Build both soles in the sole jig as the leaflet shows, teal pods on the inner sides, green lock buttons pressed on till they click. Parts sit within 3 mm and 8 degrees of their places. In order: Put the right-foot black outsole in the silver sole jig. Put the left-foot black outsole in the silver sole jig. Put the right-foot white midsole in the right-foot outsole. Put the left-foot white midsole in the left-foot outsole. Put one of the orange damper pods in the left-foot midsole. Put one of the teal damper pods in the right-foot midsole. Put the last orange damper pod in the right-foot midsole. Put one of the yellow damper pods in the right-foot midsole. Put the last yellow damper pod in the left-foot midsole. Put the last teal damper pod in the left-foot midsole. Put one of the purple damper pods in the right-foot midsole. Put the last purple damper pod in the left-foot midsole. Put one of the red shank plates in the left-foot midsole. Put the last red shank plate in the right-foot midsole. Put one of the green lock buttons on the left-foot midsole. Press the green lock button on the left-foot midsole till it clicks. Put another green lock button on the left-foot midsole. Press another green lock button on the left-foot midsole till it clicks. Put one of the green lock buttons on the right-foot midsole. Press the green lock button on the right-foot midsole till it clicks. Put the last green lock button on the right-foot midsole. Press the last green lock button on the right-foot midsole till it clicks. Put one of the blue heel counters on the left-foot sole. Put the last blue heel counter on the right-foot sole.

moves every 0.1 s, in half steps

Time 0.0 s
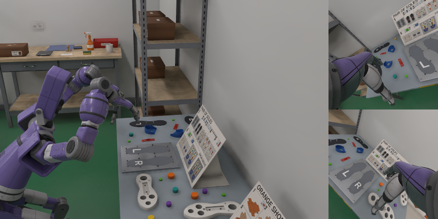C523 R455657589500600500591500540096t515488623i521606624m504606625r487607622e415665533 L426674682500600500409500460096t515512623i521394624m504394625r487393622e358660721

hold
R500496500 L500496500
R499484498e512498511 L499484498e512504498
R497470500e517490517 L499470498e520500496
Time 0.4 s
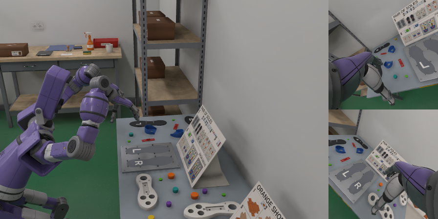C523 R454655589500600500591500540096t515488623i521606624m504606625r487607622e416665534 L426671681500600500408500460096t515512623i521394624m504394625r487393622e359661721

R497462500e513476515 L499460498e518488493
R499452498e506464513 L498452501502500499500e515478490
R499442498e502452514 L499442498e515472487
R500448500e498454507 L500450500e511470488
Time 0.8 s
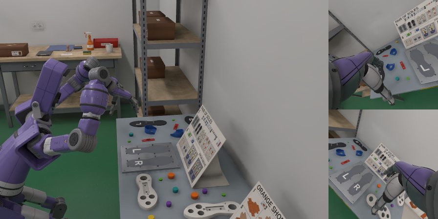C523 R454645588500600500591500540096t515488623i521606624m504606625r487607622e417657537 L426662682501600500408501460096t515512623i521394624m504394625r487393622e363657719

R501452502e495454504 L500452500e508468491
R501456502e494456502 L500454500e505468490
R500458500500500497500e496460501 L500458500e505470490
R500462500e497464500 L500462500e505472493
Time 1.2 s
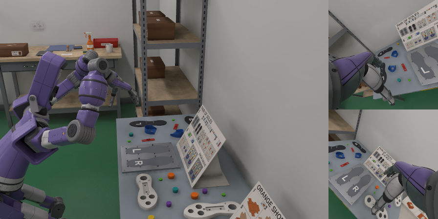C523 R454635588501600500591499540096t515488623i521606624m504606625r487607622e416648538 L426651681501600500408501460096t515512623i521394624m504394625r487393622e364650717

R500458500e497460503 L500460500e505470493
R500460500e497458503 L501460502e504468492
R500460500e497460503 L500460500e504468492
R500462500e497460503 L502462499e502466493
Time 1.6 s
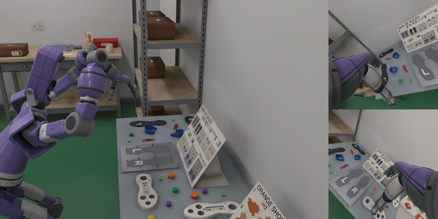C523 R454627588501600500591499540096t515488623i521606624m504606625r487607622e416639538 L426643682501600500408501460096t515512623i521394624m504394625r487393622e365643715

R501460502e497460503 L502462499e500464494
R501466502e498462501 L501466502e497466497
R501474502500500503500e497468497 L501474502e497470500
R503486500e497480497 L501486502498500501500e497482500
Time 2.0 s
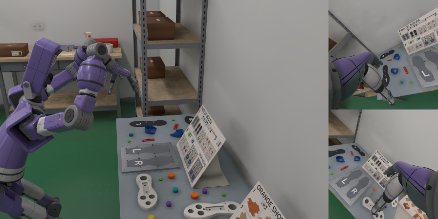C523 R454620589500600500591500540096t515488623i521606624m504606625r487607622e415631539 L426636682501600501408501460096t515512623i521394624m504394625r487393622e365636715

R503498500 L503498500
hold
hold
hold
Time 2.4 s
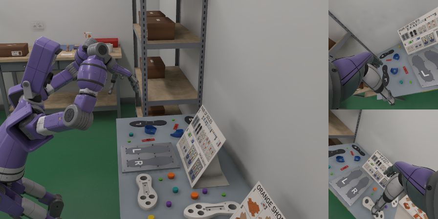C523 R455620589500600500592500540096t515488623i521606624m504606625r487607622e415631538 L426636682500600500408500460096t515512623i521394624m504394625r487393622e365636715

R500498500
B502501498
B508503493
B518506486
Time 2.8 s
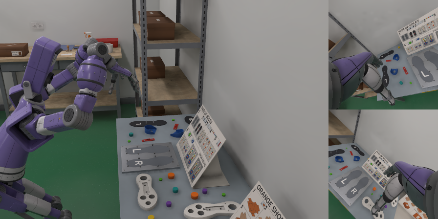C523 R455619588500600500592500539096t515488623i521606624m504606625r487607622e415631539 L428635681500600500408500461096t515512623i521394624m504394625r487393622e366635715

L504502505 B528510479
B537513471
B544515465
B552517459
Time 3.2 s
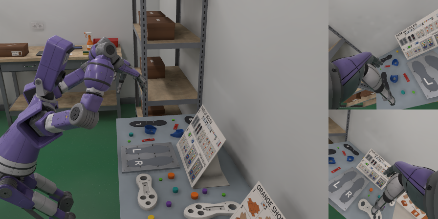C523 R464619588500600500595500532096t515488623i521606624m504606625r487607622e421631541 L444636683500600500405500468096t515512623i521394624m504394625r487393622e386636721

B557518455
B561519453
B564520450
B566521448
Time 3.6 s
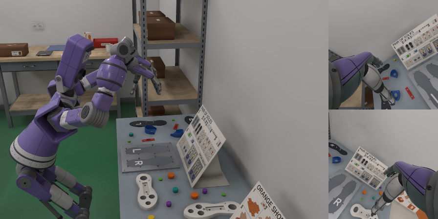C523 R483619584500600500599500517096t515488623i521606624m504606625r487607622e431631544 L478636681500600500401500483096t515512623i521394624m504394625r487393622e421635727

B566521448
B566521449
B562520451
B558519454
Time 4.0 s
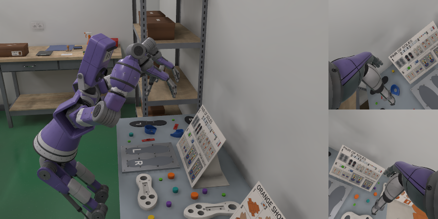C523 R500620577500600500600500502096t515488623i521606624m504606625r487607622e442631546 L509636674500600500400500498096t515512623i521394624m504394625r487393622e460635729

B553517458
B546515463
B538513470
B531511475
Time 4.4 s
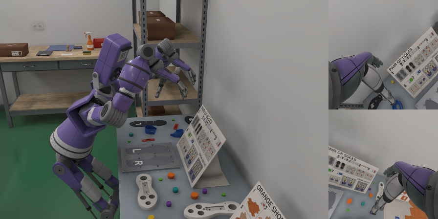C523 R510620571500600500600500491096t515488623i521606624m504606625r487607622e450631546 L530636667500600500400500509096t515512623i521394624m504394625r487393622e489635726

B522507483
B512504491
hold
hold
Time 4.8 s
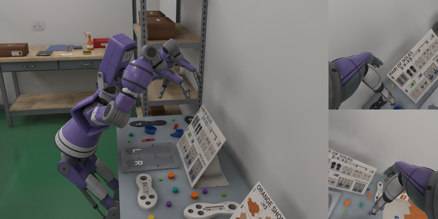C523 R513620570499600500599501489096t515488623i521606624m504606625r487607622e453631546 L535636665500600500401500511096t515512623i521394624m504394625r487393622e498635724

hold
hold
hold
hold
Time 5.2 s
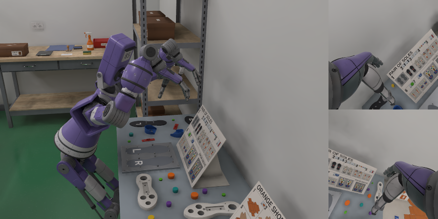C523 R512619570500600500599500489096t515488623i521606624m504606625r487607622e452631546 L534636665500600500401500511096t515512623i521394624m504394625r487393622e497635724

hold
hold
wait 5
Li499500500m500504500
Li498500500m500524497r500516501
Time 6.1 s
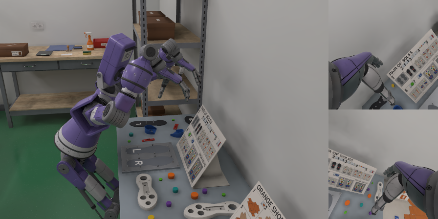C523 R512619570500600500599500489096t515488623i521606624m504606625r487607622e453631546 L534636665500600500401500511096t515512623i521394624m504396625r487393622e497635724

Li496500500m501551480r500544493
Li495500500m502556456r502563465
Lm502536456r503550448
Lm501513472r502522456
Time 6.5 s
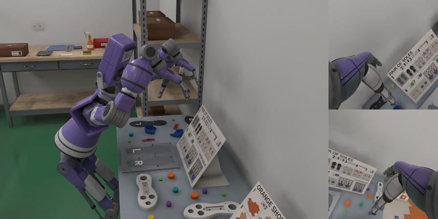C523 R512619570500600500599500489096t515488623i521606624m504606625r487607622e453631546 L534636665500600500401500511072t515512623i516395624m506454587r489457591e497635724

Lm501503491r501504479
Lm500501495r500501493
Lt500499500i500502500r500500495
L504510507500506500500t500493501i500507501e496502517
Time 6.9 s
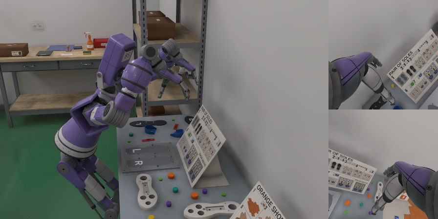C523 R512619570500600500599500489096t515488623i521606624m504606625r487607622e453631546 L534636665500600500401500511070t515512623i515397625m506456575r490461568e497635724

L508522519500514500500t500488502i500512501e489508540
L515542537500524500500t500485501e481520568
L521560553500536500500e479542581
L528580571500546500500t500497500i500499499e474566590
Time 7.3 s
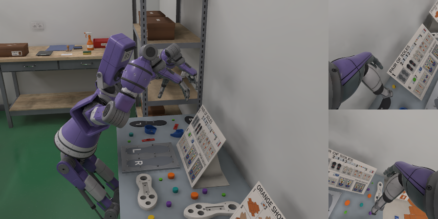C523 R512619570500600500599500489096t515488623i521606624m504606625r487607622e453631546 L537644672500600500404500528049t515497625i515410626m506456575r490460566e494640736

L533590579498550501500t500501500e465580589
L534596584498550501500t500494500i500506500m500500499e464580575
L533600585500550500500t499500500i499500500e462580563
L533600585500546500500t500498500i500502500
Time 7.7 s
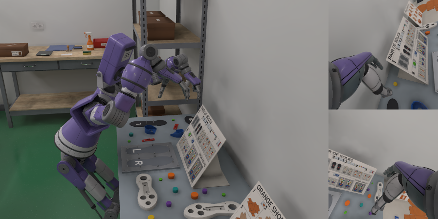C523 R512619570500600500599500489096t515488623i521606624m504606625r487607622e452630546 L544664689500600500421500561045t515494625i515412626m506456574r490460566e487656753

L532604588500544500500t500487500i500513500m500500498r500500498
L528594586499542498500t500501500i500499500m500500501r501500500
L525600586500540500500t500491500i500508500m500500499r500500499
L523600586502540499500t500507499i500493499m500500501r500500501
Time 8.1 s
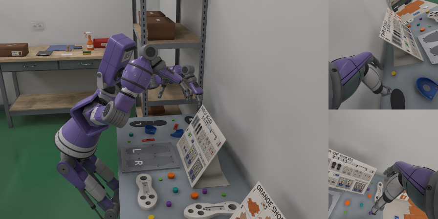C523 R512619570500600500599500489096t515488623i521606624m504606625r487607622e453631546 L551688710500600499446500584038t515489625i515417626m506456573r490460565e480668760

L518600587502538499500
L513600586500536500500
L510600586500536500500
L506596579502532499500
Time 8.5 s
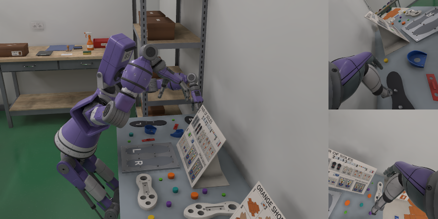C523 R512619570500600500599500489096t515488623i521606624m504606625r487607622e453631546 L554707726500600499467501594045t515495624i515412625m506456574r490460566e479674760

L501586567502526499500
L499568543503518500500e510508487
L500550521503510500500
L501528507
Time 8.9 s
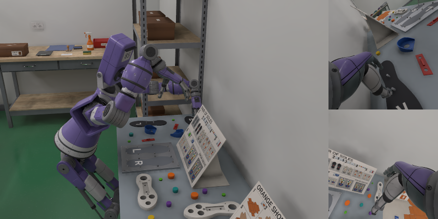C523 R512619570500600500599500489096t515488623i521606624m504606625r487607622e453631546 L554723736500600499481501598046t515495624i515412625m506456574r490460566e481677757

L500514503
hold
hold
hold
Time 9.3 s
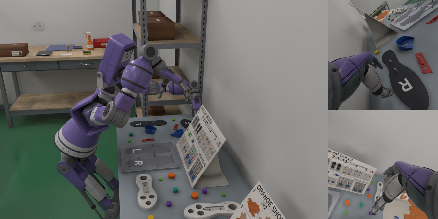C523 R512619570500600500599500489096t515488623i521606624m504606625r487607622e453631546 L554723736500600500481500598046t515495624i515412625m506456574r490460566e481678757

hold
hold
L499484496
L494470487
L482476466
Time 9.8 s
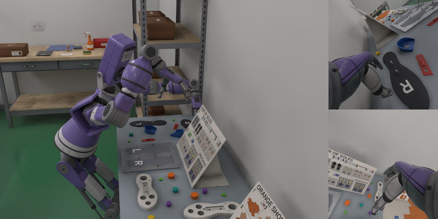C523 R512619570500600500599500489096t515488623i521606624m504606625r487607622e453631546 L554721735500600500481500598046t515495624i515412625m506456574r490460566e480677758

L470494446500498500500
L474514454
L485526473
L494522490
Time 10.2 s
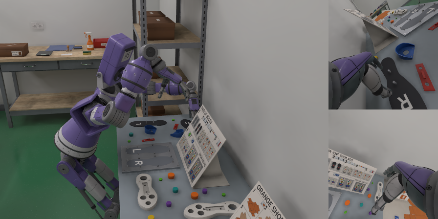C523 R512619570500600500599500489096t515488623i521606624m504606625r487607622e453631546 L549722726500600500480500598046t515495624i515412625m506456574r490460566e476680761

hold
hold
hold
hold
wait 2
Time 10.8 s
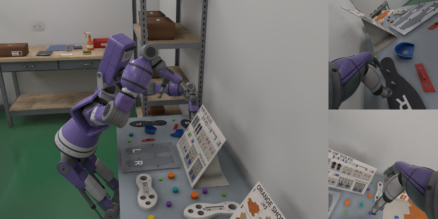C523 R512619570500600500599500489096t515488623i521606624m504606625r487607622e453631546 L548723726500600500480500598046t515495624i515412625m506456574r490460566e475680761

L495510491
L491520484500498500500
L491532484
L495534488
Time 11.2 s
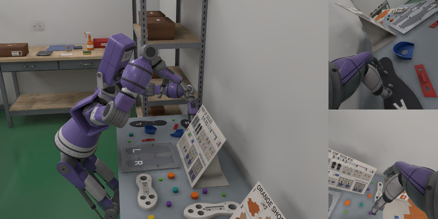C523 R512619570500600500599500489096t515488623i521606624m504606625r487607622e453631546 L547727723500600500479500598046t515495624i515412625m506456574r490460566e474682762

L496532493
L499522498
hold
L500504500
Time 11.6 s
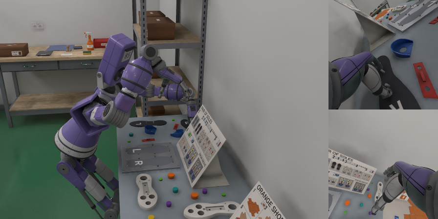C523 R512619570500600500599500489096t515488623i521606624m504606625r487607622e453631546 L547732723500600500479500598046t515495624i515412625m506456574r490460566e474684761

hold
Lt500493500i500507500
Lt500487500i500512500
Lt500487500i500513500
Lt500496500i500504500
Lt501494500i501506500m500500497r500500497
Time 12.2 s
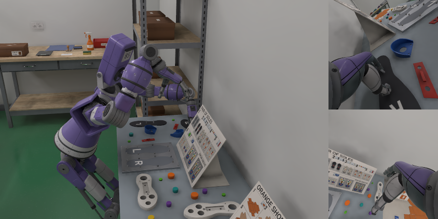C523 R512619570500600500599500489096t515488623i521606624m504606625r487607622e453631546 L547732723500600500479500598036t515488624i515419625m506456574r490460566e474684761

hold
Lt501492500i501507500m500500497r500500497
Lm500500497r500500497
hold
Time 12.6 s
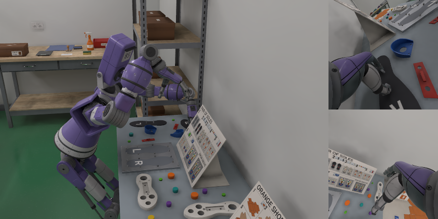C523 R512619570500600500599500489096t515488623i521606624m504606625r487607622e453631546 L547732723500600500479500598035t515488625i515419626m506456570r490459562e474684761

Li500508499m500500497r500500497
hold
L500488500m500500497r500499498
L500468500
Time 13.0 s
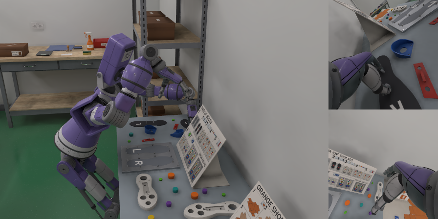C523 R512619570500600500599500489096t515488623i521606624m504606625r487607622e453631546 L547731723500600500479500598035t515488625i515419625m506456567r490459559e474684761

L499446496500504500500
L494432490500512500500t500492499i501507500m500499498r500499498e511472501
L488438476500528500500e519474492
L479460460500546500500
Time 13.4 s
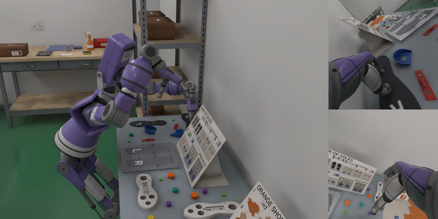C523 R512619570500600500599500489096t515488623i521606624m504606625r487607622e453631546 L545718719501600500493500600035t515487624i515419626m506455564r490458557e476679761

L472484445500558500500
L464494436500566500500
L452498431501568502500
L434498422501568502500
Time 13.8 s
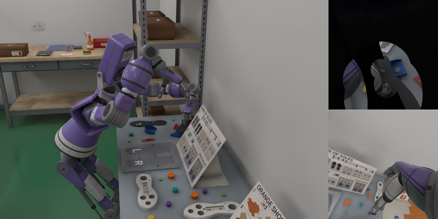C523 R512619570500600500599500489096t515488623i521606624m504606625r487607622e453631546 L538717707501600500535500594035t515487624i515419626m506455564r490458557e482680754

L419500414501566502500e516510476
L407502411500560503500e512512480
L400500409498552501500
L397500412498544501500
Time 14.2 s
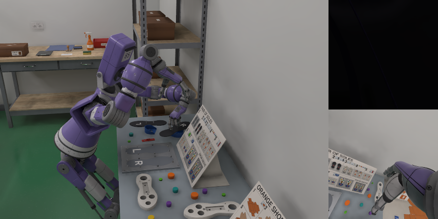C523 R512619570500600500599500489096t515488623i521606624m504606625r487607622e453631546 L516717686501600500575499566035t515487624i515419626m506455564r490458557e485683749

L395500410500536503500
L395500410500530503500
L399500408498526501500
L399500405498522501500e525518442
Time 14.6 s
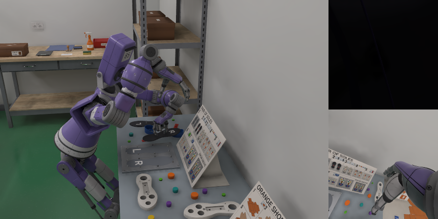C523 R512619570500600500599500489096t515488623i521606624m504606625r487607622e453631546 L494717668501600500588499548035t515487624i515419626m506455564r490458557e488688741

L404500398500518503500e530516427
L411498392500516503500
L427498386498516501500
L442500376498516501500
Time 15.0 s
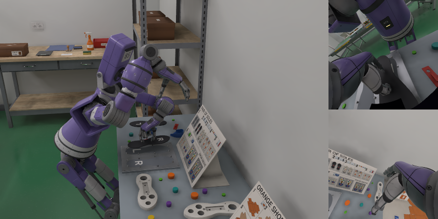C523 R512619570500600500599500489096t515488623i521606624m504606625r487607622e453631546 L477717645500600500593500536035t515487624i515419626m506455564r490458557e495691722

L468500370498516501500
L497500366500518500500
L523502376499520498500e504468368
L539504388497520500500e504442387
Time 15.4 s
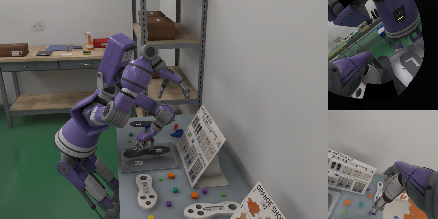C523 R512619570500600500599500489096t515488623i521606624m504606625r487607622e453631546 L477717618500600501597500522035t515487624i515419626m506455564r490458557e497688692

L541512418497516500500e503438419
L530522451499508498500e500458453
L518524477e500478479
hold
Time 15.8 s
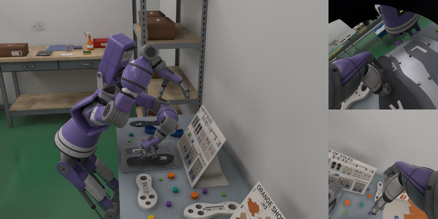C523 R512619570500600500599500489096t515488623i521606624m504606625r487607622e453631546 L482721608500600501599500517035t515487624i515419626m506455564r490458557e497679680

L504502499497500500500
hold
L500500500499500498500
hold
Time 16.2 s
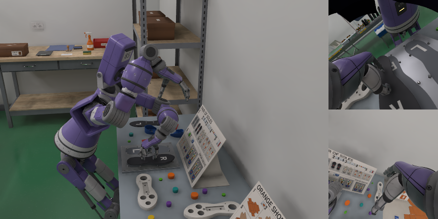C523 R512619570500600500599500489096t515488623i521606624m504606625r487607622e453631546 L482721608500600500599500516035t515487624i515419626m506455564r490458557e497679680

hold
hold
L497500518e508492522
L494504536e515488540
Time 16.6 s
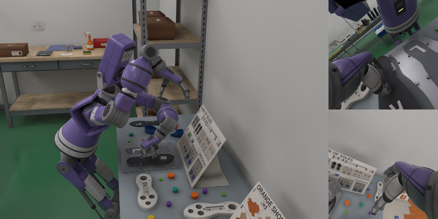C523 R512619570500600500599500489096t515488623i521606624m504606625r487607622e453631546 L482721611501600500599499517035t515487624i515419626m506455564r490458557e498678682

L494510536e512494539
L495514522501498502500
L498518510
L500522503
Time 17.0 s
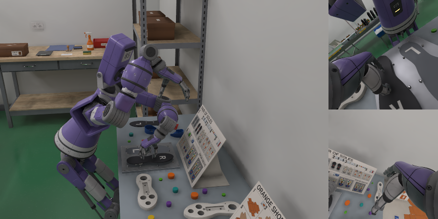C523 R512619570500600500599500489096t515488623i521606624m504606625r487607622e453631546 L481725615500600500598500517035t515487624i515419626m506455564r490458557e499679688

L501524502
L500522500t500495500i501506500
L498514501t500498500i500502500
Lt500501500i500499500
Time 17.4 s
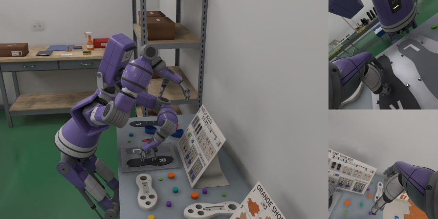C523 R512619570500600500599500489096t515488623i521606624m504606625r487607622e453631546 L481729615500600500598500517036t515488624i515419626m506455564r490458557e499681688

L500500500t500501500
Lt500502500i500498500
Lt500502500i500497500
Lt500505500i500495500m500500502r500501501
Lm500501505r500501505
Lt500503500i500498500m500500506
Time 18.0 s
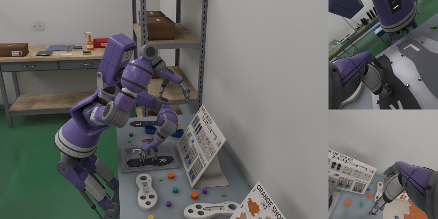C523 R512619570500600500599500489096t515488623i521606624m504606625r487607622e453631546 L481729615500600500598500517044t515493624i515413626m506455566r490459558e499681688

Lm500500506r500501506
Lm500501505r500501505
hold
Lm500501502
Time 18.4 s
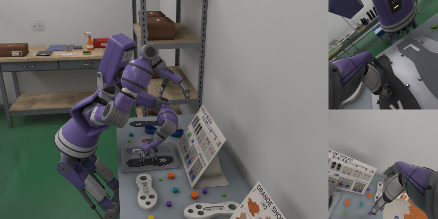C523 R512619570500600500599500489096t515488623i521606624m504606625r487607622e453631546 L481729615500600500598500517044t515494624i515413626m506457573r490460565e499681688

Lr500500501
hold
L500496500
L500480500
L500460500
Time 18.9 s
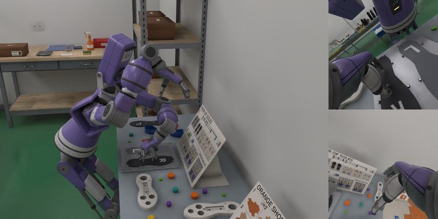C523 R512619570500600500599500489096t515488623i521606624m504606625r487607622e453631546 L481727615500600500598500517044t515494624i515413626m506457574r490460566e499681688

L500454500
L500456500e506476500
L500474500e504480499
L500490500
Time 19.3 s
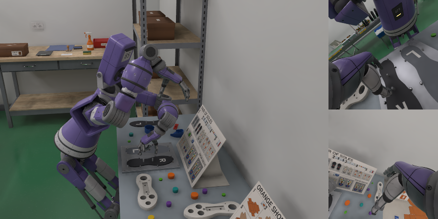C523 R512619570500600500599500489096t515488623i521606624m504606625r487607622e453631546 L481718615500600500598500517044t515494624i515413626m506457574r490460566e500676688

hold
hold
B500498500
B501493500
B503485501
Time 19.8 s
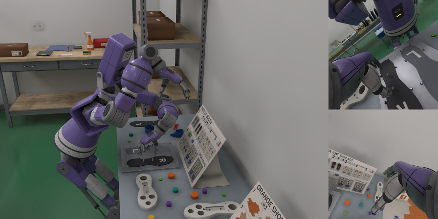C523 R512619570500600500599500489096t515488623i521606624m504606625r487607622e453631545 L481718615500600500598500517044t515494624i515413626m506457574r490460566e500676687

B506478501
B507472501
B508469501
B508467501
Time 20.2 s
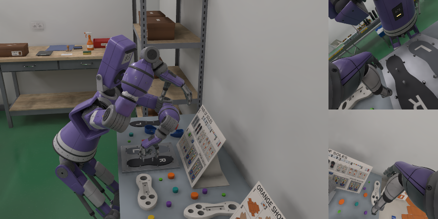C523 R514619558500600500599500489096t515488623i521606624m504606625r487607622e455631534 L483718603500600500598500518044t515494624i515413626m506457574r490460566e502676676

B508468501
B508469502
B507474501
B505480501
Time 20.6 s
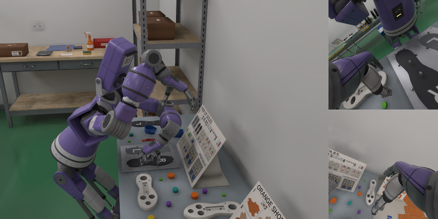C523 R516620546500600500599500490096t515488623i521606624m504606625r487607622e457631521 L485719591500600500598500518044t515494624i515413626m506457574r490460566e503676663

B503487500
hold
hold
hold
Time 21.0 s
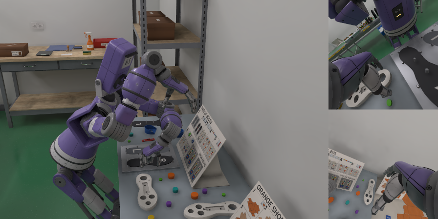C523 R517619541500600500599500490096t515488623i521606624m504606625r487607622e457631518 L485718587500600500598500518044t515494624i515413626m506457574r490460566e504676659

hold
hold
hold
hold
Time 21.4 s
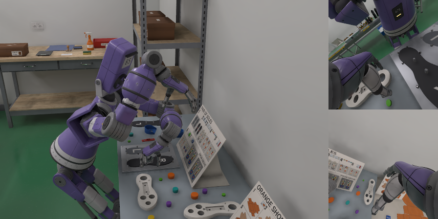C523 R517619542500600500599500490096t515488623i521606624m504606625r487607622e457631518 L485718587500600500598500518044t515494624i515413626m506457574r490460566e504676659

hold
L499500514500492500500t500501500i500499500
L497500534500480500500
L496500561500466500500
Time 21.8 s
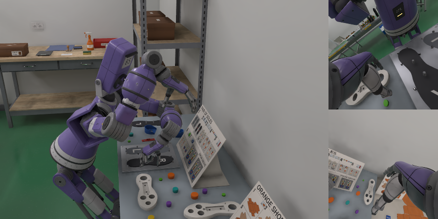C523 R517619541500600500599500490096t515488623i521606624m504606625r487607622e457631518 L485718590500600500597500525045t515495624i515412626m506457574r490460566e505676665

L494500583500454500500
L495500606500442500500e489504658
L497500620498434501500e470498675
L500500631500430503500e446492684
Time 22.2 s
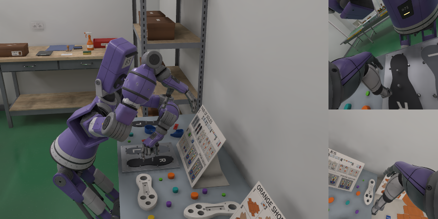C523 R517619542500600500599500490096t515488623i521606624m504606625r487607622e457631518 L484718611501600500579499562045t515495624i515412626m506457574r490460566e502677696

L502500632500430503500
L506498634501430502500
L510498638501430502500
L514500640501432502500
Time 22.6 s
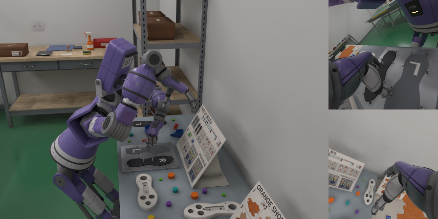C523 R517619542500600500599500490096t515488623i521606624m504606625r487607622e457631518 L486718640500600500538500593045t515495624i515412626m506457574r490460566e481674732

L515502639502432499500
L518502642502430499500
L516500640501432502500
L515500642501430502500
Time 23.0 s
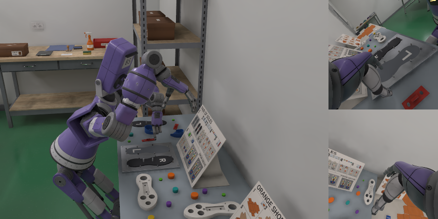C523 R517619542500600500599500490096t515488623i521606624m504606625r487607622e457631518 L489718665500600500494500600045t515495624i515412626m506457574r490460566e445661752

L510500636503430500500e354438510
L506500631502430499500e367448494
L502500626500430500500e382456484
L494500620501430502500e397458477
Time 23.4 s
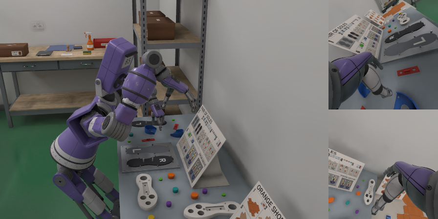C523 R517619542500600500599500490096t515488623i521606624m504606625r487607622e457631518 L491718697500600500440500580045t515495624i515412626m506457574r490460566e416649752

L489500614503430500500
L480500606502432499500
L473500598500432500500
L465500592500430500500e437460462
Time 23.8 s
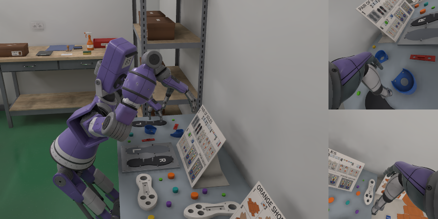C523 R517619542500600500599500490096t515488623i521606624m504606625r487607622e457631518 L488718718500600500411500545045t515495624i515412626m506457574r490460566e399640746

L460500583503432500500e442468462
L458504575503436500500e448482466
L462510561500446500500e455502475
L474520540500464500500
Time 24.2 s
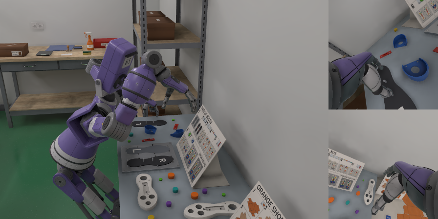C523 R517619542500600500599500490096t515488623i521606624m504606625r487607622e457631518 L479719735500600500400500499045t515495624i515412626m506457574r490460566e388637739

L486526520501480502500
L494520508
hold
L500500500500500500500
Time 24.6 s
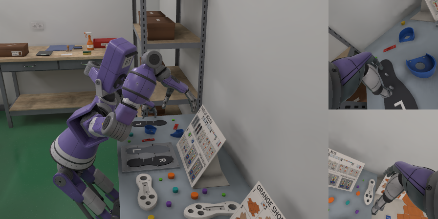C523 R517619542500600500599500490096t515488623i521606624m504606625r487607622e457631518 L477723740500600500401500485045t515495624i515412626m506457574r490460566e386640739

hold
hold
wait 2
L503514503
L504526505
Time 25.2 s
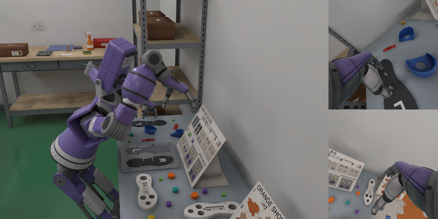C523 R517619542500600500599500490096t515488623i521606624m504606625r487607622e457631518 L477725740500600500401500485045t515495624i515412626m506457574r490460566e387641739

L504534505
L503534503
L500528500
L500518500
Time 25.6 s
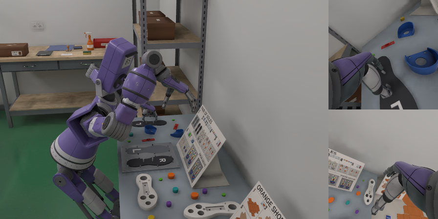C523 R517619542500600500599500490096t515488623i521606624m504606625r487607622e457631518 L477731740500600500401500486045t515495624i515412626m506457574r490460566e388646741

L500510500
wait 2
Lt500498500i500502500
Lt500492500i500507500
Lt500489500i500511500
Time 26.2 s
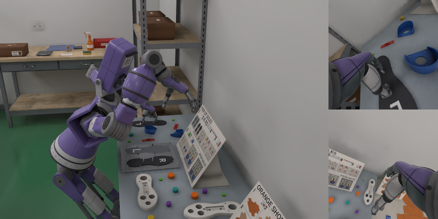C523 R517619542500600500599500490096t515488623i521606624m504606625r487607622e457631518 L477732740500600500401500485042t515493624i515414626m506457574r490460566e389647742

Lt500489500i500511500
Lt501500500i500501500
Lt501496500i501504500m500500498r500500498
Lt501495499i501505499m500500497r500500497
Lt500493499i500507499m500500497
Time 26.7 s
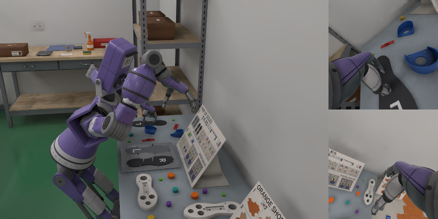C523 R517619542500600500599500490096t515488623i521606624m504606625r487607622e457631518 L477732740500600500401500485035t515488624i515419626m506457572r490460564e388647742

Lt500492499i500507499m500500497r500500497
Li500508500m500500497r500500497
Lm500500497
L500496500m500500497r500500497
L500478500
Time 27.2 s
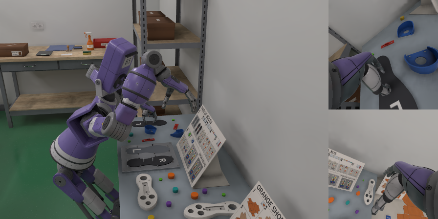C523 R517619542500600500599500490096t515488623i521606624m504606625r487607622e457631518 L477732740500600500401500485035t515488624i515419626m506457568r490460560e388647742

L500456497m500500497r500499498e493468488
L501438492500508500500e496448483
L500434479500520500500e502432480
L499452459500538500500m500499499r500499499e514434486
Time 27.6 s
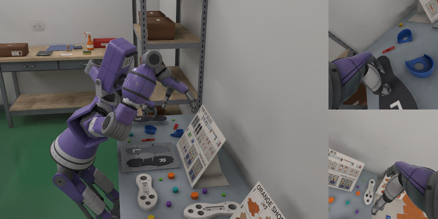C523 R517619542500600500599500490096t515488623i521606624m504606625r487607622e457631518 L477722739500600500401500490035t515488624i515419626m506457565r490459558e388636738

L501474439500554500500e515464496
L503490429500564500500e506510508
L502498425500568500500
L501500423497570500500
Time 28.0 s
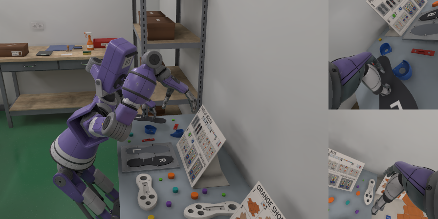C523 R517619542500600500599500490096t515488623i521606624m504606625r487607622e457631518 L477717724500600501406500535035t515488624i515419626m506456564r490458558e390635739

L501500421497570500500
L501500421500570500500
L501500423500570500500
L501500423498570501500
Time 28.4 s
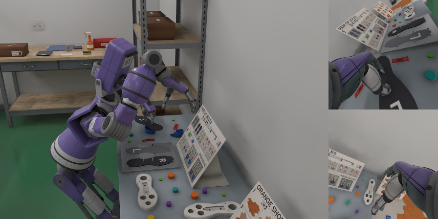C523 R517619542500600500599500490096t515488623i521606624m504606625r487607622e457631518 L477717707500600501436500577035t515488624i515419626m506456564r490458558e397644746

L502500425498568501500
L501500423498570501500
L501500423500570500500
L501500423500568500500
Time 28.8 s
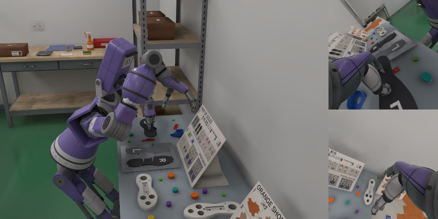C523 R517619542500600500599500490096t515488623i521606624m504606625r487607622e457631518 L477717691500600500483500599035t515488624i515419626m506456564r490458558e416650752

L501500423500568500500
L501500423500568500500
L501500423500568500500
L501500423500568503500
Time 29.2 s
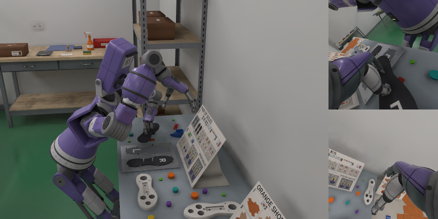C523 R517619542500600500599500490096t515488623i521606624m504606625r487607622e457631518 L477717677501600500527500596035t515488624i515419626m506456564r490458558e443660753

L501500423500568503500e646546453
L501498423500568500500e640536439
L501498423499568498500e633532422
L500500422500568500500e627530406
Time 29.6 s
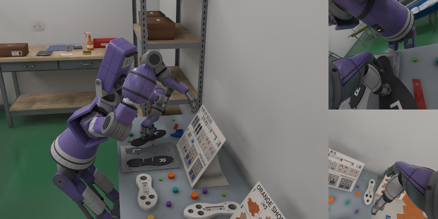C523 R517619542500600500599500490096t515488623i521606624m504606625r487607622e457631518 L477717658500600500575500566035t515488624i515419626m506456564r490458558e473669740

L501500423500568500500e615524395
L500504429500562500500t499492500i501508499e596520393
L499510440500554500500e572518403
L499520459499536498500e543518433
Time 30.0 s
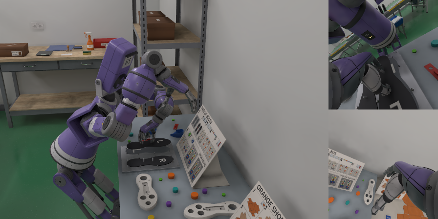C523 R517620542500600500599500490096t515488623i521606624m504606625r487607622e457631518 L477718644500600501597500526035t514488624i515420626m506456564r490458558e493673718

L499524477499520498500e520516462
L499518493500508500500e506510485
hold
L500500500
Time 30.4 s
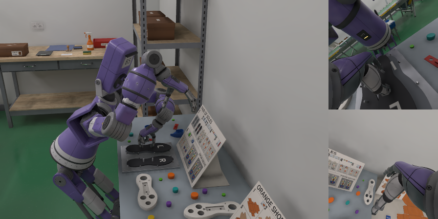C523 R517619542500600500599500490096t515488623i521606624m504606625r487607622e457631518 L477722641500600501599500517035t513488625i515420625m506456564r490458558e496676713

hold
hold
hold
hold
L494500518t502492499
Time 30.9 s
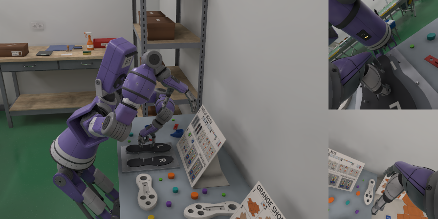C523 R517619542500600500599500490096t515488623i521606624m504606625r487607622e457631518 L477722641500600500599500517035t513488625i515420625m506456564r490458558e496676713

L490502535500498500500
L490508535500496500500
L492512522
L496518511
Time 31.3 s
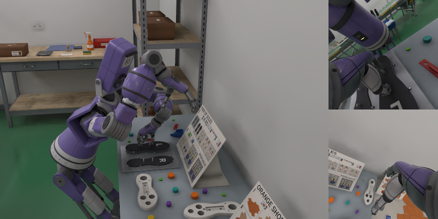C523 R517619542500600500599500490096t515488623i521606624m504606625r487607622e457631518 L475724647500600500598500519035t515488624i515420625m506456564r490458558e492676720

L500522503
L500524500
L500522500t500494500i501505500
L500514500t500498500i500502500
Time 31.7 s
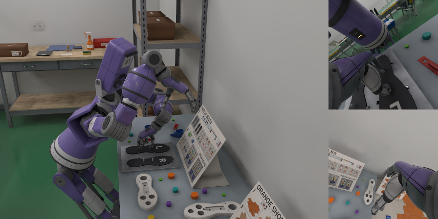C523 R517619542500600500599500490096t515488623i521606624m504606625r487607622e457631518 L475729647500600501598500519036t514488624i515419626m506456564r490458558e491679720

Lt501501500i500499500
Lt501501500i500499500
Lt500502500i500498500
Lt500503500i500498500
Lt500505500i500495500m500500502r500500501
Lt500503500m500501505r500501505
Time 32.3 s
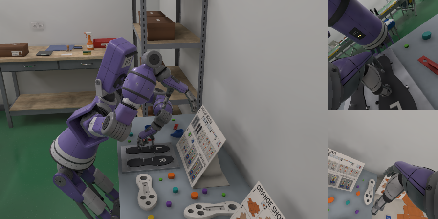C523 R517619542500600500599500490096t515488623i521606624m504606625r487607622e457631518 L475729647500600500598500519040t515491624i515417626m506456564r490458558e491679720

Lm500500506
Lm500500506r500501506
Lm500500505r500501504
hold
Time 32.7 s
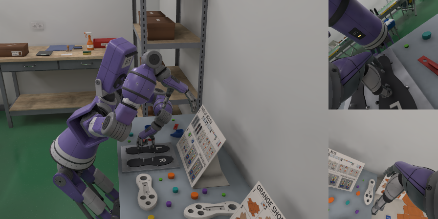C523 R517619542500600500599500490096t515488623i521606624m504606625r487607622e457631518 L475729647500600500598500519044t515494624i515413626m506456572r490460564e491679720

Lm500500502r500500502
Lm500500501
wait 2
Rr500499500
Ri501500500m501500500r500480501
Ri502500500m502500500r501448487
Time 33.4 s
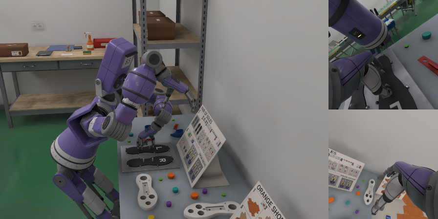C523 R517619542500600500599500490096t515488623i521606624m504606625r487606622e457631518 L475729647500600500598500519044t515494624i515413626m506456574r490460566e491679720

Rr502436457
Ri502500500r502456447
Rr502484459
Rr501498485
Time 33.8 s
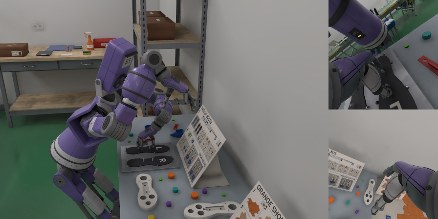C523 R517619542500600500599500490096t515488623i523605624m506606625r489540577e457631518 L475729647500600500598500519044t515494624i515413626m506456574r490460566e491679720

Rr500500494
R502502499t500502501i500494501m500497500 L500496500
R506516498500506500500t500508501i500489501m500492500r500501497e492504494 L500478500
R513534494500514500500t500511501i500487501m500488500e487510488 L503460503500498500500
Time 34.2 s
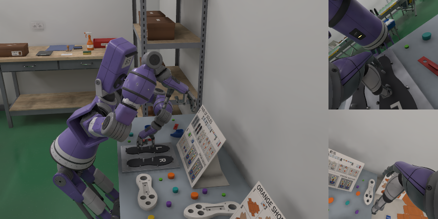C523 R517621542500600500599500488096t515490624i524599625m506603625r490540566e457631517 L475727647500600500598500519044t515494624i515413626m506456574r490460566e491678720

R527560488500524500500t500507501i500495500m500488500e489524483 L511454517500490500500
R538584483500532500500t500505500i500497500m500495500e493536482 L522456536500480500500
R547604481500540500500i499500500m501500500 L540470563500466500500
R551614480500544500500t500510501i500496500m500498500r500500499 L557486583500454500500e426468580
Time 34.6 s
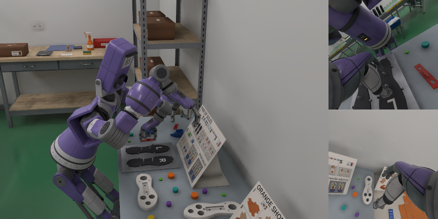C523 R525637538499600500594500466079t515499624i524593626m506594625r490540566e455638514 L480718655500600500595500533044t515494624i515413626m506456574r490460566e485672729

R553620479500546500500t500502500i500499500m500498500r500499500 L571494594500442500500
R553622476499548498500t500506500i500498500m500497500r500500499 L583494595500436500500
R553620476499548498500t500513500i500494501m500493500r500500498 L588494586500434500500
R554620478500546500500t500499500i500501500m500499500r500500501e527534511 L592494574500432500500
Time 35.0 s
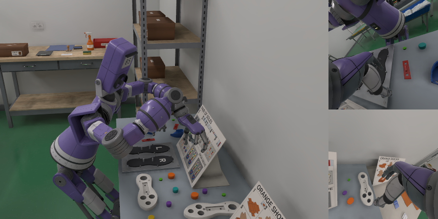C523 R536663533500600500577500436068t515507625i523590626m506590625r490540565e459647513 L497717674500600500571500571044t515494624i515413626m506456574r490460566e469667743

R554622478500546500500m500501500r500500501 L594494562502432499500
R553620476499546498500i500504499 L595494553502434499500
R553622476499548498500 L600494544502432499500
R554622478499548498500 L604494533502432499500
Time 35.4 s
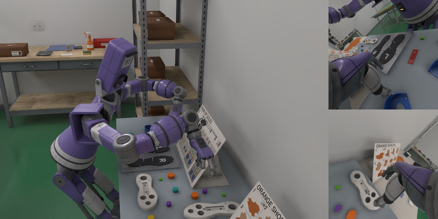C523 R546685529499600500555500416073t515503625i524591625m506591625r490540566e467656518 L515715685500600500534500594044t515494624i515413626m506456574r490460566e465666745

R554618478499546498500e554540549 L608494519502434499500e522496489
R552616477500544500500e555540556 L613494510502432499500e534494482
R544602481500538497500e549538555 L617492499502432499500
R534586487499530498500 L616494489500436497500
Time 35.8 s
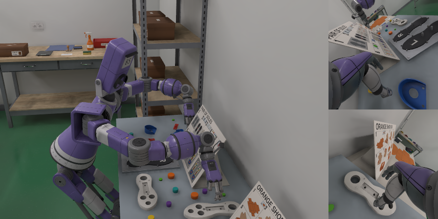C523 R558713524500600500521500402074t515503625i524591625m506591625r490540566e479665529 L541714689499600500479500598044t515494624i515413626m506456574r490460566e472665741

R519562492499518498500 L605494479500444497500
R510546497500508500500 L589496475500454497500
R504526499 L564494477500466497500
L543496482502478499500
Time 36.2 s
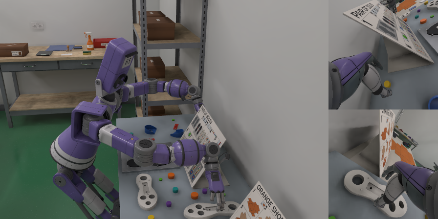C523 R560723523499600500513500401074t515503625i524591625m506591625r490540566e483669535 L558713686499600500449500586044t515494624i515413626m506456574r490460566e481666734

L519500489502490499500
L506500495
L500500497
hold
hold
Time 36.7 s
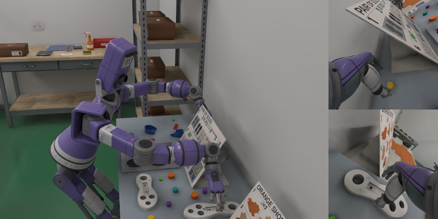C523 R560723523500600500513500401074t515503625i524591625m506591625r490540566e482669535 L562713684500600500443500582044t515494624i515413626m506456574r490460566e482666732

R500514500
R500528500
R501536502
R501536502
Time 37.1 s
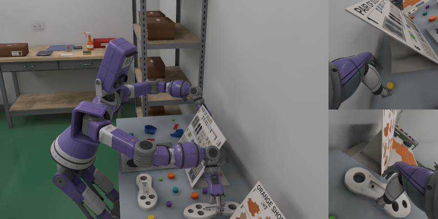C523 R561728523500600500513500401074t515503625i524591625m506591625r490540566e483672536 L562713684500600500443500582044t515494624i515413626m506456574r490460566e482666733

R500530500
R500522500
R500512500
hold
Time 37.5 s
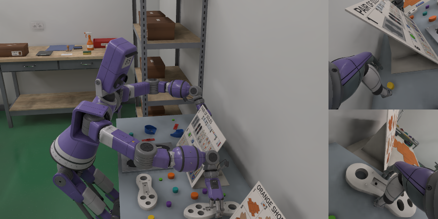C523 R561733523500600500513500401074t515503625i524591625m506591625r490540566e483674537 L562713684500600500443500582044t515494624i515413626m506456574r490460566e482666732

hold
Rt500501500i500496500m500497500
Rt500506500i500491500m500492500
Rt500510500i500487500m500488500
Rt500510500i500487500m500488500
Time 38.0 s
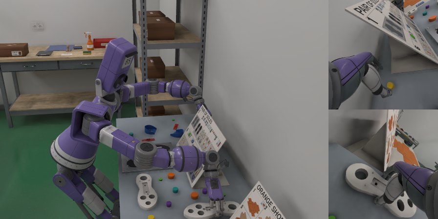C523 R561733523500600500513500401059t515508625i524582625m506583625r490540566e483674537 L562713684500600500443500582044t515494624i515413626m506456574r490460566e482666732

Rt500509500i500495500m500494500
Rt500504500i500499500m500499499
Rt501517498i499494499m500495498r500500498
Rt502527496i499488499m500489497r500500497
Rt502529495i499486498m500487497
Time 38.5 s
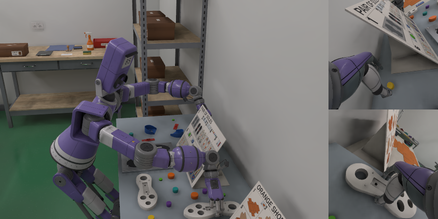C523 R561733523500600500513500401056t516510625i523581625m506582625r490540564e483674537 L562713684500600500443500582044t515494624i515413626m506456574r490460566e482666732

Rt501529495i499483498m499484497r500500497
Ri499482497r500500497
hold
Rt502530494r500500497
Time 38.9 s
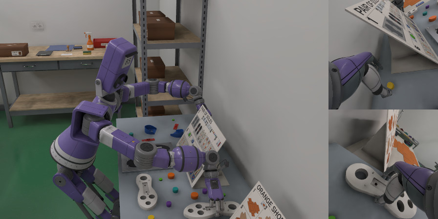C523 R561733523500600500513500401055t515510625i523580625m506580625r490540561e483674537 L562713684500600500443500582044t515494624i515413626m506456574r490460566e482666732

R500496500
R500478500
R499458498r500501498
R493438498500496500500
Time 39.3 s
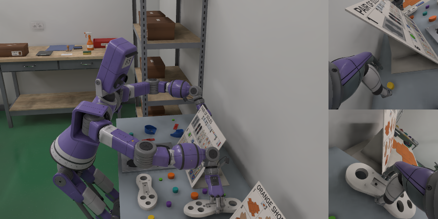C523 R561728523500600500513500401055t515510624i523580625m506580625r490540558e483672536 L562713684500600500443500582044t515494624i515413626m506456574r490460566e482666732

R486430496500490500500e482466466
R471444493500476500500i499484498r500501499e459466443
R453468490500460500500
R436484496500446500500
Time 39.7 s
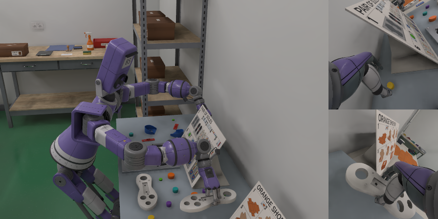C523 R553717521501600499535499406055t515510624i523580625m506580625r490542557e474666524 L562713684500600500443500583044t515494624i515413626m506456574r490460566e482666733

R427490507500438500500r500501499
R423492520501434502500
R424492530501432502500
R427492538501434502500
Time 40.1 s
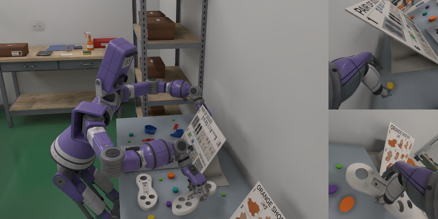C523 R537715526501600499574499433055t515510624i523580625m506580625r490543556e453665509 L562713684500600500443500583044t515494624i515413626m506456574r490460566e482666733

R431494545501432502500
R439494552501434502500
R443494556501432502500
R451492557501432502500
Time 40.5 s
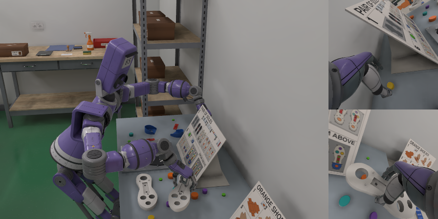C523 R524713537500600499597499476055t515510624i523580625m506580625r490543556e437663504 L562713684500600500443500583044t515494624i515413626m506456574r490460566e482666733

R460492558501434502500
R468494561501434502500
R476494562503432500500
R487492558503432500500e506492500
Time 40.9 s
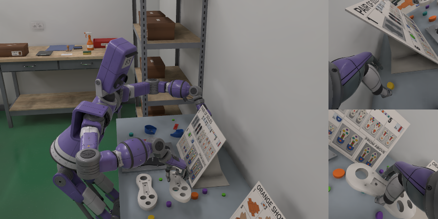C523 R518712548500600499598500518055t515510624i523580625m506580625r490543556e431662503 L562713684500600500443500582044t515494624i515413626m506456574r490460566e482666733

R498492557500432500500
R510492552500438500500
R513496547501446502500
R511496535503458500500
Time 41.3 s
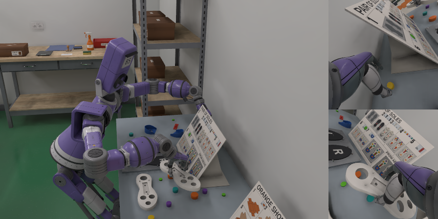C523 R519711559500600500580500560055t515510624i523580625m506580625r490543556e438662504 L562713684500600500443500582044t515494624i515413626m506456574r490460566e482666732

R510496521502474499500
R506498510500486500500
hold
hold
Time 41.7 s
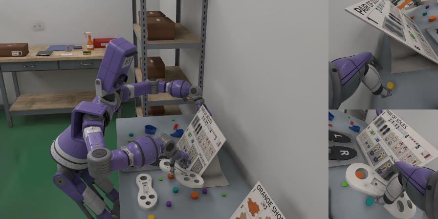C523 R520710562500600500571500570055t515510624i523580625m506580625r490543556e441663505 L562713684500600500443500583044t515494624i515413626m506456574r490460566e482666732

hold
B497502500
Rt501530494 B490509500
B481517500
B473524500
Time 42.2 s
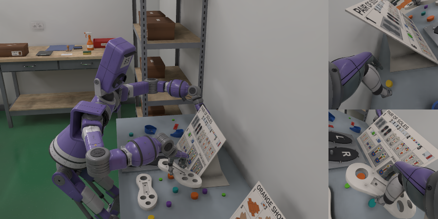C523 R517711566500600500572500570055t515510624i523580625m506580625r490543556e438663509 L559713687500600501444499583044t515494624i515413626m506456574r490460566e479666736

B468528499
B468528499
B473524500
R502500499 B481516500
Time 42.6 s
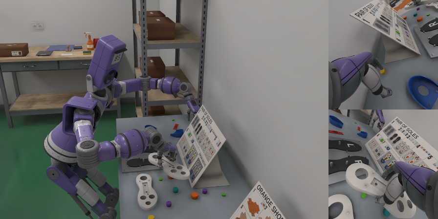C523 R505710578500600500572500570055t515510624i523580625m506580625r490543556e426663521 L548713699500600500444500583044t515494624i515413626m506456574r490460566e467666749

B492507500
hold
hold
hold
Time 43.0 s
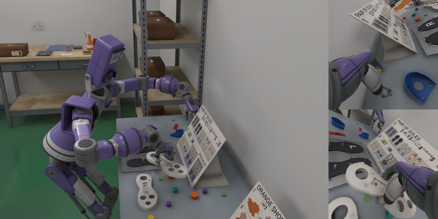C523 R503710581500600500572500570055t515510624i523580625m506580625r490543556e424663523 L545713702500600500444500583044t515494624i515413626m506456574r490460566e465666751

hold
hold
hold
hold
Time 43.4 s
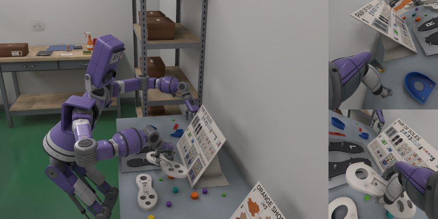C523 R503710581500600500572500570055t515510624i523580625m506580625r490543556e424663523 L545713702500600500444500583044t515494624i515413626m506456574r490460566e466666751

R493502514500492500500
R483504530500482500500
R470508551500468500500
R461512569500456500500
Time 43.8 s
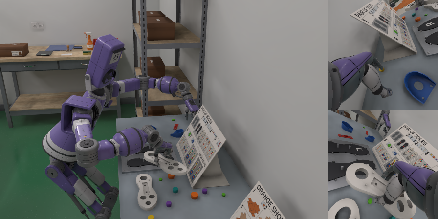C523 R500711585500600500565500576055t515510624i523580625m506580625r490543556e426664524 L545713702500600500444500583044t515494624i515413626m506456574r490460566e466666751

R450516589500444500500
R443516603500436500500
R440518608500434500500e565512531
R443518603500436500500
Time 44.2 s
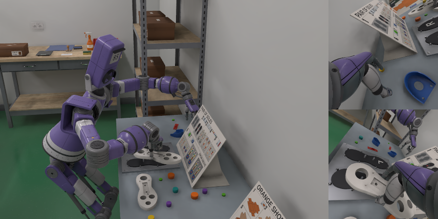C523 R488715607500600500523500597055t515510624i523580625m506580625r490543556e436667528 L545713702500600500444500583044t515494624i515413626m506456574r490460566e466666751

R447518595501440502500
R457518576501452502500
R469522553500468500500
R484524527500482500500
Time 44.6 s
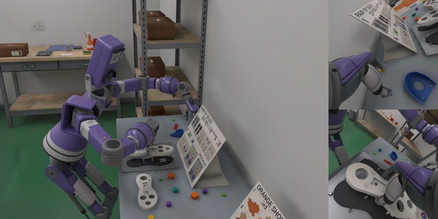C523 R479719624500600500487500599055t515510624i523580625m506580625r490543556e449671536 L545713702500600500444500583044t515494624i515413626m506456574r490460566e466666751

R492516512
hold
hold
hold
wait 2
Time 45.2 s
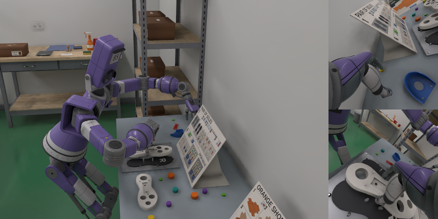C523 R478721625500600500484500599055t515510624i523580625m506580625r490543556e450672538 L545713702500600500444500583044t515494624i515413626m506456574r490460566e466666751

hold
R504502483
R509502467500498500500
R509504458
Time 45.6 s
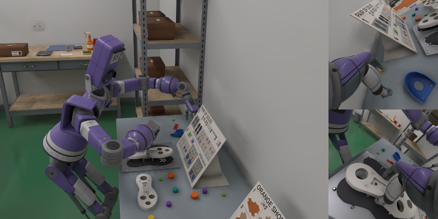C523 R479721621500600500483500599055t515510624i523580625m506580625r490543556e448672536 L545713702500600500444500583044t515494624i515413626m506456574r490460566e465666751

R509506461500498500500
R505510472
R502516487
R502520496
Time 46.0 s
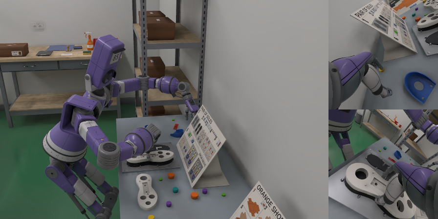C523 R480724616500600500482500598055t515510624i523580625m506580625r490543556e444673534 L545713702500600500444500583044t515494624i515413626m506456574r490460566e465666751

R502520499
R500520500
R500520500t501523497i500488498m500488497e501502502
R500512500t500508500i500496500m500496500
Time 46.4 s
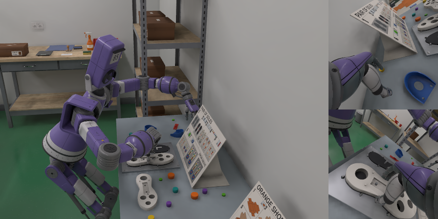C523 R480728616500600500482500598055t515510624i523580625m506580625r490543556e444674534 L545713702500600500444500583044t515494624i515413626m506456574r490460566e465666751

Rt500499500i500501500m500501500
Rt500499500i500502500
Rt500499500i500502500m500502500
Rt500499500i500502500m500502500
Rt500496500i500505500m500506500r500499502
Rt500495500i500507500m500507500r500499505
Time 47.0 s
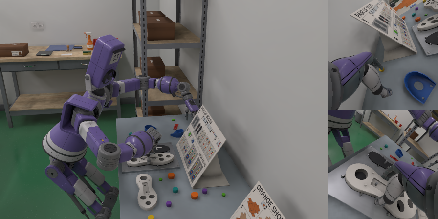C523 R480729616500600500482500598061t515507624i523583625m506583626r490543556e444674534 L545713702500600500444500583044t515494624i515413626m506456574r490460566e465666751

Rt500497500r500499505
Rr500499506
Rt500501500r500499505
Rr500499504
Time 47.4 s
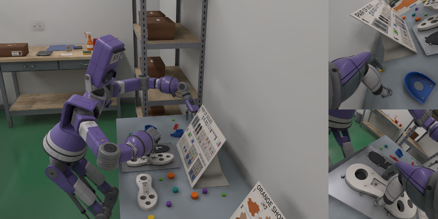C523 R480729616500600500482500598071t515504624i524589625m506590626r490541563e444674534 L545713702500600500444500583044t515494624i515413626m506456574r490460566e466666751

Rr500499503
hold
hold
R500482500
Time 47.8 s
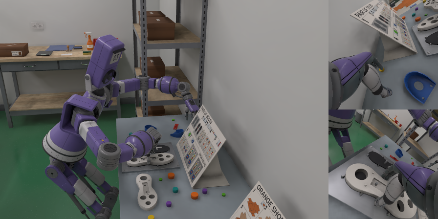C523 R480728616500600500482500598070t515504624i524589625m506590626r490540566e444674534 L545713702500600500444500583044t515494624i515413626m506456574r490460566e466666751

R499462498500502500500
R501454486500512500500
R501460467500524500500t500498500i500502500m500502500
R500474445500542500500
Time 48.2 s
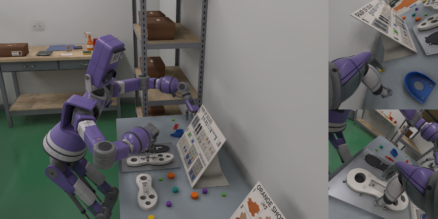C523 R480720613500600500491500600071t515504624i524590625m506590626r490540566e440670531 L545713702500600500444500583044t515494624i515413626m506456574r490460566e465666751

R503488429500556500500
R501496418500564500500
R502498415500564500500
R503500414500566500500
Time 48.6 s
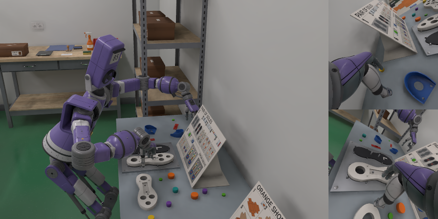C523 R481718594500600500540500591074t515503624i524591626m506591626r490540566e421666523 L545713702500600500444500583044t515494624i515413626m506456574r490460566e465666751

R503500414500568500500
R503500417500566500500
R502500415500566500500
R503500414500568500500
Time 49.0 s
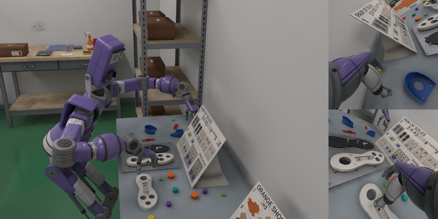C523 R481718576500600500579500561074t515502624i524591626m506591626r490540566e402661520 L545713702500600500444500583044t515494624i515413626m506456574r490460566e465666751

R504502418500564500500
R504506424500558500500
R501512436499550498500
R501520457498534501500
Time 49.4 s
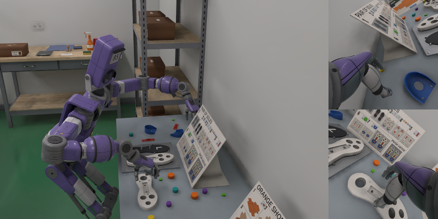C523 R481720561500600500597500525074t515502624i524591626m506591626r490540566e393658521 L545713702500600500444500583044t515494624i515413626m506456574r490460566e465666751

R500526479498518501500
R501518492
hold
R500500500
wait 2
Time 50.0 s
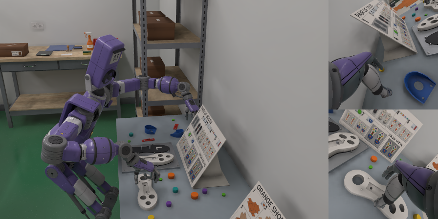C523 R481723559500600500598500520074t515502624i524591626m506591626r490540566e393658521 L545713702500600500444500583044t515494624i515413626m506456574r490460566e465666751

R499514498
R499528498
R497538500
R500538500
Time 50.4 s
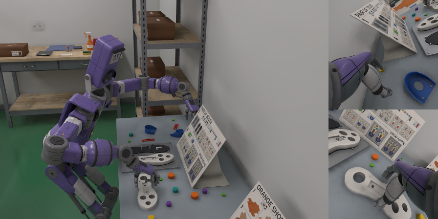C523 R481727559500600500598500520074t515502624i524591626m506591626r490540566e394658520 L545713702500600500444500583044t515494624i515413626m506456574r490460566e465666751

R500530500
R500520500
R500510500
hold
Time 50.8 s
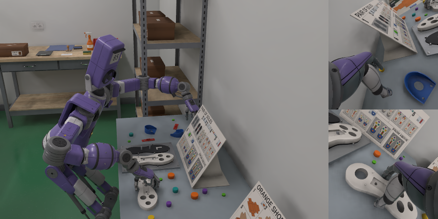C523 R481733559500600500598500520074t515502624i524591626m506591626r490540566e395659520 L545713702500600500444500583044t515494624i515413626m506456574r490460566e466666751

hold
Rt500503500i500498500m500497500
Rt500508500i500492500m500492500
Rt500512500i500489500m500488500
Rt500511500i500489500m500488500
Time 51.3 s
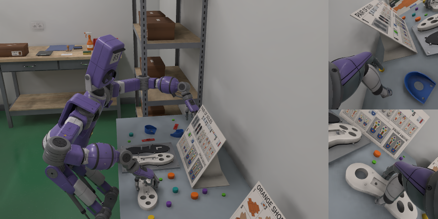C523 R481733559500600500598500520061t515509624i524584626m506584626r490540566e395659520 L545713702500600500444500583044t515494624i515413626m506456574r490460566e465666751

Rt500499500m500493500
Rt501509500i500497500m500497499r500500499
Rt501522497i499494499m499493497r500500497
Rt502533495i499491499m499490497
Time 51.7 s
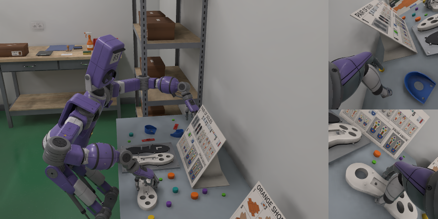C523 R481733559500600500598500520056t515511624i523582625m506582625r490540564e395659520 L545713702500600500444500583044t515494624i515413626m506456574r490460566e465666751

Rt502529495i499488499m499488497r500500497
Rt502530494i499484498m500483496r500500497
Ri499483498
Rt501529494r500500497
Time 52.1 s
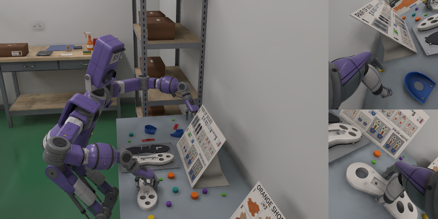C523 R481733559500600500598500520055t515512625i523582625m507582625r490540561e395659520 L545713702500600500444500583044t515494624i515413626m506456574r490460566e465666751

Rr500500497
R500496500
R500478500m499484497r500501498
R498456501
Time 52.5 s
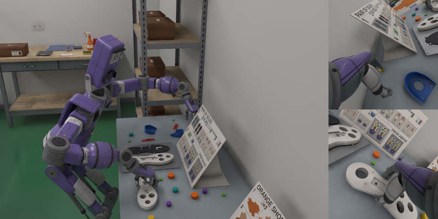C523 R481730559500600500598500520055t515512625i523582625m507582625r490541558e395659520 L545713702500600500444500583044t515494624i515413626m506456574r490460566e465666751

R498440513500494500500
R497436531500486500500r500501498
R495452562500472500500
R492474593500458500500
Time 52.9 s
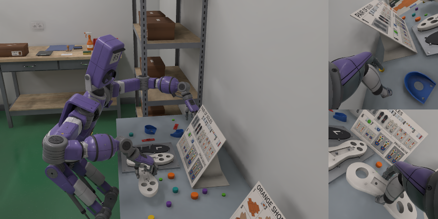C523 R480719565500600500595500530055t515512625i523582625m506582626r490542556e394658520 L545713702500600500444500583044t515494624i515413626m506456574r490460566e466666751

R490490618500448500500r500502499
R489498627500442500500e584528500
R489500632501440502500e600526507
R489498635500440500500e618524519
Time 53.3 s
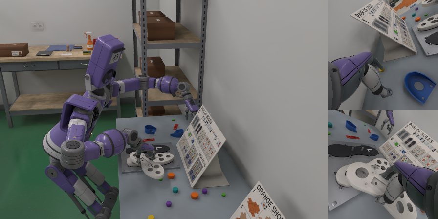C523 R478718595500600500571500570055t515512625i523582625m506582626r490544555e411663521 L545713702500600500444500583044t515494624i515413626m506456574r490460566e466665751

R487500637500438500500
R489500635502438499500
R489500635501440502500
R489500635501440502500
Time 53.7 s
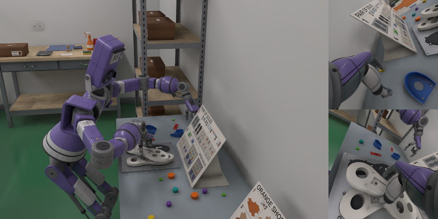C523 R476718624500600499533501594055t515512625i523582625m506582626r490544555e438669530 L545713702500600500444500583044t515494624i515413626m506456574r490460566e466666751

R488498638502438499500e628518596
R487500631502442499500e613512606
R489502617502448499500e592510603
R491506594501458502500
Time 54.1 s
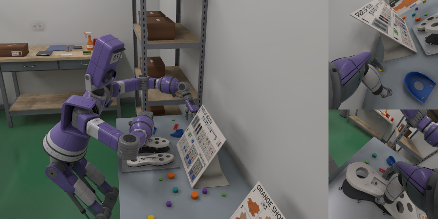C523 R474719650500600500493500600055t515512625i523582625m506582626r490544555e463672551 L545713702500600500444500583044t515494624i515413626m506456574r490460566e466666751

R495512562501472502500
R497518537502484499500
R499514514502494499500
hold
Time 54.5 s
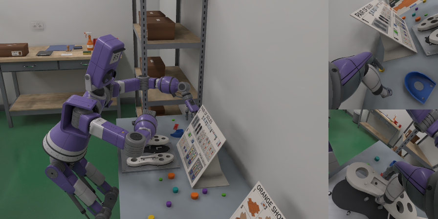C523 R473721657500600500482500598055t515512625i523582625m506582626r490544555e469675561 L545713702500600500444500583044t515494624i515413626m506456574r490460566e466666751

hold
hold
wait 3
R504500483500498500500
R507502468
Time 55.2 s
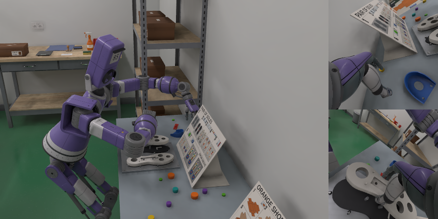C523 R473721656500600500482500598055t515512625i523582625m506582626r490544555e468675560 L545713702500600500444500583044t515494624i515413626m506456574r490460566e465666751

R508504459500498500500
R506506458500498500500
R505510472500498500500
R502516487
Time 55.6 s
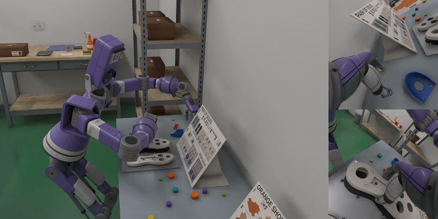C523 R475723648500600500480500598055t515512625i523582625m506582626r490544555e464676554 L545713702500600500444500583044t515494624i515413626m506456574r490460566e465666751

R502520496
R502520499
R500520500
R500520500t500523497i500489499m500488498
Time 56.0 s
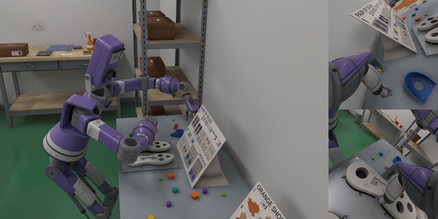C523 R475727648500600500480500598055t515512625i523582625m506582626r490544555e463678553 L545713702500600500444500583044t515494624i515413626m506456574r490460566e465666751

R500512500t500508500i500496500m500496500
Rt500499500i500501500m500501500
Rt500499500m500501500
Rt500499500i500502500m500502500
Rt500498500i500502500m500502500
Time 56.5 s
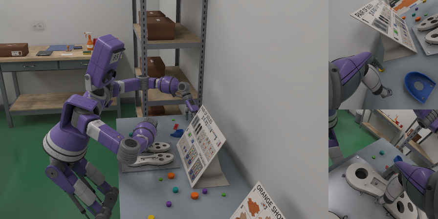C523 R475729648500600500480500598060t515509625i523584626m507584626r490544555e463679553 L545713702500600500444500583044t515494624i515413626m506456574r490460566e466666751

Rt500494500i500506500m500506500r500499502
Rt500494500i500506500r500499505
Rt500496500i500504500r500499505
Rr500499505
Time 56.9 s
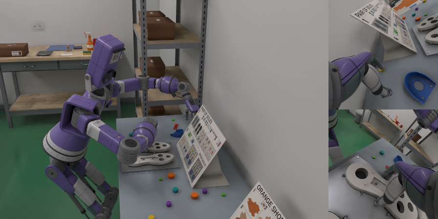C523 R475729648500600500480500598071t515504625i523589626m507589626r490542559e463679553 L545713702500600500444500583044t515494624i515413626m506456574r490460566e466666751

Rt500501500r500499505
Rr500499504
Rr500499504
Rr500499502
hold
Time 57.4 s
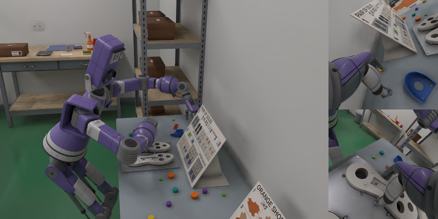C523 R475729648500600500480500598070t515504625i523589626m507589626r490541566e463679553 L545713702500600500444500583044t515494624i515413626m506456574r490460566e466666751

R500496500
R500480500e506482500
R503464497
R513458478
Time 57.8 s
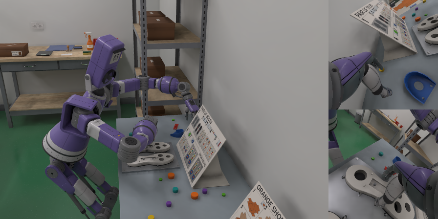C523 R475726648500600500480500598070t515504625i523589626m507589626r490540566e464676553 L545713702500600500444500583044t515494624i515413626m506456574r490460566e466666751

R526458457500502500500t500501500i500498500m500497500
R542472428500504500500t500507500i500493500m500492500
R558486404500506500500t500510500i500489500m500488500
R564496393500506500500t500510500i500490500m500495500
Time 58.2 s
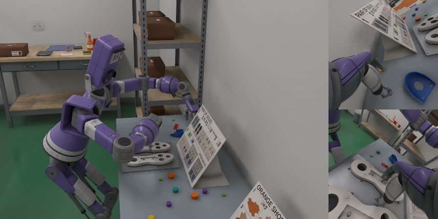C523 R482719636500600500482500598062t515508625i523585626m507585626r490540566e457673544 L545713702500600500444500583044t515494624i515413626m506456574r490460566e465666751

R566500389498506501500t500502500i500496500m500495500e460486458
R566502389498506501500t500502500i500498500
R568500388499508498500t500499499m500498499
R568500388499508498500t500506499i500496499m500497498r500500499
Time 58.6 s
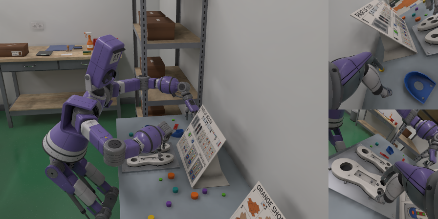C523 R496719613500600501487499599050t515513625i523578626m507578626r490540566e449671537 L545713702500600500444500583044t515494624i515413626m506456574r490460566e465666751

R564502393498506501500t500501500i500499500m500500499r500500501
R558506404498506501500t500503500i500498500m500498500r500500501
R549514419t500500501i500502500m500501501r500500501e503498503
R534520448499504498500e507498505
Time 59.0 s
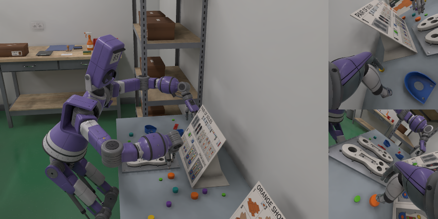C523 R508719591500600501492499600045t515516624i523576625m507576625r490540566e448671536 L545713702500600500444500583044t515494624i515413626m506456574r490460566e465666751

R520526470
R507520489
Rt500500499
hold
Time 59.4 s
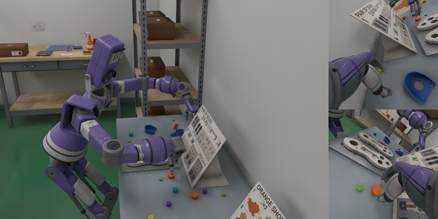C523 R512723585500600500493500600046t515516625i523578625m507577625r490540566e449672537 L545713702500600500444500583044t515494624i515413626m506456574r490460566e466666751

hold
hold
R500520500
R500538500
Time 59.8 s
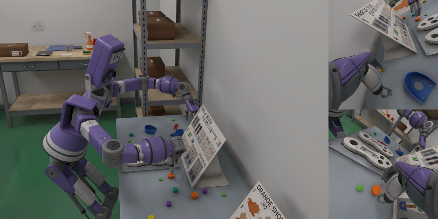C523 R512725585500600500493500600046t515516624i523578625m507577625r490540566e449672537 L545713702500600500444500583044t515494624i515413626m506456574r490460566e466666751

R500542500
R500532500
R500520500
R500506500
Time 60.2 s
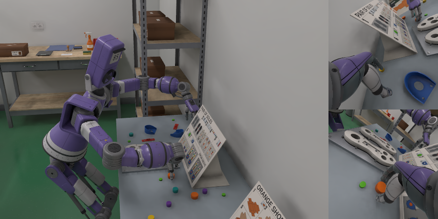C523 R512732585500600500493500600046t515516624i523578625m507577625r490540566e449676538 L545713702500600500444500583044t515494624i515413626m506456574r490460566e466666751

hold
Rt500502500i500498500m500497500
Rt500508500i500492500m500491500
Rt500511500i500489500m500488500
Rt500511500i500489500m500495500
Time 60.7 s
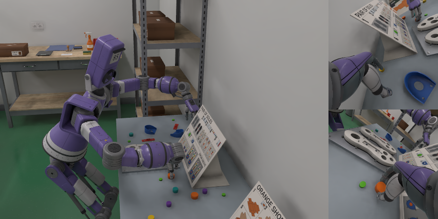C523 R512732585500600500493500600033t515522624i523571625m507570626r490540566e449676538 L545713702500600500444500583044t515494624i515413626m506456574r490460566e466666751

Rt500503500i500496500m500495500
Rt500499500i500501500m500498499
Rt501504498i500499499m499495498r500500499
Rt501510498i500496499m499495498r500500497
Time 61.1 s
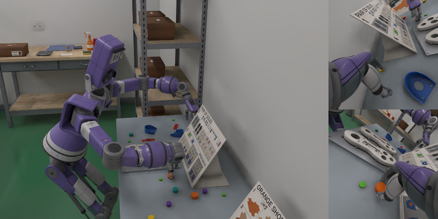C523 R512732585500600500493500600030t515523624i523568625m506567625r490540566e449676538 L545713702500600500444500583044t515494624i515413626m506456574r490460566e466666751

Rt501512497i500495499m500495498
Rt500511498r500500497
Ri499495499m500494498r500500497
Rr500500497
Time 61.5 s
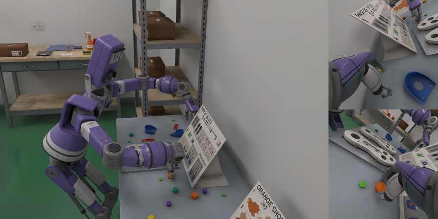C523 R512732585500600500493500600028t515525624i524568625m506567625r490540562e449676538 L545713702500600500444500583044t515494624i515413626m506456574r490460566e466666751

Rr500500497
R500496500
R500476500r500501497
R497454503
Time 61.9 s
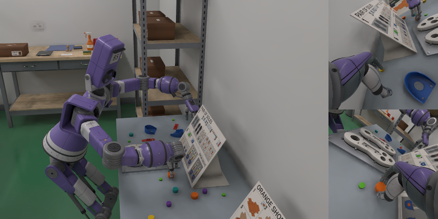C523 R512728585500600500493500600027t515525624i524567625m506567625r490541559e449675537 L545713702500600500444500583044t515494624i515413626m506456574r490460566e466666751

R486438514500498500500
R469436531r500501498e491470486
R442452559500494500500
R421476583500492500500
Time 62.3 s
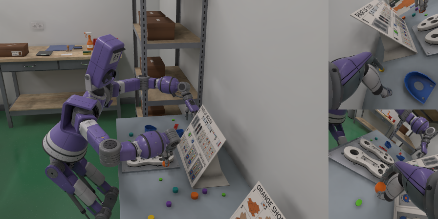C523 R503717594501600500490500599027t515525624i524567625m506567625r490542556e446670535 L545713702500600500444500583044t515494624i515413626m506456574r490460566e466666751

R408492596501490502500
R403498602501490502500
R400500605501490502500e508502506
R402500604501490502500e520500514
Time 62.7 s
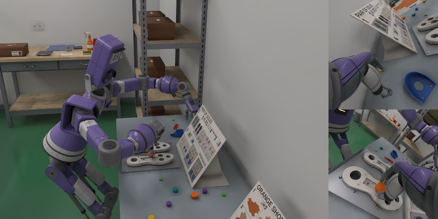C523 R482716616500600499483501598027t515525624i524567625m506567625r490542556e445670534 L545713702500600500444500583044t515494624i515413626m506456574r490460566e466666751

R403500602501490502500e532502523
R405502601501490502500
R410504595501490502500
R420506585503492500500
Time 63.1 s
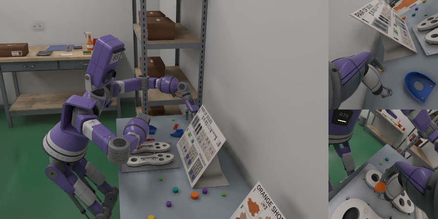C523 R463717637500600499476501597027t515525624i524567625m506567625r490542556e454672541 L545713702500600500444500583044t515494624i515413626m506456574r490460566e466666751

R442516562503494500500
R467520536
R484516516
hold
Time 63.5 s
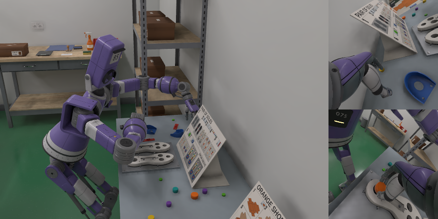C523 R456720644500600500474500597027t515525624i524567625m506567625r490542556e459675548 L545713702500600500444500583044t515494624i515413626m506456574r490460566e466666751

R500500500
hold
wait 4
R501508502
R500518503
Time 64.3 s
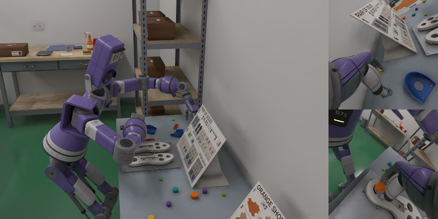C523 R457721644500600500474500597027t515525624i524567625m506567625r490542556e459676548 L545713702500600500444500583044t515494624i515413626m506456574r490460566e465666751

R500522503t499510498i499495499m500495499r500501499
R500518500t500508498i499496499m500496499r500501500
R500512500t500503500i500499500m500499500
Rt501499500i500501500m500500499r500499501
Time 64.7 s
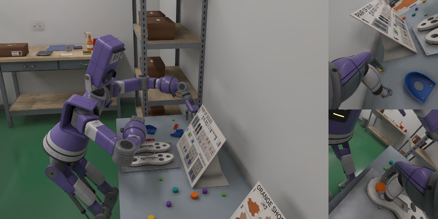C523 R457725644500600500474500597029t515524624i523568625m506567626r490543556e459678548 L545713702500600500444500583044t515494624i515413626m506456574r490460566e465666751

Rt501499500i500502500m500501500r500499500
Rt500498500i500502500m500502500
Rt500498500i500503500m500503500
Rt500496500i500504500m500504500
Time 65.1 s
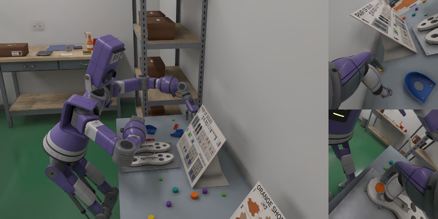C523 R457725644500600500474500597034t515522624i523571625m506570625r490542556e459678548 L545713702500600500444500583044t515494624i515413626m506456574r490460566e465666751

Rt500498500m500505500r500499504
Rt500498500i500503500r500499505
Rr500500507
Rr500499506
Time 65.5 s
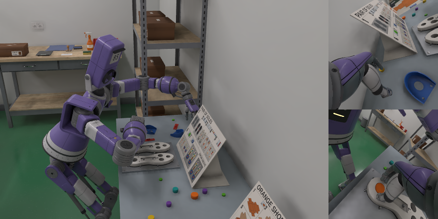C523 R456725644500600500474500597040t515520624i523574625m506574625r490541562e459678548 L545713702500600500444500583044t515494624i515413626m506456574r490460566e466666751

Rr500499505
hold
hold
R502484499
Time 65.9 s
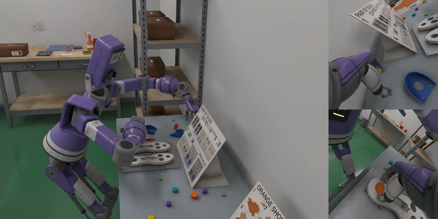C523 R456724644500600500474500597040t515519624i523574625m506574625r490540566e459678548 L545713702500600500444500583044t515494624i515413626m506456574r490460566e466666751

R506470492
R521470469500504500500e482470473
R539480441498508501500t500501500m500499500
R557490418500512500500t500505500i500498500m500497500r500500499
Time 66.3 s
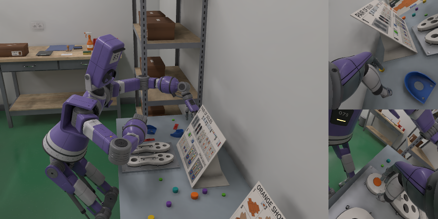C523 R461719638500600500477500597040t515519624i523574625m506574625r490540566e455673542 L545713702500600500444500583044t515494624i515413626m506456574r490460566e465665751

R568496401500516500500t500501500i500499500m500499500r500500501
R573500394500516500500
R576500391498516501500r500500501
R574500393497516500500
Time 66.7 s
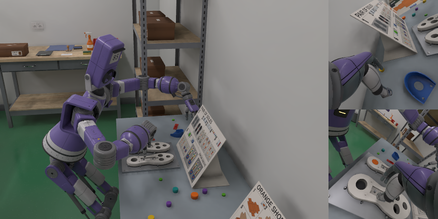C523 R476718616500600501488499599037t515521624i523573625m506573625r490540567e441671531 L545713702500600500444500583044t515494624i515413626m506456574r490460566e465666751

R577500390499518498500e462484477
R576500391499516498500
R576500391498516501500
R576500391498516501500
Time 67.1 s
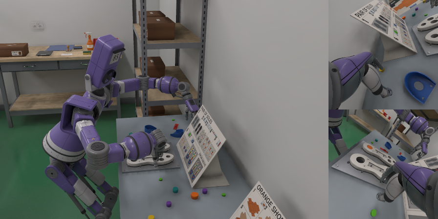C523 R494718589499600501502499600038t515521624i523573625m506573625r490540566e434669528 L545713702500600500444500583044t515494624i515413626m506456574r490460566e465666751

R576500391499516498500
R574500393499516498500
R574502393497516500500e527496514
R568506406497514500500e533494517
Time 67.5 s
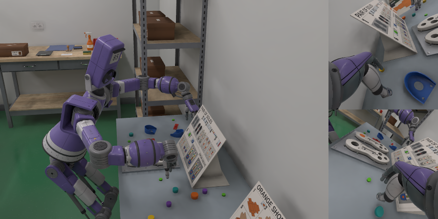C523 R508718569500600501512499599038t515521624i523573625m506573625r490540566e437669529 L545713702500600500444500583044t515494624i515413626m506456574r490460566e465666751

R556512424497512500500
R537522448497510500500
R521526472
R509520489
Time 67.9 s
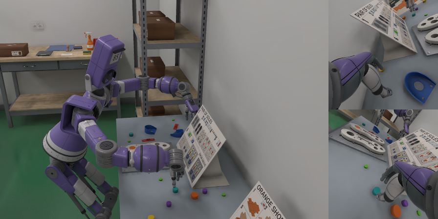C523 R516723556500600500519500598038t515521624i523573625m506573625r490540566e443670532 L545713702500600500444500583044t515494624i515413626m506456574r490460566e466666751

hold
hold
hold
hold
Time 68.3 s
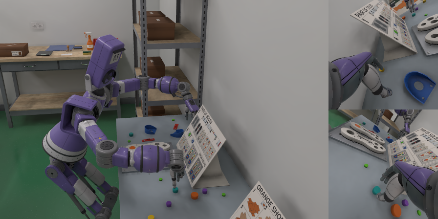C523 R516723556500600500519500598038t515521624i523573625m506573625r490540566e443670533 L545713702500600500444500583044t515494624i515413626m506456574r490460566e465666751

R500520500
R502540499
R500542500
R500532500
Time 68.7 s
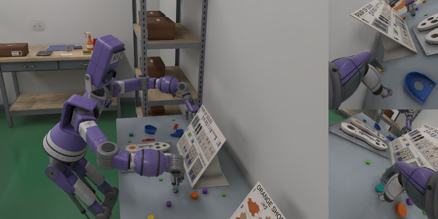C523 R517730556500600500519500598038t515521624i523573625m506573625r490540566e443673533 L545713702500600500444500583044t515494624i515413626m506456574r490460566e465666751

R501518502
hold
R500500500
Rt500502500i500498500m500497500
Rt500508500i500492500m500491500
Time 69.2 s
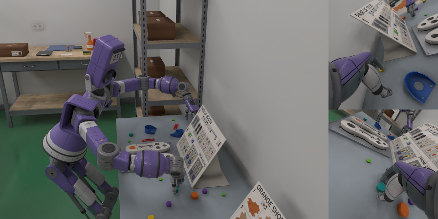C523 R517732556500600500519500598038t515521624i523573625m506573625r490540566e444674534 L545713702500600500444500583044t515494624i515413626m506456574r490460566e465666751

Rt500512500i500488500m500488500
Rt500508500i500492500m500495500
Rt500504499i500498499m500498499r500500499
Rt501507498i499498499m500497498r500500497
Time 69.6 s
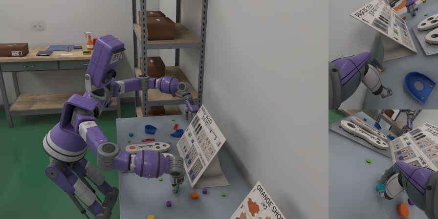C523 R517732556500600500519500598021t515528625i524565626m506565626r490540566e444674534 L545713702500600500444500583044t515494624i515413626m506456574r490460566e465666751

Rt501510497i499496499m500494498
Rm500495498r500500497
Rt501510497i500494498m500494498r500500497
Rt501510498r500500497
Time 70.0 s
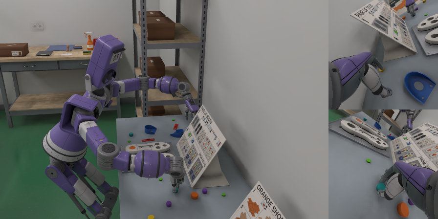C523 R517732556500600500519500598019t515530624i523565625m506564625r490540563e444674534 L545713702500600500444500583044t515494624i515413626m506456574r490460566e465666751

Rr500500497
R500496500i499495499r500500497
R500480500
R500460503r500501497
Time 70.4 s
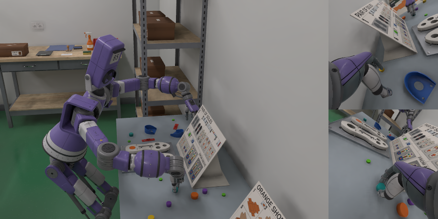C523 R517730556500600500519500598019t515530624i524564625m506563625r490540559e443673533 L545713702500600500444500583044t515494624i515413626m506456574r490460566e465666751

R496444514
R492436528e488472489
R482448560r500501499e484476487
R472470591e487490490
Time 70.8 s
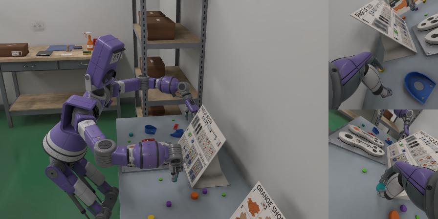C523 R515718563500600499519501598019t515530624i524564625m506563625r490541557e441668531 L545713702500600500444500583044t515494624i515413626m506456574r490460566e466666751

R468488611e493496495
R464496622r499501499e500498500
R463500623e511502507
R464500625e517506511
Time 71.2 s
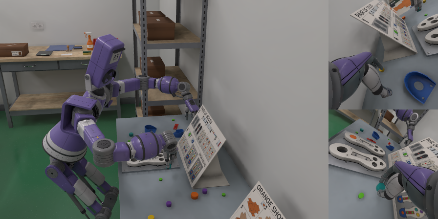C523 R508716588500600499519501598019t515530624i524564625m506563625r489543556e441668531 L545713702500600500444500583044t515494624i515413626m506456574r490460566e466666751

R464502625503498500500e528504518
R464502622e536502524
R466504612
R472506597
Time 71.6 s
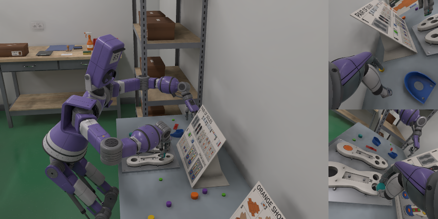C523 R500717613500600499518501598019t515530624i524564625m506563625r489543556e448668536 L545713702500600500444500583044t515494624i515413626m506456574r490460566e466666751

R482514565
R488520539
R494514515
hold
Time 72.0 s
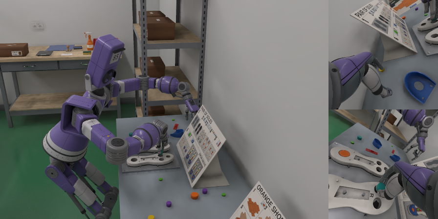C523 R497720623500600500518500598019t515530624i524564625m506563625r489543556e452670540 L545713702500600500444500583044t515494624i515413626m506456574r490460566e466666751

hold
hold
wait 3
R501510502
R503518500
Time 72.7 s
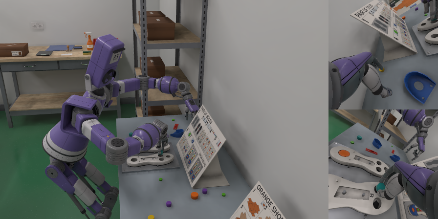C523 R497721623500600500518500598019t515530624i524564625m506563625r489543556e452671540 L545713702500600500444500583044t515494624i515413626m506456574r490460566e465666751

R503522500
R500518500t500508498i499496499m500497499
R498512501t500503500i500499500m500499500
Rt500499500i500501500m500501500
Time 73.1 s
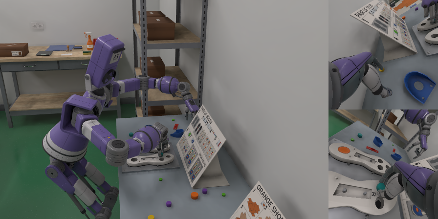C523 R498724623500600500518500598019t515530624i524564625m506564625r489543556e452673540 L545713702500600500444500583044t515494624i515413626m506456574r490460566e465666751

Rt500499500i500501500m500501500
Rt500498500i500502500m500502500
Rt500498500i500503500m500503500
Rt500496500i500505500m500505500r500499502
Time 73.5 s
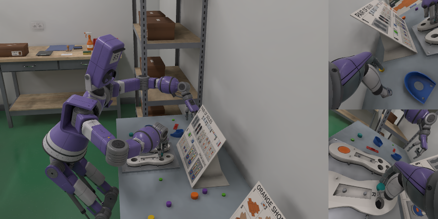C523 R498725623500600500518500598024t515527625i524567625m507566625r489543556e452673540 L545713702500600500444500583044t515494624i515413626m506456574r490460566e465666751

Ri500503500r500499505
Ri500502500r501498507
Rr501498507
hold
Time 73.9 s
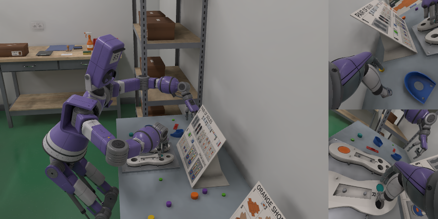C523 R498725623500600500518500598031t515524625i524570625m507570625r490541562e452673540 L545713702500600500444500583044t515494624i515413626m506456574r490460566e465666751

Rr500500503
Rr500500502
hold
hold
R502486499
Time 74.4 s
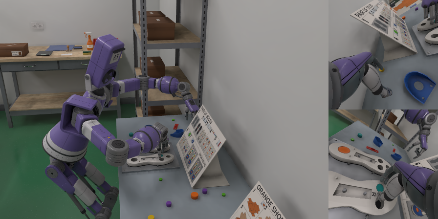C523 R498724623500600500518500598031t515524625i524570625m507570625r490540566e452673540 L545713702500600500444500583044t515494624i515413626m506456574r490460566e465666751

R505472493500502500500
R515470471500508500500e490480488
R527478448500516500500t500497500i500502500m500502500e479480478
R542488420500524500500t500492500i500507500m500507500e470484473
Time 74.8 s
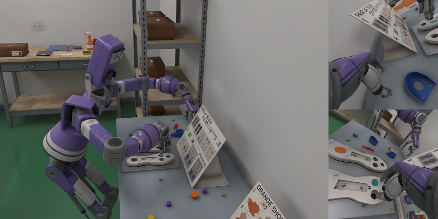C523 R502719616500600500526500597033t515523625i524571625m507571625r490540566e450669537 L545713702500600500444500583044t515494624i515413626m506456574r490460566e466666751

R552496401500528500500t500493500
R559498390500532500500
R561502389500534500500
R561500389500534500500
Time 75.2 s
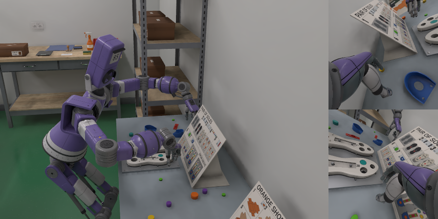C523 R513719595500600500545500589045t515517625i524577625m507577625r490540566e443668532 L545713702500600500444500583044t515494624i515413626m506456574r490460566e465666751

R562500385500534500500
R561500389499534498500e493494495
R561500386497534500500e503490500
R561500386497534500500e510494505
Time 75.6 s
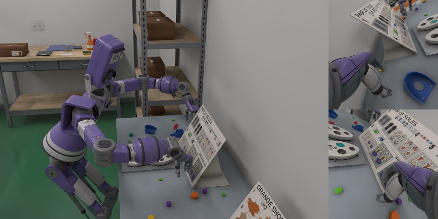C523 R527719568500600500568500573045t515517625i524577625m507577625r490540566e441667531 L545713702500600500444500583044t515494624i515413626m506456574r490460566e465666751

R559502390499534498500e519500510
R554504402499530498500e523502515
R545512420499524498500e524502516
R528522450499516498500e519510513
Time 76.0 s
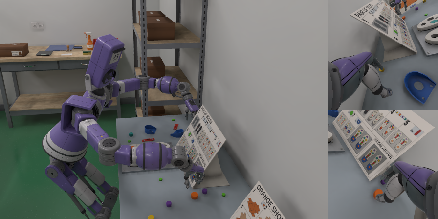C523 R536720550500600501581500559045t515517625i524577625m507577625r490540566e446668534 L545713702500600500444500583044t515494624i515413626m506456574r490460566e465666751

R516526473497508500500e512510511
R508518491
R503508497
hold
hold
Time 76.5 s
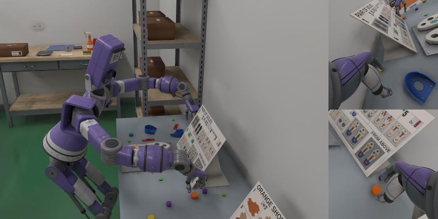C523 R539723546500600500583500556045t515517625i524577625m507577625r490540566e447669536 L545713702500600500444500583044t515494624i515413626m506456574r490460566e465666751

hold
R500520500
R498538501
R498542501502502499500
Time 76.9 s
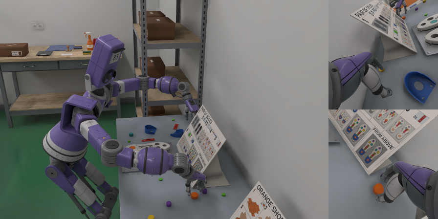C523 R538728546500600500583500556045t515517625i524577625m507577625r490540566e448671536 L545713702500600500444500583044t515494624i515413626m506456574r490460566e465666751

R500532500
R500518500500500500500
hold
R500500500
Rt500505500i500497500m500497500
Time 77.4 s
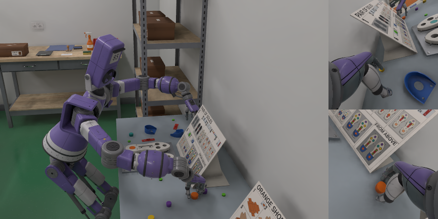C523 R538732546500600500583500556045t515517625i524577625m507577625r490540566e448673536 L545713702500600500444500583044t515494624i515413626m506456574r490460566e465666751

Rt500510500i500491500m500491500
Rt500512500i500488500m500488500
Rt500504499i500498499m500498499
Rt501508498i499497499m500497499r500500498
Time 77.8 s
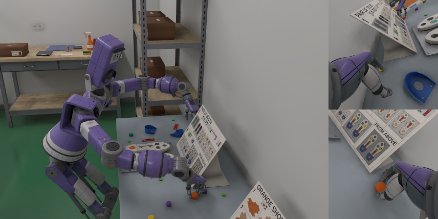C523 R538732546500600500583500556029t515524625i524569626m507569626r490540566e448673536 L545713702500600500444500583044t515494624i515413626m506456574r490460566e465666751

Rt501513497i499496499m499496498r500500497
Rt501511497
Rt500510498i499494499r500500497
Rm500494498r500500497
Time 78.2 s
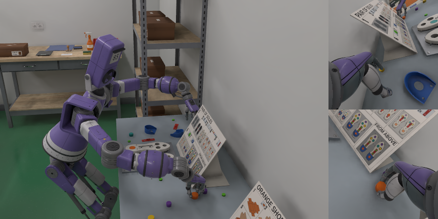C523 R538732546500600500583500556028t515527624i524570626m506570625r490540563e448673536 L545713702500600500444500583044t515494624i515413626m506456574r490460566e465666751

hold
Rr500500497
R500496500
R500478500r500501497
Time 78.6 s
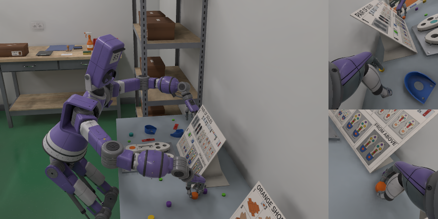C523 R538731546500600500583500556028t515527624i523569625m506569625r490540559e448673536 L545713702500600500444500583044t515494624i515413626m506456574r490460566e465666751

R498458501
R489440509500496500500
R476434521500490500500m500495499r500501499
R450450543500478500500e463476471
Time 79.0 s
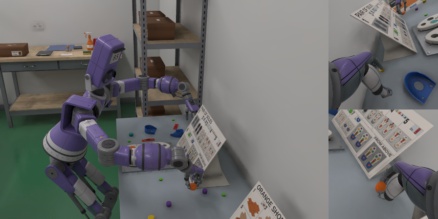C523 R535719549501600500580500560028t515527624i523569625m506569625r490542557e445669534 L545713702500600500444500583044t515494624i515413626m506456574r490460566e465666751

R424472564500466500500e449484467
R405490577501460502500r500501499e444492468
R399496585501456502500e450496474
R398504586501456502500e454500479
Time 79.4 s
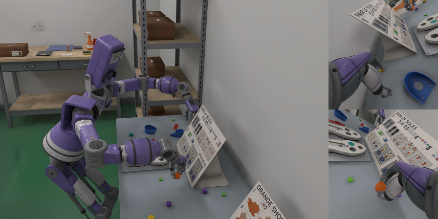C523 R515716566501600499559500581028t515527624i523569625m506569625r490543556e433666527 L545713702500600500444500583044t515494624i515413626m506456574r490460566e466666751

R397502589501456502500e460498484
R396502588501456502500e470500489
R398502586501454502500e478500492
R398502586503454503500e485500494
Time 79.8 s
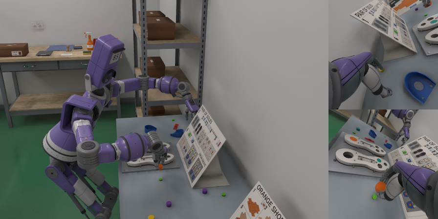C523 R494717585501600499530500595028t515527624i523569625m506569625r490543556e426666524 L545713702500600500444500583044t515494624i515413626m506456574r490460566e466666751

R399500588503456503500e492502496
R396500588501456502500e500502500
R398502586501456502500e511504504
R410504579501460502500
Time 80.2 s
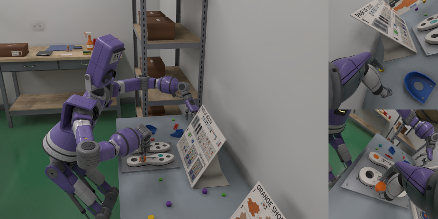C523 R472717603501600500499500600028t515527624i523569625m506569625r490543556e426666524 L545713702500600500444500583044t515494624i515413626m506456574r490460566e466666751

R422508569500466503500
R446516545501476502500
R469522526501486502500
R486516512
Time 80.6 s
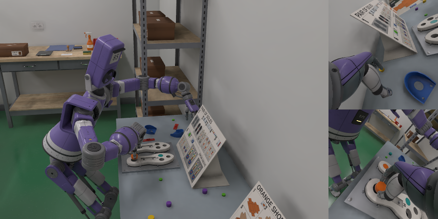C523 R462720611500600500483500599028t515527624i523569625m506569625r490543556e430669526 L545713702500600500444500583044t515494624i515413626m506456574r490460566e466666751

R495506504501498502500
hold
hold
hold
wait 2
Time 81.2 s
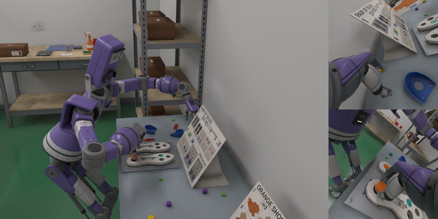C523 R462720612500600500483500599028t515527624i523569625m506569625r490543556e430669526 L545713702500600500444500583044t515494624i515413626m506456574r490460566e466666751

R501508502
R501516502
R500520500
R500518500t500508498i500496499m500496498
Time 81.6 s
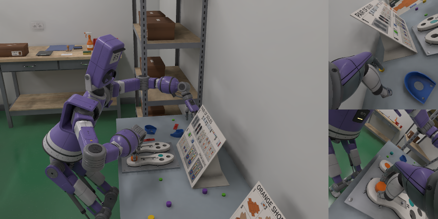C523 R462724612500600500483500599028t515527624i523569625m506569625r490543556e430670526 L545713702500600500444500583044t515494624i515413626m506456574r490460566e466666751

R500510500t500503500i500499500m500499500
R498504501t500499500i500501500m500501500
Rt500499500i500502500m500501500
R500500500t500498500i500502500m500502500
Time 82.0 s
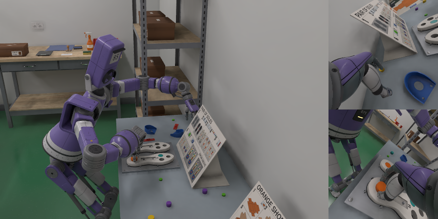C523 R462724612500600500483500599031t514525624i524570625m506570625r490543556e430671526 L545713702500600500444500583044t515494624i515413626m506456574r490460566e466666751

Rt500498500i500503500m500503500
Rt500496500i500503500m500504500
Rt500496500m500503500r500499504
Rr500499505
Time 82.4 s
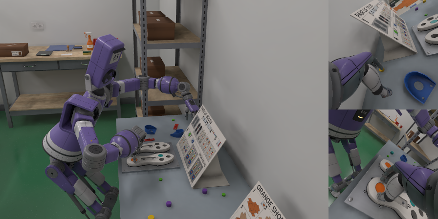C523 R462724612500600500483500599037t514522624i524574625m506574625r490542556e430671526 L545713702500600500444500583044t515494624i515413626m506456574r490460566e466666751

Rt501498500r500499506
Rr500499506
Rr500499505
Rt500499500
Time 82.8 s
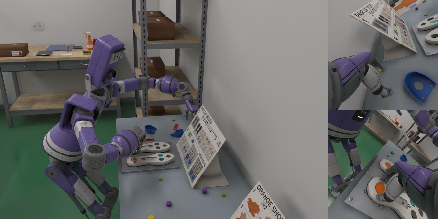C523 R462724612500600500483500599039t515520624i524574625m506574625r490541565e430671526 L545713702500600500444500583044t515494624i515413626m506456574r490460566e466666751

hold
Rr500500501
R500498500
R500486497
R502472490500502500500t500501500m500499500
R509472467500508500500i500499500
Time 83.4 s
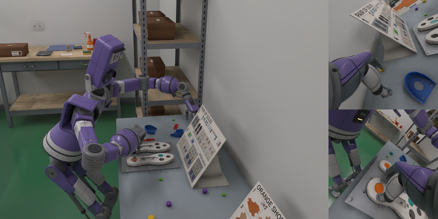C523 R462722611500600500483500599040t515519624i524574625m506574625r490541566e430670526 L545713702500600500444500583044t515494624i515413626m506456574r490460566e466666751

R517478436500516500500
R525488403500524500500
R533496384500530500500
R535500371500532500500
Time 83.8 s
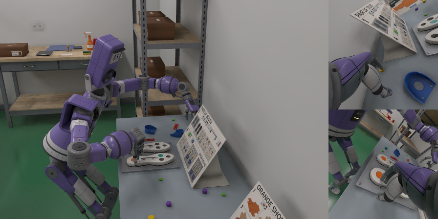C523 R466718596500600500497500600038t515520624i524573625m506574625r490541566e414665521 L545713702500600500444500583044t515494624i515413626m506456574r490460566e466666751

R535500371498532501500
R535500368497532500500
R534500372499530498500
R535502368500532500500
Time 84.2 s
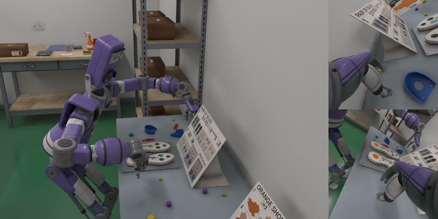C523 R474718565500600501523499597038t515520624i524573625m506573625r490541566e402661520 L545713702500600500444500583044t515494624i515413626m506456574r490460566e465666751

R535500368498532501500
R537500370497532500500
R537500370497532500500
R535502371498532501500
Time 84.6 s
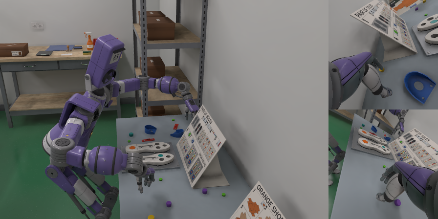C523 R482718537500600501545499589038t515520624i524573625m506573625r490541566e402660520 L545713702500600500444500583044t515494624i515413626m506456574r490460566e465666751

R535502374498532501500
R531506390499528498500
R527512404499524498500e538508502
R518522438497516500500e535504502
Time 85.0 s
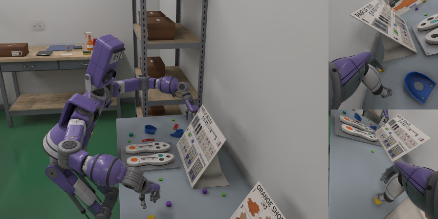C523 R487720513500600501563499578038t515520624i524573625m506573625r490541566e409663520 L545713702500600500444500583044t515494624i515413626m506456574r490460566e465666751

R513526466497510500500
R507520489
hold
hold
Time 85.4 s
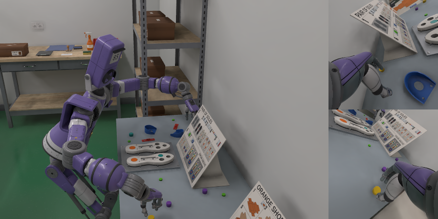C523 R489723508500600501566499575038t515520624i524573625m506573625r490541566e412664521 L545713702500600500444500583044t515494624i515413626m506456574r490460566e465666751

hold
R500500500
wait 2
R500520500
R502540499
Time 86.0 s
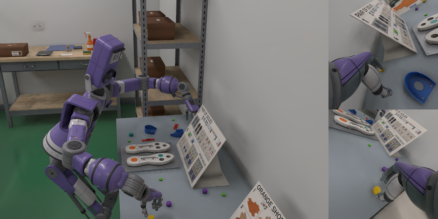C523 R489725508501600500566500575038t515520624i524573625m506573625r490541566e412664521 L545713702500600500444500583044t515494624i515413626m506456574r490460566e466666751

R502542499
R500532500
R498518501
hold
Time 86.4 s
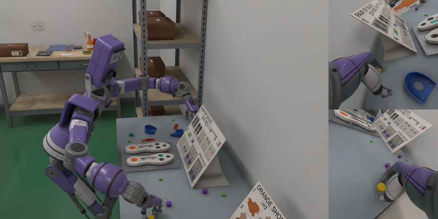C523 R489731508500600500566500575038t515520624i524573625m506573625r490541566e414666521 L545713702500600500444500583044t515494624i515413626m506456574r490460566e466666751

hold
Rt500502500i500497500m500497500
Rt500508500i500492500m500491500
Rt500512500i500488500m500488500
Rt500511500i500492500m500493500
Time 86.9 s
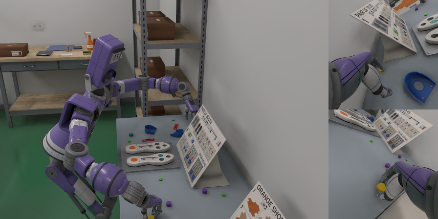C523 R489732508500600500566500575029t515524624i524568625m506568626r490541566e414666521 L545713702500600500444500583044t515494624i515413626m506456574r490460566e465666751

Rt500504499i500498499m500498499
Rt501507498i499498499m500497498r500500497
Rt501510496i499496498m500495497
Rt501509497i499495499m500495498
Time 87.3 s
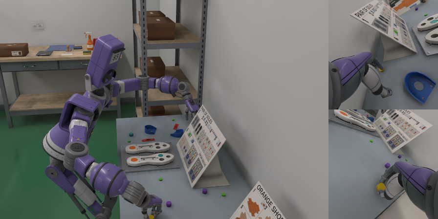C523 R489732508500600500566500575020t515529624i524564625m506565625r490541565e414666521 L545713702500600500444500583044t515494624i515413626m506456574r490460566e465666751

Rt500509497i499494498m500494498r500500497
Rt500509498
Rr500500497
R500498500i500495499r500500497
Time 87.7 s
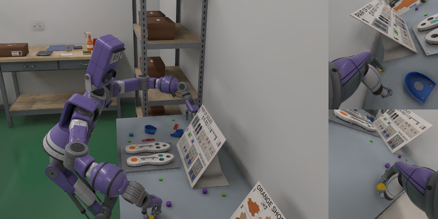C523 R489732508500600500566500575019t515529624i523563625m506564625r490541561e414666521 L545713702500600500444500583044t515494624i515413626m506456574r490460566e465666751

R500478500
R501456502r500501497
R500440516
R504436539
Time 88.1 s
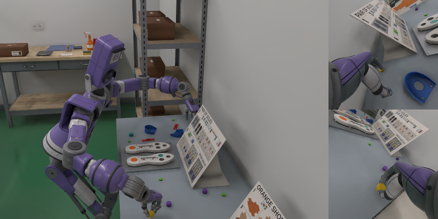C523 R489724509500600500566500575019t515529624i524563625m506564625r490541557e412664521 L545713702500600500444500583044t515494624i515413626m506456574r490460566e466666751

R508450574r500501499
R509472607
R510490627
R513496636
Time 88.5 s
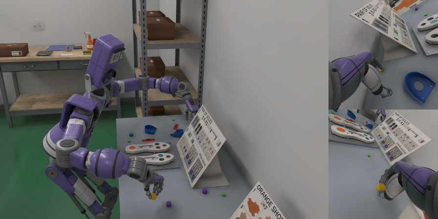C523 R491717530500600499566500575019t515529624i524563625m506564625r490542556e406661520 L545713702500600500444500583044t515494624i515413626m506456574r490460566e466666751

R512500639
R511500640501498502500
R511500637
R511500634e542504504
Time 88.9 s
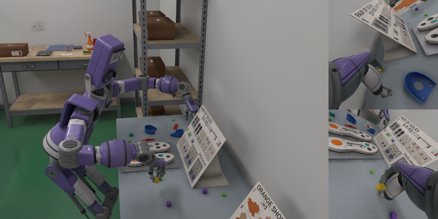C523 R494716555500600499565501576019t515529624i524563625m506564625r490542556e410663520 L545713702500600500444500583044t515494624i515413626m506456574r490460566e466666751

R512500639
R514498637
R512502639
R511500637
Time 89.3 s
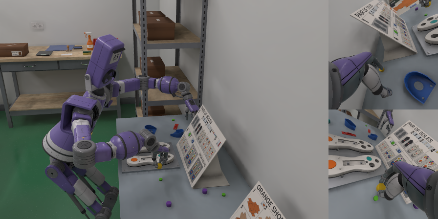C523 R497717588499600499565501576019t515529624i524563625m506564625r490542556e425665524 L545713702500600500444500583044t515494624i515413626m506456574r490460566e466666751

R511502624
R509508607t501510498r499501499e579512538
R506516579502500499500
R503518544
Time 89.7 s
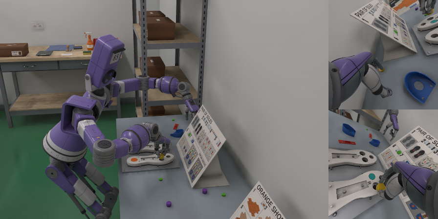C523 R499718611500600499565501576019t515529624i524563625m506564625r489543556e441668531 L545713702500600500444500583044t515494624i515413626m506456574r490460566e466666751

R500514518
R500506506
hold
R502500499
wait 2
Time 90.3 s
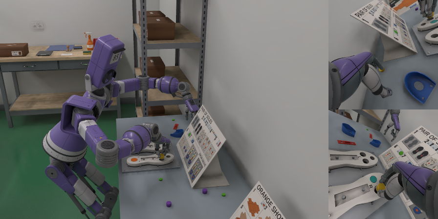C523 R499720613500600500565500576019t515529624i524563625m506564625r489543555e443670532 L545713702500600500444500583044t515494624i515413626m506456574r490460566e465666751

hold
R500510500
R501518502
R501522502
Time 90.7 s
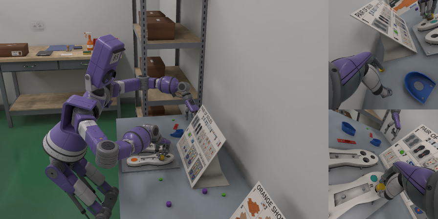C523 R499722613500600500565500576019t515529624i524563625m506564625r489543555e443670533 L545713702500600500444500583044t515494624i515413626m506456574r490460566e465666751

R500520500t501508498i499497499m500497499
Rt500503500i500499500m500499500
R500504500t500499500i500501500m500501500
Rt500499500i500501500m500501500
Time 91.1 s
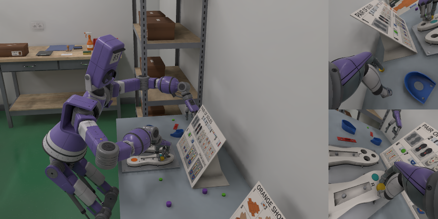C523 R499725614500600500565500576021t515528625i524564625m506565625r489543555e443672533 L545713702500600500444500583044t515494624i515413626m506456574r490460566e465666751

Rt500498500i500502500m500502500
Rt500498500i500503500m500503500
Rt500496500i500504500m500504500
Ri500504500r500498503
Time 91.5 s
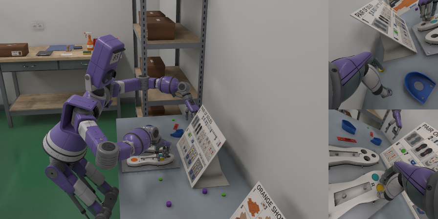C523 R499725614500600500565500576028t515525625i524568625m506568625r489543556e443672533 L545713702500600500444500583044t515494624i515413626m506456574r490460566e465666751

Rm500503500r500499505
hold
Rr501499506
Ri500501500r501499505
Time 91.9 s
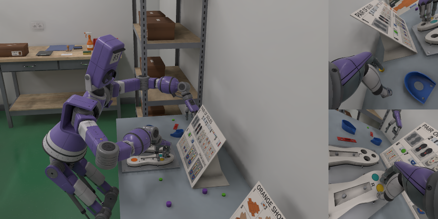C523 R499725614500600500565500576031t515524625i524570625m506570625r490541562e443672533 L545713702500600500444500583044t515494624i515413626m506456574r490460566e465666751

hold
Rr500499503
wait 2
Lt500502500i501497500m500500504
Lt500507501i503491501m499498521
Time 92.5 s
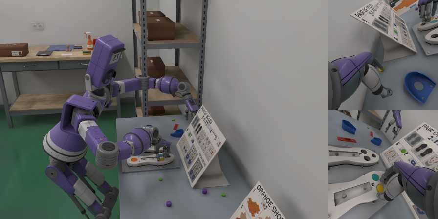C523 R499725614500600500565500576032t515523625i524570625m506570625r490540566e443672533 L545713702500600500444500583044t515494624i515413626m506456574r490460566e465666751

Lt500514500i506486500m499478543
Lt500515498i506488499m500445545
Lt500511498i506490498m501446530
Lm501458509
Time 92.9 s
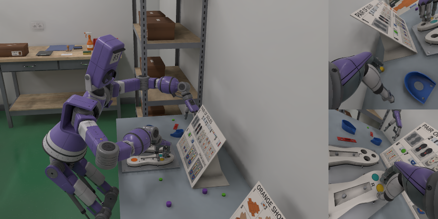C523 R499725614500600500565500576032t515523625i524570625m506570625r490540566e443672533 L545713702500600500444500583089t515509624i522397625m505412625r490460566e465666751

Lm501481500
hold
hold
R500476500t500497500i500502500m500503500 L503500497t500493501i500503501m500503500
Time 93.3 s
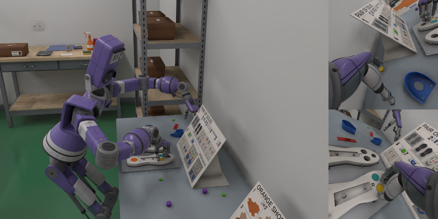C523 R499725614500600500565500576032t515523625i524570625m506570625r490540566e443672533 L545713702500600500444500583096t515512623i524394624m506394625r490460566e466666751

R500454500i500503500 L506502495500498500500t500488501i500508501m500510500
R500444500 L511504491t500486501i500512501m500512500
R500450500 L515504490500496500500t500487500i500513500m500512500
R500468500 L520506486500496500500t500488500i500511500m500512500
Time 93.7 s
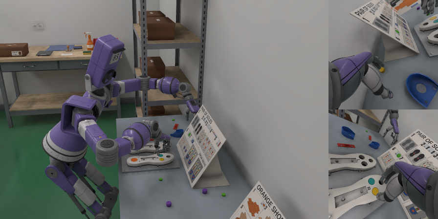C523 R499714614500600500565500576038t515521625i524573625m506573625r490540566e443668532 L547713700500600500442500582076t515497624i524406625m506406625r490460566e467666749

L524506482500494500500t500487500i500512500m500512500
L529508478500492500500t500490500i500512500m500512500
L533508474500492500500i500512500m500512500
L536510475502492499500t500497500i500506500m500507500
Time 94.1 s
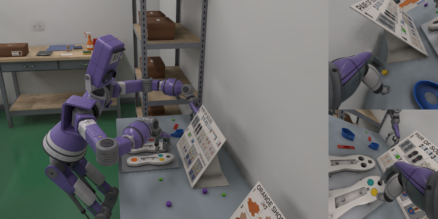C523 R499713614500600500565500576038t515521625i524573625m506573625r490540566e443667532 L552715697499600500439500579051t515485624i524419625m506419625r490460566e472667744

L538512473502492499500t500497500i500505500m500505500
L535512473499492498500i500504500m500503500
L533512474499492498500t500497500i500503500
L529512478502492499500t500497500
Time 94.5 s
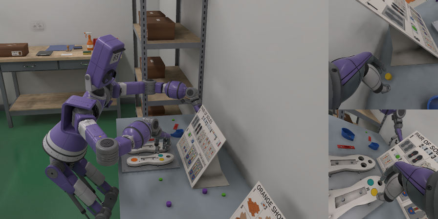C523 R499713614500600500565500576038t515521625i524573625m506573625r490540566e443667532 L560717690500600500434500575041t515482624i524426625m506426625r490460566e478668736

L526514481502494499500t501490499i499505499m500505499r500500498
L521514485500496500500t500499500i500501500m500501500r500501500
L518516487500496500500i500499500
L512516490m500498501r500500501
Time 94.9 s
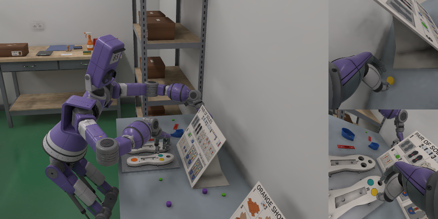C523 R499713614500600500565500576038t515521625i524573625m506573625r490540566e443667532 L565720687499600500431500573033t515477624i523429625m506429625r490460565e481669730

L508516494
L505514496500498500500m500499500
L502510499
L500506500
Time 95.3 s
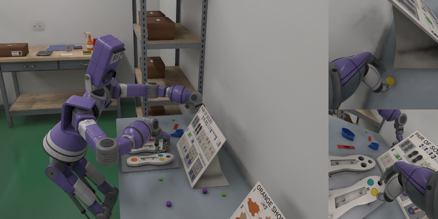C523 R499713614500600500565500576038t515521625i524573625m506573625r490540566e443667532 L566723686499600500430499571038t515480624i524426625m506427625r490460566e482671728

hold
hold
hold
hold
L498518501e498502501
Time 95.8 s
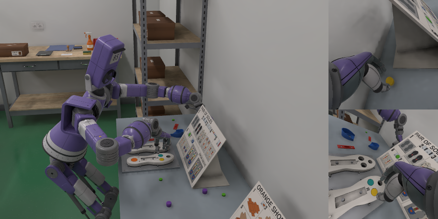C523 R499713614500600500565500576038t515521625i524573625m506573625r490540566e443667532 L566724686499600500430500572038t515480624i524426625m506427625r490460566e482671728

L497538503e497510500
L500542503
L500532500
L500518500
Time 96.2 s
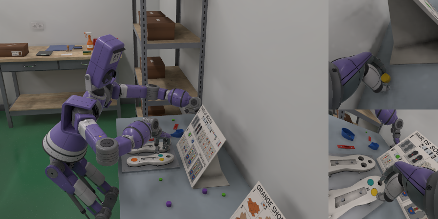C523 R499713614500600500565500576038t515521625i524573625m506573625r490540566e443667532 L566732686499600500430499571038t515480624i524426625m506427625r490460566e482674727

hold
hold
Lt500497500i500503500m500503500
Lt500491500i500508500m500508500
Lt500488500i500512500m500512500
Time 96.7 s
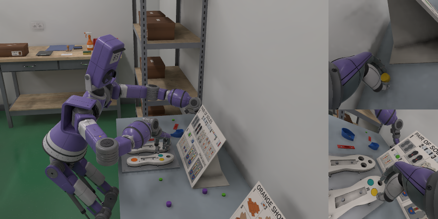C523 R499713614500600500565500576038t515521625i524573625m506573625r490540566e443667532 L566732686499600500430499571029t515475624i524431625m506431625r490460566e482674727

Lt500498500i500501500m500501500
Lt501494499i500503499m500503499r500500499
Lt501490497i499504498m500503498r500500497
Lt501488497i499507499m500507498
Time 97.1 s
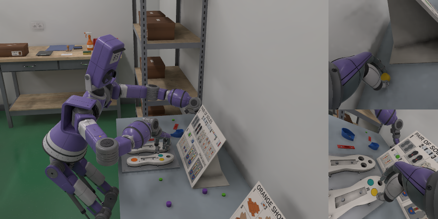C523 R499713614500600500565500576038t515521625i524573625m506573625r490540566e443667532 L566732686499600500430499571020t515470624i524435625m506435625r490460564e481674727

Lr500500497
Lr500500497
hold
Lr500500497
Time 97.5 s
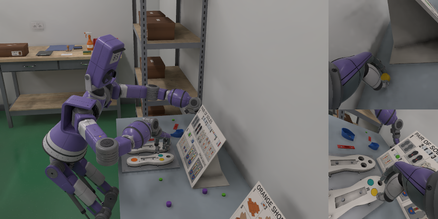C523 R499713614500600500565500576038t515521625i524573625m506573625r490540566e443667532 L566732686499600500430499571019t515470624i523435625m506436625r490460561e481674727

L500496500r500499497
L500478500
L497456500r500499497
L488436502
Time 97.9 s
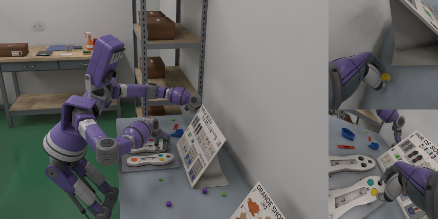C523 R499713614500600500565500576038t515521625i524573625m506573625r490540566e443667532 L566726686500600500430500572019t515470624i523435625m506436625r490459557e481672728

L474430503
L441448511500496500500r500499499
L407476513500494500500e441476592
L379492505
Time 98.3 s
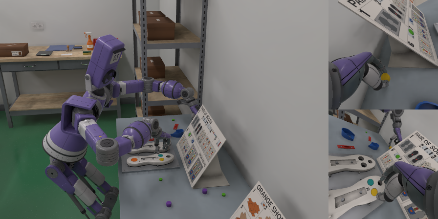C523 R499713614500600500565500576038t515521625i524573625m506573625r490540566e443667532 L551717689500600501428500569019t515470624i523435625m506436625r490458556e474666742

L366498490498498501500
L368500470498500501500
L375502454498504501500
L379502434500508503500e472494523
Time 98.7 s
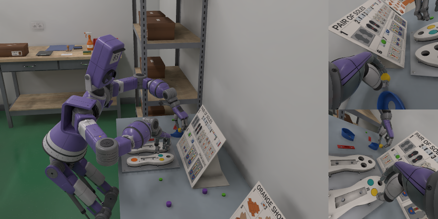C523 R499713614500600500565500576038t515521625i524573625m506573625r490540566e443667532 L524716682501600500429501570019t515470624i523435625m506436625r490457556e460665756

L385502422500510503500
L394502412500514503500
L403502409500516503500
L409502414500518503500
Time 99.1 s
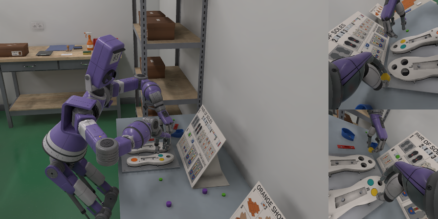C523 R499713614500600500565500576038t515521625i524573625m506573625r490540566e443667532 L501717663500600501436500577019t515470624i523435625m506436625r490457556e462665754

L426504431498516501500
L451514455498512501500
L475524477500506500500e512508487
L489520491
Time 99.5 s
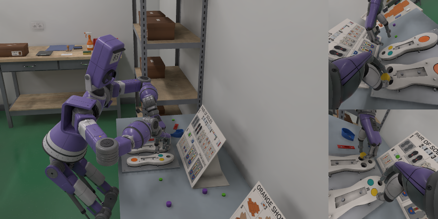C523 R499713614500600500565500576038t515521625i524573625m506573625r490540566e443667532 L492720655500600501442500581019t515470624i523435625m506436625r490457556e467668749

hold
hold
hold
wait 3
L500508503
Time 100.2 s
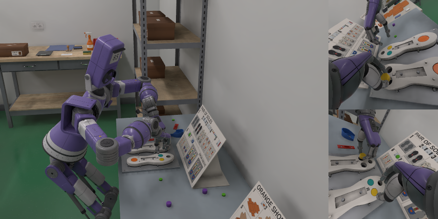C523 R499713614500600500565500576038t515521625i524573625m506573625r490540566e443667532 L492720655500600500442500581019t515470624i523435625m506436625r490457556e467668749

L500516506
L500520503
L500518500t500493498i500504498m500503499
L500512500t500498500i500501500m500501500
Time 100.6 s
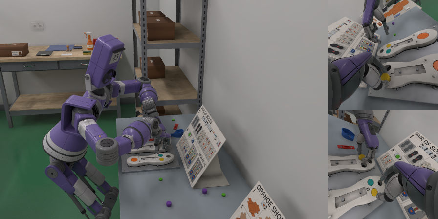C523 R499713614500600500565500576038t515521625i524573625m506573625r490540566e443667532 L492724655500600500442500581019t515470624i524435625m506436625r490457556e466670750

Lt500501500i500499500m500499500
Lt500501500i500498500m500499500
L500500500t500502500i500498500m500498500
Lt500502500i500497500m500497500
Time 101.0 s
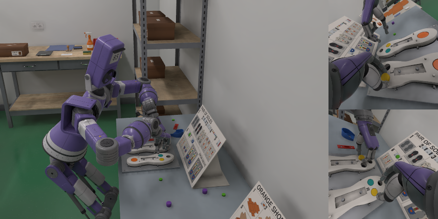C523 R499713614500600500565500576038t515521625i524573625m506573625r490540566e443667532 L492724655500600500442500581023t515472624i524433625m507434625r490457556e466670750

Lt500504500i500496500m500496500
Lr500501504
Lr500502506
Lm500499500r500502507
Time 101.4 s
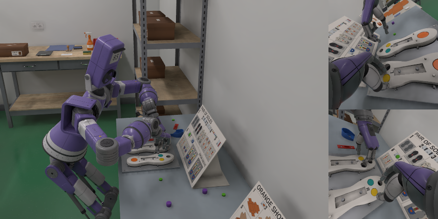C523 R499713614500600500565500576038t515521625i524573625m506573625r490540566e443667532 L492724655500600500442500581030t515476624i524430625m507430625r490459559e466670750

Lt500501500r500501505
Lr500500504
hold
hold
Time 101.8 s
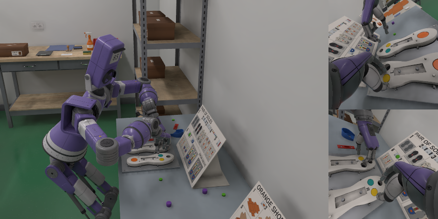C523 R499713614500600500565500576038t515521625i524573625m506573625r490540566e443667532 L492724655500600500442500581031t515476624i524429625m507430625r490460565e466670750

L500488500r500500501
L500476500
L500472500
L500476500
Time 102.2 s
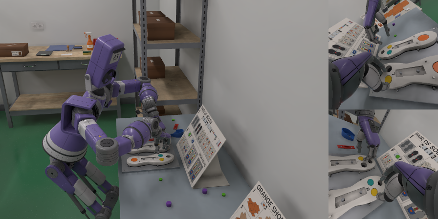C523 R499713614500600500565500576038t515521625i524573625m506573625r490540566e443667532 L492721655500600500442500581031t515476624i524429625m507430625r490460566e466668750

L500484500
hold
hold
hold
B500498503
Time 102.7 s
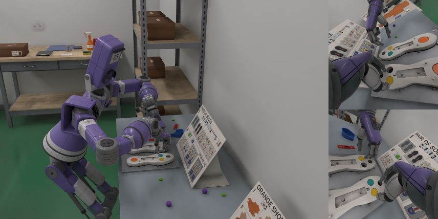C523 R499713614500600500565500576038t515521625i524573625m506573625r490540566e443667532 L492718655500600500442500581031t515476624i524429625m507430625r490460566e466668750

B499494513
B497489528
B495483543
B494478556
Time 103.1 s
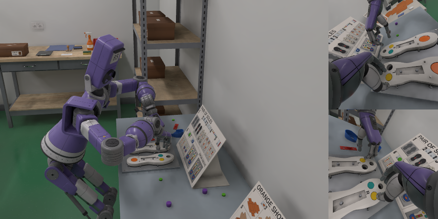C523 R500713618500600500560500580038t515521625i524573625m506573625r490540566e450667532 L490719659500600500436500577031t515476624i524429625m507430625r490460566e457668751

B494474565
R500500497 B494472570
B494470574
B494470575
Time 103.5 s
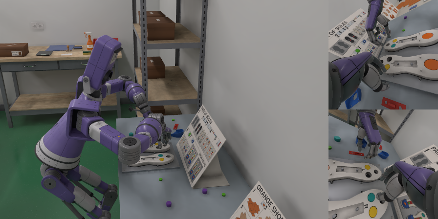C523 R500713630500600500542500591038t515521625i524573625m506573625r490540566e469667536 L482719668500600500422500562031t515476624i524429625m507430625r490460566e431668751

B494472569
B494474563
B495478553
B496483543
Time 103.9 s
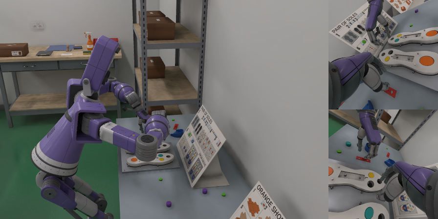C523 R499713639500600500526500597038t515521625i524573625m506573625r490540566e486667542 L474718673500600500412500548031t515476624i524429625m507430625r490460566e408668746

B497489529
B498495513
hold
hold
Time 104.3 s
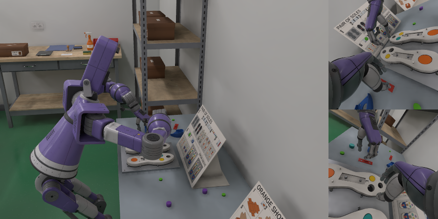C523 R498713643500600500519500598038t515521625i524573625m506573625r490540566e490667544 L471718675500600500409500541031t515476624i524429625m507430625r490460566e401668744

hold
hold
hold
R486502514 L510498518t500496500i500504500m500504500
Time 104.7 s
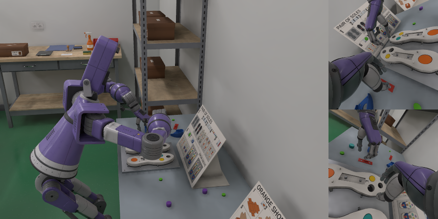C523 R498713643500600500519500598038t515521625i524573625m506573625r490540566e490667544 L471719675500600500409500542031t515476624i524429625m507430625r490460566e402668744

R469504534 L521496540i500505500m500505500
R445506559 L537492568t500496500
R428508576 L549490589500502500500t500496500i500505500m500504500
R417510588 L558488606t501500500i500501500m500501500
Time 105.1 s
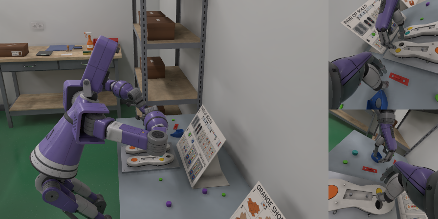C523 R485714656500600500519500598038t515521625i524573625m506573625r490540566e494670556 L480717691500600500409500543021t515471624i524436625m507436625r490460566e398666745

R411510593e524518621 L561488613t501492498i499504499m500504499r500500499
R408510596e516514628 L563488615t500499500i500501500m500501500r500501500
R411510593e505514630 L562488610500502500500t500496499i500503499m500502499r500500499
R411510596e492516633 L559488607t501490497i499506498m499505498r500500498
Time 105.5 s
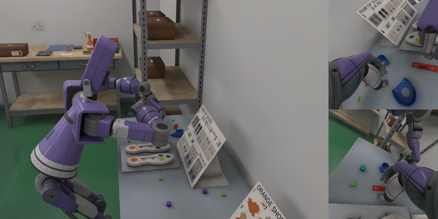C523 R466717676500600500519500598038t515521625i524573625m506573625r490540566e498673582 L493714715499600499410499543015t515468623i524438625m507438624r490460565e400665745

R411510593e479516630 L553490600502502499500t500501500i499500500m499500500r500500501
R419514584e472516615 L542490577t500495499i500502500m500503500r500500499
R435520568 L526496549t499507503i501496502m501497502r500500502
R456526545 L514496522t500499500i500499500m500501500r500499500
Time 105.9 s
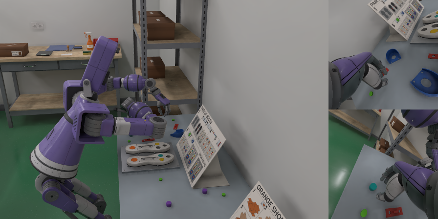C523 R451720693500600500519500598038t515521625i524573625m506573625r490540566e493677607 L501713729500600500410500544012t515466624i524439625m506439625r490460565e406665743

R478526524 Lt499505502i500498501m500497501r500500501
R492520509
R497508503
Lt500501500
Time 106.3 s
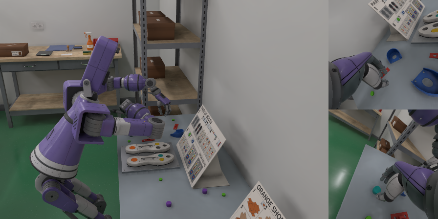C523 R449723695500600500519500598038t515521625i524573625m506573625r490540566e491680611 L501712729500600500410500544017t515469625i523438626m506437625r490460566e407665743

hold
hold
R500520500
R501538502
R501542502
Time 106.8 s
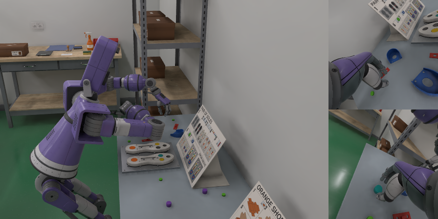C523 R449727695500600500519500598038t515521625i524573625m506573625r490540566e490682610 L501712729500600500410500544016t515469624i523438626m506437625r490460566e407665743

R500532500
R499518498
R500506500
hold
Rt500504500i500498500m500497500
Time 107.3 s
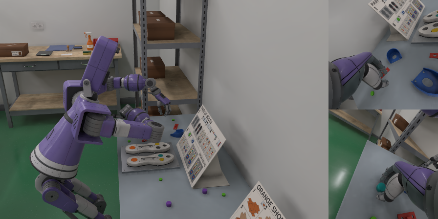C523 R449732695500600500519500598038t515521625i524573625m506573625r490540566e489685610 L501712729500600500410500544016t515469624i523438626m506437625r490460566e407665743

Rt500510500i500492500m500492500
Rt500512500i500488500m500488500
Rt500505500i499489500m500490500
Rt500504500i499495500m500495500
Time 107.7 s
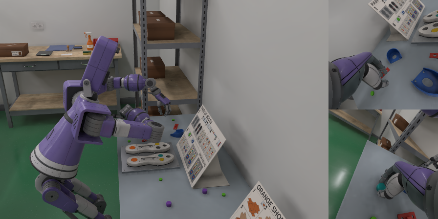C523 R449732695500600500519500598020t515529625i524564626m507564626r490540566e489685610 L501713729500600500410500544016t515469624i523438626m506437625r490460566e407665743

Rt500503499i499500500m500499499
Rt501510497i500499499m500498498r500500498
Rt501514496i499497499m500496498r500500497
Ri499495498m499494498
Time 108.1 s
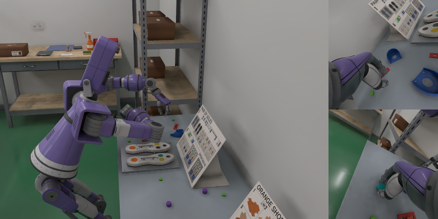C523 R449732695500600500519500598019t515530624i524564626m507565625r490540564e489685610 L501713729500600500410500544016t515469624i523438626m506437625r490460566e407665743

Ri499493498m499493498r500500497
Rr500500497
hold
Rr500500497
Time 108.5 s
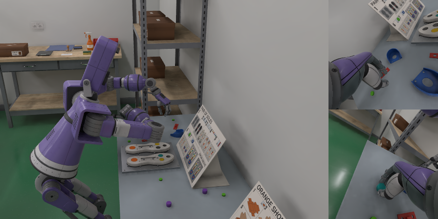C523 R449732695500600500519500598019t515530624i524564625m506564626r490540561e489685610 L501713729500600500410500544016t515469624i523438626m506437625r490460566e407665743

R500498500
R500482500i499495499r500501497
R502460499e508472504
R508444491e513460497
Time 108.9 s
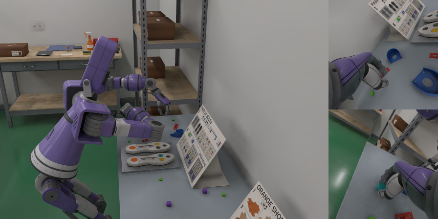C523 R449728695500600500519500598019t515530624i524564626m506564626r490541558e490682610 L501713729500600500410500544016t515469624i523438626m506437625r490460566e407665743

R519436479i499494498r500501498
R541450455
R561468433 L500502500
R575484416t500511497r500501499
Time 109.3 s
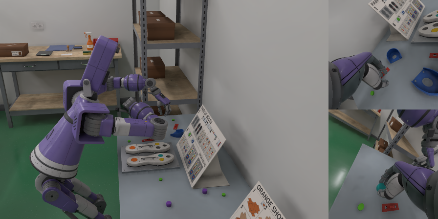C523 R457717686500600500519500598019t515530624i524564625m506564626r490542556e495676599 L501713729500600500410500544016t515469624i523438626m506437625r490460566e407665743

R580496409e522482377
R583500406
R585500405498498501500
R585500405
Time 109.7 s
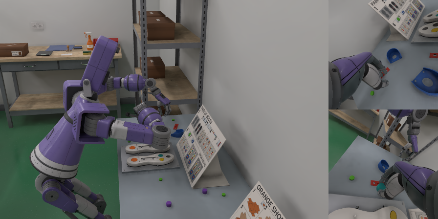C523 R472716669500600500519499598019t515530624i524563625m506564626r490543555e498673572 L501713729500600500410500544016t515469624i523438626m506437625r490460566e407665743

R583502409
R575504418
R563508432e474484423
R544516453
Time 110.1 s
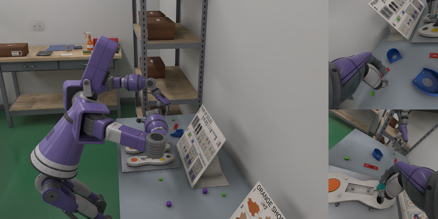C523 R489717650500600500518500598019t515530624i524563625m506564626r490543555e492670550 L501713729500600500410500544016t515469624i523438626m506437625r490460566e407665743

R528520471
R511516488499498498500
hold
R500500500500500500500
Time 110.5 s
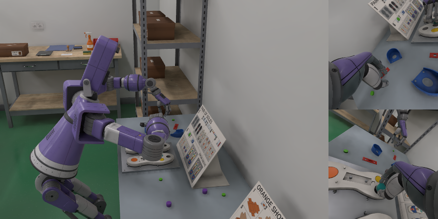C523 R494720645500600500517500599019t515530624i524563625m506564626r490543555e490670546 L501713729500600500410500544016t515469624i523438626m506437625r490460566e407665743

hold
R500500500
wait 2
R498508501
R498518501
R500522500
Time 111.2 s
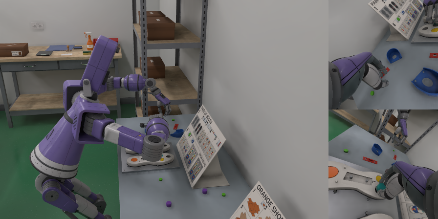C523 R494721645500600500517500599019t515530624i524563625m506564626r490543555e490671546 L501713729500600500410500544016t515469624i523438626m506437625r490460566e407665743

R500520500t500508498i500496499m500495498
Rt500503499i500499499m500498499
Rt500499500i500501500m500501500
R500500500t500499500i500502500
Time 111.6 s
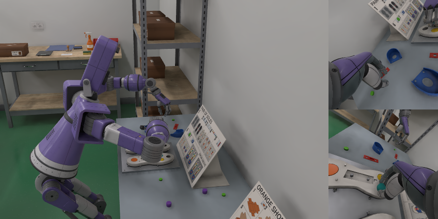C523 R494724645500600500517500598021t514529624i524564625m506565626r490543555e490672547 L501713729500600500410500544016t515469624i523438626m506437625r490460566e407665743

Rt500498500i500502500m500502500
Rt500498500i500503500m500503500
Rt500495500i500505500m500505500r500499502
Rr500499505
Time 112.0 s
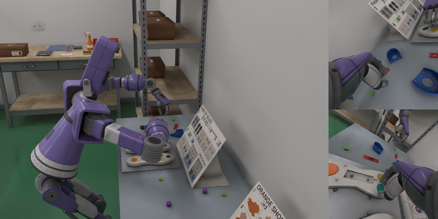C523 R494725645500600500517500598025t514527624i524567625m506567626r490543555e490672546 L501713729500600500410500544016t515469624i523438626m506437625r490460566e407665743

Rr500498508
Rr500498506
Rr500499505
Rr500500503
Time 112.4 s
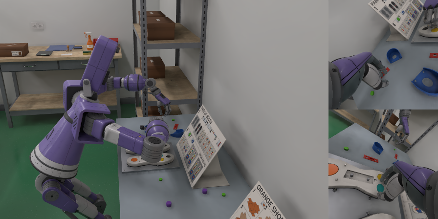C523 R494725645500600500517500598032t514523624i524570625m506571626r490540563e490672546 L501713729500600500410500544016t515469624i523438626m506437625r490460566e407665743

hold
hold
R500484497r500500501
R502470487t501499500i500501500
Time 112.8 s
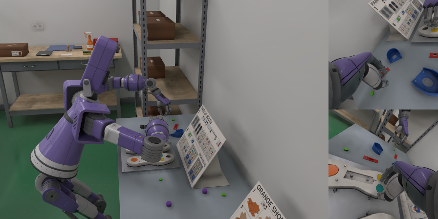C523 R494722645500600500517500599032t514523624i524570625m506571626r490540566e490672546 L501713729500600500410500544016t515469624i523438626m506437625r490460566e407665743

R507470455500502500500
R511478420
R514488389500502500500
R517498371500504500500
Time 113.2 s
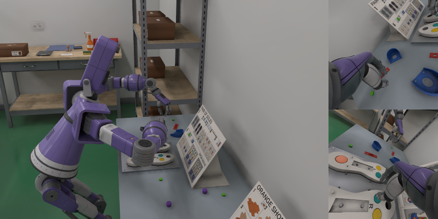C523 R496718626501600500519500598034t515522624i524571625m506571626r490540566e481667532 L501713729500600500410500544016t515469624i523438626m506437625r490460566e407665743

R519500364
R517500362498504501500
R519500361498504501500
R519502361498504501500
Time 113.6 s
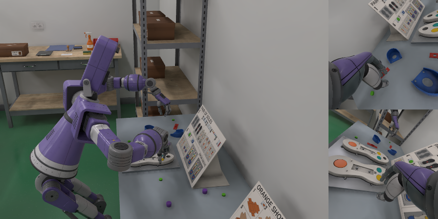C523 R500718596500600500522500598034t515522624i524571625m506571626r490540566e460660513 L501713729500600500410500544016t515469624i523438626m506437625r490460566e407665743

R520502360e406474454
R520500363500502500500e415482467
R520500363500504500500e429488478
R517502362498504501500e443490485
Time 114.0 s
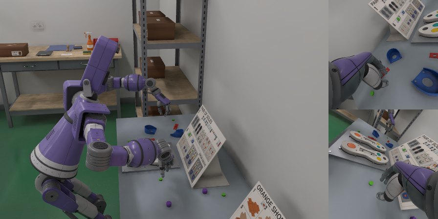C523 R503719567500600501525499597034t515522624i524571625m506571626r490540566e441655505 L501713729500600500410500544016t515469624i523438626m506437625r490460566e407665743

R519500361498504501500e451496489
R519502364
R516506376497502500500
R515512391497502500500
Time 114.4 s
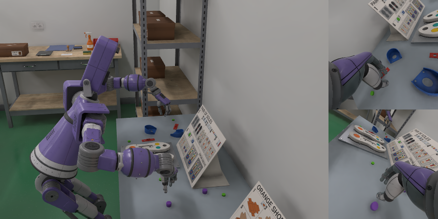C523 R507719539500600501527499596034t515522624i524571625m506571626r490540566e433655504 L501713729500600500410500544016t515469624i523438626m506437625r490460566e407665743

R510522428
R506528461
R503520485
hold
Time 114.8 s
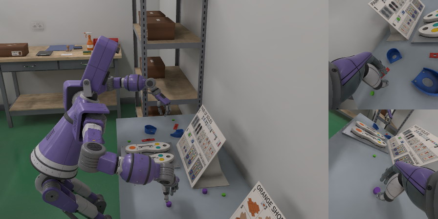C523 R508723531500600500527500596034t515522624i524571625m506571626r490540566e435656504 L501713729500600500410500544016t515469624i523438626m506437625r490460566e407665743

R500502500
R500500500500502500500
hold
hold
hold
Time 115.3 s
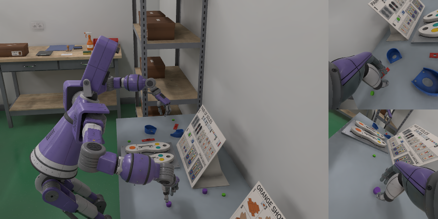C523 R508723531500600500528500596034t515522624i524571625m506571626r490540566e434656504 L501713729500600500410500544016t515469624i523438626m506437625r490460566e407665743

R501520502
R503540500
R503542500
R502532499
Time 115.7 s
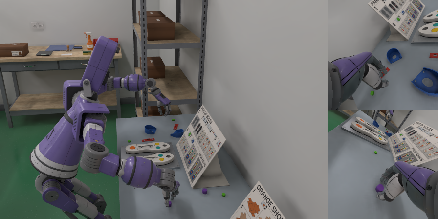C523 R508730531500600500528500596034t515522624i524571625m506571626r490540566e437656504 L501713729500600500410500544016t515469624i523438626m506437625r490460566e407665743

R500518500
hold
hold
Rt500503500i500498500m500496499
Rt500509500i500492500m500491499
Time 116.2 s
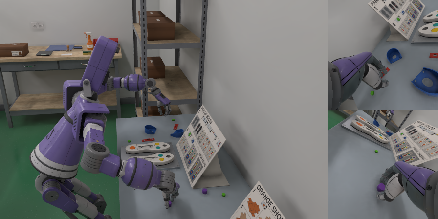C523 R508732531500600500528500596033t515522624i524571625m506570626r490540566e437657504 L501713729500600500410500544016t515469624i523438626m506437625r490460566e407665743

Rt500512500i500488500m500488500
Rt500504500i500496500m501500500
Rt500505498i499499499m500498499r500500499
Rt501509497i499499499m500497498r500500497
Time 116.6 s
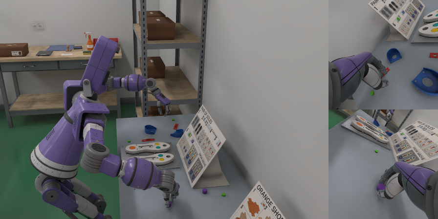C523 R508732531500600500528500596020t515529625i524564625m506564625r490540566e437657504 L501713729500600500410500544016t515469624i523438626m506437625r490460566e407665743

Ri499497499
Rt500505499m500497499r500500497
Rt500505499i499496499m500496499r500500497
Rt500506499
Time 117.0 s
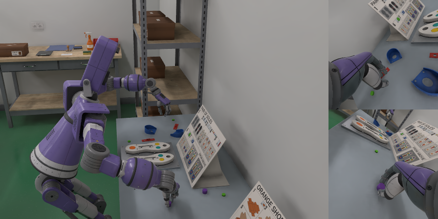C523 R508732531500600500528500596018t516531624i524564625m506563625r490541562e437657504 L501713729500600500410500544016t515469624i523438626m506437625r490460566e407665743

Rt500507498r500500497
R500496500t500508498i500496499m500496498r500501497
R500478500
R500458503t500508498m500495498r500501497
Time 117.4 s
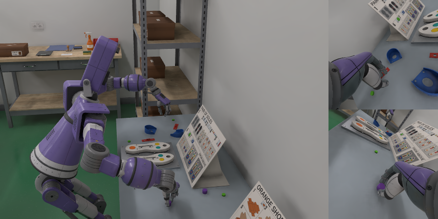C523 R508731531500600500528500596017t515531624i524564625m506563625r490541559e437656504 L501713729500600500410500544016t515469624i523438626m506437625r490460566e407665743

R499442517
R500436537t500509498i499495499r500501498
R501450572
R501472607r500501499e515502503
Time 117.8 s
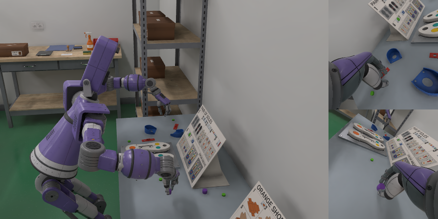C523 R508718539500600500528500596017t515531624i524563625m506563625r490542556e435654504 L501713729500600500410500544016t515469624i523438626m506437625r490460566e407665743

R499490626e528508505
R499496632500498500500t500510497
R499500635m500495498
R499500635
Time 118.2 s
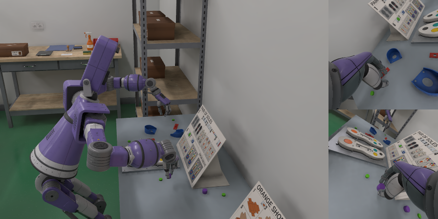C523 R509717567500600499527501596017t515531624i524563625m506563625r490543556e443656506 L501713729500600500410500544016t515469624i523438626m506437625r490460566e407665743

R498500638t501510497
R500500636
R500500633
R499500635
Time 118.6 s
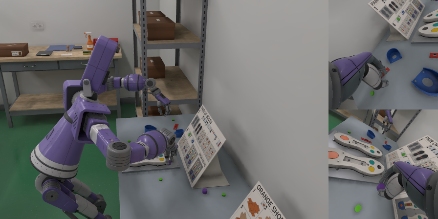C523 R509717592500600499527501596017t515531624i524563625m506563625r490543556e461660513 L501713729500600500410500544016t515469624i523438626m506437625r490460566e407665743

R499502623
R499508608e575520565
R499514577
R499518543
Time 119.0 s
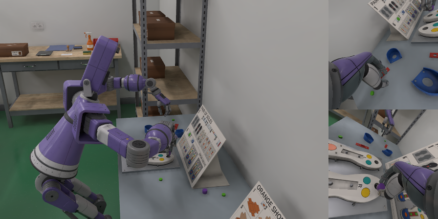C523 R509718619500600499527501596017t515531624i524563625m506563625r490543556e477665526 L501713729500600500410500544016t515469624i523438626m506437625r490460566e407665743

R499514517
R500506503
hold
hold
hold
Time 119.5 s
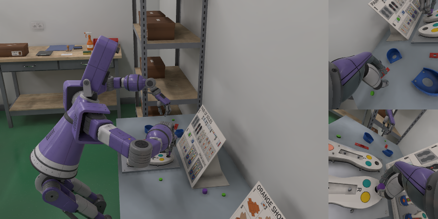C523 R508720621500600500527500596017t515531624i524563625m506563625r490543556e478666528 L501713729500600500410500544016t515469624i523438626m506437625r490460566e407665743

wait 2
R500510500
R501518502
R501520502
R500518500t501507498i499496499m500496499
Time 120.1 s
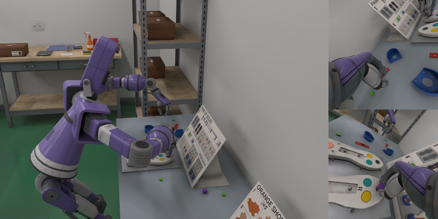C523 R509723621500600500527500596017t515531624i524563625m506563625r490543556e478667528 L501713729500600500410500544016t515469624i523438626m506437625r490460566e407665743

R499512498t500502500i500499500m500499500
Rt500499500i500501500m500501500
Rt500499500i500501500m500501500
Rt500498500i500502500m500502500
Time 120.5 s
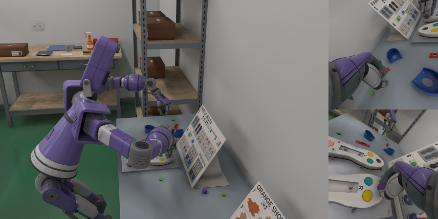C523 R508725621500600500527500596020t515529624i524565625m506564625r490543556e478668528 L501713729500600500410500544016t515469624i523438626m506437625r490460566e407665743

Rt500498500i500503500m500503500
Rt500497500i500503500
Rm500503500r500499503
Rr500498506
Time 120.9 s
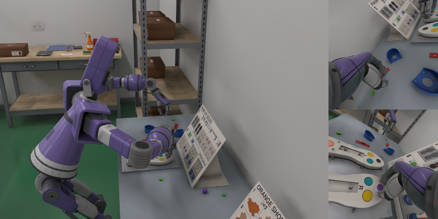C523 R508725621500600500527500596026t515527624i524568625m506567625r490543556e478668528 L501713729500600500410500544016t515469624i523438626m506437625r490460566e407665743

Rt500499500r500498508
Rr500498506
Rr500499504
Rr500500503
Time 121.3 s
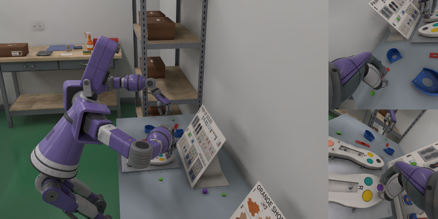C523 R508725621500600500527500596027t515526624i524568625m506568625r490540564e478668528 L501713729500600500410500544016t515469624i523438626m506437625r490460566e407665743

hold
hold
R502484499
R504470492t500497500i500503500m500503500
R510468465500504500500t500496500
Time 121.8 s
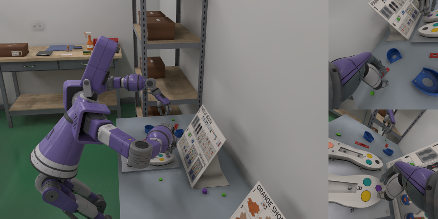C523 R509721620500600500527500596028t515525624i524569625m506569625r490540566e478667527 L501713729500600500410500544016t515469624i523438626m506437625r490460566e407665743

R520480434500510500500
R529490405500514500500
R538498384500516500500
R543500377500518500500
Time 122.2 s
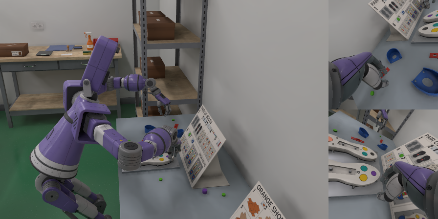C523 R513719605500600500534500594034t515522624i524571625m506571625r490540566e467663517 L501713729500600500410500544016t515469624i523438626m506437625r490460566e407665743

R546500375500520500500
R549500378500520500500
R553500382500522500500
R561500386498526501500
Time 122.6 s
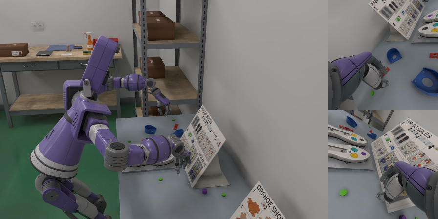C523 R525719576500600501549499587034t515522624i524571625m506571625r490540566e456659511 L501713729500600500410500544016t515469624i523438626m506437625r490460566e407665743

R570500391498528501500
R583500409500532500500
R590502430500536500500
R584504463499534498500
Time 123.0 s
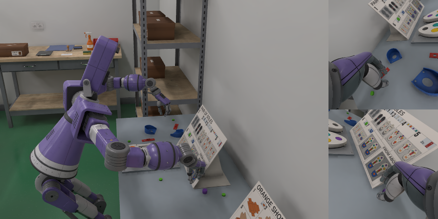C523 R539718557500600501566499575034t515522624i524571625m507571625r490540566e458660512 L501713729500600500410500544016t515469624i523438626m506437625r490460566e407665743

R570508490497528500500
R542520504497516500500
R521528506499508498500
R507522505
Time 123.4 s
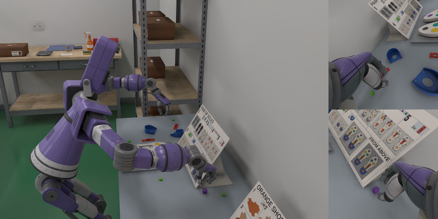C523 R551722554499600500577501564034t515522624i524571625m506571625r490540566e465663516 L501713729500600500410500544016t515469624i523438626m506437625r490460566e407665743

hold
hold
hold
hold
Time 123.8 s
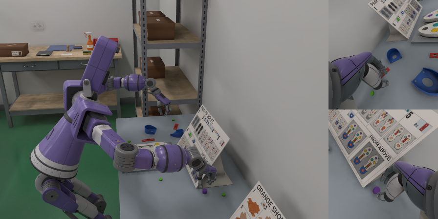C523 R552723555500600500578500563034t515522624i524571625m506571625r490540566e465663516 L501713729500600500410500544016t515469624i523438626m506437625r490460566e407665743

R498520501
R498538501
R500542500
R500532500
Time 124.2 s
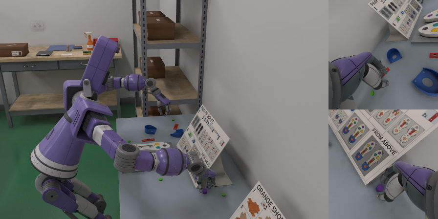C523 R551730555500600500578500563034t515522624i524571625m506571625r490540566e466664517 L501713729500600500410500544016t515469624i523438626m506437625r490460566e407665743

R500518500
hold
hold
Rt500504500i500497500m500497500
Rt500509500i500491500m500491500
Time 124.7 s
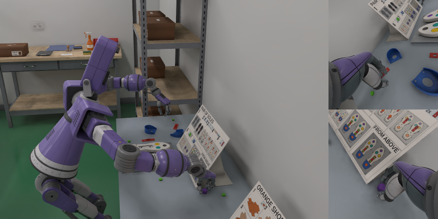C523 R551732555500600500578500563033t515522624i524571625m506571625r490540566e466665517 L501713729500600500410500544016t515469624i523438626m506437625r490460566e407665743

Rt500513500i500488500m500488500
Rt501503499i500498499m500498499
Rt501507498i499498499m500498498r500500498
Rt501511496i499497498m499496497r500500497
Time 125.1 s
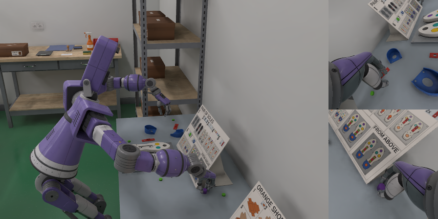C523 R551732555500600500578500563019t515530624i524564625m507564625r490540565e466665517 L501713729500600500410500544016t515469624i523438626m506437625r490460566e407665743

Ri499495499
Rt500509498i499494499r500500497
Rr500500497
hold
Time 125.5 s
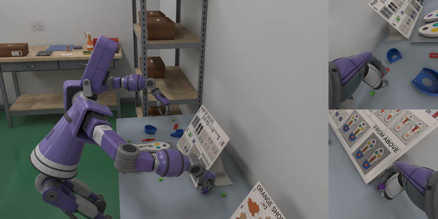C523 R551732555500600500578500563017t515531624i523563625m506563624r490541561e466665517 L501713729500600500410500544016t515469624i523438626m506437625r490460566e407665743

Rr500500497
R500496500
R500478500
R497456500r500501497
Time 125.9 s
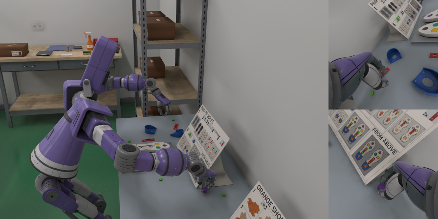C523 R552729555500600500578500563017t515531624i523563625m506563624r490541559e466665517 L501713729500600500410500544016t515469624i523438626m506437625r490460566e407665743

R492436499
R479430500
R456448503500498500500r500501499
R431478514500496500500
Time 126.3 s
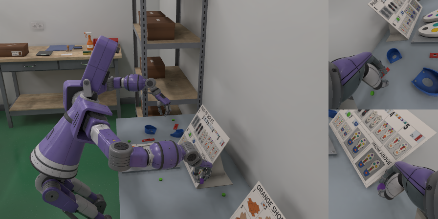C523 R545717555500600500577500564017t515531624i523563625m506563624r490542556e460660513 L501713729500600500410500544016t515469624i523438626m506437625r490460566e407665743

R415496545500494500500
R411500580501494502500
R420500610501494502500
R433500619501494502500
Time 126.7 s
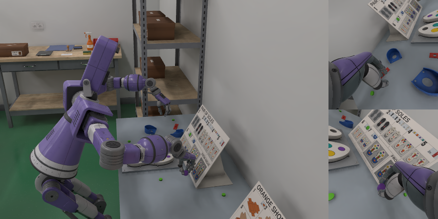C523 R529717570501600500575500566017t515531624i523563625m506563624r490542556e453657509 L501713729500600500410500544016t515469624i523438626m506437625r490460566e407665743

R442502627
R448500628501498502500
R453500631501498502500
R459500629e579538556
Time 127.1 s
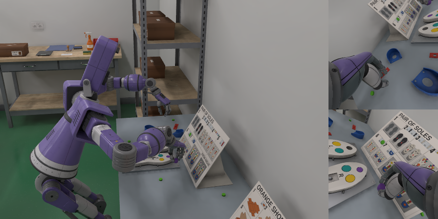C523 R516717601500600500573500568017t515531624i523563625m506563624r490542556e463663515 L501713729500600500410500544016t515469624i523438626m506437625r490460566e407665743

R460500633m501497499r500501500e588538573
R463500633e589538587
R463502633500502500500
R465498632500504500500
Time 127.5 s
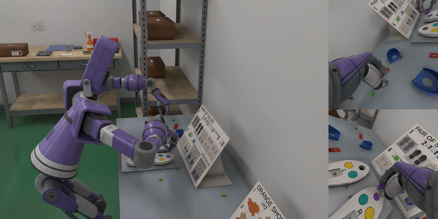C523 R509717629500600500574500567018t514531624i524563625m507564625r490543556e482671533 L501713729500600500410500544016t515469624i523438626m506437625r490460566e407665743

R465500626500506500500
R469504615500506500500e552526621
R481516579502504499500
R487522547502502499500
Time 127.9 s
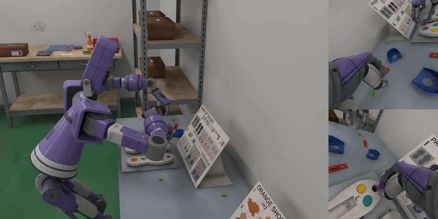C523 R504719650500600500576500565018t514531624i524563625m507564625r490543556e494677557 L501713729500600500410500544016t515469624i523438626m506437625r490460566e407665743

R494518515
R498506504
hold
R500500500
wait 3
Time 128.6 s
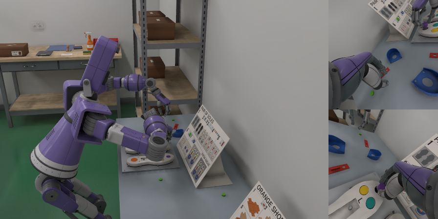C523 R503720651500600500576500564018t514531624i524563625m507564625r490543556e494679560 L501713729500600500410500544016t515469624i523438626m506437625r490460566e407665743

R498508501
R498516501
R498522501
R500520500t500507498i500496498m500497499
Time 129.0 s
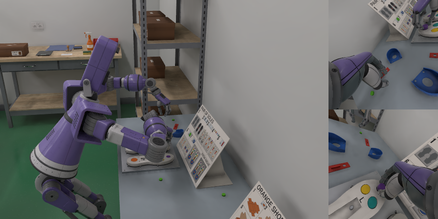C523 R503724651500600500576500565018t514531624i524563625m507564625r490543556e493680560 L501713729500600500410500544016t515469624i523438626m506437625r490460566e407665743

R500512500t500502500i500499500m500499500
Rt500499500i500501500m500501500
Rt500499500i500502500
Rt500498500i500502500m500502500
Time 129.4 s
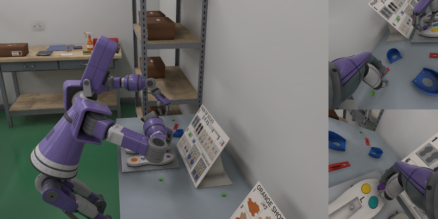C523 R503725651500600500576500565021t514529624i524565625m507565625r490543556e493681560 L501713729500600500410500544016t515469624i523438626m506437625r490460566e407665743

Rt500498500i500503500m500503500
Rt500498500
Rt501498500i500503500r500499503
Rt501498500r500498506
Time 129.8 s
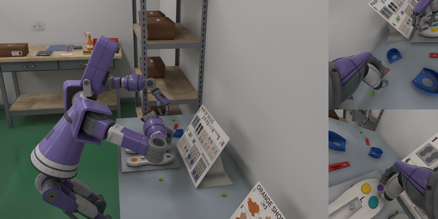C523 R503725651500600500576500565026t514527624i524568625m507568625r490543557e493681560 L501713729500600500410500544016t515469624i523438626m506437625r490460566e407665743

Rr500497507
Rr500498506
Rr500499504
hold
R500498500r500500502
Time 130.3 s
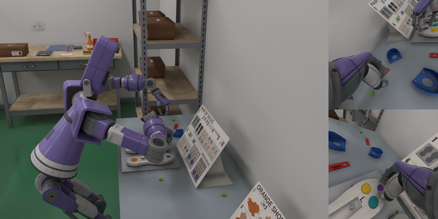C523 R503725651500600500576500565027t515526624i524569625m507568625r490540565e493681560 L501713729500600500410500544016t515469624i523438626m506437625r490460566e407665743

R498486501
R495472504500496500500t500502500i500497500m499498500
R487470516500482500500t500504500i500495500m499496500
R475476529500468500500m500496500
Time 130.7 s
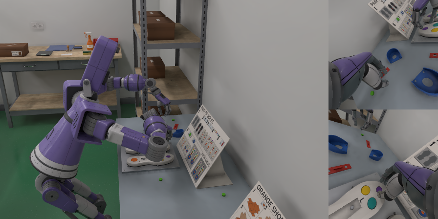C523 R502720653500600500573500569024t515527624i524566625m506566625r490540566e494679560 L501713729500600500410500544016t515469624i523438626m506437625r490460566e407665743

R462488545500452500500t500501500i500499500m500499500e509486526
R451496557500442500500t501506499i499496499m500497499r500500499
R448500562500436500500t500501500i500499500m500499500r500501500
R445500565500432500500t500504499i500497499m500498499r500500499
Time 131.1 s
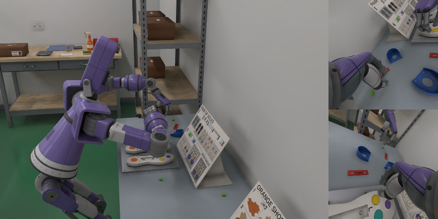C523 R494719662500600500546500589017t515531624i524563625m506563625r490540566e496678567 L501713729500600500410500544016t515469624i523438626m506437625r490460566e407665743

R446500564501432502500t501510497i499495498m500495498r500500497
R446500564501432502500t500500501i499500500m500500501r500499500
R453504556500440500500t500504499i500498500m500498500r500500499
R461512546500450500500t500507498i500497500m500497499r500501498
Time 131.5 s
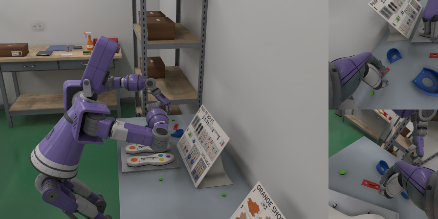C523 R481719677500600500493500600011t515535623i523561624m506561625r490540565e497677580 L501713729500600500410500544016t515469624i523438626m506437625r490460566e407665743

R473522530501466502500t500496501i501502501m500502501r500500501
R486528517501482502500r500500502
R495518507500492500500e498504507
Re501496502
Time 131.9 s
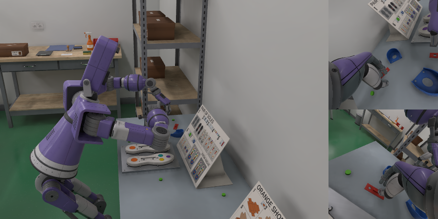C523 R477723681500600500476500597014t515533624i524562625m506562625r490540565e497680586 L501713729500600500410500544016t515469624i523438626m506437625r490460566e407665743

hold
hold
hold
hold
R501516502
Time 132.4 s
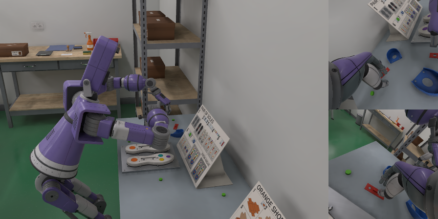C523 R477723681500600500476500597016t515531624i524562625m506563626r490540566e497679586 L501713729500600500410500544016t515469624i523438626m506437625r490460566e407665743

R501530502
R500538500
R500538500
R500532500
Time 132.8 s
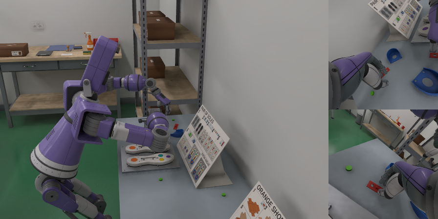C523 R478730682500600500476500597016t515531624i524562625m506563626r490540566e496683586 L501713729500600500410500544016t515469624i523438626m506437625r490460566e407665743

R500522500
hold
R500504500
hold
Rt500505500i500495500m500494500
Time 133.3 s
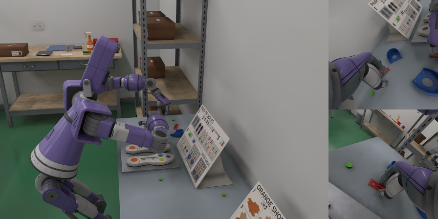C523 R478733682500600500476500597016t515531624i524562625m506563626r490540566e495685585 L501713729500600500410500544016t515469624i523438626m506437625r490460566e407665743

hold
Ri500494500m500497500
Ri500494500m500502499
Rt499500500i500494500m500502499
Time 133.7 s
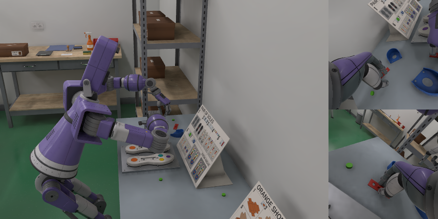C523 R477733682500600500476500597009t515534625i524557626m506559626r490540566e495685585 L501713729500600500410500544016t515469624i523438626m506437625r490460566e407665743

Rt500503499i499498499m500498499
Rt500507498i499498498m500495499r500500499
Rt501509497i499498498m500494499r500500497
hold
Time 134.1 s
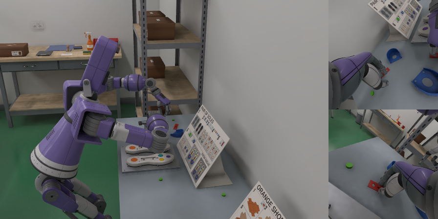C523 R477733682500600500476500597006t514536624i524556625m506556624r490540565e495685585 L501713729500600500410500544016t515469624i523438626m506437625r490460566e407665743

Rr500500497
Rr500500497
hold
Rr500500497
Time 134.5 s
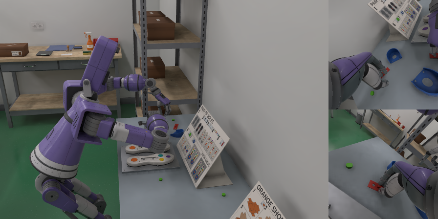C523 R478733682500600500476500597005t514536624i524556625m506556624r490540561e495685585 L501713729500600500410500544016t515469624i523438626m506437625r490460566e407665743

R500490500
R500468500
R499444490r500501498
R498432473500502500500e512462474
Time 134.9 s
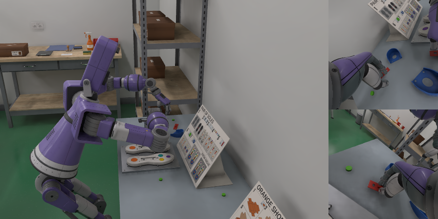C523 R478729681500600500476500597005t514536624i524556625m506556625r490540559e496682585 L501713729500600500410500544016t515469624i523438626m506437625r490460566e407665743

R498442442500504500500e510464444
R495462405500506500500e502476407
R496484383500508500500e490488383
R494498382498508501500e479492379
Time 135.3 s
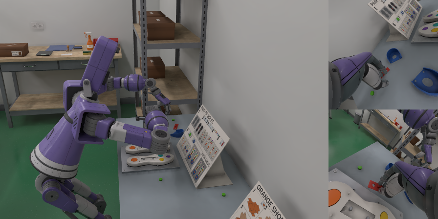C523 R477718663501600500480500598005t514536624i524556625m506556625r490541558e496676567 L501713729500600500410500544016t515469624i523438626m506437625r490460566e407665743

R494508403498506501500e475494398
R496518433
R499518464
R500510487
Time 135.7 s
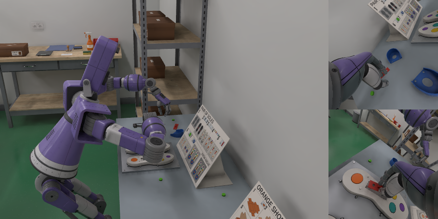C523 R476721648501600500483500598005t514536624i524556625m506556625r490541558e492676551 L501713729500600500410500544016t515469624i523438626m506437625r490460566e407665743

R499502498498500501500
hold
R500500500
hold
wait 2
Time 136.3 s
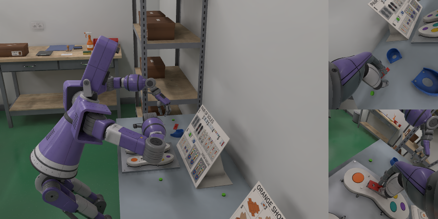C523 R476721648500600500483500598005t514536624i524556625m506556625r490541558e492676551 L501713729500600500410500544016t515469624i523438626m506437625r490460566e407665743

R500500500500506500500
R500502500500510500500
R502502499500512500500
R502502499502512499500
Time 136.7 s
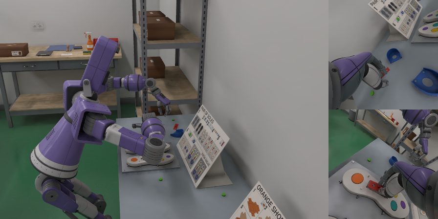C523 R476721648500600500489500599005t514536624i524556625m506556625r490541558e491676551 L501713729500600500410500544016t515469624i523438626m506437625r490460566e407665743

R500500500502512499500
R500500500500510500500
R500506500500508500500
R500512500500508500500
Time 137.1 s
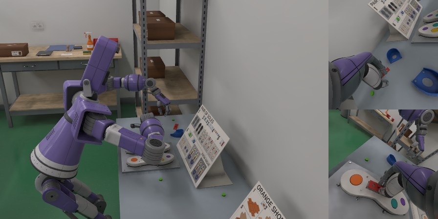C523 R476722648501600500496500600005t514536624i524556625m506556625r490541558e491677550 L501713729500600500410500544016t515469624i523438626m506437625r490460566e407665743

R500514500
R500516500r500501500
Rt501504499i499499499m500500499r500500502
R500504500t501499500i500503500m500503500r500499505
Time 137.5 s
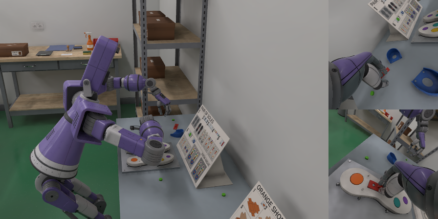C523 R476725648500600500498500600005t514536624i524556625m506557625r490542558e490679550 L501713729500600500410500544016t515469624i523438626m506437625r490460566e407665743

Rt501495500i500506500m500505500r500499506
Rt501494501m500505501r500499506
Rr500500504
Rt500498500
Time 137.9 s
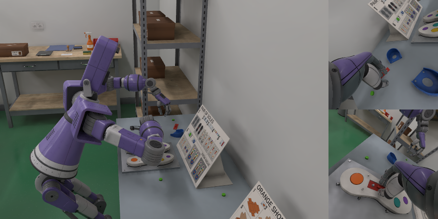C523 R476725648500600500498500600016t515531624i524562625m506562625r490540565e490679550 L501713729500600500410500544016t515469624i523438626m506437625r490460566e407665743

Rr500500501
hold
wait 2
R502482496 L514504501500496500500
R508466488 L531508500500490500500
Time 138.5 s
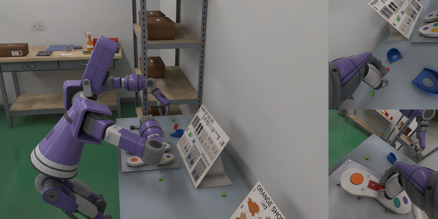C523 R476724647500600500498500600016t515531624i524562625m506562625r490540566e490678550 L502713730500600500410500543016t515469624i523438626m506437625r490460566e408665743

R527464461500496500500 L556516498500482500500
R548472430500494500500 L572522499500476500500
R568478404500492500500 L577530498500474500500
R577484390498492501500 L567534496502478499500
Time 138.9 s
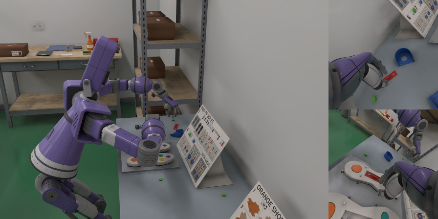C523 R485717634501600500494500600016t515531624i524562625m506562625r490540566e484671536 L516717729499600500404499528016t515469624i523438626m506437625r490460566e420667737

R579488386500492503500 L544534499502486499500
R581488385500490500500 L524532501502492499500
R581488388500490500500 L508520501
R573488397500490500500
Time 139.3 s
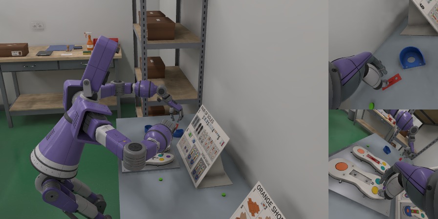C523 R500715612500600500489500599016t515531624i524562625m506562625r490540566e472666522 L522723729500600500402500522017t515469624i523438626m506437625r490460566e425670733

R555490420
R536496449497496500500
R518498475
R506500492
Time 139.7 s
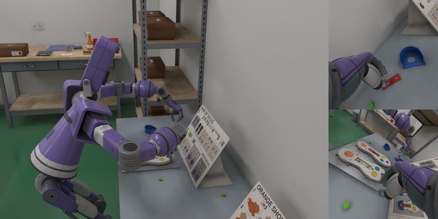C523 R511713597500600500485500599016t515531624i524562625m506562625r490540566e469664519 L522723729500600500402500522017t515469624i523438626m506437625r490460566e425670734

hold
hold
L503514500
L504530502500498500500e506506495
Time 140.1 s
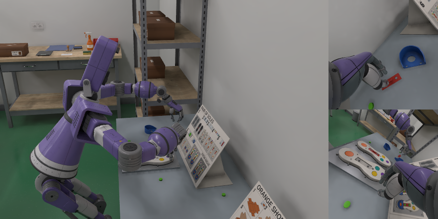C523 R511713597500600500485500599016t515531624i524562625m506562625r490540566e469664519 L522724729500600500402500521017t515469624i523438626m506437625r490460566e425670733

L504540502
L501536502
L500532500
L500520500
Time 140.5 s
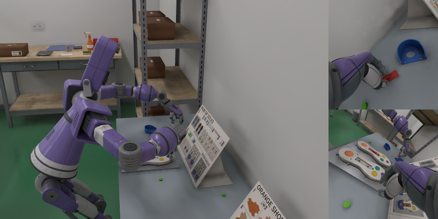C523 R511713597500600500485500599016t515531624i524562625m506562625r490540566e469664519 L522733729500600500402500521017t515469624i523438626m506437625r490460566e426673732

L500512500
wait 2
Lt500497500i500504500m500503500
Lt500495500i500506500m500505500
Li500504500m500505500
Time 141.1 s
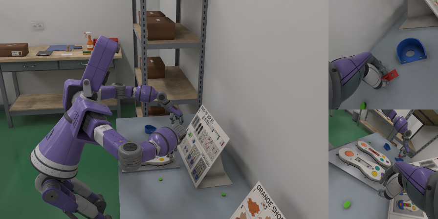C523 R511713597500600500485500599016t515531624i524562625m506562625r490540566e469664519 L523733729500600500402500521015t515468625i524439626m506438626r490460566e426674732

Lt500494500i500500499m500500499
Lt500495500m500498500
Lt501496499i500504499m500503499
Lt501494497i499506499m500506498r500500497
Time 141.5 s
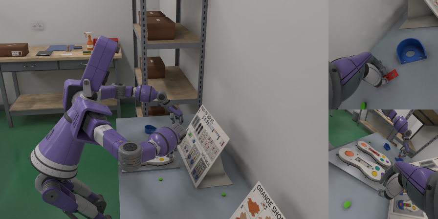C523 R511713597500600500485500599016t515531624i524562625m506562625r490540566e469664519 L522733729500600500402500521009t515463625i524440625m506439625r490460566e426674732

hold
Lr500500497
Lr500500497
Li500504499r500500497
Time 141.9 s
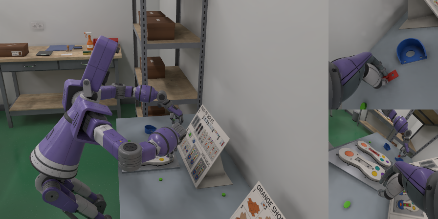C523 R511713597500600500485500599016t515531624i524562625m506562625r490540566e469664519 L523733729500600500402500521008t515465624i523443625m507440625r490460562e426674732

hold
Lr500500497
L500498500
L500480500
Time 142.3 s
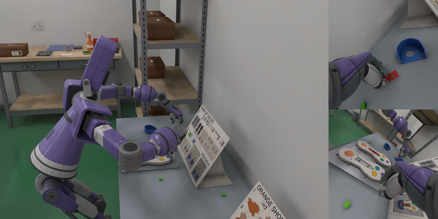C523 R511713597500600500485500599016t515531624i524562625m506562625r490540566e469664519 L522733729500600500402500521008t514466624i524444625m507440625r490460559e426674732

L499456498500502500500r500499499
L496436485500504500500
L489432465500510500500
L476450431500520500500r500499499e482474515
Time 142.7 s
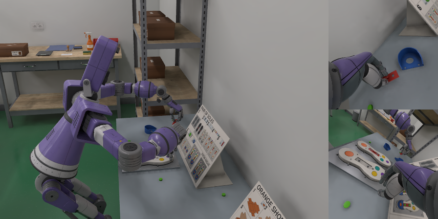C523 R511713597500600500485500599016t515531624i524562625m506562625r490540566e469664519 L522723727500600500403500523008t514465624i524444625m507440625r490459558e425669734

L465472399498530501500e480482514
L456492380498536501500e486494509
L454498368498540501500e497498503
L454502368498540501500
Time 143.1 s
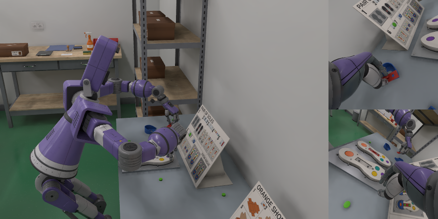C523 R511713597500600500485500599016t515531624i524562625m506562625r490540566e469664519 L513718702500600501412500547008t514465624i524444625m507440625r490458557e421666736

L454502368498540501500
L454500368498540501500
L454500368498540501500
L455500366498540501500e538502473
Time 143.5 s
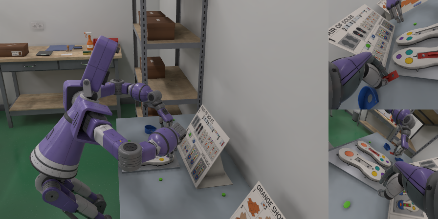C523 R511713597500600500485500599016t515531624i524562625m506562625r490540566e469664519 L503718674500600501429500571008t514465624i524444625m507440625r490458557e426668733

R500500500 L454500368498538501500e544500468
L455500366500540500500e552504459
L454502368500540500500e555508451
L455500373498540501500e556504445
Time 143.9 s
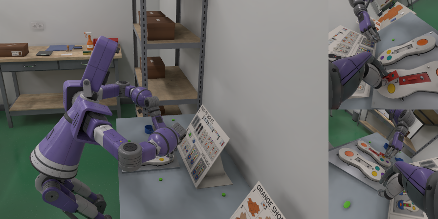C523 R511713597500600500485500599016t515531624i524562625m506562625r490540566e469664519 L494718649500600501449499586008t514465624i524444625m507440625r490458557e436668725

L455502373498538501500
L458502379498536501500
L463506398500530500500
L475512427499522498500
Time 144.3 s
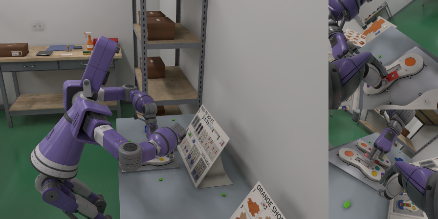C523 R511713597500600500485500599016t515531624i524562625m506562625r490540566e469664519 L485719623500600501475499597008t514465624i524444625m507440625r490458557e448670711

L485516458497512500500
L493512482498506501500
hold
L500500500
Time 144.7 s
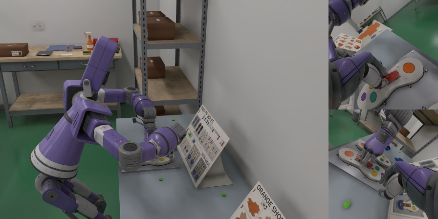C523 R511713597500600500485500599016t515531624i524562625m506562625r490540566e469664519 L482721615500600500483500599008t514465624i524444625m507440625r490458557e450672706

hold
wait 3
L500500500500496500500
L500502500500492500500
L499508498500492500500
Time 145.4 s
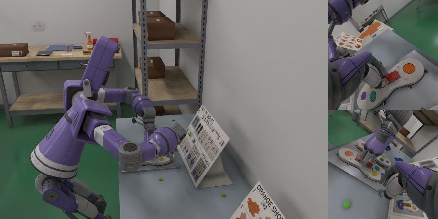C523 R511713597500600500485500599016t515531624i524562625m506562625r490540566e469664519 L482721615500600500480500598008t514465624i524444625m507440625r490458557e449672707

L499512498500494500500
L500516500500496500500
L500516500
L500510500t501495499i499500500m499503499r500500502
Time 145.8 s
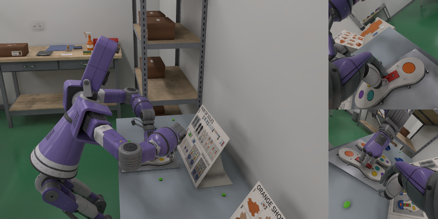C523 R511713597500600500485500599016t515531624i524562625m506562625r490540566e469664519 L482724615500600500477500597008t514465624i524444625m507440625r490458557e449673707

Lt501500500i500496500m499500500r500501505
Lt501503500i500494500m500497500r500501505
Lr500501506
Lt500503500r500501505
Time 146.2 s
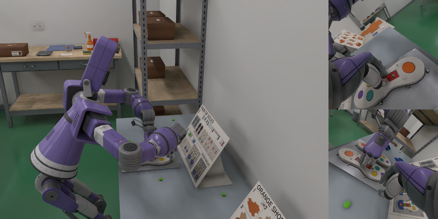C523 R511713597500600500485500599016t515531624i524562625m506562625r490540566e469664519 L482725615500600500477500597013t515467624i524439625m506438625r490459562e449674707

hold
hold
L500490500e501486502
L500480500
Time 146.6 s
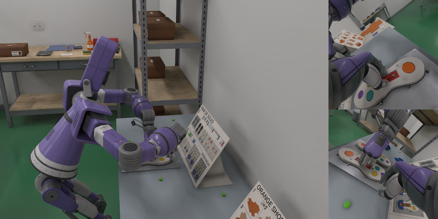C523 R511713597500600500485500599016t515531624i524562625m506562625r490540566e469664519 L482725615500600500477500597015t515468624i524438625m507437625r490460566e449673707

L500476500
L500478500
L500486500
hold
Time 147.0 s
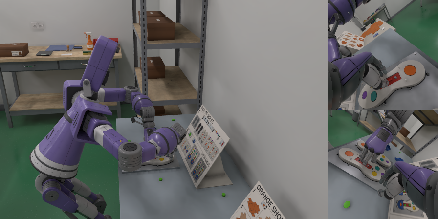C523 R511713597500600500485500599016t515531624i524562625m506562625r490540566e469664519 L482720615500600500477500597015t515468624i524438625m507437625r490460566e450670707

hold
Li500499500
Lt500505502i500493502m499503498
Lt499518503i498479503m499514485
Lt500531501i497468501m499520467
Lt501535498i494465497m500515456
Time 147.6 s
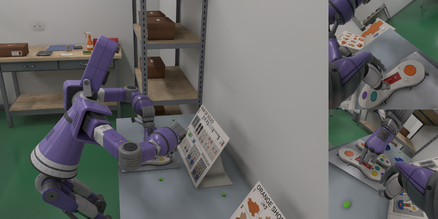C523 R511713597500600500485500599016t515531624i524562625m506562625r490540566e469664519 L482720615500600500477500597034t514484627i522419628m505451610r490460566e450670707

Lt501528496i495475496m501504467
Li494488497m501499482
Lm500499493
Li498499499
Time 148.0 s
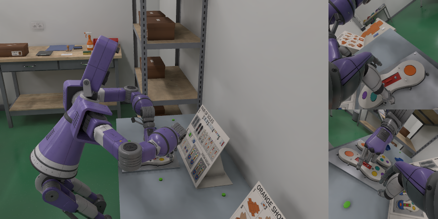C523 R511713597500600500485500599016t515531624i524562625m506562625r490540566e469664519 L482720615500600500477500597070t515511623i516395624m506456576r490460566e450670707

hold
Li500499500
hold
hold
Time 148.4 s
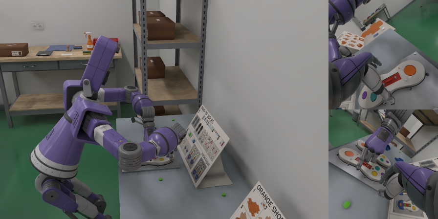C523 R511713597500600500485500599016t515531624i524562625m506562625r490540566e469664519 L482720615500600500477500597072t515512623i515394623m506456574r490460566e450670707

hold
L498500507t500490502i500505502
L492500515t500485501i500510502
L485500526t500485499i500511502
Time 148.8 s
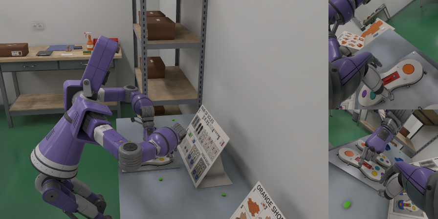C523 R511713597500600500485500599016t515531624i524562625m506562625r490540566e469664519 L481720616500600500477500597061t515504624i515399625m506456574r490460566e449670708

L480502535t500489494i500512499
L476504546t500489487i500510493
L471504556t501489484i500510488
L468504561t501490488i501511484e456496556
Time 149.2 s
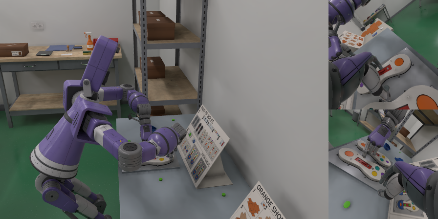C523 R511713597500600500485500599016t515531624i524562625m506562625r490540566e469664519 L475720628500600500477500597035t516486611i515416617m506456574r490460566e442671717

L465504564500498500500t501489493i501511488e450494555
L465504564t500490498i501511494e446496554
L465504564t500494499i501509498
L463504565t500499500
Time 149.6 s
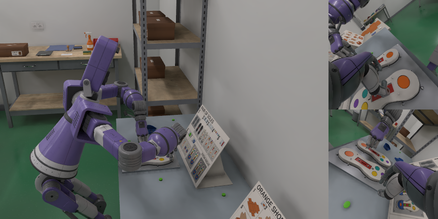C523 R511713597500600500485500599016t515531624i524562625m506562625r490540566e469664519 L468721641500600500476500597018t517476607i517430608m506456574r490460566e431670729

L463504565
L465504567t500501500
L466504565t500498500
L465504564t500500499i500502499
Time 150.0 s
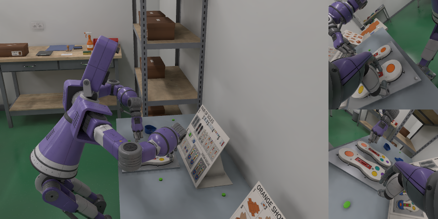C523 R511713597500600500485500599016t515531624i524562625m506562625r490540566e469664519 L461722654501600500476500597018t517477607i517431608m506456574r490460566e416670739

L465504564t500496498i501506498m500500498r500500498e426490531
L466506562t500500499i500501500m501500500r499500500e428488527
Re502494499 L468506561t500497500i500502500m500500499r500500499e429492521
L470508554t500500501i499497501m500500502r500500501e433496517
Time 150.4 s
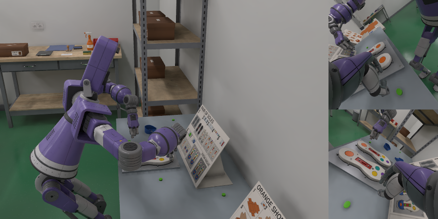C523 R511713597500600500485500599016t515531624i524562625m506562625r490540566e469664519 L454723667500600500476500597014t517475605i517434607m506456573r490460565e400669745

L475510545m500500501e447494511
L480516535501498502500
L486518527
L493518516
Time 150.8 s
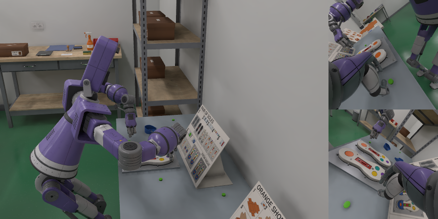C523 R511713597500600500485500599016t515531624i524562625m506562625r490540566e469663519 L449726676500600500475500597015t517474606i517432607m506456574r490460566e390668746

L498516507
L498510501
hold
hold
hold
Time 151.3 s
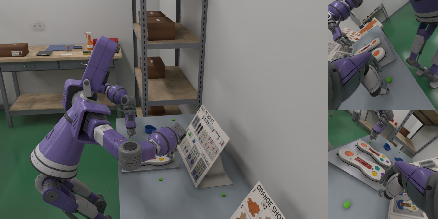C523 R511713597500600500485500599016t515531624i524562625m506562625r490540566e469663519 L449728676500600500475500597015t517474606i517432607m506456574r490460566e389669746

hold
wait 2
L502516499
L502530499
L500540500
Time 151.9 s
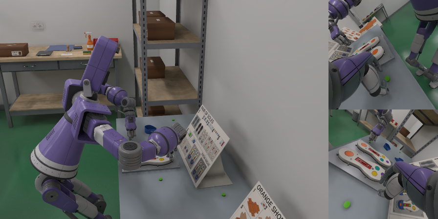C523 R511713597500600500485500599016t515531624i524562625m506562625r490540566e469663519 L449732676500600500475500597015t517474606i517432607m506456574r490460566e390670746

L501540502
L500532500
L500522500
L500512500
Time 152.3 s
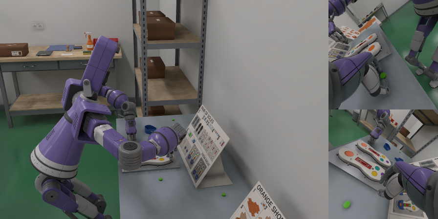C523 R511713597500600500485500599016t515531624i524562625m506562625r490540566e469663519 L449738676500600500475500597015t517474606i517432607m506456574r490460566e390673746

hold
L498502501i500500501
Lt501498500i500502501
Lt501492500i501508501
Lt501491501i501507501
Lt500498499i500501499m500500499r500500499
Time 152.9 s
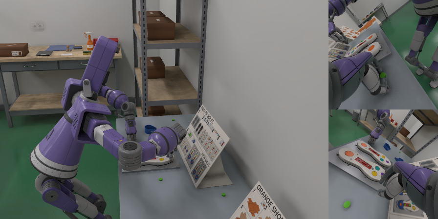C523 R511713597500600500485500599016t515531624i524562625m506562625r490540566e469663519 L449738676500600500475500597009t517470606i518436607m506456574r490460566e390673745

Lt500498499i500501499m500500497r500500497
hold
Lm500500497r500500497
Lt500498499i500503500m500500497r500500497
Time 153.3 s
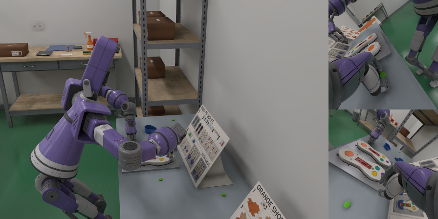C523 R511713597500600500485500599016t515531624i524562625m506562625r490540566e469663519 L449738676500600500475500597006t517468606i518437607m506456571r490460563e390673746

Lm500500497
Lt500498499m500500497r500500497
Lt501497499i501503499m500500497r500499497
L500500500m500500497
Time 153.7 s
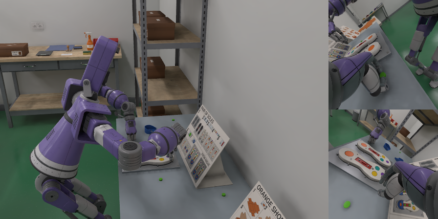C523 R511713597500600500485500599016t515531624i524562625m506562625r490540566e469663519 L449738676500600500475500597005t517467605i518438607m506456567r490460559e390673746

L500494500
L500488500m500499498r500499499
L501482502t500497499i500503499
L500478500r500499499
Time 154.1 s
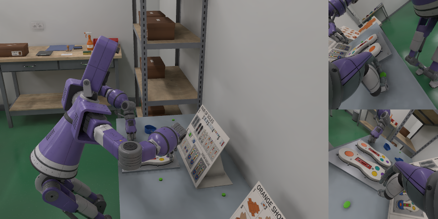C523 R511713597500600500485500599016t515531624i524562625m506562625r490540566e469663519 L449737676500600500475500597005t518467606i519438607m506456565r490458558e390673746

L502464499
L503450495
L518448477e528480500
L535454455e562486492
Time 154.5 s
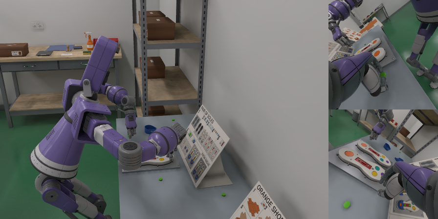C523 R511713597500600500485500599016t515531624i524562625m506562625r490540566e469663519 L450727674500600500475500597005t518467606i518438607m506455564r490458557e392669746

L554472428e597498481
L569488408500498500500e621506466
L569498405e619510455
L563498413499498498500e602508450
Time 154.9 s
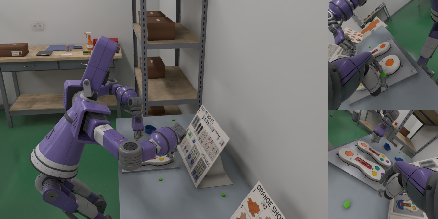C523 R511713597500600500485500599016t515531624i524562625m506562625r490540566e469663519 L461723659500600501475499597005t518467606i518438607m506455564r490458557e415670739

L547500432
L532502454
L516502479
hold
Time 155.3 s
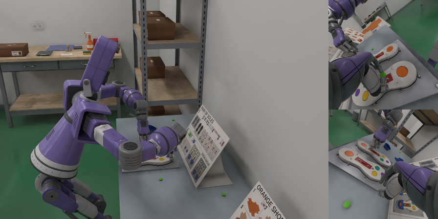C523 R511713597500600500485500599016t515531624i524562625m506562625r490540566e469663519 L470723647500600500474500597005t518467606i518438607m506455564r490458557e427671732

hold
hold
hold
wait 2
L500508503
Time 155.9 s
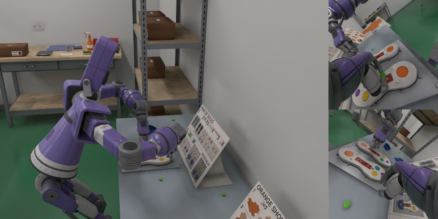C523 R511713597500600500485500599016t515531624i524562625m506562625r490540566e469663519 L470723646500600500474500597005t518467606i518438607m506455564r490458557e426671732

L498516504
L498520504
L498520501
L500520500
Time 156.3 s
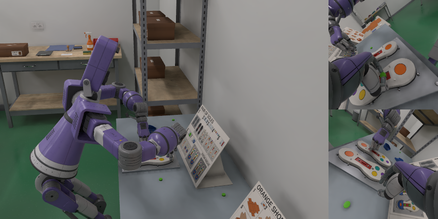C523 R511713597500600500485500599016t515531624i524562625m506562625r490540566e469663519 L470728647500600500474500597005t518467606i518438607m506455564r490458557e426673732

L500518500t500498499
L500512500t500499500i500501500
Lt500501500i500499500
Lt500501500i500498500
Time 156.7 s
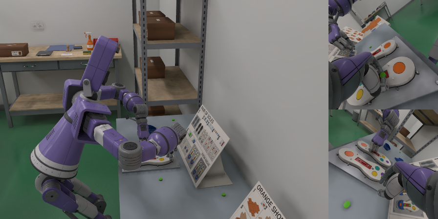C523 R511713597500600500485500599016t515531624i524562625m506562625r490540566e469663519 L470730647500600500474500597006t518468606i518437607m506455564r490458557e426674732

Lt500502501i500498500
Lt500502501i500498500
Lt500502500
Lt500502500
Lt500501499
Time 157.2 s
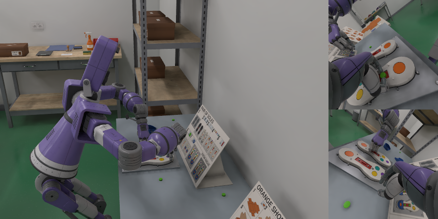C523 R511713597500600500485500599016t515531624i524562625m506562625r490540566e469663519 L470730647500600500474500597010t518470606i518435607m506455564r490458557e426674732

Lt500501500m500501503r500501503
hold
hold
L500490500
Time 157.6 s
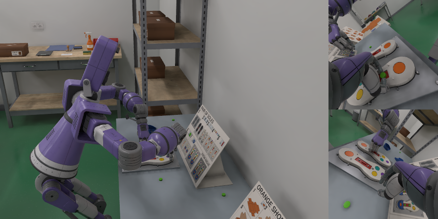C523 R511713597500600500485500599016t515531624i524562625m506562625r490540566e469663519 L470729647500600500474500597010t518471606i518435607m506456567r490459560e426674732

L502484499t500498501i500502501m500500507r500501506
L502488499t500495500i500504501
hold
Li501505500r500500502
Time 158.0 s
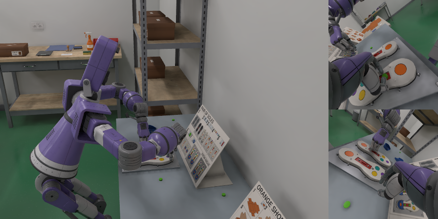C523 R511713597500600500485500599016t515531624i524562625m506562625r490540566e469663519 L470727647500600500474500597004t518467606i518439608m506457574r490460566e426673732

Lt500498500i501505500
Li501505500
Lt500498500i500505500
Lt500498500i500505500
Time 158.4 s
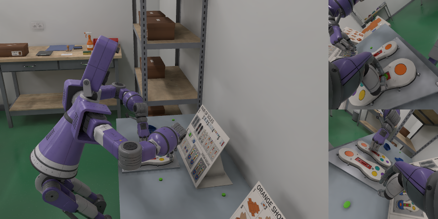C523 R511713597500600500485500599016t515531624i524562625m506562625r490540566e469663519 L470727647500600500474500597000t518465606i519444608m506456574r490460566e426673732

Lt500497500i500505500
Lt500497500
Lt500497500
L500506500t500496500i500501499
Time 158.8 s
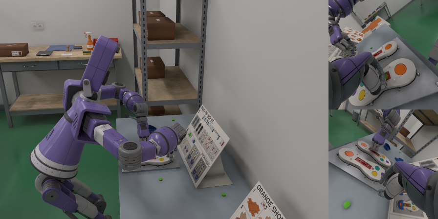C523 R511713597500600500485500599016t515531624i524562625m506562625r490540566e469663519 L470727647500600500474500597000t518462607i519448608m507456574r490460566e426673732

L500512500t500496500
L500516500t500498499
L500518500t501494496i502507496m500500499r500500499
L498516501t502488493i503512493m500500497r500500497
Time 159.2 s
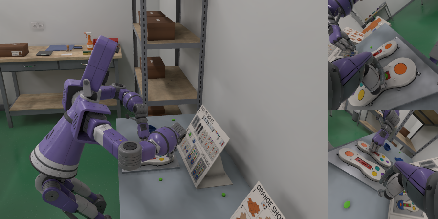C523 R510713597500600500485500599016t515531624i524562625m506562625r490540566e469663519 L471729647501600500474501597000t518460605i520449606m507456574r490460566e426674732

L497516500t503483489i503516489
Li501515491m500500497r500500497
Lm500500497r500500497
L503512503t503484491
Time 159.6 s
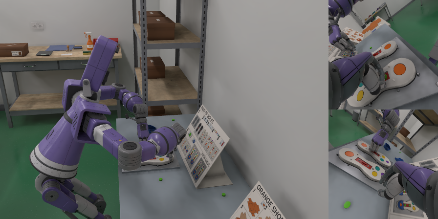C523 R510713597500600500485500599016t515531624i524562625m506562625r490540566e469663519 L470729646501600499474501597000t517459605i520450606m507456570r490460562e426675732

L503502503t503490494i502508494m500500499r500500499
L501494504t502496499i500501499m500500502r500500503
L501492502t501508501i498489501m500500505r500500505e503490500
L500494500t501511500i498484501e503488500
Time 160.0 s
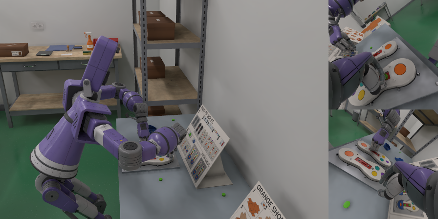C523 R511713597500600500485500599016t515531624i524562625m506562625r490540566e469663519 L470728647500600500474500597000t517460605i519448606m507456571r490460564e426674732

Lt500512501
hold
hold
L500502500
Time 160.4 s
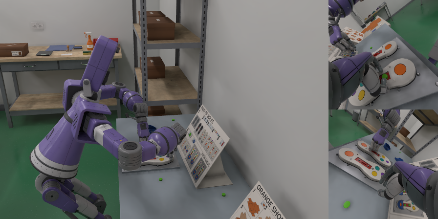C523 R511713597500600500485500599016t515531624i524562625m506562625r490540566e469663519 L470728647500600500474500597012t517472606i517434607m507456574r490460566e426673732

L500508500
L500516500
L500514500
L500506500
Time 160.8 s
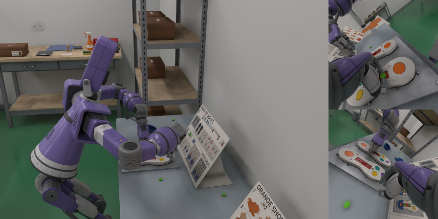C523 R511713597500600500485500599016t515531624i524562625m506562625r490540566e469663519 L470730647500600500474500597012t517472606i518434607m507456574r490460566e426674732

Li500500501
Lt500495500i500504501
hold
Li500504500
Lt500501500i500504500
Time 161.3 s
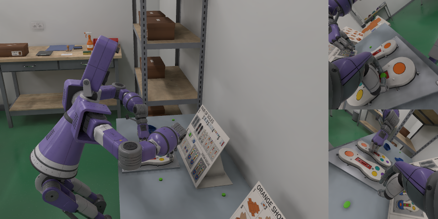C523 R511713597500600500485500599016t515531624i524562625m506562625r490540566e469663519 L470730647500600500474500597006t517468606i518438607m507456574r490460566e426674732

Lt500503500i501504500
Li500502501
Lt500499499i500501499
Lt500496499i500502499m500500497r500500497
L498498501
L500492500t500497499i500503499m500500497r500500497
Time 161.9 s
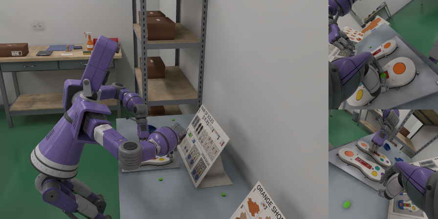C523 R511713597500600500485500599016t515531624i524562625m506562625r490540566e469663519 L470730647500600500474500597006t517469606i518440607m507456572r490460564e426674732

L500490500t501497499i501504499m500500497r500500497
L500492500m500500497
Lm500500497r500500497
Lt500496498i500505498m500500497r500499497
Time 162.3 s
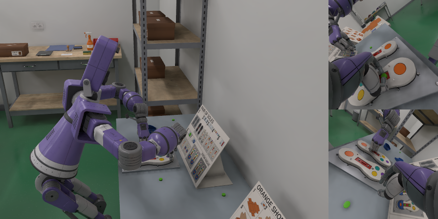C523 R511713597500600500485500599016t515531624i524562625m506562625r490540566e469663519 L470728647500600500474500597005t518468606i519440608m507456568r490460561e426673732

Lm500500497
Lr500499498
hold
hold
L500504500
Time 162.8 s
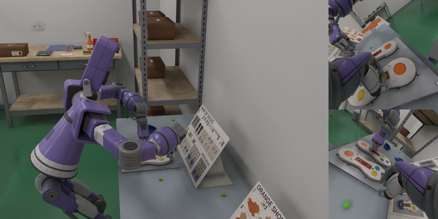C523 R511713597500600500485500599016t515531624i524562625m506562625r490540566e469663519 L470728647500600500474500597004t517468607i518440608m507456565r490458558e426673732

L500508500t500497499i501504498m500499499r500499500
L500506500t500499499i500501499m500500499r500499500
Lt500501500i500499500m500500501r500501500
Lt500502500m500501501r500501500
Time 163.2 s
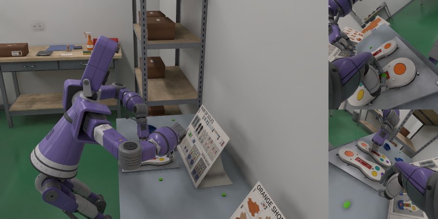C523 R511713597500600500485500599016t515531624i524562625m506562625r490540566e469663519 L470729647500600500474500597005t517468606i518440608m507456565r490458558e426674732

Lt500503501i500498501
L500502500t500503500i500497500
Lt500503500i499496500
Li499496500m500500502r500500502
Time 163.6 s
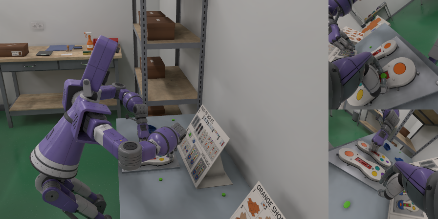C523 R511713597500600500485500599016t515531624i524562625m506562625r490540566e469663519 L470729647500600500474500597010t517471606i518437608m507456566r490459558e426674732

Lt500501500m500500504r500501504
Li500499500m500500505r500501505
hold
hold
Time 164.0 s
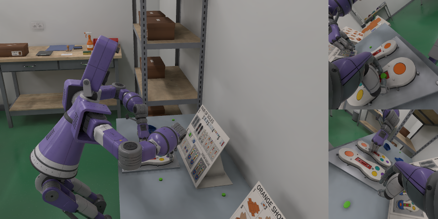C523 R511713597500600500485500599016t515531624i524562625m506562625r490540566e469663519 L470729647500600500474500597012t517472606i517434608m507457570r490460562e426674732

L501484502m500500501r500500501
L504470507500496500500m500500502r500500502
L513470531500488500500m500500503r500500502
L524480556500478500500t500502500i500497500r500500502
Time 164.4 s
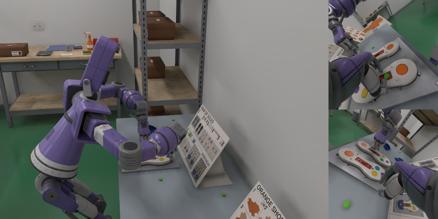C523 R511713597500600500485500599016t515531624i524562625m506562625r490540566e469663519 L471725649500600500470500595012t517472606i517434608m507457573r490460564e424672734

L536490583500468500500
L546496605500460500500r500500501e448486531
L551500619500454500500e445488528
L552500621500454500500e453490522
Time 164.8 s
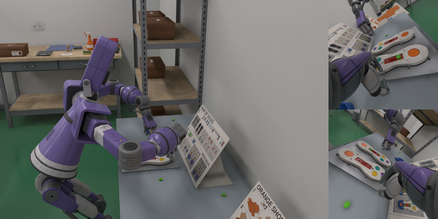C523 R511713597500600500485500599016t515531624i524562625m506562625r490540566e469663519 L481723670500600500445500583015t518474606i517432608m507457574r490460566e414669740

L552500621500454500500e462490517
L552500621501452502500
L553500622503452500500
L554498620502452499500
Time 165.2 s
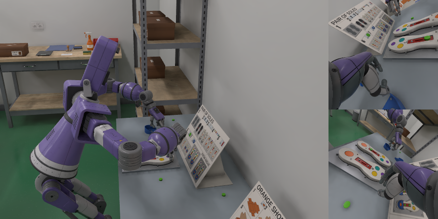C523 R511713597500600500485500599016t515531624i524562625m506562625r490540566e469663519 L491723693499600500422500563015t518474606i517431608m507457574r490460566e407668743

L553500622502452499500
L552500621502454499500e509494498
L553500622502452499500e515492496
L554500620502452499500e526496491
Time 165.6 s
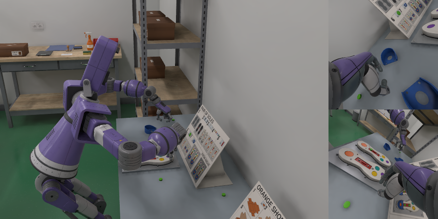C523 R511713597500600500485500599016t515531624i524562625m506562625r490540566e469663519 L503723722500600499404500528015t518474606i517431608m507457574r490460566e408667742

L554502620502452499500e534500487
L554502617502454499500e544502481
L547506602503460500500e549502477
L538510586503466500500
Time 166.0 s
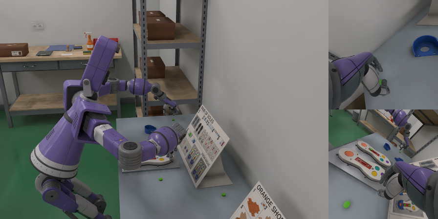C523 R511713597500600500485500599016t515531624i524562625m506562625r490540566e469663519 L513723744500600499400500499015t517474606i517431608m507457574r490460566e417667738

L526522556502478499500
L516528528502488499500
L508520509
hold
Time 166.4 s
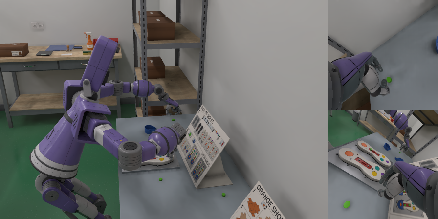C523 R511713597500600500485500599016t515531624i524562625m506562625r490540566e469663519 L518728755500600499401500484015t517474606i517431608m507457574r490460566e423670735

hold
hold
hold
hold
hold
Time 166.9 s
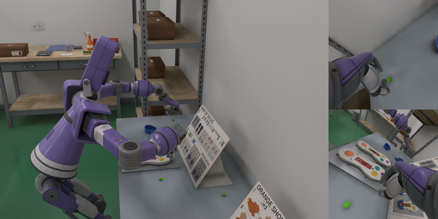C523 R511713597500600500485500599016t515531624i524562625m506562625r490540566e469663519 L518728755500600500401500484015t517474606i517431608m507457574r490460566e423670735

L500514500
L500530500
L500540500
L500540500
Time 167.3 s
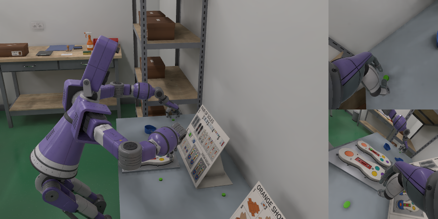C523 R511713597500600500485500599016t515531624i524562625m506562625r490540566e469663519 L518734755500600500401500484015t517474606i517431608m507457574r490460566e423672734

L498534501
L500522500
L500512500
hold
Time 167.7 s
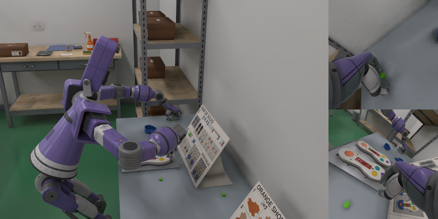C523 R511713597500600500485500599016t515531624i524562625m506562625r490540566e469663519 L518738755500600500401500484015t517474606i518432607m507457574r490460566e424675733

hold
Lt500497500i500503500
Lt500491500i501508500
Lt500494500i500502500
L500502500t500498499i500502499m500500499r500500499
Lt500499499i500501499m500500497r500500497
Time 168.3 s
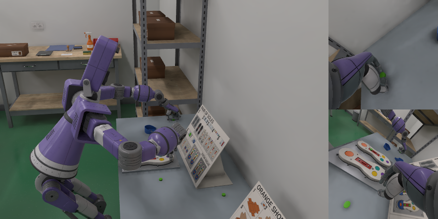C523 R511713597500600500485500599016t515531624i524562625m506562625r490540566e469663519 L518738755500600500401500484007t517468606i518436607m507457574r490460566e424675733

hold
Li500502500m500500497r500500497
Lt500498499i500503500m500500497r500500497
Lt500497499m500500497
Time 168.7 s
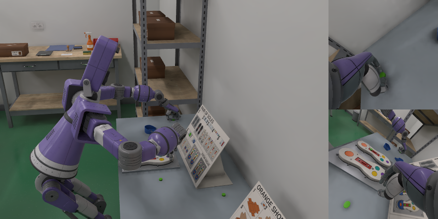C523 R511713597500600500485500599016t515531624i524562625m506562625r490540566e469663519 L518738755500600500401500484006t517468606i518437607m507457570r490460562e424675733

L500500500m500500497r500500497
L500494500m500500497r500499497
L500486500t501497499i501503499m500500497
L500480500m500499498
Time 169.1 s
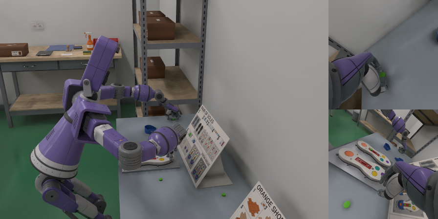C523 R511713597500600500485500599016t515531624i524562625m506562625r490540566e469663519 L518737755500600500401500484005t517467605i518438607m507456566r490459558e424675733

L500476500m500499498r500499499
L499460498i500504499
L498442491500502500500e486466514
L489444465500512500500
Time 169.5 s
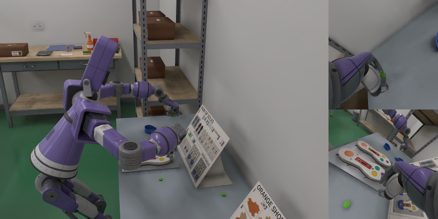C523 R511713597500600500485500599016t515531624i524562625m506562625r490540566e469663519 L518730754500600500401500484005t518467606i518438607m507455564r490458557e422670735

L477458433500522500500
L468478404500532500500
L462494383498538501500
L459500370498542501500e472496513
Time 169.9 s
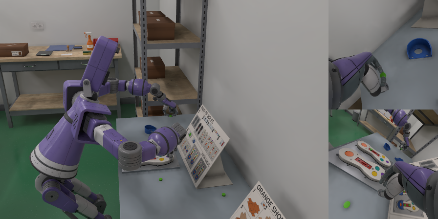C523 R511713597500600500485500599016t515531624i524562625m506562625r490540566e469663519 L512723735501600500400501506005t518467606i518439607m507455564r490458557e414667740

L457502369498542501500e476496509
L457502371498542501500e488498505
L459502370498544501500
L459500370498544501500
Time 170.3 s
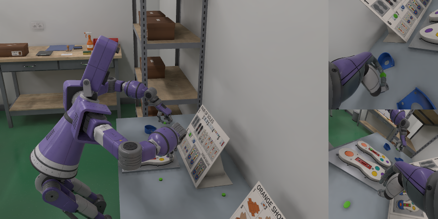C523 R511713597500600500485500599016t515531624i524562625m506562625r490540566e469663519 L503723711500600501405500532005t518467606i518439607m507455564r490458557e410667742

L457502369498542501500
L457502369498542501500
L459502370498542501500e534502484
L459500370498542501500e543500480
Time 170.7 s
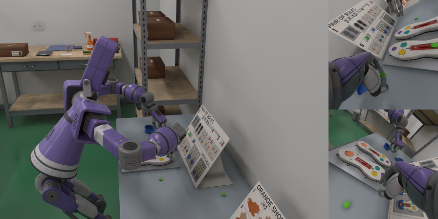C523 R511713597500600500485500599016t515531624i524562625m506562625r490540566e469663519 L493723681500600501422500563005t518467606i518439607m507455564r490458557e415668739

L459500370498542501500e549504474
L460500382498540501500e551506470
L467500399498534501500
L475502424498526501500
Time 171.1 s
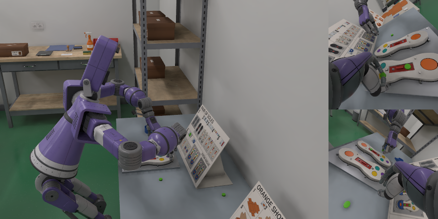C523 R511713597500600500485500599016t515531624i524562625m506562625r490540566e469663519 L485723655500600500443500582005t518467606i518439607m507455564r490458557e426669733

L483502452500516500500
L491502476
hold
L500500500497500500500
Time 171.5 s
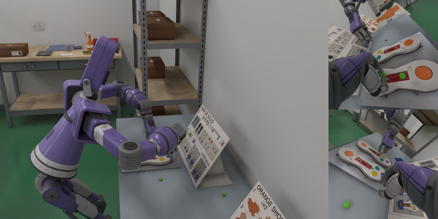C523 R511713597500600500485500599016t515531624i524562625m506562625r490540566e469663519 L483724649500600501449499586005t518467606i518439607m507455564r490458557e429670731

hold
hold
hold
hold
L498508501
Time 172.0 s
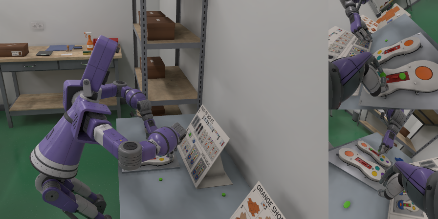C523 R511713597500600500485500599016t515531624i524562625m506562625r490540566e469663519 L483723649500600500450501586005t518467606i518439607m507455564r490458557e429670731

L498516501t500497500i501504498
L498520501
L498520501
L500520500
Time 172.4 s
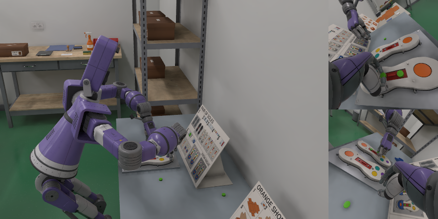C523 R511713597500600500485500599016t515531624i524562625m506562625r490540566e469663519 L482728649500600500450500586005t518468607i518439607m507455564r490458557e428672731

L500516500t500497499i500502499
L500510500t500499500i500501500
Lt500501500i500499500
Lt500502500i500499500
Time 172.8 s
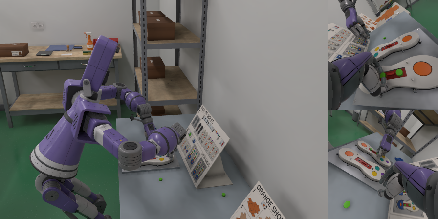C523 R511713597500600500485500599016t515531624i524562625m506562625r490540566e469663519 L482729649500600499450501586006t517468607i518438608m507455564r490458557e428673731

Lt500503501i500498500
Lt500503501i500497500
Lt500503501
Lt500503500
hold
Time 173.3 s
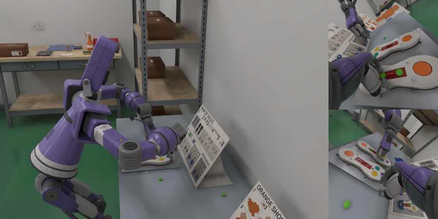C523 R511713597500600500485500599016t515531624i524562625m506562625r490540566e469663519 L482729649500600500449500586010t517471607i518435608m507455564r490458557e428673731

hold
hold
L500492500t500501500
L502484499t500498500i500502500m499501510r500502509
L502486499t500495499i500505500
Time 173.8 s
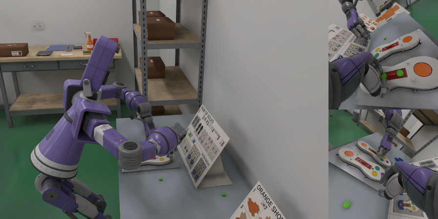C523 R511713597500600500485500599016t515531624i524562625m506562625r490540566e469663519 L482728649500600500449500586012t518472607i518435608m507456566r490459559e428673731

hold
L500498500t500496500i500505500
Li500505500
Li501505500
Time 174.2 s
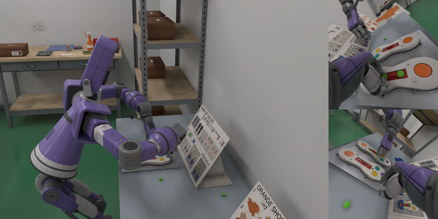C523 R511713597500600500485500599016t515531624i524562625m506562625r490540566e469663519 L482727649500600500449500586003t518467607i518442608m506457574r490460566e428672731

Lt500498500i501505500
Lt500497500i501505500
Lt500496500i500505500
Li500504500
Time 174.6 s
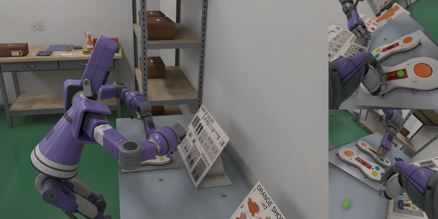C523 R511713597500600500485500599016t515531624i524562625m506562625r490540566e469663519 L482727649500600500449500586000t518464607i519447608m506457574r490460566e428672731

Lt500497500
Lt500497500
L500502500t500496500
L500506500t500495499
L500512500t500496497i501505497r500500499
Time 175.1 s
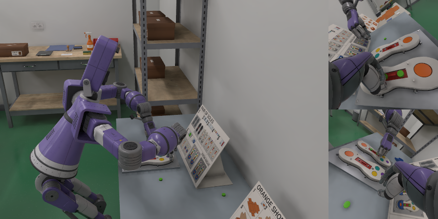C523 R511713597500600500485500599016t515531624i524562625m506562625r490540566e469663519 L482728649500600500449501586000t517460607i519448608m506457574r490460566e428672731

L500516500t501495496i502507496m500500497r500500497
L500518500501500502500t502490493i503511493
L498518501t503483489i503516489m500500497r500500497
Lm501500497r500500497
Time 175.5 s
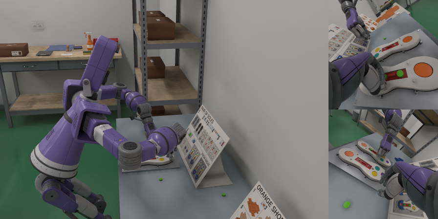C523 R510713597500600500485500599016t515531624i524562625m506562625r490540566e469663519 L482729649500600499450501586000t517460605i520450606m506457571r490460563e428673730

Lm500500497
Lm500500497r500500497
L501512504m500500498
L501502504t502489494i502508494m500500501r500499500e501492502
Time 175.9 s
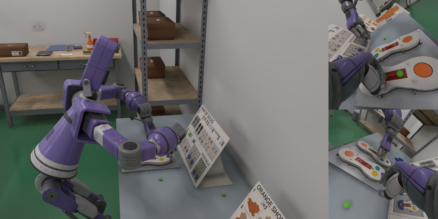C523 R510713597500600500485500599016t515531624i524562625m506562625r490540566e469663519 L482729649500600499450501586000t517460605i520450606m506457568r490460560e428673730

L500494503t501496498i500501499m500501503r500500504
L500492503t501508501i499489501m500500505r500500506
Lt501512501i498484501m500500505
Lt500512502m500499503r500500503
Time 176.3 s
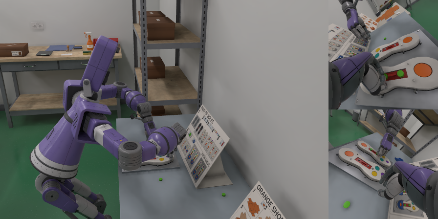C523 R511713597500600500485500599016t515531624i524562625m506562625r490540566e469663519 L482728649500600500449500586000t518462605i519445607m506457571r490460564e429672731

Lm500500502
Lt500503500
Lm500500501
L500508500
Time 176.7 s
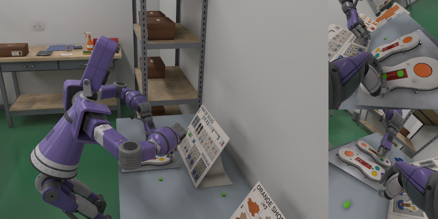C523 R511713597500600500485500599016t515531624i524562625m506562625r490540566e469663519 L482728649500600500449500586012t518472606i517434607m506457574r490460566e429672731

L500516500t500497500i500502500
L500514500t500495500i500505500
hold
Li501504500
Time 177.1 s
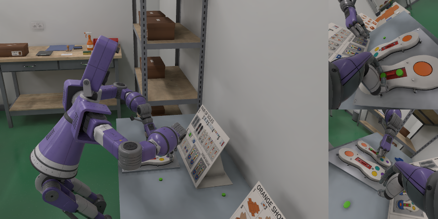C523 R511713597500600500485500599016t515531624i524562625m506562625r490540566e469663519 L482730649500600500450500586006t518468606i518438607m506457574r490460566e429673730

Lt500503500i501504500
L500502500i501504500
Lt500501500i500501500
Lt500497499i500502499m500500497r500500497
hold
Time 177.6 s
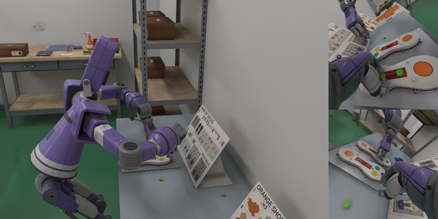C523 R511713597500600500485500599016t515531624i524562625m506562625r490540566e469663519 L482730649500600500449500586006t518470606i518440607m506457574r490460566e429673730

Lt500496499i500503499m500500497r500500497
Li500504499m500500497r500500497
L500494500m500500497r500500497
L501490502m500500497
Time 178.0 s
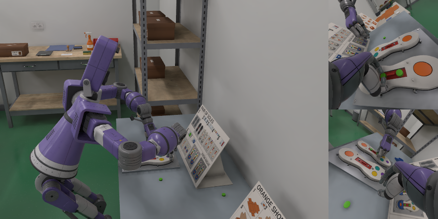C523 R511713597500600500485500599016t515531624i524562625m506562625r490540566e469663519 L482729649500600500449500586005t517468606i518440607m507457570r490460562e429673730

L501490502t501497499i501505498m500500497r500500497
L500494500m500500497
Lm500500497r500499498
Lt500496498m500499498
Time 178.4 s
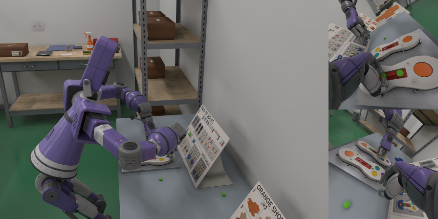C523 R511713597500600500485500599016t515531624i524562625m506562625r490540566e469663519 L482728649500600500449500586004t518468607i518440608m507456566r490460559e429672730

Lr500499499
hold
hold
L500504500
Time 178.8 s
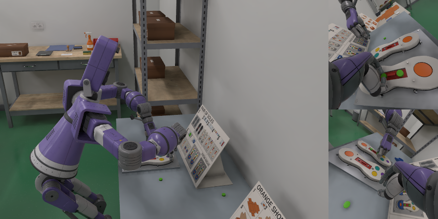C523 R511713597500600500485500599016t515531624i524562625m506562625r490540566e469663519 L482728649500600500449500586005t518468607i518440608m507456565r490458558e429672730

L500508500t500497498i500503498r500499500
Lt500499499i500501499r500499500
Lt500501500i500499500r500501500
Lt500502501i500499500r500501500
Lt500503501i500498500
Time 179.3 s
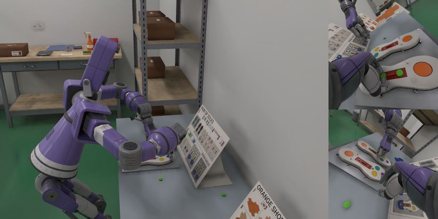C523 R511713597500600500485500599016t515531624i524562625m506562625r490540566e469663519 L482729649500600500450500586006t517469607i518439608m507456565r490459558e429673730

Lt500504500i500497500
Li500496500
Lm500500502r500500502
Lm500501505r500501505
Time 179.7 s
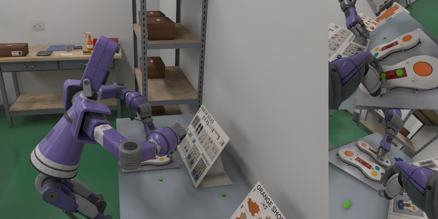C523 R511713597500600500485500599016t515531624i524562625m506562625r490540566e469663519 L482729649500600500449500586012t517472606i518435608m507456566r490459559e429673730

Lm500500506r500501506
Lm500500506r500501506
Lm500500505
hold
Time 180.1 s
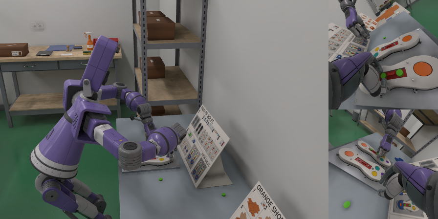C523 R511713597500600500485500599016t515531624i524562625m506562625r490540566e469663519 L482729649500600500449500586012t517472606i518435608m507456573r490460565e429673730

hold
Rt500496502i500507502m499497498 Lr500500501
Rt499483503i498521503m499486485
Rt499468501i497533501m499480467
Rt500464498i494534497m500487459
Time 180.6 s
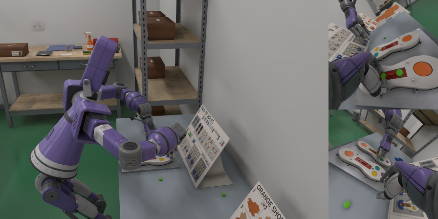C523 R511713597500600500485500599028t515522626i523575628m506553617r490540566e469663519 L482729649500600500449500586011t517472606i518435608m507456574r490460566e429673730

Rt501472496i495524495m501494468
Ri494512497
Rm500499494
Rm500501495
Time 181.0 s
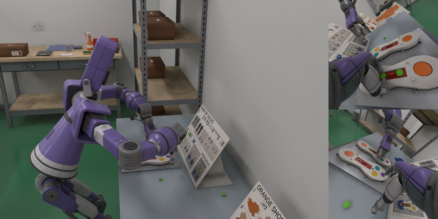C523 R511713597500600500485500599070t515489623i516606624m506543578r490540566e469663519 L482729649500600500449500586011t517472606i518435608m507456574r490460566e429673730

hold
hold
hold
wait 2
R499502498t500511502i500489502 L500484503
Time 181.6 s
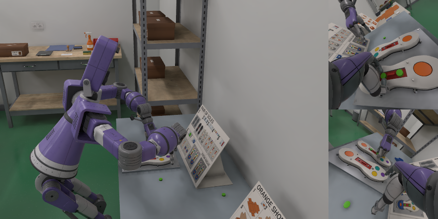C523 R511713597500600500485500599072t515488623i515605624m506544574r490540566e469663519 L482729649500600500449500586011t517472606i518435608m507456574r490460566e429673730

R496504495t500515501i500483500 L499470511
R494504492t500516498i500484497 L494464539500498500500
R494506490t500512493i500488490 L490468572500496500500
R493506488t500511486i501489483 L486474601500494500500e427476546
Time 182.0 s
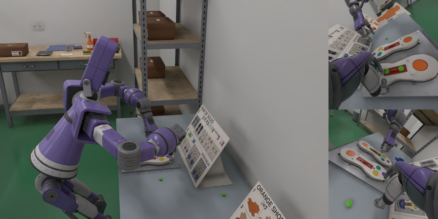C523 R510714595500600500485500599044t515506622i515586621m506544574r490540566e467663518 L481723657500600500448500585011t517472606i518435608m507456574r490460566e422669735

R490508485t500510485i501490486 L484478618500492500500i499500500e414478547
R489510483t501511488i501490492 L484478626500492500500e410484539
R486512480t501512494i501491498 L483478629500492500500e415488530
R486514478t500505498i500497499m500500499 L483480632501492502500e418488524
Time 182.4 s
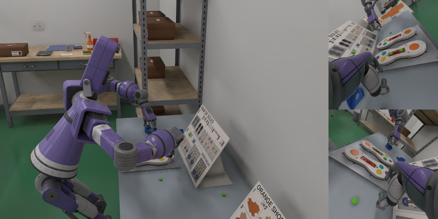C523 R507716592500600500485500599024t516519607i517573608m506544574r490540566e464662515 L478718684501600500443501582011t517472606i517435608m507456574r490460566e404665744

R484516474t500501500i500499500m500499500 L482482628501492502500e432490516
R482516473t500501500i500498500 L482482625501492502500e437488512
R482518473m500500501 L483482614500492500500
R485518476t500503500 L489488583501494502500
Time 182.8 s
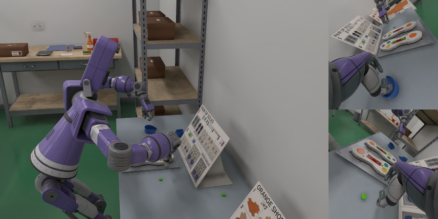C523 R504719586500600500485500599019t516522607i517570607m506543574r490540566e459660512 L474714710501600500438501579012t517472606i517435608m507456574r490460566e390663747

R488516479t501504499i501496499m500500499 L492492556501496502500
R489516481t501510497i502491497m500500497r500500497 L498496528
R489516483t500499500i500499500m500500499r500499500
R490514485t500499501i499503501m500500501r500500501
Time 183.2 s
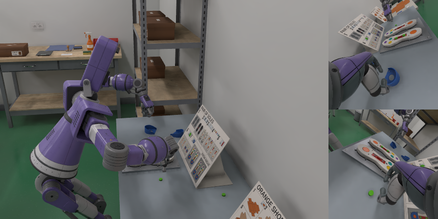C523 R501723582500600500485500599009t517529605i518563606m506543572r490540564e455659510 L473713717500600500437500578012t517472606i517435608m507456574r490460566e388663747

R493514488
R494514490
R494516490
R496514493
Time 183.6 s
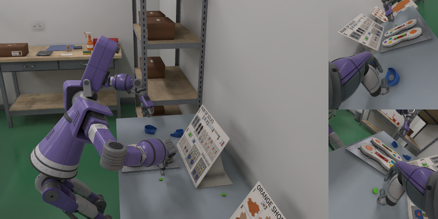C523 R499726580500600500485500599015t517526607i517569607m506543574r490540566e454658510 L473713717500600500437500578012t517472606i517435608m507456574r490460566e388663747

R497512497
R500510500
R500508500
hold
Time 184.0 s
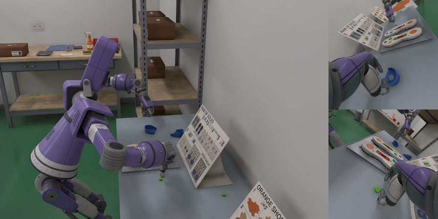C523 R499728580500600500485500599015t517526607i517569607m506543574r490540566e454658510 L473713717500600500437500578012t517472606i517435608m507456574r490460566e388663747

hold
hold
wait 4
R500514500
R502530499
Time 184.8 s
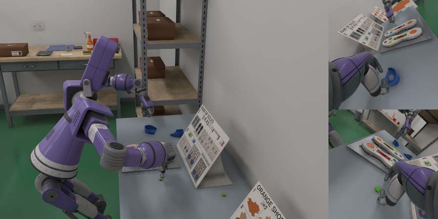C523 R499730579500600500485500599015t517526607i517569607m506543574r490540566e454658510 L473713717500600500437500578012t517472606i517435608m507456574r490460566e388663747

R502540499
R500540500
R500532500
R500522500
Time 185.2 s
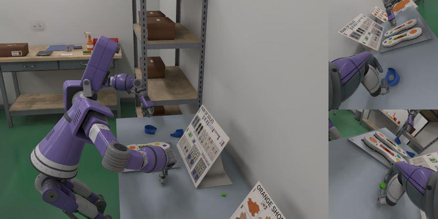C523 R499737579500600500485500599015t517526607i517569607m506543574r490540566e456660511 L474713717500600500437500578012t517472606i517435608m507456574r490460566e388663747

R500512500
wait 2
Rt500503500i500498501
Rt501508500i501492501
Rt500510500i501491501
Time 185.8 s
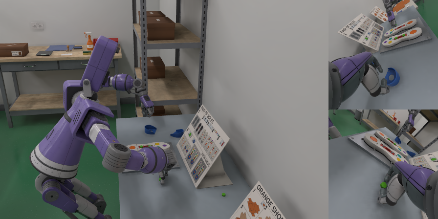C523 R499738579500600500485500599012t517528606i517566607m506543574r490540566e457661511 L473713717500600500437500578012t517472606i517435608m507456574r490460566e388663747

Rt500502499i500499499m500500499r500500499
Rt500501499i500499499m500500497r500500497 L500500500
hold
R500500500t500502499m500500497r500500497
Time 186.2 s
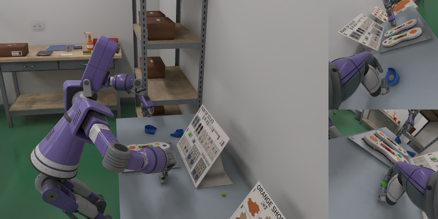C523 R499739579500600500485500599006t517532606i518563607m506543572r490540564e457661511 L473713717500600500437500578012t517472606i517435608m507456574r490460566e388663747

Rt500503499i500498500m500500497r500500497
Ri500497499m500500497r500500497
Rm500500497r500500497
R500494500m500500497r500500497
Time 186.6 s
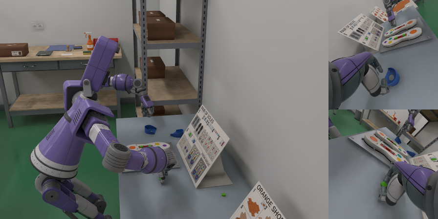C523 R499739579500600500485500599005t517533606i518562607m506543568r490540561e457661511 L473713717500600500437500578012t517472606i517435608m507456574r490460566e388663747

R500486500t501503499m500500497r500501498
R500480500r500501498
R500474500m500501498
R497458503500498500500r500501499
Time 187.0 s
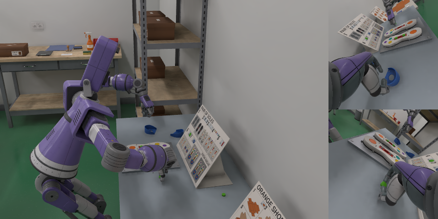C523 R499735579500600500485500599005t518533606i518562607m506544565r490541558e455660510 L473713717500600500437500578012t517472606i517435608m507456574r490460566e388663747

R493444511
R477446535500492500500
R456460563500486500500
R440478590501480502500
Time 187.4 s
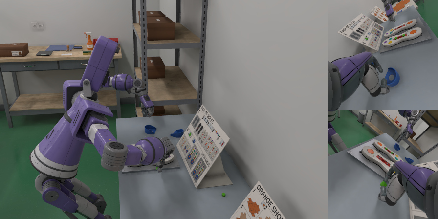C523 R494724586500600500479500598005t518533606i518562607m506544565r490542557e455659510 L473713717500600500437500578012t517472606i517435608m507456574r490460566e388663747

R430492606501478502500
R430498606500478500500
R435500597500478500500e566534547
R451500573501484502500
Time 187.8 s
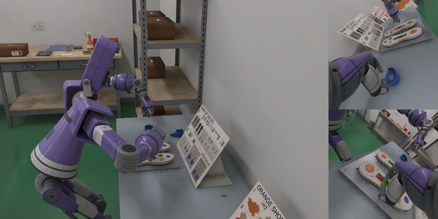C523 R480723608500600499463501593005t518533606i518562607m506544565r490542557e468666518 L473713717500600500437500578012t517472606i517435608m507456574r490460566e388663747

R466502550501490502500
R484502524
R495500507502498499500
R500500500
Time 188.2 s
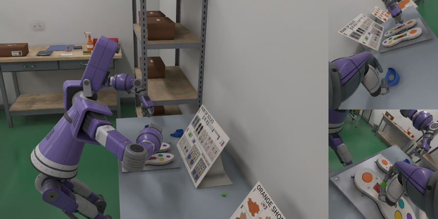C523 R476723615500600500459500591005t518533606i518562607m506544565r490542557e473668523 L473713717500600500437500578012t517472606i517435608m507456574r490460566e388663747

hold
hold
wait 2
R500508497
R500516494
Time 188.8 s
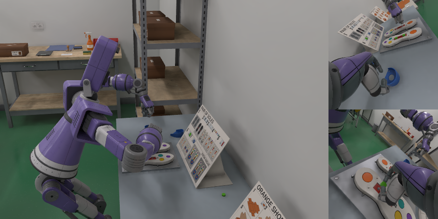C523 R476724615500600500459500591005t518533606i518562607m506544565r490542557e473668522 L473713717500600500437500578012t517472606i517435608m507456574r490460566e388663747

R500520494
R500520497
R500520500
R500518500t500502499
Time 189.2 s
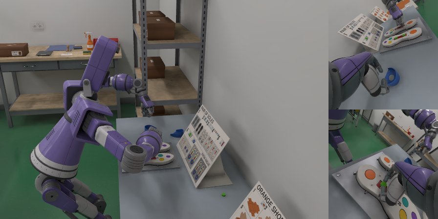C523 R476728614500600500459500591005t518533606i518562607m506544565r490542557e472669522 L473713717500600500437500578012t517472606i517435608m507456574r490460566e388663747

R500510500t500501500i500499500
Rt500499500i500501500
Rt500499500i500502500
Rt500498501i500502500
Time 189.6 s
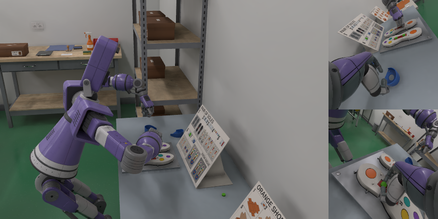C523 R476730614500600500459500591006t518532606i518563607m506544565r490542557e472670522 L473713717500600500437500578012t517472606i517435608m507456574r490460566e388663747

Rt500498501
Rt500498500
Rt500499499
Rt500499499m500499503r500499503
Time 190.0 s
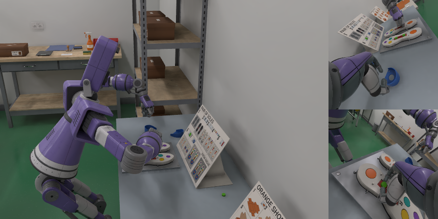C523 R476730614500600500459500591009t518530606i518565607m506544565r490542557e472670522 L473713717500600500437500578012t517472606i517435608m507456574r490460566e388663747

Rt500499500m500500506r500499505
Rt500498501m500499507r500498506
Ri500501501m500500506r500499505
Rm500500504r500499504
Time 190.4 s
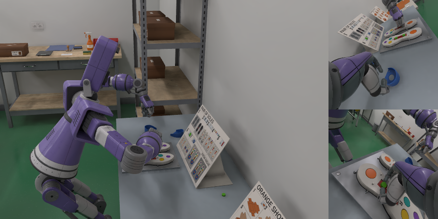C523 R476730614500600500459500591011t518528606i518565607m506543572r490540563e472670522 L473713717500600500437500578012t517472606i517435608m507456574r490460566e388663747

hold
R501492502
R500484503t500503500i500497500m500500501
R500486503t500505500i500495500
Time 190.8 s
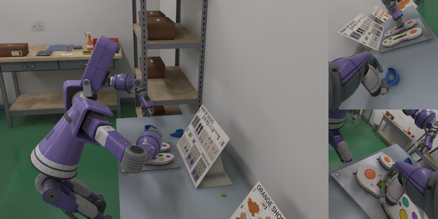C523 R476728614500600500459500591011t518528607i518566608m506544574r490540566e472669522 L473713717500600500437500578012t517472606i517435608m507456574r490460566e388663747

Ri500495500
Rt500503500i501495500
Rt500502500i501495500
Ri501495500
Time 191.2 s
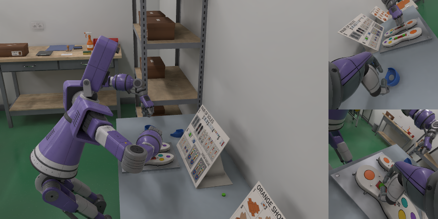C523 R476727615500600500459500591003t518533607i519559608m506543574r490540566e472669523 L473713717500600500437500578012t517472606i517435608m507456574r490460566e388663747

Rt500502500i500495500
Rt500503500i500495500
Rt500503500i501495500
Rt500503499i501496499
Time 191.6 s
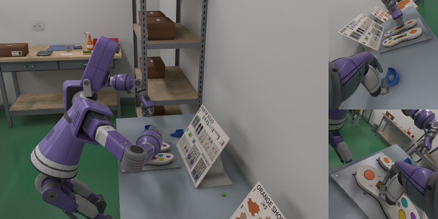C523 R476727615500600500459500591000t518536607i519553608m506543574r490540566e472669523 L473713717500600500437500578012t517472606i517435608m507456574r490460566e388663747

R500502500t500503499i500498499
R500506500t500504500
R500512500t500504500
R500516500t500504500
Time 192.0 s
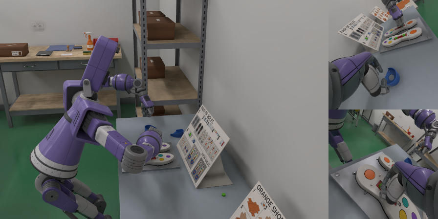C523 R476728615500600500459500591000t518539606i519552607m506544574r490540566e472670523 L473713717500600500437500578012t517472606i517435608m507456574r490460566e388663747

R499516498t500503499i500497499
R499516498t501509494i502491495m500500497r500501498
Rt502515490i503486491r500500497
Rt503517489i504485490m500500497
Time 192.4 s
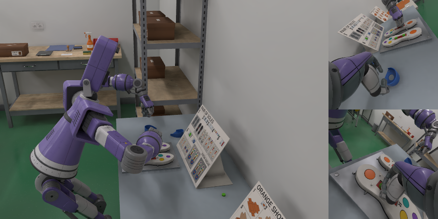C523 R476729615500600501459499591000t518540605i520551606m506544572r490540564e472670523 L473713717500600500437500578012t517472606i517435608m507456574r490460566e388663747

R500514497m500500497r500500497
R500512497t502516491i503485491
R500502497t502510494i502492495m500500499r500500499
R500492497t500503498i500499499m500500502r500500503
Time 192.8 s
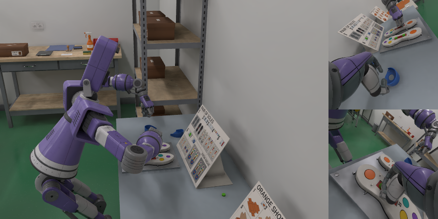C523 R476729615500600501459500591000t518541605i519551606m507544569r490540561e472670523 L473713717500600500437500578012t517472606i517435608m507456574r490460566e388663747

R500492497t500492501i498511501r500500504
R499494498t500488502i498515502m500500502r500500504
Rm500500502
Rt500492502m500500502
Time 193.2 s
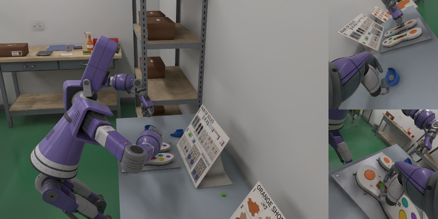C523 R475727614500600500459500591009t518530607i518565608m507544572r490540566e472669522 L473713717500600500437500578012t517472606i517435608m507456574r490460566e388663747

Rt500497500i500502500
R500502500m500500501
R500510500
R500516500
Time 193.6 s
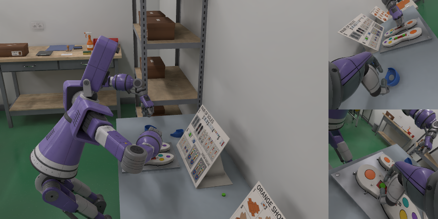C523 R476729614500600500459500591012t518528607i518566608m507544574r490540566e472670522 L473713717500600500437500578012t517472606i517435608m507456574r490460566e388663747

R500512500
R500506500
hold
Rt500505500i500495500
hold
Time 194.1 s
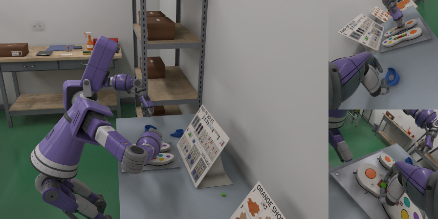C523 R476730615500600500459500591011t518529607i518565607m507544574r490540566e472670523 L473713717500600500437500578012t517472606i517435608m507456574r490460566e388663747

hold
Ri500500501
Rt500497500i500499500
Rt500500499i500497499m500500499r500500499
Rt500501498m500500497r500500497
Ri501496499
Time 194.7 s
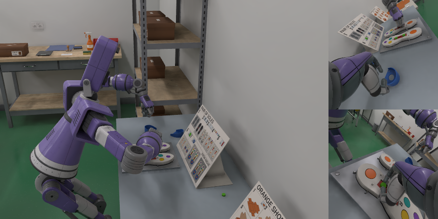C523 R476730615500600500459500591005t517532606i518561607m507544572r490540564e472670523 L473713717500600500437500578012t517472606i517435608m507456574r490460566e388663747

R500498500t501503499i501496499m500500497r500500497
R502490499m500500497r500500497
R500488500i500496499m500500497
Rt500503499i501495498m500500497r500500497
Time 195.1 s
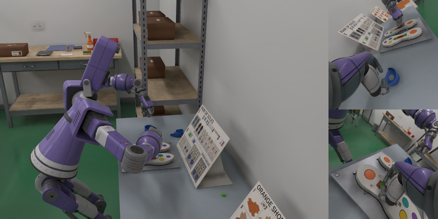C523 R476728615500600500459500591003t518534605i518560607m507544569r490540561e472670523 L473713717500600500437500578012t517472606i517435608m507456574r490460566e388663747

Rm500500497r500501497
Rt499502500m500500497
Rt499500502i499501502m500500507r500500507
Rt500499501i499501501
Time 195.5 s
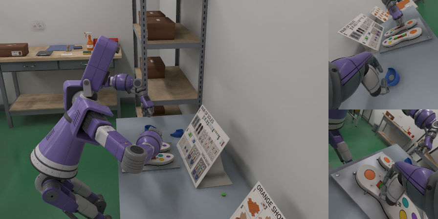C523 R476728615500600500459500591000t517536606i519557607m507543569r490540562e472670523 L473713717500600500437500578012t517472606i517435608m507456574r490460566e388663747

Rt500502499i500498500m500500506r500500505
Rt501500500i500500501m499500503r500500502
Rt500503499i500498499m499500500r500500499
Rt500500501i500502501m500500501r500500501
R502494499
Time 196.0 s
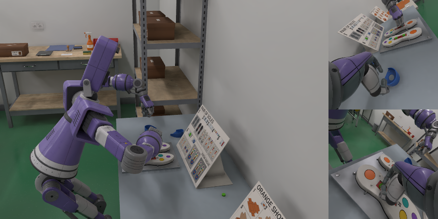C523 R476728615500600500459500591000t518537606i519556607m506543574r490540565e472670523 L473713717500600500437500578012t517472606i517435608m507456574r490460566e388663747

R503482495500502500500
R514474483500506500500t500495500i499505500
R538478458500512500500t499490502i498510500
R560488431500520500500t499490500i498510500
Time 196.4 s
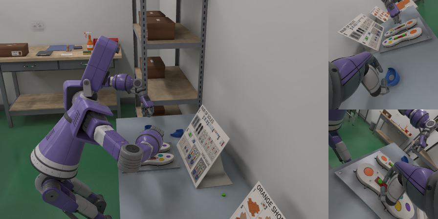C523 R481724608500600500465500594008t517530607i518564608m507543574r490541566e469667519 L473713717500600500437500578012t517472606i517435608m507456574r490460566e388663747

R577494409500528500500t499493500i499507500
R587498398500532500500
R590500393498534501500
R590500390498536501500t500499500
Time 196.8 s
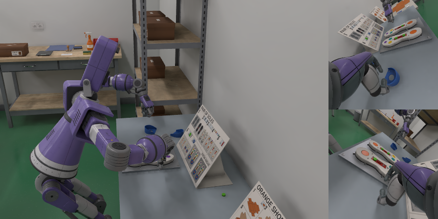C523 R499723586500600500488500599015t517526606i517568608m507543574r490541566e457659511 L473713717500600500437500578012t517472606i517435608m507456574r490460566e388663747

R587502390500538500500
R589502391499542498500
R592500391499546498500
R596500393499550498500
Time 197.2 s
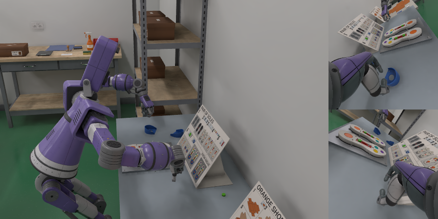C523 R518723563500600501520499598016t517525606i517568608m507543574r490541566e452656509 L473713717500600500437500578012t517472606i517435608m507456574r490460566e388663747

R599502403500554500500
R607500415500560500500
R622500431497566500500
R629502457497568500500
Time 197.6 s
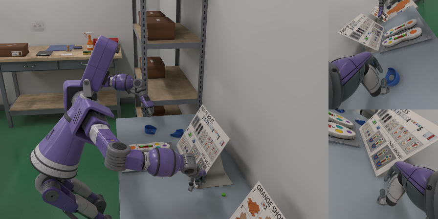C523 R539723547499600501556500583016t517525606i517568608m507543574r490541566e458659512 L473713717500600500437500578012t517472606i517435608m507456574r490460566e388663747

R637502486499568498500e573536546
R632500511499562498500
R620500530497550497500
R595512535497538497500
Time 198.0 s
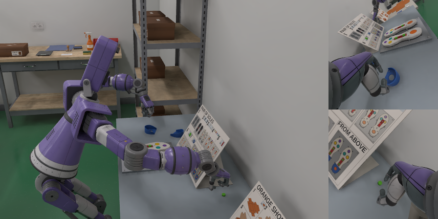C523 R568724547499600501588501548016t517525606i517568608m507543574r490541566e474667524 L474713717500600500437500578012t517472606i517435608m507456574r490460566e388663747

R559522526497524497500
R529526515497512497500
R511516507
hold
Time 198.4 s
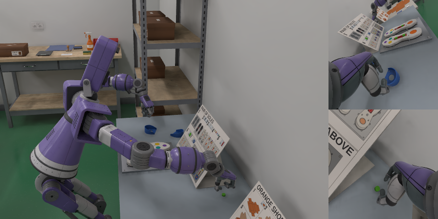C523 R574728549500600500591500541016t517525606i517568608m507543574r490541566e480670530 L473713717500600500437500578012t517472606i517435608m507456574r490460566e388663747

hold
R500500503500500500500
hold
R501500502
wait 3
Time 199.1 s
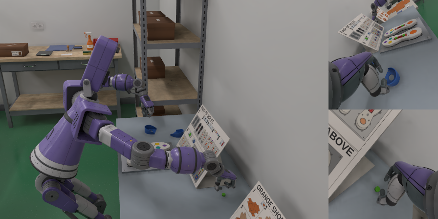C523 R574728550500600500591500541016t517525606i517568608m507543574r490541566e480670530 L473713717500600500437500578012t517472606i517435608m507456574r490460566e388663747

R500516500
R501532502
R501540502
R500540500
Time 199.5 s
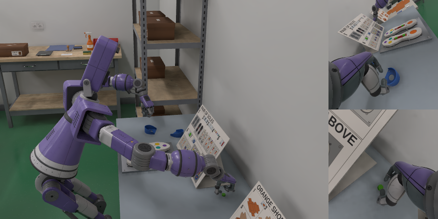C523 R574733550500600500591500541016t517525606i517568608m507543574r490541566e481672532 L473713717500600500437500578012t517472606i517435608m507456574r490460566e388663747

R500532497
R500524500
R500512500
hold
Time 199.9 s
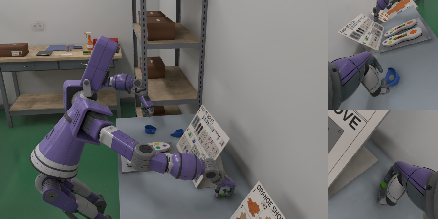C523 R574738550500600500591500541015t517525606i517568607m507543574r490541566e481674533 L473713717500600500437500578012t517472606i517435608m507456574r490460566e388663747

hold
Rt500503500i500498500
Rt501508500i501492500
Ri501496500
Rt500502499m500500499r500500499
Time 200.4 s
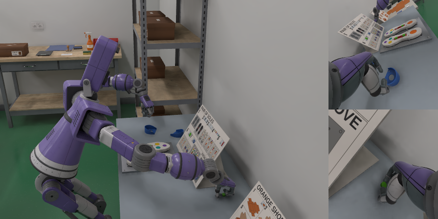C523 R574739550500600500591500541007t518532606i518563607m507543574r490541566e481674533 L473713717500600500437500578012t517472606i517435608m507456574r490460566e388663747

Rt500501499i500499499m500500497r500500497
hold
Rt500502499i500498499m500500497r500500497
Ri500497500m500500497r500500497
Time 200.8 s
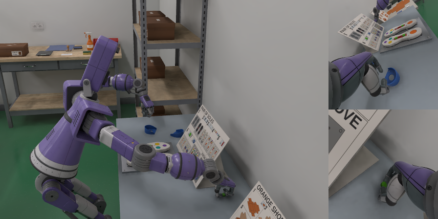C523 R574739550500600500591500541006t517532605i518563606m507543571r490541563e481674533 L473713717500600500437500578012t517472606i517435608m507456574r490460566e388663747

Rt500502500m500500497
R500498500t500502500m500500497r500500497
R500492500t501503499i501497499m500500497r500500497
R500486500t501504499m500500497
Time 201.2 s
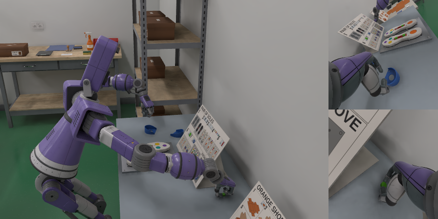C523 R574738550500600500591500541005t518532606i518562607m507543567r490541559e481674533 L473713717500600500437500578012t517472606i517435608m507456574r490460566e388663747

R500480500r500501498
R500476500i500497499m500501498
R500458500t500503499
R490442498500498500500r499501499
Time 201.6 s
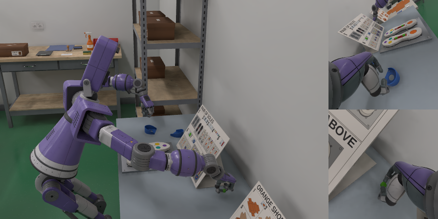C523 R574732550500600500591500541005t518533606i518562607m507544565r490542558e480672531 L473713717500600500437500578012t517472606i517435608m507456574r490460566e388663747

R463442490500494500500
R432460481500490500500
R398478476501484502500
R377492478501480502500
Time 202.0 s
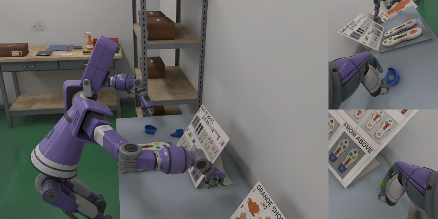C523 R558723546501600499587500549005t518533606i518562607m507544564r489542557e468665519 L473713717500600500437500578012t517472606i517435608m507456574r490460566e388663747

R369500493501476502500
R365502514501474502500e406452448
R377502549501470502500e428464467
R395500578503468503500e453480482
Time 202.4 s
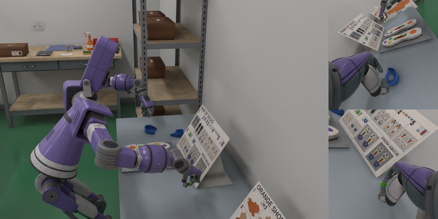C523 R531723552501600499576499565005t518533606i518562607m507544564r489542557e449656508 L473712717500600500437500578012t517472606i517435608m507456574r490460566e388663747

R412502600503466503500
R426504614501466502500
R439500620501464502500
R440500624501462502500
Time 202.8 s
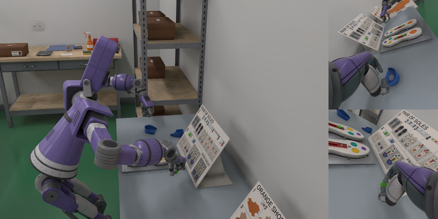C523 R516723576501600500557500582005t518533606i518562607m507544564r489542557e449655508 L473713717500600500437500578012t517472606i517435608m507456574r490460566e388663747

R439502620501460502500
R433502619501458502500
R431500613500456500500
R424500606500452500500
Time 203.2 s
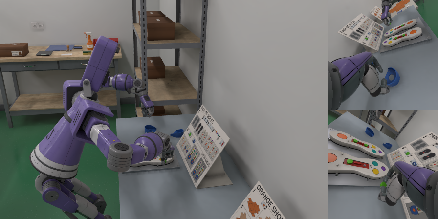C523 R504723598501600500533500594005t518533606i518562607m507544564r489542557e459661513 L473713717500600500437500578012t517472606i517435608m507456574r490460566e388663747

R424500593501454502500
R431500576501460502500e548524535
R450500553500472500500
R467500536500482500500
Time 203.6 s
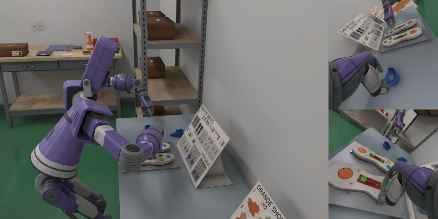C523 R489723615501600500503500600005t518533606i518562607m507544564r489542557e470666520 L473713717500600500437500578012t517472606i517435608m507456574r490460566e388663747

R483502517501490502500
R494502505501496502500
R500500500
hold
hold
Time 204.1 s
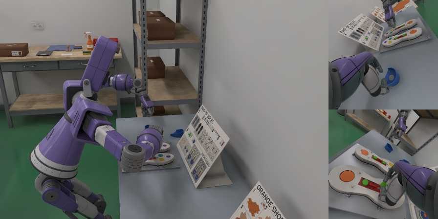C523 R488723616500600500501500600005t518533606i518562607m507544564r489542557e471667521 L473713717500600500437500578012t517472606i517435608m507456574r490460566e388663747

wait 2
R500508497
R500516497
R500520497
R499520498
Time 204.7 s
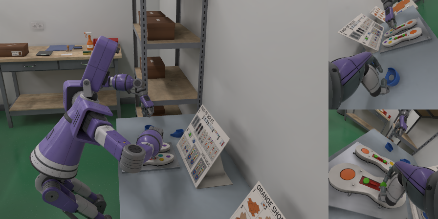C523 R488726616500600500501500600005t518533606i518562607m507544564r489542557e471668521 L473713717500600500437500578012t517472606i517435608m507456574r490460566e388663747

R500520500
R500518500t500502499
R500510500t500501500i500499500
Rt500499500i500501500
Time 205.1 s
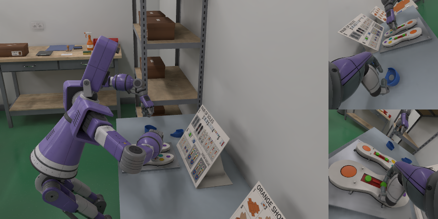C523 R488729616500600500501500600006t518533606i518562607m507544564r489542557e471669521 L473713717500600500437500578012t517472606i517435608m507456574r490460566e388663747

Rt500499500i500502500
Rt500497501i500502500
Rt500497500i500502500
hold
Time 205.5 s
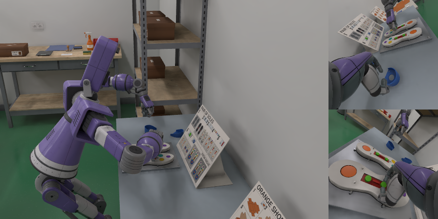C523 R488729616500600500501500600009t518530607i518564608m507544564r489542557e471669521 L473713717500600500437500578012t517472606i517435608m507456574r490460566e388663747

Rm500499502r500499502
Rm500499505r500499505
Rm500500506r501498506
Rt500499500m500500506r501499506
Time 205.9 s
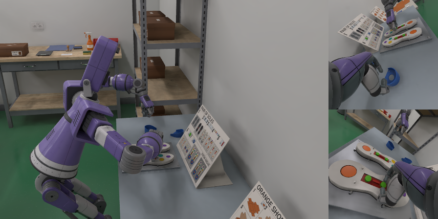C523 R488729616500600500501500600010t518529606i518565608m507543569r490541561e471669521 L473713717500600500437500578012t517472606i517435608m507456574r490460566e388663747

Rm500500505r500499504
Ri500501500r500500503
hold
R500492500
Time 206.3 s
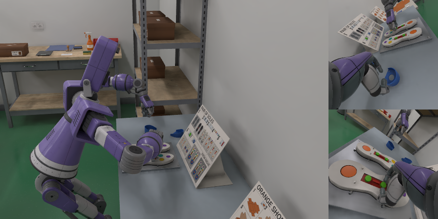C523 R488729616500600500501500600011t518528606i518566608m507543573r490540566e471669521 L473713717500600500437500578012t517472606i517435608m507456574r490460566e388663747

R501484502t500503500i500497500m500500501
R501486502t500505500i500495500
hold
Ri501495500
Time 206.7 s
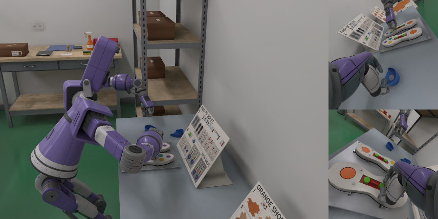C523 R488727616500600500501500600007t518531606i518562608m507543574r490540566e471669521 L473713717500600500437500578012t517472606i517435608m507456574r490460566e388663747

R500500500i501495500
Rt500501500i501495500
Rt500502500i500495500
Rt500503500i500495500
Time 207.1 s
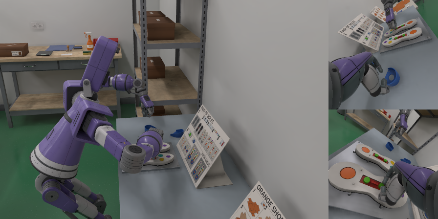C523 R488727616500600500501500600001t518534606i519556608m507543574r490540566e471669521 L473713717500600500437500578012t517472606i517435608m507456574r490460566e388663747

Rt500504500i500495500
hold
Rt500503500
Rt500503500
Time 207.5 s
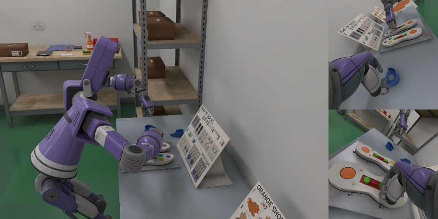C523 R488727616500600500501500600000t518538606i519552608m507543574r490540566e471669521 L473713717500600500437500578012t517472606i517435608m507456574r490460566e388663747

Rt500504500
R500506500t500504500
R500512500t500501499i500498499
R500516500t500502498i501496498m500500498r500500498
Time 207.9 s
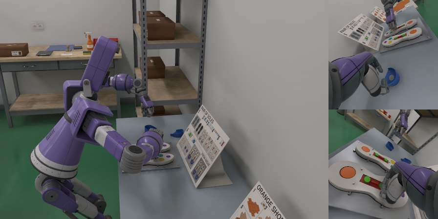C523 R488728616500600501501499600000t518540606i519552608m507543574r490540566e471669521 L473713717500600500437500578012t517472606i517435608m507456574r490460566e388663747

R500518500t500504497i501494497m500500497r500500497
Rt501512493i502489493m500500497
Rt503517489i504484489m500500497r500500497
Rm500500497r500500497
Ri503484490m500500497
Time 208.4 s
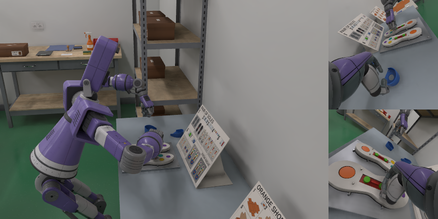C523 R488729617500600501501499600000t518540605i520550606m507544570r490541562e471669522 L473713717500600500437500578012t517472606i517435608m507456574r490460566e388663747

R499510496i503485490r500500498
R499502496t502511494i502491494m499500500r500500501
R499492496t500504498i500499499m499500502r500500504
R497490497t500493501i498511501m500501504r500500506
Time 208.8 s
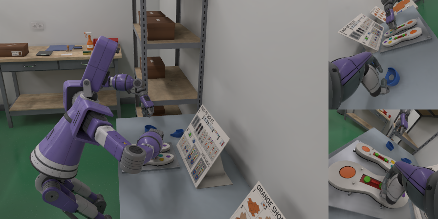C523 R488729616500600500501500600000t518540605i520550606m506544569r490540561e471669521 L473713717500600500437500578012t517472606i517435608m507456574r490460566e388663747

Rt500489500i498516501m500501504
R500498500t500488501m500500502
Rt500492502i499507501m500500502
Rt500496501
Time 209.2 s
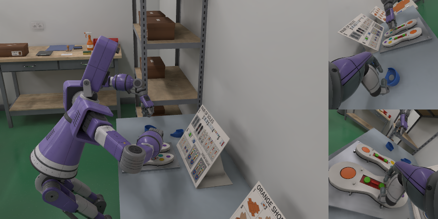C523 R488727616500600500501500600011t517529606i518566607m506544573r490540566e471669521 L473713717500600500437500578012t517472606i517435608m507456574r490460566e388663747

R500502500
R500510500m500500501
R500516500
R500512500
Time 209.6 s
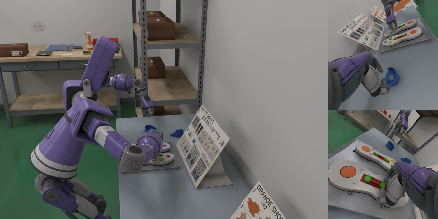C523 R488729616500600500501500600012t518528606i517566608m506544574r490540566e471669521 L473713717500600500437500578012t517472606i517435608m507456574r490460566e388663747

hold
R500502500
Rt500503500i500497500
Rt500505500i501495500
hold
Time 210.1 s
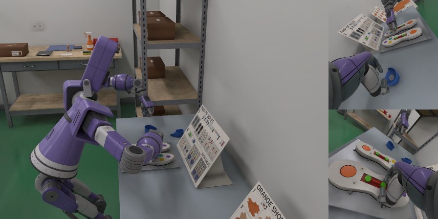C523 R488730616500600500501500600008t518531606i518563608m506544574r490540566e471669521 L473713717500600500437500578012t517472606i517435608m507456574r490460566e388663747

Ri501495500
Rt500502500i499500500
Rt500498500
Rt500499499i500498499m500500499r500500499
Rt500501498i501496498m500500497r500500497
R500500500
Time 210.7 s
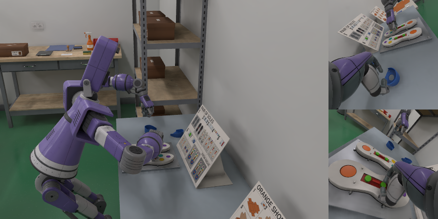C523 R488730616500600500501500600006t517532606i518561607m506544573r490541565e471670521 L473713717500600500437500578012t517472606i517435608m507456574r490460566e388663747

R500494500t501502499i501495499m500500497r500500497
R500488500t500502500m500500497r500500497
R500490500m500500497
R500494500m500500497r500500497
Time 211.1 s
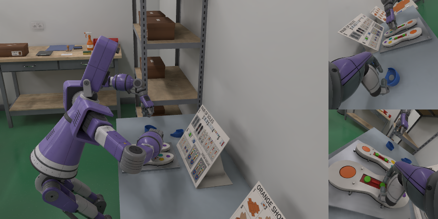C523 R488728616500600500501500600005t518532606i518560608m507544570r490541562e471669521 L473713717500600500437500578012t517472606i517435608m507456574r490460566e388663747

Rt500503498m500500497r500500497
Rm500500497
Rm500500497r500501498
hold
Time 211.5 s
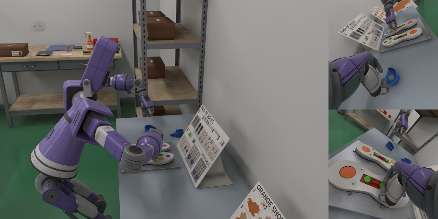C523 R488728616500600500501500600005t518532606i518560608m507544566r490541558e471669521 L473713717500600500437500578012t517472606i517435608m507456574r490460566e388663747

hold
R500504500
R500508500t500502499i500497498r500501500
Rt500501500i500499500r500501500
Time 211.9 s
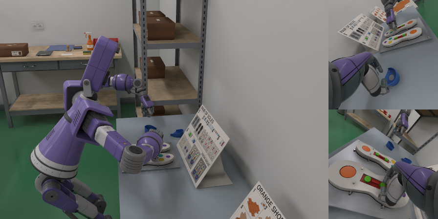C523 R488729616500600500501500600005t518533606i518560608m507544564r490542557e471669521 L473713717500600500437500578012t517472606i517435608m507456574r490460566e388663747

Rt500499500i500501500r500499500
Rt500498500r500499500
Rt500497501i500502500
Rt500497500i500503500
Rt500497500i500504500
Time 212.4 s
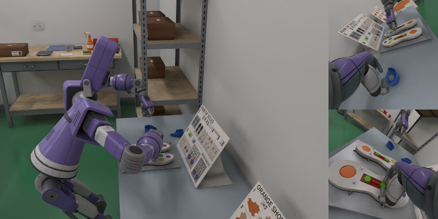C523 R488729616500600500501500600009t518530606i518563608m507544564r490541558e471669521 L473713717500600500437500578012t517472606i517435608m507456574r490460566e388663747

Ri499504500m500500503r500500502
Rm500499506r500499505
Rm500499507r500499506
Ri500500499m500500506r500499506
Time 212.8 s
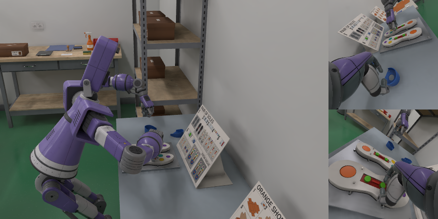C523 R488729616500600500501500600012t518528606i517566608m507543570r490540562e471669521 L473713717500600500437500578012t517472606i517435608m507456574r490460566e388663747

hold
Rm500500502
Rm500500502r500500501
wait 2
Lt500502504i500496506m499500504
Lt500513514i499484515m499495523
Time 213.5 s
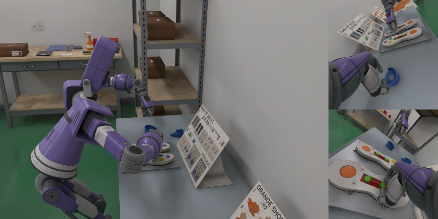C523 R488729616500600500501500600012t518528606i517566608m507543574r490540566e471669521 L473713717500600500437500578012t517473607i517434609m506456575r490460566e388663747

Lt500525518i500471517m498473544
Lt499534512i506466509m499449545
Lt500527504i506479502m498447528
Lt498515499i506492499m502466508
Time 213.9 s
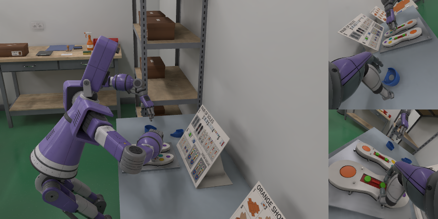C523 R488729616500600500501500600012t518528606i517566608m507543574r490540566e471669521 L473713717500600500437500578084t517505624i521398625m504413625r490460566e388663747

Lt498507499i503496499m502481500
hold
hold
hold
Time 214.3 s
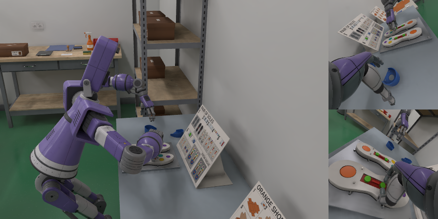C523 R488729616500600500501500600012t518528606i517566608m507543574r490540566e471669521 L473713717500600500437500578096t515512623i524395624m506395625r490460566e388663747

hold
R503482497 L503502497500510500500t500498501i500506501m500503500
R511464491500498500500 L508506494500524500500t500496501m500505500
R537454469500492500500 L514510488500542500500t500496501m500506500
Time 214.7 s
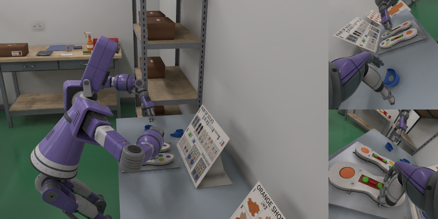C523 R490724615500600500499500600012t518528606i517566608m507543574r490540566e471668521 L474713716500600500447500585096t515510624i524400625m506398625r490460566e390664747

R563454447500488500500 L518514485500556500500t500496501i500503500m500502500
R582454433500484500500 L520516480500564500500t500489503i500505501m500505501r500499498
R587456429500482500500 L522516479500566500500t500498500i500501500m500501500r500499500e586508477
R570466441500484500500 L521518482500564500500t500494502i500502501m500505501r500500499e580502474
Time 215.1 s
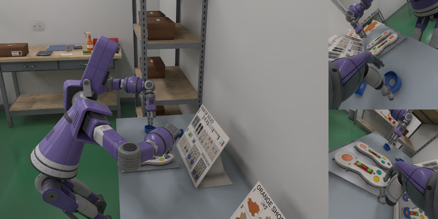C523 R505716602500600501489499599012t518528606i517566608m507543574r490540566e468664518 L478716713500600500486500599085t515503626i524404626m506402626r490459565e406667743

R546480461498490501500 L518518485501556502500t500504499i500497500m500499500r500500501e571506472
R523490481 L512522490501542502500t500501500i500499500m500501500
R506496495 L508524494500524500500t500497501i500502501m500502500r500500498
L503516497500510500500t500490502i499506501m500506500r500500497
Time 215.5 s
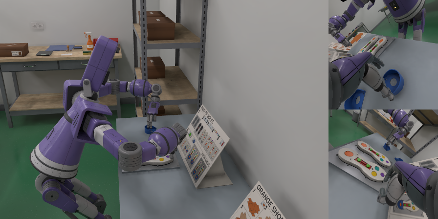C523 R511713597500600500485500599012t518528606i517566608m507543574r490540566e469664519 L481721710500600499518501598084t515503626i524403626m506403626r490459565e417669738

hold
Lt500494501i500503500m500503500r500500497
Lt500509498i501494499m500494500r500500503
Lt500511497
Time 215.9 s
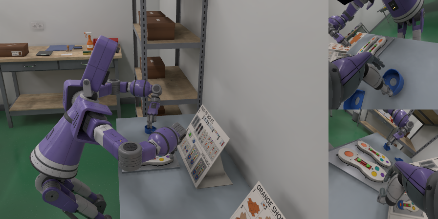C523 R511713597500600500485500599012t518528606i517566608m507543574r490540566e469664519 L481722710500600500518500598080t515499626i524404626m506404626r490460564e418669738

hold
Li500498499
hold
L500502500
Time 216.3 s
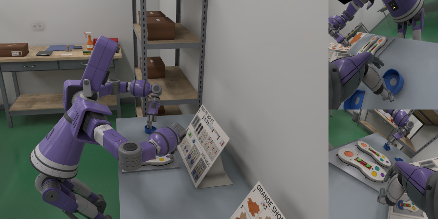C523 R511713597500600500485500599012t518528606i517566608m507543574r490540566e469664519 L481722710500600500518500598090t515506624i524401625m506401626r490459566e417669738

L500516500
L500532500500502500500
L500542500
L500542500
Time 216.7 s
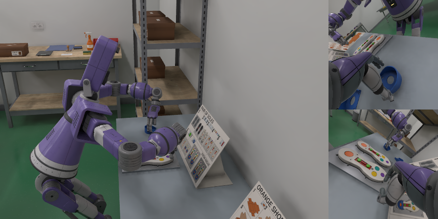C523 R511713597500600500485500599012t518528606i517566608m507543574r490540566e469664519 L481727710500600500519500598090t515506624i524401625m506401626r490459566e418672737

L500532500
L500522500
L500512500
hold
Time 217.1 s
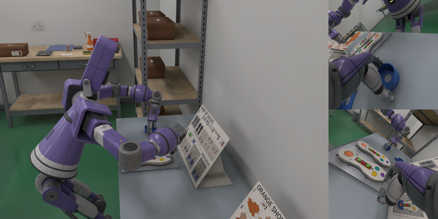C523 R511713597500600500485500599012t518528606i517566608m507543574r490540566e469664519 L481732710500600500519500598090t515506624i524401625m506401626r490459566e418674737

hold
Lt500496500i500503500m500502499
Lt500491500i500509500m500507499
Lt500487500i500512500m500511500
Lt500489500i500511500m500512500
Lt500495500i500502500m500502500
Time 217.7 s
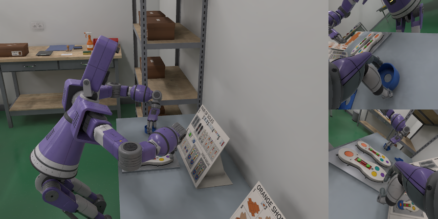C523 R511713597500600500485500599012t518528606i517566608m507543574r490540566e469664519 L481732710500600500519500598073t515498624i524410625m506409625r490459566e418674737

Lt500488501i499503501m500503500r500500497
Lt501480501i499506501m500506500
Li499508501r500500497
Lt501482499i499511500m500510499r500500497
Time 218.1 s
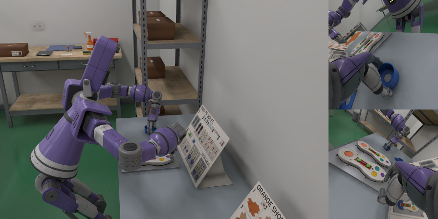C523 R511713597500600500485500599012t518528606i517566608m507543574r490540566e469664519 L481732710500600500519500598072t515495625i524408626m506408625r490459563e418674737

Lm500511499r500500497
hold
Lm500509499r500500497
hold
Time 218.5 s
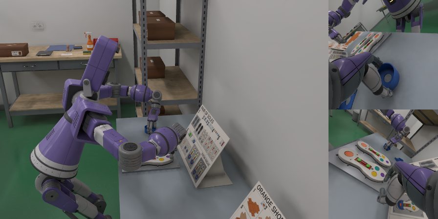C523 R511713597500600500485500599012t518528606i517566608m507543574r490540566e469664519 L481732710500600500519500598072t515497624i524410625m506409625r490459559e418674737

L500498500
L500480500i499509500r500499498
L499460498e498474507
L495442488
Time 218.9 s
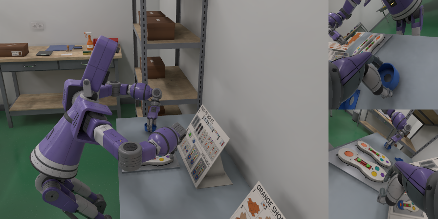C523 R511713597500600500485500599012t518528606i517566608m507543574r490540566e469664519 L481727710500600500519500598072t515497624i524410625m506409625r490458557e418672737

L491436474500496500500r500499499
L481450443500490500500
L471468412500486500500
L462486393500484500500
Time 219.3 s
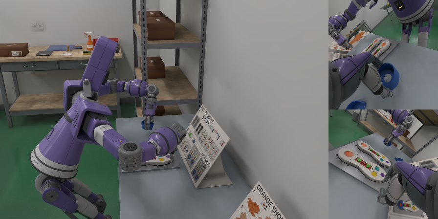C523 R511713597500600500485500599012t518528606i517566608m507543574r490540566e469664519 L476717696500600501511499599072t515497624i524410625m506409625r490458556e414668740

L458496381500482500500e481498508
L458500379498480501500e493498504
L459500377497480500500e506498498
L458500376497482500500e519500492
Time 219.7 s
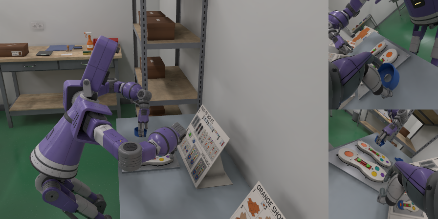C523 R511713597500600500485500599012t518528606i517566608m507543574r490540566e469664519 L468717674500600501499499600072t515497624i524410625m506409625r490458556e412667741

L458500379497482500500e531496487
L461502389497482500500e540500479
L466504401497484500500e543502477
L476506428497490500500
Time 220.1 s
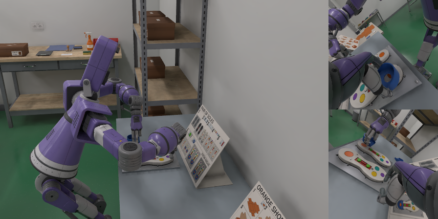C523 R511713597500600500485500599012t518528606i517566608m507543574r490540566e469664519 L460718650500600501486499599072t515497624i524410625m506409625r490458556e420667737

L485508458498494501500
L493506480500496500500
hold
L500500500499500498500
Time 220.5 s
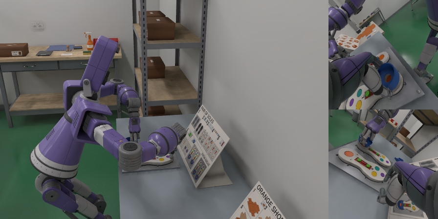C523 R511713597500600500485500599012t518528606i517566608m507543574r490540566e469664519 L458719645500600501483499599072t515497624i524410625m506409625r490458556e424667735

L500500500
hold
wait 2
L500510500
L498520501
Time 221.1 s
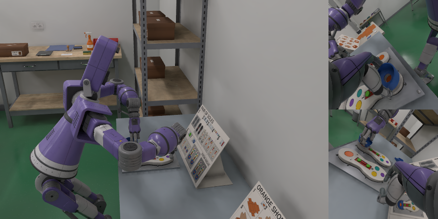C523 R511713597500600500485500599012t518528606i517566608m507543574r490540566e469664519 L458719644500600500483500599072t515497624i524410625m506409625r490458556e423668735

L498524501t500481499i500509500r500499499
L500522500t500486500i500507501m500506500
Lt500495500i500502500m500502500r499500500
L500504500t500501500i499500500m500499500r500501501
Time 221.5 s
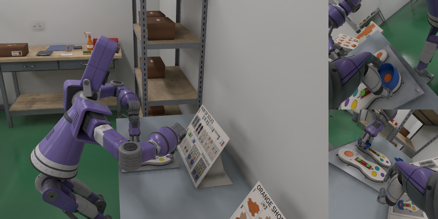C523 R511713597500600500485500599012t518528606i517566608m507543574r490540566e469664519 L458724645500600500483500599072t515497624i524409625m506409625r490457556e423671735

Lt500501500i499499500m500499500
Lt500502500i500498500m500498500
Lt500502500i500497500m500498500
Lt500505500i500495500m500495500r500500501
Li500496500m500497500r500501505
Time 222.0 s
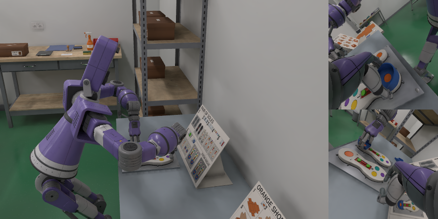C523 R511713597500600500485500599012t518528606i517566608m507543574r490540566e469664519 L458724645500600500483500599082t515502624i524404625m506404625r490458557e423671735

Lr500502506
Lr500502506
Lr500501505
hold
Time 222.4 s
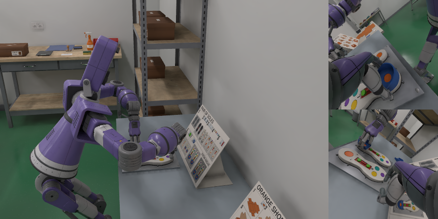C523 R511713597500600500485500599012t518528606i517566608m507543574r490540566e469664519 L458724645500600500483500599085t515504624i524403625m506403625r490460564e423671735

Lt500499500
hold
hold
L500476500
L501454502500498500500
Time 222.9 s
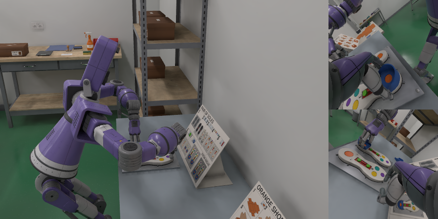C523 R511713597500600500485500599012t518528606i517566608m507543574r490540566e469664519 L458721645500600500483500599084t515503624i524403625m506403625r490460566e423670735

L512444508500488500500
L525450521501474502500t500502500i500498500m500498500
L542466538500456500500t500503500m500497500e477468517
L558484550500440500500i500498500
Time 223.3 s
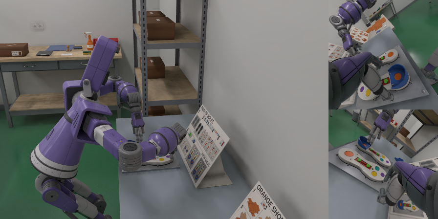C523 R511713597500600500485500599012t518528606i517566608m507543574r490540566e469664519 L464712650500600500460500592089t515505624i524401625m506401625r490460566e421663737

L567494558500432500500
L569498560500428500500
L566502560500428500500
L567502558502428499500
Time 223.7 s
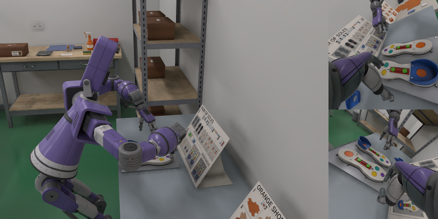C523 R511713597500600500485500599012t518528606i517566608m507543574r490540566e469664519 L479712663499600500419499559090t515506624i524401625m506401625r490460566e417662739

L567500558502430499500
L567500558502430499500e518498490
L569500560502428499500e525498487
L567500558502430499500e531500484
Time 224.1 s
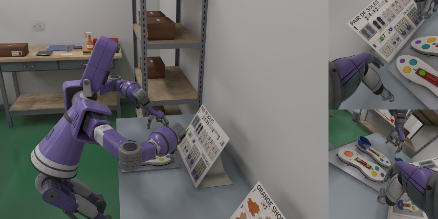C523 R511713597500600500485500599012t518528606i517566608m507543574r490540566e469664519 L493711675499600500401499511090t515506624i524401625m506401625r490460566e420662737

L567502558502430499500e537500479
L569502557502428499500
L569500557502428499500
L567502558503428500500
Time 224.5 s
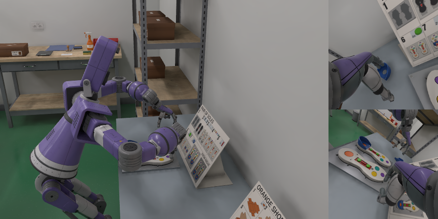C523 R511713597500600500485500599012t518528606i517566608m507543574r490540566e469664519 L508711688500600499409500459090t515506624i524401625m506401625r490460566e429663732

L567502558503428500500
L565506555502430499500e556500448
L554520546502442499500e548504452
L542536535503458500500e538514458
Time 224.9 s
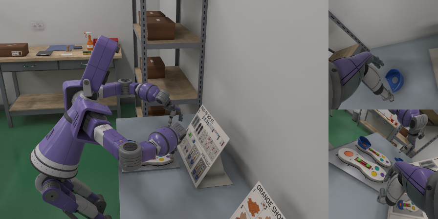C523 R511713597500600500485500599012t518528606i517566608m507543574r490540566e469664519 L520712698500600499434500425090t515506624i524401625m506401625r490460566e439663722

L524550519501476502500e525522471
L509546508502490499500
R500500500 L501532502
L500512500
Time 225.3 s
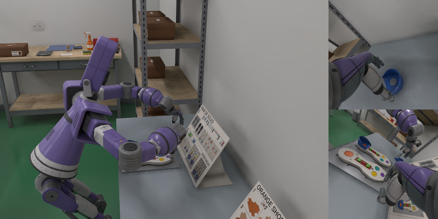C523 R511713597500600500485500599012t518528606i517566608m507543574r490540566e469664519 L523721701500600500443500418090t515506624i524401625m506401625r490460566e442667718

L500502500500500500500
hold
hold
L500514500
L500530500
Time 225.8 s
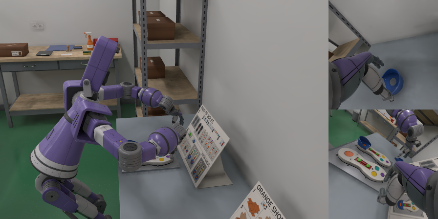C523 R511713597500600500485500599012t518528606i517566608m507543574r490540566e469664519 L523723701500600500443500418090t515506624i524401625m506401625r490460566e442668718

L499542498
L499542498
L500534500
L500524500
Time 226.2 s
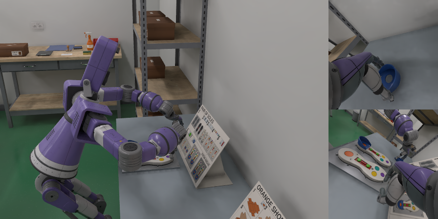C523 R511713597500600500485500599012t518528606i517566608m507543574r490540566e469664519 L523731701500600500443500418090t515506624i524401625m506401625r490460566e442672717

L500512500
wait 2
Lt500496500i500503500m500503500
Lt500491500i500509500m500509500
Lt500487500i500512500m500512500
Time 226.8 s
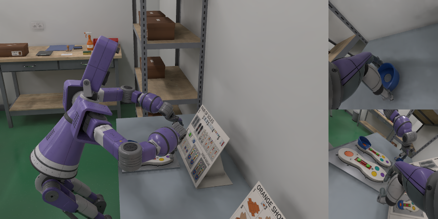C523 R511713597500600500485500599012t518528606i517566608m507543574r490540566e469664519 L523732701500600500443500418083t515502624i524404625m506404625r490460566e442673717

Lt500489500i500511500m500512500
Lt500495500i500501500m500501500
Lt501487501i500502501m500503500r500499498
Lt501480501i499505501m500506500r500500497
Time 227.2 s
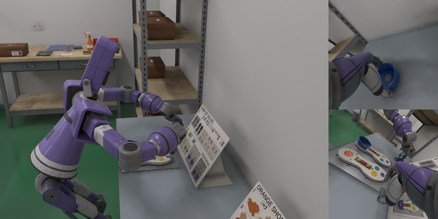C523 R511713597500600500485500599012t518528606i517566608m507543574r490540566e469664519 L523732701500600500443500418074t515497624i524409625m506408625r490460565e442673717

Lt501482500i499508500
Lt500482499i499511500m500511499r500500497
Lt500483499r500500497
hold
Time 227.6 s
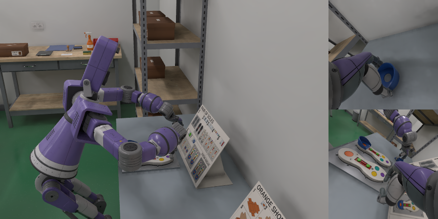C523 R511713597500600500485500599012t518528606i517566608m507543574r490540566e469664519 L523732701500600500443500418072t515496624i524409625m506408625r490459561e442673717

Lr500499497
hold
L500496500
L500478500i499509500r500499498
L500454500
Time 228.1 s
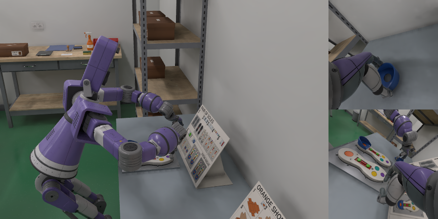C523 R511713597500600500485500599012t518528606i517566608m507543574r490540566e469664519 L523732701500600500443500418072t515496624i524409625m506409625r490459558e442673717

L499432498e501460507
L496418493500504500500m500509499r500499498
L486422478501518502500
L472438458501532502500
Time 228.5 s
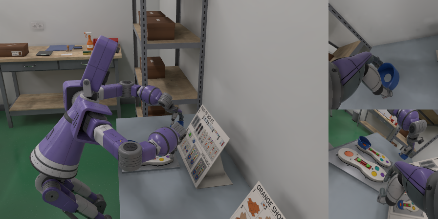C523 R511713597500600500485500599012t518528606i517566608m507543574r490540566e469664519 L522717700501600500441501420072t515496624i524410625m506409625r490457556e442664720

L457462437498548501500
L448486423498560501500e470492530
L441498411498568501500e469496531
L440502410498570501500e474498525
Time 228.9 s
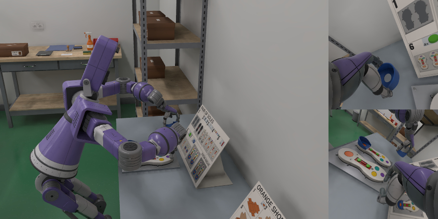C523 R511713597500600500485500599012t518528606i517566608m507543574r490540566e469664519 L513710686500600501415501447072t515496624i523410625m506409625r490457555e436662726

L438504408498570501500e480502517
L441500408498570501500e485500513
R500502500500498500500 L441502408498570501500e491504508
L440502407498572501500e497504503
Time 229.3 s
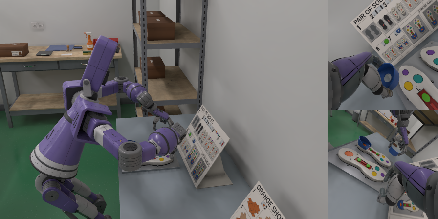C523 R511713597500600500484500599012t518528606i517566608m507543574r490540566e469664519 L498710664500600501400500502072t515496624i523410625m506409625r490457555e433662729

L441500408498570501500e503502497
L441500408498570501500e511500491
L440500407498570501500e517500486
L440502407498570501500e523500481
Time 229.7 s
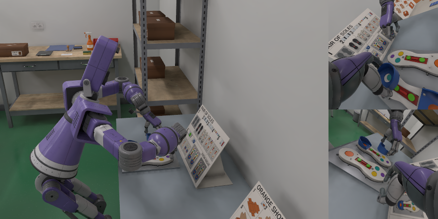C523 R511713597500600500484500599012t518528606i517566608m507543574r490540566e469664519 L485710645500600501414500551072t515496624i523410625m506409625r490457555e435662727

L440500407498570501500
L441500408498570501500
L441500408498570501500
L445504413498566501500
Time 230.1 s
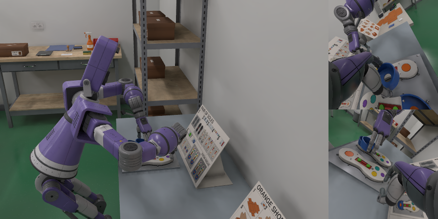C523 R511713597500600500484500599012t518528606i517566608m507543574r490540566e469664519 L473710626500600501449499586072t515496624i523410625m506409625r490457555e442662719

L450514422498560501500
L460526437498548501500e531518456
L475538464498528501500e518518469
L489540483498512501500e507522486
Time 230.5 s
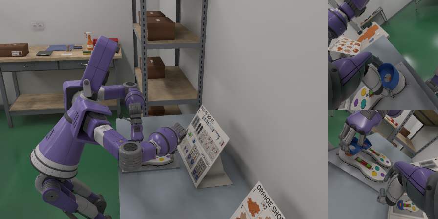C523 R511713597500600500484500599012t518528606i517566608m507543574r490540566e469664519 L464715613500600500482500598072t515496624i523410625m506409625r490457555e448665710

L496526495500504500500
L499508498
hold
hold
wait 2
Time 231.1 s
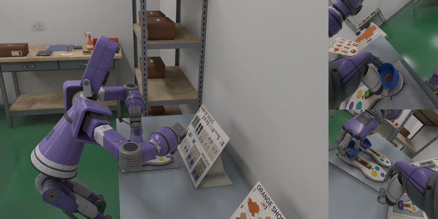C523 R511713597500600500484500599012t518528606i517566608m507543574r490540566e469664519 L463719612500600500484500599072t515496624i523410625m506409625r490457555e449667709

hold
L501510502500502500500
L500520503
L498524501
L498522501t500486500i500507501m501507500
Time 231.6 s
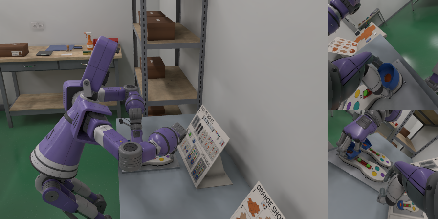C523 R511713597500600500484500599012t518528606i517566608m507543574r490540566e469664519 L463722612500600500485500599072t515496624i523410625m506409625r490457555e448670709

L500514500t500495500i500502500m500502500
Lt500501500i500499500m500499500
Lt500501500
Lt500502500i500498500m500498500
Lt500502500i500498500m500498500
Lt500505500i500495500m500495500r500501502
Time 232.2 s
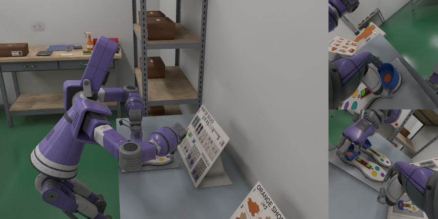C523 R511713597500600500484500599012t518528606i517566608m507543574r490540566e469664519 L463724613500600500485500599077t515499624i524407625m506406625r490457555e448671709

Lm500497500r500501505
Lr500502508
Lr500502507
Lr500501505
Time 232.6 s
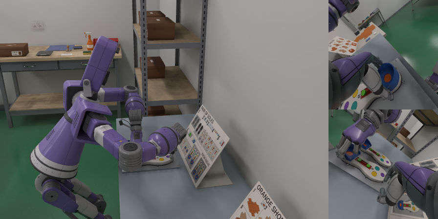C523 R511713597500600500484500599012t518528606i517566608m507543574r490540566e469664519 L463724612500600500485500599085t515504624i524403625m506403625r490459561e448671709

Lr500501503
Lr500500502
hold
hold
L500478500
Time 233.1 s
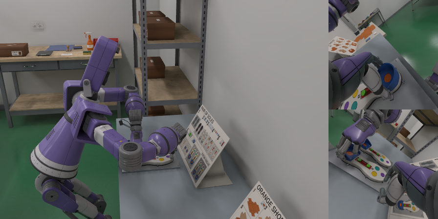C523 R511713597500600500484500599012t518528606i517566608m507543574r490540566e469664519 L463724612500600500485500599085t515504624i524403625m506403625r490460566e448671709

L500456503
L497446521500498500500
L490448547500492500500
L484460584500486500500
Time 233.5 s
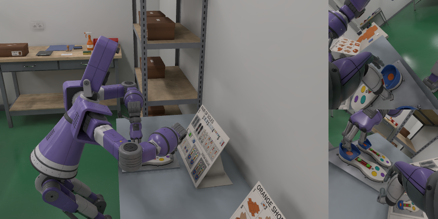C523 R511713597500600500484500599012t518528606i517566608m507543574r490540566e469664519 L462712619501600500481500598085t515504624i524403625m506403625r490460566e446665714

L479476612498482501500e415480595
L476488627498480501500e389486604
L475492631500478500500e373490597
L474494634501478502500
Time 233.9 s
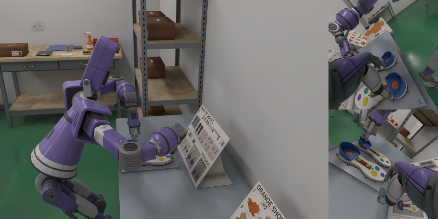C523 R511713597500600500484500599012t518528606i517566608m507543574r490540566e469664519 L458710643501600499468501595085t515504624i524403625m506403625r490460566e424662735

L473494633501478502500
L473494635501478502500
L474494634501478502500
L476494633501478502500
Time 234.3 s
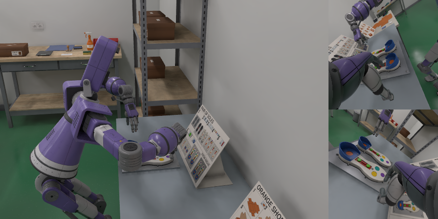C523 R511713597500600500484500599012t518528606i517566608m507543574r490540566e469664519 L452708674501600499451501587085t515504624i524403625m506403625r490460566e391662747

L475494631501480502500
L476494627501480502500
L479494617501480502500
L484498587501486502500
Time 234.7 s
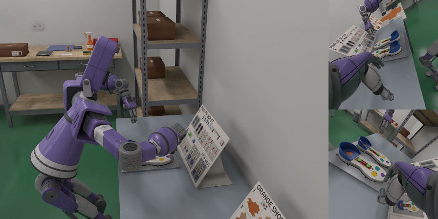C523 R511713597500600500484500599012t518528606i517566608m507543574r490540566e469664519 L447707697500600499440501580085t515504624i524403625m506403625r490460566e367660746

L490500556501492502500
L496500527
L498500510501498502500
L500500503
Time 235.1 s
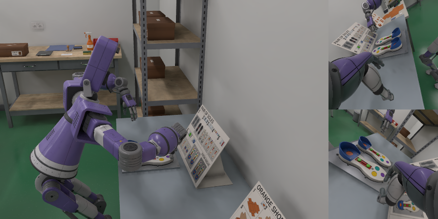C523 R511713597500600500484500599012t518528606i517566608m507543574r490540566e469664519 L446706705500600500437500578085t515504624i524403625m506403625r490460566e362660745

hold
R497498497t499497500i499503500
R492492481t499491500i499508500
R486482459t498490501i499510500
R477470433t498492501i499508500
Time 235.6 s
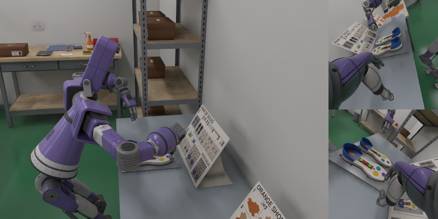C523 R509711593500600500484500599022t517521606i517573608m507543574r490540566e466663517 L446706705500600500437500578085t515504624i524403625m506403625r490460566e362660745

R469464416t499496500
R471470428
R482478447
R491488474
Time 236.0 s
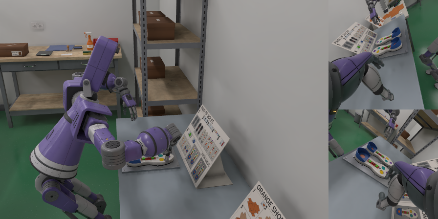C523 R503705578500600500484500599028t516517607i516577608m507543574r490540566e454656510 L446706705500600500437500578085t515504624i524403625m506403625r490460566e362660745

hold
hold
hold
hold
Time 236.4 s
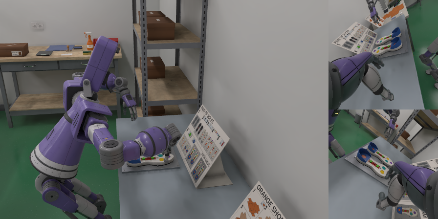C523 R503704577500600500484500599028t516517606i516577608m507543574r490540566e453656509 L446706705500600500437500578085t515504624i524403625m506403625r490460566e362660745

hold
hold
hold
hold
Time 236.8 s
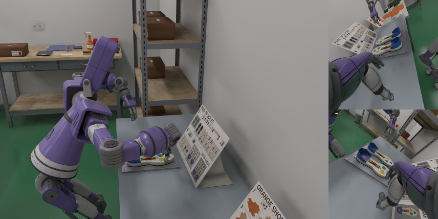C523 R503704577500600500484500599028t516517606i516577608m507543574r490540566e453656509 L446706705500600500437500578085t515504624i524403625m506403625r490460566e362660745

done
